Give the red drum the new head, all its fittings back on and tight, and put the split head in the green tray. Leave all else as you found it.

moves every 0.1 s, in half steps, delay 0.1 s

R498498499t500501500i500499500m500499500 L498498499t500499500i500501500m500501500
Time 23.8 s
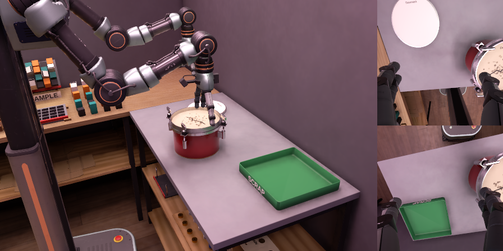C527 R510627515500600500476500597126t500425646i512574647m488574647e436594497 L496627636500600500524500403126t500575645i512426647m488426647e420584617

R502492509500510500500t500509500i500491500m500491500 L502492492500510500500t500491500i500509500m500509500
R507484525500528500500t500512500i500488500m500488500 L509482482500528500500t500488500i500512500m500512500
R517470551500556500500t500511499i500489499m500489499 L520468466500554500500t500489500i500511500m500511500
R527456574500582500500t500508499i500490499m500490499 L531456451500580500500t500492500i500511500m500511500
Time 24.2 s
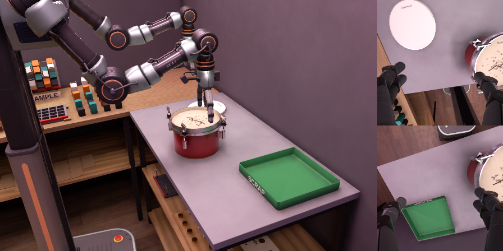C527 R511625518500600500490500599111t500435646i512563647m488563647e437593499 L498625634500600500511500401111t500565646i512436647m488436647e421583616

R535446589500598500500t500506500i500489500m500489500 L540448441500598500500t500494500i500511500m500511500
R536442593500606500500t500506500i500488500m500488500 L543442437500606500500t500494500i500511500m500511500
R534442593501606498500t500506500i500488500m500488500 L541442437500604500500t500494500i500511500m500511500
R532444592501606498500t500507500i500488500m500488500 L539444436498602499500t500493500i500511500m500511500
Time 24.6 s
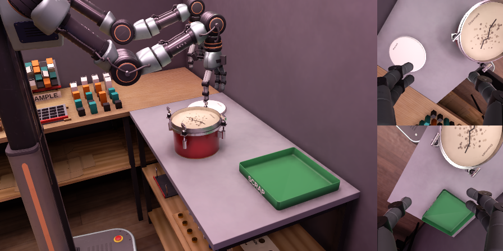C527 R519614537499600500557500582089t500444646i512549647m488549647e445583513 L506614622500600500444500417090t500556646i512449647m488449647e429576609

R533444590500604500500t500508500i500488500m500488500 L536444438498600499500t500492500i500511500m500511500
R532446586500600500500t500509500i500488500m500488500 L535446441501598498500t500492500i500512500m500512500
R528452577501588498500t500509500i500488500m500488500 L531454449501586498500t500491500i500512500m500512500
R521464558501568498500t500509500i500488500m500488500 L524464459500566500500t500491500i500512500m500512500
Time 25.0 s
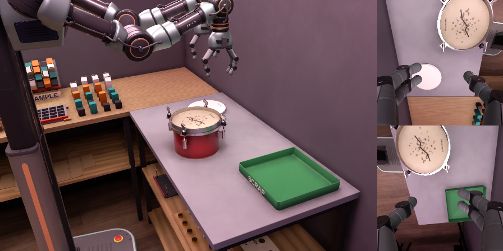C527 R526603556499600499597501522065t500453646i512535647m488535647e454567524 L515603609500600500403500475067t500547646i512463647m488463647e436565603

R511478534501542498500t500509500i500490500m500490500 L513476477500542500500t500491500i500512500m500512500
R502488515501520498500t500512500i500495500m500495500 L503486488t500489500i500506500m500506500
Rt500512500i500496500m500496500 Lt500488500i500505500m500505500
Rt500512500i500498500m500498500 Lt500487500
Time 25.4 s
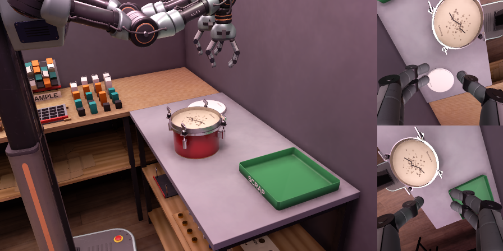C527 R529600563500600499600500496042t500466646i512525647m488525647e458557528 L518599605500600500400500501043t500535646i512475647m488475647e440558601

Rt500504499i500495499m500495499 Lt500495499i500506499m500506499
Rt500502500i500499500m500499500 Lt500497500i500501500m500501500
Rt500504499i500498499m500498499 Lt500497500
R495496496t500510498i500494499m500494499 L494498500t500497500
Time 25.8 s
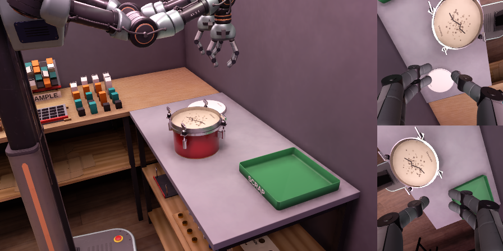C527 R529600563500600499600500496031t500473645i512522646m488522646e458558528 L518599605500600500400500500031t500527646i512478647m488478647e440559601

Rt500501500i500501500m500501500 Li500499500m500499500
Rt500499501i500503501m500503501
Rt500497501
hold
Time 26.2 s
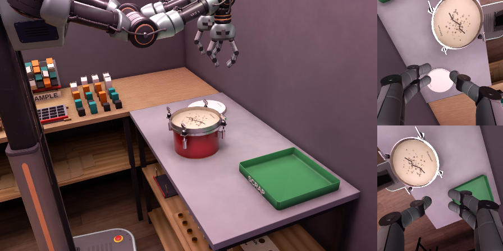C527 R529599562500600499600500496028t500477645i512522646m488522646e458558528 L518599605500600500400500500030t500524646i512477647m488477647e440559601

R496498499
B494497502
B483492507
B470485513
B460479517
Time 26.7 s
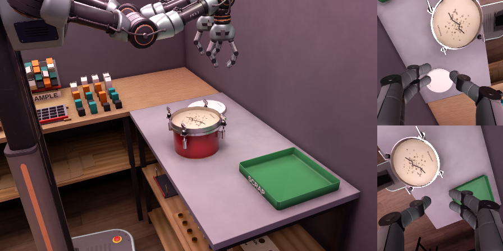C527 R527600563500600499600500497029t500476645i512523647m488523647e455558527 L516600605499600500400499499030t500524646i512477647m488477647e437559599

L482488489501502498500 B451475520
B446473522
L497498495 B444471524
B447472523
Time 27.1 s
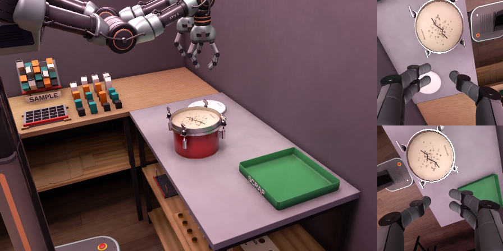C527 R508599556500600500600500503029t500476645i512523647m488523647e439559518 L494599598500600500400500494030t500524646i512477647m488477647e417560588

B453475521
B461480517
B471485513
B484492507
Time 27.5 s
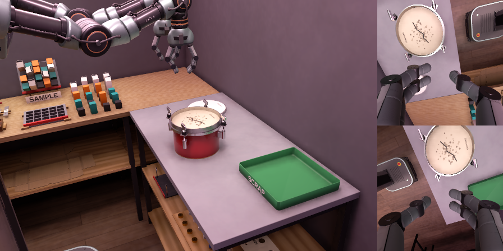C527 R490599549501600500600500509029t500476645i512523647m488523647e424558507 L473599590500600500401500488030t500524646i512477647m488477647e397559576

hold
hold
hold
hold
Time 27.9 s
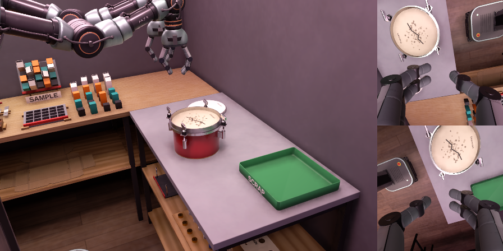C527 R486599548500600500599500510029t500476645i512523647m488523647e422557505 L470599588500600500401500487030t500524646i512477647m488477647e393558574

hold
hold
hold
hold
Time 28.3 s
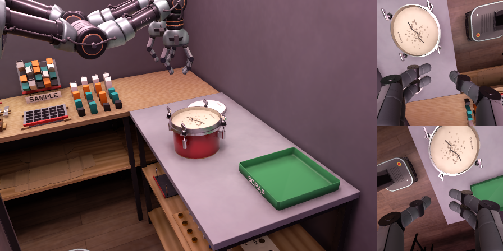C527 R487599548500600500599500510029t500476645i512523647m488523647e421558505 L470599589500600500401500487030t500524646i512477647m488477647e393559574

hold
hold
hold
R494502498 L494502498
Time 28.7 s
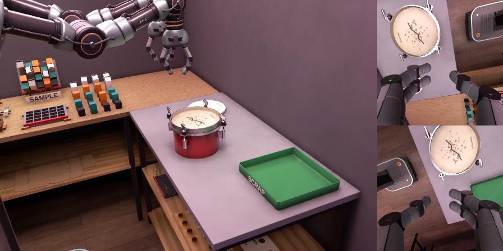C527 R487600548500600499599500510029t500476645i512523647m488523647e421558505 L470599589500600500401500487030t500524646i512477647m488477647e393559574

R493512496e504510499 L493512496e501510502
R495526496e504524499 L495524496e503524503
R497538497e506534500 L496538499e505534504
R498544499e504536499 L500544500e503536503
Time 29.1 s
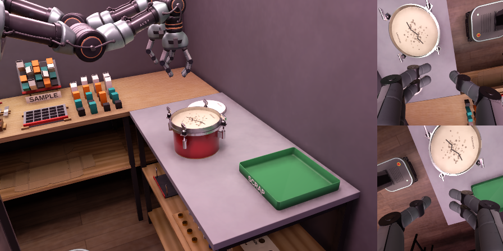C527 R486603548500600500599500510029t500476645i512523647m488523647e421562505 L469603588500600500401500487030t500524646i512477647m488477647e393563574

R498552499e504538499 L498552499e501538502
R496548499e504538499 L496548499e501538502
R497540497e504536499 L496540499e503536503
R495540496e504538499 L496540499e503538503
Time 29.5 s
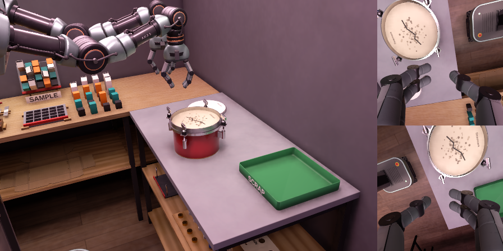C527 R487613548500600499599500510029t500476645i512523647m488523647e421571505 L470613589500600500401500487030t500524646i512477647m488477647e393572574

R496542499e504536499 L496542499e503538503
R496544499e504536499 L496542499e503538503
R496538499e504534499 L498538499e503536503
R496538499e504534499 L496538499e503534503
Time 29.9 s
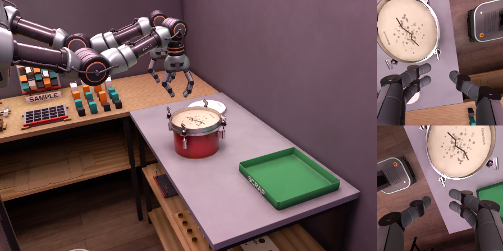C527 R486623548500600500599500510029t500476645i512523647m488523647e421580505 L470622588500600500401500487030t500524646i512477647m488477647e393581574

R496538499e504534499 L496538499e503534503
R497538497e504534499 L496540499e503536503
R497536497e504534499 L496536499e503534503
R499536498e504532499 L496536499e503532503
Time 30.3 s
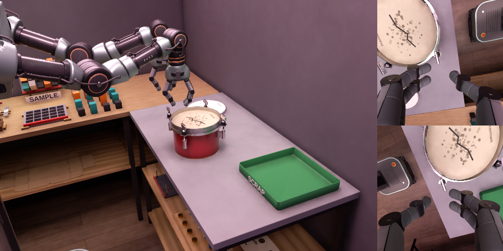C527 R486632548500600500599500510029t500476645i512523647m488523647e421589505 L470631588500600500401500487030t500524646i512477647m488477647e393590574

R496538499e504532499 L496536499e503534503
R496538499e504534499 L496538499e503534503
R496534499e504532499 L498534499e503532503
R496528499e506532500 L498530499e505532504
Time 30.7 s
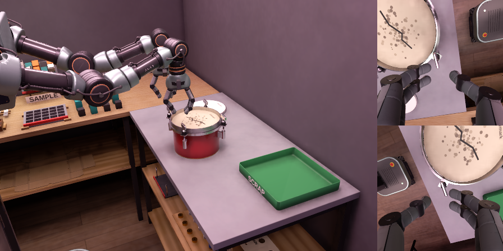C527 R486640548500600500599500510029t500476645i512523647m488523647e421597505 L470640589500600500401500487030t500524646i512477647m488477647e393598574

R496518499e506524500 L496518499e505524504
hold
L497498497
R497498497
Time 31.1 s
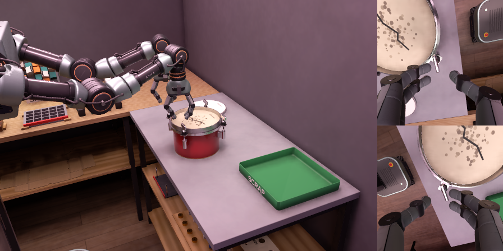C527 R486644548500600500599500510029t500476645i512523647m488523647e421603505 L470644589500600500401500487030t500524646i512477647m488477647e393604574

hold
hold
R503510497 L502510499500502500500
R507518496 L505518497
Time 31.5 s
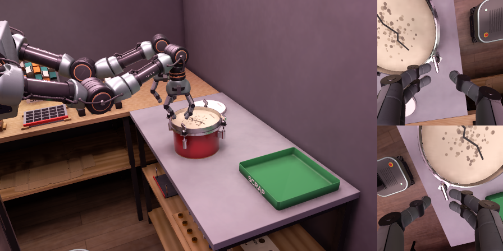C527 R486644548500600500599500510029t500476645i512523647m488523647e421603505 L470644588500600500401500487030t500524646i512477647m488477647e393604574

R510522494502500501500 L507522496500502500500
R508520494 L507520496500504500500
R504512495 L503512497
R499504498
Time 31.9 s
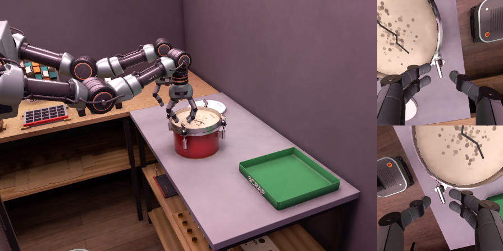C527 R489649547500600500599500510029t500476645i512523647m488523647e423603503 L472649588500600500401500489030t500524646i512477647m488477647e394602574

hold
L496498499
hold
Rt500504500i500496500m500496500 Lt500495500i500505500m500505500
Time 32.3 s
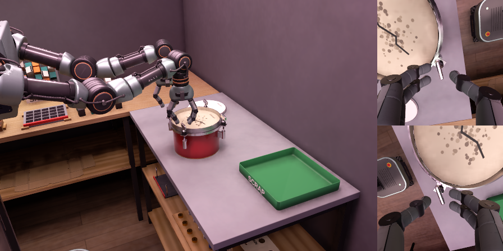C527 R489650547500600500599500510029t500476645i512523647m488523647e423603503 L472649588500600500401500490030t500524646i512477647m488477647e394602574

R498504499i500495500m500495500 L498504499t500494500
R498510499t500504500i500495500m500495500 L498510499502498501500t500494500i500506500m500506500
R496518499t500504500i500495500m500495500 L496518501t500494500i500506500m500506500
R496524499t500504500i500495500m500495500 L496524499t500494500i500506500m500506500
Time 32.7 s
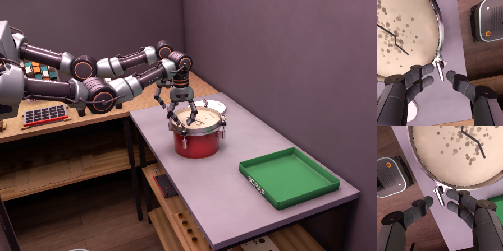C527 R489651548500600500599500510020t500480645i512518647m488518647e423602503 L472651588499600500401500489018t500518646i512483647m488483647e394602574

R496518499500498500500t500504500i500495500m500495500 L496520499t500494500i500506500m500506500
R496508499t500504500i500495500m500495500 L496510499501498498500t500494500i500501500m500506500
R496502499500498500500t500504500i500495500m500499500 Lt500499500m500506500
R497500497500498500500t500504500i500495500 L496500499500498500500m500506499
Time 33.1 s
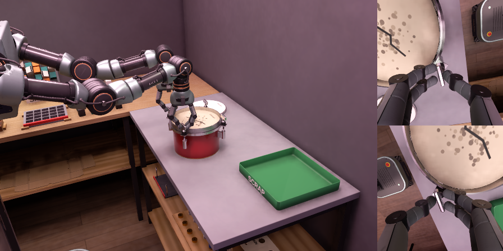C527 R489655548500600500599500511010t500485645i512512647m488514647e423603503 L472655588500600501401500488007t500512646i512486647m488490647e393603574

R497498497500496500500t500504501i500495500 L498498499500498500500t500498499i500502499m500501499
R497498497500492500500t500499500i500494500 L496498499500494500500t500489495i500509497m500506497
R496498499500470500500t500504498i500497498m500495498 L496498499500474500500t500480491i500515494m500512494
R496500499500444500500t500513493i500491495m500489495 L496498499500450500500t500476487i500519492m500517492
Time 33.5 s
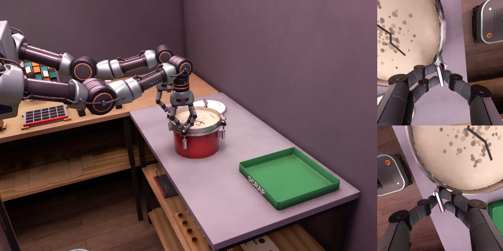C527 R489655548500600500599500517007t500487646i512508647m488514647e423603503 L472655588500600501401500484004t500511645i512487647m488492646e393603574

R496498499500414500500t500517492i500488494m500487495 L498498499500424500500
R496498499500394500500t500513494i500489495m500492497 L496496499501406498500i500515493m500518491
R497498497500384500500t500515493i500484493 L496496499501398498500i500511495m500520490
R497498497500382500500t500517491i500479490 L496498499500396500500i500509496m500523489
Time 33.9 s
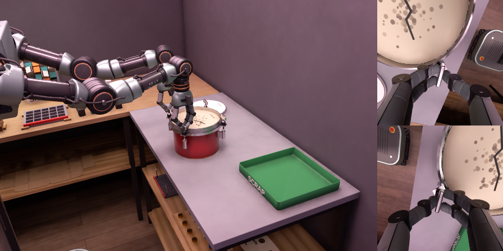C527 R489655548500600500569500573004t500489645i512512648m488506644e423603503 L472655588500600501426500433002t500510645i512493645m488489647e394603574

R497498497500382500500t500519490i500477489m500494498 L498498499500398500500
R497498497500382500500t500520490m500490496 L498498499500396500500i500512494m500520490
R497498497500384500500 L496498499500398500500
R497498497500382500500 L496498499500398500500
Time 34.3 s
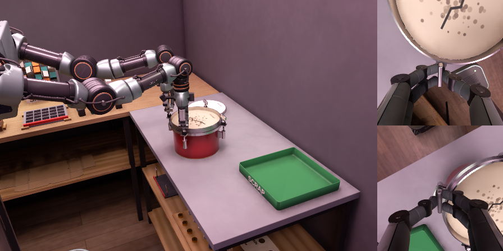C527 R489655548500600500491500600002t500490644i512509647m488509645e423603503 L472655588499600500491500400002t500510645i512491646m488491646e394602574

R497498497500380500500 L496498499500396500500
R499498498500382500500 L498498499500396500500
R498498499500382500500 L498498499500396500500
R498498499500382500500 L496498499500396500500
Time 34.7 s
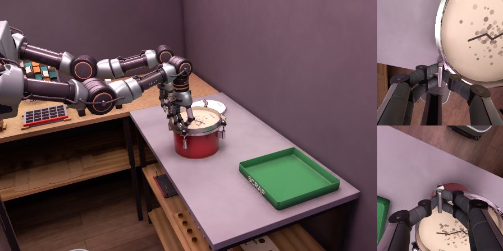C527 R489655548500600500419500559002t500490645i512509647m488509645e423603503 L472655588499600500561500421002t500510645i512490646m488491646e394602575

R498498499500384500500 L496498499500398500500
R498498499500384500500 L498498499500400500500
R496498499501404498500 L498498499500418500500
R496498499501432498500 L498498499500440500500
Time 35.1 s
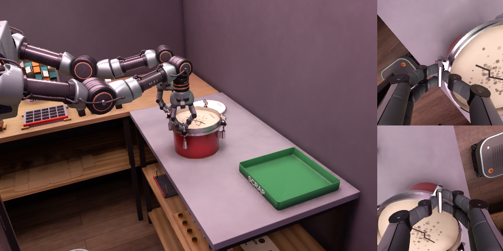C527 R489655547500600500402500480002t500490645i512509647m488509645e423603503 L472655588499600499598500481002t500510645i512490646m488491646e394602575

R498498499500464500500 L496498499500466500500
hold
Rt500520489i500479489
hold
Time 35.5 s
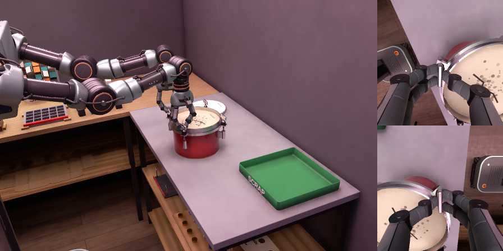C527 R489655547500600500409500458002t500490645i512509647m488509645e423603503 L472655588499600499600501502002t500510645i512490646m488491646e394602575

Rt500515492i500484492m500492497 Lt500483492i500510497m500516493
Rt500505498i500494498m500497499 Lt500494498i500503499m500505498
Rt500499500i500501500m500501500 Lt500501500i500499500m500499500
Rt500498500i500502500m500502500 Lt500502500i500498500m500498500
Rt500497500i500503500m500503500 Lt500503500i500497500m500497500
Rt500496500i500503500m500504500 Lt500504500i500496500m500496500
Rt500490500i500512499m500511500 Lt500511500i500489500m500488500
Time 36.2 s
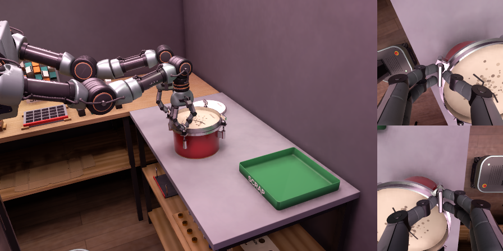C527 R489655548500600500409500458009t500487645i512513647m488512645e423603503 L472655588499600499600501501009t500513646i512487646m488488647e394602575

Rt500491500i500510499m500510501 Li500491501m500490500
L496496499
Rt500497500i500503500
Li500499500
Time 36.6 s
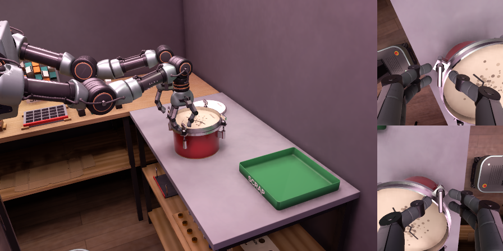C527 R489655548500600500409500458028t500477645i512523646m488522646e423603503 L472655588499600499600501501028t500523646i512478647m488478647e394602575

hold
R497496497 L496496499
R497488497 L496488499
R497480497500504500500 L496480499501506498500
R496476499500528500500 L496476499501530498500
R496476499500558500500 L494478498500558500500
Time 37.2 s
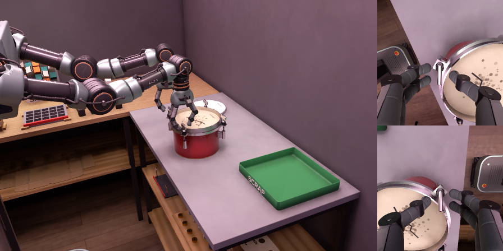C527 R489653547500600500409500459029t500476645i512523646m488522646e423603503 L472653588500600499600500500029t500524646i512477647m488477647e394602575

R496484499500586500500 L496482499500586500500
R496492499500604500500 L496492499500604500500
R496496499500614500500 L496498499500616500500
R497498497500616500500 L496498499500616500500
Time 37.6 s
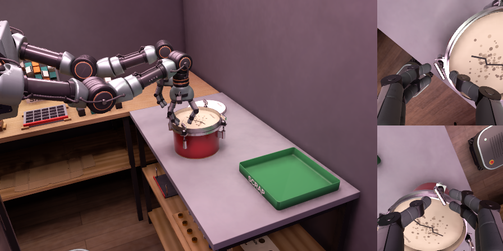C527 R489650548500600500401500515029t500476645i512523646m488522646e423602503 L472650588500600499584500446029t500524646i512477647m488477647e394602575

R497498497500618500500 L496498499500616500500
R497498497500616500500 L496496499501616498500
R496496499500618500500 L496496499501618498500
R496496499500616500500 L496498499500616500500
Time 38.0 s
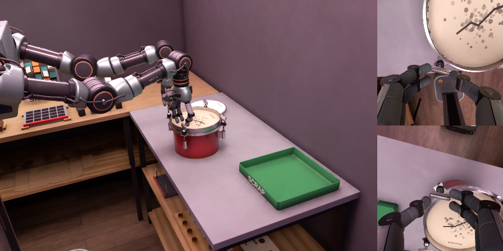C527 R489650548500600500446500584029t500476645i512523646m488522646e423602503 L472650588499600500515500401029t500524646i512477647m488477647e394601574

R496496499500616500500 L496498499500616500500
R496498499500616500500 L496496499500616500500
R497498497500614500500 L496498499500614500500
R497498497500616500500 L496498499500616500500
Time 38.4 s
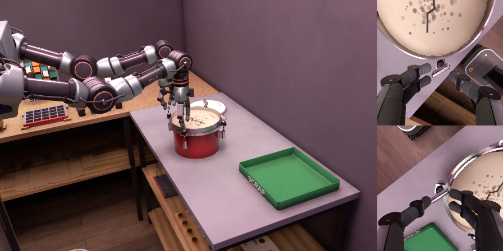C527 R489650548500600500527500596029t500476645i512523646m488522646e423602503 L472650588500600500436500423029t500524646i512477647m488477647e394602574

R497496497500618500500 L496496499500618500500
R496496499500618500500 L496496499500618500500
R496496499500614500500 L496498499500616500500
R496498499500618500500 L496498499500618500500
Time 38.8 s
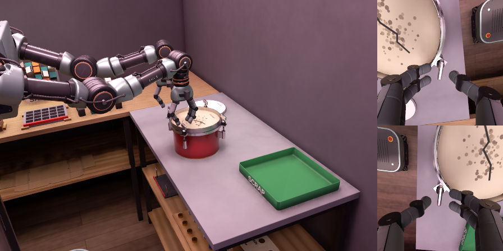C527 R489650548500600500590500544029t500476645i512523646m488522646e423602503 L472650588500600501400500496029t500524646i512477647m488477647e394602574

R496496499500616500500 L496496499500616500500
R497496497500616500500 L496496499500616500500
R497496497500616500500 L496496499500614500500
R497498497500616500500 L496498499500616500500
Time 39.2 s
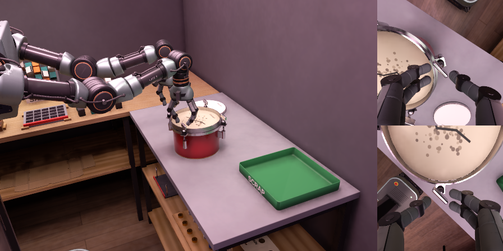C527 R489650548500600500592500462029t500476645i512523646m488522646e423602503 L472650588500600500431500573029t500524646i512477647m488477647e394602574

R496498499500614500500 L496496499500614500500
R496498499500616500500 L496496499500616500500
R496496499500616500500 L496496499500616500500
R496496499500616500500 L496498499500616500500
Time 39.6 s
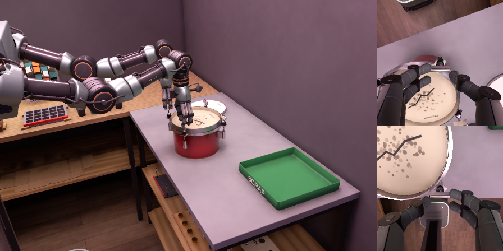C527 R489650548500600500532500405029t500476645i512523646m488522646e423602503 L472649588500600500509500600029t500524646i512477647m488477647e394602574

R496496499500618500500 L496498499500618500500
R496498499500610500500 L496496499500612500500
R497498497500592500500 L496496499500592500500
R497498497500570500500 L496498499500568500500
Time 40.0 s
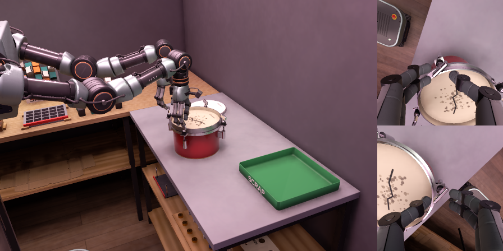C527 R489649548500600501452501412029t500476645i512523646m488522646e423602503 L472649588500600500579500561029t500524646i512477647m488477647e394602574

R497498497498538499500 L496498499500538500500
hold
R498496499500502500500
hold
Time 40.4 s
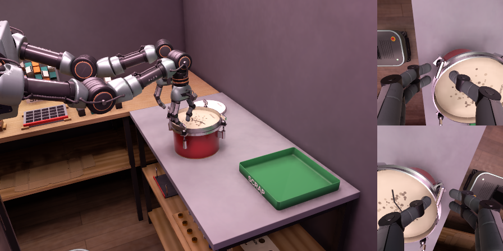C527 R489650548500600500427500432029t500476645i512523646m488522646e423602504 L472649588500600500595500532029t500524646i512477647m488477647e394601574

hold
hold
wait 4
R494504498t500504500i500496500m500496500 L494502498t500495500i500505500m500506500
R494510498500498500500 L494510498
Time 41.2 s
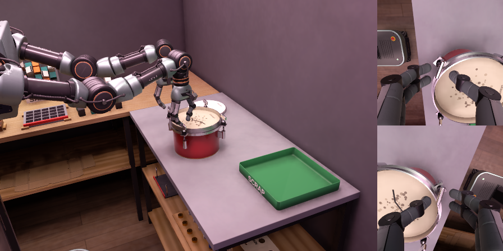C527 R489649548500600500426500432029t500477645i512523646m488522646e423602503 L472649588500600500595500532029t500523646i512478647m488478647e394601574

R496518499i500496500m500496500 L494518498501502498500t500495500i500505500m500506500
R497522497t500504500i500496500m500496500 L496522499t500495500i500506500m500506500
R497518497i500496500m500496500 L496518499501498498500t500495500i500506500m500506500
R497510497500498500500t500504500i500496500m500496500 L496510499t500495500i500506500m500506500
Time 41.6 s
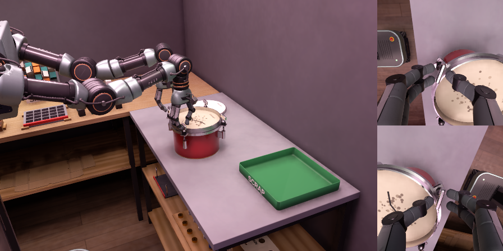C527 R489654547500600500427500432019t500482645i512518646m488517646e422603503 L472654588500600500595500532015t500517646i512484647m488485647e393603574

R496502499500496500500t500504500i500496500m500496500 L496504499500496500500t500495500i500506500m500501500
R496498499500490500500i500496500m500496500 L496500499500492500500t500495500i500506500m500500499
R498498499500470500500t500504500i500495500m500496500 L498498499500470500500t500500499i500506500
R498498499502444501500t500499500i500501500m500496500 L496500499500444500500t500498499i500501499m500503499
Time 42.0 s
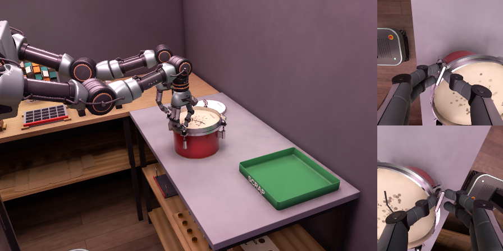C527 R489655547500600500431500427011t500485645i512515647m488513646e422603503 L472654588501600500593499537007t500513646i512491647m488485647e393604574

R496498499502414501500i500500499m500496500 L496498499500414500500t500490496i500506497m500510497
R496498499501394498500i500500499m500496500 L496498499500394500500t500482492i500511494m500516494
R498498499501386498500m500496500 L496498499500386500500
R498498499500386500500i500499500m500495500 L496498499500386500500i500511495
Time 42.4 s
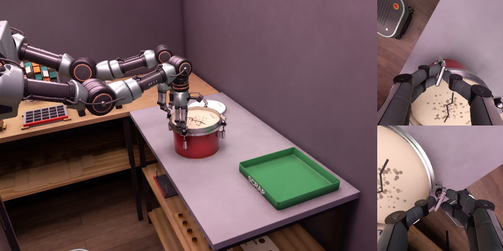C527 R489655548500600500488500401011t500484645i512517647m488508646e422603503 L472655588500600500552500586003t500511645i512494646m488488647e393604574

R497498497500384500500t500507498i500493498m500495498 L496498499500384500500
R496498499500384500500t500516493i500486495m500490494 L496498499500384500500t500482491i500512494m500515494
R496498499500382500500t500522489i500481492m500486491 L496498501500382500500
R496496499500384500500t500514493i500487495m500490495 L496498501500384500500
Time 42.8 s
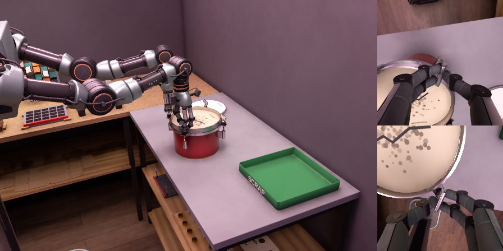C527 R489655547500600500567500425005t500488644i512515646m488505645e422603503 L472655588500600500470500595003t500511645i512494646m488488647e393604574

R496496499502384501500t500513495 L494498500500384500500t500484493i500511495m500513495
R496496501502386501500i500489496 L494498498500386500500t500483492i500512494
R496496501500384500500 L494498498500384500500m500514494
R494496500500382500500 L494498498500382500500t500481490i500514493m500516493
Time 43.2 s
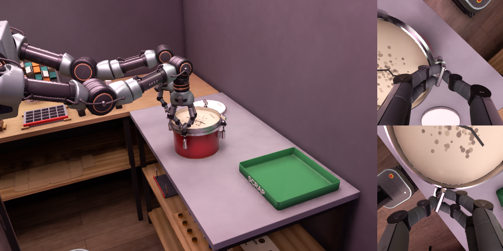C527 R489655547500600500600500499004t500488644i512514646m488505645e423603503 L472655588500600500409499542003t500511645i512493646m488488647e393603574

R494496500500382500500t500515493i500487495m500487494 L494498498500384500500t500479489i500516492m500517492
R494496498500384500500t500517491i500485494m500486493 L494498498500384500500m500518492
R494496498500382500500t500519490i500483493m500484492 L494498498500382500500t500479488
R494498498500382500500 L494498498500382500500
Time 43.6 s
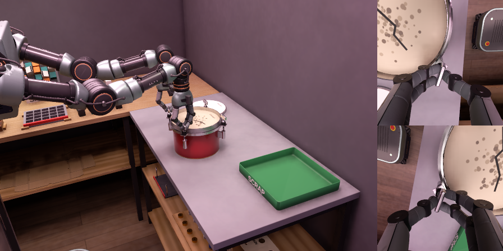C527 R489655547500600500567500574004t500489644i512514646m488505645e422603503 L472655588499600500408499460003t500510645i512493646m488488647e393603574

R494496498500382500500i500483493m500483492 L494498498500382500500
R494496498500382500500t500519490 L494498498500382500500
R494498498500382500500 L494498498500382500500
R494498498500384500500 L494498498500384500500
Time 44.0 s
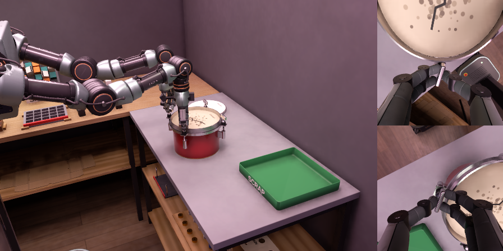C527 R489655548500600500488500599004t500489644i512514646m488505646e422603503 L472655588499600500469499405002t500510645i512493646m488488647e393603574

R495498496500384500500t500517491i500485494m500486493 L494498498500384500500
R495498496500382500500t500514493i500488495m500488494 L494498498500382500500
R495498496500382500500t500513494i500489496m500489495 L494498498500382500500
R495498496500384500500 L494498498500384500500
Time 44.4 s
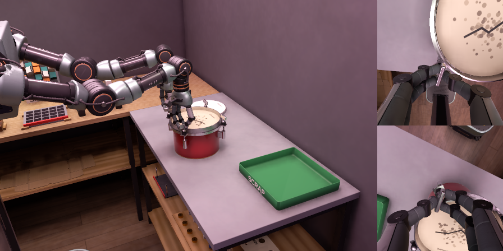C527 R489655548500600500418500558004t500488644i512514646m488505646e422604503 L472655588500600499551499414003t500510645i512493646m488488646e393603574

R495498496500382500500 L496498499500382500500
R497498497500386500500t500516492i500487495m500487494 L496498499500386500500
R497498497500408500500t500518491i500485494m500486493 L494498498500408500500
R497498497501434498500t500520489i500483493m500484492 L496498499502434501500t500484493i500513494m500514495
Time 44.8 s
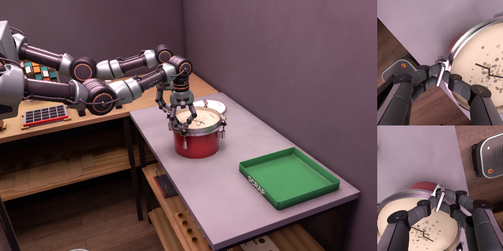C527 R489655548499600500402500479004t500488644i512514646m488505646e422603503 L472655588500600499598500479003t500510645i512493646m488488646e393604574

R497498497501464498500t500515493i500488495m500488494 L496498499502464501500m500513495
Ri500487495m500487494 L496498499500486500500t500482491i500514493m500515494
Rt500513494i500489496m500489495 Lt500483491i500513493m500514494
Rt500516492i500487495m500487494 Lt500483492i500512494m500513495
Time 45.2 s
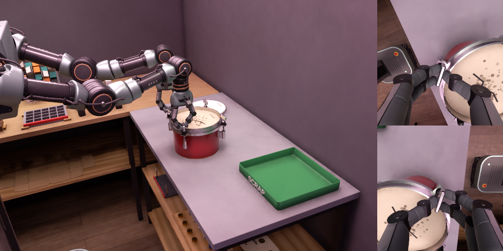C527 R489655548500600501409500458004t500488644i512513646m488505646e422604503 L472655588500600500600500501003t500511645i512494646m488488647e393603574

Rt500510495i500492497m500492496 Lt500487494i500509496m500510496
Rt500504499i500497499m500497499 Lt500496499i500503499m500503499
Rt500499500i500501500m500501500 Lt500501500i500499500m500499500
Rt500498500i500502500m500502500 Lt500502500i500498500m500498500
Rt500497500i500503500m500503500 Lt500503500i500497500m500497500
Rt500496500i500504500m500504500 Lt500504500i500496500m500496500
Rt500491500i500509500m500515500 L496498499t500511500i500487501m500490500
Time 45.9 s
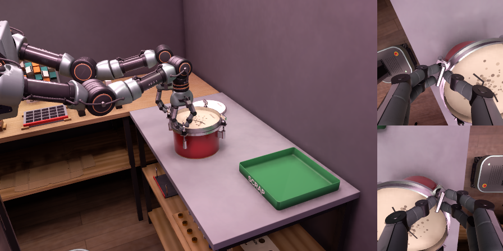C527 R489655548500600500409500458010t500485645i512516646m488508646e422604503 L472655588500600500600500501009t500514646i512491646m488485647e393603574

Ri500506500 Lt500509500m500492500
hold
Li500496500
Li500498500
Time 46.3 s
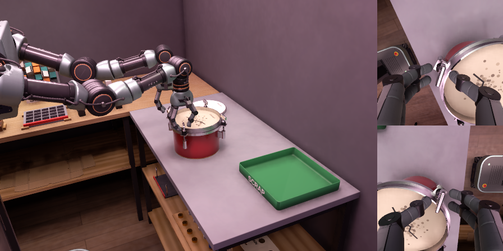C527 R489655547500600500409500458028t500477645i512523646m488521646e422604503 L472655588500600500600500501029t500524646i512479647m488477647e393604574

hold
R496496499 L496496499
R496488499 L496488499
R496480499500506500500 L496482499500506500500
R497476497500530500500 L496478499500530500500
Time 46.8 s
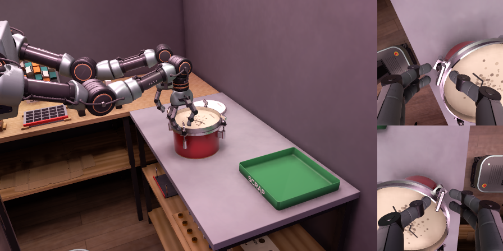C527 R489654548500600501409500458029t500476645i512523646m488522646e422604503 L472653588500600500600500501030t500524646i512478647m488477647e393604574

R497478497500558500500 L496476499500558500500
R497484497500586500500 L496482499501584498500
R496492499500606500500 L496490499501602498500
R496496499500612500500 L496498499500610500500
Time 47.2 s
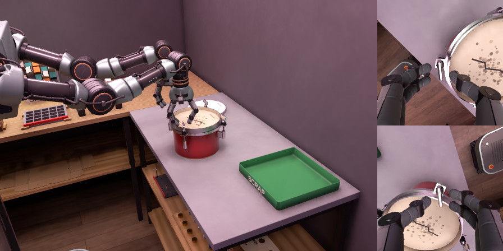C527 R489650547500600501400500505029t500476645i512523646m488522646e422603503 L472650588500600500590499456030t500524646i512478647m488477647e394603574

R498496499500616500500 L496496499500614500500
R499496498500616500500 L496496499500612500500
R497496497500616500500 L496496499500612500500
R497496497500616500500 L496496499500612500500
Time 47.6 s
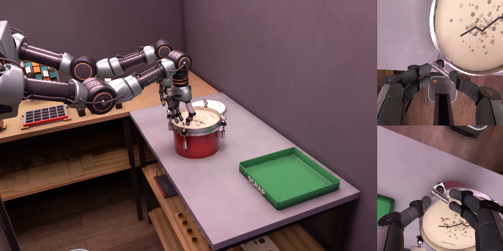C527 R489650548501600500437500577029t500476645i512523646m488522646e422603503 L472650588500600500529500404030t500524646i512478647m488477647e394603574

R496496499500616500500 L496496499500612500500
R496496499500614500500 L496496499500610500500
R496496499500616500500 L498496499500612500500
R497496497500614500500 L496496499500610500500
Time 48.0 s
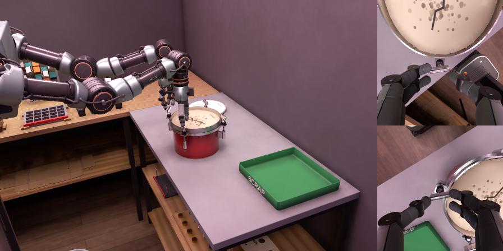C527 R489650548500600500516500599029t500476645i512523646m488522646e422603504 L472649588499600500450499413030t500524646i512478647m488477647e394602574

R497496497500614500500 L496496499500612500500
R497498497500616500500 L496498499500612500500
R496496499500616500500 L496496499500612500500
R496496499500614500500 L496496499500610500500
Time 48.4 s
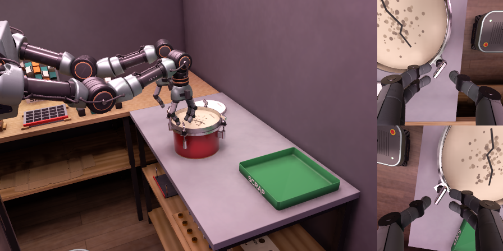C527 R489650547500600499584500554029t500476645i512523646m488522646e423602504 L472649588499600500403499477030t500524646i512478647m488477647e394602574

R496496499500610500500 L497498497498606499500
R497496497500590500500 L497498497498588499500
R497496497501568498500 L496496499500566500500
R496498499501536498500 L496496501500534500500
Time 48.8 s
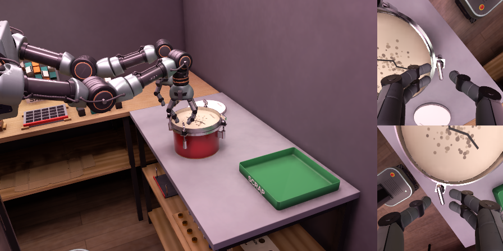C527 R489649547499600500599500485029t500476645i512523646m488522646e423602504 L472649588500600500411500545030t500524646i512478647m488477647e394602574

L496496499500514500500
L496498499
hold
R499498498500500500500t500503500i500496500m500497500 Lt500495500i500505500m500505500
R499502498i500495500m500496500 L496504499501500498500i500506500m500506500
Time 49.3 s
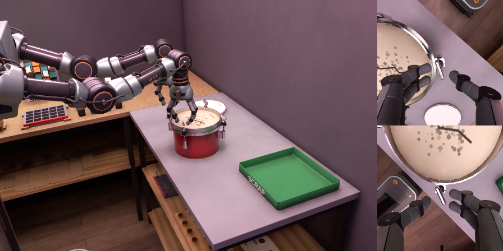C527 R489649548500600500597500474029t500476645i512523646m488522646e423602504 L472649588499600500416500554030t500524646i512478647m488477647e394602574

R499508498502502501500t500503500 L498510499t500494500i500506500m500506500
R497518497t500503501i500495500m500496501 L498520499t500494500i500506500m500506500
R497524497t500503501i500495500m500496501 L496524499t500495500i500506500m500506500
R496520499500498500500t500504500i500495500m500496500 L496520499500498500500t500495500i500506500m500506500
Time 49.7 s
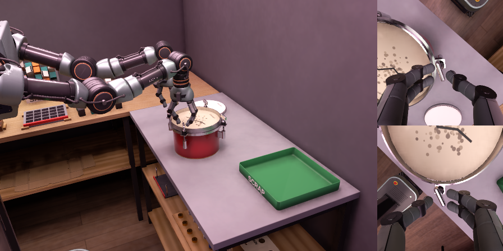C527 R489651547500600500596500473021t500480645i512518646m488518646e423603503 L472651588500600500416500554016t500517646i512484647m488483647e394603574

R498508499t500505500i500495500m500494500 L496510501t500495500i500501500m500506500
R498500499500496500500t500505500i500495500m500499500 L496502501500496500500t500499500i500500499m500506500
R496498499500492500500t500505500i500495500 L494500500501492498500m500506500
R494500498500470500500t500505500i500495500 L496500499501472498500t500498499i500504499m500501499
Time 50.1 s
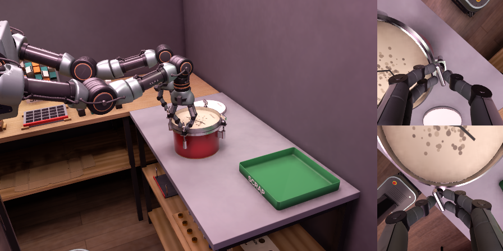C527 R489655547499600500597501475011t500485646i512512647m488514647e423602503 L472654588500600500415500553008t500513646i512485648m488490647e393603574

R496498499501444498500t500499500i500495500 L496500499500446500500t500489496i500510497m500506497
R496498499501416498500i500495500 L496498499500418500500t500483492i500515494m500512494
R496498499500398500500t500509496i500494497m500493497 L496498499500400500500t500484492m500514493
R494498498500386500500t500519491i500487493m500486494 L496498499500388500500t500484492i500511496m500515493
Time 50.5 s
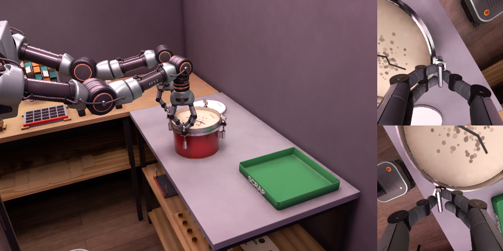C527 R489655547500600500599500512009t500486646i512509648m488515647e423603503 L472655588500600500402500519003t500511645i512489646m488491647e393604574

R494498498500384500500t500524488i500482490m500482492 L496496499500388500500t500484492
R496496499500384500500i500481490m500486494 L496496499500390500500t500483492i500511496m500515493
R496496499500386500500t500520489 L496496499500390500500m500516493
R496496499500386500500 L496496499500390500500t500483491i500512495
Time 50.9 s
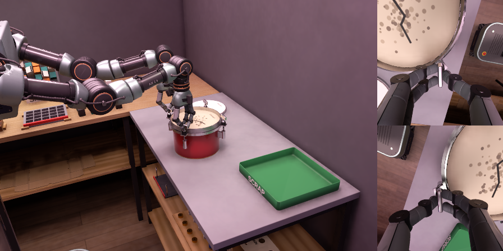C527 R489655548500600500557500582002t500490645i512509647m488509645e423603503 L472655588500600500419500442003t500510645i512490646m488492647e393603574

R497496497500384500500 L496496499500388500500t500482491m500516492
R497496497500384500500 L496498499500388500500m500517492
R497496497500386500500 L496498499500388500500i500513495
R497496497500384500500 L496496499500386500500t500481490i500513494
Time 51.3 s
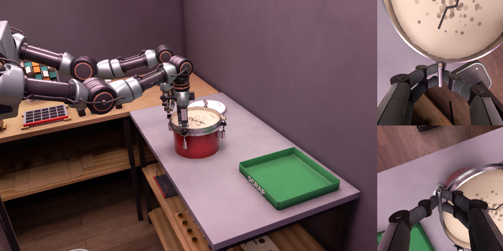C527 R489655548499600500478500598002t500490645i512509647m488509645e423603503 L472655588499600500485500401002t500510645i512490646m488492647e394602574

R497496497500384500500 L496498499500388500500m500518491
R497496497501386498500 L496498499500390500500t500480489i500513494
R497498497501386498500 L496498499500390500500i500514494
R497498497500384500500 L496498499502388501500t500479489m500519491
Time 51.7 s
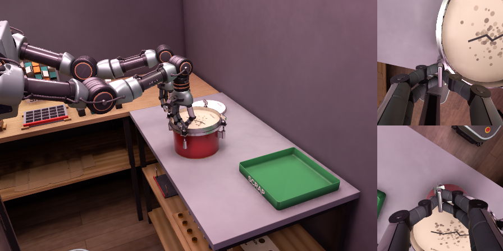C527 R489655548500600500412500548002t500490644i512509647m488510645e423603503 L472655588499600499563500422002t500510645i512490646m488492646e394603575

R497496495500390500500 L496498499502392501500
R499498496500406500500 L496498499500410500500t500479488m500519490
R499498496501432498500 L496498499500434500500
R499498498501464498500 L496498499500464500500
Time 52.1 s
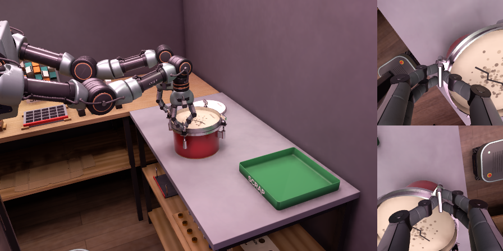C527 R489655548500600500404500473002t500490644i512509647m488510645e423603503 L472655588500600499599500486002t500510645i512490646m488492646e393603575

hold
R499498498500498500500
hold
hold
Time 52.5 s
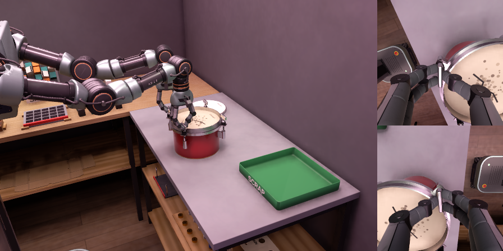C527 R489655548500600500409500458002t500490644i512509647m488510645e422603503 L472655588500600499600500502002t500510645i512490646m488492646e394603575

Rt500515493i500485494m500490496 Lt500484492i500511495m500515493
Rt500505498i500495498m500496499 Lt500494498i500504499m500505498
Rt500499500i500501500m500501500 Lt500501500i500499500m500499500
Rt500498500i500502500m500502500 Lt500502500i500498500m500498500
Rt500497500i500503500m500503500 Lt500503500i500497500m500497500
R497498497t500496500i500504500m500504500 Lt500503500i500496500m500496500
Rt500490500i500513499m500512500 Lt500511500i500489500m500488500
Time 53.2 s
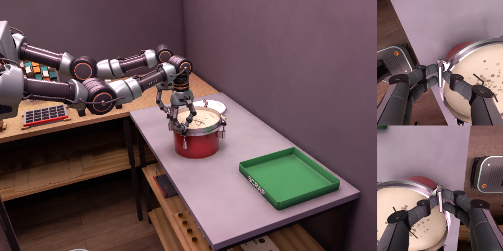C527 R489655548500600500409500458008t500487645i512512647m488512645e423603503 L472655588500600499600500501008t500513645i512488646m488489647e394603575

Rt500491500i500511499m500510501 Li500491500
Rt500493500m500506501
Ri500502500
R496496499 L496496499
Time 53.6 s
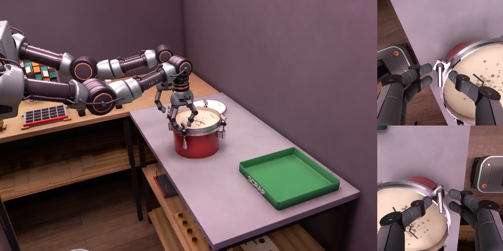C527 R489655547500600500409500458028t500478645i512523646m488522646e422603503 L472655588500600499600500501028t500523645i512478646m488479647e393603575

R497490497 L496488499i500499500
R499480498500508500500 L496480499501506498500
R496476499500532500500 L497476497501532498500
R496478499500562500500 L497478497500560500500
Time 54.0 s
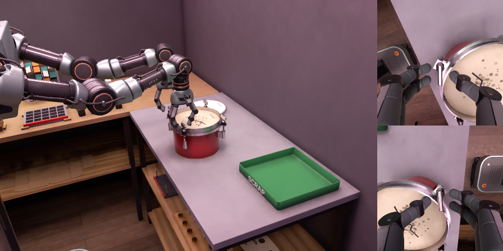C527 R489653547500600500408500460029t500476645i512523646m488523646e423603503 L472653588500600499600500500030t500524645i512477646m488477647e393603574

R496486499500588500500 L498484499500586500500
R497492497500606500500 L496492501500604500500
R497496497500614500500 L496498499500612500500
R497498497498616499500 L496498499500614500500
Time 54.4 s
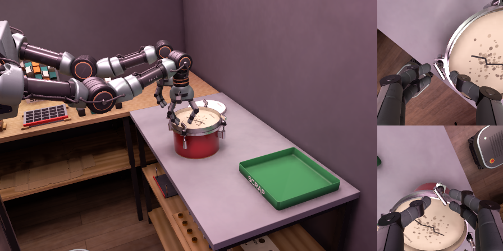C527 R489650548500600500402500517029t500476645i512523646m488523646e423602503 L472650588500600499584500445030t500524645i512477646m488477647e394602574

R496496499498616499500 L496496499500614500500
R496496499500616500500 L494496498500612500500
R496496499500616500500 L496496499500612500500
R497496497500618500500 L496496499500616500500
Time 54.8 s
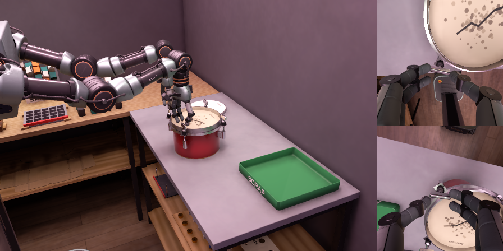C527 R489650548500600499447501585029t500476645i512523646m488523646e423602504 L472650588499600500517500402030t500524645i512477646m488477647e394601574

R497496497500618500500 L496496499500614500500
R497496497500616500500 L496496499500612500500
R496496499500616500500 L496496499500614500500
R496496499501616498500 L496494499500614500500
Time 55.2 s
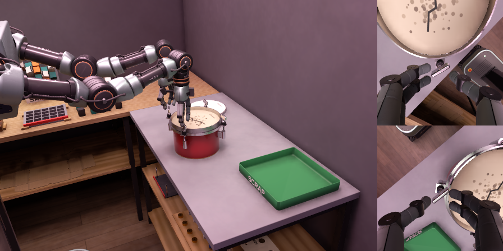C527 R489650547499600499530501596029t500476645i512523646m488523646e423601503 L472650588499600500439500421030t500524645i512477646m488477647e394601574

R496496499501616498500 L496496499500614500500
R496496499500610500500 L497496497498608499500
R497496497500594500500 L497496497498590499500
R497496497500566500500 L496496499500564500500
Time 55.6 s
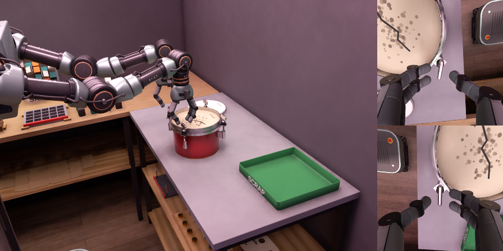C527 R489649548500600500591500542029t500476645i512523646m488523646e423602503 L472649588500600501400500491030t500524645i512477646m488477647e394602574

R496498499500538500500 L496498501500538500500
hold
hold
hold
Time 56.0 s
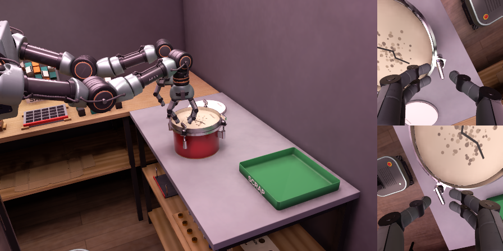C527 R489649548500600500599500511029t500476645i512523646m488523646e423601503 L472649588500600500402500522030t500524645i512477646m488477647e394602574

hold
hold
R495496496
hold
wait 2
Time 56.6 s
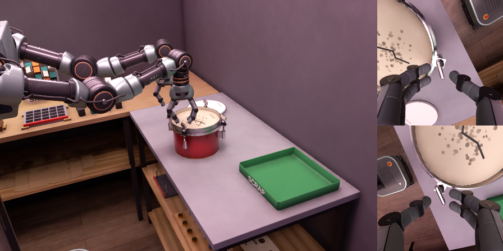C527 R489649547500600500599500512029t500476645i512523646m488523646e423602503 L472649588500600500402500521030t500524645i512477646m488477647e394602574

R498504499500502500500t500504500i500496500m500496500 L495502496501504498500t500495500i500505500m500505500
R498510499 L495508496501510498500
R497520497501504498500i500496500m500496500 L495518496500510500500t500495500i500505500m500505500
R497526497t500504500i500496500m500496500 L496522499500506500500t500495500i500505500m500505500
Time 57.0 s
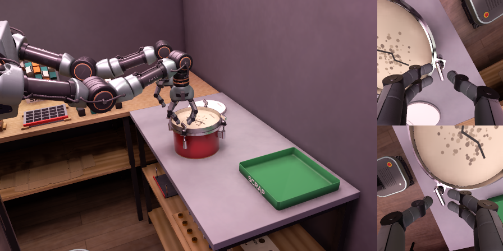C527 R489651548500600500599500511023t500480645i512520646m488519646e423602503 L472650588501600500403500526022t500520645i512481646m488481647e393603574

R496520499500500500500i500496500m500496500 L496520499t500495500i500505500m500505500
R498508499500498500500t500504500i500496500m500496500 L496510499t500495500i500505500m500505500
R496500499500496500500t500504500i500496500m500501500 L496504499500496500500t500495500i500499500m500505500
R497498497500490500500i500496500m500501500 L496500499500490500500t500495500m500505500
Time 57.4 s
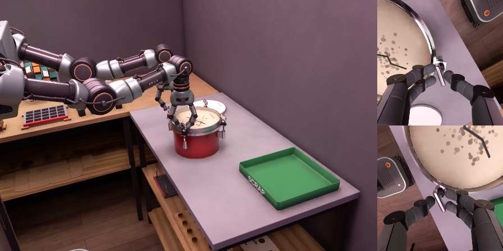C527 R489655548500600500599500510015t500484645i512515646m488516646e423603503 L472654588500600500404500527011t500514645i512484647m488487647e393604574

R496498499500468500500t500504500i500495500 L496498499500468500500t500498500m500505500
R496498499501440498500t500504500i500495500 L496498499500442500500t500501500m500506500
R496498499502412501500i500495500 L496498499500414500500m500506500
R497498497500394500500t500499500i500495500 L496498499500396500500t500491497i500507498m500507497
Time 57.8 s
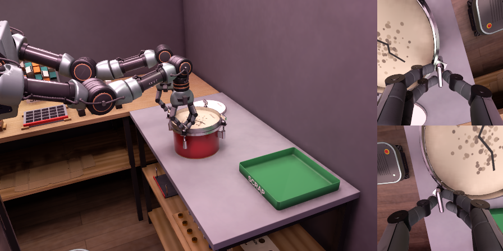C527 R489655548500600500591500541009t500488645i512510647m488517646e423603503 L472654588500600500400500497009t500513646i512483647m488490648e393603574

R497498497500386500500t500504499i500495498m500497499 L494498498500386500500t500482492i500514495m500514493
R494498498500386500500t500513494i500489494m500490496 L494498500500386500500t500477488i500518493m500519490
R495498496500384500500t500521489i500483491m500484494 L496498501502386501500i500513494m500520489
R497498497500380500500t500521489i500482491m500486494 L496496501502384501500i500513494m500521489
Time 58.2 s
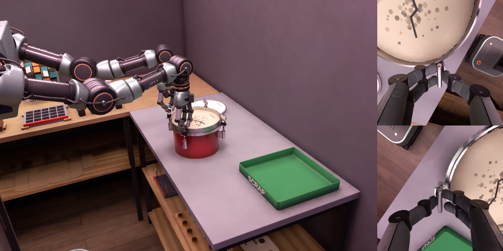C527 R489655547499600500533500594004t500490645i512510646m488511644e423603503 L472654587500600500434500425002t500509645i512489645m488491647e393603574

R496496499500382500500i500481491m500489496 L494496500500382500500t500479489
R496496499500384500500 L494496500500384500500
R496496499501382498500 L494496498500384500500
R496496499501380498500 L494496498500382500500
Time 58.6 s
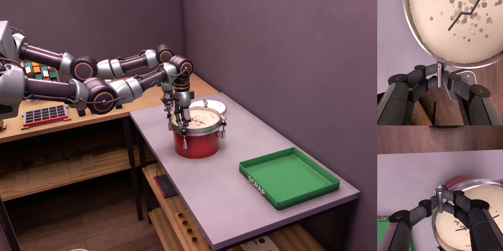C527 R489655547499600500450500587002t500491644i512510646m488510644e423602503 L472654588499600500512500401002t500509645i512489645m488491647e394603574

R494496498500382500500 L494496498500384500500
R494496498500384500500 L494498498500386500500
R494496498500382500500 L494498498500384500500
R494496498500386500500 L494496498500386500500
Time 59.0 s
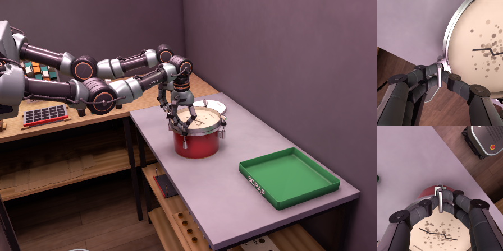C527 R489655548500600500402500520002t500491644i512510646m488510644e423603503 L472654588499600500582500443002t500509645i512489645m488491647e394602574

R497496497500406500500 L495498496500408500500
R497496497500432500500 L495498496500434500500
R495496496501462498500 L495498496500462500500
hold
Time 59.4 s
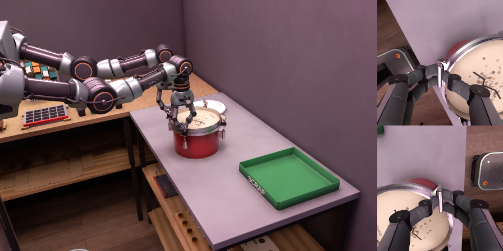C527 R489655548500600499408499460002t500491644i512510646m488510644e423602503 L472654588499600499600501499002t500509645i512489645m488491647e394603575

R497496497500498500500
hold
hold
hold
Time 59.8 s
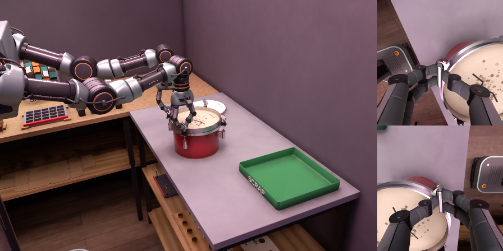C527 R489655548500600499409500458002t500491644i512510646m488510644e423603503 L472654588499600499600501501002t500509645i512489645m488491647e394603575

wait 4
Rt500510496i500490496m500494498 Lt500489495i500507498m500510496
Rt500499500i500499500m500499500 Lt500501500i500501500m500501500
R497496495t500499500i500501500m500501500 Lt500501500i500499500m500499500
Rt500498500i500503500m500503500 Lt500502500i500497500m500497500
Rt500497500i500504500m500504500 L497498497t500503500i500496500m500496500
Rt500491500i500509500m500509501 Lt500508499i500491500m500490499
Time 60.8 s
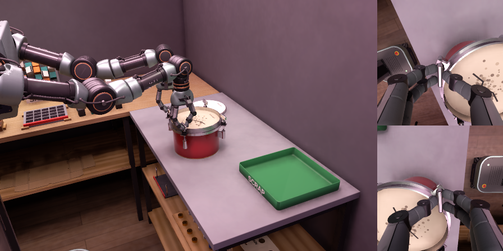C527 R489654547500600499409500458007t500488645i512512647m488512645e423603503 L472654588499600499600501501007t500512645i512487645m488489647e394603575

Rt500490500i500510500m500509501 Lt500512500i500490501m500489499
Rt500492500 Lt500509500i500493501
Rm500504501 Li500497501
hold
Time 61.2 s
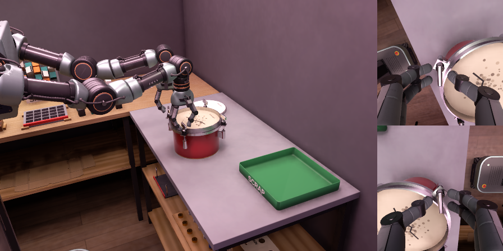C527 R489654547500600499409500458026t500478645i512521647m488521646e423603503 L472654587499600499600501501027t500522645i512478646m488479647e394603574

R496494499 L496492499
R496486499 L496484499501502498500
R496478499500518500500t500499500 L496480499501518498500
R496476499500548500500 L496478499500548500500
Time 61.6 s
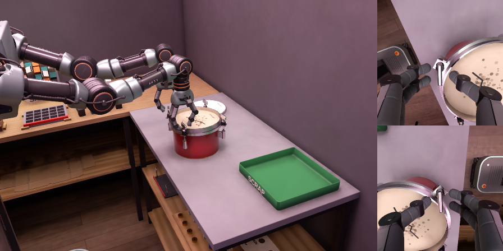C527 R489654547500600499409500458029t500477645i512523647m488522647e423603503 L472653588500600499600500501030t500524645i512477646m488477647e393603574

R496482499500576500500 L496482499500576500500
R497490497500600500500 L496488499500600500500
R497494497500610500500 L496496499500610500500
R497496497500614500500 L496496499500614500500
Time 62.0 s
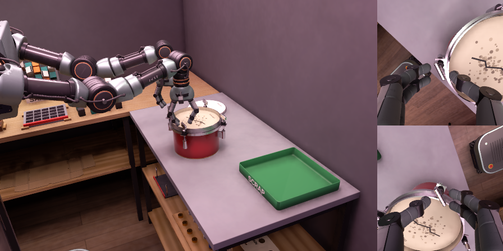C527 R489650547500600500400500498030t500476645i512523647m488522647e423602503 L472650588500600499592500461030t500524645i512477646m488477647e394602574

R496496499500616500500 L496498499500616500500
R494498498500614500500 L496496499500614500500
R496498499500616500500 L496496499500616500500
R497498497500616500500 L496496499500616500500
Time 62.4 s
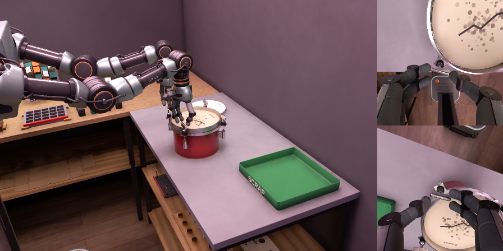C527 R489650547499600500439500579030t500476645i512523647m488522647e423602503 L472650588499600500523500403030t500524645i512477646m488477647e394601574

R497496497500614500500 L496498499500614500500
R497496497500618500500 L497496497500618500500
R496496499500618500500 L497496497500618500500
R496496499500616500500 L496496499498616499500
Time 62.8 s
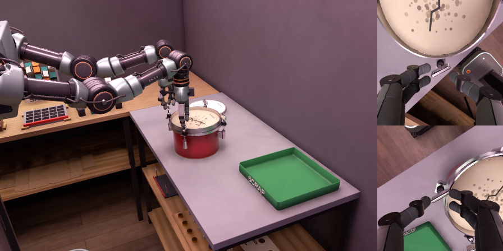C527 R489650547500600500519500598030t500476645i512523647m488522647e423602503 L472650588499600501443500418030t500524645i512477646m488477647e394602574

R496496499500614500500 L494498498498614499500
R496496499500614500500 L496496501500614500500
R496496499500616500500 L496496499501618498500
R497496497500614500500 L496496499501614498500
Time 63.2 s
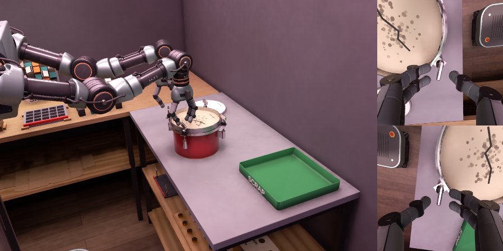C527 R489649547500600501586500551030t500476645i512523647m488522647e423602503 L472649588500600501401500488030t500524645i512477646m488477647e394602574

R497496497500614500500 L496498499500614500500
R496498499500616500500 L498496499500616500500
R496498499500618500500 L498496499500616500500
R496496499500616500500 L496496499500614500500
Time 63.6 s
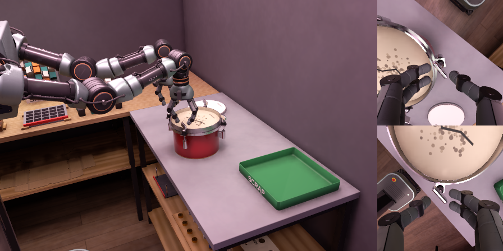C527 R489649547500600501595500470030t500476645i512523647m488522647e423602503 L472649588501600500425500566030t500524645i512477646m488477647e394603574

R497496497500616500500 L496496499500616500500
R497496497500614500500 L496496499500614500500
R496496499500614500500 L496496499500616500500
R498496499500616500500 L496496501500618500500
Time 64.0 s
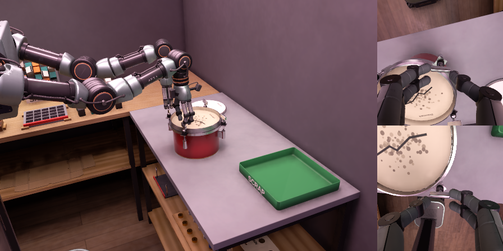C527 R489649547500600500542500409030t500476645i512523647m488522647e423603503 L472649587500600499498501600030t500524645i512477646m488477647e394603574

R498496499498616499500 L496496501501616498500
R497496497498616499500 L496496499501614498500
R496496499500604500500 L497498497500602500500
R496498499500582500500 L496496499500582500500
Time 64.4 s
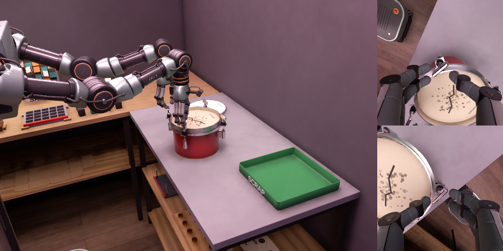C527 R489649547500600499460499408030t500476645i512523647m488522647e423602503 L472649588500600499574500568030t500524645i512477646m488477647e394603574

R497498497500550500500 L496498499500552500500
R497498497500522500500
L496498499500506500500
hold
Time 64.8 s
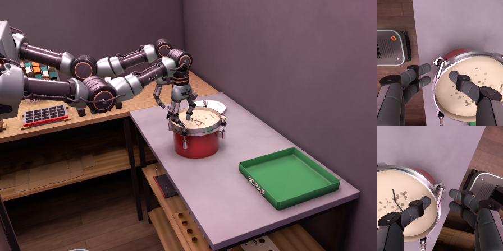C527 R489649547500600500427500432030t500476645i512523647m488522647e423602503 L472649588500600499595501532030t500524645i512477646m488477647e394602574

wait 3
R496498499
hold
hold
R496504501501500498500t500504500i500495500m500495500 L496504499t500496500i500505500m500505500
R496510501 L496510499502500499500
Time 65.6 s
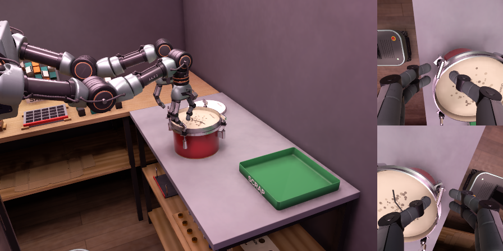C527 R489649547500600500427500432029t500476645i512523647m488522647e423602503 L472649588500600499595501532029t500524645i512477646m488477647e394602574

R496520499t500504500i500495500m500495500 L496520499t500496500i500505500m500505500
R496524499502500501500t500504501i500494500m500495500 L496524499t500496500i500505500m500505500
R496520499t500504501i500495500m500495500 L496520499502498501500t500496500i500505500m500505500
R497510497500498500500t500505500i500494500m500495500 L498510499t500496500i500505500m500505500
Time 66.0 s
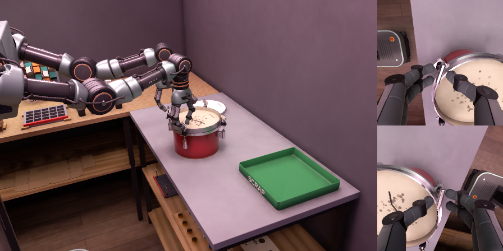C527 R489654548500600500427500432018t500481646i512516647m488516647e422603503 L472653588500600500595500532018t500518645i512484647m488483647e393603574

R499502498501496498500t500506500i500499500m500495500 L496502499500496500500t500496500i500505500m500505500
R498498499501492498500t500506500m500495500 L496498499500492500500t500496500i500505500m500501500
R498498499500474500500t500505500m500495500 L496498499500472500500t500496501i500505500m500499500
R498498499500452500500t500501500m500495500 L498498499501446498500t500499501i500505500
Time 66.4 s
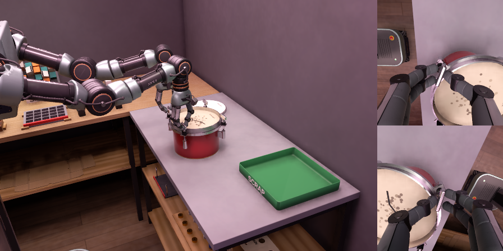C527 R489654548501600501429501430009t500487646i512515647m488511647e422604503 L472654588500600501594500535009t500514645i512489647m488486647e393603574

R497498497500426500500m500495500 L498498499501418498500t500501500i500505500
R497498497500406500500t500509496i500491497m500495497 L496500499500396500500t500495498i500503499m500505498
R499500498500400500500t500518491i500484494m500490494 L496498499500388500500t500486494i500508496m500513496
R498498499500396500500t500522489i500482493m500488493 L498498499500384500500t500479490i500512493m500518493
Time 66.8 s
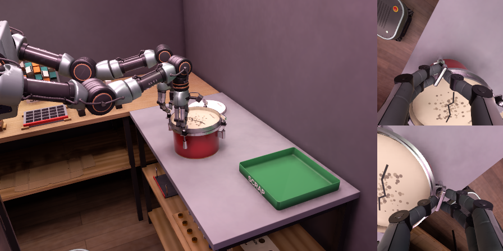C527 R489654548500600500479500402005t500489646i512515647m488507646e422603503 L472654588500600501553500585007t500513646i512494646m488484647e393603574

R498498499500396500500i500483493m500486493 L498498499500386500500i500513493
R498496499502398501500t500522488i500482492m500484492 L498498499500386500500t500481490i500514493
R498496499502396501500 L498496499500384500500t500481490m500516493
R498498499501398498500 L498496499501386498500i500515493
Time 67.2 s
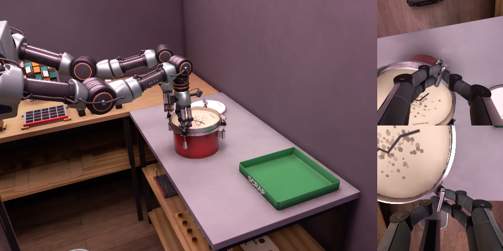C527 R489655548499600500552501414003t500490645i512514647m488507646e423603503 L472654588499600500473500596003t500511645i512494646m488487646e394603574

R498496499501396498500 L498498499501386498500t500480489i500515492m500517493
R498496499500394500500 L498498499500384500500
R498498501502396501500 L498496501500384500500t500478489i500516492m500518493
R498498501502398501500 L496496501500386500500
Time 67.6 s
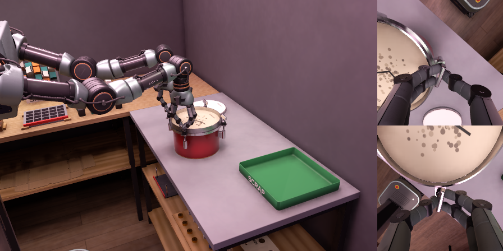C527 R489655547500600500596500473003t500490645i512513646m488507646e423603503 L472654587499600500411500545003t500511645i512494646m488487646e394603574

R496496501500396500500 L496498501500384500500
R496496501500400500500 L496498501500388500500
R496498501500424500500 L496498501500416500500
R496498501500448500500 L496498499500444500500
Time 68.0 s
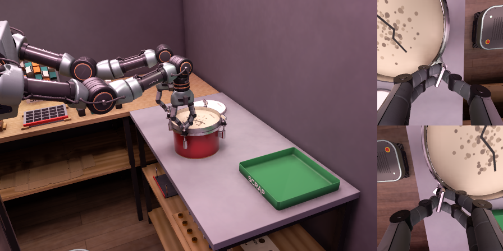C527 R489655547499600500591501542003t500490645i512513646m488507646e423602503 L472654588500600499406500467003t500510645i512494646m488487647e393603574

R496498501500462500500 L496498501500458500500
R496498501500466500500 L496498501500462500500
R496498501500466500500 L496498501500462500500
R494498500500466500500 L496498501500460500500
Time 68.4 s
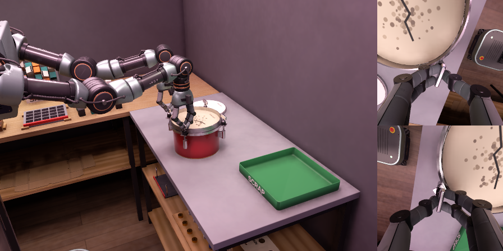C527 R489655547500600499575501566003t500490645i512513646m488507646e423602503 L472654588500600500420500439003t500510645i512494646m488487647e393603574

R494498500500460500500 L494498500500454500500
R494498500500456500500 L494498498500452500500
R494498500500470500500 L496498499500468500500
L496498499500488500500
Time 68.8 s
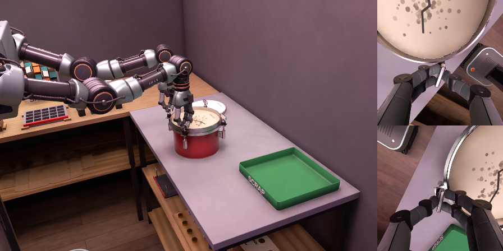C527 R489655548500600499553501585003t500490645i512513646m488507646e423602503 L472654588500600500444500417003t500510645i512493646m488487647e393604574

hold
hold
Rt500516492i500487495m500487494 Lt500484492i500513494m500513495
Rt500506497i500495498m500496498 Lt500494497i500504498m500505498
Rt500499500i500501500m500501500 Lt500501500i500499500m500499500
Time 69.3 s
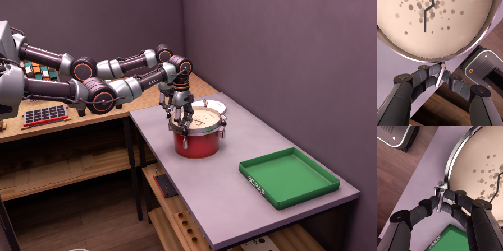C527 R489654548500600499551501586003t500490645i512513646m488507646e423603503 L472654588500600500446500416003t500511645i512493646m488487647e393603574

Rt500498500i500502500m500502500 Lt500502500i500498500m500498500
Rt500497500i500503500m500503500 Lt500503500i500497500m500497500
R496498499t500497500i500504500m500504500 Lt500504500i500496500m500496500
R497498497500500500500t500489500i500510500m500513500 Lt500511500i500486500m500490500
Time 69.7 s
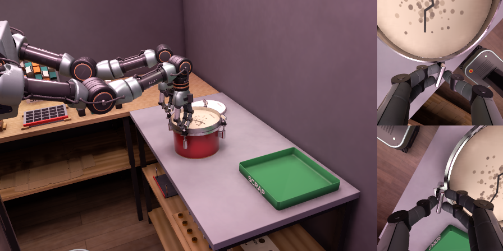C527 R489655548500600499551501586009t500487645i512516647m488510646e423603503 L472654588500600500446500416009t500514645i512490646m488484647e393603574

Ri500507500 Lm500493500
R497498497i500504500 Li500491500
hold
hold
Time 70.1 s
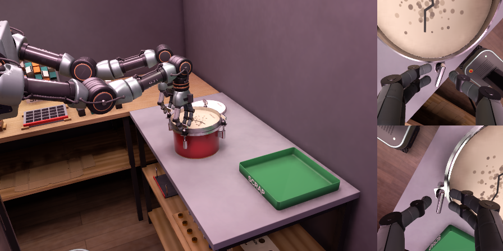C527 R489655548500600499551501586029t500477645i512523647m488522646e423602503 L472654588500600500446500416029t500524645i512478646m488477647e393603574

hold
R497496497 L496496501
R497488497 L496488499500502500500
R496478499500508500500 L494478498500508500500
R494468498500534500500 L494468498500532500500
R492460500500564500500 L494462500500562500500
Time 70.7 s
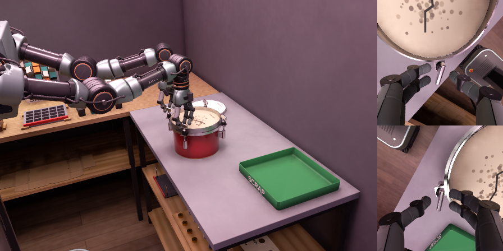C527 R489653548500600499553501585029t500476645i512523647m488523646e423602503 L472652588500600500444500417030t500524645i512477646m488477647e393603574

R490462499500590500500 L494460500500588500500
R490464499500602500500 L494464500500598500500
R492472500500590500500 L494472500500586500500
R494480500500566500500 L494480500500564500500
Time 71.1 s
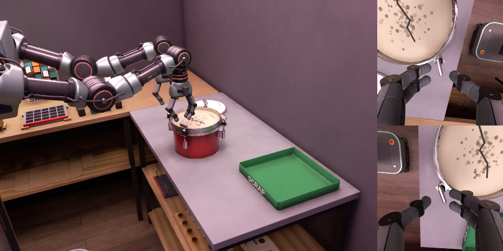C527 R488645548499600500591501541029t500476645i512523647m488523646e423601504 L471645588500600500408500461030t500524645i512477646m488477647e394602574

R494490498500536500500 L494490500500536500500
L496496499
hold
hold
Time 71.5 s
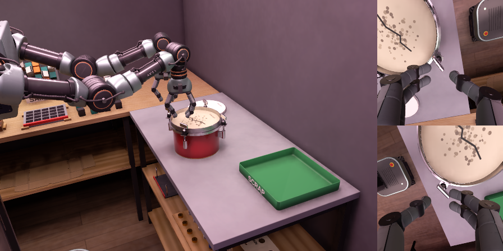C527 R487643548499600500599501510029t500476645i512523647m488523646e422601504 L471643588500600500400500490030t500524645i512477646m488477647e394602574

hold
B506500500
B516499501
B529498502
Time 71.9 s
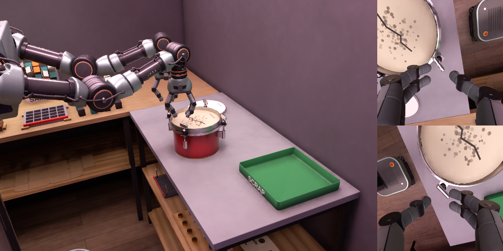C527 R488642548500600500599500511029t500476645i512523647m488523646e423601505 L471642588500600500400500490030t500524645i512477646m488477647e395601574

B539497502
B547497502
B552497502
B553497503
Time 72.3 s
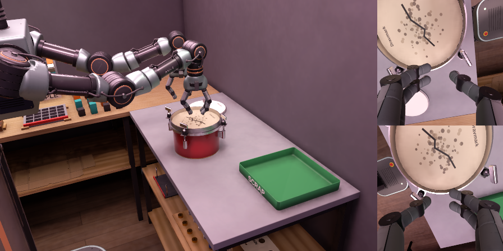C527 R505643555499600500599501511029t500476645i512523647m488523646e438600510 L488643595499600500401499489030t500524645i512477646m488477647e409601580

B549497503
B545497503
B537497502
B528498501
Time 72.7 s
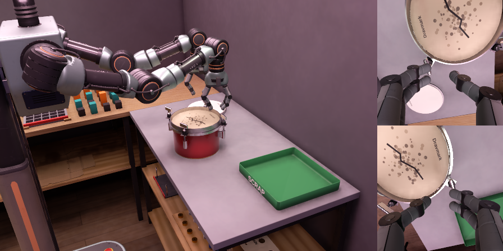C527 R524643563499600500599501512029t500476645i512523647m488523646e457601518 L507643603500600500401499489030t500524645i512477646m488477647e428602587

R495496496 B516499501
hold
hold
hold
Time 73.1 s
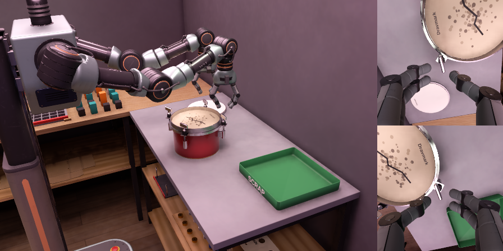C527 R530643565499600500599501512029t500476645i512523647m488523646e465602521 L513643605499600500401499488030t500524645i512477646m488477647e436602590

hold
hold
hold
hold
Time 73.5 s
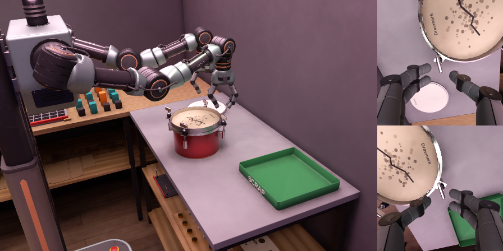C527 R529643565499600500599501512029t500476645i512523647m488523646e465601520 L512643605499600500401499488030t500524645i512477646m488477647e435601590

hold
hold
L494496498
hold
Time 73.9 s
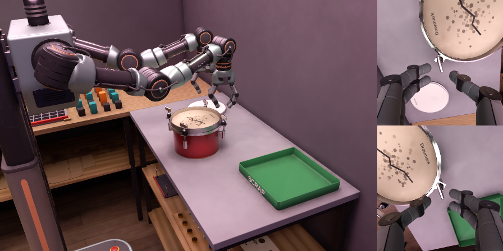C527 R529643565499600500599501512029t500476645i512523647m488523646e465601520 L512642605500600500401500488030t500524645i512477646m488477647e435601590

R499510498 L498510499
R497522495 L497522497
R496530493 L495530495
R495528495501502498500 L497528495501498498500
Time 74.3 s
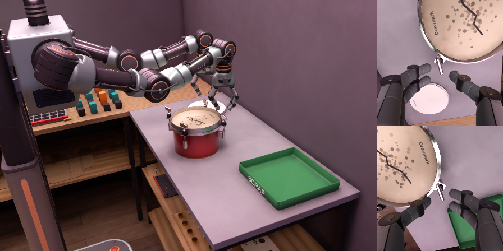C527 R529646565499600500599501513029t500476645i512523647m488523646e465602520 L512646605499600500401499488030t500524645i512477646m488477647e435602590

R497518495 L497516497
L497506497
hold
hold
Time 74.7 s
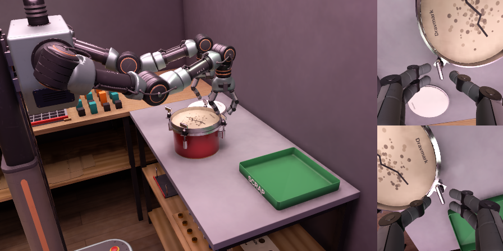C527 R529650564500600500599500512029t500476645i512523647m488523646e464605519 L512649604500600500401500487030t500524645i512477646m488477647e434604589

R496504499t500502500i500497500m500499500 L496502499t500498500i500502500m500503500
R496510499t500505500i500495500m500496500 L496510499502502501500t500495500i500504500m500506500
R498520499i500495500 L496520499i500504500
R498522499t500505500i500495500m500496500 L498522499500500500500t500495500i500504500m500506500
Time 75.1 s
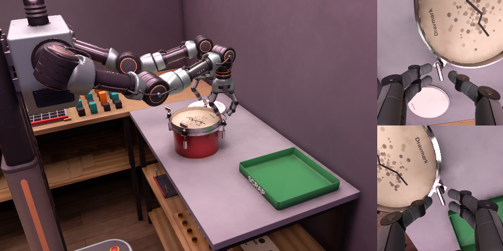C527 R529651564500600500599500512024t500479645i512520647m488521646e464605519 L512651604500600501401500488024t500521645i512480646m488480647e434604589

R498518499500498500500t500505500i500495500m500496500 L498518499t500495500i500504500m500506500
R498510499t500505500i500495500m500496500 L498508499500498500500t500495500i500504500m500506500
R496502499502498501500t500505500i500495500m500496500 L496502499t500495500i500504500m500506500
R495498496500498500500t500505500i500495500m500496500 L496498499501498498500t500495500i500504500m500506499
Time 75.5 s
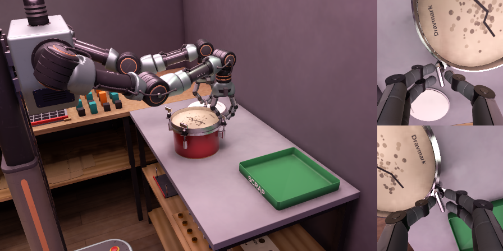C527 R529655565500600500599500513013t500485645i512514647m488516646e464605519 L512655604499600500401499487012t500515645i512484646m488487647e434605589

R497498497500496500500t500505500i500495500m500496500 L496498499501496498500t500495500i500505500m500506499
R496498499500492500500t500499500i500495500m500501500 L496498499500492500500t500498500i500499500m500505500
R498498499500470500500t500499500i500494500 L496498499500474500500i500501500m500501500
R498498499500444500500t500502499i500499499m500499499 L496500499500450500500t500491496i500508497m500506497
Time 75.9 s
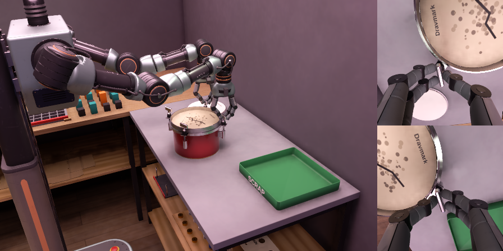C527 R529655565500600500598500518007t500487646i512509647m488515647e464605519 L512655604500600500402500482007t500512646i512485647m488491647e434605589

R496498499500416500500t500511496i500493497m500492498 L496500499500426500500t500483491i500514494m500513493
R495498496500394500500t500519491i500486493m500486495 L496498499500408500500t500478487i500517492m500519490
R495498496500384500500t500523488i500479490m500483493 L496498499500398500500t500479488i500513494m500521489
R496498499500382500500i500476488m500488495 L496496499500396500500i500509496m500524488
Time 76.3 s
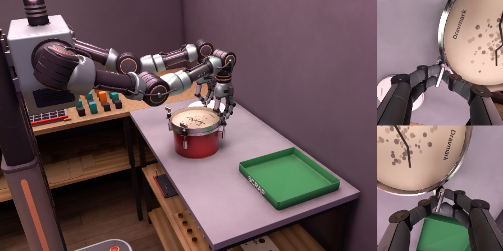C527 R529655565500600500568500574004t500489645i512513648m488507644e464605519 L512655604500600500426500432003t500510645i512493644m488488647e434605589

R496498499500382500500i500475488m500491496 L496496499500396500500t500479489
R497498497500380500500i500478489m500489495 L494496498500396500500
R497498497500382500500 L494496498500396500500
R497498497500384500500 L494496498500398500500
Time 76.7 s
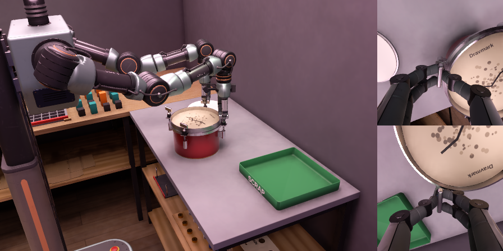C527 R529655565500600500488500599002t500490645i512510647m488508644e464605519 L512655605499600500493500400002t500510645i512491645m488490646e434604589

R497498497500384500500 L495496496500398500500
R497498497500384500500 L495498496500398500500
R497498497500384500500 L495498496500398500500
R497498497500384500500 L495498496500398500500
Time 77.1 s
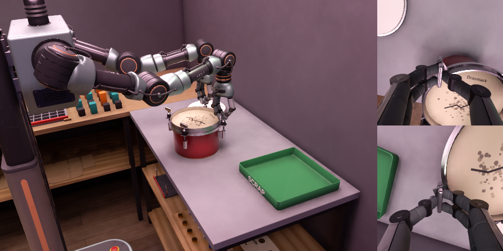C527 R529655565500600499418500558002t500490645i512510647m488508644e464605519 L512655605500600500562500422002t500510645i512491645m488490646e434605589

R497498497500382500500 L495498496500396500500
R497498497500388500500 L495498495500402500500
R497498497500406500500 L495498495498418499500
R497498497500430500500 L497498495498440499500
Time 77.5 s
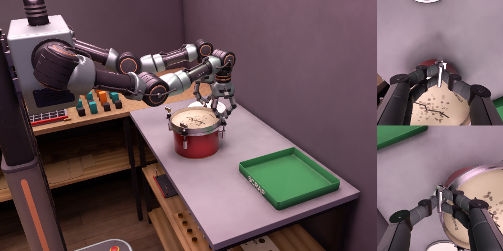C527 R529655565500600499402500479002t500490645i512510647m488508644e464605519 L512655605500600500598500482002t500510645i512491645m488490646e434605589

R497498497500460500500 L497498495500466500500
hold
hold
hold
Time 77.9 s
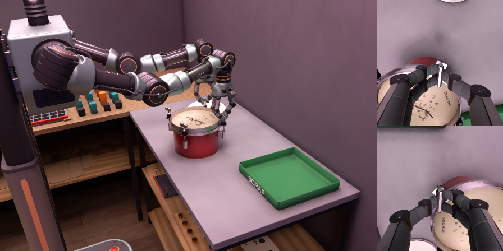C527 R529655565500600500410500456002t500490645i512510647m488508644e464605519 L512655605500600500600500504002t500510645i512491645m488490646e434605589

Rt500511495i500489495m500494497 Lt500489495i500506498m500511495
Rt500499500i500499500m500499500 Lt500499500i500501500m500501500
Rt500499500i500501500m500501500 Lt500501500i500499500m500499500
Rt500498500i500503500m500503500 Lt500502500i500497500m500497500
Rt500497500i500504500m500504500 Lt500503500i500496500m500497500
Rt500492500i500509500m500509501 Lt500508499i500491500m500491499
Rt500489500i500510500m500511502 Lt500511500i500490501m500490500
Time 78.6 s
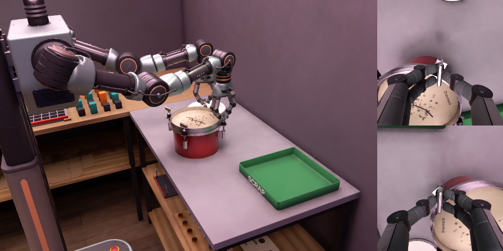C527 R529655564500600499410500456010t500485646i512514647m488512644e464605519 L512655604500600500600500503010t500514645i512487645m488486647e434605589

Rt500492500i500508499
Ri500504499m500506501
hold
R498494499 L496492499
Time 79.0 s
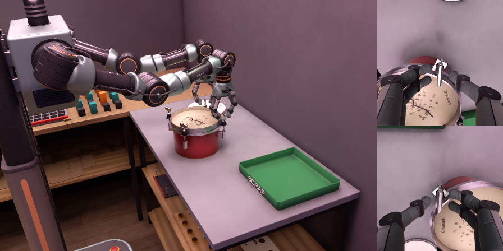C527 R529655564500600499410500456029t500476646i512523647m488522646e464605519 L512655604500600500600500503028t500523645i512478646m488478647e434605589

R498484499 L496484499
R496476499500516500500 L496478499500516500500
R497474497500544500500 L496474499500544500500
R497480497500574500500 L496478499500574500500
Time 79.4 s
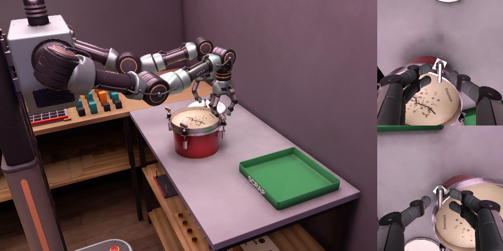C527 R529652565500600499407500464030t500476646i512523646m488522646e464605520 L512652605500600500600500495029t500524645i512478646m488477647e434605589

R497488497500596500500 L498488499500598500500
R496496499500610500500 L496496499500610500500
R498498499500618500500 L496498499500616500500
R498498499500616500500 L496498499500616500500
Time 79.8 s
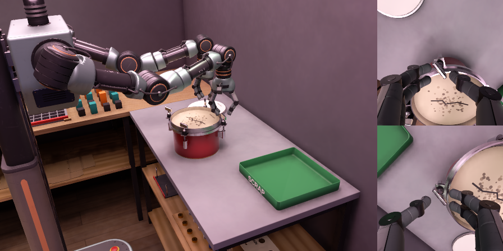C527 R529650565500600500406500534030t500476646i512523646m488522646e464604520 L512650605499600500572500431029t500524645i512478646m488477647e435604589

R497496497500616500500 L497498497500616500500
R497496497500616500500 L497496497498616499500
R497498497498616499500 L496496499498616499500
R497498497498614499500 L496496501500614500500
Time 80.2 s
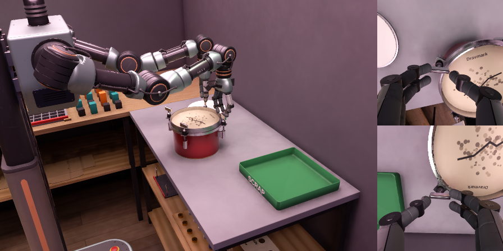C527 R529650565499600500464500593030t500476646i512523646m488522646e464604520 L512650604499600500495500400029t500524645i512478646m488477647e435604589

R496496499500616500500 L496498499500616500500
R496496499500618500500 L497498497500618500500
R499498498500616500500 L498496499501616498500
R499498498501618498500 L496496499501618498500
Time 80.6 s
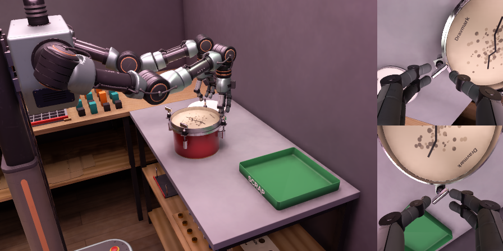C527 R529650565499600500545501589030t500476646i512523646m488522646e464604520 L512650604499600500423500436029t500524645i512478646m488477647e435603589

R496496499501618498500 L496498499500618500500
R494496498500614500500 L496498499500616500500
R496498499500616500500 L498496499500616500500
R498498499500616500500 L496498499500616500500
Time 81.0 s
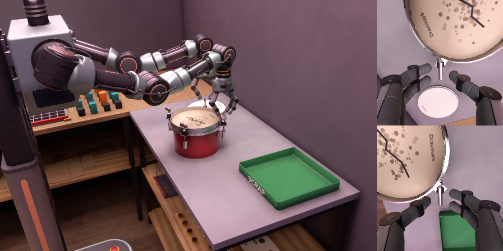C527 R529650565500600500597500525030t500476646i512523646m488523646e464604519 L512649604500600500401500517029t500524645i512478646m488477647e434604589

R496498499500614500500 L496496499500614500500
R497496497500616500500 L496498499500616500500
R497496497500618500500 L496496499500618500500
R498496499500618500500 L496496499500618500500
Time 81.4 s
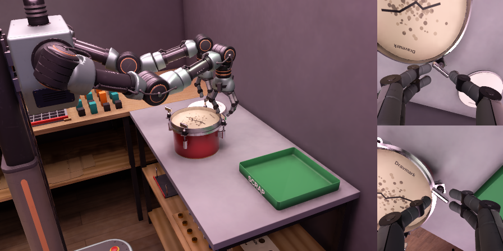C527 R529650565500600500583500445030t500476646i512523646m488523646e464604520 L512649604500600500447500585029t500524645i512478646m488477647e434604589

R496496499500616500500 L496496499500616500500
R496498499500616500500 L496498499500616500500
R496498499500616500500 L496498499501616498500
R496496499500614500500 L496496499501614498500
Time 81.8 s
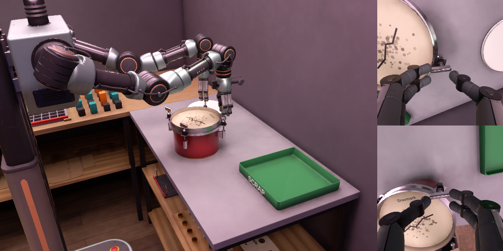C527 R529650565500600500514500401030t500476646i512523646m488523646e464604520 L512649604500600500528500596029t500524645i512478646m488477647e434604589

R497496497500616500500 L496496499500616500500
R497498497498604499500 L498496499500604500500
R499498498498580499500 L498498499500580500500
R498496499500552500500 L496498499500552500500
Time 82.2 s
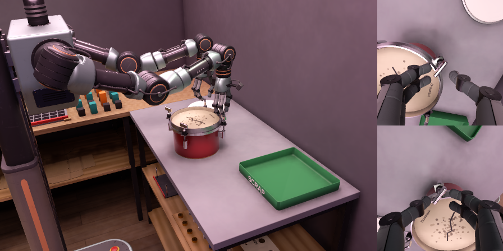C527 R529650564500600499440500420030t500476646i512523646m488523646e464604520 L512649604500600499587500549029t500524645i512478646m488477647e434604589

R496498499500524500500 L496498499500524500500
hold
hold
hold
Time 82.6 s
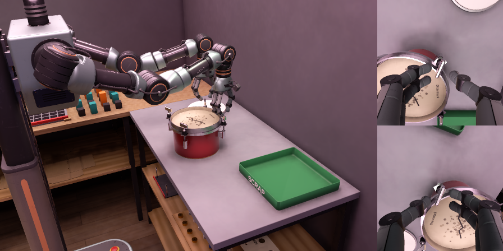C527 R529650565500600499428500431030t500476646i512523646m488523646e464604520 L512649604500600499594500533029t500524645i512478646m488477647e435604589

R496502499t500505500i500495500m500496500 L496504501502498499500t500496500i500504500m500505500
R496508499502498501500 L496510501
R496518499t500505500i500495500m500496500 L496520499t500496500i500504500m500506500
R497524497t500505500i500495500m500496500 L496524499t500496500i500504500m500506500
R497518497t500505500i500495500m500496500 L496520501t500496500i500504500m500506500
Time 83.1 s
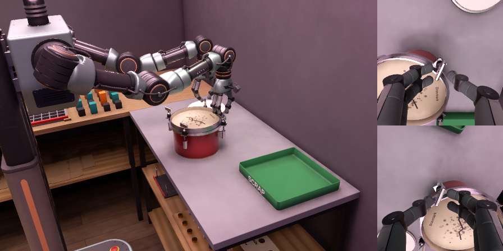C527 R529652565500600500428500430021t500481646i512519646m488519646e464605519 L512652605500600500594500534021t500520645i512481646m488482647e434605589

R499508498501498498500t500505500i500495500m500496500 L496510501502498501500t500496500i500504500m500506499
R498502499501496498500t500505500i500499500m500496500 L498502499502496501500t500496500i500504500m500501499
R498500499500492500500t500503500m500496501 L499498498500492500500t500496500i500504500
R498500499500470500500t500500499i500500499m500496500 L498498499500470500500t500496500i500504500
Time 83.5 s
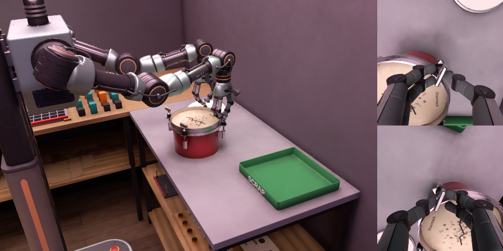C527 R529655565500600500429500430012t500486646i512516647m488514646e463606519 L512655605500600501594500535012t500515645i512486646m488486647e434605589

R497500497500442500500m500495500 L498498499500442500500t500501500i500504500
R497500497502414501500m500495500 L497498497501414498500t500501500i500504500m500501500
R496498499502394501500i500499500m500495500 L497498497501394498500i500504500m500501500
R498498499500384500500i500500501m500495500 L498498499500384500500i500504500
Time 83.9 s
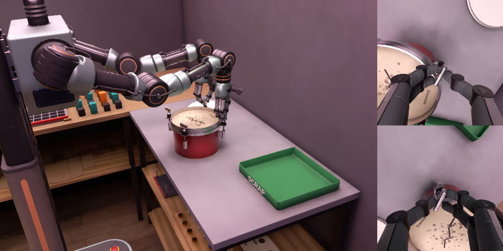C527 R529655565500600500460500408011t500485645i512517646m488509647e464606519 L512655605500600501574500568010t500514646i512490646m488484647e434605589

R498498499500384500500t500508497i500494498m500495497 L498498499500384500500i500502500
R498498499500384500500t500516493i500486495m500490494 L498498499500384500500t500491496i500505497m500508497
R496498499500386500500t500522489i500480491m500485491 L498498499500384500500t500483492i500511494m500515494
R496496499501384498500t500520490i500482493 L498498501500384500500t500478488i500515492m500519492
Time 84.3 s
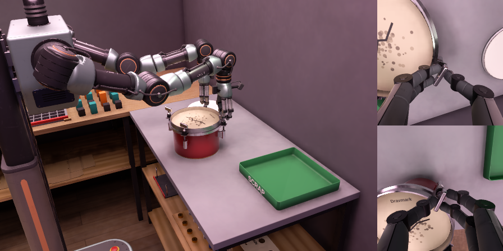C527 R529655565499600500542500409006t500488644i512516646m488505646e464605519 L512655605499600501499499600008t500514645i512494646m488484647e434605589

R496496499502388501500m500484492 L498496501500388500500t500485493i500510495m500513495
R496496499502414501500 L496496501500414500500t500485493i500511495
R496496499500442500500t500516493i500486495m500487494 L496496501501444498500t500482492i500513494m500514495
R496496499500456500500 L496496501501458498500t500480490i500515493m500516494
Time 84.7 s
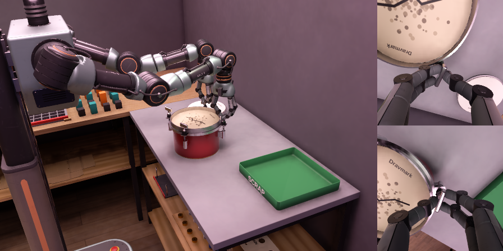C527 R529655564499600500592501462004t500489644i512514646m488505645e464605519 L512655605499600500431499572004t500512644i512495645m488487646e434604590

R496496499500462500500t500513494i500489496m500489495 L496496501500462500500t500486494i500511495m500512496
R496498499500462500500 L496496501500462500500t500487494i500510495m500511496
R496498499500456500500 L496496501500456500500
R496496499500430500500 L496498501500430500500
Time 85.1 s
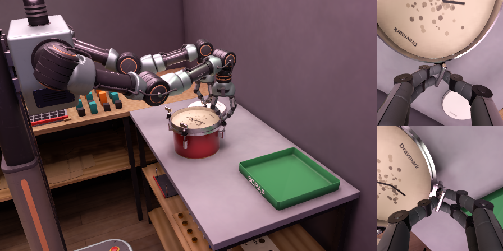C527 R529655564499600500600501491004t500489645i512515646m488506646e464605519 L512655605499600499413500549004t500511645i512494645m488486646e434605590

R496498499500404500500 L496498501500402500500
R496498499500390500500 L496498501500388500500
R496498499500384500500 L496498501500384500500t500486493i500511495m500512495
R496498501500384500500 L496498501500386500500t500484492i500513494m500514494
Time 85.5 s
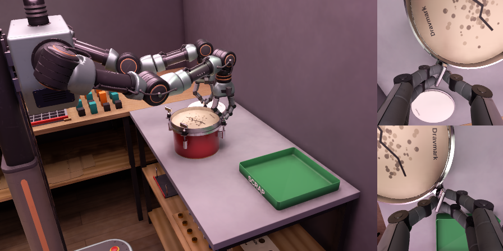C527 R529655564500600499585501552004t500489645i512515646m488506646e464604519 L512655605500600499401500486004t500511645i512494645m488486646e434605590

R494498498502384501500 L496498499500384500500t500485493i500512494m500513495
R494498498502384501500 L496498499500382500500t500484492i500513494
R494498498500384500500t500515492i500486494m500487494 L494498498500382500500t500487494i500510495m500511496
R494498498498386499500t500517491i500485493m500486493 L494498498500386500500
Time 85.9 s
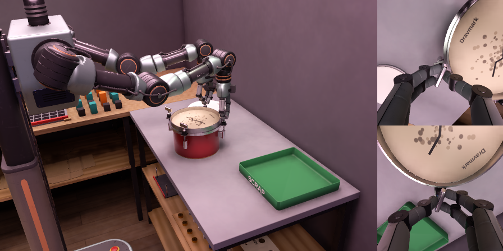C527 R529655565500600500517500598004t500489645i512515646m488506646e464605519 L512655605500600499445500417004t500511645i512495645m488487646e434606589

R494498498500384500500t500519490i500483493m500484492 L496498499500386500500
R494498498500384500500 L496498499500386500500
R494498498500386500500 L496498499500386500500
R494498498500386500500 L496498499500384500500
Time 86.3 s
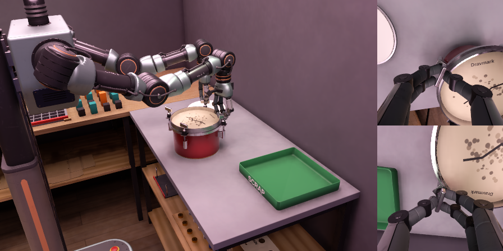C527 R529655565501600500438500578004t500489644i512514646m488505646e463606519 L512655605500600500525500403004t500512645i512495645m488486646e433606589

R495498496500388500500 L496498499500388500500
R495498496500414500500 L496498499500414500500
R497498497498444499500 L496498499500444500500
R497498497498458499500 L496498499501458498500
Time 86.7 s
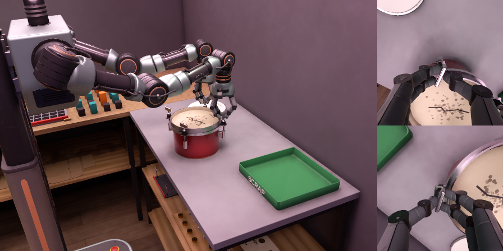C527 R529655565501600501401501515003t500489644i512514646m488505646e463606519 L512655605500600500584500446004t500511645i512494645m488486646e434606589

R497498497500462500500 L496498499501460498500
R497498497500462500500t500514493i500488495m500489495 L496498499500462500500
R497498497500460500500 L497498497500462500500
R497498497500454500500 L496498499500454500500
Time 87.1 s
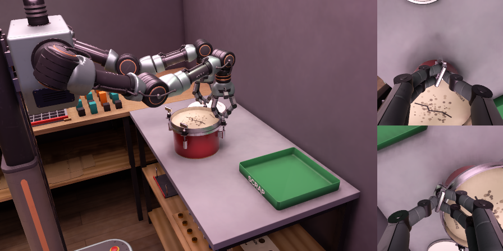C527 R529655565501600501401501486004t500489644i512514646m488505646e463606519 L512655605501600500596500474004t500512645i512494645m488486646e433606589

R497498497500450500500t500513494i500489496m500490496 L496498499500450500500
R497498497500466500500 L496498499500466500500
hold
Rt500515492i500487494m500488494
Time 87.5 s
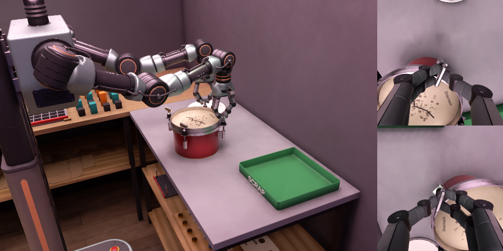C527 R529655565500600501410500457004t500489644i512514646m488506646e463606519 L512655605500600501600500504004t500512645i512494645m488486646e433606589

Rt500518491i500486493m500486493
Rt500514493i500488495m500489495 Lt500490496i500508497m500508497
Rt500505498i500496499m500496499 Lt500497499i500503499m500503499
Rt500499500i500501500m500501500 Lt500501500i500499500m500499500
Rt500498500i500502500m500502500 Lt500502500i500498500m500498500
Rt500497500i500504500m500504500 Lt500503500i500497500m500497500
Rt500496500i500504500m500504500 Lt500504500i500496500m500496500
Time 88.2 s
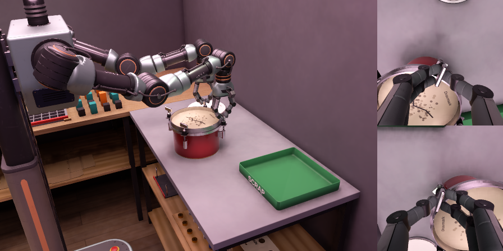C527 R529655565500600501410500456008t500486645i512515646m488507646e463606519 L512655605500600501600500504008t500514645i512493646m488485646e433606589

Rt500490500i500509500m500515500 Lt500510500i500486500m500492500
Rt500492500i500506500 Lt500508500i500487501m500494500
Ri500503501 Li500490501
Rt500498501m500505501
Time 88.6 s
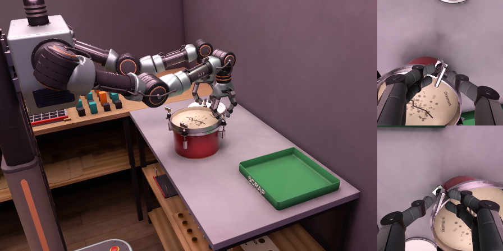C527 R529655565500600501410500456025t500478645i512523646m488518646e463606519 L512655605500600501600500504025t500522645i512482646m488478646e433606589

R496496499 L499496498i500497500
R496488499 L499490498
R496482499500506500500 L496480499500506500500i500499500
R498476499500530500500 L496476499500530500500
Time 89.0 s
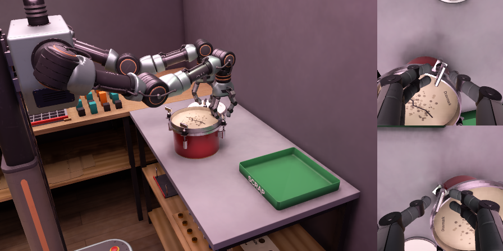C527 R529654565500600501410500456030t500476646i512523647m488523647e463606519 L512654605500600501600500504029t500524645i512477646m488477646e434606589

R497476497500558500500 L496476499500558500500
R497484497500586500500 L496484499500584500500
R496492499500604500500 L498492499500602500500
R498496499498612499500 L498496499500612500500
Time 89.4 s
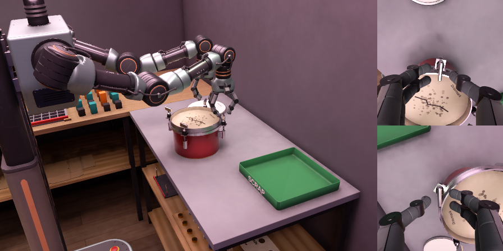C527 R529650565500600501400500493030t500476646i512523647m488523647e464605519 L512650605500600500594500467029t500524645i512477646m488477646e434605589

R498496499498614499500 L496496499500614500500
R496496499500614500500 L496496499500614500500
R496496499500612500500 L496496499500612500500
R497498497500616500500 L496496499498616499500
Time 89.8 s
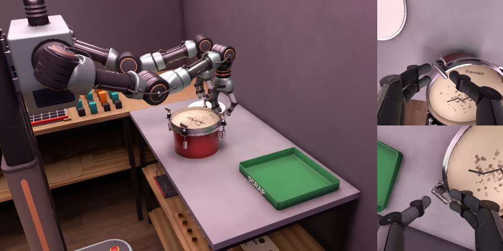C527 R529650565500600499427501568030t500476646i512523647m488523647e464604520 L512650605500600500540500409029t500524645i512477646m488477646e434605589

R497496497500614500500 L496496499498614499500
R496498499500616500500 L496496499500614500500
R498496499500616500500 L496496499500616500500
R497496497500612500500 L496498499500614500500
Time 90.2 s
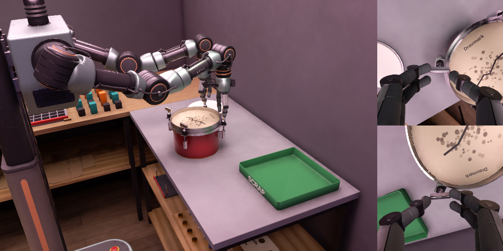C527 R529650565500600499503501600030t500476646i512523647m488523647e464604520 L512649605500600499459499409029t500524645i512477646m488477646e434604589

R497496497501614498500 L496496499500614500500
R497496497501614498500 L496496499500612500500
R496496499500614500500 L496496499500612500500
R496496499500616500500 L498498499500616500500
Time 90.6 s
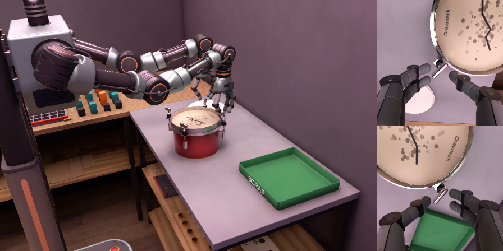C527 R529649565500600500575500566030t500476646i512523647m488523647e464604520 L512649605499600499405499468029t500524645i512477646m488477646e435603590

R498496499500612500500 L498496499500612500500
R497498497500592500500 L496496499500592500500
R497496497500566500500 L496496499500566500500
R497498497500536500500 L496498499500536500500
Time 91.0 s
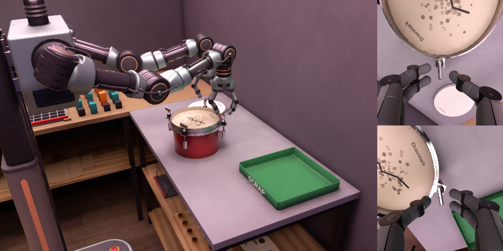C527 R529649565499600500600501495030t500476646i512523647m488523647e464604520 L512649605499600500410499543029t500524645i512477646m488477646e435603590

R498498499500512500500
R496498499
hold
hold
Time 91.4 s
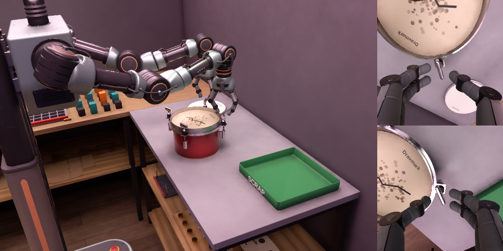C527 R529649565499600500598501478030t500476646i512523647m488523647e464603520 L512649605499600500418499557029t500524645i512477646m488477646e435603590

R499504498500502500500t500505500i500495500m500495500 L497502497499504498500t500497500i500504500m500504500
R499510498501504498500t500506500i500494500m500494500 L495508496499506498500t500496500i500505500m500505500
R499518498501504498500t500506500i500494500m500494500 L495518496501506498500t500496500i500505500
R496524499t500506500i500494500m500494500 L497524497t500496500i500505500m500505500
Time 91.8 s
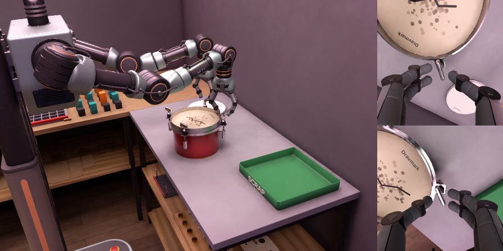C527 R529650565499600500597500477023t500480646i512519647m488520647e464604520 L512650605500600499419500559024t500521645i512480646m488480647e434604589

R497518497t500506500i500494500m500494500 L497518497t500496500i500505500m500505500
R497510497t500506500i500494500m500494500 L496508499500498500500t500496500i500505500m500505500
R496502499500498500500t500506500i500494500m500500499 L496502499500496500500t500496500i500501500m500505500
R496500499500492500500t500501499i500494499 L496500501500492500500t500496500i500499500m500505500
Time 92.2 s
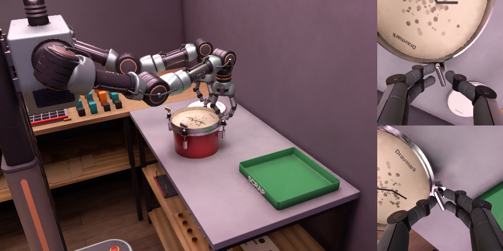C527 R529654564500600500597500476010t500487646i512513647m488515647e464605519 L512654604500600500420500560014t500517645i512484647m488485647e434606589

R496498499501470498500i500494499m500500499 L496498501501470498500t500496500m500505500
R499498498501444498500t500506498i500497499m500495499 L496498499501444498500t500496501m500505500
R496498499500416500500t500515494i500491496m500488496 L497498497500418500500t500496501m500505500
R496498499500396500500t500518492i500487494m500486495 L496498499500398500500t500499500i500502500m500501500
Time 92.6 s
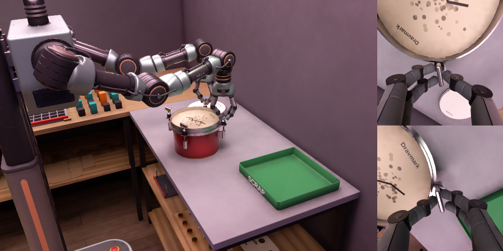C527 R529655565500600500600500498007t500488645i512509647m488515646e463606519 L512654605501600500409501541008t500512645i512484647m488490647e433606589

R496498499500386500500t500514494i500488494m500492497 L496500499500386500500t500492495i500508497m500509495
R496498499500384500500t500516492i500486493m500491496 L496500499500384500500t500484491i500514495m500516492
R496498499500386500500 L496498499500386500500t500479488i500516493m500520490
R497498497500384500500 L496496499500384500500
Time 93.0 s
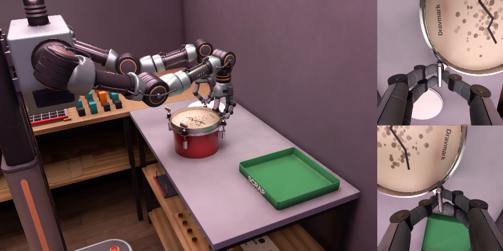C527 R529655565500600500573500569003t500490645i512509647m488511645e464605519 L512654604500600500406500465003t500510645i512488645m488490647e434606589

R497496497500384500500 L496496499500384500500m500521490
R496496499500384500500 L496496499500384500500
R496498499500384500500 L494496498501384498500
R496498499500384500500 L494496498501386498500
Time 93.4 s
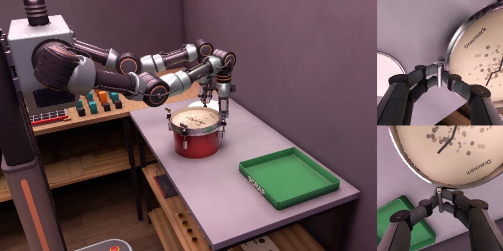C527 R529655565500600500497500600003t500490645i512509647m488511645e464605519 L512654604500600501464500407002t500509644i512489645m488491647e434605589

R497496497500384500500 L494496498500386500500
R497498497500384500500 L494496498500384500500
R497498497500384500500 L495496496500384500500
R495498496501386498500 L495496496500386500500
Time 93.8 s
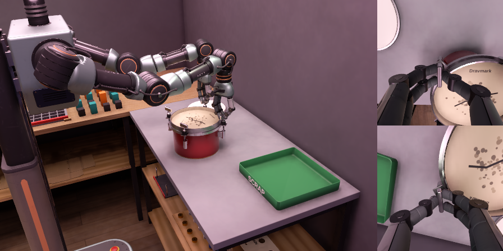C527 R529655565499600500423499564003t500490645i512509647m488511645e464605519 L512654605500600501545501411002t500509644i512489645m488491646e434605589

R497498497501384498500t500515493i500485493 L495496496498386499500
R497498497500386500500 L495496496500386500500
R497498495500410500500t500517492i500483492m500489496 L495498495500408500500
R497498495500432500500t500515493i500485493m500491496 L497496495500432500500
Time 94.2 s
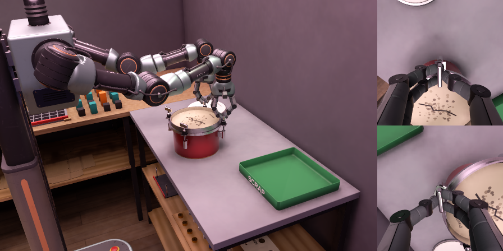C527 R529655565500600500401500488003t500490645i512509647m488511645e464605519 L512654605499600500596501472002t500509644i512489645m488491646e434605589

R497498495500462500500t500516492i500484492m500490496 L497496495500464500500
Rt500518491i500482491m500488495
Rt500516492i500484492m500490496 L497496495501498498500
Rt500518491i500482491m500488495
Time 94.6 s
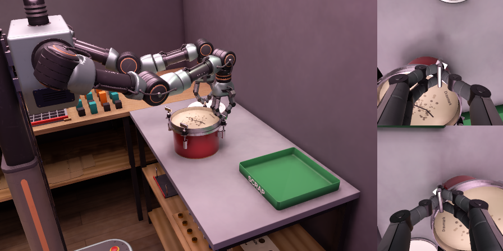C527 R529655565500600500410499456002t500490645i512509646m488511645e464605519 L512654605499600500600501504002t500509644i512489645m488491646e434604589

Rt500520489i500481490m500486494
Rt500516492i500485493m500489496 Lt500485492i500510496m500516493
Rt500506498i500495498m500496499 Lt500495498i500503499m500505498
Rt500499500i500501500m500501500 Lt500501500i500499500m500499500
Rt500498500i500502500m500502500 Lt500502500i500498500m500498500
Rt500497500i500503500m500503500 L497498495t500503500i500497500m500497500
Rt500496500i500504500m500504500 Lt500503500i500496500m500496500
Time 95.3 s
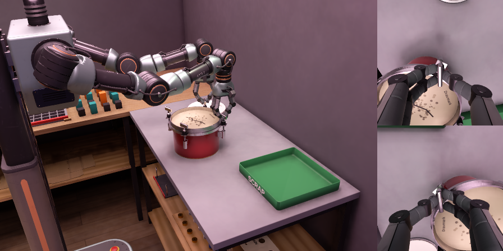C527 R529655565500600500410500457006t500488646i512511647m488512646e464605519 L512654605500600500600500504006t500512645i512488645m488489647e434605589

Rt500488500i500512500m500511501 Lt500511500i500490501m500488500
Rt500490500m500508501 Li500492501m500490500
hold
Ri500503500m500502500
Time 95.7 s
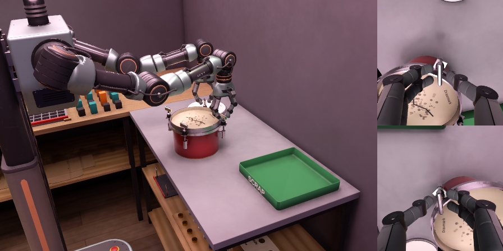C527 R529655564500600500410499457025t500478646i512520647m488521647e464605519 L512654604500600500600500504024t500521645i512480646m488480647e434605589

R496496499 L496496499t500501501
R496488499m500501500 L496490499500502500500
R496480499500506500500 L496482499500508500500i500499500
R496476499501532498500 L498476499500532500500
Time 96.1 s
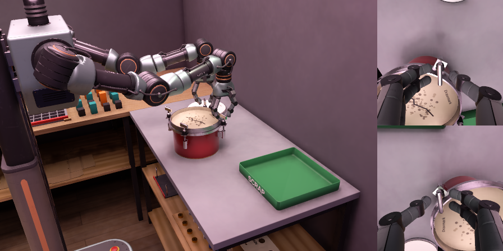C527 R529654564500600500410499457029t500476646i512523647m488522647e464605519 L512654604500600500600500503029t500524646i512478646m488477647e434605589

R496478499501560498500 L496476499500560500500
R497486497500588500500 L496484499500588500500
R499492498500606500500 L497492497500606500500
R497496497500612500500 L497496497500612500500
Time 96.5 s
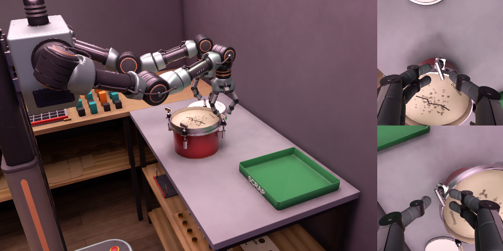C527 R529650565500600500400500496029t500476646i512523647m488522647e464604520 L512650605500600500593500464029t500524646i512477646m488477647e434604589

R496496499500614500500 L496496499500614500500
R496496499500614500500 L496498499500614500500
R496496499500616500500 L496496499500618500500
R496496499500614500500 L496496499500616500500
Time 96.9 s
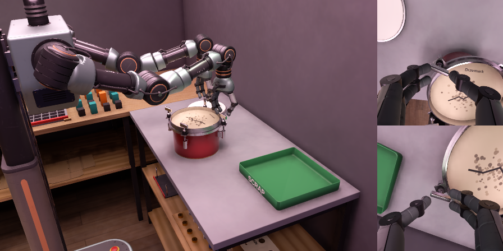C527 R529650565500600500429500570029t500476646i512523647m488522647e464604520 L512650604500600500537500407029t500524646i512477646m488477647e434604589

R498496499500614500500 L496496499500614500500
R499496498500614500500 L496496499500614500500
R497496497500616500500 L498496499500616500500
R497496497500616500500 L498496499500616500500
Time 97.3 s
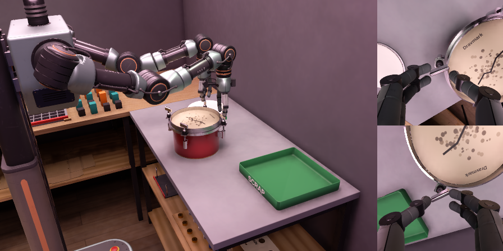C527 R529650565500600500504500600029t500476646i512523647m488523647e464604520 L512649604500600501455500411029t500524646i512477646m488477647e434604589

R496496499500616500500 L496496499500618500500
R496496499500616500500 L496496499500618500500
R496496499500610500500 L496496499500610500500
R497498497500592500500 L496496499500592500500
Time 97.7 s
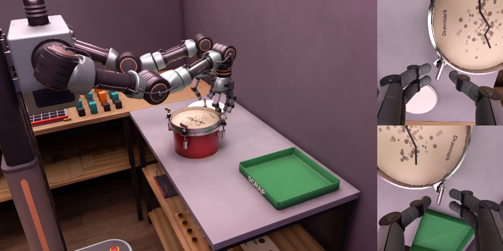C527 R529649565500600500577500564029t500476646i512523647m488523647e464604520 L512649604500600500403500474029t500524646i512477646m488477647e434604589

R497496497501566498500 L496496499500566500500
R497496497501536498500 L496498499500536500500
R496498499500512500500 L498498499500512500500
hold
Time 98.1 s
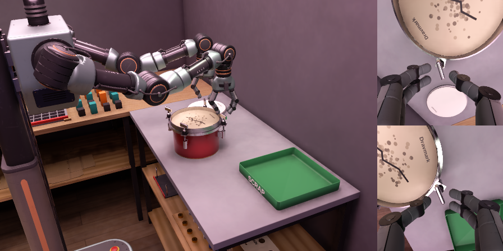C527 R529649564500600500598500518029t500476646i512523647m488523647e464604520 L512649604500600500403500524029t500524646i512477646m488477647e434604589

hold
R498502499500502500500t500504500i500496500m500496500 L496502501500502500500t500495500i500504500m500505500
R498510499500504500500t500505500i500495500m500495500 L494510500t500494500
R498518499t500505500i500495500m500495500 L494520500t500494500i500504501m500506500
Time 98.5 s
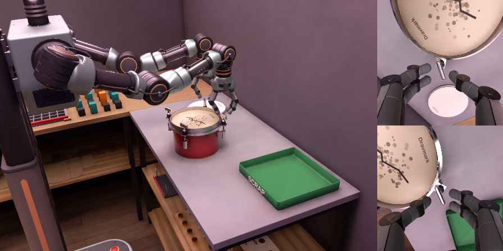C527 R529649565500600500599500517028t500477646i512522647m488522647e464604520 L512649605500600500403500526027t500523646i512478646m488478647e434604589

R496524499500502500500t500505500i500495500m500495500 L496524499t500494500i500504500m500506500
R496520499t500505500i500495500m500495500 L498518499t500494500i500505500m500506500
R496510499501498498500t500505500i500495500m500495500 L496510499500498500500t500494500i500506500m500506500
R497502497501496498500t500505500i500495500m500500499 L496502499500496500500t500494500i500505500m500506500
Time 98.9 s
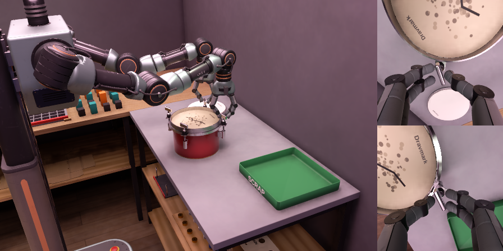C527 R529654565500600500599500515015t500484646i512516647m488516647e464605519 L512654605500600500403500526013t500515646i512483647m488486647e434605589

R497500497500492500500t500505500i500495500m500501500 L496500499500492500500t500499500i500500499m500506500
R497498497500470500500t500499500i500494500 L496500499500470500500t500500499i500500499m500506499
R498498499500442500500t500499500i500494500 L498500499500442500500t500494498i500505499m500503499
R498498499500414500500i500494500 L498498499501414498500t500485494i500512497m500509496
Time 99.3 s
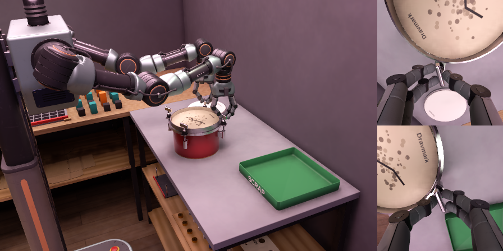C527 R529655565500600500597500525008t500487646i512510647m488516647e464605519 L511654605500600500401500516007t500512646i512484647m488491647e434605589

R496498499500396500500t500510497i500494497m500494498 L496498499501396498500t500479490i500516494m500515493
R494498498500388500500t500518492i500487493m500487495 L496498499500388500500t500478488i500514494m500517491
R494498498500384500500t500524487i500481489m500483492 L496498499500384500500t500478487i500514493m500519490
R498496499500384500500t500521488m500487494 L496498499500384500500t500478488
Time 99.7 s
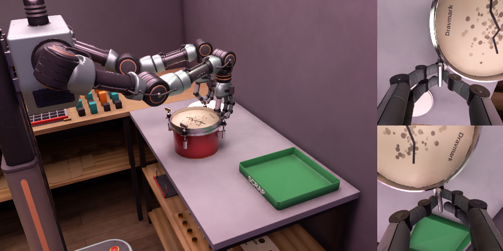C527 R529655565500600500557500582004t500490645i512509647m488511645e464605519 L512654605500600500415500448002t500510645i512490646m488491647e434606589

R496496499500382500500t500521489i500479490m500487495 L496496499500382500500i500515493
R496496499500382500500 L496496499500382500500
R496496499500382500500 L496496499501382498500
R496496499500384500500 L496496499501384498500
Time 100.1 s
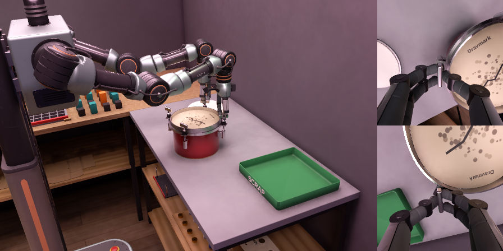C527 R529655565499600500477500597002t500490645i512509647m488510645e464605519 L512654605500600500482500402002t500510645i512490646m488491647e434605589

R497496497500386500500 L496498499500386500500
R497496497500384500500 L496498499500384500500
R497496497501384498500 L496498499500384500500
R497496497501384498500 L496498499500384500500
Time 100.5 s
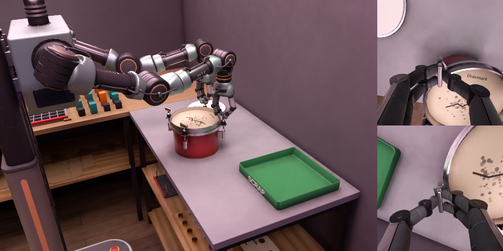C527 R529655565499600500412500547002t500490645i512509647m488510645e464604519 L512654605500600500562500421002t500510645i512490646m488491647e434606589

R497496497500386500500 L496498499500386500500
R499498498500408500500 L496498499500408500500
R499498498500432500500 L496498499500432500500
R497496497500462500500 L496498499500462500500
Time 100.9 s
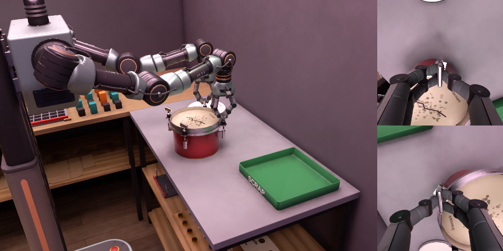C527 R529655565500600500404500472002t500490645i512509647m488510645e464605519 L512654605500600500599500487002t500510645i512490646m488491647e434605589

hold
hold
hold
Rt500511495i500489495m500493497 Lt500489495i500508497m500510496
Rt500501500i500499500m500499500 Lt500499500i500501500m500501500
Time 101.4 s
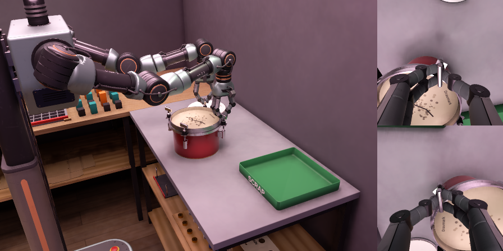C527 R529655565500600499410499456002t500490645i512509647m488510645e464604519 L512654605499600500600501504002t500510645i512490646m488491647e434605589

R499498498t500499500i500501500m500501500 Lt500501500i500499500m500499500
R499498498t500498500i500503500m500503500 Lt500502500i500497500m500497500
Rt500497499i500503499m500504499 Lt500503499i500496499m500496499
Rt500492499i500510499m500509500 Lt500508499i500492500m500491499
Rt500489500i500512499m500511501 Lt500512500i500490501m500489500
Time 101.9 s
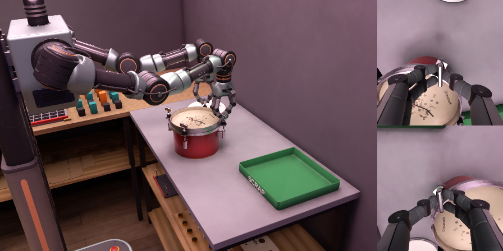C527 R529655565500600499410499456008t500487645i512512647m488513645e464604519 L512654605499600500600501504008t500513646i512487646m488488647e434605589

Ri500509500m500507501 Lt500509500i500493501
Rm500503501
Li500498500
R496494499 L497492497
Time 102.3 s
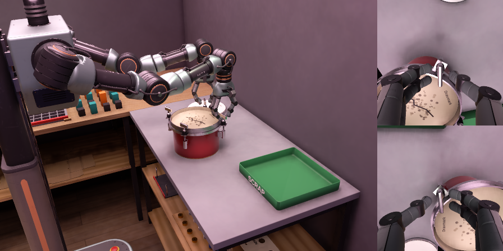C527 R529655565500600499410499456029t500477645i512523647m488523646e464604519 L512654605499600500600501504028t500524645i512478646m488478647e434605589

R496486499 L496484499500502500500
R497478497501518498500 L496478499500518500500
R497476497501548498500 L496476499500548500500
R496484499500578500500 L496482499501576498500
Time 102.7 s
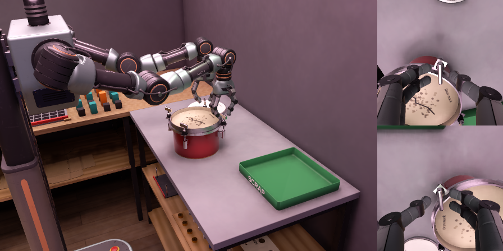C527 R529652565500600500408500461029t500476645i512523647m488523647e464604520 L512652605499600500600501499030t500524645i512477646m488477647e434605589

R496490499500600500500 L498490499501600498500
R496496499500610500500 L496496499500610500500
R498496499500614500500 L497496497500614500500
R498496499500616500500 L497496497500616500500
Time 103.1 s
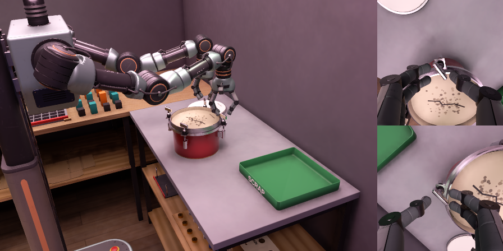C527 R529650565500600500404500526029t500476645i512523647m488523647e464604520 L512650605500600500578500437030t500524645i512477646m488477647e434605589

R497496497500616500500 L496498499500618500500
R497496497500616500500 L496496499500616500500
R497496497500616500500 L496496499500616500500
R497496497500616500500 L498496499500616500500
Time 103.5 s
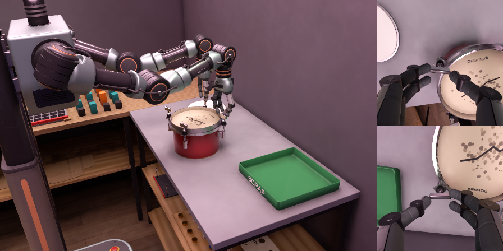C527 R529650565500600500455500589029t500476645i512523647m488523647e464603520 L512650605500600500505500400030t500524645i512477646m488477647e434605589

R497496497500616500500 L498496499500616500500
R498496499500614500500 L496496499500614500500
R498496499500614500500 L496498499500614500500
R496496499501614498500 L496498499500614500500
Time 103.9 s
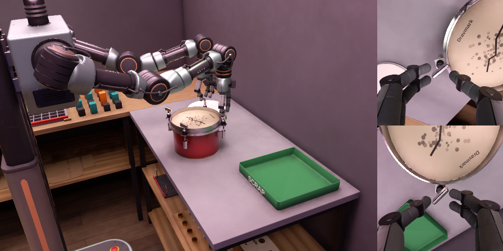C527 R529650565499600500537500593029t500476645i512523647m488523647e464603520 L512649605500600500428500430030t500524645i512477646m488477647e434604589

R497496497501616498500 L496496499500616500500
R496498499500616500500 L496496499500616500500
R496498499500616500500 L496496499500616500500
R496496499500614500500 L496496499500614500500
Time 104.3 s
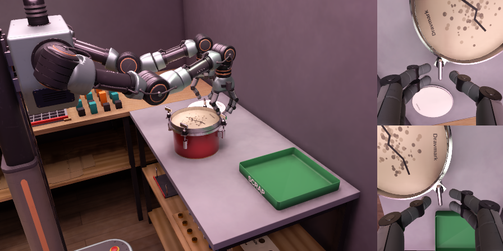C527 R529650565500600500594500534029t500476645i512523647m488523647e464604520 L512649605500600500400500507030t500524645i512477646m488477647e434604589

R497496497500614500500 L496496499500614500500
R497496497500616500500 L496498499500616500500
R497498497500616500500 L498498499500616500500
R496498499500616500500 L498496499500616500500
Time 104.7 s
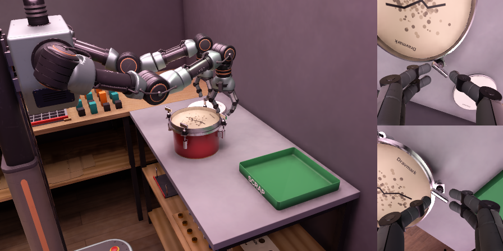C527 R529649565500600500588500453029t500476645i512523647m488523647e464604520 L512649605500600500438500578030t500524645i512477646m488477647e434605589

R496496499500618500500 L496496499500618500500
R496496499500614500500 L496496499500614500500
R496496499500616500500 L496496499500616500500
R498496499500616500500 L496496499500616500500
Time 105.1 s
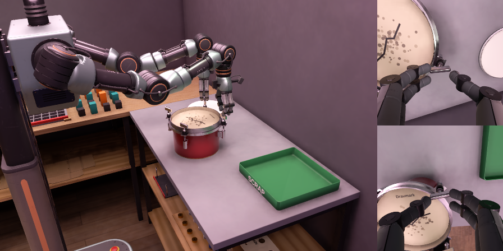C527 R529649565500600500524500403029t500476645i512523647m488523647e464604520 L512649605500600500517500598030t500524645i512477646m488477647e434604589

R498496499500616500500 L496498499500616500500
R497496497500602500500 L496498499500604500500
R497496497500582500500 L498496499500582500500
R497498497500554500500 L496496499500552500500
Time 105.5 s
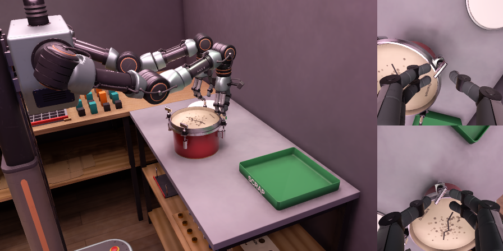C527 R529649565500600500447500415029t500476645i512523647m488523647e464603520 L512649605500600500583500556030t500524645i512477646m488477647e434604589

L496498499500522500500
R496498499500506500500 L496498499
hold
hold
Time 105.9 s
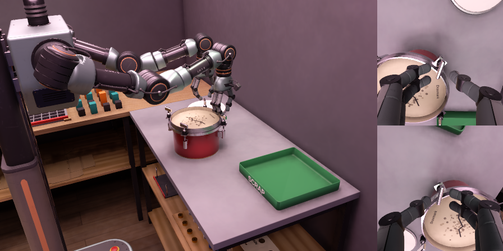C527 R529649565500600500428500431029t500476645i512523647m488523647e464603520 L512648605499600500594501534030t500524645i512477646m488477647e434604589

R496504499t500505500i500495500m500495500 L496504499501500498500t500496500i500504500m500505500
R496510499 L496512499
R497518497i500495500m500495500 L496520499t500496500i500504500m500506500
R497524497t500504500i500495500m500495500 L498524499t500496500i500504500m500506500
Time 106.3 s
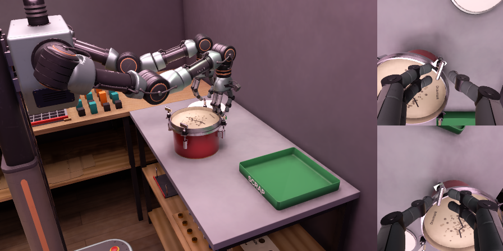C527 R529650565500600500428500431023t500480645i512520647m488520647e464604520 L512650605500600500594500535024t500521645i512480646m488480647e434605589

R497520497t500504500i500495500m500495500 L498520499t500496500i500504500m500506500
R496510499501498498500t500504500i500495500m500495500 L496510499500498500500t500496500i500504500m500506499
R496502499501496498500t500504500i500495500m500495500 L496502499500496500500t500496500i500504500m500501499
R496498499500492500500t500504500i500499500m500495500 L498500499501492498500t500496500i500504500
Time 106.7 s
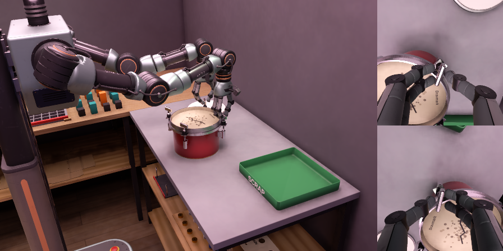C527 R529654565500600500428500430013t500484645i512515647m488514647e464605519 L512654605500600500594500535015t500517645i512484646m488486647e434605589

R498498499500476500500t500504500m500495500 L498498499501472498500t500496500i500504500
R498498499500454500500t500499500m500495500 L498498499500448500500t500496500i500504500
R498498499500428500500t500499500i500499499m500495500 L498498499500420500500t500501500i500504500m500501500
R497498497500408500500t500505498i500494498m500497499 L498498499500398500500t500501500i500505500m500501500
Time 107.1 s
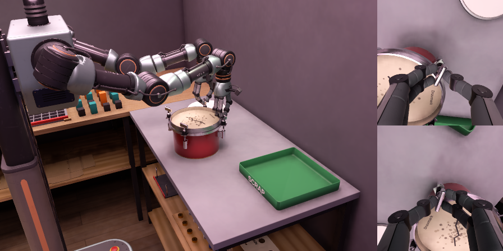C527 R529654565500600500442500419008t500487646i512515647m488508647e464605519 L512654605500600500585500553009t500513646i512489646m488484647e434606589

R499498498501398498500t500514494i500487495m500492495 L497498497500386500500i500505500m500501500
R499498498501398498500t500519491i500483493m500489493 L499498498500384500500i500505500
R498498499500398500500t500517493i500486495m500490495 L498500499500384500500t500495498i500502498m500505498
R498496499500398500500t500516493 L498498499500386500500t500486494i500508496m500512496
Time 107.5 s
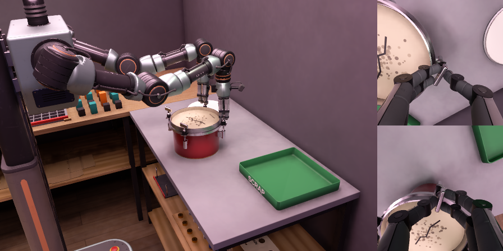C527 R529655565501600500508500400004t500489645i512513646m488506646e463606519 L512654605500600500523500597008t500514646i512494647m488483647e434605589

R498496499500398500500m500489495 L498498501500388500500t500479489i500513492m500518492
R498498499500400500500t500517492i500485494m500487494 L498498499500386500500t500481490i500513493m500516493
R498498499500400500500t500519490i500483493m500486493 L498496499500386500500t500486494i500510495m500511496
R498498499502398501500t500521489i500482492m500484492 L498496499500384500500
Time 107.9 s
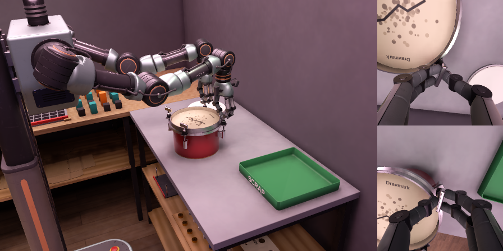C527 R529654565500600500573500431003t500489645i512513647m488506646e463605519 L512654605500600500444500583003t500511644i512494645m488486646e434605589

R498498499502398501500 L498496499500386500500
R498498499500404500500 L496498499500392500500t500486493
R496498499500424500500 L496498499500416500500
R496498499500450500500 L496498499500444500500
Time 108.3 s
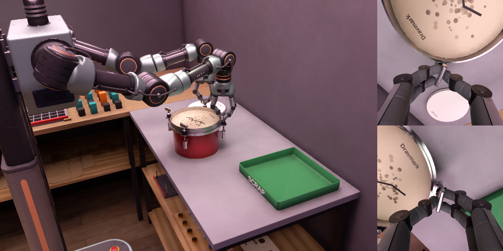C527 R529654565500600500600500497003t500489645i512513646m488506646e464605519 L512654605500600500401500515004t500511645i512494645m488486646e434605589

R496498499500464500500 L496498499500460500500
R496498501500466500500 L496498499500464500500
R496498501500466500500 L496498499500464500500
R496498501500462500500 L498498499500456500500
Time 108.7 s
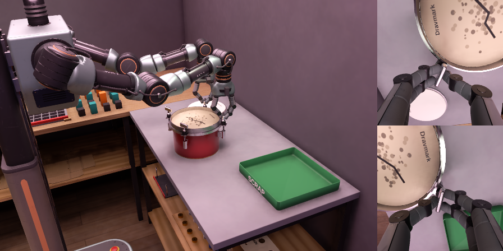C527 R529654565500600500596500529003t500490645i512513646m488506646e464605519 L512654605500600500402500480004t500511645i512494645m488486646e434605589

R496498501500440500500 L498498499500430500500
R496498501500418500500 L496496499500408500500
R496498499500422500500 L496498499500414500500t500484492i500512494m500512495
R496498499500440500500 L496498499500432500500t500485493i500511495
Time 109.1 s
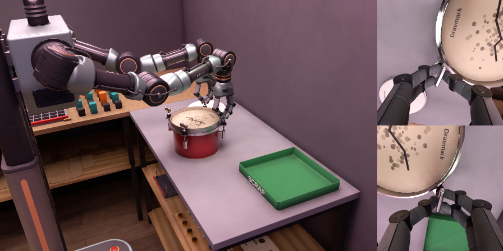C527 R529654565500600500576500565003t500490645i512513646m488506646e464605519 L512654605500600499422499437004t500511645i512494645m488486646e434605590

R496498499500466500500 L496498499500462500500t500486493m500510496
hold
Li500511495
hold
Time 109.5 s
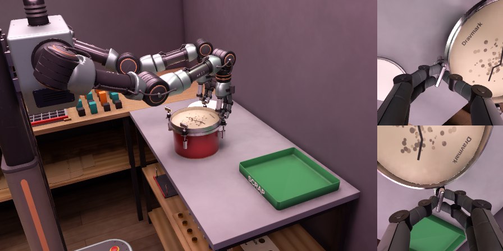C527 R529654565500600500554500584003t500490645i512512646m488506646e464605519 L512654605500600499446499416004t500511644i512494646m488487646e434605589

Rt500516492i500487495m500488495 Lt500489495i500508496m500508497
Rt500506497i500495498m500496498 Lt500496499i500503499m500503499
Rt500499500i500501500m500501500 Lt500501500i500499500m500499500
Rt500498500i500502500m500502500 Lt500502500i500498500m500498500
Rt500497500i500503500m500503500 Lt500503500i500497500m500497500
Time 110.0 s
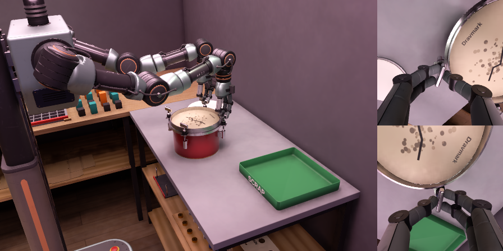C527 R529654565500600500554500584006t500488645i512514647m488508646e464605519 L512654605500600499445499416007t500512645i512492646m488485646e434605589

Rt500496500i500504500m500504500 Lt500504500i500496500m500496500
Rt500489500i500510500m500513500 Lt500510500i500487500m500491500
Rt500491500i500507500 Lm500494500
Rm500509500
Li500495501
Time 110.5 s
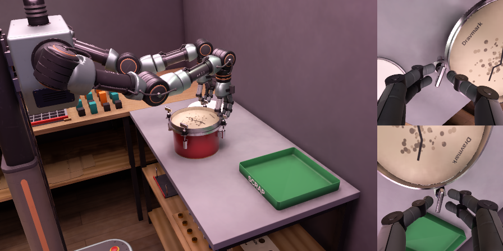C527 R529655565500600500554500584025t500478645i512522647m488518646e464605519 L512654605500600499445499416024t500521645i512482646m488478646e434605590

hold
Rm500501500
R497496497 L496496499
R497488497 L496488499m500500501
R497480497500498500500 L498480499501504498500
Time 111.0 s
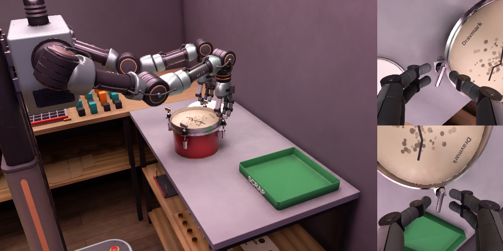C527 R529654565500600500554500584029t500476645i512523647m488522646e464605519 L512654605500600499445499416029t500523645i512477647m488477646e434605590

R502474499502486499500 L499474502501528496500
R508474500505472497500 L502474507501554496500
R515482498507458496500 L505482512500582492500
R521490500507450496500 L506488514501602490500
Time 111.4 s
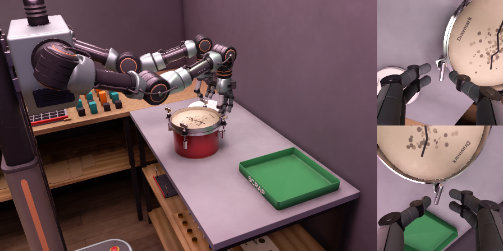C527 R531650565501600502542497591029t500476645i512523647m488522646e464604519 L513649606502600499425501434029t500523645i512477647m488477647e434605590

R521494500508446494500 L506496514505610489500
R521494500509444492500 L509494513507612490500
R521496498507444490500 L507494512510612488500
R523494498507444490500 L506494514510614488500
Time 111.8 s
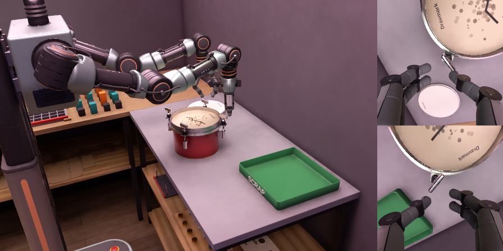C527 R536649565503600509503491600029t500476645i512523647m488522646e467602517 L515649609509600498401509508029t500523645i512477647m488477647e433606592

R521494500507446490500 L506496514512612489500
R521494500506446487500 L508494515514610487500
R515496500505456489500 L506496510512588489500
R509496498504468493500 L502496507511564491500
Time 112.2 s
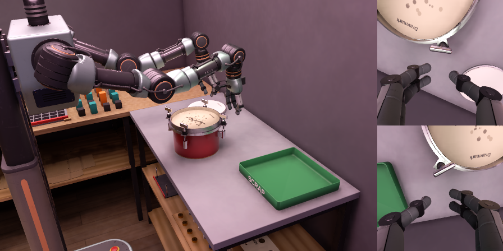C527 R541648566507599515464488593029t500476645i512523647m488522646e469601515 L517648612516599497437513576029t500523645i512477647m488477647e432607594

R502496499501482496500 L499496504505536495500
R499496498 L498498501502512499500
hold
hold
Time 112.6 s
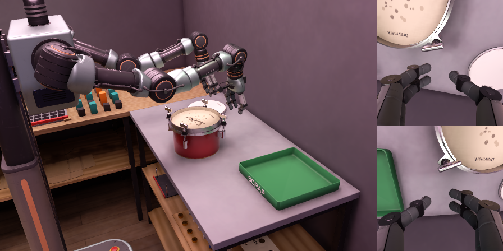C527 R542648566507598517453488588029t500476645i512523647m488522646e470600514 L518648613518598497456511589029t500523645i512477647m488477647e432608595

B499500500
B492496503
B480490508
B465482514
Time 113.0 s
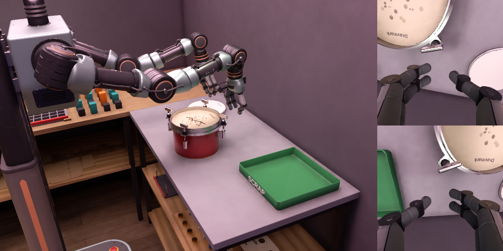C527 R542649566507598517453489588029t500476645i512523647m488522646e469600514 L517649613518598496455511588029t500523645i512477647m488477647e431608594

B455477518
B449475520
B450475520
L500500500 B458479517
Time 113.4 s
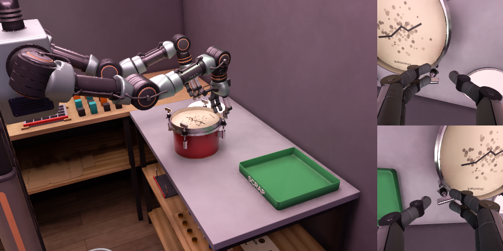C527 R524647557507598517449488585029t500476645i512523647m488522646e457601504 L497647603519598498450511586029t500523645i512477647m488477647e415608581

B469484513
B483492507
hold
hold
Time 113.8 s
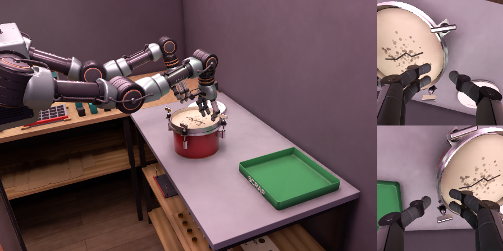C527 R514648552506598518446488583029t500476645i512523647m488522646e448599495 L486647597518598499447511584029t500523645i512477647m488477647e402607572

hold
hold
hold
hold
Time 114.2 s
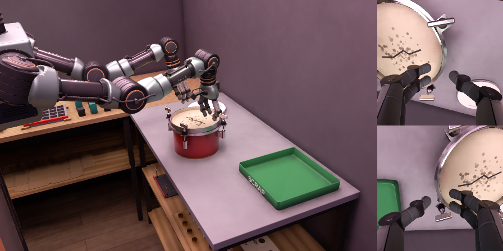C527 R516648554506598517446488583029t500476645i512523647m488522646e448600496 L487648599518598498447511584029t500523645i512477647m488477647e402608572

hold
hold
hold
R498498499
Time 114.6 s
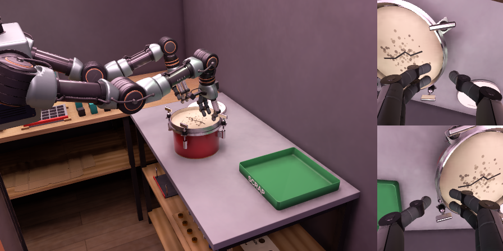C527 R515648553506598517446488583029t500476645i512523647m488522646e448600495 L486648598518598498448511584029t500523645i512477647m488477647e402608572

hold
R495496496
R495496496e504502501 L497496497e503500503
Re506506502 Le505506504
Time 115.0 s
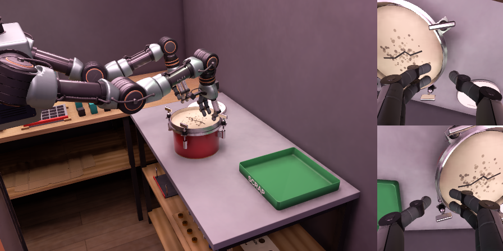C527 R515648553506598517446488583029t500476645i512523647m488522646e448600495 L486648598518598498447511584029t500523645i512477647m488477647e402608572

Re506510502 Le507510504
Re505512504 Le507512504
R496494499e507514504 L496496499e509516507
Re507516504 Le509516507
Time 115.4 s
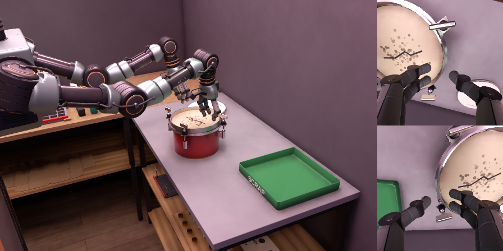C527 R515648553506598517446488583029t500476645i512523647m488522646e448604496 L486648598518598498447511584029t500523645i512477647m488477647e403611572

Re508516502 Le509516507
Re508516502 Le509516507
Re510514503 Le509516507
Re510514503 Le509516507
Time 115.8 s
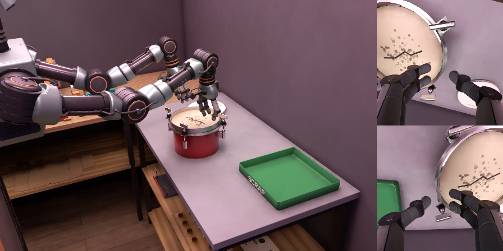C527 R515648553506598517446488583029t500476645i512523647m488522646e449609496 L486648598519598498447511584029t500523645i512477647m488477647e404616572

R497498497e510514503 Le509516507
Re510514503 Le509516507
Re508512502 L496498499e509514507
Re508508502 Le509510507
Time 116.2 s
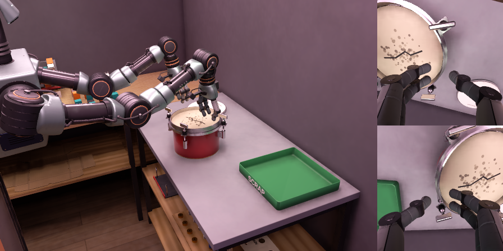C527 R515648553506598517446488583029t500476645i512523647m488522646e450614497 L486648598519598498448511584029t500523645i512477647m488477647e406620573

Re506504502 L498498499e507506506
R496500499e506502502 L498500499e505504505
hold
hold
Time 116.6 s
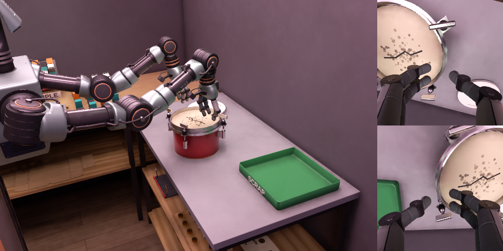C527 R515648553506598517446488583029t500476645i512523647m488522646e451616498 L486648598518598498448511584029t500523645i512477647m488477647e407623574

hold
R497500497
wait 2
R498508499 L496508499
R496518499 L494518498
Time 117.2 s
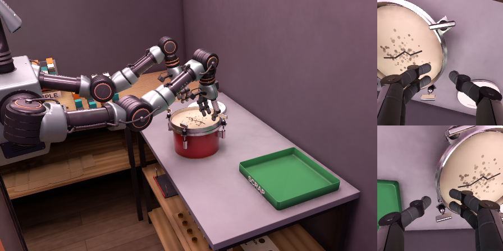C527 R515648553506598517446488583029t500476645i512523647m488522646e451616498 L486648598518598498447511584029t500523645i512477647m488477647e407623574

R496530499 L494528498
R496534501502498499500 L494534498501498498500
R496532501 L494532498
R496524499 L496522499
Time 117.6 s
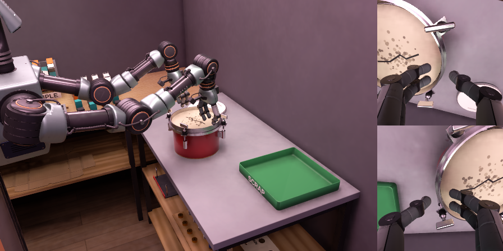C527 R515654553506598518446488583029t500476645i512523647m488522646e450620497 L486653598519598498447511584029t500523645i512477647m488477647e406627573

L496510499
hold
hold
R498506499t500504500i500496500m500497500 L498504499t500497501i500505500m500505500
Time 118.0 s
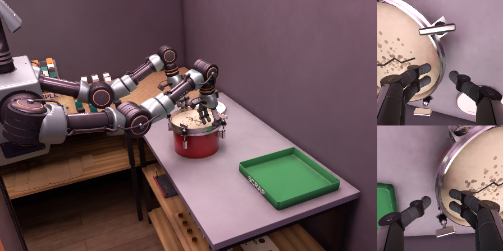C527 R515657553506598518445488583029t500476645i512523647m488522646e449622497 L485657598519598499447512584029t500523645i512477647m488477647e405630573

R498512499i500495500m500496500 L498510499t500496501m500506500
R496516499t500504500i500495500 L498516501498498499500t500496501i500505500m500506500
R496514499t500504500i500495500m500496500 L498514501t500494500i500505500m500506500
Rt500504500i500495500m500496500 L496508499t500494500i500505500m500506500
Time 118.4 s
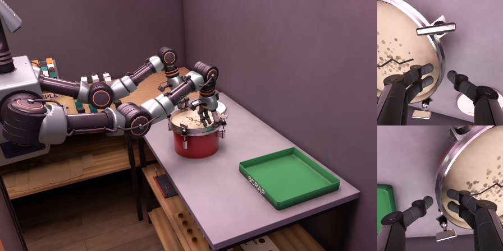C527 R515659554506598518445488583022t500480645i512519647m488519646e449623497 L486659598519598498446512584021t500520646i512482647m488482647e405630573

Rt500504500i500495500m500496500 Lt500494500i500505500m500506500
Rt500504500i500495500m500496500 Lt500494500i500506500m500506500
Rt500504501i500495500m500496501 Lt500494500i500506500m500506500
Rt500504501i500495500m500496501 Lt500494500i500506500m500506500
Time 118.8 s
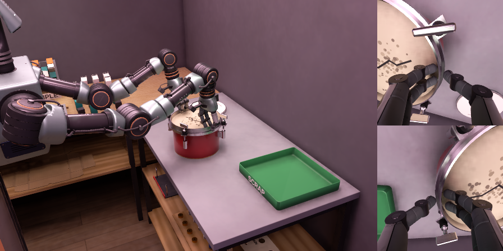C527 R515660554506598518445488583012t500485645i512513647m488515646e449623497 L485660598519598498446512583007t500513646i512487647m488489647e404631573

Rt500505500i500494500m500495500 Lt500494499i500506499m500503499
Rt500506500i500494500m500494500 Lt500496498i500503499m500505498
Rt500506500m500494500 Lt500488493i500509495m500512494
Rt500501500i500499500m500494500 Lt500480488i500515492m500518491
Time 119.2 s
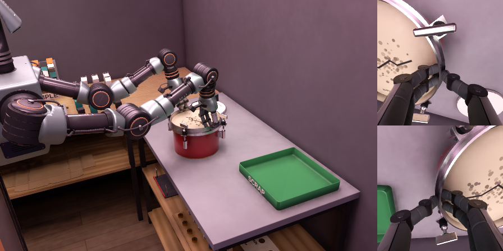C527 R515660554506598519445488583001t500491646i512508647m488510647e449623497 L485660598519598498446512583000t500508646i512492647m488492648e404631573

Rt500508495i500492496m500494497 L498494499t500479487i500516491m500519490
R499494498t500517490i500485492m500488493 L498490499i500516492
R497490497t500523486i500480489m500483490 L498486499
R497486497t500519489i500483491m500486492 L496486499
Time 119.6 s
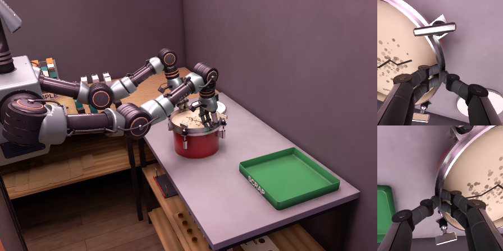C527 R515660554506598518445488583000t500493645i512507647m488507647e449623497 L486660598519598498446512583000t500506644i512493646m488493647e404631573

R497488497t500515493i500487494m500490495 L496488499
Rt500516492i500486494m500489495
Rt500518490i500484492m500487493
R497494497t500520489i500482491m500485493 L496496499
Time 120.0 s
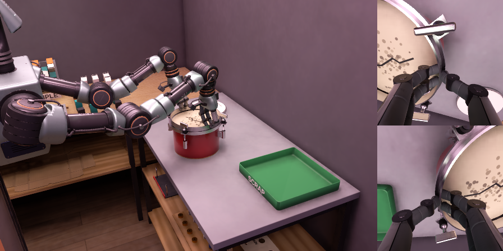C527 R515659554506598518445488583000t500493645i512507647m488507646e449622497 L486658598519598498446512583000t500506644i512493646m488493647e405630573

Rt500521488i500481490m500484492
L496494499
R497488497 L496488499
R497480497 L496480499
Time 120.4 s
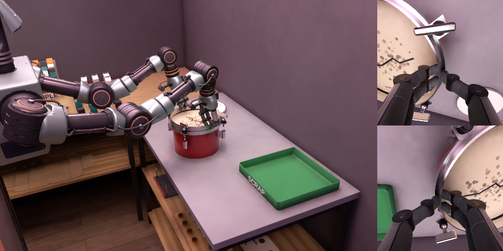C527 R515658554506598518445488583000t500493645i512507647m488507646e449622497 L486658598519598498446512583000t500506644i512493646m488493647e405630573

R497470497498500499500 L498472499
R495464496 L500464500500502500500
R493462496500506500500 L503462503500506500500
R491464493500510500500t500518490i500483491m500486493 L507466504500510500500
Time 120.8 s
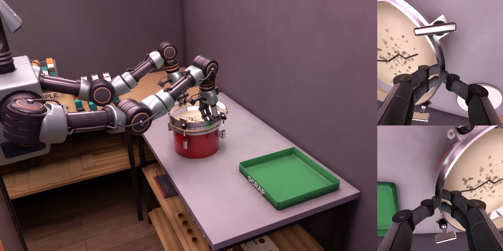C527 R515653554506598517446489583000t500493645i512507647m488507646e450620497 L486652598519598498447512584000t500506644i512493646m488493647e406627574

R492472491500510500500t500519489i500482491m500485493 L509472505500510500500
R493478494500508500500t500520488i500481490m500484492 L506478502500508500500
L502488501500504500500
R497494497 L498494499500502500500
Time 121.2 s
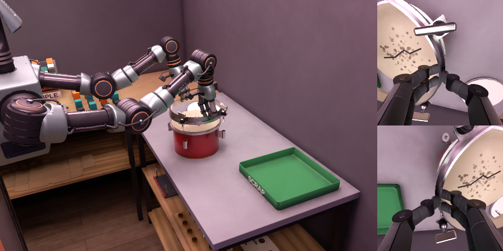C527 R514648553507598517452488587000t500493645i512507647m488507646e450619498 L488648599519598496452512587000t500506644i512493646m488493647e408621576

hold
hold
hold
B504498497
B514491489
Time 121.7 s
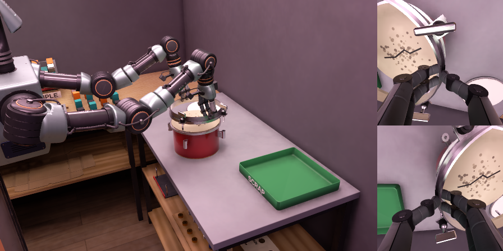C527 R514648553507598517452488587000t500493645i512507647m488507646e450619498 L488648599519598496453512587000t500506644i512493646m488493647e408620576

B526483480
B533478475
B532479476
Lt500481489m500520490 B521486484
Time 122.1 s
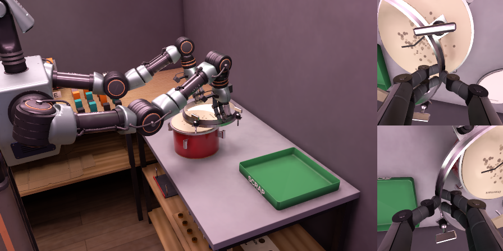C527 R530648542508598517457488589000t500493645i512507647m488507646e461618492 L508648590518598495458513590000t500506644i512493646m488493647e423620572

B511492492
B511492491
B522485482
B531479476
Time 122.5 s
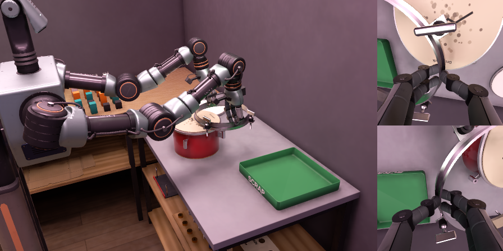C527 R538646535509598516460489591000t500493645i512507647m488507646e469620486 L517646583519598494461513591000t500507644i512493646m488493647e434621568

B532479476
B524485483
B513492491
B512492491
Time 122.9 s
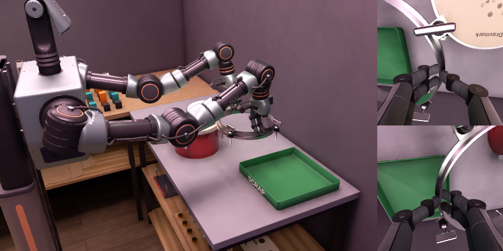C527 R559650520508598516466487593000t500493645i512507647m488507646e484618477 L541650570516598494467512594000t500507644i512493646m488493647e454620561

B521486483
B531479476
B532478475
B524484482
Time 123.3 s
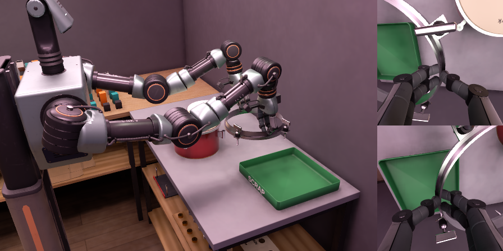C527 R567647510511598515470489595000t500493645i512507647m488507646e492619470 L551647561518598492472513595000t500507644i512493646m488493647e466620555

B513492490
B511493491
B520486484
B531479476
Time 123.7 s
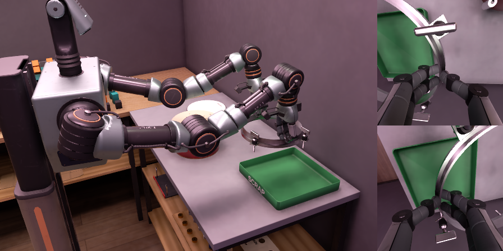C527 R576646500512598515474489596000t500493645i512507647m488507646e500620463 L562647552518598491476513596000t500507644i512493646m488493647e478621549

B533478475
B525483481
B512492491
hold
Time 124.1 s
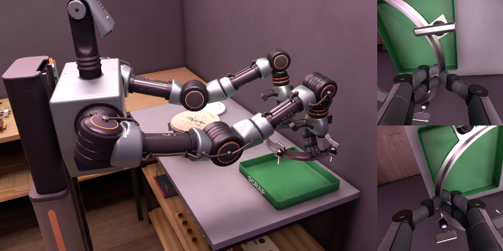C527 R595651481510598515481487597000t500493645i512507647m488507646e513618451 L585650534515599491482512598000t500507644i512493646m488493647e497619538

R469476514497500495500
hold
hold
hold
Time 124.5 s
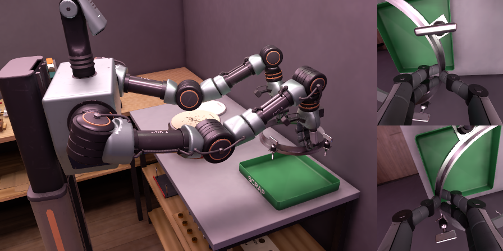C527 R589647485513598514480489597000t500493645i512507647m488507646e513619451 L579647537517598490482513597000t500507644i512493646m488493647e496621538

hold
hold
hold
hold
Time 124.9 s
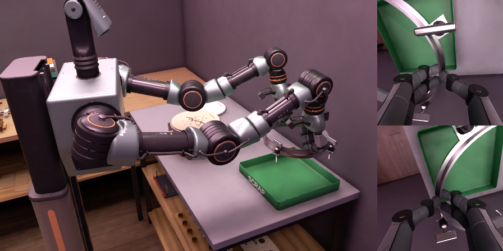C527 R591648483512598514480489597000t500493645i512507647m488507646e513619451 L581648536516598491482512598000t500507644i512493646m488493647e497620538

hold
hold
hold
hold
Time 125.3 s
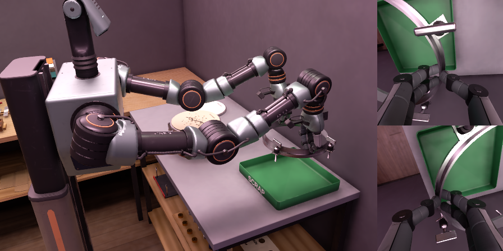C527 R591648484512598514480489597000t500493645i512507647m488507646e513619451 L581648536516598491482512598000t500507644i512493646m488493647e497620538

Rt500519489i500480489
hold
hold
hold
R492510498500502500500 L496510499500502500500
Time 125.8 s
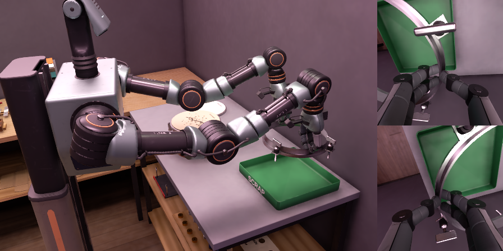C527 R591648484512598514480489597000t500493645i512507647m488507646e513619451 L581648536517598491482512598000t500507644i512493646m488493647e497620538

R486526498500504500500 L494526500500504500500
R478552498500508500500 L494550500500508500500
R474568497500510500500 L493568502500510500500
R470580498500512500500 L492578500500512500500
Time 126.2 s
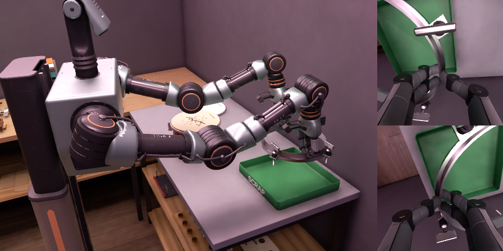C527 R589654483513598513483489598000t500493645i512506647m488507646e511625451 L581654536516598490485512598000t500507644i512493646m488493647e496623538

R473572499501510498500 L494572500501512498500
R476558497501508498500 L494558500502508499500
R482538497500506500500 L494538500500506500500
R490518497 L496516499
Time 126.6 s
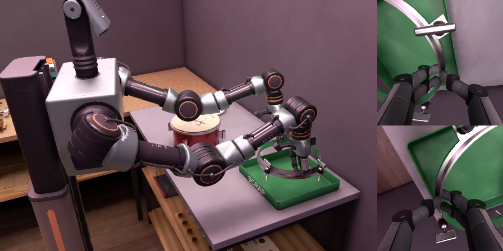C527 R584670483514598513491488599000t500493645i512506647m488507646e504638452 L580670536515598489492512599000t500507644i512493646m488493647e493631538

L496502501
R496496499500500500500
hold
hold
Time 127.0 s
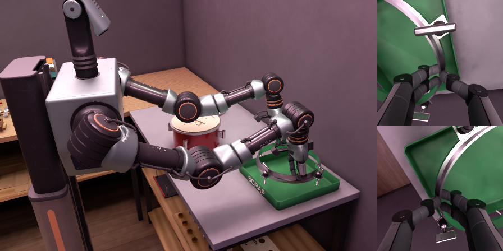C527 R583672483514598513492488599000t500493645i512506647m488507646e503640452 L580672536515598489494512599000t500507644i512493646m488493647e493631538

hold
hold
L498494499
hold
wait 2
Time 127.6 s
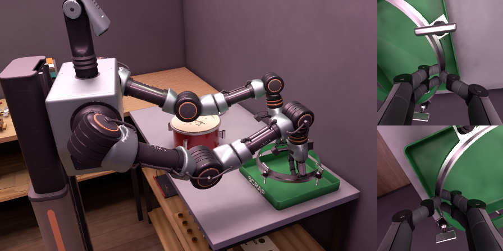C527 R583672483514598513492488599000t500493645i512506647m488507646e503640452 L580672536515598489494512599000t500507644i512494646m488493647e493631538

R498500499 L498500501
R500504500 L498506501501500498500
R498516499 L498516501
R499524498 L496526499
R497532497 L496532499
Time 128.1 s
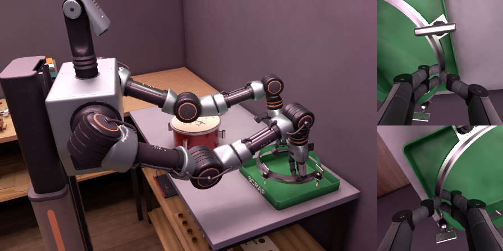C527 R584674483514598513493488599000t500493645i512506647m488507646e503640452 L580674536516598489494512599000t500507644i512493646m488493647e492632538

R496530499 L496530499
R496524499 L496522501
R496512499 L496512501
R498504499 L496504501
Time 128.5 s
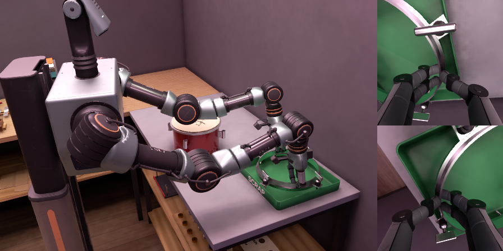C527 R584681483514598512493488599000t500493645i512506647m488507646e502642451 L580681536516598489494512599000t500507644i512493646m488493647e491634538

R496502499 L496502501
R496500499
Lt500481490i500516492m500520489
hold
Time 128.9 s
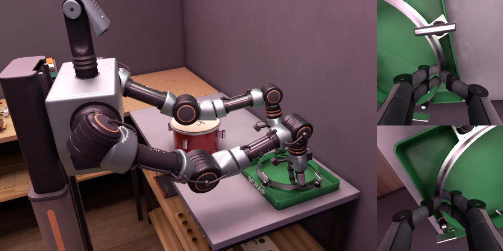C527 R584682483514598513492488599000t500493645i512506647m488507646e501642451 L580682536516598489494512599000t500507644i512493646m488493647e491634538

hold
Rt500510495i500489495m500492496 L498498499t500490495i500508496m500511495
Rt500499500i500499500m500499500 Lt500500499i500500501m500500501
R499500498t500499500i500501500m500501500 Lt500501500i500499500m500499500
Rt500498500i500503500m500503500 Lt500502500i500497500m500498500
Rt500497500i500503500m500504500 Lt500503500i500497499m500497499
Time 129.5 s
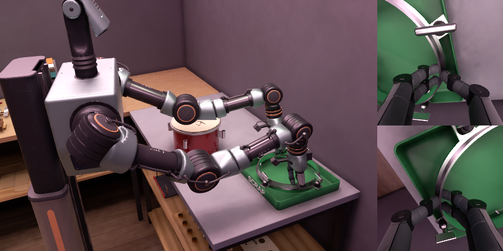C527 R583682483514598513492488599000t500491645i512508647m488508647e501642451 L580682536516598489494512599000t500509645i512492647m488492648e491634538

R498498499501500498500t500492500i500508500m500508500 Lt500508500i500492500m500491499
Rt500484500i500516499m500516500 Lt500516500i500484500m500483499
Rt500478500i500520499m500521500 Lt500523501i500478501m500479500
Rt500474500i500526500m500524500 Lt500526501i500476501m500476501
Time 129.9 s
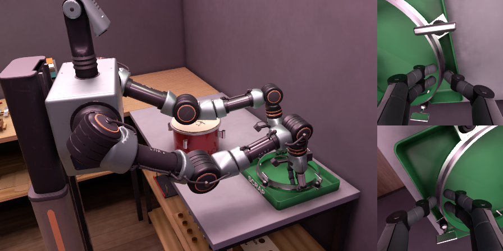C527 R584683483514598513492488599016t500483645i512516647m488517647e501643451 L580682536516598489494512599017t500517645i512484646m488483646e491634538

Rt500473500i500527500m500527500 Lt500527500i500472500m500473500
Rt500473500i500528500m500528500 Lt500526500i500471500m500472500
Rt500473500i500524500m500527500 Lt500526499i500476499m500476499
Rt500477500i500525499m500525499 Lt500525500i500479500m500479500
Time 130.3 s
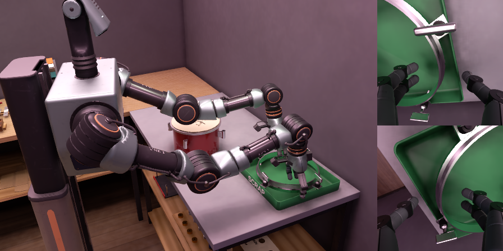C527 R584683483514598513492488599081t500450646i512548647m488548647e501643451 L580682536516598489494512599081t500550646i512451648m488452647e491634538

Rt500486500m500516499 Lt500515500
Ri500510499m500509499 Li500490500m500490500
Rt500495500i500504500 Lt500504499i500494499m500494499
Rt500497499 Lt500502499
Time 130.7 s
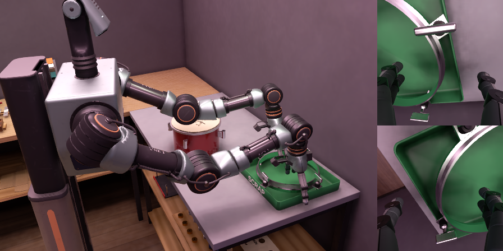C527 R584683483514598513492488599126t500428646i512573646m488573646e501643451 L580682536516598489494512599126t500573646i512429647m488430647e491634538

hold
hold
R498494499 L496492501
R498478499 L496476501
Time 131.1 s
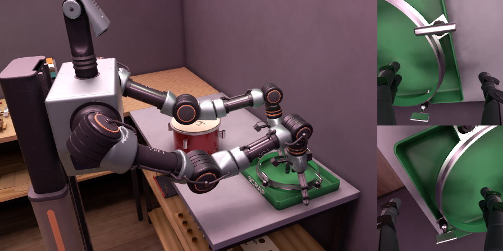C527 R584683483514598513492488599126t500425645i512574647m488574646e501643451 L580682536516598489494512599126t500575645i512426647m488426646e491634538

R496452499 L498454499
R496436499498490499500 L497438497502508501500
R496430499494472498500 L493430496506524500500
R497438497488444499500 L487438496510548501500
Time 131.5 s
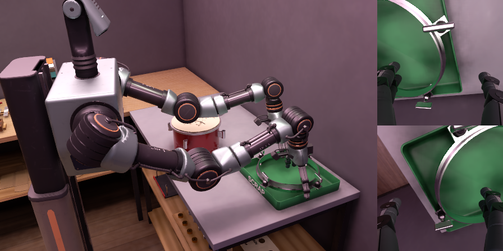C527 R584674483514598513490489599126t500425645i512574647m488574646e502640452 L580674536516598489496512599126t500575645i512426647m488426646e492632538

R499452498484416499500 L483452493516572502500
R499462498481398501500 L482462491518588503500
R497464497481388501500 L480464490517596505500
R495464496484384504500 L477466492515598506500
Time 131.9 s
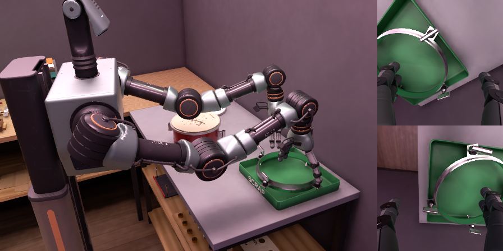C527 R583664483509599508439499579126t500425645i512574647m488574646e507632453 L577664535510599493542502591126t500575645i512426647m488426646e494627536

R495466496486388506500 L479466492513594506500
R495470496490402506500 L481470493510584507500
R495480496495430505500 L485478494507560506500
R497486497497456503500 L491486495505536504500
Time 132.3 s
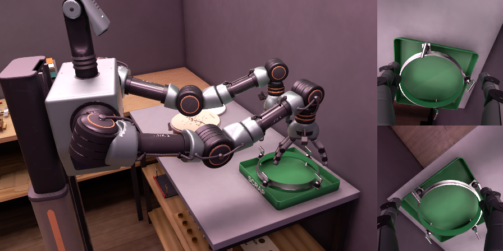C527 R583657482501600502401501512126t500425645i512574647m488574646e511623454 L574657534503600498589498545126t500575645i512426647m488426646e496623534

L494494498501516502500
L496496499500504500500
hold
hold
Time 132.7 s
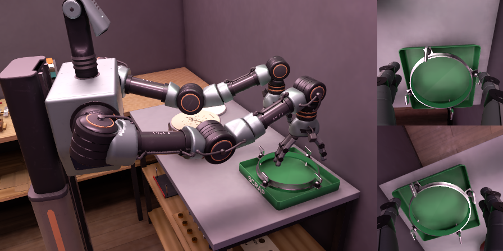C527 R583656482499600500400499493126t500425645i512574647m488574646e512620454 L573656533501600500596500529126t500575645i512426647m488426646e496622533

hold
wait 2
L498500499
hold
hold
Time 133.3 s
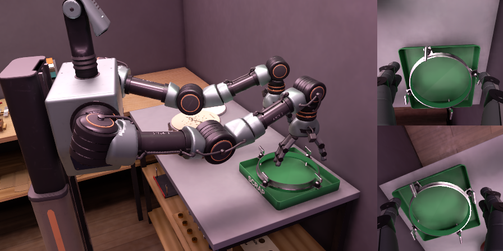C527 R583656482499600500400499493126t500425645i512574647m488574646e512620454 L573656533501600500596499530126t500575645i512426647m488426646e496622533

L496498501
hold
hold
B496504502
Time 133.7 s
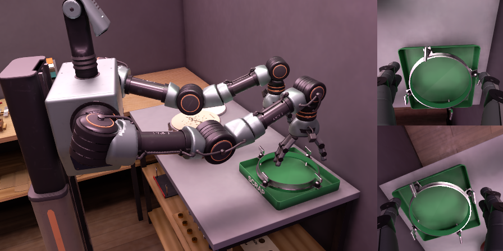C527 R583656482499600500400499493126t500425645i512574647m488574646e512620454 L573656533501600500596499530126t500575645i512426647m488426646e496622533

B488510505
B479518509
B471525513
R488492507499498498500 B463532517
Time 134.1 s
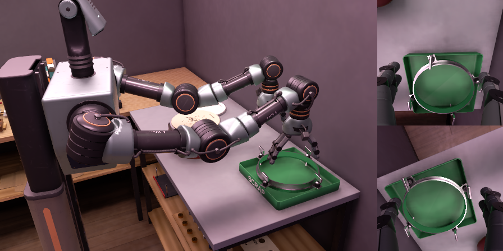C527 R577656488499600501400499491126t500425645i512574647m488574646e507621458 L566656539501600500595499531126t500575645i512426647m488426646e490622537

B457536519
B453539521
B450542522
R499500496 B447544524
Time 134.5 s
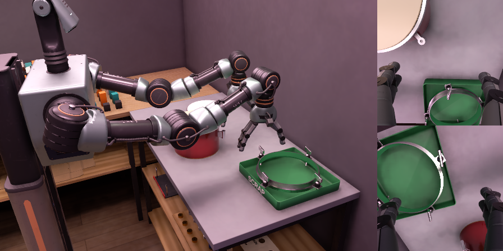C527 R554656510500600500401500485126t500425645i512574647m488574646e488621474 L540656560501600500593499537126t500575645i512426647m488426646e467622552

B448544524
B449543524
B453540521
B457536519
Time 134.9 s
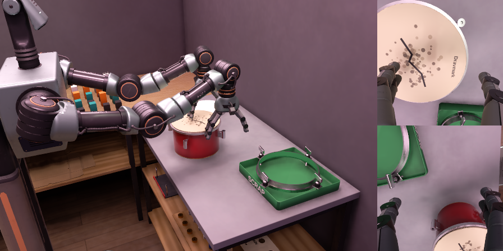C527 R526655534500600500402500478126t500425645i512574647m488574646e463621493 L508656583501600500590499543126t500575645i512426647m488426646e436622570

B463531517
B470525514
B478519510
B486512506
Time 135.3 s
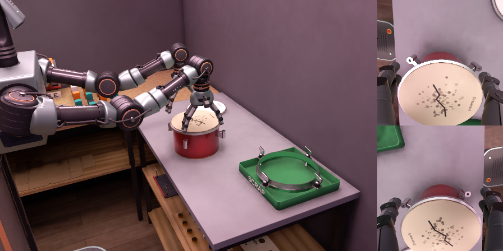C527 R506655548500600500404500473126t500425645i512574647m488574646e443620506 L486656597501600500588499547126t500575645i512426647m488426646e413622581

hold
hold
hold
hold
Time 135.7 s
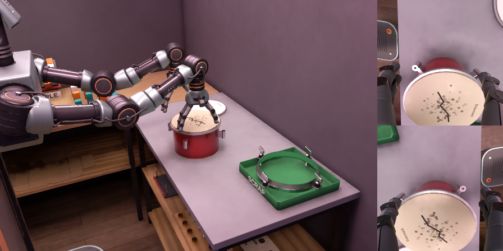C527 R504656550500600500404500473126t500425645i512574647m488574646e439620508 L484656598501600500588499548126t500575645i512426647m488426646e408622583

hold
hold
hold
hold
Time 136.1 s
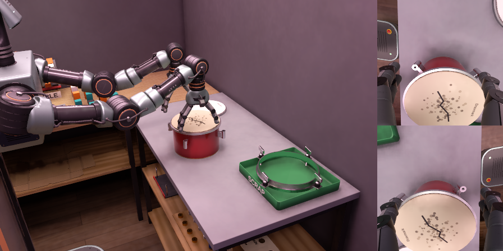C527 R503656550500600500404500473126t500425645i512574647m488574646e439621508 L483656598501600500588499548126t500575645i512426647m488426646e408622583

hold
hold
L496498499
R498500499 L498500499
R501504498 L501502498
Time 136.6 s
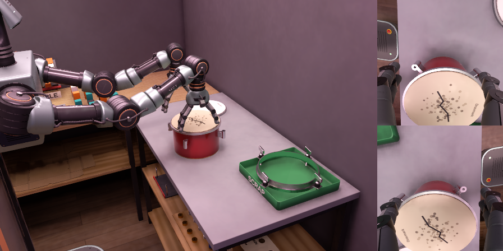C527 R503656550500600500404500473126t500425645i512574647m488574646e439621508 L483656598501600500588499548126t500575645i512426647m488426646e408622583

R505508497 L504506499
R507510498 L506508500499500502500
R506508500 L506508500
R502504499 L502504499
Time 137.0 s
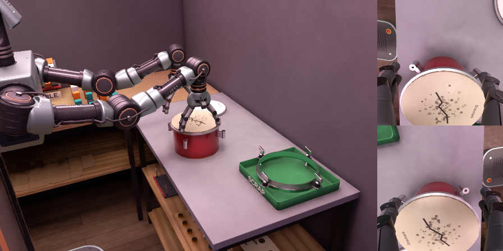C527 R505658550500600500404500473126t500425645i512574647m488574646e440619508 L485658598500600500588500548126t500575645i512426647m488426646e409620584

hold
L498498499
hold
L496498499
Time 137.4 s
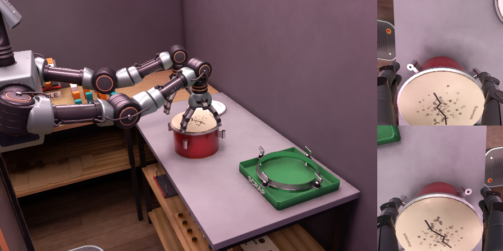C527 R506658550500600500404500473126t500425645i512574647m488574646e440619508 L486658598500600500588500548126t500575645i512426647m488426646e409618584

hold
R496500499t500505500i500496500m500495500 L496500499t500495500i500504500m500505500
R496508499t500513500i500488500m500487500 L496508499502500501500t500488500i500512500m500513500
R496518499t500513500i500489500m500488500 L496518499t500488500i500512500m500512500
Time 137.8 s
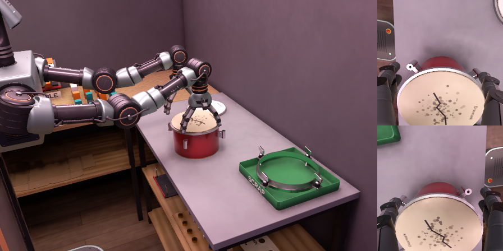C527 R506659550500600500404500473126t500426645i512573647m488573647e440619508 L486658598500600500588500548126t500573646i512427647m488428646e409618584

R496526501t500504501i500501500m500501500 L495528496t500498500i500501500m500501500
R496528501t500502502i500499501m500499501 L495528496t500497501i500502501m500502501
R495518505501500498500t500499500i500496500m500497500 L498518493t500501500i500503500m500502500
R491506508t500501499i500497499m500496500 L499508487t500498500i500504500
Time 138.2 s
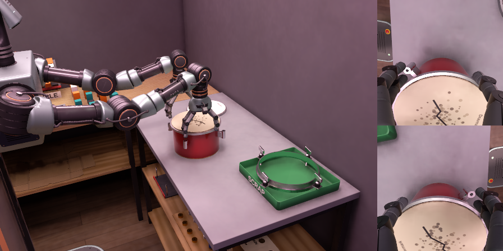C527 R506664550500600500404500473113t500436646i512566647m488565647e439621508 L486664598500600500588500548111t500564646i512435647m488436647e409621583

R491500510t500502499i500498499m500497499 L500500485t500499499i500499499m500499499
R491498510t500501500i500502500m500501500 L500498485t500497500i500499500m500501500
Rt500504501i500498501m500497501 Lt500494501i500502501m500503501
R491496508t500505501m500496501 L499496487m500504501
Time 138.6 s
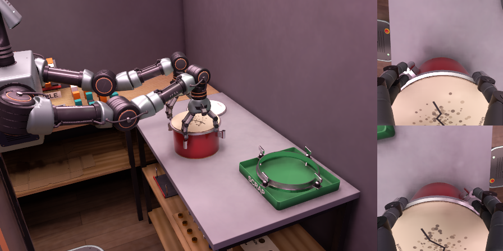C527 R505665551500600500404500473109t500436645i512562647m488562646e439621508 L486665597499600501587500549108t500564645i512438647m488438647e409620583

R491488508m500495501 L499488487t500494501i500504500m500505501
R491478508i500498500 L499478487t500494501
R491468508 L499466487
R490462507 L498462487
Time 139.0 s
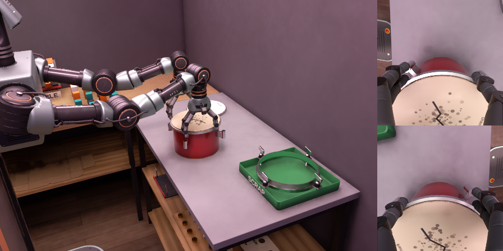C527 R505664552500600499404500474108t500436646i512560648m488563647e439620509 L486663597499600501587500549105t500562646i512442647m488438647e409620583

R490470507 L498472487
L499486487
hold
hold
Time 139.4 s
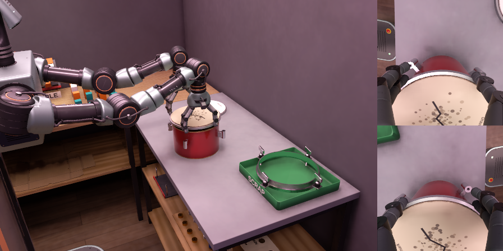C527 R505659551501600499403501474108t500436646i512559648m488563647e439619509 L486659597499600501587500549105t500562646i512443647m488438647e409618583

Lt500495501i500499500 B500500499
B501497491
B504491476
Lm500504501 B507485460
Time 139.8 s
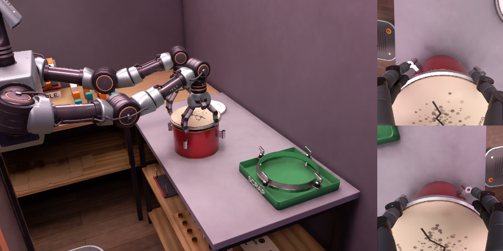C527 R505659550501600499403500475108t500436646i512559648m488563647e440619508 L487659596499600501588500548105t500563646i512442647m488438647e410618582

L504498480 B509480445
B509477436
B510474431
B510475432
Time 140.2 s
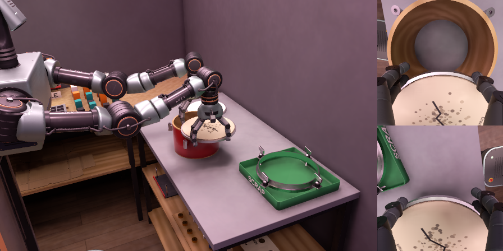C527 R515659518500600499401500490108t500436646i512559648m488563647e444618486 L504659566499600501594500534105t500562646i512442647m488438647e426618564

B509476435
B507480445
B506484456
B504491474
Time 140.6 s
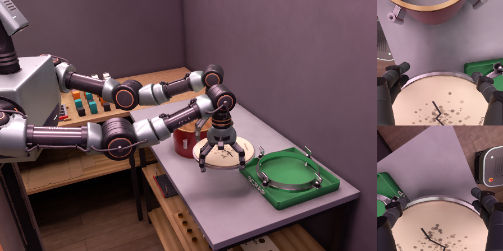C527 R520659476500600500400500508108t500436646i512559648m488563647e444619459 L518659525500600502599500516105t500562646i512442647m488438647e441618539

hold
hold
hold
hold
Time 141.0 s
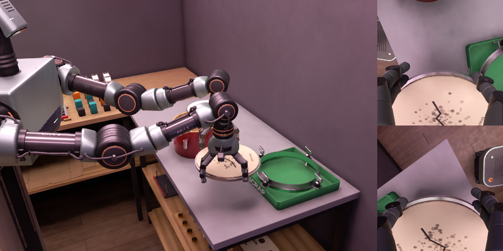C527 R520659466500600500401500513108t500436646i512559648m488563647e443619452 L520659515500600502599500512105t500562646i512442647m488438647e444618532

hold
hold
hold
hold
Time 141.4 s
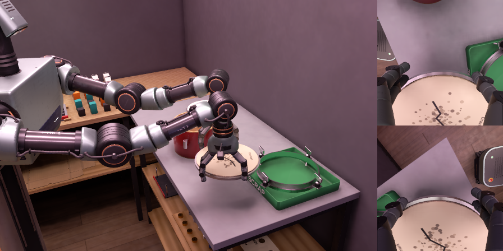C527 R520659467500600499401500513108t500436646i512559648m488563647e443619453 L520659516500600501599500512105t500562646i512442647m488438647e444618532

R490514512 L488514490
R484534512 L484534491
R480560513 L479560492
R475576514 L475576493
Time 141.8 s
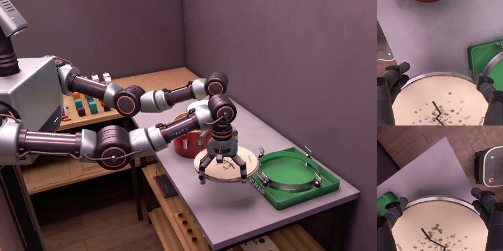C527 R519662467500600499401500513108t500436646i512559648m488563647e442622453 L519662516500600501599500512105t500562646i512442647m488438647e443621532

R475584514 L475586493
R480582513 L479584492
R486582513 L486582492
R492576512 L490574491
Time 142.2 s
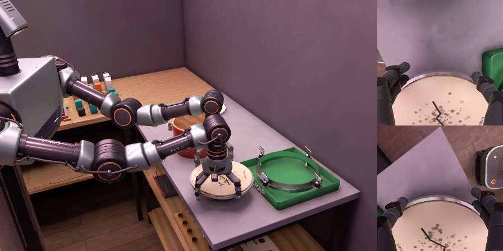C527 R515680467500600499401500513108t500436646i512559648m488563647e437633454 L515680517500600501599500512105t500562646i512442647m488438647e438633532

R495556511 L494554490
R495530509 L497530489
R495514509 L495516488
R495508511 L494508490
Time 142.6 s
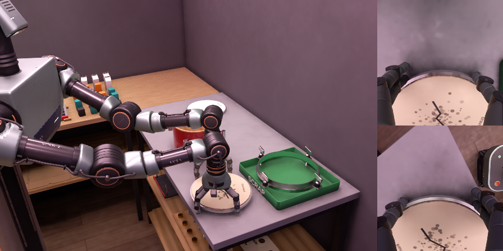C527 R515692468500600499401500513108t500436646i512559648m488563647e436636453 L515692517500600502599500512105t500562646i512442647m488438647e437636532

R497502512
hold
hold
R496496507t500504501m500496501 L496496491
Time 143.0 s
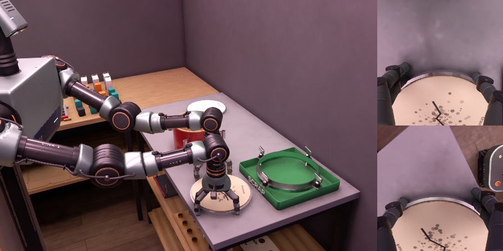C527 R515694468500600499401500513108t500436646i512560647m488563647e436636453 L515694517500600501599500512105t500562646i512442647m488438647e436636533

R496496505t500501500m500499500 L496496493t500499501i500496500m500501501
R495496503t500499500i500501500m500501500 L495496496t500505501i500489500m500494501
R496494501t500498500i500502500m500502500 L494494498t500511500i500489500m500493501
R496482501t500497500i500504500m500504500 L496484499i500489499m500489499
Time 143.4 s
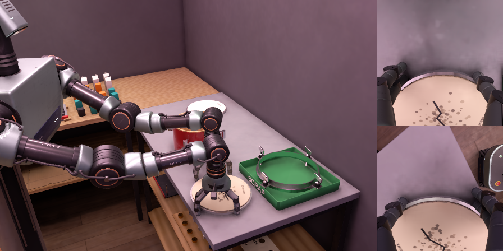C527 R515694468500600500401500512109t500435645i512560647m488564647e436636453 L515693517500600501599500511114t500566647i512434647m488435648e436636533

R498468501t500496500i500505500m500505500 L499468498t500506499
R498448501t500493501i500509500m500508500 L499448498t500506498m500496499
R500430500t500494501i500510499 L498430499
R502410501t500496500m500504500 L502412501
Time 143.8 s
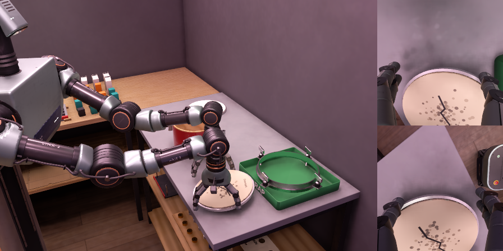C527 R515686468500600500401500512125t500428646i512569647m488572646e436636453 L515686517500600501599500511126t500576645i512426646m488426647e437636532

R504402499t500495498 L506400500500502500500
R509396498t500497499 L510394501498502499500t500499501
R509398496t500499500i500501500 L510398503498502499500t500497501
R507416498501498502500 L507418504
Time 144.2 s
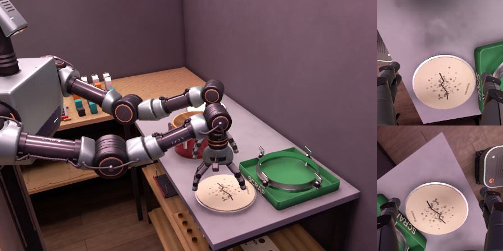C527 R517665467501600500401501512126t500423645i512573647m488574646e440629454 L517665517500600500599500510126t500578645i512426646m488426647e440629532

R502446499 L502446501
R501472498500500500500t500501500 L500472500
hold
hold
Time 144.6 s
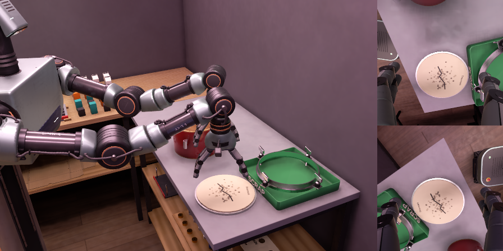C527 R518656467500600501401500511126t500425646i512574647m488574646e443620453 L518655517500600500600500510126t500575645i512426646m488426647e443621532

R496498501 L496498501
L496498501
hold
B503505505
B508513515
B514523526
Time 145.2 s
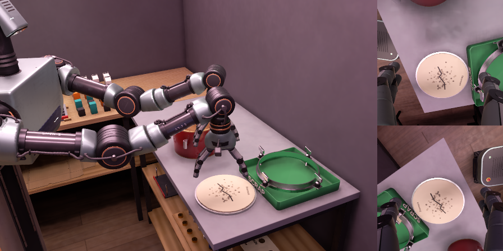C527 R518655468500600501401500511126t500425645i512574647m488574646e443620454 L518655518500600500599500510126t500575645i512426646m488426647e443621533

B519532537
B523540546
B526548554
B529554560
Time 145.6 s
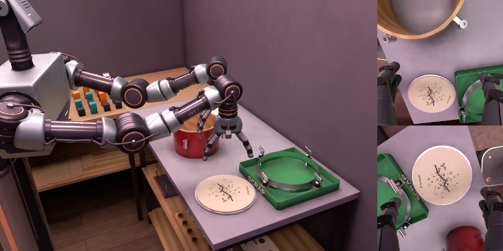C527 R528656498500600501400500501126t500425645i512574647m488574646e454620476 L523656547500600500598500520126t500575645i512426646m488426647e446621555

B531557564
B533560569
B532560569
B532560568
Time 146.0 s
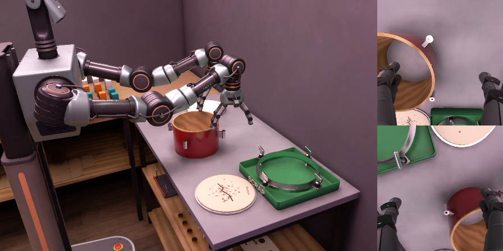C527 R536656554500600500402500482126t500425645i512574647m488574646e468620519 L522656602500600500593500538126t500575645i512426646m488426647e445621595

B531557564
B528552559
B526548555
B522539545
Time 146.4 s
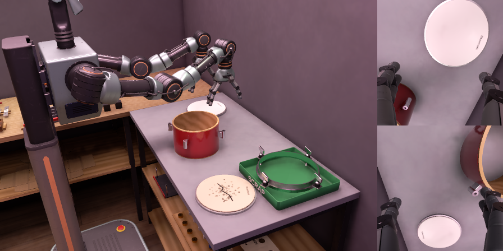C527 R533656614500600500407500464126t500425645i512574647m488574646e473620566 L510656658500600500583500555126t500575645i512426646m488426647e436621637

B518532537
B513522526
B508513516
hold
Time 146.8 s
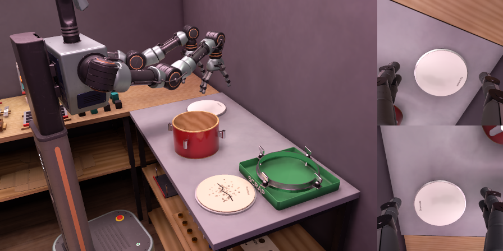C527 R526656648500600500411500453126t500425645i512574647m488574646e472621593 L498656689501600499577500564126t500575645i512426646m488426647e428621659

hold
hold
hold
hold
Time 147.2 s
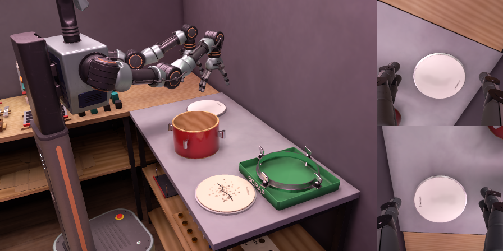C527 R526655650500600500412500453126t500425645i512574647m488574646e472620596 L498655690501600500576500565126t500575645i512426646m488426647e427621661

R498512501 L495514503
R497528495 L494528498
R499552489 L495550495
R499568489 L495568495
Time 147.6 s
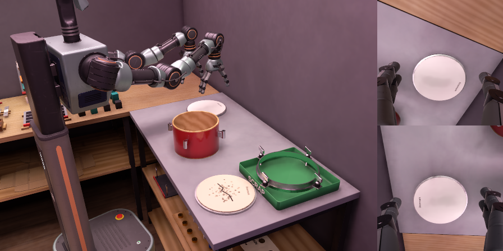C527 R526657650500600500412500453126t500425645i512574647m488574646e472622595 L497658691500600500576500565126t500575645i512426646m488426647e426623661

R499578489 L495578496500498500500
R498582491 L492582498
R498580491 L492582498
R498576491 L495576496
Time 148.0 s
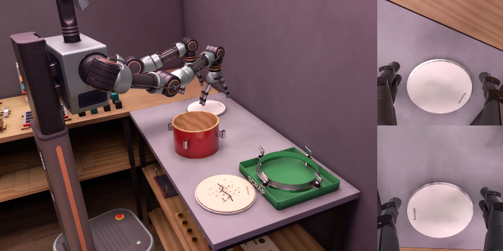C527 R526675649499600500412500452126t500425645i512574647m488574646e470629593 L497674691500600500576500565126t500575645i512426646m488426647e424630660

R496558491 L495556496
R496540493 L495540496
R497518497 L496518499
L496504499
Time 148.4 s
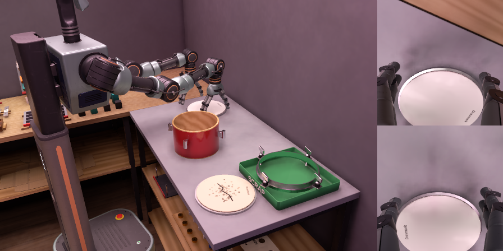C527 R526688647499600500412500453126t500425645i512574647m488574646e469634591 L496688690500600500576500565126t500575645i512426646m488426647e422634659

L496498499
R497496497
hold
hold
hold
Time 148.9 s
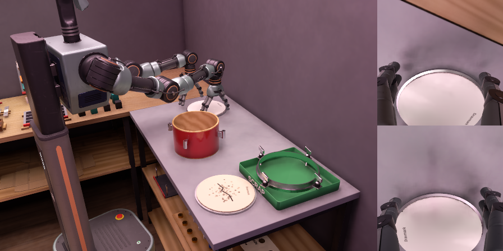C527 R526689647500600500412500453126t500425645i512574647m488574646e469634591 L496689690500600500576500565126t500575645i512426646m488426647e422634659

hold
hold
L497496497
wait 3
R497506497499502498500t500509500i500491500m500491500 L497506497t500491500i500509500m500508500
R497516497t500512500i500488500m500487500 L497516497502500501500t500487500i500512500m500512500
R497524497t500511500i500489500m500489500 L497524495t500489500i500511500m500511500
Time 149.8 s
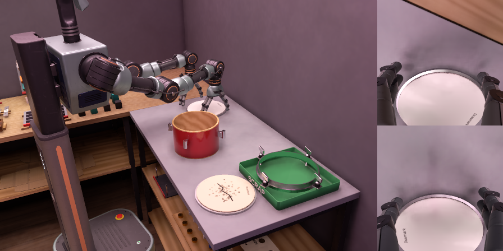C527 R526690647500600500412500453121t500430646i512568647m488568647e469634591 L496690690500600500576500565121t500570646i512432647m488431647e422634659

R496524499t500501500i500501500m500500501 L499526496t500500501i500500501m500500501
R493518502t500503501i500498501m500498501 L500518492t500497501i500502501m500502501
R490506507t500500499i500497500m500497500 L503504488500500500500t500500499i500503499m500503499
R488502507t500502499i500497499m500497499 L504502485t500498499i500502499m500502499
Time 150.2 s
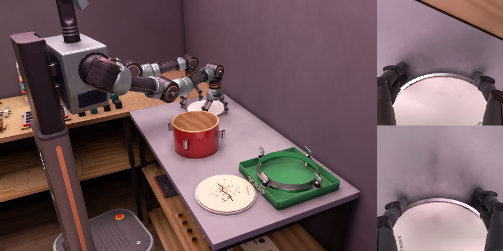C527 R526694647501600500412500453111t500436646i512564647m488564647e469634591 L496694690500600501576500565112t500564646i512436647m488435648e422634659

R490502507t500499500i500502500m500501500 L504500487t500498499i500502499m500503499
R491502508t500504501i500500501m500499500 L503500488t500496501i500501501m500502501
R490500507t500506501i500498501m500497501 L503498490t500493501i500504501m500504501
R490490506t500506501 L503488490
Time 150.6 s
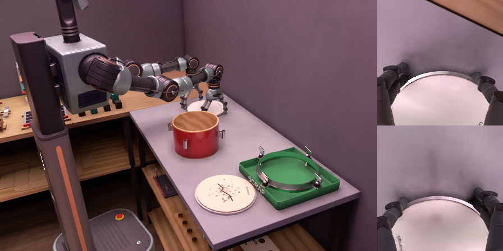C527 R525694648501600499411500454110t500437646i512563647m488564646e468633592 L497694688499600501575500566107t500563645i512439647m488438646e423633658

R490476506m500496501 L503474490m500505501
R494448507 L505448491t500494501i500503500
R495426509 L507424491
R497408510 L508408494
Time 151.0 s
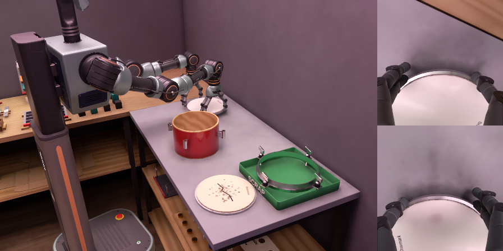C527 R525688648501600499411500454108t500437646i512561648m488564646e468634592 L497688689499600501575500566104t500562646i512443647m488438647e423633658

R497406510 L508406494t500495501m500505501
R497406510 L508406494t500496501i500499500m500504501
R497408510 L508408494t500497501i500498500m500503501
R495418509 L506418493i500497500
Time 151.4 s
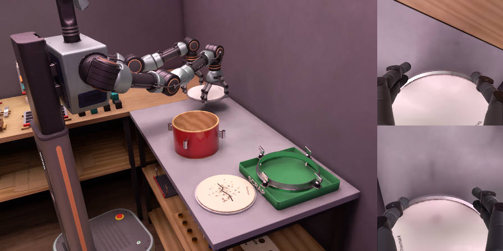C527 R527669649501600499411501454108t500437646i512561648m488564646e470628594 L499669690499600501575500566104t500562646i512444647m488437647e426627659

R493432509 L504432493t500498500
R492460506 L503460490t500497500i500499500
R492484506 Lt500495501i500501500m500504501
Lt500494501i500502500m500505501
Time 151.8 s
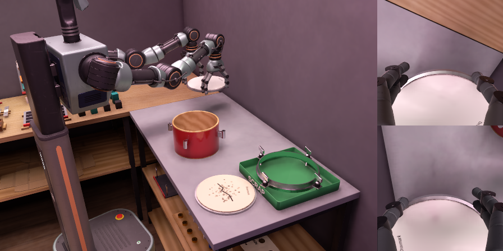C527 R527658650501600499411501455108t500437646i512561648m488564647e472621595 L499658690499600501575500566106t500562645i512441647m488438647e428620660

hold
Lt500494501 B499499500
L501494490 B495496497
B486490493
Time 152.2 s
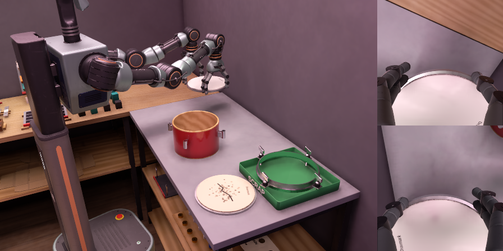C527 R527659649501600499411500455108t500437646i512561648m488564646e472621595 L499658690499600501575500566104t500562646i512443647m488438647e428620660

B476484488
B466477483
Lt500495500m500504500 B458472479
B451467476
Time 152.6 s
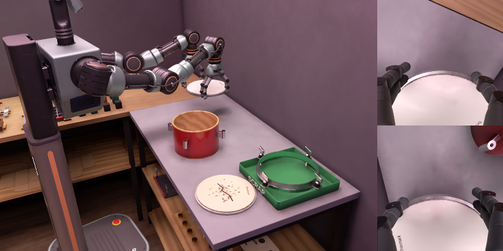C527 R525658631501600499409500458108t500437646i512561648m488564646e469621582 L499658673499600501577500563104t500562646i512443647m488438647e426620648

Lt500496501i500499500 B447464474
Lm500504501 B445463473
Lt500497501i500498500m500503501 B445463473
Lt500498501m500502501 B446465473
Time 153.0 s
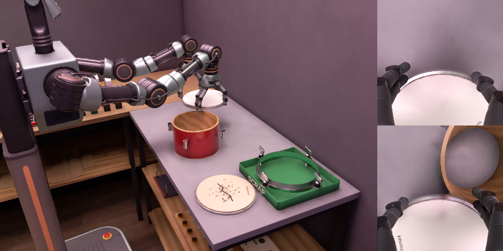C527 R518658594501600499406500465108t500437646i512561648m488564646e459621551 L495658637499600501582500557105t500562646i512442647m488437646e421620620

B450467475
Lt500495501i500501500m500504501 B456471478
Lt500494501i500502500m500505501 B463475481
Lt500493500 B472481485
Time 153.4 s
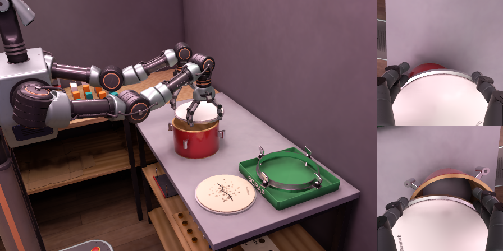C527 R509658560501600499404500472108t500437646i512561648m488564646e447621521 L489658605499600502586500551106t500562646i512442647m488438647e414619593

B481487490
B492494496
Lt500495501
Lt500496501m500504501
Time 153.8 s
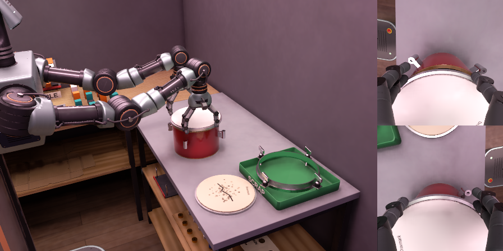C527 R506658549501600499403501474108t500437646i512561648m488564646e441620508 L487658594499600502587500549104t500561645i512443647m488438647e411619581

Li500499500
Lt500497501
Lm500503500
hold
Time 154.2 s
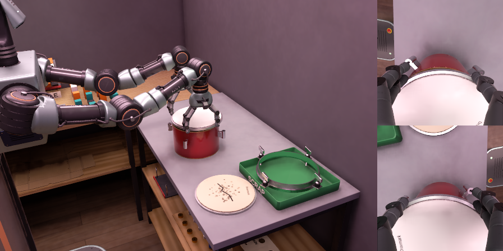C527 R506659550501600499403500474108t500437646i512561648m488564646e441621509 L488658596499600501587500549105t500562646i512442647m488438647e411620582

Lt500495501m500504501
Lm500504501
hold
hold
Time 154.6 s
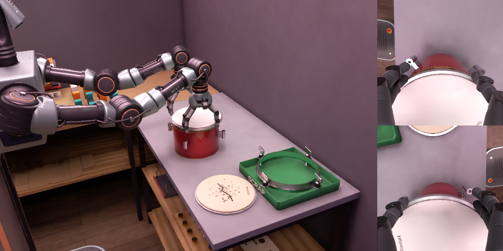C527 R506659550501600499403500474108t500437646i512561648m488564646e441621509 L487658596499600501587500549105t500562646i512442647m488438647e411620582

R489496509 L496498491
R486500513 L495502495
R485502515500498500500 L494504498
R487502515 L495504496496502499500
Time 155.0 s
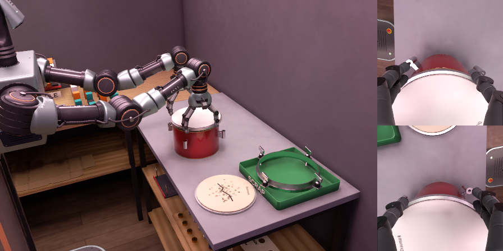C527 R506659551501600499403500474108t500437646i512561648m488564647e441621509 L487659596499600501587500549105t500562646i512442647m488438647e411620582

L495500495
hold
L499496489
hold
hold
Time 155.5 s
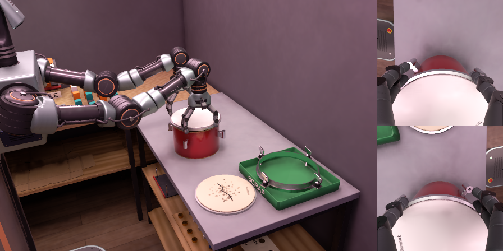C527 R505659552501600498403500474108t500437646i512561648m488564647e440621510 L486660597499600500587500549105t500562646i512442647m488438647e411622582

R490498506 L499498489
R490502506 L499500489
R490506506 L497502489
R492508506 L499506489
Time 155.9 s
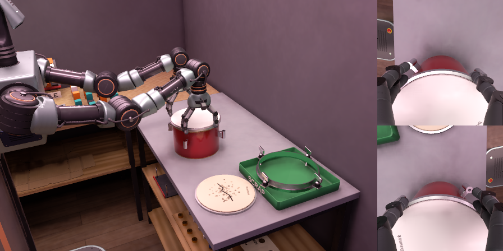C527 R505660551501600498403500474108t500437646i512561648m488564647e440621509 L486660597499600500587500549105t500562646i512442647m488438647e410622582

R492512506 L499512489
R492514506 L499514489
R492512506 L499512489i500501500
R492508506 L499508489
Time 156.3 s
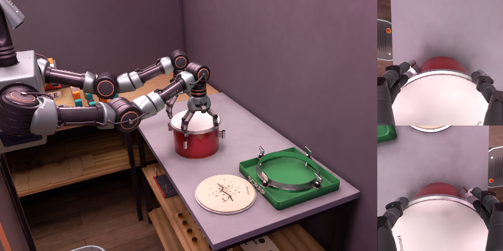C527 R505663551501600498403500474108t500437646i512561648m488564647e440623509 L486663597499600500587500549105t500562646i512442647m488438647e410623582

hold
L499500489
hold
Li500499500
Rt500503501
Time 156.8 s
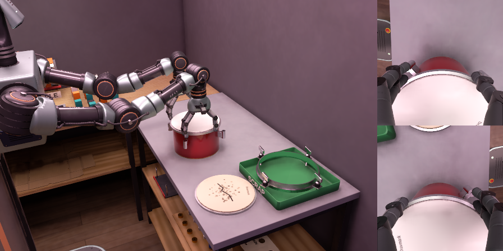C527 R505664551501600498403500475108t500437646i512561648m488564646e439624509 L486664597500600500587500549105t500562646i512443647m488437647e410624582

Rt500501500m500499500 Lt500499501i500496500m500501501
R494498507t500499500i500501500m500501500 L498500491t500505501i500491500m500496501
R495498505t500498500i500503500m500503500 Lt500509500i500488500m500492500
R495496503t500497500i500504500m500504500 L498498493t500508499i500491499m500492499
R495484503t500496500i500505500m500505500 L497484495t500506499i500495499m500496499
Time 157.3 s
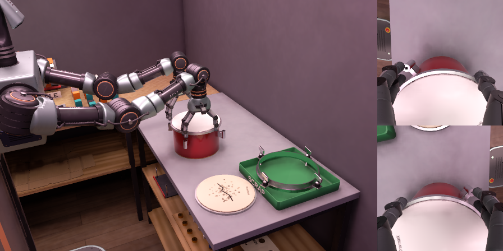C527 R505664551501600498403500475113t500435645i512563648m488566646e440623509 L486664596500600500587500550121t500570646i512432647m488431647e410624582

R495470503t500496501i500506500m500504500 L497470495
R494462500t500495500i500505499 L499462498t500502499i500499500
R494466498i500503499 L496466499t500499500
R496478499 L496478499
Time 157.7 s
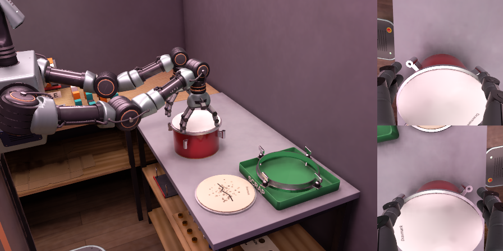C527 R505659552501600499404500474124t500429646i512569647m488571646e440622510 L486659596500600500587500549126t500574645i512429647m488429646e410622582

Ri500501500
Ri500501500
R499498498
hold
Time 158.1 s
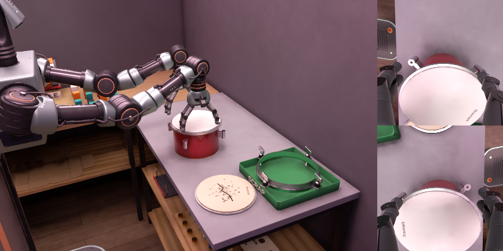C527 R505657552501600499404500473126t500427645i512571647m488571646e440620510 L486658596500600500587500548126t500573645i512429647m488429646e411621582

hold
R497492497500502500500t500509500i500492500m500491500 L496492501500498500500t500491500i500508500m500509500
R499488498502512499500t500513500i500488500m500487500 L498488501501490498500t500487500i500512500m500513500
R501488496505538497500t500511500i500489500m500488500 L503488505499468496500t500489500i500511500m500512500
R504492495507564496500t500507500i500489500m500488500 L509492507495446495500t500493500i500511500m500512500
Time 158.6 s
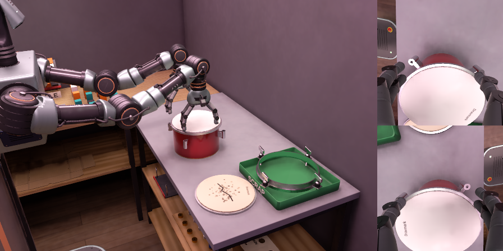C527 R505656552501600499403501477110t500436646i512563647m488563647e440620510 L487656596500600500586500551110t500564646i512436647m488437647e411621582

R506496493511584497500t500505500i500489500m500488500 L514492510494430492500t500495500i500511500m500512500
R507498496513592498500t500505500i500489500m500488500 L515496513492422491500t500495500i500511500m500512500
R508498494515596498500t500506500i500489500m500488500 L517498513490418491500t500494500i500511500m500512500
R508498494516598501500t500508500i500489500m500488500 L515498513488416492500t500492500i500511500m500512500
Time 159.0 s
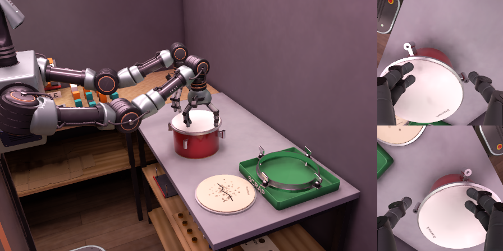C527 R507655551504600505405502532088t500444646i512550647m488548647e440624508 L490656598506600497554499584088t500556646i512450647m488452647e411619584

R508500494518600503500t500509500i500488500m500488500 L515496513486416492500t500491500i500511500m500512500
R508500494517596505500t500509500i500488500m500488500 L515496513485420494500t500491500i500512500m500512500
R505498495515576504500t500509500i500488500m500488500 L512498510487436496500t500491500i500512500m500512500
R503498497512556503500t500509500i500488500m500489500 L507498506490454497500t500491500i500512500m500511500
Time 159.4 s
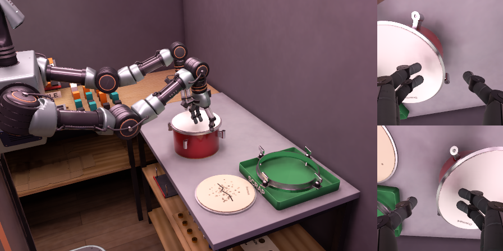C527 R509656551509599513449494586064t500454646i512536647m488534647e440628506 L494655601514599493497507600065t500546646i512463647m488466647e411619587

R501498498506530502500t500511500i500494500m500495500 L501498502497474497500t500489500i500506500m500505500
Rt500512500i500494500m500496500 L498498499499490498500t500488500i500506500m500504500
Rt500512500 Lt500488500i500504500
R497498497500500500500t500503499i500496499m500497499 Lt500498499i500504499m500504499
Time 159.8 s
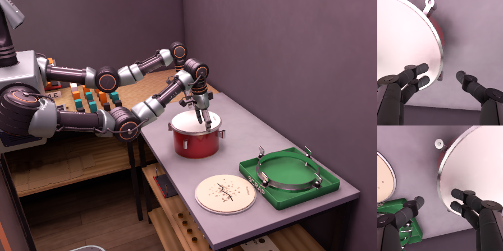C527 R510656550512598515473488596042t500466646i512526647m488525647e439630505 L496655602517598492475512596042t500534646i512474647m488475647e410619588

Rt500509497i500491498m500492498 Lt500492498i500509498m500508498
Rt500503500i500498500m500499500 Lt500497500i500502500m500501500
Rt500508499i500496499m500496500 Lt500491498i500505499m500504499
Rt500500501i500504501m500504501 Lt500501501i500497501m500497501 B504496498
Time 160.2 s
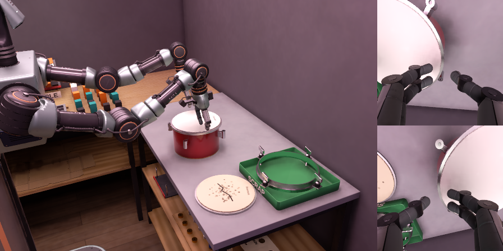C527 R510656550512598515473488596026t500476644i512519646m488519645e439630505 L496655602517598492475512596027t500525645i512480646m488481646e410619588

Lt500500501m500496501 B512490495
Lm500496501 B521482491
L505502495i500498500 B528474488
B535467485
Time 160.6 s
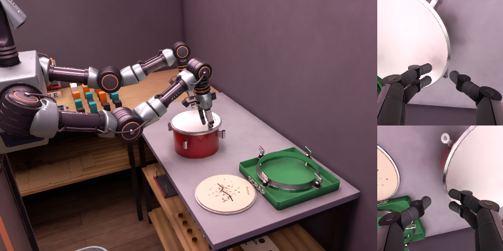C527 R515655547512598515474489596029t500476645i512522647m488522646e445630502 L501655599518598492477512596029t500524645i512478647m488478646e417619586

B541462482
B545459480
B548455479
B549454479
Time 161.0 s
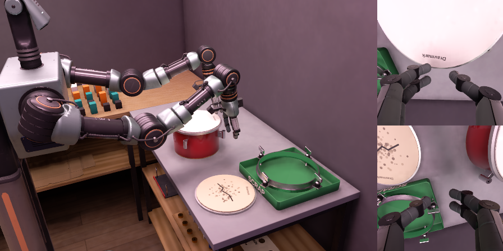C527 R539656529513598514479489597030t500476645i512523647m488523646e465630488 L528655581517598491482512598029t500524646i512477647m488477647e442619573

B549453478
R496496499 B549454478
B546457480
B542461482
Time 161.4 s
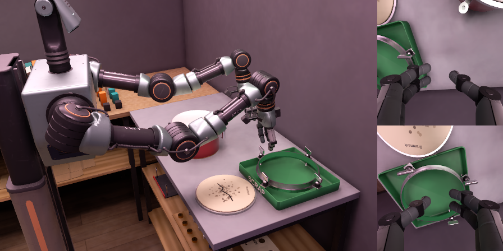C527 R566656505513598514485488598030t500476645i512523647m488523646e490630470 L559656559516598490488512599029t500524646i512477647m488477647e472619556

L496496501500500500500 B536467484
L491494504 B530472486
B522480490
B515487494
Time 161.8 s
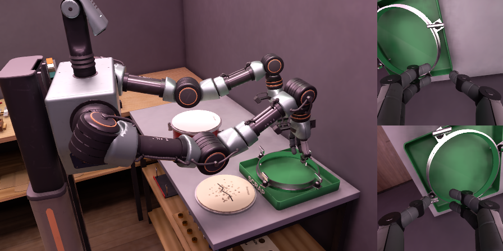C527 R586656486514598513490488599030t500476645i512523647m488523646e508630455 L582656540515598490492512599029t500524646i512477647m488477647e495619541

hold
hold
hold
hold
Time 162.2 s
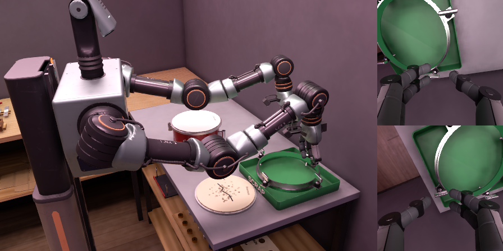C527 R591656482514598513491488599030t500476645i512523647m488523646e512630451 L586656535515598489494512599029t500524646i512477647m488477647e500619538

hold
hold
R492516500 L492516500
R481532501 L481532501
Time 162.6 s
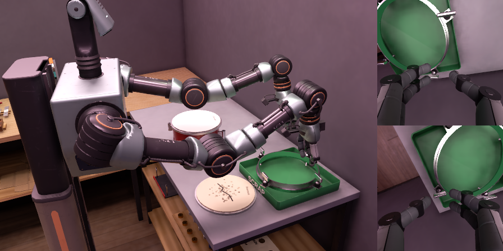C527 R590656482514598513491488599030t500476645i512523647m488523646e512630451 L586656536515598489494512599029t500524646i512477647m488477647e500619538

R471556500500502500500 L473556501
R471568500 L471568498
R477572502 L478572498500502500500
R485566500502500501500 L486566498
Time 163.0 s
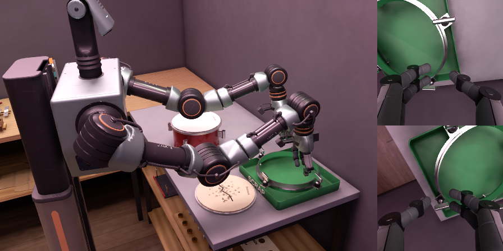C527 R586666483514598513492488599030t500476645i512523647m488523646e507639452 L582666536515598489493512599029t500524646i512477647m488477647e496630537

R492550498 L494550500
R496534499 L496534499
R498516499 L496516499
R498504499
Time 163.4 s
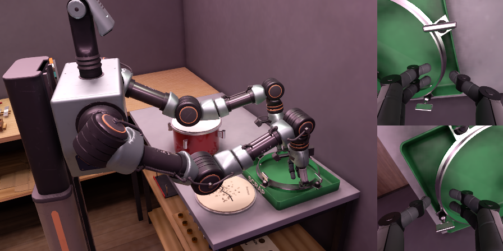C527 R584678483514598514492487599030t500476645i512523647m488523646e503644451 L580678536515598489494512599029t500524646i512477647m488477647e493635537

hold
L498496499
hold
hold
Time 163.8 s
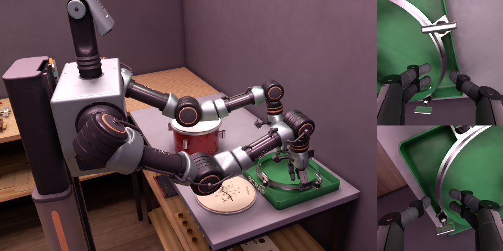C527 R584679483514598514492487599030t500476645i512523647m488523646e503644451 L580679536515598489494512599029t500524646i512477647m488477647e493636537

hold
L498498501
R498496501
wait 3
R496506499t500504500i500495500m500495500 L496504501t500495500i500505500m500505500
R496512501498502499500 L496510501
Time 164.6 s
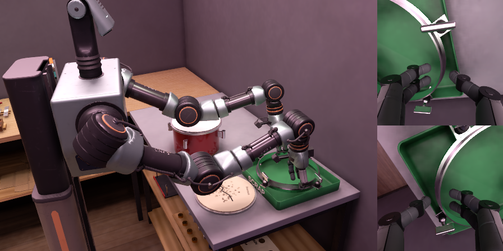C527 R584679483514598514492487599030t500476645i512523647m488523646e503644451 L580679536515598489494512599029t500524646i512477647m488477647e493635537

R494514500t500504500i500495500 L496514501t500495500i500505500m500505500
R494512500t500504500i500495500m500495500 L496512501501500498500t500495500i500505500m500505500
R496508499t500504500i500495500 L496508501t500495500i500505500m500505500
R498502499t500504500i500494500m500495500 Lt500495500i500505500m500505500
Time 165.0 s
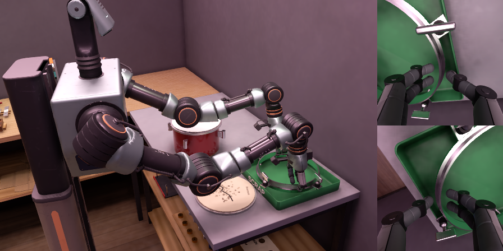C527 R584682483514598512493488599020t500481645i512517647m488518646e502646451 L580682536516598489494512599018t500518646i512483647m488483647e492637537

Rt500504500i500494500m500495500 L496498499t500495500i500505500m500505500
Rt500504500i500494500m500495500 Lt500495500i500505500m500505500
Rt500504500i500494500m500495500 Lt500495500i500505500m500505500
Rt500504500i500494500m500495500 Lt500495500i500505500m500505500
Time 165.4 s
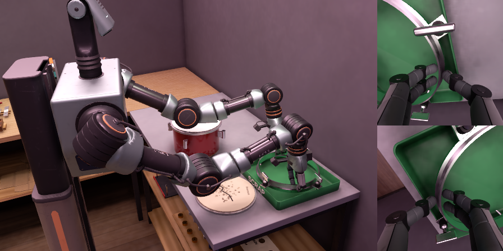C527 R584682483514598513493488599008t500486645i512510647m488512647e502646451 L580682536516598489494512599005t500511646i512489647m488489647e492637537

Rt500504500m500495500 Lt500495500i500505500m500505500
Rt500504500i500499499m500495500 Lt500496498i500503498m500504498
Rt500504500m500499500 Lt500488493i500510495m500510495
Rt500503499i500494498m500496499 Lt500480488i500516491m500516491
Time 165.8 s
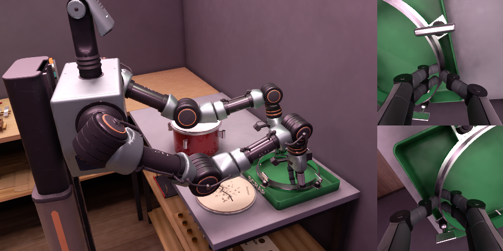C527 R584682483514598513493488599000t500490645i512507648m488507647e502646451 L580682536516598489494512599000t500508646i512492647m488491647e492637537

Rt500511494i500487495m500490495 Lt500479487i500517491m500517491
Rt500518489i500481491m500483491 Li500517492m500518491
Rt500520488i500480490m500481490
Rm500482491 Lt500480489
R496490499 L498490499
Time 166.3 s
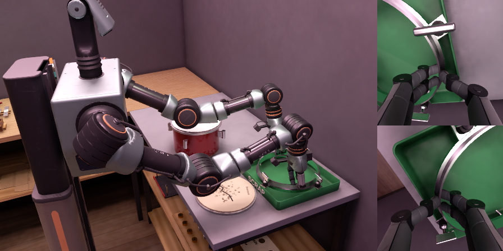C527 R584683483514598513493488599000t500493644i512506647m488506646e502646451 L580682536516598489494512599000t500506644i512493646m488492646e492637537

R496482499 L498480501
R498466499 L496464501
R501448498 L496450501
R504436499500496500500 L498438499500496500500
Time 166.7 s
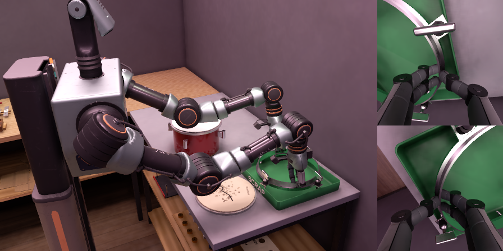C527 R584680483514598513493488599000t500493644i512506647m488506646e502645452 L580679536516598489494512599000t500506645i512493646m488492646e492637537

R513432499500492500500 L498430499500492500500
R523428500500488500500 L498426499500488500500
R529426502500484500500 L500426500500484500500
R530424502500482500500 L500424500500482500500
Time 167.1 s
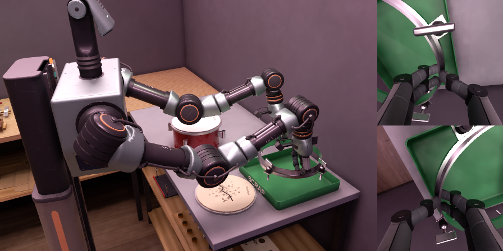C527 R587666484513598513488488599000t500493644i512506647m488506646e508637452 L580666536516598490489512599000t500506645i512493646m488493646e494632537

R530424504500482500500 L498424499502484501500
R526436503500486500500 L498436499502486501500
R518452501501490498500 L498452499500490500500
R508470500501494498500 L498472499500494500500
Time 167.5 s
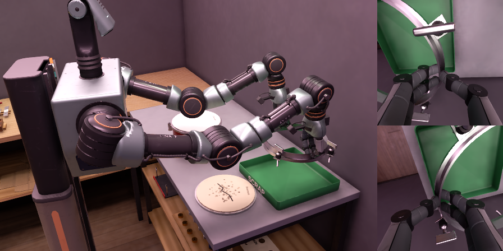C527 R594652485511598515476488596000t500493644i512506647m488506646e516621451 L581651536517598493478511597000t500506645i512493646m488493646e497625536

R502484501 L498486501
hold
hold
hold
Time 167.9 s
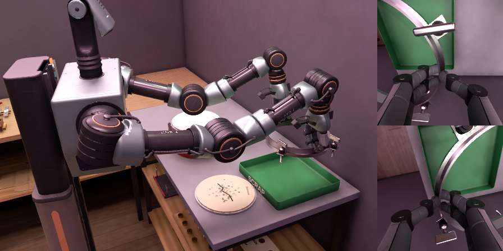C527 R595648485511598515473488596000t500493644i512506647m488506646e518617450 L581648536517598493475511596000t500506645i512493646m488493646e498623536

B496503503
B485509511
B472517520
B464522525
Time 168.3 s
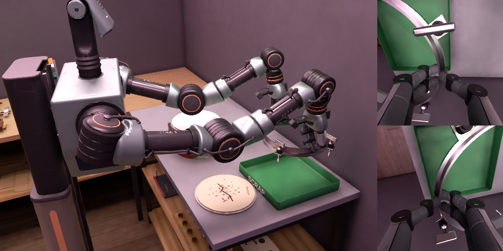C527 R592649489510598516472487595000t500493644i512506647m488506646e515617453 L577649540517598494473511596000t500506645i512493646m488492646e495623538

B466521523
B477514516
B489507509
B489507509
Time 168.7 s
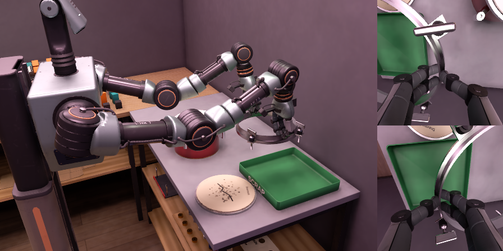C527 R574647507511598516466489593000t500493644i512506647m488506646e502618464 L555647557519598494468512594000t500506645i512493646m488493646e476624548

B478514517
B467520524
B466521525
B474517518
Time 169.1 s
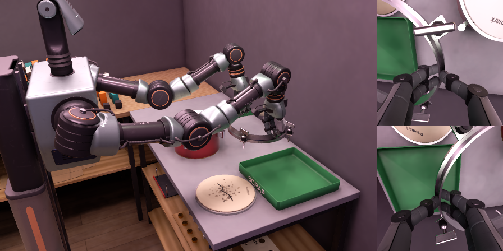C527 R565649517508598517461488591000t500493644i512506647m488506646e493618471 L544649566517598496463511592000t500506645i512493646m488493646e463624554

B487509509
B490506508
L520508489 B481511515
B469519522
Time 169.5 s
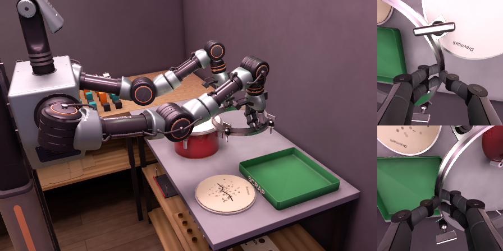C527 R555649526508598517458488590000t500493644i512506647m488506646e484617478 L533649574518598496459511591000t500506645i512493646m488493646e451623560

B465522525
B471518521
B484510511
R518510488499500502500 B489507507
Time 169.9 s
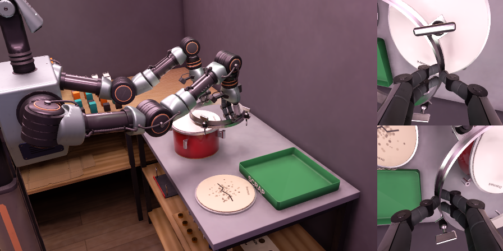C527 R533646541509598517452489587000t500493644i512506647m488506646e469618488 L507646588520598497454512588000t500506645i512493646m488493646e431624567

B483511513
B471517522
Lt500481489i500518491 B465521526
R467476507 B469519522
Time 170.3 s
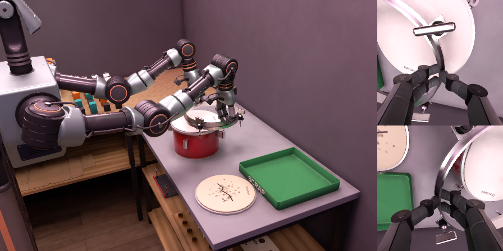C527 R527650548505598518449487585000t500493644i512506647m488506646e461617493 L499649593517598498450510586000t500506645i512493646m488493646e419623570

B482512512
hold
hold
hold
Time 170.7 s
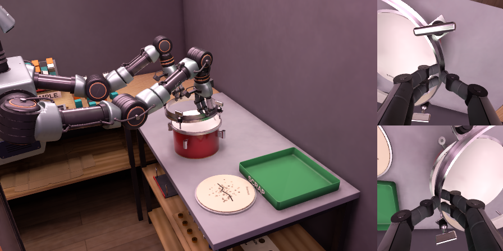C527 R513648555507598518445489583000t500493644i512506647m488506646e450617498 L483648599519598498447512584000t500506645i512493646m488493646e405623574

hold
hold
hold
hold
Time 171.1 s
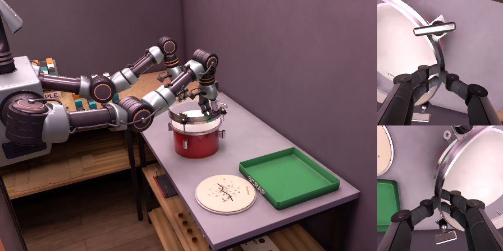C527 R514648554506598518446488583000t500493644i512506647m488506646e451617498 L485648599519598499447511584000t500506645i512493646m488493646e407624573

hold
hold
hold
hold
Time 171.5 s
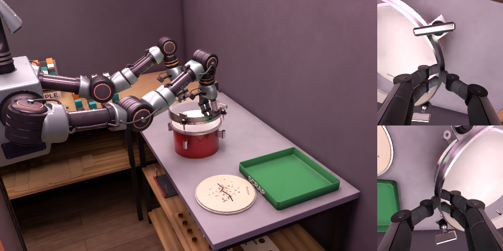C527 R515648554506598518446488583000t500493644i512506647m488506646e451617498 L486648599518598499447511584000t500506645i512493646m488493646e406623574

hold
hold
hold
hold
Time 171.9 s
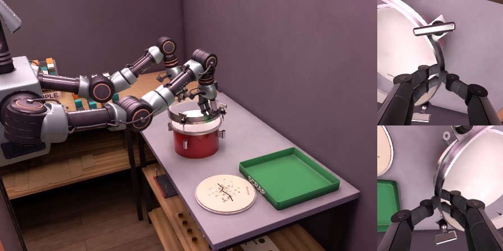C527 R514648554506598518446488583000t500493644i512506647m488506646e451617498 L485648599519598499447511584000t500506645i512493646m488493646e406624574

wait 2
R497500497 L497500497
R497504495 L497504497
R499512496 L499512496
R499516496 L499516496500500500500
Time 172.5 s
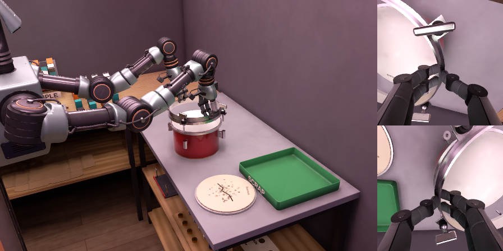C527 R514649554506598518446488583000t500493644i512506647m488506646e451618498 L485649599518598499447511584000t500506645i512493646m488493646e406624573

R497522495 L497522497
R497524497 L497522497
R497522497t500519489m500482490 L496520499
R497512497 L496514499500500500500
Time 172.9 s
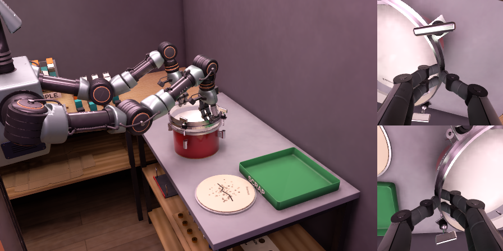C527 R515654554506598518446488583000t500493644i512506647m488506646e450620497 L486654598518598499447511584000t500506645i512493646m488493646e405626573

R497504497
hold
L496496499
hold
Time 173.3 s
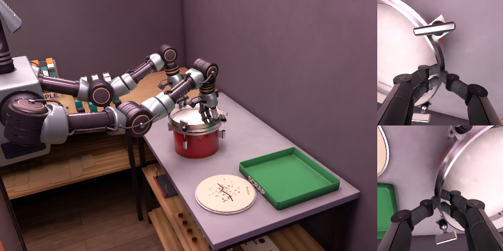C527 R515656554506598518446488583000t500492644i512506647m488506646e450621497 L486656598518598499447511584000t500506645i512493646m488493646e405627573

hold
R496498499 L496500499
R496502499 L496502499
R496506499499500502500 L496506499
R497508497 L498508499
R499508498 L498510499
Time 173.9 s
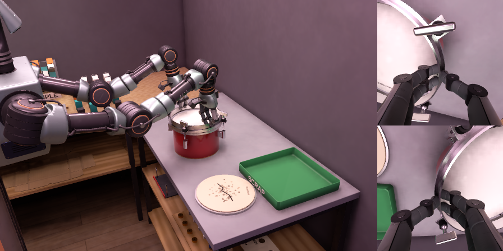C527 R515658554505598517446488583000t500492644i512505647m488506646e450621497 L486657598518598499447511584000t500506645i512493646m488493646e405628573

R497510497 L496508499
R497508497 L496508499500500500500
R497506497 L496506499
R497504497
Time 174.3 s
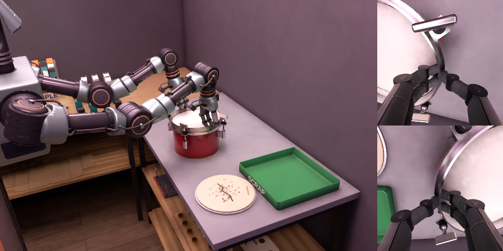C527 R515660554505598518446488583000t500492644i512505647m488506646e450622497 L486660598518598498447511584000t500506645i512493646m488493646e404629572

hold
hold
R499498498
hold
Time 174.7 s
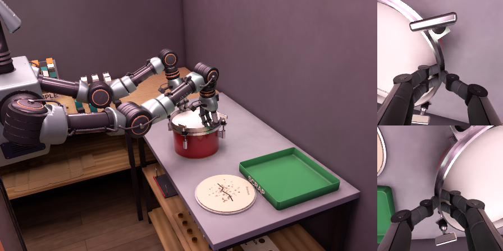C527 R515660554505598518446488583000t500492644i512505647m488506646e450622497 L486661598518598498447511584000t500506645i512493646m488493646e404629572

hold
hold
R497496497
hold
hold
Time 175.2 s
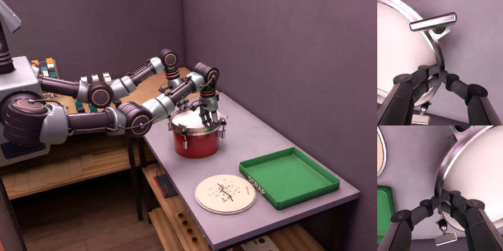C527 R515660554505598517446488583000t500492644i512505647m488506646e450622497 L486661598518598498447511584000t500506645i512493646m488493646e404629572

hold
R496498499t500514493i500487494m500487494 L496500499t500486493i500513493m500513494
Rt500504498i500496498m500496498 Lt500496498i500504498m500504498
Rt500499500i500501500m500501500 Lt500501500i500499500m500499500
Rt500498500i500502500m500502500 Lt500502500i500498500m500498500
Rt500497500i500503500m500503500 Lt500503500i500497500m500497500
Rt500496500i500505500m500505500 Lt500505500i500496500m500496500
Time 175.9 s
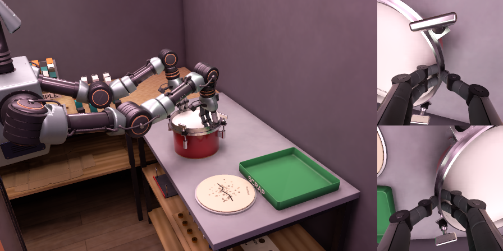C527 R515660554505598517446488583001t500490645i512507647m488508647e450622497 L485661598518598498447511584001t500508645i512491646m488490647e404629572

Rt500487500i500515499m500513500 Lt500514500i500486500m500488500
Ri500515500m500513500 Lt500513500i500482500m500488500
Ri500511500 L499498498t500510500i500483500
Ri500504500m500505500 Li500492500m500496500
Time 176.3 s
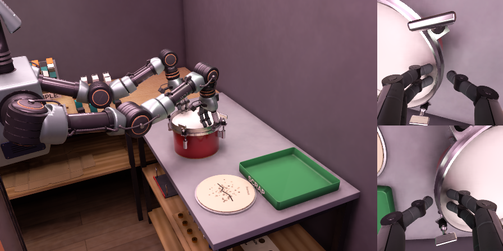C527 R515660554505598517446488583025t500478645i512521647m488520647e450622497 L485661599518598498447511584026t500521645i512477646m488479646e404629572

Rt500499501i500501500 Li500501501
R497496497 L496492499i500504501
R497488497 L496482499
R497462497500498500500 L498458499500498500500
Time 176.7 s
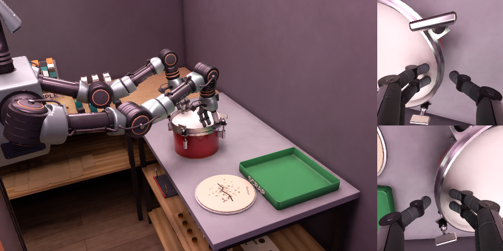C527 R515660554505598517446488583030t500476646i512523647m488523647e450622497 L485660598518598498447511584031t500524645i512475647m488477647e404629572

R496438499499492498500 L499438498498490501500i500501500
R490440497495474496500 L495442495493464504500i500501500
R484460498491452493500 L494460492490434507500
R482478499490434493500 L494478490487408509500
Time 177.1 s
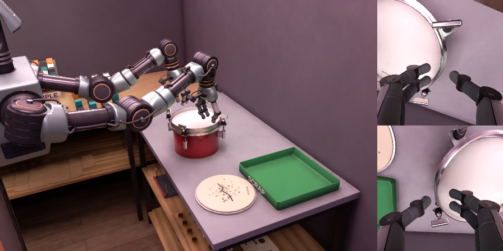C527 R514650554505599516435491576029t500476646i512523647m488523647e451617498 L485650598516599498432513573030t500524645i512477647m488477647e406623573

R481490501488424492500 L496488486487392509500
R482494499487420494500 L496494486487386511500
R480492498489416495500 L496492486488382511500
R478492498489418495500 L493492488491384510500
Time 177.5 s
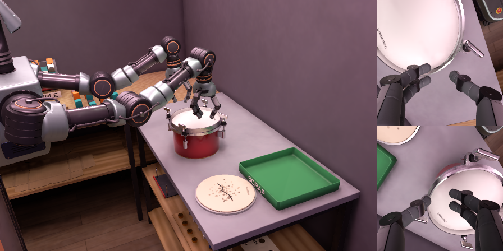C527 R511648554503600509405500530029t500476646i512523647m488523647e450614500 L485647596510600499401510503030t500524645i512477647m488477647e408619572

R477492500488416497500 L493494488493382509500
R477492500490418499500 L493494488495382509500
R480492498492420500500 L493494488495388509500
R484496498494436500500 L495494488498408506500
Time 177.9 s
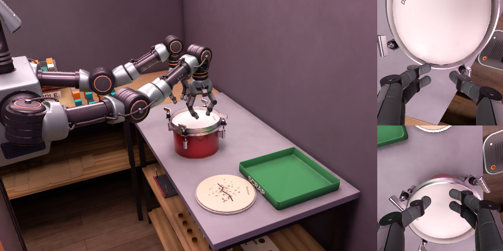C527 R507646554501600503404501471029t500476646i512523647m488523647e449611502 L484647593503600500432502427030t500524645i512477647m488477647e410614571

R488496499496454501500 L496494493501434504500
R490496497498476501500 L495496495501466502500
R495498496498492499500 L496496499500488500500
R497498497
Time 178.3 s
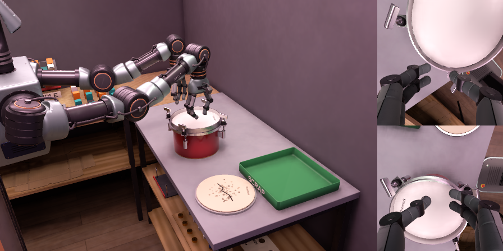C527 R505646554500600500416500445029t500476646i512523647m488523647e448611503 L484646592500600500466500406030t500524645i512477647m488477647e410611571

hold
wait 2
R497498495
hold
hold
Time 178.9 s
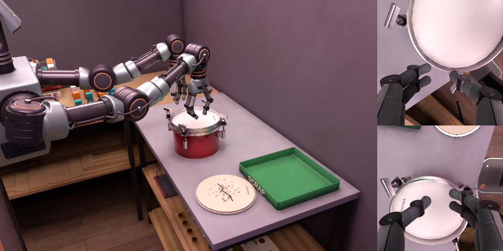C527 R505646554500600499416500445029t500476646i512523647m488523647e448611503 L484646592500600500466500406030t500524645i512477647m488477647e410611571

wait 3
R497500497e501492498 L497500497e499488502
Re501488498 Le499486502
Re501484498 Le498484499
Re499482498 L494500498e498482501
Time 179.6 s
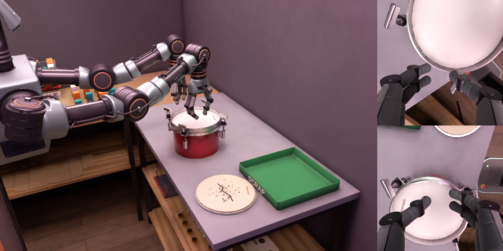C527 R505646554500600499416500445029t500476646i512523647m488523647e448610503 L484646592500600500466500406030t500524645i512477647m488477647e410611571

Re499480498 Le496480501
Re499478498 Le496476501
Re499476498 Le496474499
Re499472498 Le496470501
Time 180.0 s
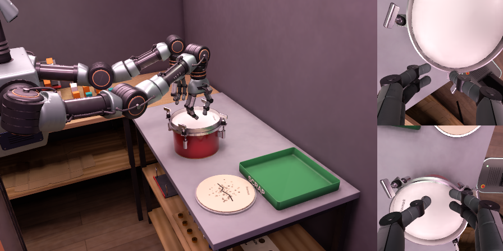C527 R505646554500600499416500445029t500476646i512523647m488523647e447607503 L484646592500600500466500406030t500524645i512477647m488477647e409608570

Re499470496 Le496468501
Re499468496 Le496466501
Re499468496 L496498499e498464501
Re501466496 Le498466501
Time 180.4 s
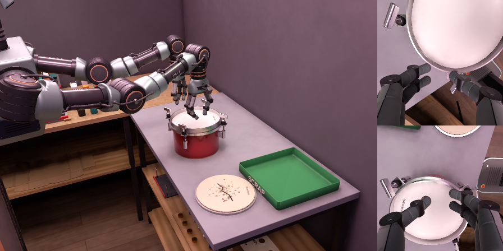C527 R505646554500600499416500445029t500476646i512523647m488523647e446602502 L484646592500600500466500406030t500524645i512477647m488477647e408603570

Re501468496 Le498468501
Re501470498 Le499468502
Re502472499 L496496499e499470504
R495496496e502474499 Le501474504
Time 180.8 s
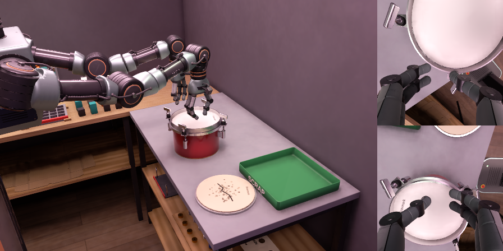C527 R505646554500600499416500445029t500476646i512523647m488523647e445597501 L484646592500600500466500406030t500524645i512477647m488477647e407598569

R495496496e502480499
hold
hold
hold
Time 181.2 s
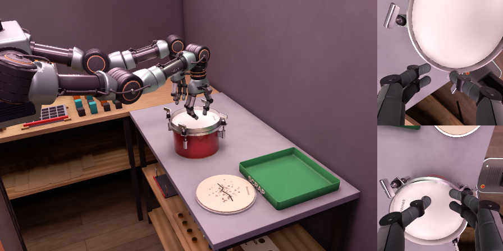C527 R505646554500600499416500445029t500476646i512523647m488523647e445594501 L484646592500600500466500406030t500524645i512477647m488477647e407595569

hold
B499501499
B495510492
B488523482
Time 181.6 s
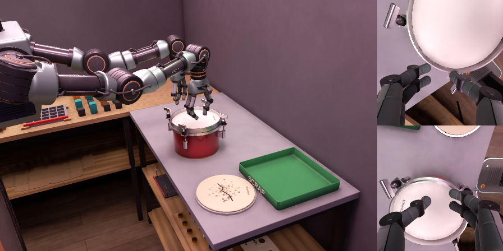C527 R505647554500600499416500445029t500476646i512523647m488523647e445595501 L484646592500600500466500406030t500524645i512477647m488477647e407595569

B482536472
B480539470
L484494504 B482535474
B488522483
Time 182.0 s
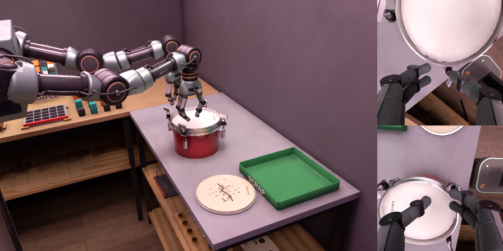C527 R495646551500600499412500452029t500476646i512523647m488523647e433595502 L477646591500600500459500409030t500524645i512477647m488477647e401595573

hold
R512504489
hold
hold
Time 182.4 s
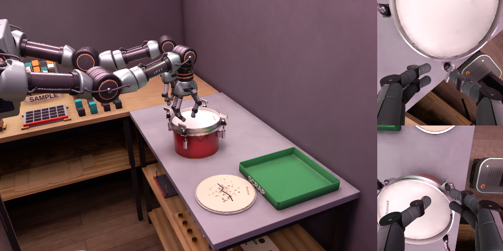C527 R494647549500600499411500454029t500476646i512523647m488523647e429594503 L477646590500600500457500410030t500524645i512477647m488477647e398594575

hold
hold
hold
hold
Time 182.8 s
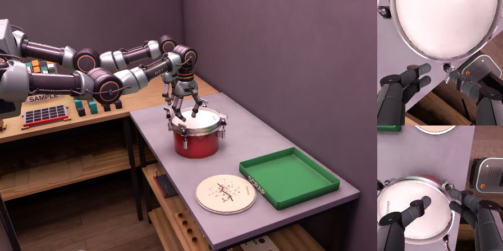C527 R493646550500600499411500454029t500476646i512523647m488523647e429595503 L476646590500600500457500410030t500524645i512477647m488477647e398595574

hold
hold
R495498496500516500500 L494498498500502500500
R490496497500536500500 L490496497500504500500
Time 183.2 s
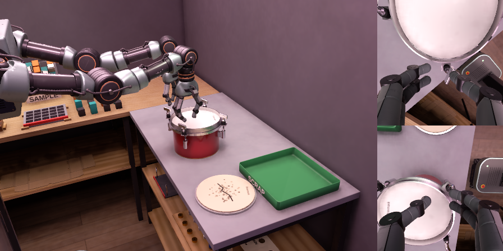C527 R494646549500600499411500455029t500476646i512523647m488523647e429594503 L477646590500600500457500410030t500524645i512477647m488477647e398595575

R489496495501562498500 L490496497500506500500
R489498495501582498500 L491498495500510500500
R490500493500592500500 L490500493500510500500
R491498493500598500500 L490498493500512500500
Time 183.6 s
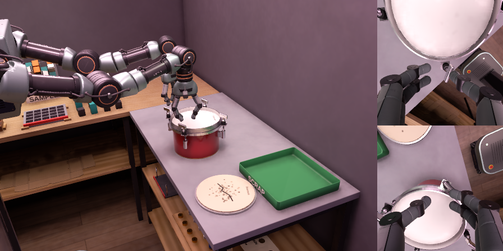C527 R493646549500600499400500502029t500476646i512523647m488523647e428597503 L475646589500600500452500412030t500524645i512477647m488477647e397596574

R491498493500598500500 L491498495500512500500
R490498493500598500500 L491498495500510500500
R490498493501598498500 L489498495500510500500
R489498495501600498500 L489496495500512500500
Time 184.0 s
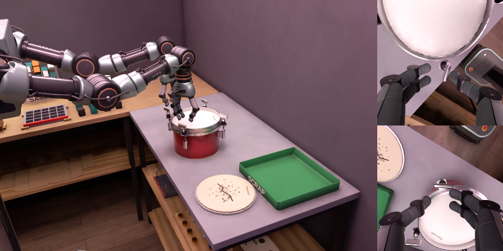C527 R492646548500600499420500560029t500476646i512523647m488523647e427599503 L474646588500600500446500416030t500524645i512477647m488477647e396599573

R489500495500600500500 L491498495500512500500
R491498493500600500500 L491498495500510500500
R491498493500598500500 L491498495500510500500
R491498493500598500500 L491498493501510498500
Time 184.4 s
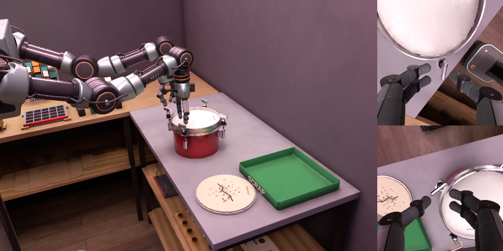C527 R490647547500600499489501599029t500476646i512523647m488523647e425602503 L473646587500600500438500421030t500524645i512477647m488477647e396601572

R489500495500596500500 L491498493501512498500
R491498495500594500500 L491498495500510500500
R491498495500572500500 L493496496500508500500
R493498496500548500500 L493498496500506500500
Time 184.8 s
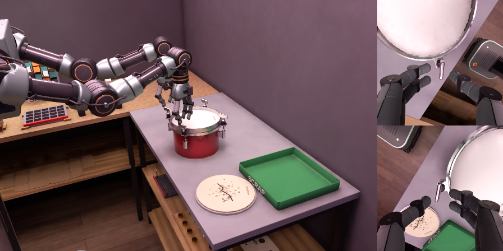C527 R489647546500600499554501584029t500476646i512523647m488523647e424604502 L472646587500600500433500426030t500524645i512477647m488477647e395603571

R497498497500526500500
hold
hold
R496498499
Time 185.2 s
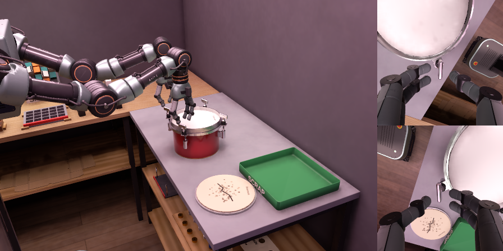C527 R488647546500600499567501574029t500476646i512523647m488523647e424605502 L471646586500600500431500428030t500524645i512477647m488477647e394604570

L498500501t500497500i500504500m500504500
L496510501t500496500i500505500m500505500
L494520500502498501500t500496500i500505500m500505500
L494528500t500496500i500505500m500505500
L496526501500498500500t500496500i500505500m500505500
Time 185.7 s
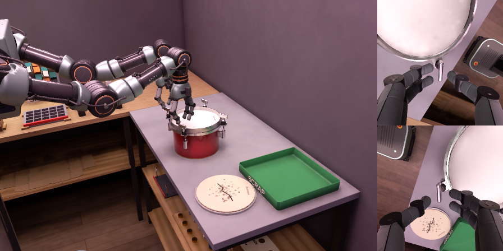C527 R488647546500600499567501574029t500476646i512523647m488523647e424605502 L471650587500600501432500427021t500520645i512482647m488482647e394605570

L496516501500498500500t500496500i500505500m500505500
L496506499t500496500i500505500m500505500
Lt500496500i500505500m500505500
Lt500496501i500505500m500505500
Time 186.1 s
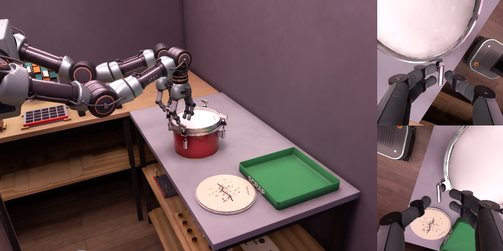C527 R488647546500600499567501574029t500476646i512523647m488523647e424605502 L471653587500600501432500426010t500515645i512487647m488488647e393606571

Lt500496501i500506500m500505500
Lt500501500i500506500m500505500
Lt500497498i500502499m500502499
Lt500493496i500504497m500504497
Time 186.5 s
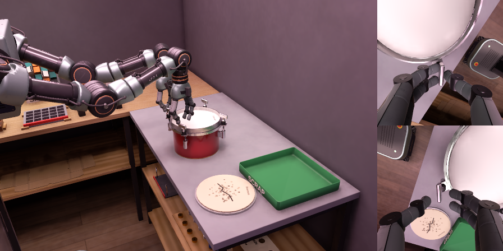C527 R488647546500600499567501574029t500476646i512523647m488523647e424605502 L471653587500600501432500426006t500515646i512492648m488492647e393606570

Lt500489495i500504497m500505497
Lt500490496i500505497
Lt500492497
Li500506497
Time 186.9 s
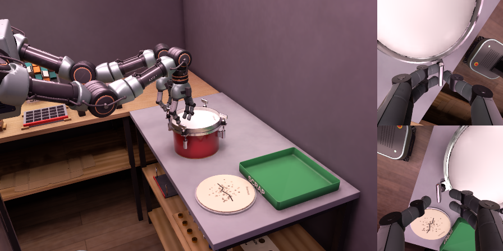C527 R488647546500600499567501574029t500476646i512523647m488523647e424605502 L471653587500600501432500426004t500512645i512491646m488491646e393606570

Lt500493498i500506498
L496494499500502500500t500495498i500505498m500504498
L496490499500514500500i500504499m500503499
L501490498500550500500t500496499i500503499
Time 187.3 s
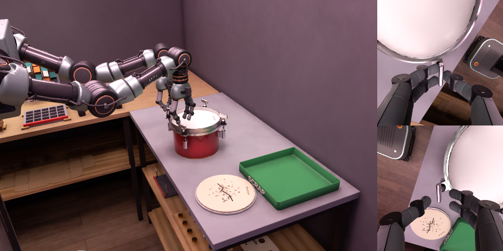C527 R488647546500600499567501574029t500476646i512523647m488523647e424605502 L471653587500600501431500427004t500512645i512491646m488491646e393606570

L502494499500588500500t500497499m500503499
L502496499500610500500
L500496500500616500500i500503499m500502499
L500498500500608500500t500497499
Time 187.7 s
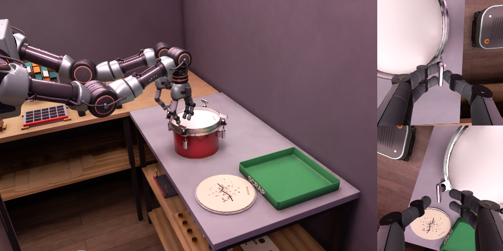C527 R488647546500600499567501574029t500476646i512523647m488523647e424605502 L472652587500600501401500483005t500513645i512491647m488491647e394605571

L499498502500592500500
L496498505500554500500
L493498509500520500500t500498499i500502499
hold
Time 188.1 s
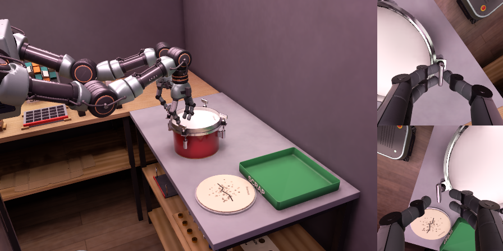C527 R488647546500600499567501574029t500476646i512523647m488523647e424605502 L472652588500600501407500536005t500513645i512490647m488490647e394604571

hold
hold
L496498499
L494500500
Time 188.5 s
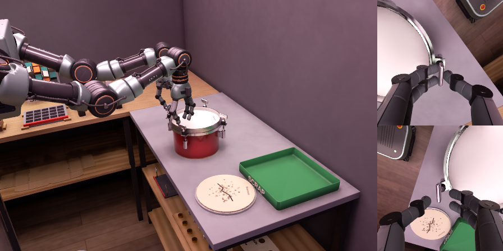C527 R488647546500600499567501574029t500476646i512523647m488523647e424605502 L472652588500600500407500536005t500513645i512491647m488490647e394605572

L494504500
L496506499
L499504498
L502500494
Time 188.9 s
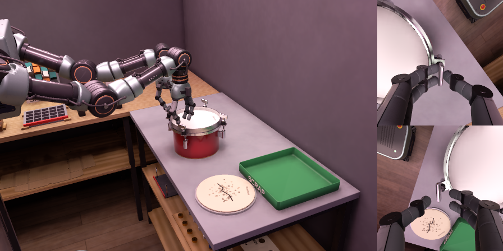C527 R488647546500600499567501574029t500476646i512523647m488523647e424605502 L471653588500600500407500536005t500513645i512491646m488490646e394605572

hold
hold
L496494499
L496490499
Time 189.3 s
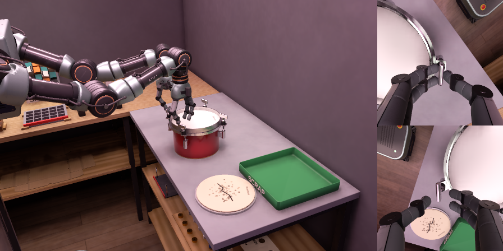C527 R488647546500600499567501574029t500476646i512523647m488523647e424605502 L472653588500600501407500536005t500513645i512490647m488490646e394605571

L496490499
hold
hold
hold
R494510498501500498500t500506500i500495500m500495500
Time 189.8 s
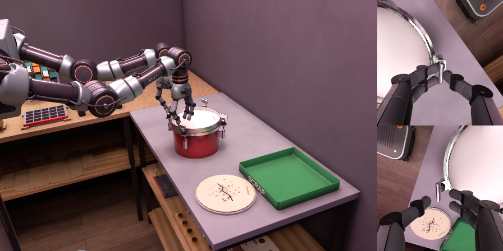C527 R488647546500600499567501574029t500476646i512523647m488523647e424605502 L472653588500600501407500536005t500513645i512490647m488490646e394605571

R492522498502500499500
R490530497t500506500i500495500m500495500
R492530498t500506500i500495500m500495500
R494520498t500506500i500495500m500495500
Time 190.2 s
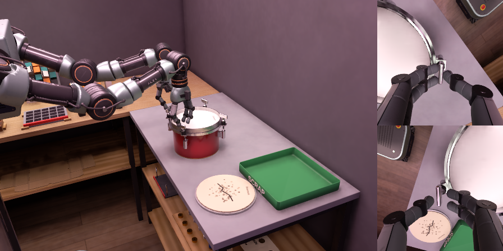C527 R488651546500600500567500574019t500482646i512518647m488518647e422608502 L472653588500600500407500536005t500513645i512490647m488490646e394605571

R494506498501498498500t500506500i500495500m500495500
Rt500506500i500495500m500495500
R496498499500500500500t500506500i500495500m500495500
Rt500501500i500499500m500498500
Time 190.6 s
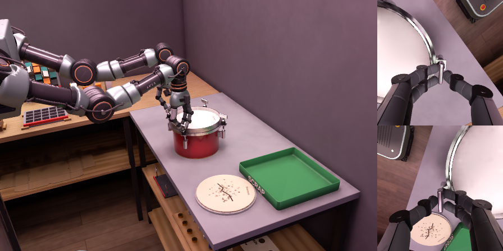C527 R487654546501600501566499575007t500489646i512513647m488513647e421609501 L472653588500600500407500536005t500513645i512490647m488490646e394605571

Rt500504498i500497499m500497499
Rt500507496i500495497m500495497
Rt500510495i500493497m500493497
hold
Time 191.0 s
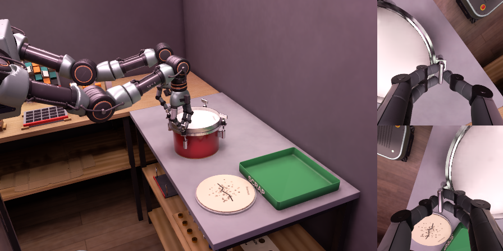C527 R487654546500600500567499575005t500490646i512512647m488512647e421609502 L472653588500600500407500536005t500513645i512490647m488490646e394605571

Ri500493497
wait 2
R497494497t500507497i500494498m500494498
R496490499500496500500t500506498i500495499m500495499
R499490504500474500500t500505498i500496499m500496499
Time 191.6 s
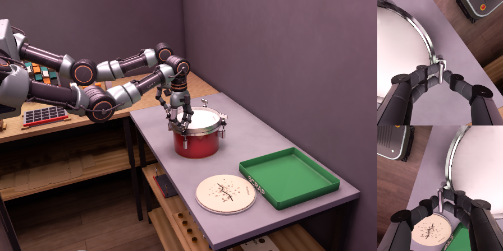C527 R487654546500600501567499575004t500491645i512512646m488512647e421609501 L472653588500600500407500536005t500513645i512490647m488490646e394605571

R506490508500454500500t500504499
R509492507500452500500
R508494502500462500500
R503496497500478500500t500503498i500496498m500497498
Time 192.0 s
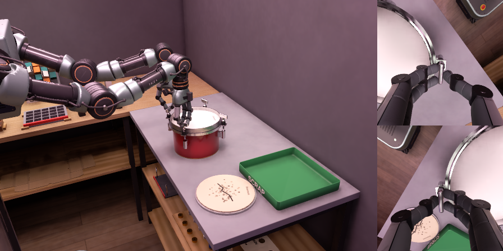C527 R489653547500600500545500589005t500491646i512512647m488512647e423606502 L472653588500600500407500536005t500513645i512490647m488490646e394605571

R502496494
R500498494t500503499i500497499
Rm500497499
hold
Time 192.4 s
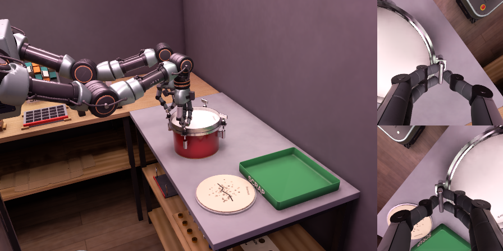C527 R490652547500600500536500593005t500490645i512512646m488512646e424605502 L472653588500600500407500536005t500513645i512490647m488490646e394605571

hold
R485498500
R477500502
R481504501
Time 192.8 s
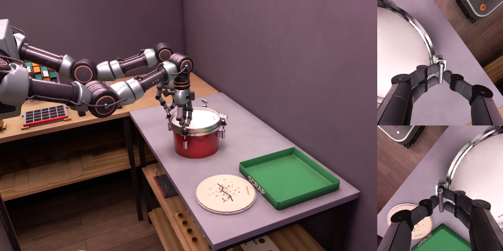C527 R489653547500600500537500593005t500490646i512512647m488512647e424605502 L472653588500600500407500536005t500513645i512490647m488490646e394605571

R492506500
R502504499
R509500498
R507500498
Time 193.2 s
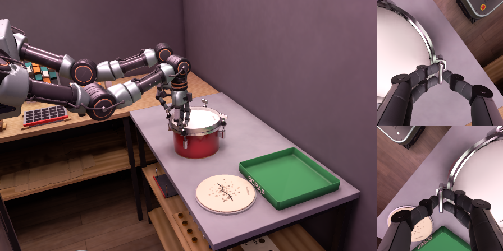C527 R488654547500600500537500593005t500490646i512512647m488512646e422607502 L472653588500600500407500536005t500513645i512490647m488490646e394605571

hold
R499496498
R499492498
R499492498
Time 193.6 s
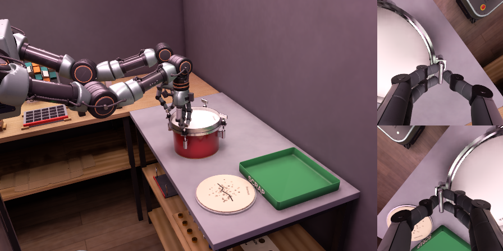C527 R489654547500600500537500593005t500490646i512512647m488512647e424605502 L472653588500600500407500536005t500513645i512490647m488490646e394605571

R496492499
R496494499
hold
hold
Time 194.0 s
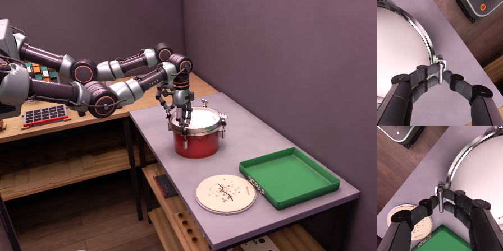C527 R489653547500600500537500593005t500490646i512512647m488512647e424605502 L472653588500600500407500536005t500513645i512490647m488490646e394605571

R498498499
R496498501
R490498499
R485498496
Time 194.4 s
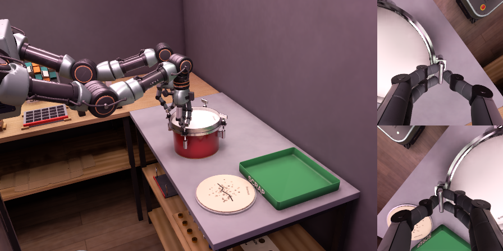C527 R489653547500600500537500593005t500490646i512512647m488512647e424605502 L472653588500600500407500536005t500513645i512490647m488490646e394605571

hold
R492496498
hold
hold
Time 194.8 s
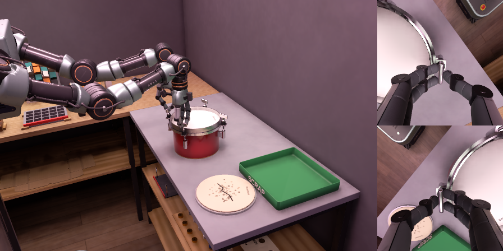C527 R488653547500600500537500593005t500490646i512512647m488512646e422607502 L472653588500600500407500536005t500513645i512490647m488490646e394605571

hold
hold
R498496501
hold
hold
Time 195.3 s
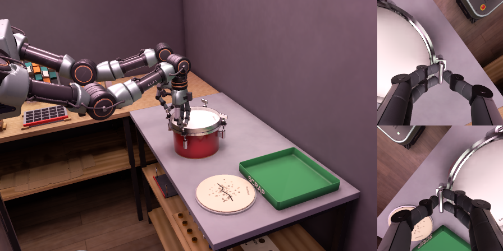C527 R488653547500600500537500593005t500490646i512512647m488512646e422607502 L472653588500600500407500536005t500513645i512490647m488490646e394605571

R496498499
hold
hold
R504498493
R509500490
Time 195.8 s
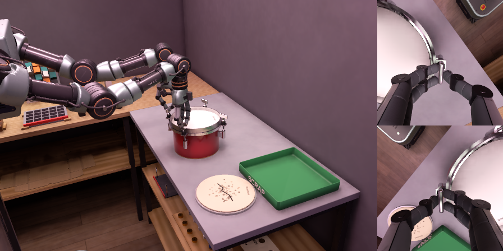C527 R488653548500600500537500593005t500490646i512512647m488512646e422606502 L472653588500600500407500536005t500513645i512490647m488490646e394605571

R507504490
R502506494
R498506499
R497500503501500498500
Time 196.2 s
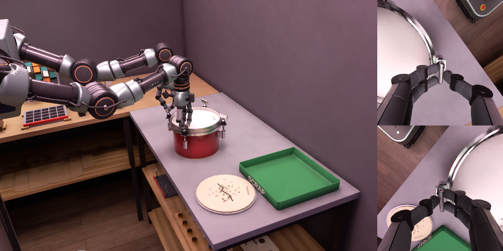C527 R489654547500600500537500593005t500491646i512513647m488513647e424606501 L472653587500600500407500536005t500513645i512490647m488490646e394605571

R498500501
hold
R498496499
R498492499
R498490499
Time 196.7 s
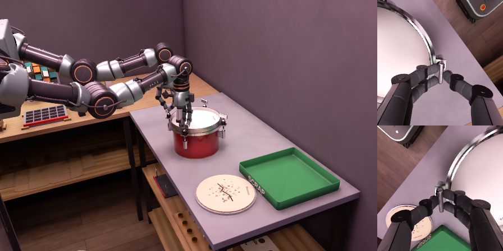C527 R489654547500600501537499593005t500490646i512512647m488512647e424606502 L472653587500600501407500536005t500513645i512490647m488490646e394605571

hold
hold
R496494499
hold
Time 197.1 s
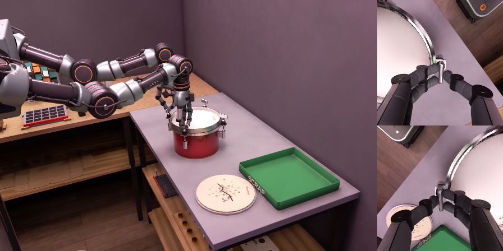C527 R489654547500600501537499593005t500490646i512512647m488512647e424606502 L472653587500600500407500536005t500513645i512490647m488490646e394605571

hold
R498500499
hold
R494498498
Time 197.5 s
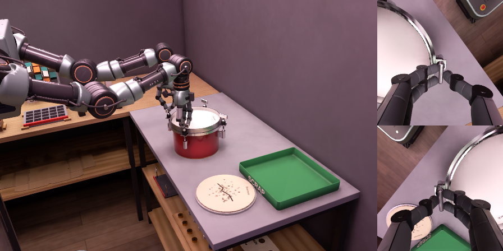C527 R489654547500600501537499593005t500490646i512512647m488512647e424605502 L472653587500600500407500536005t500513645i512490647m488490646e394605571

R488496497
R488496497
hold
hold
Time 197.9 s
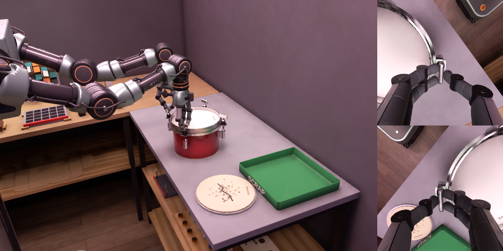C527 R489653547501600501537499593005t500490646i512512647m488512646e423607502 L472653588500600500407500536005t500513645i512490647m488490646e394605571

R494498498t500504498m500498500
hold
hold
hold
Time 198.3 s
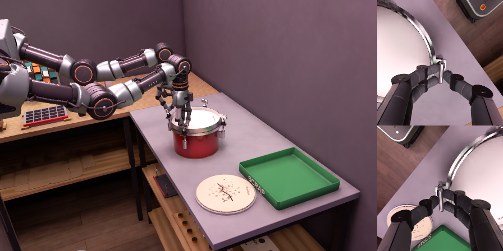C527 R488653547501600501537499593005t500490646i512512647m488512647e423607502 L472653588500600501407500536005t500513645i512490647m488490646e394605571

hold
hold
R504500493
R510502488
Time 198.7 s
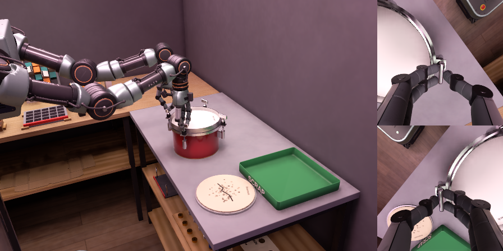C527 R488654547500600501537499593005t500490646i512512647m488512647e423607502 L472653588500600500407500536005t500513645i512491647m488490646e394605571

R510504488
R504506493500500500500
R499506498
R496506501
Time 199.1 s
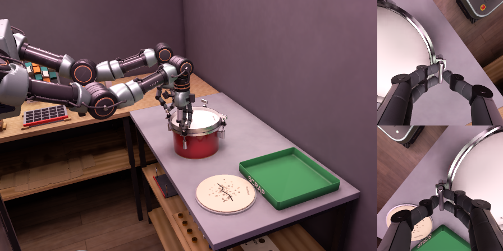C527 R490654546500600501536499593005t500491645i512512647m488513647e424606501 L472652587500600500407500536005t500513645i512490647m488490646e394605571

hold
R496502501
R496498501
R496494499
R496494499
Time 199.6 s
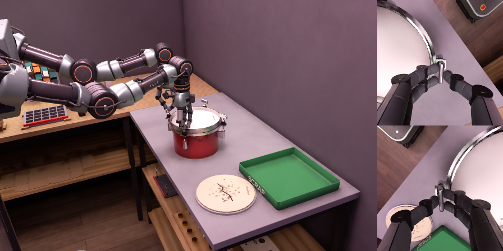C527 R490655546500600501537499593005t500491645i512512647m488513647e424606501 L472653587500600501407500536005t500513645i512490647m488490646e394605571

R498494499
hold
hold
Rt500502499m500496498
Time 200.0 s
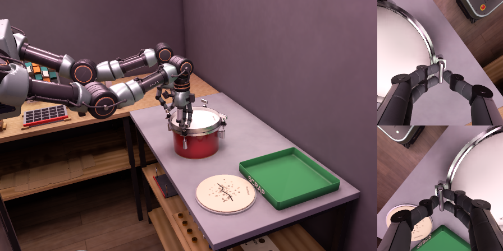C527 R490654546500600501536499593005t500491645i512512647m488513647e424606501 L472652587500600500407500536005t500513645i512490647m488490646e394605571

hold
hold
R498496499
hold
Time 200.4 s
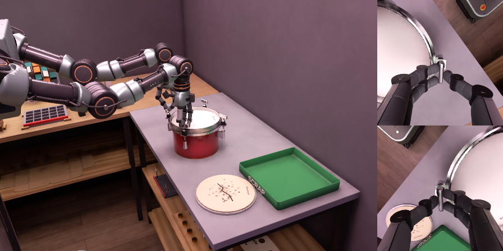C527 R490654546500600501536499593005t500490646i512512647m488512647e424606501 L472652587500600500407500536005t500513645i512490647m488490646e394605571

hold
hold
R497496497
hold
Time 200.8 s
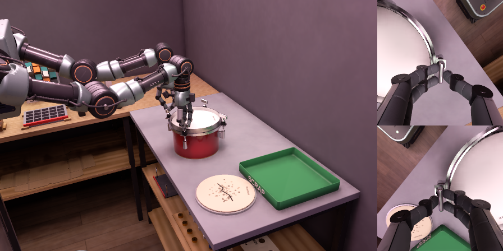C527 R490654547500600501536499593005t500490646i512512647m488512647e424605501 L472652587500600500407500536005t500513645i512490647m488490646e394605571

R499494498501500502500
R499494498503500505500
R499496498503500505500
R499498498503500505500
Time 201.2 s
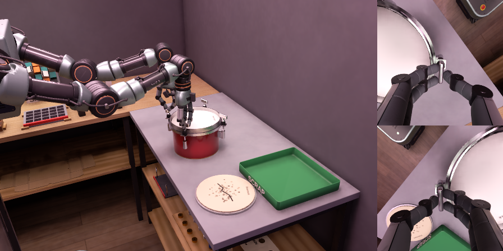C527 R490653546498600502537499593005t500490646i512512647m488512647e425604501 L472652587500600500407500536005t500513645i512490647m488490646e394605571

hold
R496496499
hold
hold
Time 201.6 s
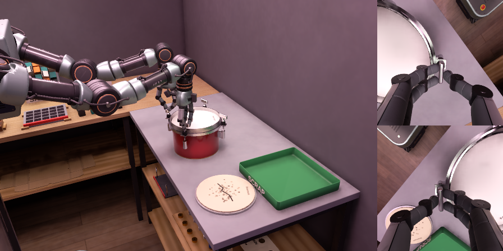C527 R490653546496600503537499593005t500490646i512512647m488512647e426603500 L472652587500600500407500536005t500513645i512490647m488490646e394605571

hold
R496500499
hold
R497502497
R497502497
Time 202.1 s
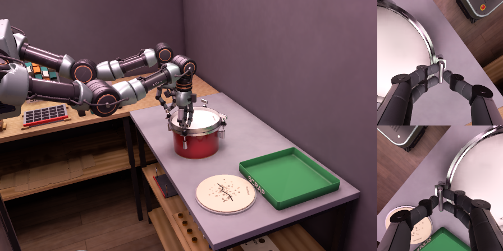C527 R490654546496600503537499593005t500490646i512512647m488512647e426603500 L472652587500600500407500536005t500513645i512490647m488490646e394605571

R496504499
R496504499
hold
hold
R496504499i500497499m500499500
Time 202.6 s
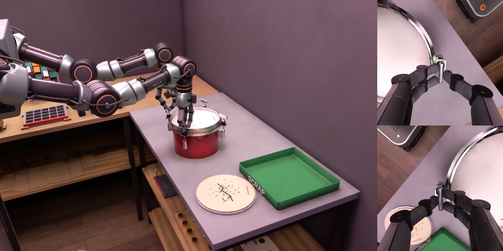C527 R490655546496600503537499593005t500490645i512512647m488511646e426604500 L472652587500600501407500536005t500513645i512490647m488490646e394605571

hold
R495500496
R495496496
R496492499
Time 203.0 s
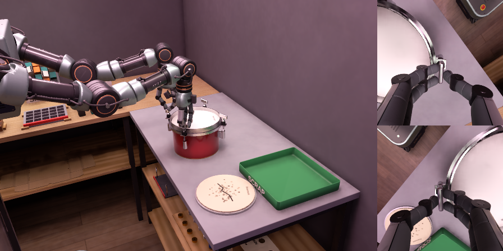C527 R490655546496600503537499593005t500490645i512512647m488512647e426604500 L472652587500600500407500536005t500513645i512490647m488490646e394605571

R496490499
R496490499
hold
hold
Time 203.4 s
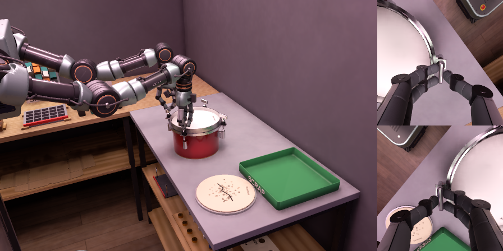C527 R490654546496600503537499593005t500490646i512512647m488512647e426604500 L472652587500600500407500536005t500513645i512490647m488490646e394605571

R498498499
hold
R498500501
hold
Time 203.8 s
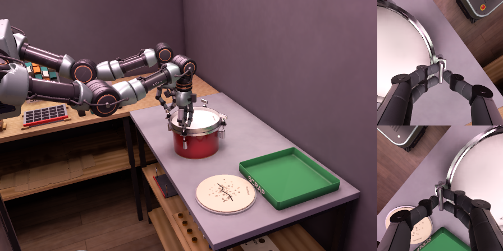C527 R490654546496600503537499593005t500490646i512512647m488512647e426604500 L472652587500600500407500536005t500513645i512490647m488490646e394605571

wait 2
R498498499
R499500498
R499500498
R496502499
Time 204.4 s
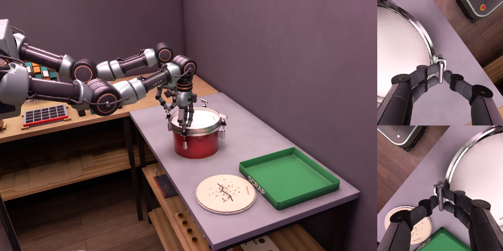C527 R490654547496600503537499593005t500490646i512512647m488512647e426603500 L472652587500600500407500536005t500513645i512490647m488490646e394605571

R496502499
R496504499m500497499
R496504499
R496502499500500500500
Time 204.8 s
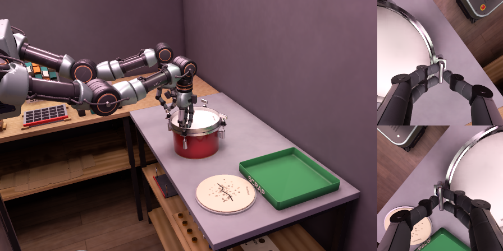C527 R490655546496600503537499593005t500489646i512511647m488512647e426603500 L472652587500600501407500536005t500513645i512490647m488490646e394605571

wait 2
R496498499
R496494499
R496492499
R496490499
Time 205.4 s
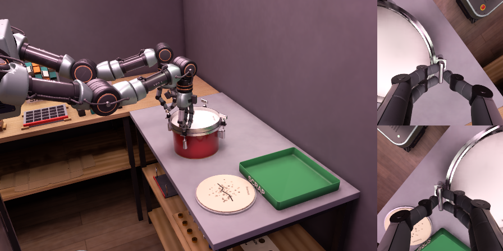C527 R490655546496600503537499593005t500489646i512511646m488512647e427603500 L472652587500600500407500536005t500513645i512490647m488490646e394605571

R496490499
hold
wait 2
Rt500502500i500499500m500499500 Lt500498500i500501500m500501500
Rt500501500i500500501m500500501 Lt500499500i500500501m500500501
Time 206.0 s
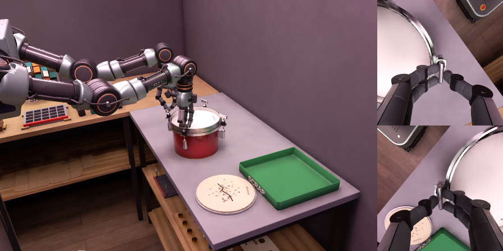C527 R490654546496600503537499593005t500489646i512511647m488512647e426603500 L472652587500600500407500536005t500513645i512490647m488490646e394605571

Rt500499500i500502500m500502500 Lt500502500i500498500m500498500
Rt500497499i500503499m500503499 Lt500503500i500497500m500497500
Rt500496499i500504499m500504499 Lt500504499i500496499m500496499
Rt500491500i500508500m500508500 Lt500509500i500490500m500490500
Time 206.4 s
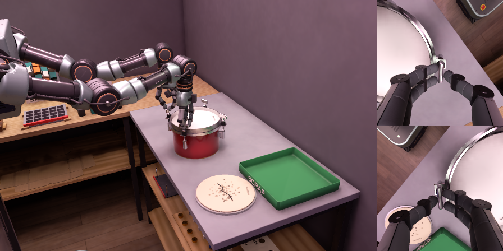C527 R490654547496600503537499593010t500487646i512513646m488514647e427603500 L472652588500600501407500536010t500515646i512488647m488488647e394605571

Rt500489500i500509500m500509500 Li500489500m500490500
Rt500492500m500506500 Li500492500m500492500
hold
Lt500501500
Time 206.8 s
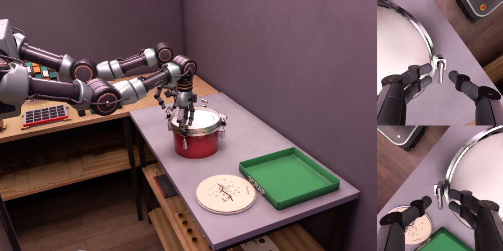C527 R490654547496600503537499593029t500476646i512522646m488522647e427603500 L472652588500600501407500536028t500523646i512478647m488478646e394605571

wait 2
R497492497 L496496499
R497484497 L496490499500498500500
R496478499500498500500 L496486499500478500500
R496478499501494498500 L498484499501446498500
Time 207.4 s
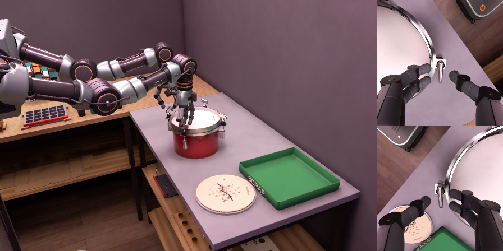C527 R490652546496600502536499593030t500476646i512523646m488523647e427603500 L472652588500600500406500534029t500524646i512477647m488477646e394605571

R496482499501490498500 L498488499501416498500
R496490499499488498500 L496494499500398500500
R496494501499486498500 L496496499500388500500
R496496501501486498500 L496496499501386498500
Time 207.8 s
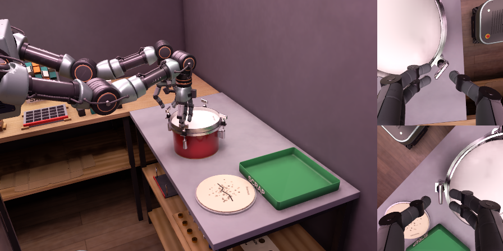C527 R490650546497600502530499596030t500476646i512523646m488523647e426602501 L472650588500600501404500472029t500524646i512477647m488477646e394604571

R496496501500488500500 L496494499501384498500
R496496499500488500500 L497496497500382500500
R496496499499488498500 L499496498500384500500
R496496499499486498500 L498496499501384498500
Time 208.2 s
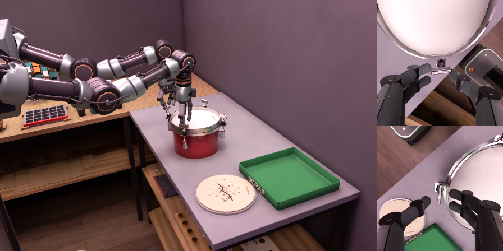C527 R490649547497600502520499598030t500476646i512523646m488523647e426602501 L472650587500600501457501410029t500524646i512477647m488477646e394604571

R494496500501486498500 L496494499501384498500
R494494500501488498500 L496496499500384500500
R494496500499488498500 L496496499500384500500
R496496499499488498500 L496496499501384498500
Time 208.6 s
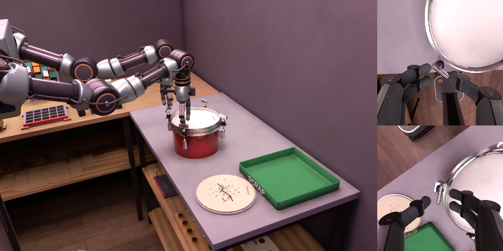C527 R490649547499600501511499599030t500476646i512523646m488523647e425603502 L472649587499600501539501408029t500524646i512477647m488477646e395603571

R496496499501486498500 L496496499501384498500
R496496499501486498500 L496496499500384500500
R496496499498490499500 L498496499500398500500
R496496499498492499500 L498496499500418500500
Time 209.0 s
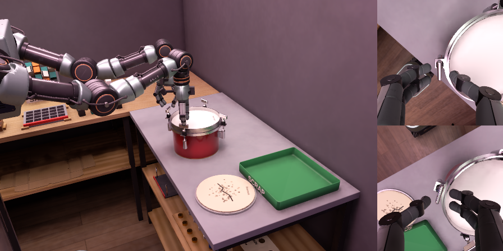C527 R489649547500600501501499600030t500476646i512523646m488523647e424604502 L472649587499600500595501467029t500524646i512477647m488477646e395603571

L496496499500448500500
hold
R497498497500498500500
L496498499500500500500
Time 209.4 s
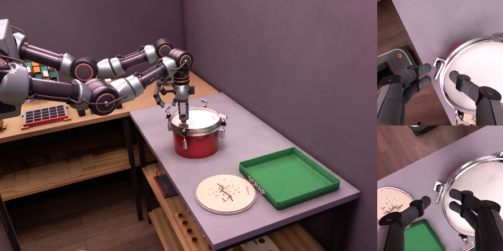C527 R489648547500600500498500600030t500476646i512523646m488523647e424603502 L472649588499600500600501498029t500524646i512477647m488477646e395603572

hold
hold
R496504499500502500500t500506500i500496500m500495500 L496502499501500498500t500495500i500505500m500505500
R494510498 L495510496501498498500
R494520498t500506500i500496500m500495500 L495520496t500495500i500505500m500505500
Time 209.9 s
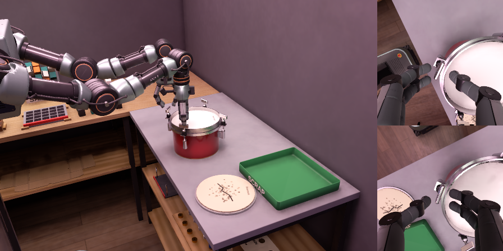C527 R489649547500600500498500600028t500477646i512522646m488522647e424603502 L472649588499600500600501499028t500523646i512478647m488478646e395603572

R496524499502502499500t500506500i500496500m500495500 L494524498t500495500i500505500m500505500
R496520499t500506500i500496500m500495500 L496518499t500495500i500505500m500505500
R497510497500504500500t500506500i500496500m500495500 L496510499501502498500t500495500i500505500m500505500
Rt500506500i500496500m500495500 L498502499499504498500t500495500i500505500m500501500
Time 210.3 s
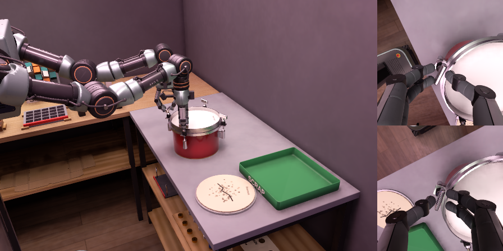C527 R489654547500600501499499600014t500485646i512517646m488515647e423606502 L471654587500600500600500499015t500516646i512485647m488484647e394605571

R498500499500508500500t500500499i500496500m500495500 L498500499498508499500t500495500i500505500m500500499
R498500499500528500500t500499499i500501500m500495500 L498498499500528500500t500500499i500505500m500499500
R498500499500554500500i500501500m500495500 L498498499500554500500t500501500i500505500
R497498497500578500500m500495500 L496498499500584500500i500505500
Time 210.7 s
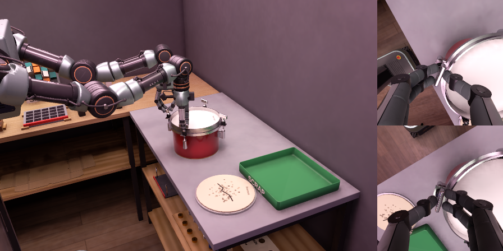C527 R489654547500600500509500600008t500487646i512515647m488510647e424605502 L472654587500600500599500490008t500512646i512490647m488484647e394605571

R496498499500592500500t500505498i500495498m500497498 L496498499500604500500t500494498i500504498m500504498
R497500497500590500500t500514494i500488496m500489494 L497500497501612498500t500485494i500511494m500511496
R497500497500584500500t500521489i500483493m500482490 L499498498501616498500t500478489i500517491m500516493
R497498497500576500500t500521489i500486494m500481490 L498498499500616500500t500479488i500519490m500514494
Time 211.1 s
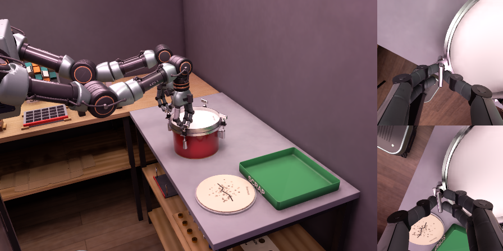C527 R489654547500600500564500576005t500488645i512511645m488509647e424605502 L472654587500600500570500428005t500511645i512491647m488488645e393606571

R496496499500574500500 L496496499500616500500t500479489i500520491
R496496499500574500500 L496496501500616500500
R496496499500572500500t500519490 L496496501500616500500
R496496499498572499500 L498496501500616500500i500520490
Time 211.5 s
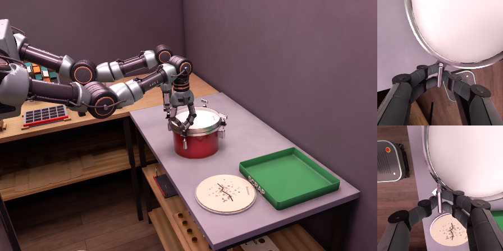C527 R489655547500600500595500532002t500490644i512509644m488509646e423606502 L472654587500600500494500400002t500510645i512491647m488490645e394605571

R496496499498572499500 L498498499500614500500
R496496499500572500500 L496498499500614500500
R497496497500574500500 L496496499500616500500
R497496497500574500500 L496496499500618500500
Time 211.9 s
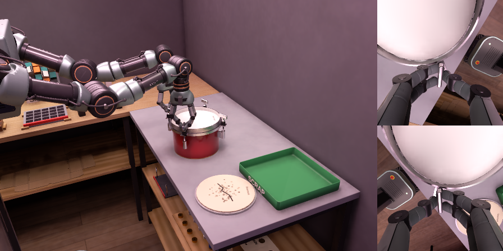C527 R489655547500600499598500480002t500489644i512509644m488509646e424605502 L472654587499600500422499437002t500510645i512491647m488490644e394605571

R496496499501572498500 L496498499498616499500
R496496499501574498500 L496498499498616499500
R498496499500572500500 L498496499500614500500
R498496499500574500500 L498498499500618500500
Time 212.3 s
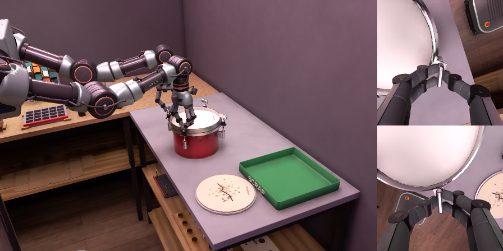C527 R489655547501600500574499433002t500490644i512509644m488509646e423606502 L471654587499600500401500516002t500510645i512491647m488490644e394605572

R498496499500572500500 L498498499501614498500
R498496499500574500500 L498498499501616498500
R498496499500572500500 L499498498500614500500
R498496499500572500500 L499498498500618500500
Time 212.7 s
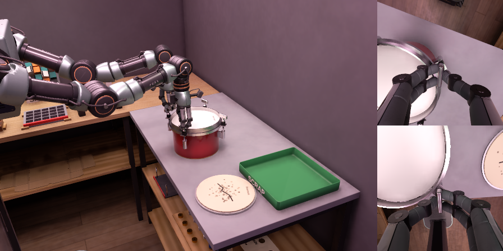C527 R489655547500600499530499405002t500490644i512509644m488509646e424605502 L471655587500600500446500584002t500510645i512491647m488490644e393605571

R498496499500574500500 L499498498500618500500
R498496499501574498500 L497498497500616500500
R498496499501572498500 L497498497500616500500
R498496499500572500500 L497498497500616500500
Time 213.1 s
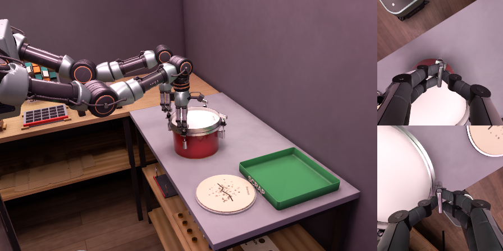C527 R489655547500600499477499403002t500490644i512509644m488509646e424605502 L472655587500600500527500596002t500510645i512491647m488490644e394605571

R498496499500570500500t500519491m500480490 L497498497500612500500
R498496499501558498500 L497498497500592500500i500519491m500513495
R496496499501542498500 L496498499500566500500
R496496499502522501500 L496498499500536500500
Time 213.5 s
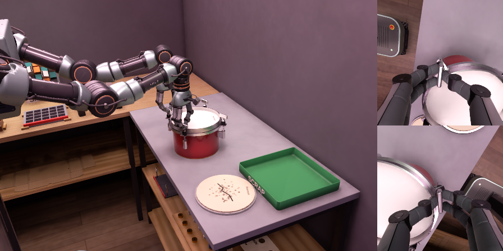C527 R489655547500600499434499425002t500490644i512509645m488509646e424605502 L472655587500600500587500549002t500510645i512491647m488490645e394605571

hold
hold
hold
Rt500510496i500493498m500489496 Lt500489495i500510496m500507497
Rt500501500i500499500m500499500 Lt500499500i500501500m500501500
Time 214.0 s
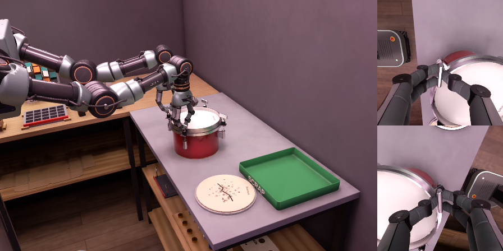C527 R489655547499600500427500431002t500490645i512509645m488509647e424605502 L472655587500600500594500535002t500510645i512491647m488490645e394605571

Rt500499500i500501500m500501500 Lt500501500i500499500m500499500
Rt500498499i500502499m500502499 Lt500502500i500497500m500497500
Rt500497499i500503499m500503499 Lt500503500i500496500m500496500
Rt500492500i500509500m500510499 Lt500508499i500490499m500491500
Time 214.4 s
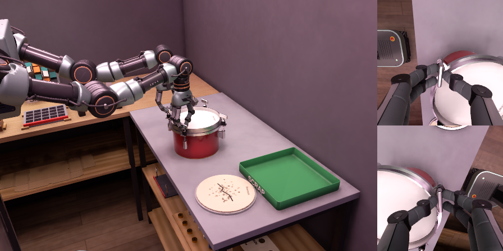C527 R489654547499600500427500431007t500487645i512512645m488512647e424605502 L472655587500600500594500535007t500513645i512489647m488488645e394605571

Rt500490501i500512502m500512500 Lt500511500i500489500m500490501
Rt500492501i500508502m500509500 Li500491500m500493501
hold
Rt500498500i500501500 Lm500498501
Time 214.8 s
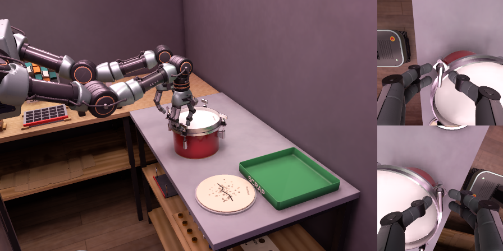C527 R489654547499600500427500431027t500478645i512522646m488522646e424605502 L471655587500600500594500535028t500523645i512478647m488479646e393606571

Ri500501500
Rt500499500
R499492498 L498492499
R499484498500498500500 L496482499501498498500
R496478499500480500500 L496476499501480498500
R496478499500450500500 L497478497500450500500
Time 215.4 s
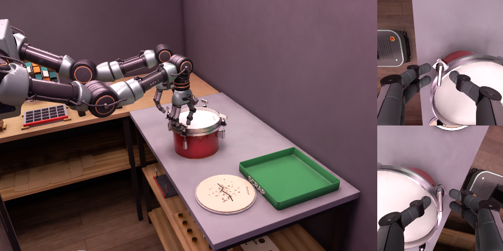C527 R489653547499600500428500431030t500476645i512523646m488523646e424605502 L472653587500600500593500536030t500524645i512477647m488477647e394605571

R496482499500422500500 L496484499500422500500
R499490498501400498500 L498490499500400500500
R496494499501390498500 L498496499500390500500
R496496499500386500500 L498496499500384500500
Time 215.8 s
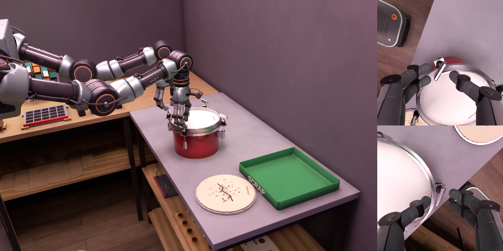C527 R489650547500600500471500404030t500476645i512523646m488523646e424604502 L472650587500600500564499577030t500524645i512477647m488477647e394605571

R496496499500382500500 L496498499500382500500
R497498497500386500500 L496496499500386500500
R496498499500384500500 L496496499500386500500
R496496499500386500500 L496496499500386500500
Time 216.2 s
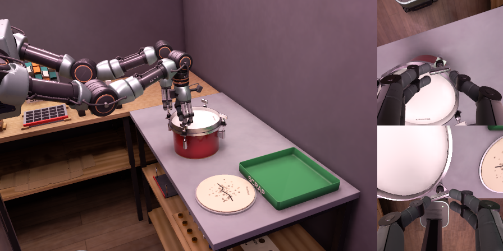C527 R489650547500600500552500415030t500476645i512523646m488523646e424604502 L472650587500600501485499599030t500524645i512477647m488477647e394604571

R496496499500384500500 L496498499500384500500
R497496497500386500500 L496498499500386500500
R497496497500384500500 L496496499500384500500
R499496498500382500500 L496496499501382498500
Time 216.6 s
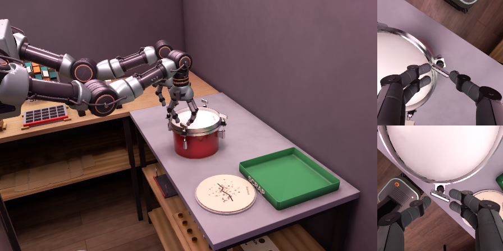C527 R489650547500600499598500480030t500476645i512523646m488523646e424604503 L472650587499600500417499556030t500524645i512477647m488477647e394604571

R498498499500386500500 L496496499501386498500
R496496499500384500500 L496498499500384500500
R496496499500386500500 L496496499500386500500
R496496499500386500500 L496496499500386500500
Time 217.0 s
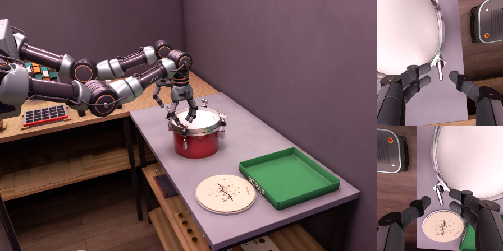C527 R489649547501600500579500561030t500476645i512523646m488523646e424604502 L472650587500600500403500474030t500524645i512477647m488477647e394604571

R497496497500386500500 L497498497500386500500
R497498497500386500500 L498498499500386500500
R498498499500386500500 L498496499500386500500
R498496499500384500500 L496496499500384500500
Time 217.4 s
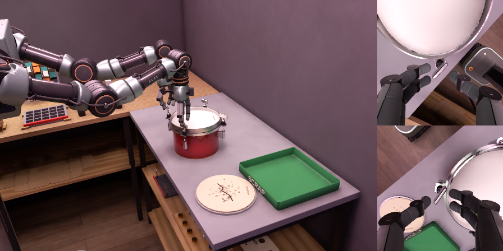C527 R489649547500600500508500600030t500476645i512523646m488523646e424605502 L472650587500600500454499411030t500524645i512477647m488477647e394604572

R498496499500384500500 L496496499500384500500
R497496497500386500500 L496496499500386500500
R497496497500386500500 L496496499500386500500
R497496497500382500500 L496498499500382500500
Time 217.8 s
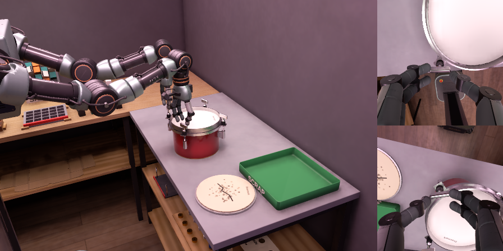C527 R489649547500600500432500573030t500476645i512523646m488523646e424604502 L472649587500600499535499406030t500524645i512477647m488477647e394604572

R496496499500384500500 L496498499502384501500
R496496499500384500500 L496498499502384501500
R496496499500396500500 L497496497500396500500
R498498499500420500500 L498496499500420500500
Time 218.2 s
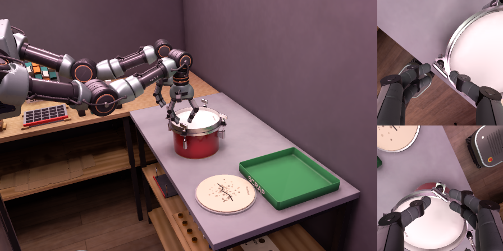C527 R489649547499600500400499497030t500476645i512523646m488523646e424604502 L472649587500600500593500464030t500524645i512477647m488477647e394604571

R498498499500448500500 L498496499500448500500
R497498497500476500500
R497496497
hold
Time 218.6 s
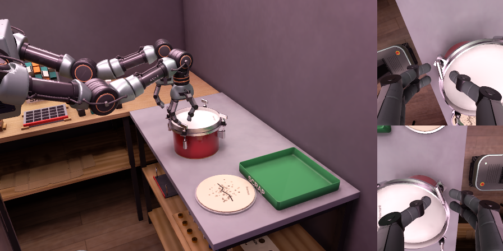C527 R489649547499600500410499457030t500476645i512523646m488523646e424603502 L472649587500600500600500504030t500524645i512477647m488477647e394604571

hold
R496506499501500498500t500505500i500495500m500495500 L496504499t500495500i500506500m500505500
R496512499 L496512499502500499500
R496522499t500505500i500495500 L496520499t500495500i500506500m500505500
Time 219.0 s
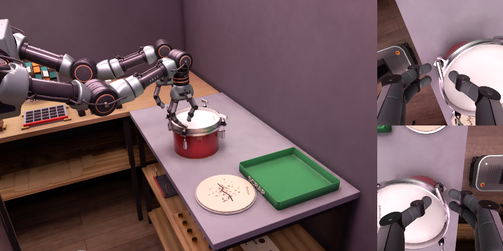C527 R489650547500600500410500457025t500478645i512521647m488521646e424604502 L472650587500600500600500504025t500522645i512479647m488479647e394604571

R497524497t500505500i500495500m500495500 L496522499t500495500i500506500m500505500
R497520497t500505500i500495500 L496518499t500495500i500506500m500505500
R496510499501502498500t500505500i500495500m500495500 L496510499500502500500t500495500i500506500m500505500
R498502499501504498500t500505500i500495500m500495500 L496502499500504500500t500495500i500503500m500506500
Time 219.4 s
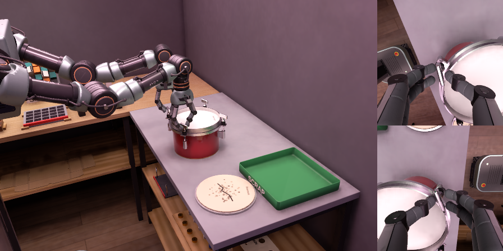C527 R489654547500600500409500457013t500485645i512515647m488516646e424605502 L471654587500600501600500504013t500515645i512486647m488485647e393606571

R498498499500508500500t500505500i500495500m500495500 L498500499500508500500t500495500i500501499m500506500
R499498498500530500500t500499500i500495500m500501500 L498500499500530500500t500500499m500506500
R499500498500558500500t500499500i500495500m500500499 L498500499500558500500t500501500m500506500
R496500499500586500500i500495500 L496500499500586500500t500495498i500505498m500503498
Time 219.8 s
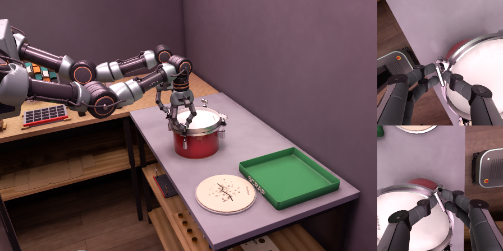C527 R489654547500600500404500472009t500486646i512509647m488516647e423605502 L471655587500600501599500488008t500513645i512485647m488492647e393606571

R498498499500604500500t500506498i500498499m500494499 L496498499500604500500t500485495i500512496m500508496
R498498499500614500500t500515494i500492496m500487496 L498498499500614500500t500482492i500515494m500510494
R498498499501618498500t500522489i500487492m500482493 L498498499500618500500t500483492
R496498499501618498500t500522488i500484491m500481492 L496498499500618500500i500514494m500512494
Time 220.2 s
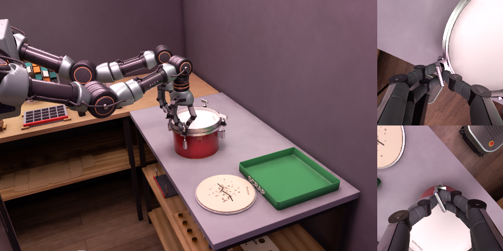C527 R489655547500600500411500545004t500489645i512506646m488514647e424605502 L471655587500600500565500424004t500511645i512487647m488493646e393606571

R496498499500618500500i500483491m500481492 L496498499498618499500t500484492
R496496499500616500500t500516492i500487494m500486495 L498498499498616499500t500483491i500515494
R497496497500616500500t500515493i500488494m500488495 L498498499500616500500m500513494
R497498497500618500500 L496496499501618498500t500482491
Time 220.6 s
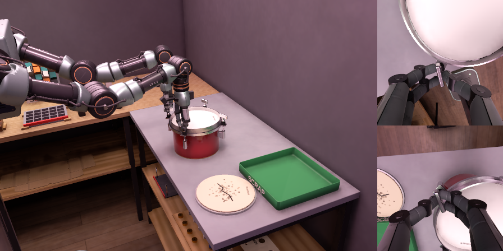C527 R489655547500600500474501597003t500489645i512506646m488513647e423606502 L471655587500600499486499401003t500511645i512487646m488493646e393606571

R499498498500618500500m500487495 L496496499500618500500t500480490i500517493m500515493
R499498498500618500500 L496498499500618500500
R497498497500616500500 L496498499500614500500t500480489m500516492
R497498497500618500500t500516492i500487494m500486495 L496498499500618500500t500479489i500518493
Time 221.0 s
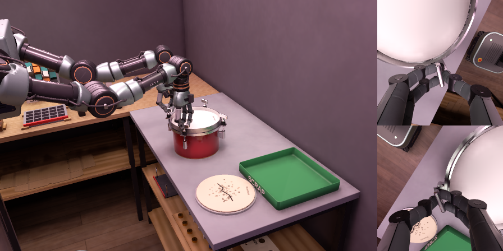C527 R489655547500600500556500583003t500489645i512506646m488513647e424605502 L471655587500600500416500445003t500510645i512487646m488493646e393606571

R497498497500614500500t500515493i500488495m500487495 L497498497500616500500
R497498497500614500500 L497498497500614500500i500518492
R497498497500616500500i500488494 L497498497500614500500
R497498497500616500500 L496498499500616500500
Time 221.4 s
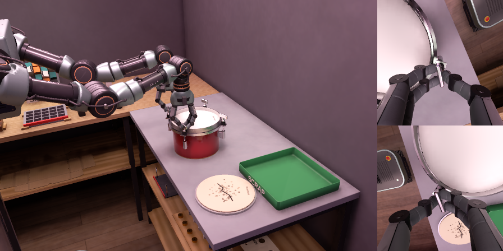C527 R489655547500600500599500513003t500489645i512506646m488513647e424605502 L472655587500600500403500526003t500510645i512488646m488493646e393605571

R497498497500614500500 L496498499500616500500
R497498497500614500500 L496498499500616500500
R497498497500616500500 L494498498502616501500
R496498499500616500500 L494498498502614501500
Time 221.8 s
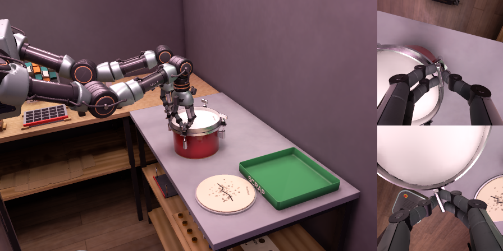C527 R489655547499600500576500436003t500489645i512506646m488513647e424605502 L472655587500600500455500589003t500510645i512488646m488493646e394605572

R496498499500618500500 L494498498500616500500
R496498499500618500500 L496498499500618500500
R496498499500616500500 L496498499500616500500
R496498499500616500500 L494498498502618501500
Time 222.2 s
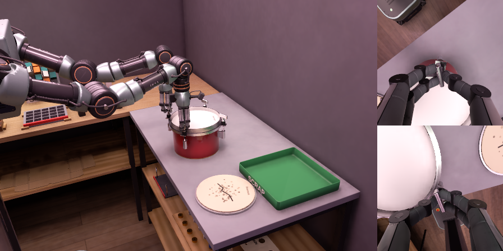C527 R489655547500600500502500400003t500489645i512506646m488513647e424605502 L472655587500600500537500593003t500510645i512488646m488493646e394605571

R496498499500612500500 L496498499500612500500
R496498499500594500500 L496498499500594500500
R496498499500568500500 L496498501500568500500
R496498499500538500500 L496498499501538498500
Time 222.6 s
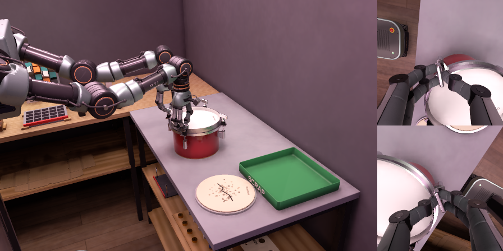C527 R489655547500600501435500424003t500489645i512506646m488513647e424606502 L472655587500600500589500545003t500510645i512488646m488493646e394605571

hold
L496498501500502500500
hold
hold
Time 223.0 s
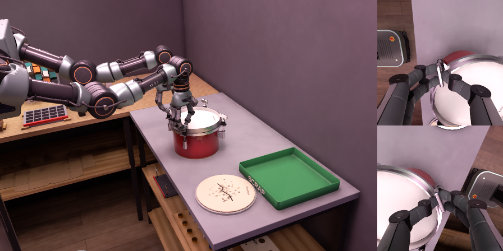C527 R489655547500600501427500431003t500489645i512506646m488513647e424606502 L472655587500600500594500535003t500510645i512488646m488493646e393606571

Rt500512495i500491496m500490496 Lt500483492i500513495m500512495
Rt500504499i500497499m500497499 Lt500494497i500505498m500504498
Rt500499500i500501500m500501500 Lt500501500i500499500m500499500
Rt500498500i500502500m500502500 Lt500502500i500498500m500498500
Rt500497500i500503500m500503500 L496498499t500503500i500497500m500497500
Rt500496500i500504500m500504500 Lt500503500i500496500m500496500
Rt500490500i500514500m500510500 Lt500511500i500490500m500487500
Rm500506500 Lt500509500i500493500
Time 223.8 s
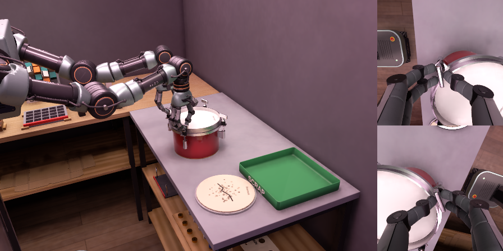C527 R489655547500600501427500431011t500485646i512510646m488517647e423606502 L471655587500600500594500535010t500514645i512484647m488490646e393606571

Lm500491500
hold
R497496497 L496496499t500501500
R497490497 L496490499
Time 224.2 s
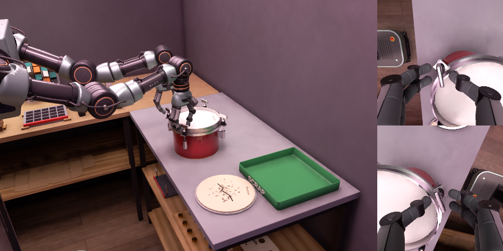C527 R489655547500600501427500431028t500477646i512522646m488523647e423606502 L471655587500600500594500535028t500523645i512478647m488479646e393606571

R498482499500496500500 L498482499500494500500m500499500
R498476499501474498500 L498476499500472500500
R496476499501446498500 L496476499500448500500
R497484497500418500500 L496482499500420500500
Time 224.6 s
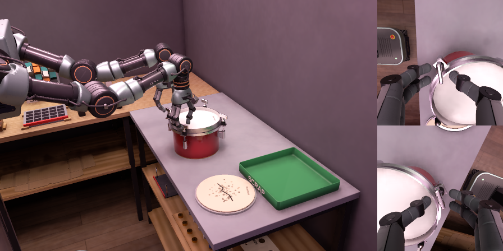C527 R489652547500600501433501426029t500476646i512523646m488523647e424605502 L472652587500600500590500543029t500524645i512477647m488477646e394605571

R498490499500398500500 L496490499502398501500
R499496498500390500500 L496498499502392501500
R496498499500388500500 L496498499500390500500
R497498497500388500500 L496496499500388500500
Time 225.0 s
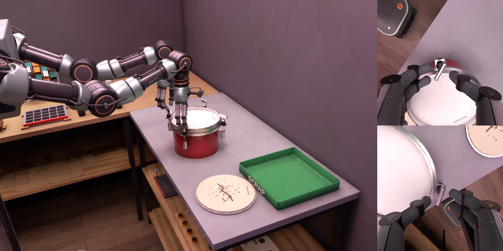C527 R489650547500600501494501400029t500476646i512523646m488523647e424604502 L471650587499600501544500590029t500524645i512477647m488477646e394604571

R496496499500386500500 L496496499500386500500
R496496499500386500500 L496496499500386500500
R496496499500386500500 L498496499500386500500
R497496497500390500500 L498496499500390500500
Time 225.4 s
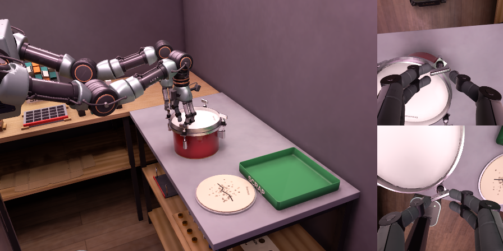C527 R489650547499600500570501428029t500476646i512523646m488523647e424604502 L471650587499600500464500593029t500524645i512477647m488477646e394604571

R499496498501386498500 L496496499501388498500
R498496499502386501500 L496496499501386498500
R496496499500386500500 L496496499500386500500
R497496497500386500500 L496496499500388500500
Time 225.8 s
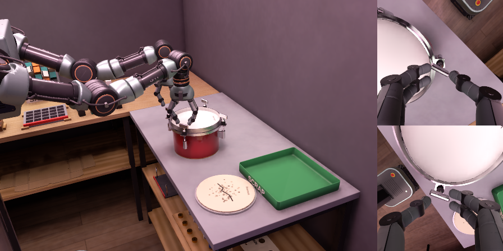C527 R489650547499600500600501502029t500476646i512523646m488523647e424604502 L471650587500600500408500538029t500524645i512477647m488477646e394604571

R496496499500388500500 L496498499500390500500
R496496499500388500500 L496498499500388500500
R496496499500390500500 L496496499500390500500
R496498499500412500500 L496496499500412500500
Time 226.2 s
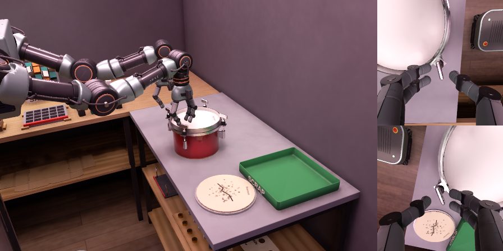C527 R489649547500600499567501575029t500476646i512523646m488523647e424604502 L471649587500600499409500458029t500524645i512477647m488477646e394604571

R496496499500434500500 L496498499500436500500
R497496497500464500500 L498498499500466500500
R497498497
L496496499500498500500
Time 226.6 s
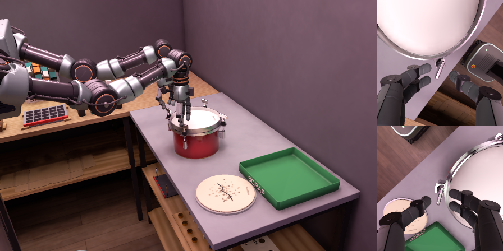C527 R489649547500600499523501597029t500476646i512523646m488523647e424604503 L471649587500600499439499421029t500524645i512477647m488477646e394604572

hold
hold
R498502499502496501500t500505500i500497501m500495500 L499504498501498498500t500496500i500504500m500503500
R498510499502492501500i500496501 L499510498502496499500t500495500i500505500m500504500
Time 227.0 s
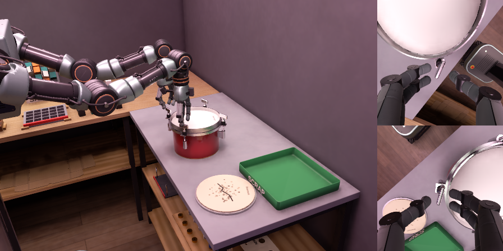C527 R489649547500600499523501597029t500476646i512523646m488523647e424604503 L471649587500600499440499420029t500524645i512477647m488477646e394604572

R498518499502492501500t500505500i500495500m500494500 L499518498t500495500i500505500m500504500
R499524498t500505500i500494500m500494500 L499522498t500495500i500505500m500504500
R499518498t500505500i500494500m500494500 L496518499t500495500i500505500m500504500
R496510499t500505500i500495500m500494500 L496510499t500495500i500505500m500504500
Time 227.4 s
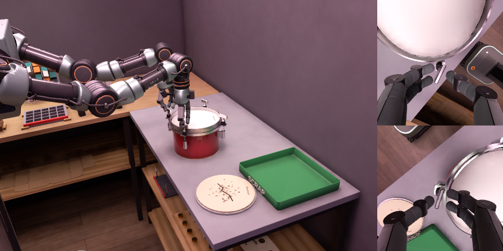C527 R489653547499600500518500598017t500482646i512518647m488516647e424605502 L472653587500600500441500419019t500518645i512483647m488481646e394605571

R496502499501502498500t500505500i500494500m500494500 L496502499501502498500t500495500i500505500m500504500
R496500499501508498500t500503500i500499500m500494500 L496500499500508500500t500495500i500505500m500504500
R497500497500528500500t500500499m500494500 L496498499500528500500t500498500i500505500m500499500
R497500497500552500500t500505498i500495498m500497498 L498498499500552500500t500501500i500505500
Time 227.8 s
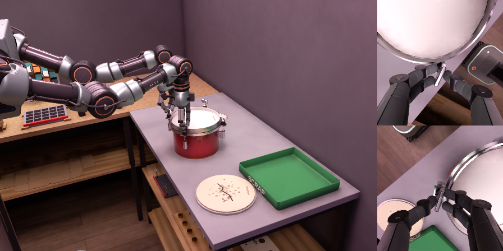C527 R489655547500600501521499598008t500487646i512514648m488509647e424605502 L472655587500600500439500420009t500512646i512489647m488484647e393606571

R498498499500580500500t500513494i500488495m500492495 L498500499500580500500i500505500
R496498499500602500500t500521490i500483493m500485492 L496498499500602500500t500494498i500504498m500504499
R496496499500610500500t500522489i500484493m500481491 L494498498500610500500t500485494i500510495m500511497
R496496499500612500500m500481491 L494498498500612500500t500477489i500517491m500517494
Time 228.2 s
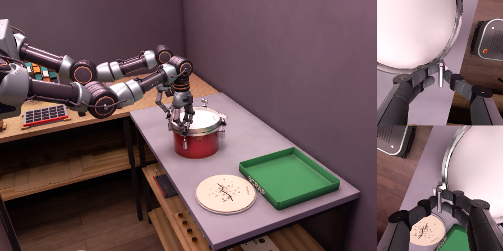C527 R489655547500600500568500573003t500489645i512509646m488508646e423606502 L472655587500600500407500463008t500513646i512490648m488484646e393606571

R496496499500614500500t500521489 L498498499500612500500t500478488i500519490m500515493
R498496499500616500500 L498498499500614500500t500478488i500521490m500513494
R498496499500616500500 L498496499500614500500i500520490
R498496499500612500500 L498496499500612500500
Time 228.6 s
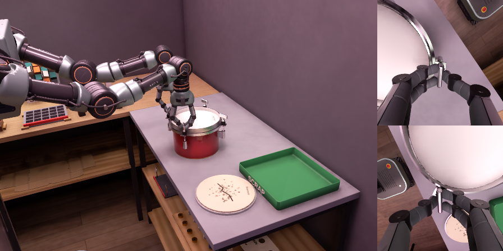C527 R489655547500600500600500499002t500490645i512509646m488509646e424605502 L471655587500600500410500543002t500510645i512491647m488490645e393606571

R498496499500616500500 L499498498500614500500
R498496499501616498500 L499498498500614500500
R498496499501616498500 L499496498498614499500
R498496499500614500500 L499496498498612499500
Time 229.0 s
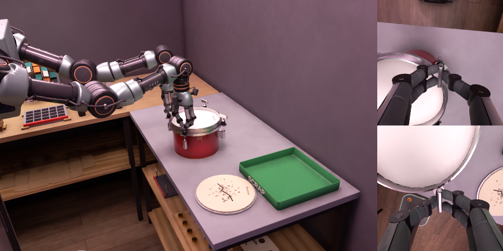C527 R489655547500600500567500426002t500490645i512509646m488509646e424605502 L471655587500600500469500595002t500510645i512491647m488490645e394605572

R498496499500616500500 L499498498500614500500
R498496499500614500500 L499498498501614498500
R498498499500616500500 L497498497501616498500
R498498499500610500500 L497498497500610500500
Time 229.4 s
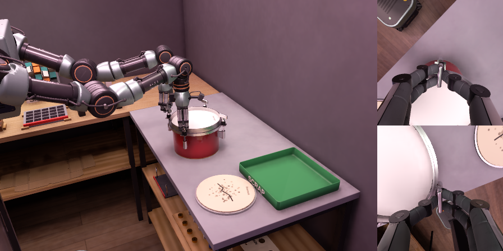C527 R489655547500600499491499400002t500490645i512509646m488509646e424605502 L472655587499600500548501588002t500510645i512491647m488490645e394605572

R498496499501592498500 L497498497500590500500
R498496499501568498500 L497498497500566500500
R498496499500536500500 L497496497500536500500
hold
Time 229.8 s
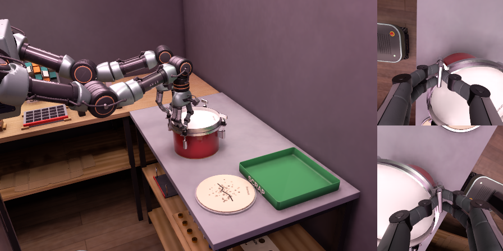C527 R489655547500600499431499427002t500490645i512509646m488509647e424605502 L472655587500600500592500540002t500510645i512491647m488490645e394605572

hold
hold
Rt500510496i500492497m500490496 Lt500489495i500511496m500506498
Rt500501500i500499500m500499500 Lt500499500i500501500m500501500
Rt500499500i500501500m500501500 Lt500501500i500499500m500499500
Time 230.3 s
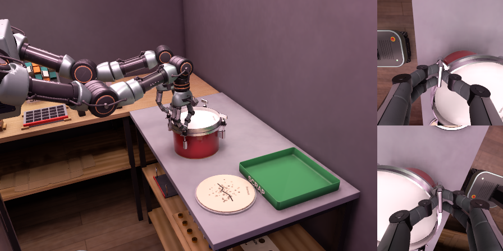C527 R489655547499600499427499431003t500489645i512510646m488509647e424605502 L472655587499600500594501535003t500510645i512490647m488489645e394605571

Rt500498500i500502500m500502500 Lt500502500i500497500m500497500
Rt500497499i500503499m500503499 Lt500503499i500496499m500496499
Rt500492499i500508499m500509499 Lt500508499i500491499m500492500
Rt500490500i500512500m500512499 Lt500511500i500489500m500490501
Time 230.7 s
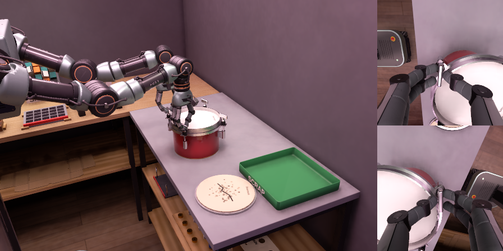C527 R489655547499600500428499431010t500486645i512513646m488513647e424604502 L472655587499600500594501535010t500514645i512487647m488486645e394605571

Rt500491501i500508501m500509500 Lm500493501
Lm500496501
hold
R497494497 L496494499
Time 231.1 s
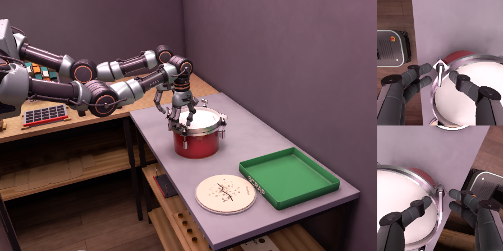C527 R489655547499600500428499431029t500477646i512522647m488523646e424604502 L472655587499600500594501535029t500524645i512477647m488478646e394605571

R497486497 L496486499
R497478497500484500500 L496478499500484500500
R498474499501458498500 L498474499500458500500
R498480499501428498500 L496480499500430500500
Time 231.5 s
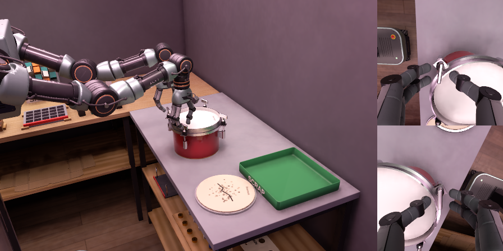C527 R489652547500600499434499425029t500476646i512523647m488523646e424604502 L472652587499600500590501543029t500524646i512477647m488478646e394605571

R496488499500404500500 L496488499500406500500
R496494499500392500500 L496494499500392500500
R496496499500386500500 L498496499500386500500
R497498497500382500500 L496498499500386500500
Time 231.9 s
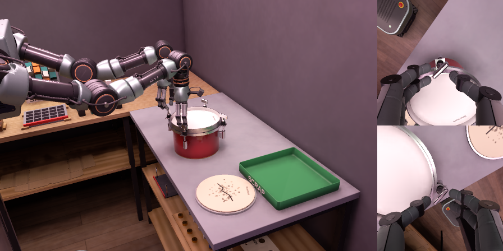C527 R489650547500600500497500400029t500476646i512523647m488523646e424604502 L472650587500600500542501591029t500524646i512477647m488478646e394604571

R497496497500382500500 L496496499500386500500
R497496497500384500500 L496496499500386500500
R496496499500384500500 L496496499500384500500
R496498499500386500500 L496496499500388500500
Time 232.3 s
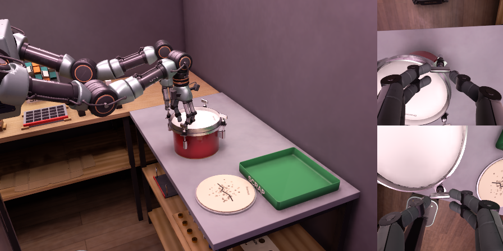C527 R489650547500600500574499432029t500476646i512523647m488523646e424604502 L472650587500600499461501592029t500524646i512477647m488478646e394604572

R498496499500386500500 L496496499500388500500
R498496499500384500500 L496498499500386500500
R499496498500384500500 L496498499500386500500
R497496497500386500500 L499496498500388500500
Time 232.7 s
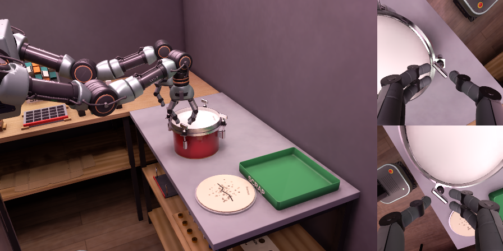C527 R489650547501600500600499510029t500476646i512523647m488523646e424604502 L472650587500600500406500534029t500524646i512477647m488478646e394605571

R497496497500386500500 L499494498500386500500
R496496499500398500500 L496496499500400500500
R496498499500418500500 L496496499500420500500
R496498499500448500500 L496498499500448500500
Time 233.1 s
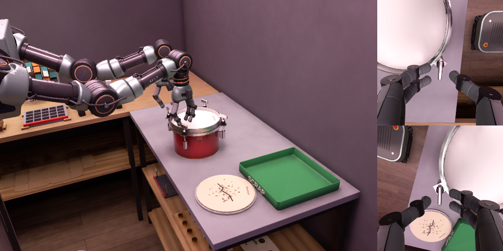C527 R489649547500600500565500576029t500476646i512523647m488523646e424604502 L472649587500600500408500460029t500524646i512477647m488478646e394604571

R496498499500476500500 L496498499500476500500
L496498499
hold
hold
R499502498500502500500t500505500i500495500m500495500 L498504499500498500500t500495500i500506499m500504500
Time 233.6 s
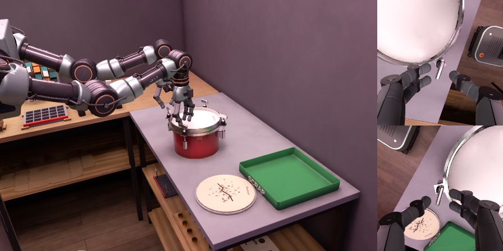C527 R489649547500600500551500586029t500476646i512523647m488523646e424604502 L472649587500600500416500445029t500524646i512477647m488478646e394604571

R499508498500504500500 L498510499502496501500
R499518498t500505500i500495500m500495500 L496518499t500495500i500506500m500504500
R497524497502502501500t500505500i500495500m500495500 L497522497t500495500i500505500m500504500
R497520497502502501500t500505500i500495500m500495500 L496520499t500495500i500504500m500504500
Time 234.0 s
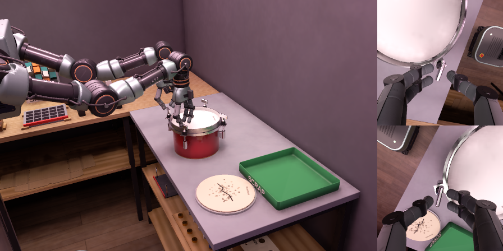C527 R489651547500600500553500585020t500481646i512518647m488518646e424604502 L472651587500600500417500444020t500519645i512482646m488481646e394604571

R497510497500504500500t500505500i500495500m500495500 L498508499t500495500i500505500m500504500
Rt500505500i500494500m500495500 L496502499501502498500t500495500i500505500m500504500
R496498499500508500500t500505500i500499500m500495500 L496498499501508498500t500495500i500505500m500504500
R496498499500528500500t500501500m500495500 L496498499500530500500t500500499i500505500m500504500
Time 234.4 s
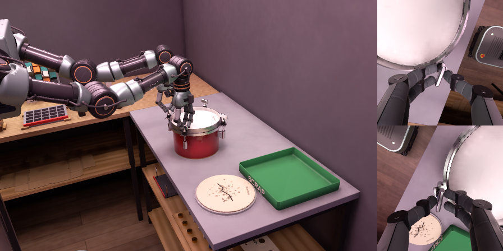C527 R489655547500600501554500584009t500487646i512514647m488513647e424605502 L472654587500600501417500444010t500513646i512488647m488486646e394605571

R497500497500554500500m500495500 L498498499500554500500t500501500i500505500m500499500
R499500498500582500500m500495500 L498500499500582500500i500502500m500499500
R498498499500602500500t500507497i500495498m500496498 L496500499500602500500t500490497i500506497m500506498
R497498497500614500500t500516493i500488495m500489494 L494500498500612500500t500481492i500513494m500514495
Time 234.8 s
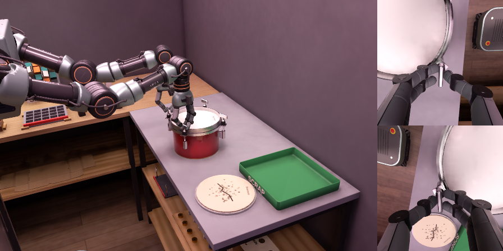C527 R489655547500600501581500559007t500487646i512513647m488510648e424605502 L472655587501600501402501478008t500514646i512490647m488486647e394605571

R495498496500614500500t500523488i500483493m500483491 L494498498500614500500t500476487i500519490m500518492
R496498499500616500500t500523487i500485493m500481490 L498498499500618500500t500478488m500514493
R498498499500616500500t500522488 L498498499500616500500t500478488i500520490m500515493
R498496499500618500500 L498496499500616500500
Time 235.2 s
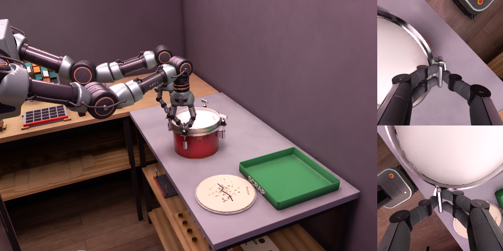C527 R489655547500600500598500481002t500490645i512509645m488509647e423606502 L472655587500600500417500556002t500510645i512491647m488491645e393606571

R498496499500614500500 L498498499500614500500
R498496499500614500500 L498498499500614500500
R498496499500616500500 L498496499501616498500
R498496499500616500500 L498498499501616498500
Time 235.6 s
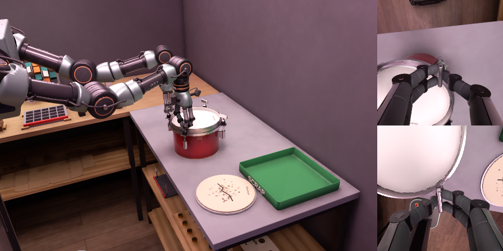C527 R489655547500600500552500414002t500490645i512509645m488509646e423606502 L472655587500600499486501599002t500510645i512491647m488491645e394605572

R499496498500614500500 L499498498500616500500
R499498498500616500500 L499498498500616500500
R499498498500612500500 L499498498500612500500
R499496498500594500500 L499498498500594500500
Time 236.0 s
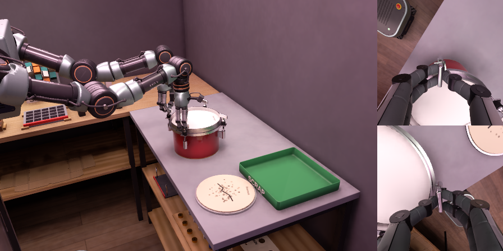C527 R489655547500600500471500404002t500490645i512509645m488509646e424605502 L472655587500600499564501577002t500510645i512491647m488491645e394605572

R499496498500566500500 L499498498500566500500
R499496498500536500500 L499496498501536498500
R499496498500514500500
hold
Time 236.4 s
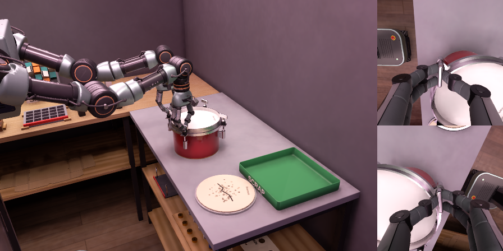C527 R489655547500600500428500431002t500490645i512509645m488509647e424605502 L472655587499600500594501535002t500510645i512491647m488491645e394605572

L498498499500500500500
hold
hold
Rt500516492i500489495m500485493 Lt500483491i500515493m500511495
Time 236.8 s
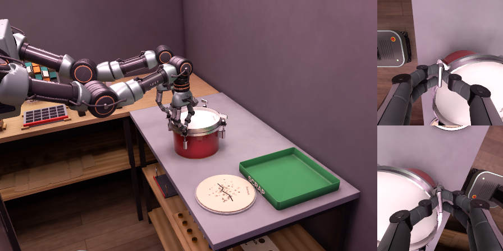C527 R489655547500600500427500432003t500489645i512509646m488510647e424605502 L472655587499600500594501534003t500510645i512490647m488490646e394605572

Rt500506498i500496499m500495498 Lt500494498i500505498m500504499
Rt500499500i500501500m500501500 Lt500501500i500499500m500499500
Rt500498500i500502500m500502500 Lt500502500i500498500m500498500
Rt500497500i500503500m500503500 Lt500503500i500498500m500497500
Rt500496500i500504500m500504500 Lt500504500i500497500m500497500
Rt500489500i500511501m500511500 Lt500511500i500488499m500488500
Lm500490500
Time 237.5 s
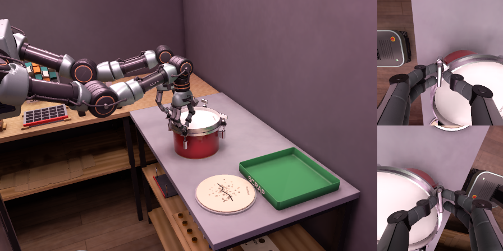C527 R490655547500600500427500432010t500486646i512513646m488513647e424605502 L472655587499600500594501534010t500514645i512487647m488487646e394605572

Lt500507500i500492500
Li500497500
hold
L497496497m500500501
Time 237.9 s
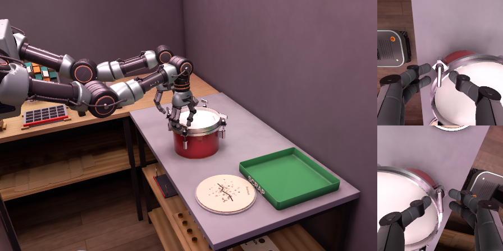C527 R489655547500600500427500432029t500476645i512522647m488523647e424605502 L472655587499600500594501534030t500524645i512477646m488477646e394605572

hold
R496490499 L496488499
R496480499500494500500 L496480499500494500500
R496474499500472500500 L496474499500472500500
R496476499500444500500 L496476499500444500500
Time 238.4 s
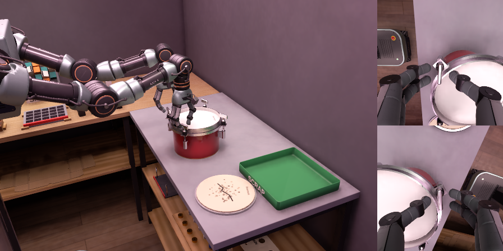C527 R489653547500600500430500429030t500476645i512523647m488523647e424605502 L472652587499600500592501538030t500524645i512477646m488477647e394604572

R497484497501416498500 L496484499500416500500
R499492498501396498500 L498492499500398500500
R498498499500386500500 L498496499500386500500
R498496499500384500500 L496496499500384500500
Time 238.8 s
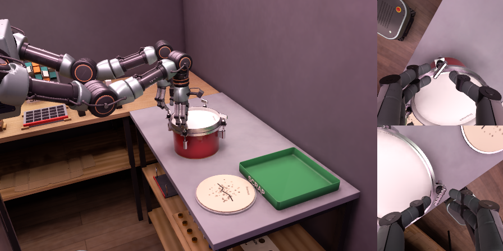C527 R489650547501600500486500401030t500476645i512523647m488523647e424605502 L472650587500600499552501585030t500524645i512477646m488477647e394604572

R496496499500382500500 L496496499500384500500
R497496497500382500500 L496496499500384500500
R497498497500384500500 L496498499500384500500
R497498497500384500500 L496498499500384500500
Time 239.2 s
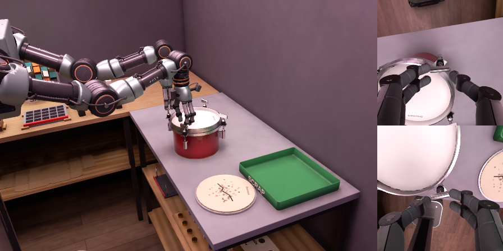C527 R489650547500600500566500425030t500476645i512523647m488523647e424604502 L472650587500600499470501595030t500524645i512477646m488477647e394604572

R496496499500386500500 L497496497500386500500
R496496499500384500500 L497496497500384500500
R496496499500384500500 L496496499500386500500
R496496499502384501500 L496496499500386500500
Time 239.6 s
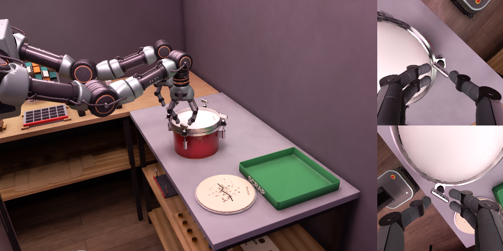C527 R489650547500600500600500498030t500476645i512523647m488523647e424604502 L472649587501600500409501542030t500524645i512477646m488477647e394605571

R498496499502384501500 L498496499500384500500
R499496498500386500500 L498498499500386500500
R499498498500408500500 L496496499500408500500
R497498497500434500500 L496496499500434500500
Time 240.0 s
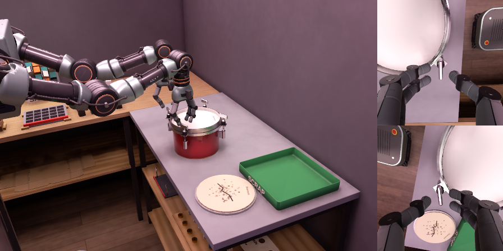C527 R489649547500600500570500572030t500476645i512523647m488523647e424604502 L472649587501600500407501463030t500524645i512477646m488477647e394604571

R497496497501462498500 L496498499500462500500
hold
R496498499 L496498499
hold
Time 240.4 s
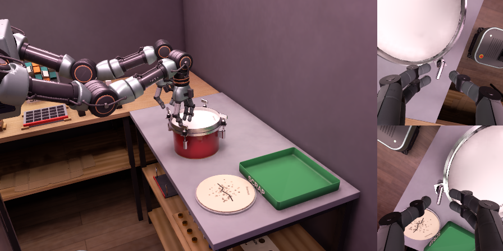C527 R489649547500600501551499586030t500476645i512523647m488523647e424604502 L472649587500600500418500442030t500524645i512477646m488477647e394604571

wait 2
R496504499500498500500t500505500i500494500m500494500 L496502499500498500500t500495500i500504500m500506500
R496510499500496500500 L496510499500496500500
R498520499t500505500i500494500m500494500 L496520499500496500500t500495500i500504500m500506500
R499524498500498500500t500505500i500494500m500494500 L498524499t500495500i500504500m500506500
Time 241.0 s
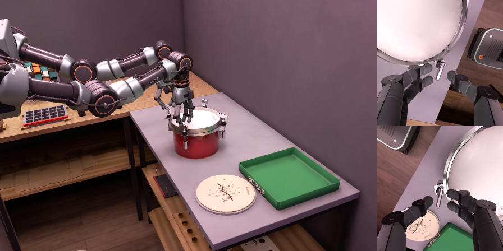C527 R489651547500600501550500587021t500480645i512518647m488519647e424605502 L472651587500600500419500441022t500519645i512480646m488482647e394605571

R497518497t500505500i500494500m500494500 L498520499t500495500i500504500m500506500
R496510499500502500500t500505500i500494500m500494500 L497510497500502500500t500495500i500504500m500506499
R496502499500504500500t500505500i500499499m500494499 Lt500495500i500504500m500506499
R497498497500508500500t500505500i500500499m500494499 L496498499500508500500t500495500i500504500m500501499
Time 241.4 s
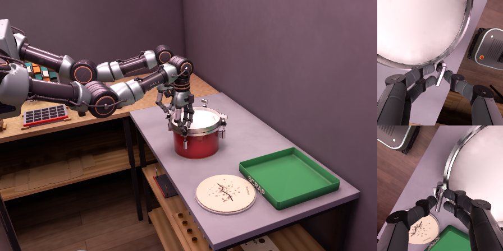C527 R489655547500600500550500586009t500486646i512513647m488512647e424605502 L472655587500600500419500441011t500514645i512484646m488487647e394605571

R497498497500532500500t500499500m500494500 L496498499500524500500t500501500i500504500
R496498499500560500500t500499500m500495500 L496500499500542500500i500504500
R498498499500586500500t500506498i500496499m500497498 L498500499500556500500i500505500m500501500
R497500497498604499500t500516493i500490496m500490494 L498498499500558500500i500505500
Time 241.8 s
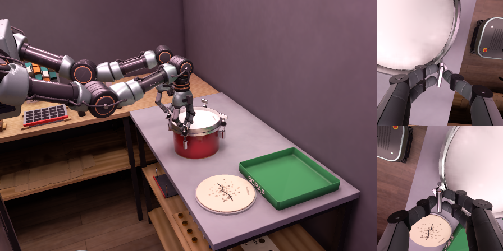C527 R489655547500600501574500567008t500486646i512513646m488509648e424605502 L472655587500600500408500460009t500514646i512489646m488487646e394605571

R495500496500614500500t500523488i500484493m500483491 L496496499501544498500t500499500i500500499
R497498497500618500500t500523488i500485494m500481491 L494496498501528498500t500490496i500506497m500506497
R499498498500618500500i500486494 L495498496500520500500t500482492i500513494m500513495
R498498499500616500500t500521489 L497496497500518500500t500478488i500519491m500516492
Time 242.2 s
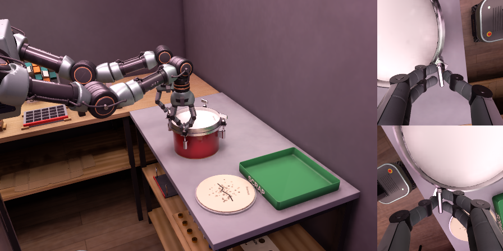C527 R489655547500600500600500491002t500490645i512509645m488509647e424605502 L472655587500600500401500489005t500511645i512488647m488490645e393606571

R496498499500618500500m500481491 L499496498500516500500t500481490i500519491m500513494
R496498499500616500500 L499496498500516500500t500480490i500520491m500514494
R496498499500616500500 L499496498500516500500t500482491i500517492m500512495
R496498499500616500500 L496496499500518500500t500480489i500519491m500513494
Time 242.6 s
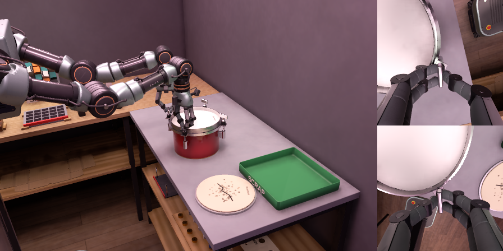C527 R489655547500600500559500419002t500490645i512509645m488509647e424605502 L472655587500600500400500501002t500510644i512490646m488492645e393606571

R496498499500608500500 L496496499500522500500
R496498499500600500500 L497496497500530500500
R496498499501582498500 L497496497500542500500
R496498499501568498500 L496496499500552500500
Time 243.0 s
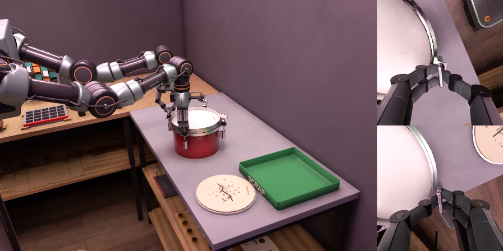C527 R489655547500600500487500401002t500490645i512508645m488510647e424605502 L472655587500600500402500520002t500510645i512489646m488493645e394606571

R496498499500560500500 L496496499500556500500
R496498499500558500500m500478490 L496496499500556500500
R496498499500548500500 L496496499500548500500
R496498499500536500500i500490495m500477489 L496496499500536500500
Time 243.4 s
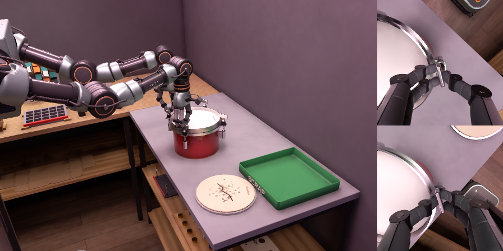C527 R489655547500600500447500415002t500490645i512507645m488512647e424605502 L472655587500600500417500555003t500511645i512488647m488494644e393606571

R498498499500520500500 L497496497500520500500i500522490m500510495
hold
L497496497
hold
L497496497500504500500
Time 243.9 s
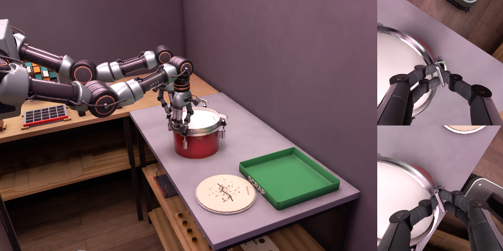C527 R489655547500600499438499421003t500490645i512507645m488513647e424605502 L472655587500600500424500565003t500511645i512487647m488494644e394605571

L497496497500512500500
L497496497500520500500
L497496497501518498500
Lt500480489i500522490
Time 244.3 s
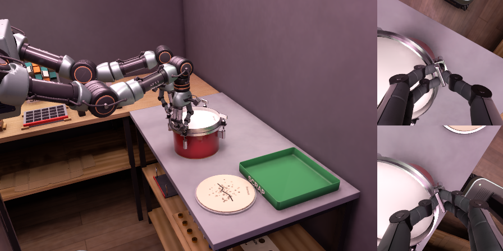C527 R489655547500600499438499421003t500490645i512507645m488513647e424605502 L472655587500600500429500571003t500511645i512486647m488495644e394605571

hold
Lm500508496
Rt500516492i500493496m500481492 Lt500484493i500517493m500506497
Rt500506498i500498499m500493498 Lt500495498i500506498m500502499
Rt500499500i500501500m500501500 Lt500501500i500499500m500499500
Rt500498500i500502500m500502500 Lt500502500i500498500m500498500
Rt500497500i500503500m500502500 Lt500503500i500497500m500497500
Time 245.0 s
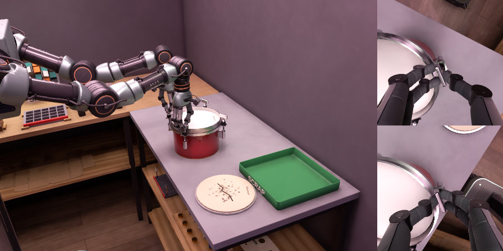C527 R489655547500600500438500422005t500489645i512508645m488514648e424605502 L472655587501600500431501572006t500513645i512485648m488494644e393606571

Rt500496500i500504500m500503500 Lt500503499i500497499m500496500
Rt500489500i500511501m500509499 Lt500510499i500492499m500487501
Ri500511501m500508499 Lt500509500i500494499m500487502
Ri500509501m500505499 Lt500506501m500490502
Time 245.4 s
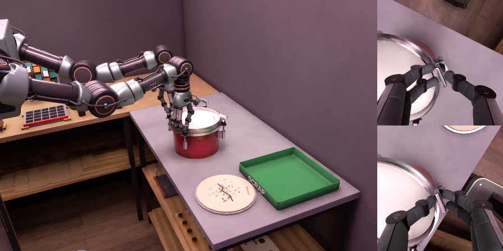C527 R490655547500600500437500422016t500483645i512513645m488519648e424605502 L472655587501600500431501572016t500518645i512480647m488488645e393606571

Rm500501499 Li500499500m500494501
R496496499 L496496499
R496488499 L496490499
R497480497500496500500 L496482499500498500500
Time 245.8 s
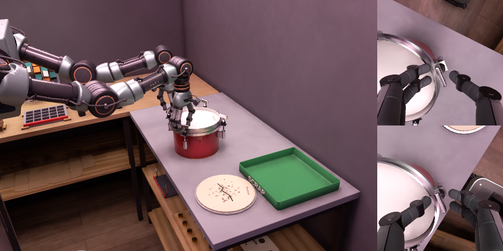C527 R489655547500600500437500422029t500476645i512522646m488523646e424605502 L472655587501600500431501572030t500524646i512477647m488478646e393606571

R497472497500476500500 L498472499500492500500
R496472499501450498500 L498470499500484500500
R496478501500422500500 L496478501500474500500
R498488499500398500500 L496488501500466500500
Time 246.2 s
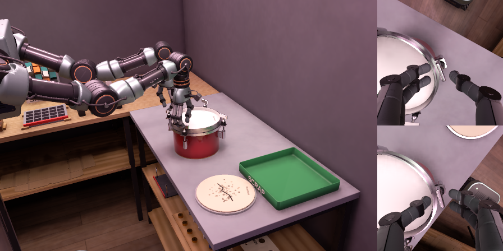C527 R489651547500600500452500412029t500476645i512522646m488523646e424604502 L472650587501600500427501568030t500524646i512477647m488477646e394605571

R498492499500388500500 L496494501500464500500
R498494499500388500500 L498494501500464500500
R498492501500386500500 L498492501500464500500
R496492501502386501500 L498492499500464500500
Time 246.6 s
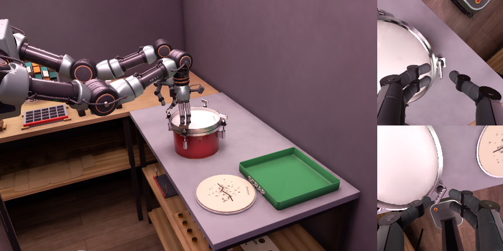C527 R489649547500600500527500404029t500476645i512522646m488523646e424604502 L472649587501600500412501548030t500524646i512477647m488477646e394604571

R496492499502386501500 L496494499500464500500
R496494499500386500500 L496494499500464500500
R498492499500386500500 L496492501500464500500
R498492499500384500500 L498492501500462500500
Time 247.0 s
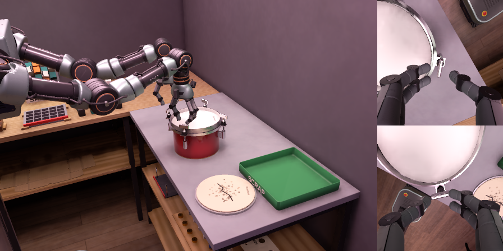C527 R489648548500600500589500455029t500476645i512522646m488523646e425603503 L472648587500600500403500523030t500524646i512477647m488477646e394604571

R498494499500386500500 L498492501500464500500
R496494499500386500500 L498492501500464500500
R496492499500384500500 L498492501500464500500
R496492499500386500500 L496492499500464500500
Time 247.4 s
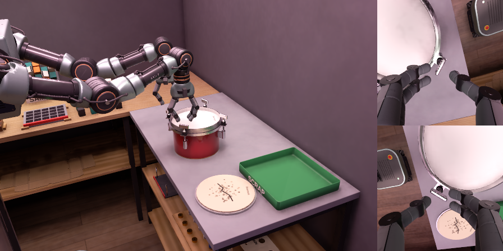C527 R490647548499600500593501537029t500476645i512522646m488523646e425602503 L472647588500600500400500495030t500524646i512477647m488477646e395603572

R498492501500384500500 L496492499500464500500
R498492501502386501500 L496494499500464500500
R498492501502386501500 L498494501500464500500
R496494499500386500500 L498494501500464500500
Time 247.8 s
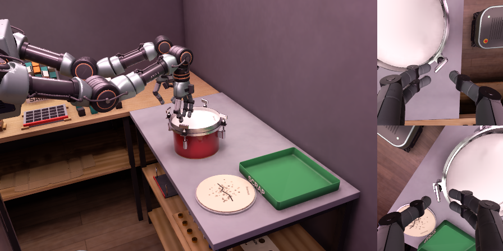C527 R490646549499600500535500594029t500476645i512522646m488523646e425601503 L472645588500600500405500469030t500524646i512477647m488477646e395603572

R496494499501386498500 L496492501500464500500
R496492499501386498500 L496492501500464500500
R496492499500386500500 L496494501500464500500
R498492501500384500500 L498494499500464500500
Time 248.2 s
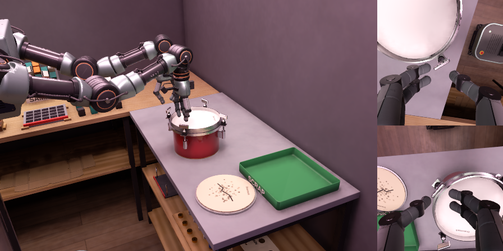C527 R490645549500600500455500589029t500476645i512522646m488523646e425601503 L472644589500600500416500445030t500524646i512477647m488477646e395602572

R498494501500386500500 L498492499500464500500
R496494499500386500500 L498492501502464499500
R496492499500384500500 L496492501502462499500
R496492499500390500500 L496494499500464500500
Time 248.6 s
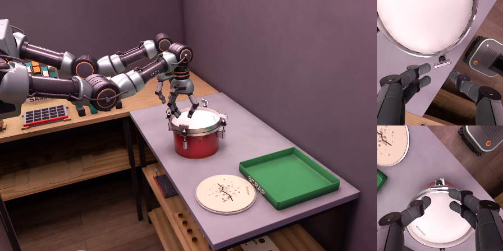C527 R490644549500600500403500526029t500476645i512522646m488523646e425600504 L472643589500600501434500425030t500524646i512477647m488477646e395601572

R496494499500408500500 L498494499500472500500
R498496499500436500500 L498494501500480500500
R498496499500464500500
hold
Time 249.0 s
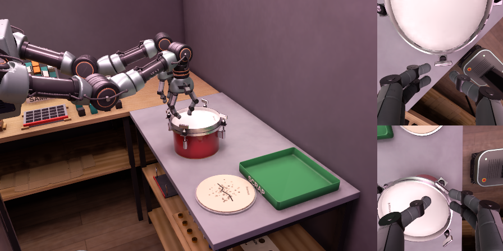C527 R490643549500600499408500462029t500476645i512522646m488523646e426600504 L472643589500600501452500412030t500524646i512477647m488477646e396601573

L496498499500500500500
hold
hold
R496498499 B506500500
B517500500
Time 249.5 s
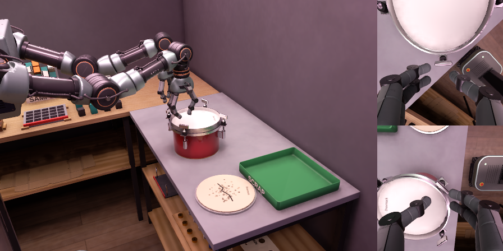C527 R490643549500600499410500456029t500476645i512522646m488523646e426599504 L472642589499600501453500412030t500524646i512477647m488477646e396601573

B530499500
B540499500
B549498500
B551498499
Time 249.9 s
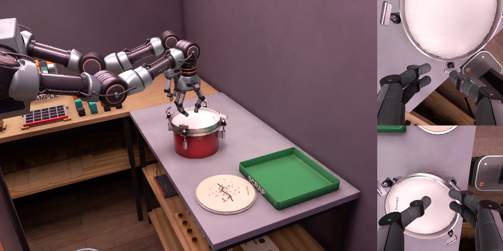C527 R499642553500600500410500456029t500476645i512522646m488523646e436599508 L481642593500600501453501412030t500524646i512477647m488477646e406600577

B552498499
B547499500
B540499500
B530499500
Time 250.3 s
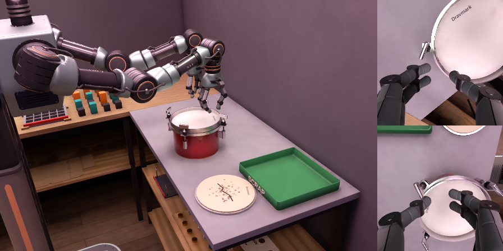C527 R521643561500600499410499457029t500476645i512522646m488523646e456599516 L503643601499600500453500412030t500524646i512477647m488477646e426601585

B520499500
hold
hold
hold
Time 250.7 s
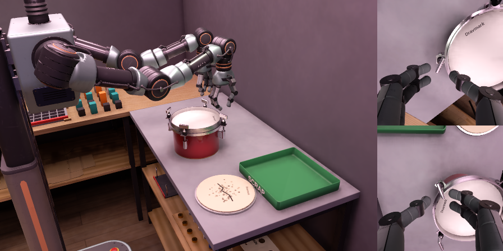C527 R529643565500600499410499457029t500476645i512522646m488523646e464600519 L512643605499600500453500412030t500524646i512477647m488477646e434601588

hold
hold
hold
hold
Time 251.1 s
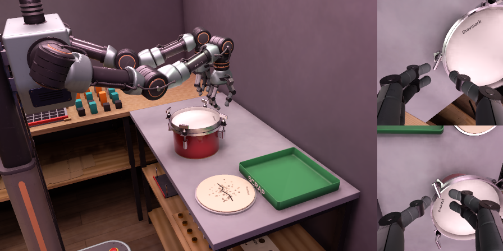C527 R528643564500600499410500456029t500476645i512522646m488523646e464599519 L510642604500600501453500412030t500524646i512477647m488477646e434601588

hold
hold
hold
R497500497 L496500499
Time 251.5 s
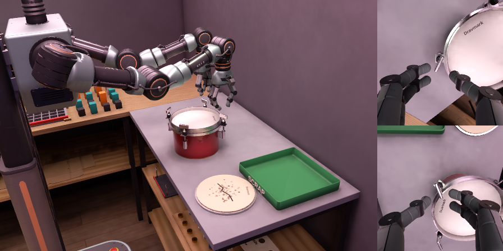C527 R528643564500600499410500457029t500476645i512522646m488523646e464599519 L511642604499600501453500412030t500524646i512477647m488477646e434601588

R499510498 L500510500
R501520498 L500520500500502500500
R501526498502498501500 L500526500
R499524498 L500524500499502498500
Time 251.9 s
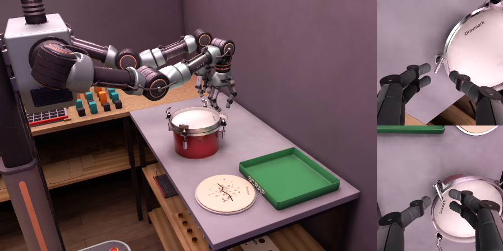C527 R529645564500600499410500456029t500476645i512522646m488523646e464600519 L511645604499600500453500412030t500524646i512477647m488477646e434601588

R497514497 L498514499499502498500
L496504499
hold
hold
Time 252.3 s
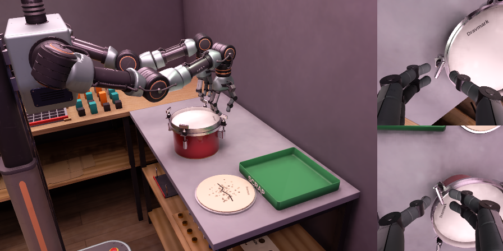C527 R529649564500600500410500456029t500476645i512522646m488523646e464601518 L511649604500600500452500413030t500524646i512477647m488477646e434602588

hold
hold
L499498498
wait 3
R498504499t500505500i500496500m500496500 L498502499t500495500i500505500m500504500
R498510499 L498510499502500501500
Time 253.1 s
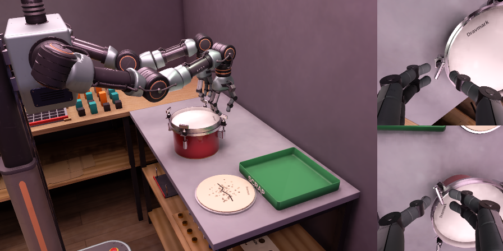C527 R529649564500600500410500456029t500476645i512522646m488523646e464601518 L512649604500600500452500413030t500524646i512477647m488477646e434602588

R498520499501500498500t500505500i500496500m500496500 L498518499t500494500i500505500m500504500
R496526499t500505500i500496500m500496500 L496522499500502500500t500494500i500505500m500504500
R497520497t500505500i500496500m500496500 L496518499t500495500i500505500m500504500
R497508497500502500500t500505500i500496500m500496500 L496510499500502500500t500494500i500505500m500504500
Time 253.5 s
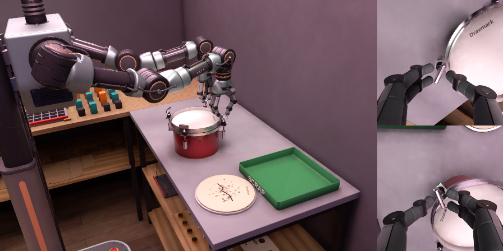C527 R529653564500600500410500456019t500482645i512518646m488519646e464602518 L512652604500600500451500413018t500517646i512482647m488482646e434602588

R497502497500504500500t500505500i500496500m500496500 L496502499500504500500t500495500i500505500m500504500
R496498499500508500500t500505500i500496500m500496500 L496498499500508500500t500495500i500505500m500499500
R496498499500530500500t500500501i500496500m500501500 L496500499500530500500t500500499i500506500m500499500
R496498499500556500500t500499500i500496501 L496500499500556500500i500506500
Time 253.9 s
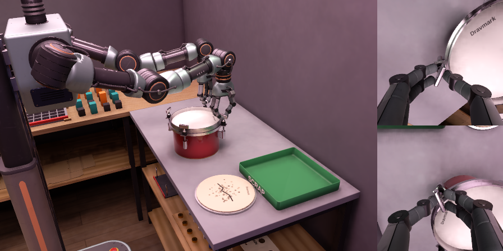C527 R529654564500600500409500459009t500488646i512513646m488515647e464602518 L512654604500600500448500414009t500512646i512488647m488484647e434602588

R496500499500584500500i500496500 L496498501500580500500i500506500
R496500499500606500500i500495500m500499500 L496498501500594500500t500494498i500504498m500503499
R497498497498614499500i500494500m500499500 L496500499500588500500t500485494i500511494m500510496
R497498497498618499500t500510496i500495497m500493497 L495500496500580500500t500478489i500517490m500516493
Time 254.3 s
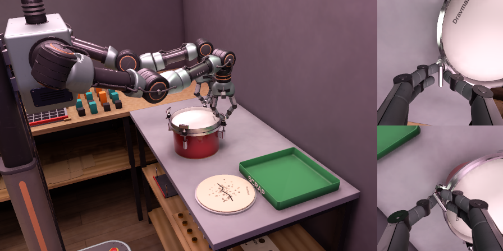C527 R529655565500600500401500513010t500486646i512508647m488518647e464602518 L512654604500600500412500452008t500513645i512490648m488484646e434602588

R498498499500618500500t500518491i500490494m500486494 L496498499501574498500t500478488i500519490m500515494
R498498499500616500500t500519491i500490494m500486495 L498496499501570498500t500479489m500512495
R496496499501618498500t500516492i500491495m500488496 L498496499500570500500
R496496499501616498500t500515493i500490495 L498496499500570500500
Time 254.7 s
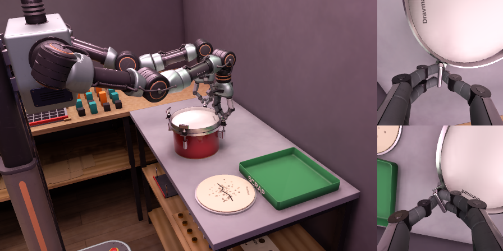C527 R529655564500600499444500583005t500489645i512506645m488515646e464601518 L512654604500600500400500505002t500510644i512491647m488490644e433603588

R496496499500614500500 L498496499500570500500
R498496499500616500500 L499496498500570500500
R496496499500616500500 L499496498500570500500
R497496497500614500500 L499496498501570498500
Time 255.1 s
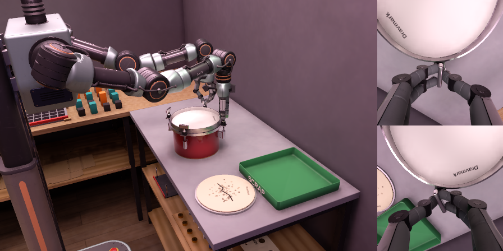C527 R529655564500600499526501597004t500489645i512506645m488515646e464601518 L512654604500600500416500553002t500510644i512491647m488490644e433603588

R497496497500614500500t500517492i500488495m500488496 L499496498501568498500
R496496499500618500500t500516492i500489495m500489496 L499496498500570500500
R496496499500618500500t500515493i500490495m500490496 L499496498500572500500
R496496499500616500500 L499496498500570500500
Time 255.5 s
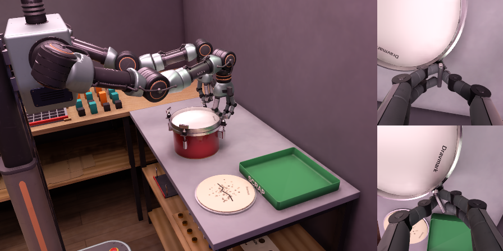C527 R529655564499600500589501545004t500489645i512506646m488515646e464601518 L512654604500600500452500588002t500510644i512491647m488490644e433603588

R496496499501616498500t500517492i500488494m500488495 L499496498498570499500
R497496497501616498500t500516493i500489495m500489496 L499496498498570499500
R497496497500614500500t500515493i500490495 L499496498501570498500
R497496497500614500500 L499496498501570498500
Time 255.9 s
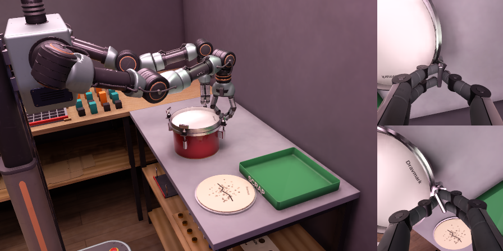C527 R529655564500600500593500463004t500489645i512506646m488515646e464602518 L512654605500600499502501600002t500510644i512491647m488490644e434602589

R497496497500618500500i500489495 L499496496500570500500
R496496499500618500500 L499496498500570500500
R496496499500616500500t500514493 L497496497501570498500
R496496499500614500500 L497496497501570498500
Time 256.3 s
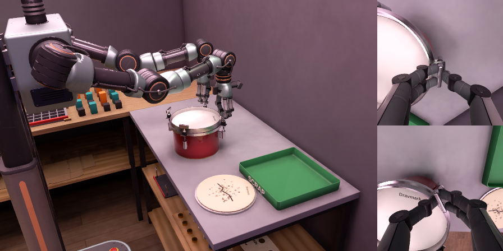C527 R529655564500600500534500406004t500489645i512506646m488515646e464602518 L512654605500600499550501587002t500509644i512491647m488490644e434602589

R496496499500614500500 L497496495500570500500
R496496499500610500500t500515492 L497496495500566500500
R496496499500592500500t500517491i500487494m500486495 L497496497500554500500
R496496499500568500500t500519490i500485493m500485494 L497496497500542500500
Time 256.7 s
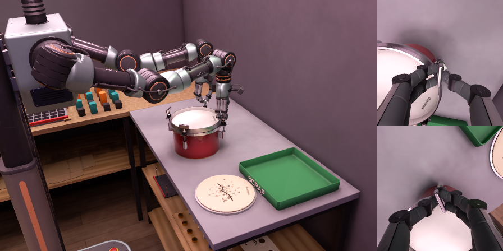C527 R529655564500600500455500411004t500490645i512506646m488515646e464602518 L512654605500600500585500552002t500509644i512491647m488490644e434602589

R496496499501536498500t500520489i500484492m500484493 L497496497500522500500
R496496499501514498500
hold
hold
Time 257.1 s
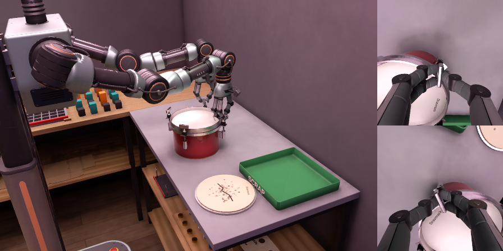C527 R529655564501600500428500430004t500490645i512506646m488515646e464602518 L512654605499600500594501535002t500509644i512491647m488490644e434602589

Rt500515492i500488494m500488495 Lt500484492i500515493m500509496
Rt500505498i500496499m500496499 Lt500495498i500505498m500503499
Rt500499500i500501500m500501500 Lt500501500i500499500m500499500
Rt500498500i500502500m500502500 Lt500502500i500498500m500498500
Rt500497500i500503500m500503500 Lt500503500i500497500m500497500
Rt500496500i500504500m500504500 Lt500504500i500496500m500496500
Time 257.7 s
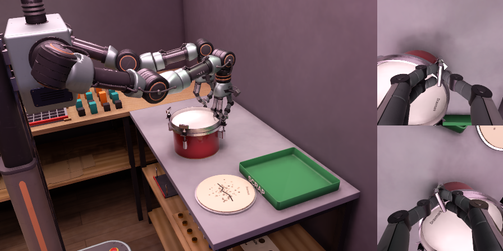C527 R529655564501600500428501430008t500488645i512509646m488517646e464602518 L512654604499600500594501535007t500512645i512488647m488488645e434602589

Rt500490500i500514500m500510500 Lt500511500i500489500m500490501
Rt500491500i500512500m500507500
Rt500493500m500503500 Lm500494501
Rm500498500
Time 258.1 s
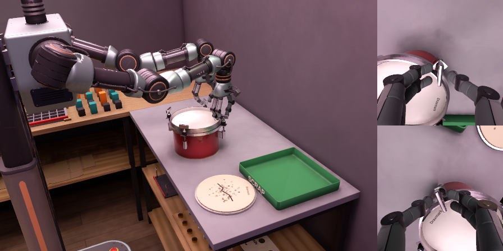C527 R529655565501600500428501430027t500478645i512520646m488525646e464602518 L512654604499600500594501535026t500522645i512479647m488479646e434602589

Lm500499501
Ri500501500
R497496497 L496496499
R497488497500498500500 L496488499
R497480497500492500500 L496480499500494500500
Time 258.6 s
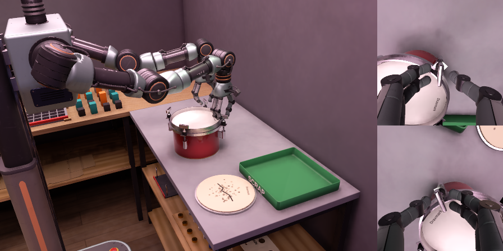C527 R529655564500600500429500430029t500476645i512523646m488523646e464602518 L512654604499600500594501535029t500523645i512477647m488477647e434602589

R496476499500466500500 L497478497500470500500
R494478498500436500500 L497478497500442500500
R496486499500408500500 L496484499501418498500
R497494497500394500500 L496492499501406498500
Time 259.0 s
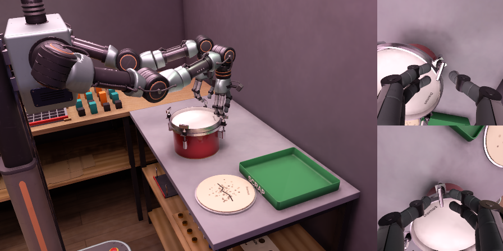C527 R529651564500600500455500411029t500476645i512523646m488523646e464601518 L512650604500600500580501561029t500523645i512477647m488477647e434601589

R497496497500388500500 L496498499500400500500
R497496497500386500500 L496496499500396500500
R496496499500386500500 L496496499500398500500
R496496499500384500500 L496496499500396500500
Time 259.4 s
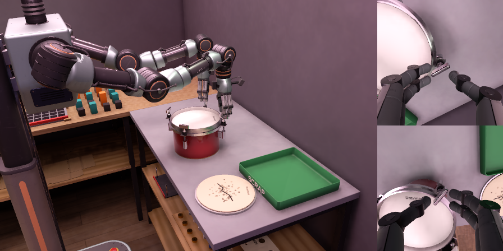C527 R529650564500600500534500406029t500476645i512523646m488523646e464601518 L512649604500600500519500598029t500523645i512477647m488477647e434602588

R496496499500384500500 L496496499500396500500
R497496497500386500500 L496496499500396500500
R497496497500384500500 L496496499500396500500
R497496497500384500500 L496496499500396500500
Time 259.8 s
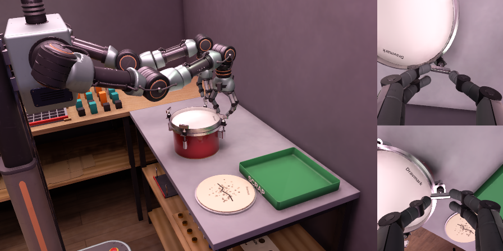C527 R529650564500600500593500463029t500476645i512523646m488523646e464600518 L512649604500600500446500584029t500523645i512477647m488477647e434602588

R496496499500386500500 L496496499500396500500
R496496499502384501500 L496496499500396500500
R496496499502386501500 L496496499500398500500
R497496497500384500500 L496496499501396498500
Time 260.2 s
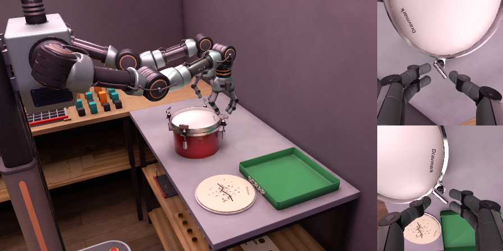C527 R529649565499600500590500544029t500476645i512523646m488523646e464600518 L512649604500600500403500525029t500523645i512477647m488477647e434601588

R497496497500384500500 L496496499501396498500
R496494499500388500500 L496496499500400500500
R496496499500408500500 L496496499500416500500
R496496499500434500500 L496496499500440500500
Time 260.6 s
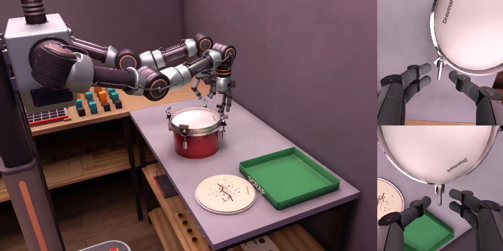C527 R529649565499600500529501596029t500476645i512523646m488523646e465600518 L512648604500600501412500453029t500523645i512477647m488477647e434601588

R497496497500464500500 L496498499500468500500
hold
hold
hold
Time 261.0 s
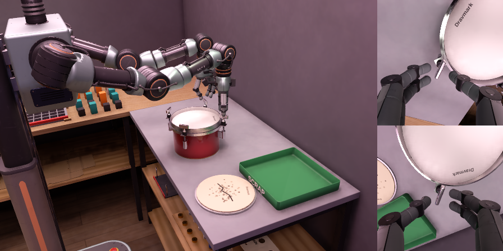C527 R529649564499600499507501600029t500476645i512523646m488523646e465600518 L512649604500600501423500436029t500523645i512477647m488477647e434601588

hold
hold
R497498497
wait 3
R497504497501502498500t500504500i500496500m500496500 L496504499t500496501i500506500m500505500
R499512498 L497510497
R496520499502504499500t500504500i500496500m500496500 L497520497t500496500i500506499m500505500
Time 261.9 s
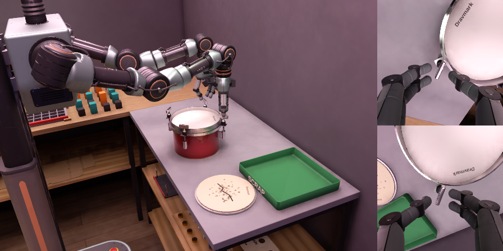C527 R529650564500600500508500600026t500478645i512521646m488521646e464600518 L512649604500600501423500437025t500522646i512480647m488479647e434601588

R497524497t500504500i500496500m500496500 L496524499t500494500i500506500m500505500
R497520497500504500500t500504500i500496500m500496500 L496520499t500494500i500506500m500505500
R499510498t500504500i500496500m500496500 L496510499498502499500t500495500i500505500m500505500
R496500499500504500500t500504500i500496500m500496500 L496502499498504499500t500494500i500506500m500500499
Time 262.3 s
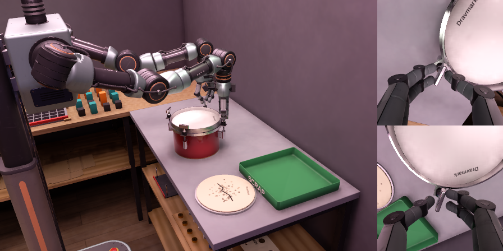C527 R529654564500600500511500599016t500483645i512517646m488516646e464602518 L512654604500600500423500437012t500515646i512487647m488484647e434602588

R496498499500508500500t500504500i500499500m500496500 L496498499500508500500t500495500i500506500m500499500
R496498499501528498500t500504500i500501500m500496500 L496498499500528500500t500500499i500506500
R497498497501554498500t500504500m500496500 L496498499501554498500t500498499i500501499m500501500
R497498497500584500500t500499500m500496500 L496498499500582500500t500489495i500506496m500508497
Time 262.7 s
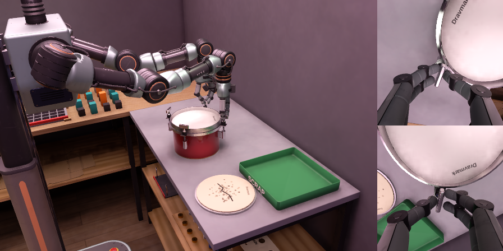C527 R529655564501600500525500597009t500487645i512516646m488512646e464602518 L512654604500600500414500449008t500513646i512492647m488484647e434602588

R496498499500604500500m500496500 L496500499500602500500t500482492i500512494m500513495
R496498499500612500500t500504499i500497499m500497499 L496498499500606500500t500490496i500510496m500507498
R497500497500616500500t500514494i500490496m500490495 L496496499501604498500t500489496i500511496
R497500497500614500500t500522490i500484494m500483492 L498498499500602500500t500487494i500513494m500506498
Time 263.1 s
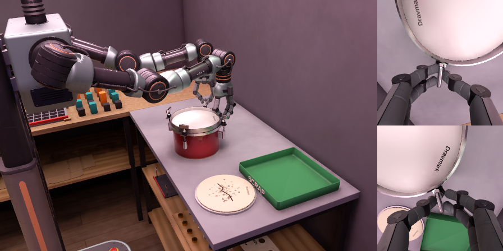C527 R529655564501600500585500553008t500488645i512515646m488512647e464602518 L512654604500600500402500518003t500510645i512491647m488489645e434602588

R497498497500614500500t500522489i500485494m500482491 L498498499500602500500t500485492i500515493m500508496
R499498498500618500500i500489495m500482491 L498498499500604500500
R499498498500614500500m500481491 L498498499500602500500t500483491i500516492m500509496
R499496498501614498500 L499498498500604500500t500481490i500518491m500511495
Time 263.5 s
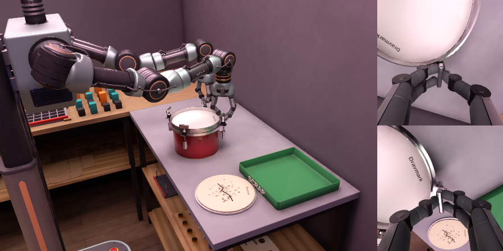C527 R529655564500600499596500473002t500491644i512510644m488510646e464601518 L512654604500600500439500579003t500510645i512491647m488489645e434602589

R499498498501618498500 L499498498501604498500t500479489i500520491m500512495
R499498498500618500500 L499496498501604498500
R499498498500616500500 L497498497500604500500
R497498497500614500500 L499498498500602500500t500481490i500517491m500510495
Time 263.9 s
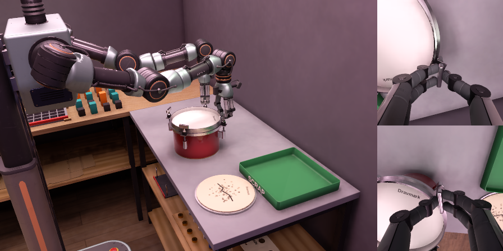C527 R529655564500600499544500410002t500491644i512510644m488510646e464601518 L512654604500600500510500599002t500510645i512491647m488490645e434602589

R497498497500616500500 L497498497500602500500t500480490i500518491m500511495
R497498497500614500500 L497498497500602500500t500479489i500519490m500512495
R497498497500610500500 L497498495500598500500
R497498497500592500500 L497498495500582500500
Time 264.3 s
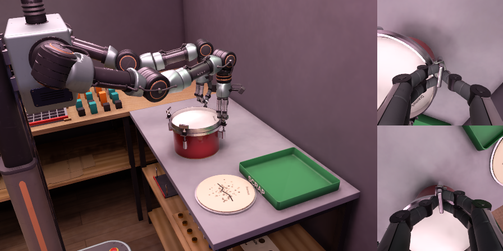C527 R529655564499600500463499407002t500491644i512510644m488510646e465601518 L512655605500600500575500566002t500510645i512491646m488490645e434602589

R497498497500568500500 L497498495500562500500
R497498497500538500500 L497498495500534500500
hold
hold
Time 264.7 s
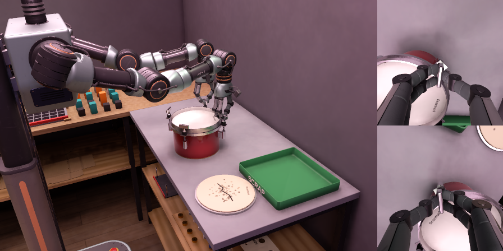C527 R529655564499600500429499430002t500491644i512510644m488510646e465601518 L512655605499600500594501535002t500510645i512491646m488490645e434601589

hold
Rt500510495i500494498m500490496 Lt500489495i500510495m500506497
Rt500499500i500499500m500499500 Lt500501500i500501500m500501500
Rt500499500i500501500m500501500 Lt500502500i500499500m500499500
Rt500498500i500503500m500503500 Lt500502500i500498500m500497500
Rt500497500i500504500m500504500 L497498497t500503500i500496500m500496500
Rt500491500i500509501m500509500 Lt500508500i500490500m500491501
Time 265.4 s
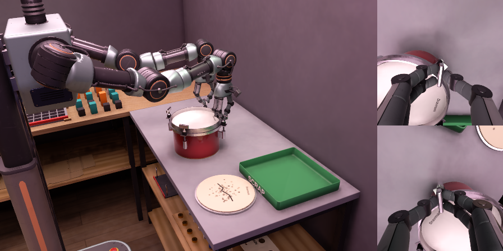C527 R529655564499600500429499430007t500488645i512512645m488512647e465601518 L512655604499600500594501534007t500513645i512489647m488488645e434601589

Rt500489500i500510501m500509500 Lt500511500i500488500m500490501
Ri500507501m500507500 Li500491500m500494501
Lm500497501
Ri500502501
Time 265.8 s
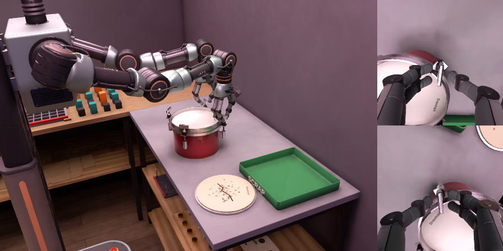C527 R529655564499600500429499430026t500478645i512521646m488521647e465601517 L512655604499600500594501535027t500523645i512479647m488479646e434602588

R496492499t500499501 L496492499m500499500
R496484499 L496484499
R497476497501482498500 L496478499501482498500
R497476497500452500500 L496478499501454498500
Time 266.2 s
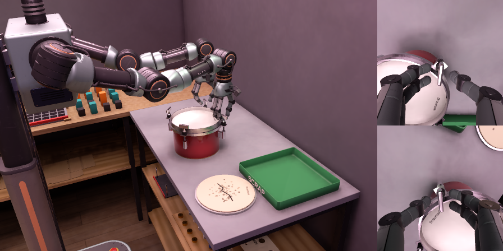C527 R529654564499600500429499430030t500476646i512523647m488523647e465600518 L512653604499600500594501535030t500524645i512477647m488477647e434601588

R495480496500422500500 L496482499500424500500
R496488499500400500500 L496488499500400500500
R496496499500390500500 L496494499500388500500
R498496499500384500500 L496496499500384500500
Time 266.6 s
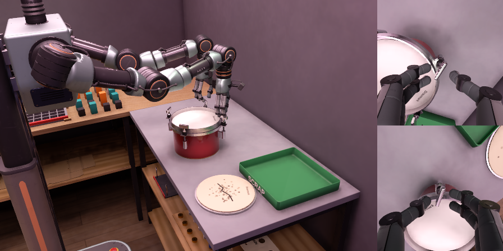C527 R529650564499600500472500404030t500476646i512523647m488523647e465600518 L512650604500600500565500576030t500524645i512477647m488477646e434601588

R497496497500384500500 L496496499500384500500
R497496497500382500500 L496496499500384500500
R495496496500384500500 L496496499500384500500
R496496499500382500500 L496496499500382500500
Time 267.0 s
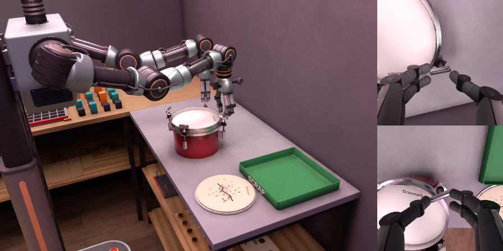C527 R529650564500600499553499415030t500476646i512523647m488523647e465600518 L512650604500600500487500599030t500524645i512477647m488477646e434601588

R496496499502384501500 L496496499500384500500
R496496499502384501500 L496496499500384500500
R497496497500384500500 L496496499500384500500
R497496497501382498500 L496496499500382500500
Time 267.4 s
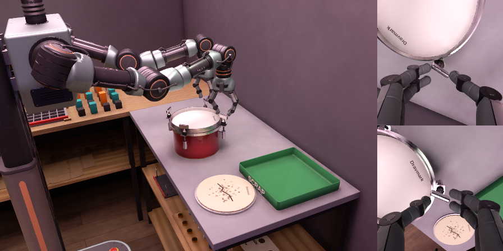C527 R529650564500600500599500483030t500476646i512523647m488523647e464600518 L512649604500600500417500556030t500524645i512477647m488477646e434601588

R497496497500382500500 L496496499500382500500
R497496497500382500500 L496494499501382498500
R498494499500394500500 L496494499501396498500
R496498499500416500500 L496498499500418500500
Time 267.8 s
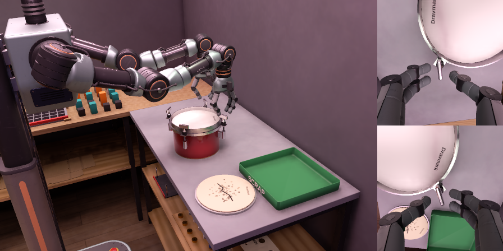C527 R529649564500600500577500563030t500476646i512523647m488523647e464601518 L512649604500600500403500474030t500524645i512477647m488477646e434601588

R496496499500448500500 L496498499499448502500
L496498499500476500500
R497498497500494500500
hold
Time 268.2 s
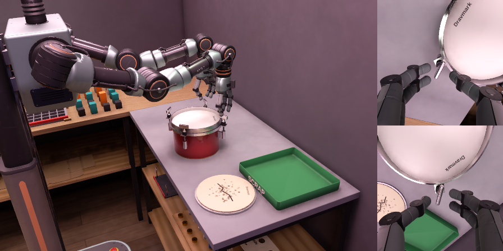C527 R529649564500600500545500589030t500476646i512523647m488523647e464600518 L512649604500600500422500437030t500524645i512477647m488477646e434601588

hold
R497502497t500506500i500495500m500495500 L499502498t500496500i500506500m500505500
R497510497 L499510498
R497520497t500506500i500495500m500495500 L498518499502500501500t500496500i500506500m500505500
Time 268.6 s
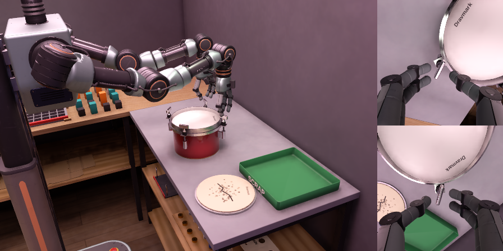C527 R529650564500600500544500590028t500477646i512522647m488522647e464601518 L512649604500600500422500437028t500523645i512478647m488478646e434601588

R497524497502502501500t500506500i500495500m500495500 L498524499t500496500i500506500m500505500
R497518497t500506500i500495500m500495500 L496518499500502500500t500496500i500506500m500505500
R497508497500502500500t500506500i500495500m500495500 L496508499t500496500i500506500m500505500
R496502499500504500500t500506500i500495500m500495500 L496502499500504500500t500496500i500506500m500500499
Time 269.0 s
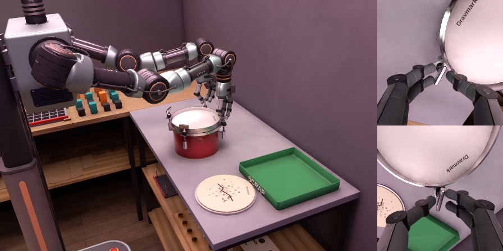C527 R529654564500600501545499589013t500485646i512516647m488515647e464602517 L512654604500600500422500437016t500518645i512486647m488484647e434602588

R496500499500510500500t500503500i500499500m500495500 L494500498500508500500t500496501i500506500m500499500
R496500499500532500500t500500499m500495500 L494500498500532500500t500496500i500506499
R496500499500558500500i500500499m500495500 L496500499500560500500t500495500i500505499
R496498499501588498500t500502499i500498499m500499499 L496498499500588500500t500494500i500501500
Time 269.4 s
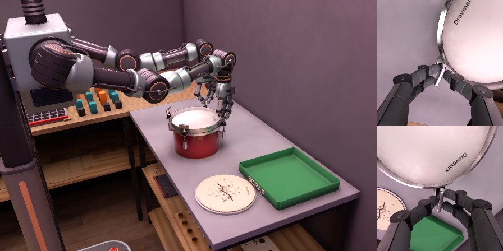C527 R529655564500600500554500584007t500488646i512514647m488510647e464602517 L512654604500600500416500446008t500513646i512492647m488484647e434602588

R497498497501606498500t500511496i500493498m500493497 L496498499500606500500t500495498i500505498m500504499
R495498496500616500500t500519491i500486495m500486493 L496500499500616500500t500487493i500513494m500511496
R497498497500618500500t500524487i500483492m500480490 L496500499500618500500t500480488i500520490m500516493
R498498499500618500500t500522488i500485493m500479490 L498498499500618500500t500479488i500520490m500514494
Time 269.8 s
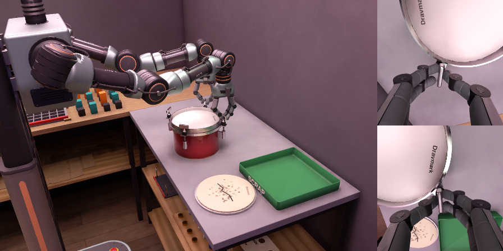C527 R529655564501600500596499528003t500490645i512510646m488511647e464603517 L512654604500600500401500514004t500511646i512492647m488488646e434602588

R499496498500616500500 L498498499500614500500t500478488i500521490
R499496498500618500500 L498496499501618498500
R499496498500618500500 L498496499501620498500
R499496498500614500500 L498496499500614500500
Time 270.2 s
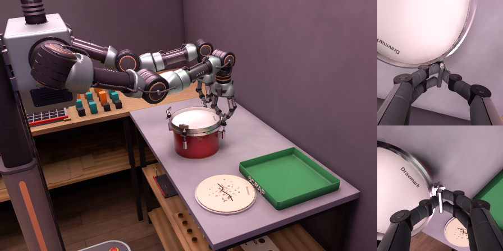C527 R529655564500600500584500445002t500491645i512510645m488510647e464602518 L512655604500600500446500584002t500510645i512492647m488490645e434602588

R497496497500618500500 L498496499500618500500
R497496497500618500500 L499498498500618500500
R497498497500618500500 L497498497501618498500
R497498497500616500500 L497496497501616498500
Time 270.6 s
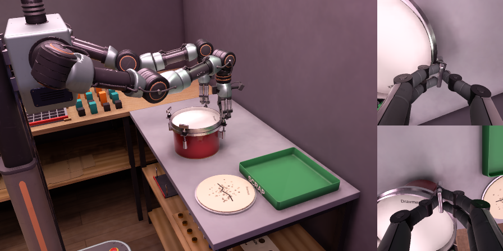C527 R529655564500600499514499401002t500491645i512510645m488510647e464601518 L512655604500600499528501596002t500510645i512492647m488490645e434602589

R496496499500614500500 L497498497500612500500
R496496499500596500500 L497498497500594500500
R497496497500568500500 L497496497500568500500
R497496497500538500500 L497496497500538500500
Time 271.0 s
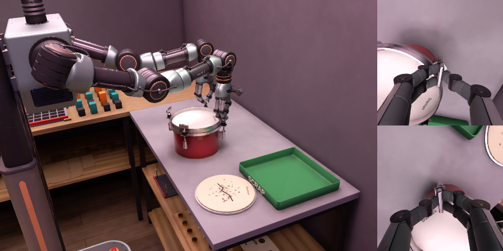C527 R529655564499600500441499420002t500491645i512510645m488510647e464601518 L512655604500600499587500550002t500510645i512492647m488490645e434602589

hold
L495496495501502498500
hold
hold
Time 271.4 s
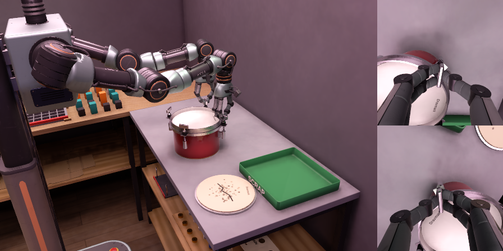C527 R529655564499600500428499431002t500491645i512510645m488510647e465601518 L512655604500600500594500534002t500510645i512492647m488490645e434602589

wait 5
Rt500511495i500493497m500489495 Lt500489495i500511495m500506498
Rt500501500i500499500m500499500 Lt500499500i500501500m500501500
Rt500499500i500501500m500501500 Lt500501500i500499500m500499500
R495496496t500497500i500502500m500502500 L497498497t500502500i500497500m500497500
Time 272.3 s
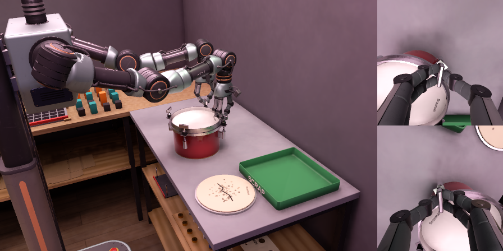C527 R529655564499600500428499430005t500489646i512511646m488511647e464601518 L512654604500600500594500534005t500512646i512491647m488489645e434602588

Rt500497499i500503499m500503499 Lt500503499i500496499m500496499
Rt500492499i500508500m500508499 Lt500508499i500488499m500491500
Rt500489500i500510501m500511500 Lt500510500i500487500m500490501
Li500490500m500493501
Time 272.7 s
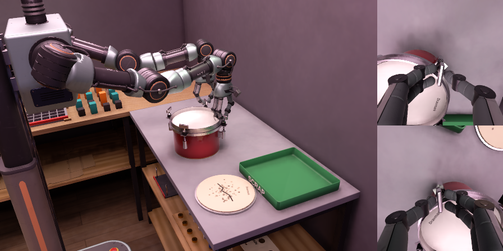C527 R529655564499600500428499430016t500483645i512516646m488517646e464601517 L512655604500600500594500534018t500518645i512484646m488483645e434602588

Rm500505500 Lm500497501
Ri500502500 Lm500498501
R497492497 L496494499m500499501
R497484497i500501500 L496486499
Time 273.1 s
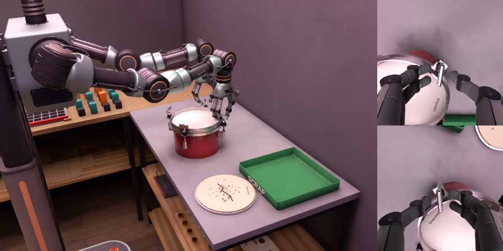C527 R529655564499600500428499430029t500476645i512522646m488523647e464601517 L512655604500600500594500534029t500524645i512477647m488477646e434602589

R496478499501482498500 L496478499500484500500
R496476499501456498500 L496474499500456500500
R496482499500428500500 L496478499500426500500
R497488497500402500500 L496488499500402500500
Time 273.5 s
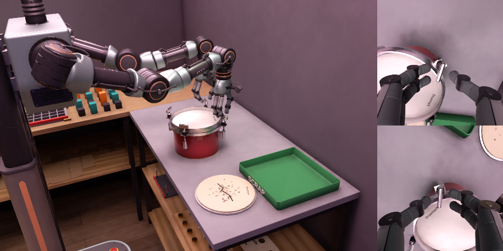C527 R529651564500600500445500417030t500476645i512523646m488523647e464601518 L512651604500600500584500554030t500524645i512477647m488477647e434601589

R497494497500390500500 L497496497500392500500
R497498497500382500500 L497498497500384500500
R496496499500384500500 L496496499500382500500
R496496499500384500500 L496496501500382500500
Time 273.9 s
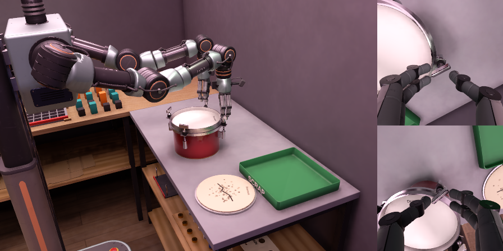C527 R529650564500600500521500402030t500476645i512523646m488523647e464601518 L512650604500600500521500598030t500524645i512477647m488477647e434601588

R496496499500384500500 L496496499500384500500
R496498499500382500500 L496498499500384500500
R497498497500384500500 L496496499500384500500
R497496497500384500500 L496496499500384500500
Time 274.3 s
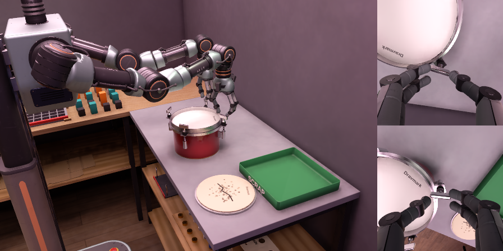C527 R529650564500600499587500451030t500476645i512523646m488523647e464601518 L512650604500600500441500581030t500524645i512477647m488477647e434601588

R497496497502382501500 L496496499500382500500
R496496499502382501500 L496496499500382500500
R497496497501386498500 L496496499500386500500
R499496498501384498500 L496498499502384501500
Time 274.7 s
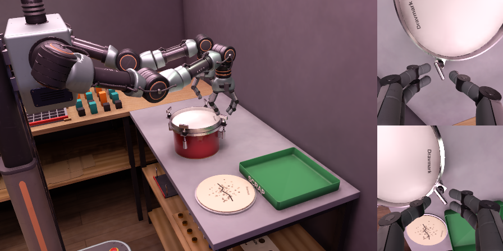C527 R529650564500600500595500532030t500476645i512523646m488523647e464601518 L512649604500600500400500509030t500524645i512477647m488477647e434601588

R496498499500382500500 L496498499502382501500
R496496499500384500500 L496496499500384500500
R496496499500384500500 L496496499501384498500
R497496497500384500500 L496496499501384498500
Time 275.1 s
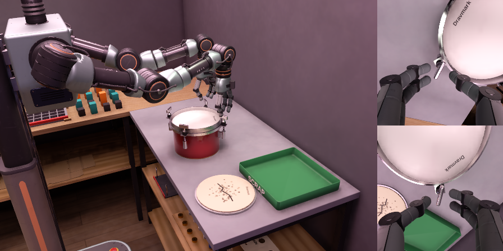C527 R529649564500600501538499592030t500476645i512523646m488523647e464601518 L512649604499600500427500431030t500524645i512477647m488477647e434600588

R497496497500384500500 L497498497500384500500
R499496498500382500500 L496496499500382500500
R498498499500386500500 L496496499500386500500
R496498499500384500500 L496498499500384500500
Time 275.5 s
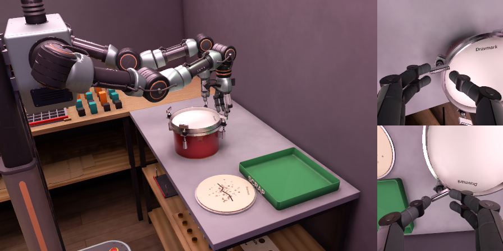C527 R529649564500600500457500590030t500476645i512523646m488523647e464601518 L512649604499600500503500400030t500524645i512477647m488477647e435600588

R494498498500382500500 L496498499500382500500
R497496497500386500500 L496496499500386500500
R497496497500386500500 L496496499500386500500
R497496497500382500500 L496496499500382500500
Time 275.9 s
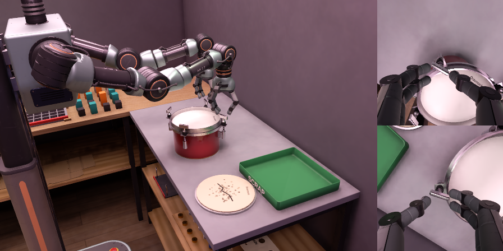C527 R529649564499600500404499527030t500476645i512523646m488523647e465600518 L512649604499600499577500436030t500524645i512477647m488477647e435600589

R496496499500396500500 L496498499500396500500
R496496499502420501500 L496498499500420500500
R496498499502448501500 L496498499500448500500
R497498497501478498500 L496498499500478500500
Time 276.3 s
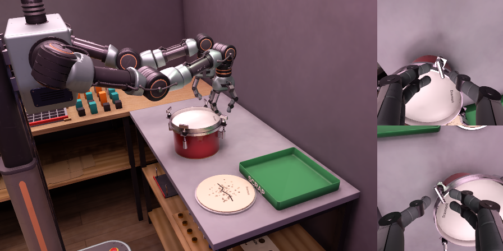C527 R529649564499600500408499461030t500476645i512523646m488523647e465600518 L512649604500600499600500498030t500524645i512477647m488477647e434600589

hold
R496498499500500500500
L496496499
hold
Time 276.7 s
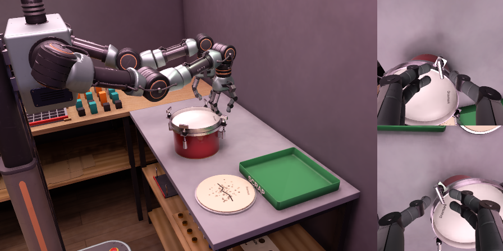C527 R529649564499600500410499456030t500476645i512523646m488523647e464600518 L512649604500600499600500503030t500524645i512477647m488477647e434600589

hold
hold
R497504497t500504500i500496500m500496500 L496504499502500499500t500496500i500504500m500504500
R497512497501500498500t500505500m500495500 L496512499t500495500i500505500m500505500
R497520495t500505500i500496500m500495500 L496520499t500495500i500505500m500505500
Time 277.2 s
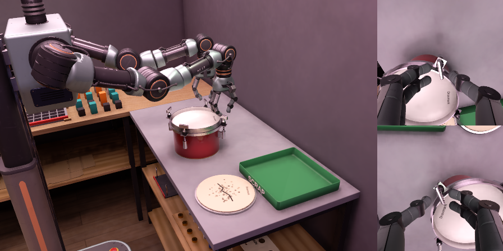C527 R529650564499600500410499456026t500478645i512521646m488522647e465600518 L512650604500600500600500503026t500522645i512478647m488479647e434601589

R497524497t500505500i500496500m500495500 L498524499t500495500i500505500m500505500
R497518497t500505500i500496500m500495500 L498518499t500495500i500505500m500505500
R496510499500502500500t500505500i500496500m500495500 L498510499502502501500t500495500i500505500m500505500
R497502497500504500500t500505500i500496500m500495500 L496502499502504501500t500495500i500505500m500505500
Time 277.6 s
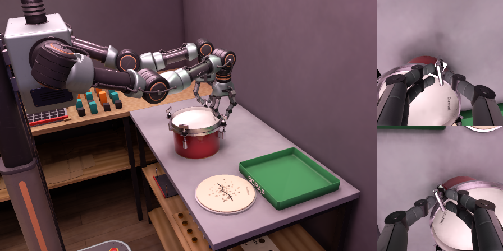C527 R529654564500600500410500456015t500484645i512516646m488516647e464602517 L513654604500600500600500503014t500515645i512484647m488485647e434601588

R497498497500508500500t500505500i500495500m500499500 L494498498501508498500t500495500i500505500m500505500
R497498497501530498500t500499500 L496498499499530498500t500495500i500500499m500505500
R498500499500558500500t500499499i500495500m500500499 L496498499500558500500t500500499m500506500
R496500499500586500500i500495500 L496498499500586500500t500501499i500500499m500506499
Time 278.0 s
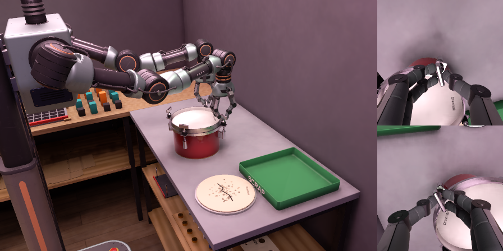C527 R529655564500600500404500471010t500486646i512511646m488516647e464602517 L513654604501600500599499488007t500512646i512485647m488491647e434602588

R499498498500604500500i500495500 L496500499500604500500t500494498i500505499m500503499
R496498499500614500500i500495500m500499500 L496498499500614500500t500484494i500512496m500507496
R498498499500614500500t500504499i500498499m500496499 L496498499500614500500t500481492i500515495m500510495
R498498499500618500500t500513495i500492496m500489496 L496498499500618500500m500511495
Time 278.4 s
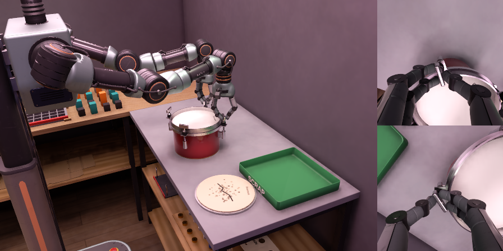C527 R529655564500600500410500545009t500485645i512506647m488517647e464602517 L512655604501600500563500423004t500511645i512486647m488493646e434602588

R499498498500614500500t500520490i500487492m500482493 L496498501500614500500t500482491i500514494m500513493
R497498497498616499500t500520489i500485491m500482492 L496498501500616500500i500515494
R497496497498618499500t500517492i500486493m500485494 L496498499500616500500
R499496498501618498500t500518491i500484492m500484493 L496498499500618500500
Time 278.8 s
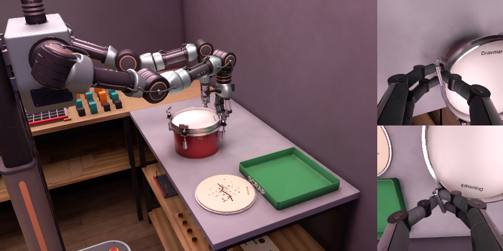C527 R529655564500600500473500596004t500489644i512506645m488514646e464602517 L512655604500600500485500401003t500510645i512486646m488493646e434602589

R499496498501616498500 L496498499501618498500t500480490i500515494m500514493
R497496497500616500500t500516492i500486493m500486495 L496498499501616498500i500516494
R497496497500618500500t500518490i500485492m500484493 L496498499500618500500
R497496497500618500500t500516492i500486493m500486494 L498498499499618502500t500480489i500516493
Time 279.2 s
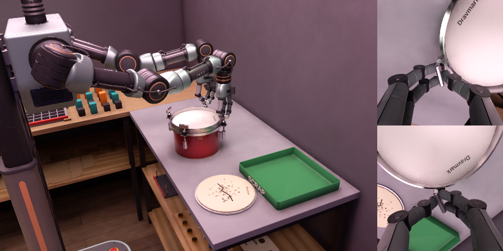C527 R529655564500600500555500584004t500489644i512506645m488514646e464602517 L512655604501600500416500446003t500510645i512487646m488493646e434602589

R497496497500614500500t500517491m500485494 L496498499500614500500
R497496495500614500500t500518490i500485492m500484493 L496498499500614500500t500479488i500517493m500516492
R497496495500616500500 L496498499500616500500t500478488
R497496497500616500500 L496498499500616500500
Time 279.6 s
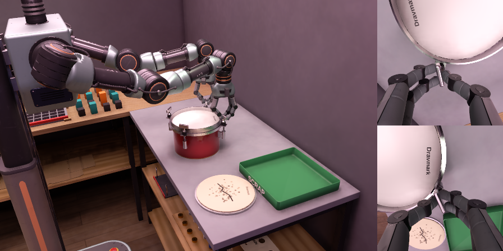C527 R529655564500600500599500516004t500489644i512506645m488514646e464602517 L512655604499600499403499526003t500510645i512487646m488493646e434601589

R497496497500616500500 L496498499500616500500
R497496497500614500500 L497498497500614500500i500518492
R497496497500618500500t500516492i500486493m500486494 L497498497500618500500
R497496497500616500500t500515493i500487494m500487495 L494498498500616500500
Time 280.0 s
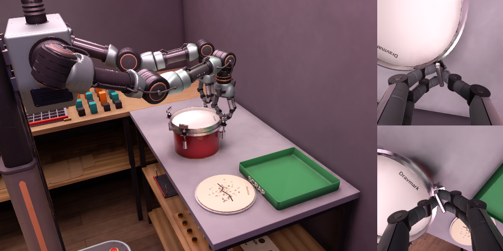C527 R529655564500600500578500437004t500489644i512506645m488514646e464602517 L513655604499600500455500589003t500510645i512487646m488493646e434600589

R497496497500618500500t500512494i500490495m500490496 L494498498500618500500
R495496496500616500500 L494498498500616500500
R495496496500618500500t500512494 L494498498500618500500
R496496499500616500500 L494498498500616500500
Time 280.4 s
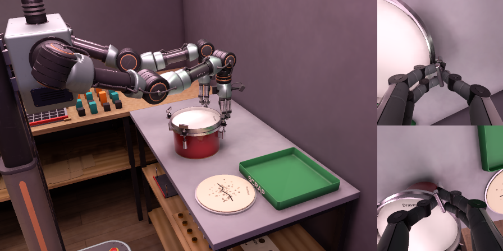C527 R529655564500600500504500400004t500488644i512506645m488514646e464602517 L513655604499600500537500593003t500510645i512487646m488493646e434601589

R496496499500612500500 L494498498500612500500
R496496499500592500500 L494498498500594500500
R496496499500570500500 L494498498500570500500
R496496499500538500500 L494498498500538500500
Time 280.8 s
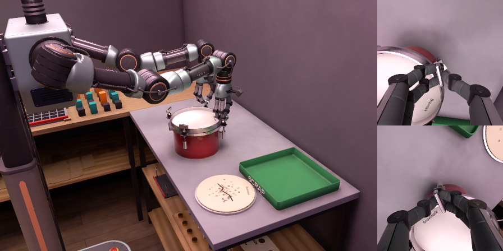C527 R529655564500600500437500423004t500489644i512506645m488514646e464602517 L513655604499600501590500544003t500510645i512487646m488493646e434601589

hold
R496496499501502498500t500515493i500488494m500487495
Rt500517491i500487493m500485494
Rt500519490i500485492m500483493
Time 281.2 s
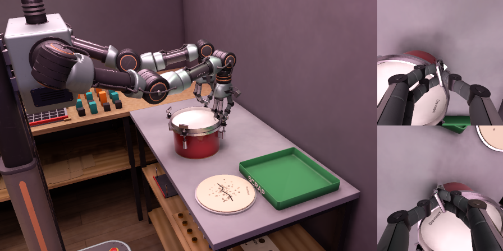C527 R529655564500600500428500430004t500489644i512506645m488514646e464602517 L513655604499600501594500534003t500510645i512487646m488493646e434601588

Rt500514493i500489494m500487495 Lt500483492i500513495m500513494
Rt500505498i500496498m500496498 Lt500494497i500505498m500504498
Rt500499500i500501500m500501500 Lt500501500i500499500m500499500
Rt500498500i500502500m500502500 Lt500502500i500498500m500498500
Rt500497500i500503500m500503500 Lt500502500i500497500m500497500
Rt500496500i500504500m500504500 Lt500503500i500496500m500496500
Rt500491500i500514500m500509500 Lt500512499i500490500m500487500
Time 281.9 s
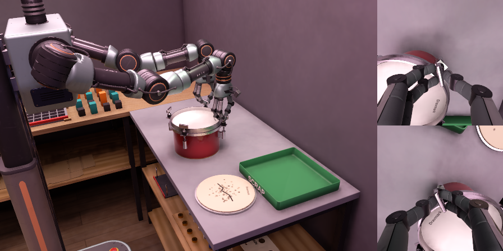C527 R529655564500600500429500430009t500486644i512508646m488517646e464602517 L512655604499600501594500534008t500513646i512485646m488491646e434601588

Rt500492501i500513501m500506501 Li500493500
Rt500494501m500502501 Lt500507500i500496500m500491500
hold
R497496497 L496494499
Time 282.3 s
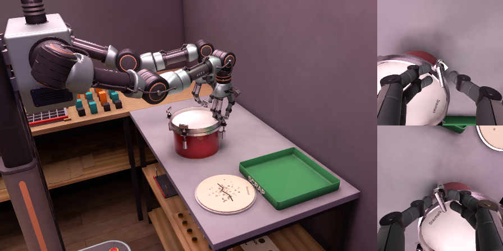C527 R529655564500600500428500430027t500478645i512521646m488524647e464602517 L512655604499600501594500535028t500524645i512477646m488479646e434601588

R497490497t500499500i500501500 L496488499
R497482497500496500500 L496482499501496498500
R497476497500474500500 L496476499501476498500
R496474499500448500500 L496476499500450500500
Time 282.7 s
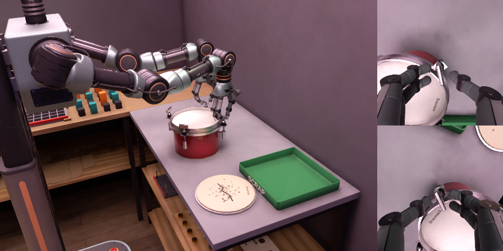C527 R529654564500600500429500429029t500476645i512522647m488523647e464602517 L513653604500600501593500536030t500524645i512477646m488478646e434601588

R496482499500418500500 L498482499500420500500
R496490499500396500500 L496490499500400500500
R497496497500390500500 L496496499500392500500
R497496497500386500500 L496496499500388500500
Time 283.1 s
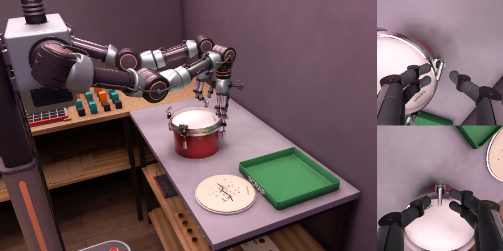C527 R529650564500600500475500403029t500476645i512523647m488523647e464601518 L513650604500600501564500577030t500524645i512477646m488478646e435600588

R497496497500386500500 L496496499500390500500
R496496499500386500500 L494498498500390500500
R496496499500388500500 L496498499500390500500
R496498499500388500500 L496496501500390500500
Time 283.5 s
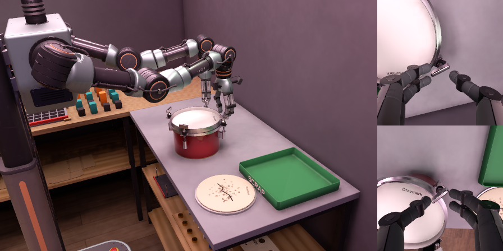C527 R529650564500600500555500417029t500476645i512523647m488523647e464601518 L513650604499600500487500599030t500524645i512477646m488478646e435600589

R497498497500384500500 L496496501500386500500
R497498497502386501500 L496496499500390500500
R497496497502388501500 L497496497500390500500
R497496497500388500500 L497496497501390498500
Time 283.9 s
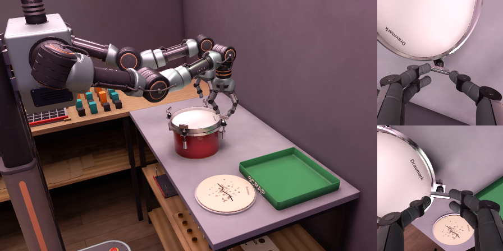C527 R529650564500600500599500485029t500476645i512523647m488523647e464601518 L512650604499600499419499559030t500524645i512477646m488478646e435599589

R496496499500386500500 L496496499501390498500
R496496499500384500500 L496496499500388500500
R496496499500386500500 L496496499500390500500
R496498499500388500500 L496498499500392500500
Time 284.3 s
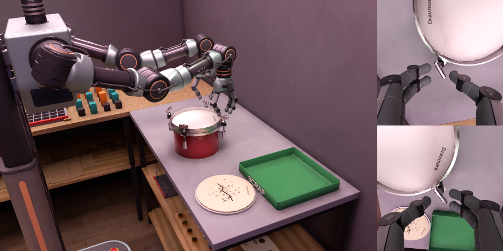C527 R529650564499600500579501562029t500476645i512523647m488523647e464601518 L513649604500600499401500484030t500524645i512477646m488478646e435600589

R496498499500410500500 L496498499500412500500
R497498497500434500500 L496496499500434500500
R497496497500464500500 L496496499500464500500
R497496497500486500500
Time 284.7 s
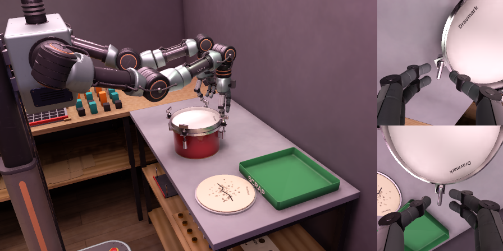C527 R529650564500600499524501597029t500476645i512523647m488523647e464600518 L513649604500600499431500427030t500524645i512477646m488478646e434600589

hold
hold
hold
hold
R498500499
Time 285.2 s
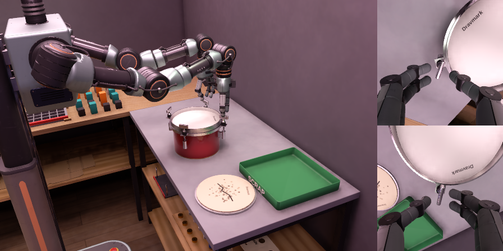C527 R529649564499600499518501598029t500476645i512523647m488523647e464600518 L513649604500600499435499424030t500524645i512477646m488478646e434600589

hold
hold
hold
R497502497502500499500t500504500i500495500m500494499 L497504497500498500500t500495500i500505500m500504500
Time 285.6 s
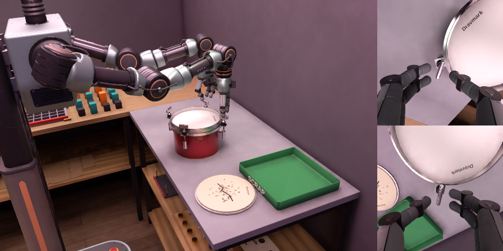C527 R529650564499600499518501598029t500476645i512523647m488523647e465600518 L513649604500600499435499424030t500524645i512477646m488478646e434600589

R496508499502498499500 L497510497502496499500
R496518499t500504500i500495500m500494500 L497518497t500495500i500505500m500504500
R496522499500498500500t500504500i500495500m500495500 L496524499t500495500i500505500m500504500
R497518497t500504500i500495500m500495500 L496520501t500495500i500505500m500504500
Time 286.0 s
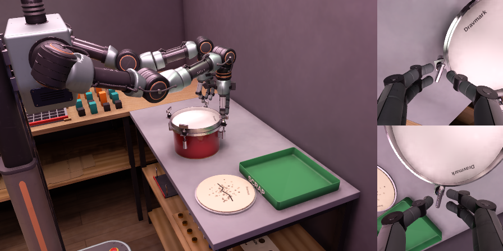C527 R529653564500600500517500599020t500480645i512518647m488517647e464601518 L513652604500600500436500423020t500519645i512482646m488482646e434601588

R497510497501502498500t500504500i500495500m500495500 L498510499500502500500t500495500i500505500m500504500
Rt500504500i500495500m500495500 L496502499500504500500t500495500i500505500m500504500
R494500498500504500500t500504500i500499500m500495500 L496498499500508500500t500495500i500505500m500504500
R496498499500510500500t500504500m500495500 L496498499500530500500t500499500i500505500m500504500
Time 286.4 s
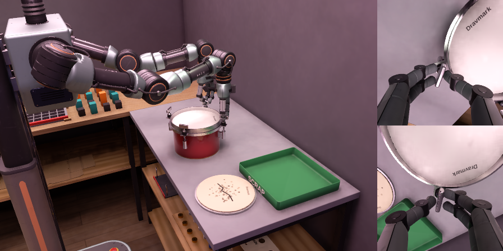C527 R529655564501600501518499598010t500485645i512513647m488511647e464602517 L513655604500600500435500424009t500513646i512488647m488486646e434601588

R497498497500518500500t500504500i500501500m500495500 L496498499500556500500t500501500i500505500m500499500
R497498497500524500500t500501500i500498500m500499500 L496498499500584500500i500505500
R496500499500524500500t500508496i500492497m500494496 L496498499500602500500t500494498i500504498m500503499
R496500499500516500500t500516492i500486494m500487493 L494498498500614500500t500485493i500511494m500511496
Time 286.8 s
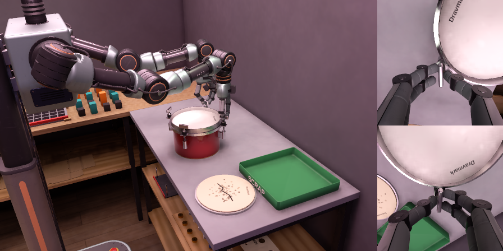C527 R529655564500600500529500596006t500488646i512513647m488509647e464602517 L513655604500600500412500453008t500514646i512490648m488486647e434601589

R497498497500508500500t500521488i500483492m500482491 L494498498500616500500t500477489i500517491m500517493
R497496497500504500500i500485493 L496498499500614500500t500478488i500519490m500515493
Rm500482491 L496496499500618500500
R496496499500502500500 L496496499501616498500i500519491m500514494
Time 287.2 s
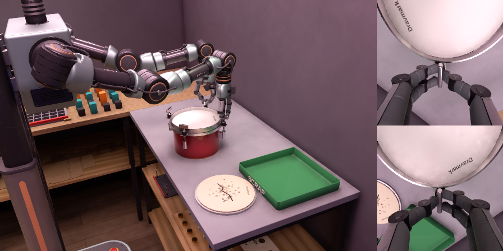C527 R529655564500600500537500593002t500489644i512510646m488508646e464602517 L513655604500600500410500543002t500510645i512491646m488491645e434601589

Rt500520490 L496496499501614498500
R496496499501502498500 L496496499500614500500
L498496499500616500500
R497496497500502500500 L498496499500614500500
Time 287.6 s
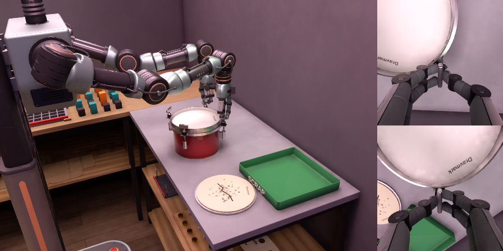C527 R529655564501600500538499592002t500489644i512509645m488508646e464602517 L513655604500600499471500596002t500510645i512491646m488491645e434602589

R497496497500504500500 L496496499500614500500
R496496499500508500500 L496496499500608500500
R496496499500514500500 L496496499500598500500
R496496499500522500500 L496496499501582498500
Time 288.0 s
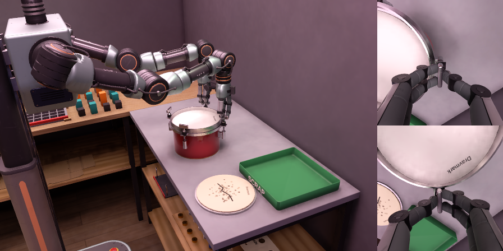C527 R529655564501600500542499591002t500489644i512509645m488508646e464603517 L513655604499600499548501588002t500510645i512491647m488491645e434601589

R497496497500530500500 L496496499501568498500
R497496497500536500500 L496496499500560500500
R496496499500536500500t500520489i500488494m500480490 L498496499500558500500
R496496499500528500500 L496498499501548498500t500479489i500522490m500511495
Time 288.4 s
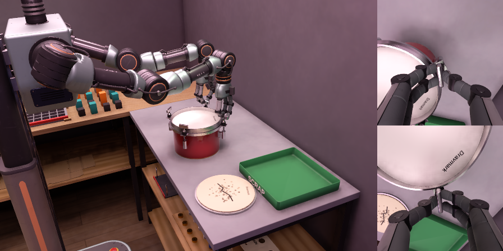C527 R529655564501600500561500580002t500489645i512508645m488509646e464602517 L513655604499600500584501555002t500510645i512488647m488493645e434601589

R496496499500520500500 L496498499501534498500
R496496499500512500500 L494496498500518500500
Ri500490496 L496498499500508500500
L496498499
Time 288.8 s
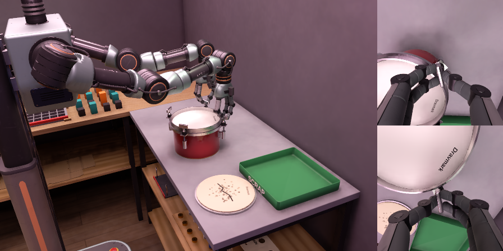C527 R529655564500600500570500572002t500489645i512508645m488509646e464602517 L513655604499600500593501537003t500510645i512488647m488493645e434601589

Li500524489
R496496499500504500500
R496496499500518500500
R496496499500534500500
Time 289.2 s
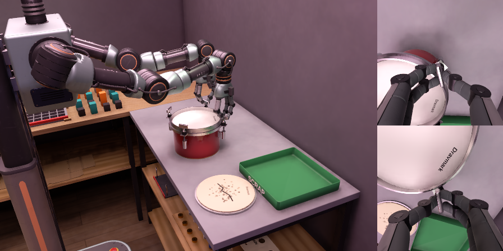C527 R529655564500600500571500570002t500489645i512507645m488509646e464602517 L513655604499600500593501537003t500510645i512488647m488493645e434600589

R496496499500542500500
R496496499500542500500
R496496499500526500500i500491496m500477489
hold
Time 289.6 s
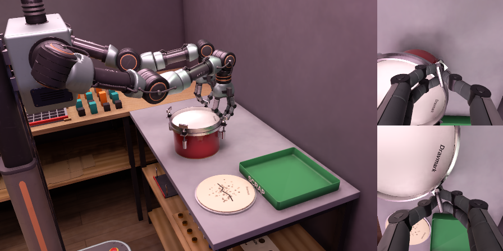C527 R529655564500600500587500549002t500489645i512507645m488510647e464602517 L513655604499600500593501537003t500510645i512488647m488493645e434600589

hold
R496498499500508500500
R496498499500516500500
R494496498500518500500i500493497m500476488
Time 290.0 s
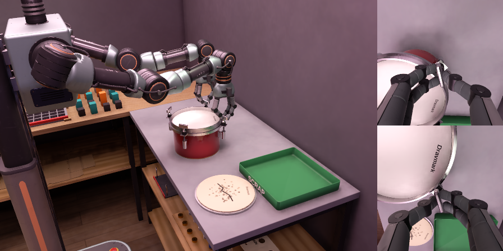C527 R529655564501600500589500545003t500489645i512506645m488511647e464602518 L513655604499600500593500537003t500510645i512488647m488493645e434600589

R494498498500518500500
hold
Ri500495497m500478489
hold
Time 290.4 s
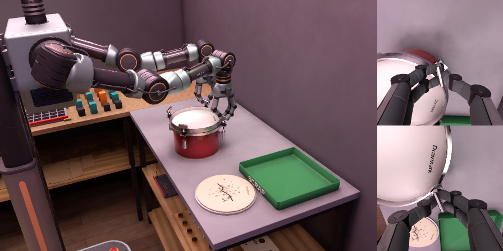C527 R529655564501600500593499537003t500488645i512506645m488512647e464602518 L513655604499600500593500537003t500511645i512488647m488493645e434600589

Ri500495498m500476488
Rt500516492i500496498m500480491 Lt500484492i500518492m500507497
Rt500506498i500499500m500493498 Lt500494498i500506498m500502499
Rt500499500i500501500m500501500 Lt500501500i500499500m500499500
Rt500498500i500502500m500502500 Lt500502500i500498500m500498500
R496498499t500497500i500503500m500503500 Lt500503500i500497500m500497500
Rt500497500i500504500m500504500 Lt500503500i500496500m500496500
Rt500489500i500513501m500510499 Lt500511500i500490499m500488501
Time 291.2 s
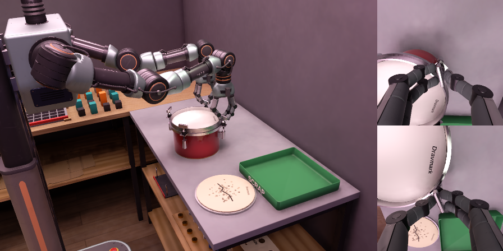C527 R529655564500600500593500536010t500485645i512508645m488515648e464602518 L513655604499600500593501536009t500514646i512485648m488491645e434600589

Rt500491500i500513501m500508499 Li500492499m500488501
Rt500495500 Lt500507500
Rt500499500i500505501m500502500 Li500498500m500495501
Ri500503501 L496496499
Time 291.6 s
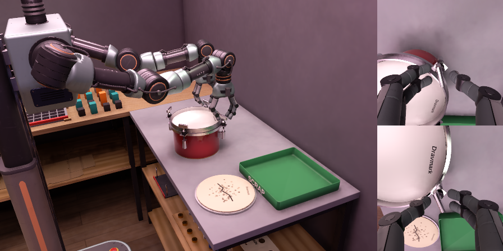C527 R529655564500600500593500536029t500476645i512521646m488523647e464602518 L513655604500600500593500536029t500524646i512477647m488479646e434601589

R496490499 L496490499
R496482499i500501500 L496482499500496500500
R496474499 L496474499500478500500
R497474497 L494472498500454500500
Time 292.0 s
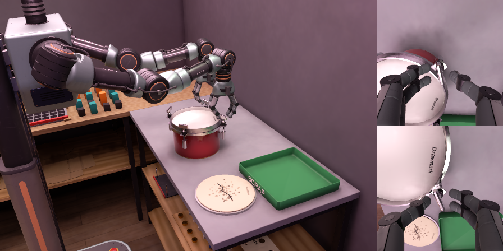C527 R529653564500600500593500536030t500476645i512523647m488523647e464602518 L513653604500600500592500539030t500524646i512477647m488478647e434600589

R497482497 L494482498500426500500
R497490497 L496492499500402500500
L496496499500394500500
L496496499500390500500
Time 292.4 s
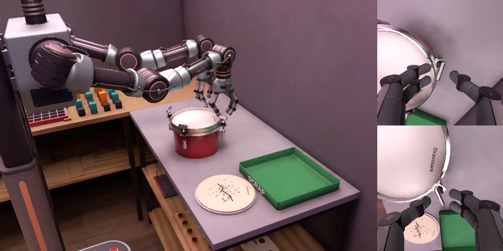C527 R529650564500600500593500536030t500476645i512523647m488523647e464601518 L513650604500600500556500583030t500524646i512477647m488478647e435600589

L496498499500388500500
R496496499 L496496499500390500500
L496496499500390500500
L496496499500390500500
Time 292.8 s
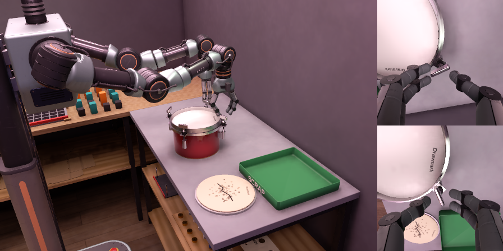C527 R529650564500600500593500536030t500476645i512523647m488523647e464601518 L513650604500600500479500598030t500524646i512477647m488478647e435600589

L496498499500388500500
R496496499 L496496499500390500500
L496496499500390500500
L496496499500390500500
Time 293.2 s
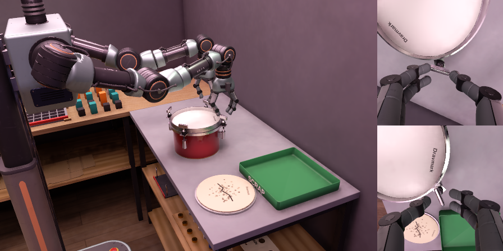C527 R529650564500600500593500536030t500476645i512523647m488523647e464601518 L513650604500600500415500553030t500524646i512477647m488478647e435600589

R497496497 L496496499500388500500
L496496499500388500500
L496496499501390498500
L497498497501392498500
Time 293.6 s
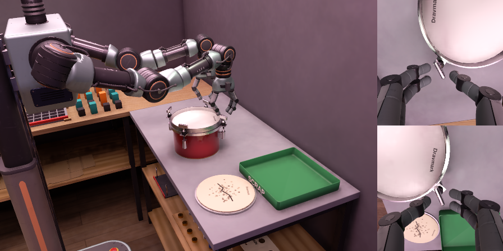C527 R529650564500600500593500536030t500476645i512523647m488523647e464601518 L513649604500600500403500476030t500524646i512477647m488478647e435600589

L497498497500410500500
L496496499500436500500
L496496501500464500500
hold
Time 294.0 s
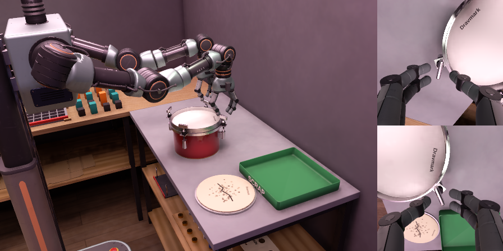C527 R529650564500600500593500536030t500476645i512523647m488523647e464601518 L513649604501600500432500426030t500524646i512477647m488478647e434601588

L496498499
hold
Lt500495500i500505500m500504500
L499502498500502500500t500494500m500505500
L499508498502504501500t500494500i500506500m500505500
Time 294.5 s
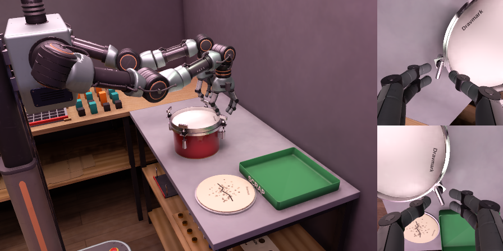C527 R529650564500600500593500536030t500476645i512523647m488523647e464601518 L513650604500600500434500425026t500522646i512479647m488479647e434601588

L499518498502504501500t500494500i500506500m500505500
L499524498500504500500t500494500i500506500m500505500
L496518499t500494500i500506500m500505500
R496496499 L496510501500502500500t500494500i500506500m500505500
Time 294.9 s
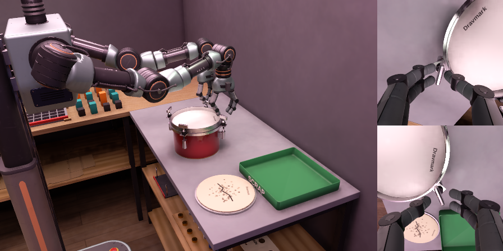C527 R529650564500600500593500536030t500476645i512523647m488523647e464601518 L513654604500600500432500427012t500514646i512486647m488485647e435600588

L496504499500502500500t500494500i500506500m500505500
L496498499500506500500t500500499i500506500m500501500
L496498499500518500500t500500499i500506499
L496500499500530500500t500489496i500507497m500508497
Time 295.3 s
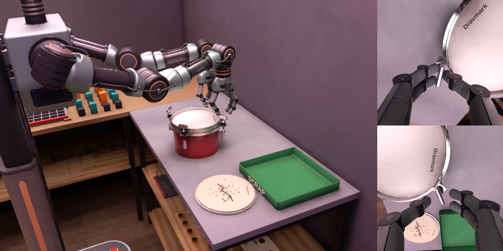C527 R529649564500600500593500536030t500476645i512523647m488523647e464601518 L513655604500600500429500430006t500512646i512491648m488487647e435600589

L496500499500544500500t500480491i500512494m500515494
L494498498500554500500t500474486i500517490m500518491
L496498499500546500500i500520490m500515493
L496498499500532500500t500476487i500522489
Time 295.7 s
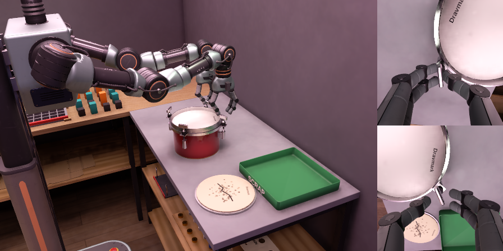C527 R529649564500600500593500536030t500476645i512523647m488523647e464601518 L513655604500600500410500456002t500510645i512489647m488492646e435600589

L496498499500518500500i500524488m500512494
Lm500511495
hold
hold
R499498498500480500500t500492500i500509500m500508500 Lt500488495i500513495m500506498
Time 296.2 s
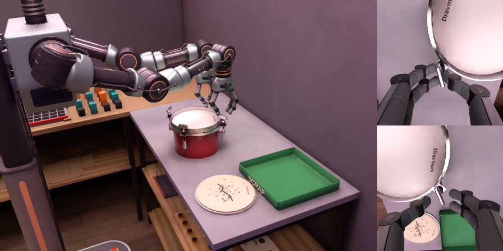C527 R529650564500600500593500536030t500476645i512523647m488523647e464601518 L513655604500600500406500465003t500510645i512487648m488493645e435600589

R499496498500456500500t500483500i500517500m500517500 L496496499t500501500i500501500m500500499
R499496496500424500500t500476500i500524500m500523500 L496490499t500501500i500499500m500499500
R500496494500402500500t500474500i500526500m500526500 L496482499500506500500t500502500i500498500m500497500
R500494494502388501500t500475500i500525500m500527500 L496472501501522498500t500503499i500497499m500496500
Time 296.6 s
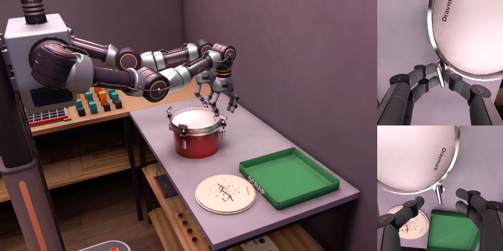C527 R529649564500600500578500562060t500460646i512538647m488538647e464601518 L513655604500600500406500466006t500512646i512486648m488492646e435600589

R498492493502386501500t500474500i500524500m500527500 L494468500501542498500t500507499i500494499m500492500
R500494494500384500500t500481499i500515500 L491476502500570500500t500516499i500487499m500484501
R499496496498386499500t500491499i500511499m500510499 L493488504500596500500t500521500i500481499m500478501
R499494496500384500500t500496499i500506499 L493492509500610500500t500524500i500476499m500475501
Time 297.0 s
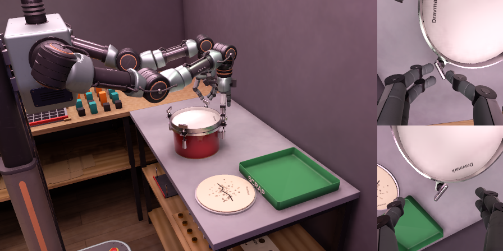C527 R530649563500600501508500600124t500428646i512568647m488571647e465601517 L513649604501600500400501494022t500521645i512479647m488484646e434600588

R499494496499384502500 L492496506500614500500t500525500i500474500m500471500
R500494494500388500500t500499500 L492494506500614500500t500525500i500473500m500471500
R499494496500386500500 L493494504500614500500t500527500i500478500m500475500
R497494495500386500500 L493492504500614500500t500522500i500481500m500480500
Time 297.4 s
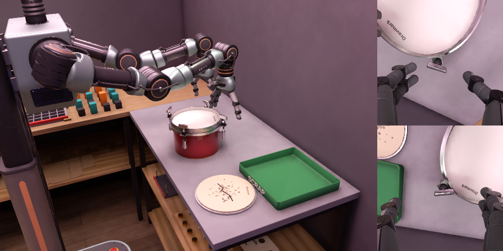C527 R531648562499600500432500573126t500425645i512574646m488574647e466600517 L512649606500600500427501569085t500551646i512449647m488450648e434601589

R499494496500388500500 L493494504500612500500t500512500
R500494494500394500500 L492496506500616500500t500505500i500490499m500491499
R499494496500412500500 L492494506501614498500t500505499i500495499m500495499
R497496495500438500500 L492494506501612498500t500503499
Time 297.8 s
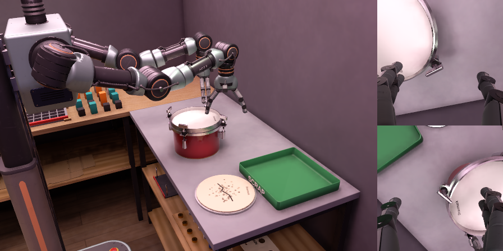C527 R531647561499600499400499500126t500425645i512574646m488574647e466599517 L511648607500600499503501600126t500572646i512429647m488429647e434601590

R497498497500466500500 L492494506500616500500
R497498497500488500500 L493496504502606501500
L493496502500578500500
L494496500500550500500
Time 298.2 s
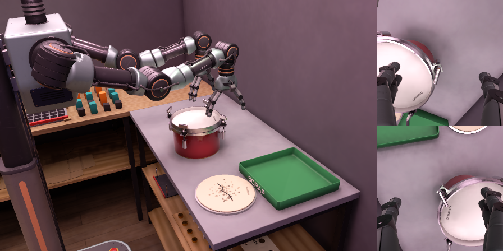C527 R531647561499600499404499471126t500425645i512574646m488574647e466599517 L510647609500600499573500568126t500575645i512426646m488427647e433602591

L496496501500522500500
hold
hold
hold
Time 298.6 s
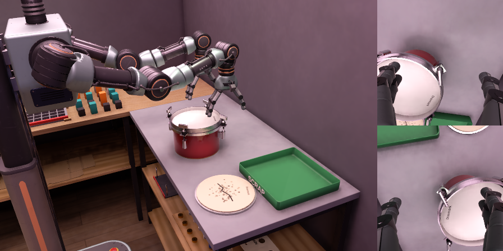C527 R531647561499600499404499471126t500425645i512574646m488574647e466599517 L510647609500600499587501550126t500575645i512426646m488427647e433602591

B497495497
B491486492
B483474485
B477464479
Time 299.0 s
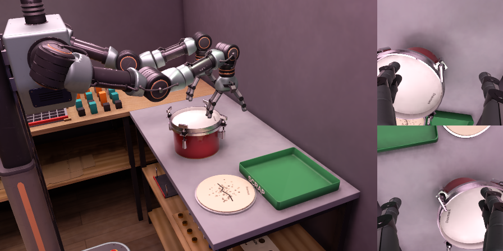C527 R531647556499600498404499473126t500425645i512574646m488574647e466599513 L511648604500600498587501549126t500575645i512426646m488427647e434602588

R495494482 B472456475
B467449471
B464446470
B464446469
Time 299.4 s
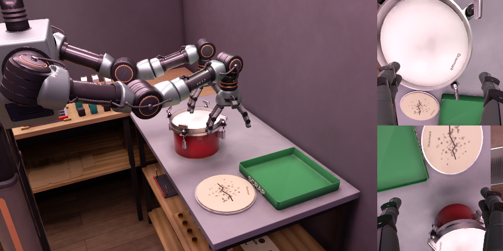C527 R529647519499600499402499480126t500425645i512574646m488574647e461600485 L513647568500600499591501542126t500575645i512426646m488427647e434602562

B465447469
B468452471
B472457474
B478466480
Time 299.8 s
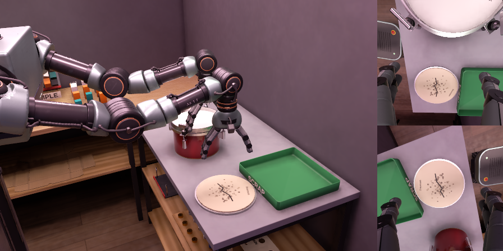C527 R524647479499600499401499489126t500425645i512574646m488574647e453599451 L511647530500600500594501534126t500575645i512426646m488427647e433602530

B484475486
B491485492
hold
hold
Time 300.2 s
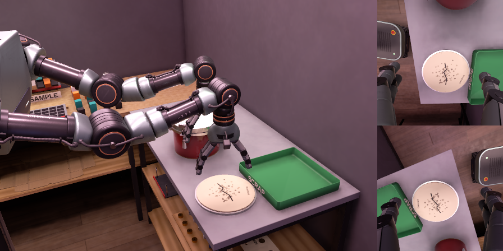C527 R520647462499600500400499492126t500425645i512574646m488574647e447599434 L510647513500600500595500530126t500575645i512426646m488427647e431602513

hold
hold
hold
hold
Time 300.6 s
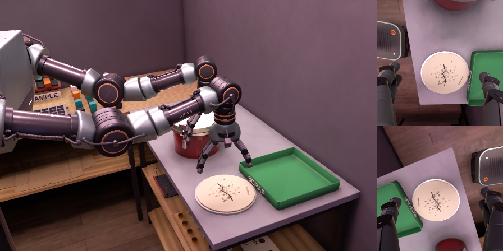C527 R521647464499600499400499492126t500425645i512574646m488574647e447599434 L510647515499600499595501530126t500575645i512426646m488427647e431602514

hold
hold
hold
hold
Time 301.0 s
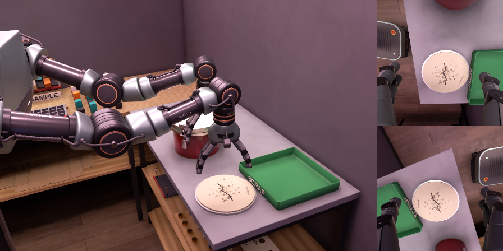C527 R520647463499600499400499492126t500425645i512574646m488574647e447599434 L510647514500600499595501530126t500575645i512426646m488427647e431602513

hold
R494504498e504500499 L494504498e503500503
R494518498e504512499 L496518499e503514503
R496532499e504528499 L496532499e503528503
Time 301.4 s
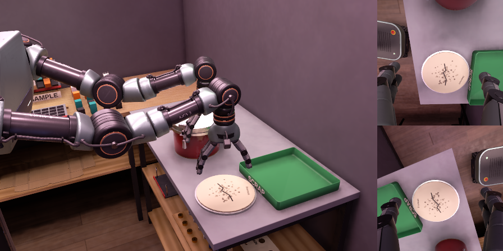C527 R520648463499600499400499492126t500425645i512574646m488574647e447600434 L510648514500600499595501530126t500575645i512426646m488427647e431603513

R498546499e504536499 L498546499e503536503
R498552499e502538499 L498552499e501540502
R496548499e502538499 L496550499e501538502
R496538499e504534499 L496538501e503534503
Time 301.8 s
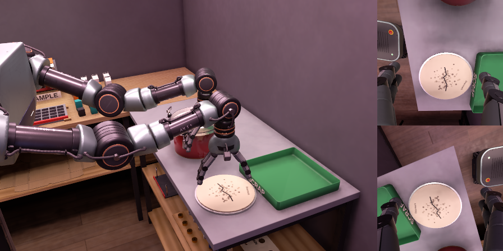C527 R520658463499600499400499492126t500425645i512574646m488574647e447608434 L510658514499600499595501530126t500575645i512426646m488427647e431611513

R496538499e504534499 L496538501e503536503
R496538499e504536499 L496538499e503536503
R496538499e504536499 L496540499e504536501
R496538499e504536499 L498538499e504534501
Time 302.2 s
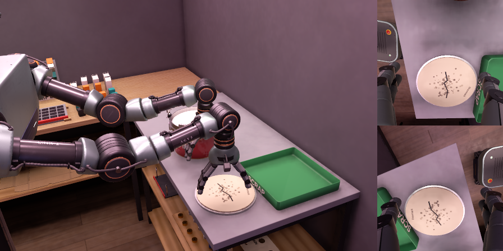C527 R520667463499600499400499492126t500425645i512574646m488574647e447617434 L510667514500600499595501530126t500575645i512426646m488427647e431620513

R496540499e504536499 L496538499e503536503
R496536499e504534499 L496536499e503534503
R496528499e504532499 L496528499e504532501
R496512499e504518499 L498514499e506518502
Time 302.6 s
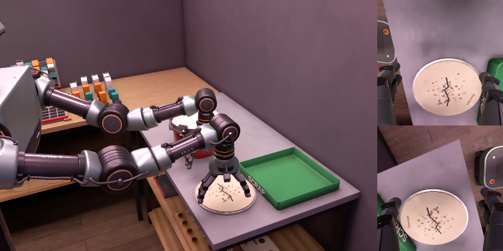C527 R520676463499600499400499492126t500425645i512574646m488574647e447626434 L510676514499600499595501530126t500575645i512426646m488427647e431629513

R496502499 L496502499
hold
hold
hold
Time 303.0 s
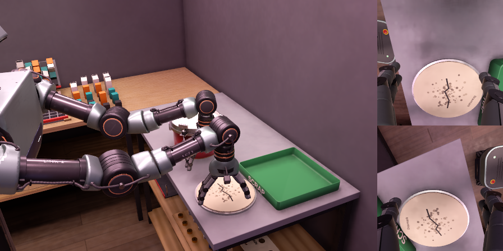C527 R520677463499600499400499492126t500425645i512574646m488574647e447629434 L510677514500600499595501530126t500575645i512426646m488427647e431632513

hold
B504500503
L498498501 B512500508
B518500511
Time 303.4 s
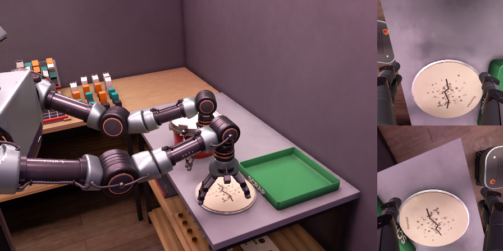C527 R520677464499600499400499492126t500425645i512574646m488574647e448629434 L510677515500600499595501530126t500575645i512426646m488427647e431632514

B514500508
hold
hold
hold
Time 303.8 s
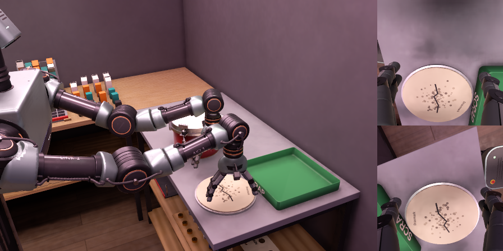C527 R527678469499600499401499490126t500425645i512574646m488574647e453629437 L515678520499600499595501533126t500575645i512426646m488427647e436632517

hold
hold
hold
hold
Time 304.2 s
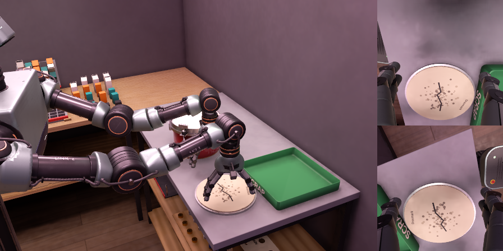C527 R525677468499600499401499490126t500425645i512574646m488574647e453629437 L514677519500600499595501532126t500575645i512426646m488427647e435632516

hold
hold
hold
R497508497 L497508497
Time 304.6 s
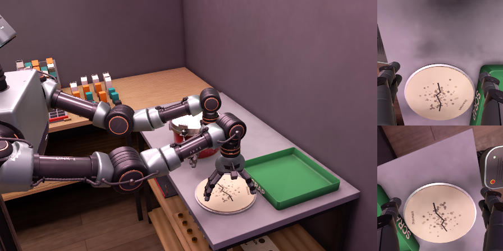C527 R525677468499600499401499490126t500425645i512574646m488574647e453629437 L514677519500600499595501532126t500575645i512426646m488427647e435632516

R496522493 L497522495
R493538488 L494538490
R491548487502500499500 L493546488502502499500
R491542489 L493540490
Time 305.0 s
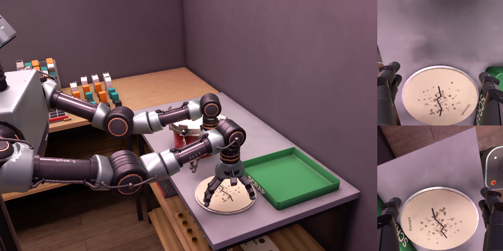C527 R525683467499600499401499490126t500425645i512574646m488574647e452632437 L513683518499600499595501532126t500575645i512426646m488427647e434633516

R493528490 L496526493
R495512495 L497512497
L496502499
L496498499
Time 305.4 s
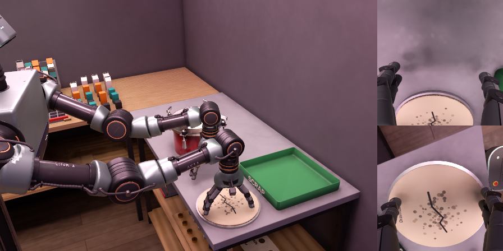C527 R524688466500600500401500490126t500425645i512574646m488574647e450636435 L513688517500600500595500532126t500575645i512426646m488427647e433635515

hold
R497498497 L497496497
R498498485 L498498485
R500498469 L500498471
R503498447 L501496446
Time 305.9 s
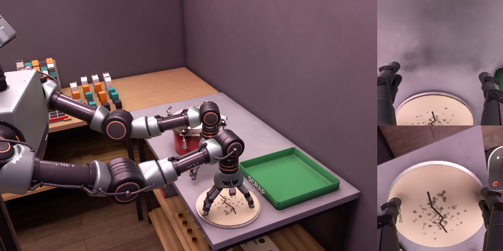C527 R524688465500600500401500490126t500425645i512574646m488574647e450637435 L513688516500600500595500532126t500575645i512426646m488427647e433635514

R500498434500502500500 L503496432
R500498440 L500498440
R499498458 L499498460
R499498481 L497498480
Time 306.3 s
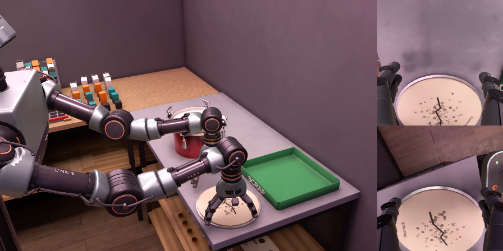C527 R525688453500600500400500491126t500425645i512574646m488574647e450642429 L514688504500600501595500532126t500575645i512426646m488427647e434632508

R498498493
hold
hold
R498506501t500504500i500495500m500496500 L496506501t500495500i500505500m500504500
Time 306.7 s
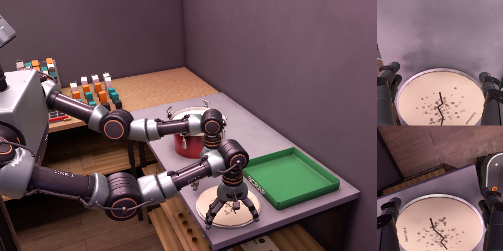C527 R525688450500600500400500491126t500425645i512574646m488574647e450643427 L514688501500600501595500532126t500575645i512426646m488427647e434632507

R497516503t500512500i500487500m500488500 L496516501t500488500i500512500m500512500
R497524503501498498500t500512500i500488500 L496524501t500488500i500512500m500512500
R497526503t500506500i500501500m500499500 L496526499498500499500t500498500i500501500m500501500
R496518507t500502501i500499501m500500501 L498518493t500496501i500502501m500502501
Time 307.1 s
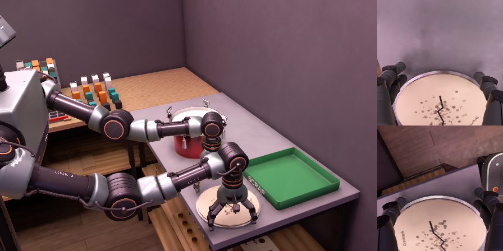C527 R525691450500600500400500491115t500433646i512565647m488565647e449643427 L514691501500600500595500532114t500567646i512435647m488435647e434632507

R493506510t500497500i500497500m500498500 L497506489t500500499i500503500m500503500
R492502512t500501499i500496499m500497499 L498500487t500498500i500504500m500504500
R492502512t500498499i500496499m500497499 L498500487500500500500i500499500m500499500
Rt500501500i500499500m500499500 Lt500497501i500501501m500501501
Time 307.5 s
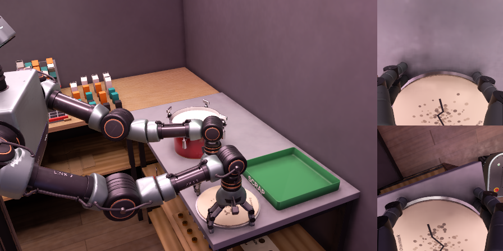C527 R525694452500600500400500490111t500435646i512562647m488564647e449644428 L514694500500600500595500532108t500564645i512439647m488438647e435630507

Rt500505501i500498501m500498501 Lt500495501i500502501m500503501
R495492509t500508502i500496502m500496502 L496490491
R497478510i500496501m500496501 L498478491t500495501i500504501
R501454511 L504452493i500503500m500504501
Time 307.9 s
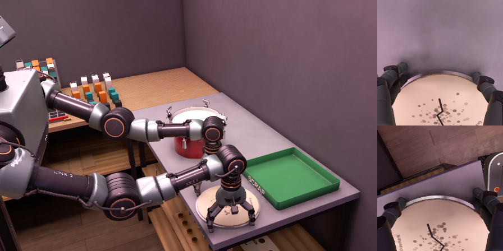C527 R525694452500600500400500491111t500435645i512561647m488564647e449644428 L514694500499600500594500533108t500563646i512439648m488437647e435630507

R503434511m500495501 L506432493
R505428512 L509426492
R505438512 L507440491
R503462511 L504460493
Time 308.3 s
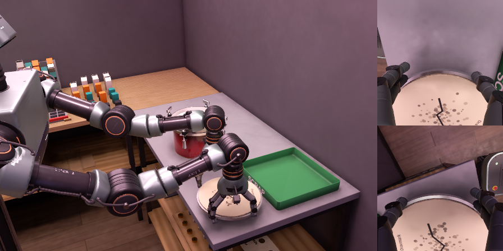C527 R526683452501600499400501491109t500435646i512558647m488564647e451640429 L516683500500600501594500533106t500562646i512442648m488437647e436627507

R497484510
hold
hold
hold
B506498501
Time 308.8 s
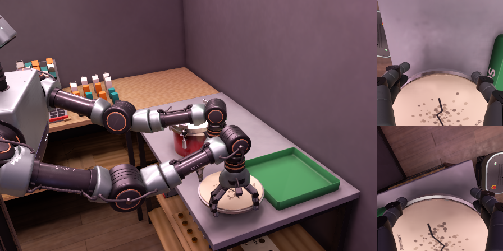C527 R527679452501600500400501491109t500435646i512558647m488564647e452637429 L517678500500600501594500533106t500562646i512442648m488437647e437624507

B515496504
B526493507
B536490509
B545487510
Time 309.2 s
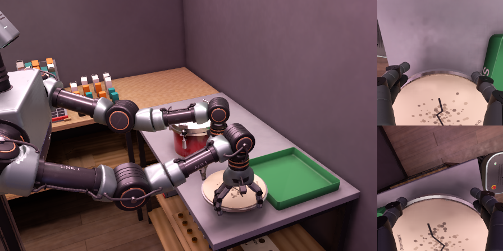C527 R532678454501600500400501490109t500435646i512558647m488564647e458637430 L521678502500600501594500534106t500562646i512442648m488437647e443624508

B551486512
B556485514
B556485514
B556484514
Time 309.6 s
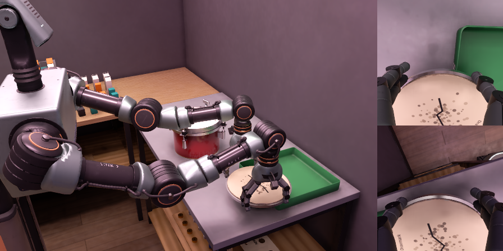C527 R555679459501600500401501487109t500435646i512558647m488564647e481637432 L542679506500600501593500537106t500562646i512442648m488437647e463624510

B554485513
B550486512
B543488510
B535490509
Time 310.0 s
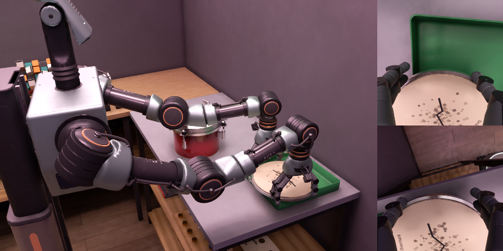C527 R578679465500600500401500483109t500435646i512558647m488564647e505637436 L564679512499600501591500541106t500562646i512442648m488437647e484624512

B524493506
B514496503
hold
hold
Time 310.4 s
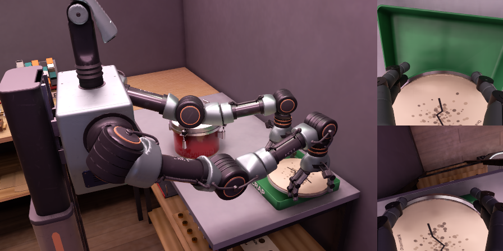C527 R590679469500600500402500481109t500435646i512558647m488564647e518638438 L575679515499600500591500542106t500562646i512442648m488437647e495625514

hold
hold
hold
hold
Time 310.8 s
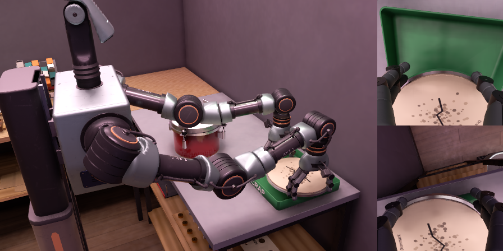C527 R589678469501600500402501481109t500435646i512558647m488564647e518638438 L574678515500600501591500542106t500562646i512442648m488437647e495624514

hold
hold
hold
hold
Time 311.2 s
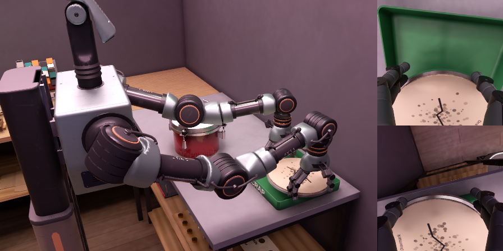C527 R590679469501600500402501481109t500435646i512558647m488564647e518637438 L575678515500600501591500542106t500562646i512442648m488437647e495624514

R489498524 L492498506
R484502541 L487500523
R476504562 L481504545
R473506573 L478508556
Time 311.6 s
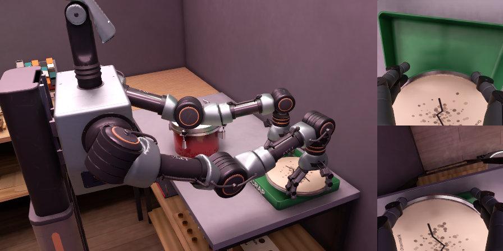C527 R589679472501600500402500481109t500435646i512558647m488564647e517637439 L574679518500600501591500542106t500562646i512442648m488437647e494627515

R473516571 L477518552
R477528558 L483530539
R484542535 L489542518
R491546518 L496546499
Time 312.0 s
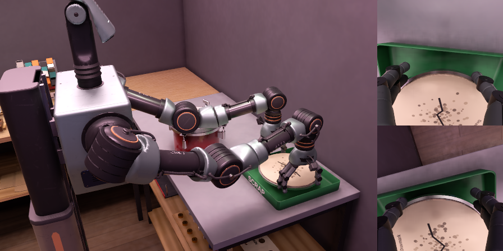C527 R585682483501600499402500481109t500435646i512558647m488564647e515634445 L570682529500600500591500542106t500562646i512442648m488437647e491634520

R493538509 L499536489
R494520507 L499522489
R491510508 L499510489
R491504508 L498506491
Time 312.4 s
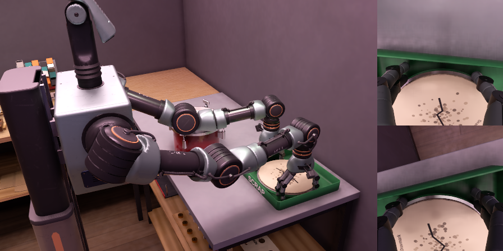C527 R585691485500600499402500481109t500435646i512558647m488565647e515634445 L570691531500600500591500542106t500562646i512442648m488437647e490635521

R493500509
R493498509
L499496489
hold
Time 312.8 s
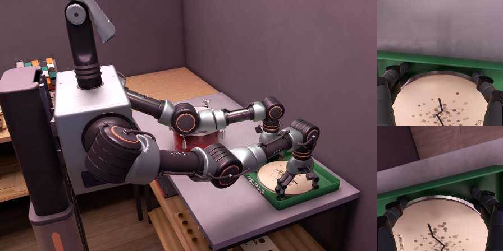C527 R585693485501600499402500481109t500435646i512558647m488565647e515635445 L570692531500600500591500542106t500562646i512442648m488437647e490635521

Rt500504500 Lt500495500m500505500
R492496506t500501500m500498500 L498496491t500499501i500497500m500501501
R495496503t500499500i500501500m500501500 L497496495t500504501i500489500m500494500
R496496501t500498500i500503500m500503500 L497494497t500509501i500489500m500491500
R496492499t500497500i500504500m500504500 L496492499t500508500i500489499m500490499
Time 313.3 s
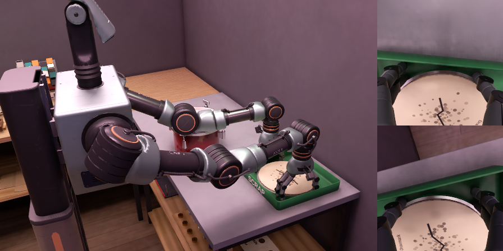C527 R585693485500600500402500481111t500434645i512558647m488565647e515635445 L569692531500600500591500542114t500565647i512435648m488433647e490635521

R496480499500498500500t500496500i500505500m500505500 L496480499t500506499
R496464499t500493501i500509501m500507500 L496466499t500508498m500498500
R499446498t500496501i500510500m500505500 L496444501t500504499i500499500
R499430498t500496500i500509499 L498430499
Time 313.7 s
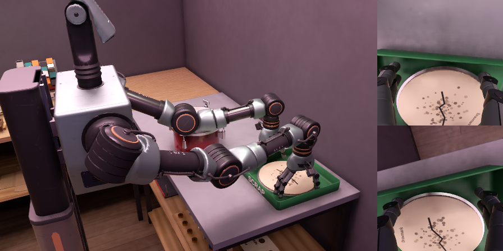C527 R585688485500600500402500480126t500427646i512567648m488573646e515635446 L569688531500600500591500541126t500576645i512426647m488425647e490635521

R501412496 L501414498
R505400495 L502402499t500499500
R508392494500498500500 L506390500500502500500
R508394494501498502500 L507394498
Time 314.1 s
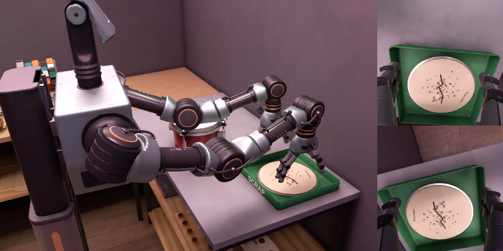C527 R586669484501600500402501480126t500424646i512574647m488574646e517630447 L570669531500600500591500541126t500575646i512426647m488426647e492631521

R505416495 L505416497
R503440497 L502440499
R499472498 L498472499
R499490498
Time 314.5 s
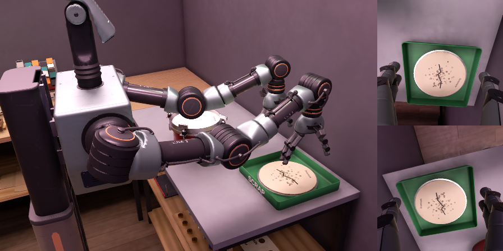C527 R587654484499600501402500479126t500424646i512574647m488574646e521620447 L572653531500600500591500541126t500575646i512426647m488426647e496620522

L496498499
hold
hold
hold
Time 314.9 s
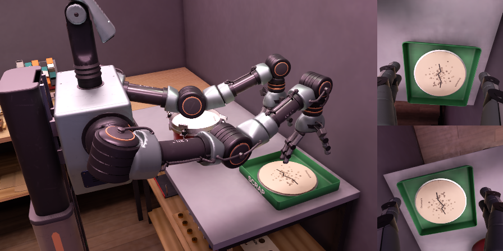C527 R588653484499600501402500479126t500424646i512574647m488574646e521619447 L572653531500600500591500541126t500575646i512426647m488426647e496620522

hold
hold
hold
hold
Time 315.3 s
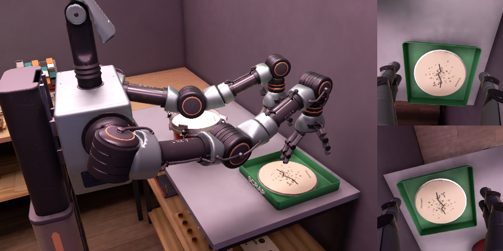C527 R588653484499600501402500479126t500424646i512574647m488574646e521620447 L572653531500600500591500541126t500575646i512426647m488426647e496620522

done
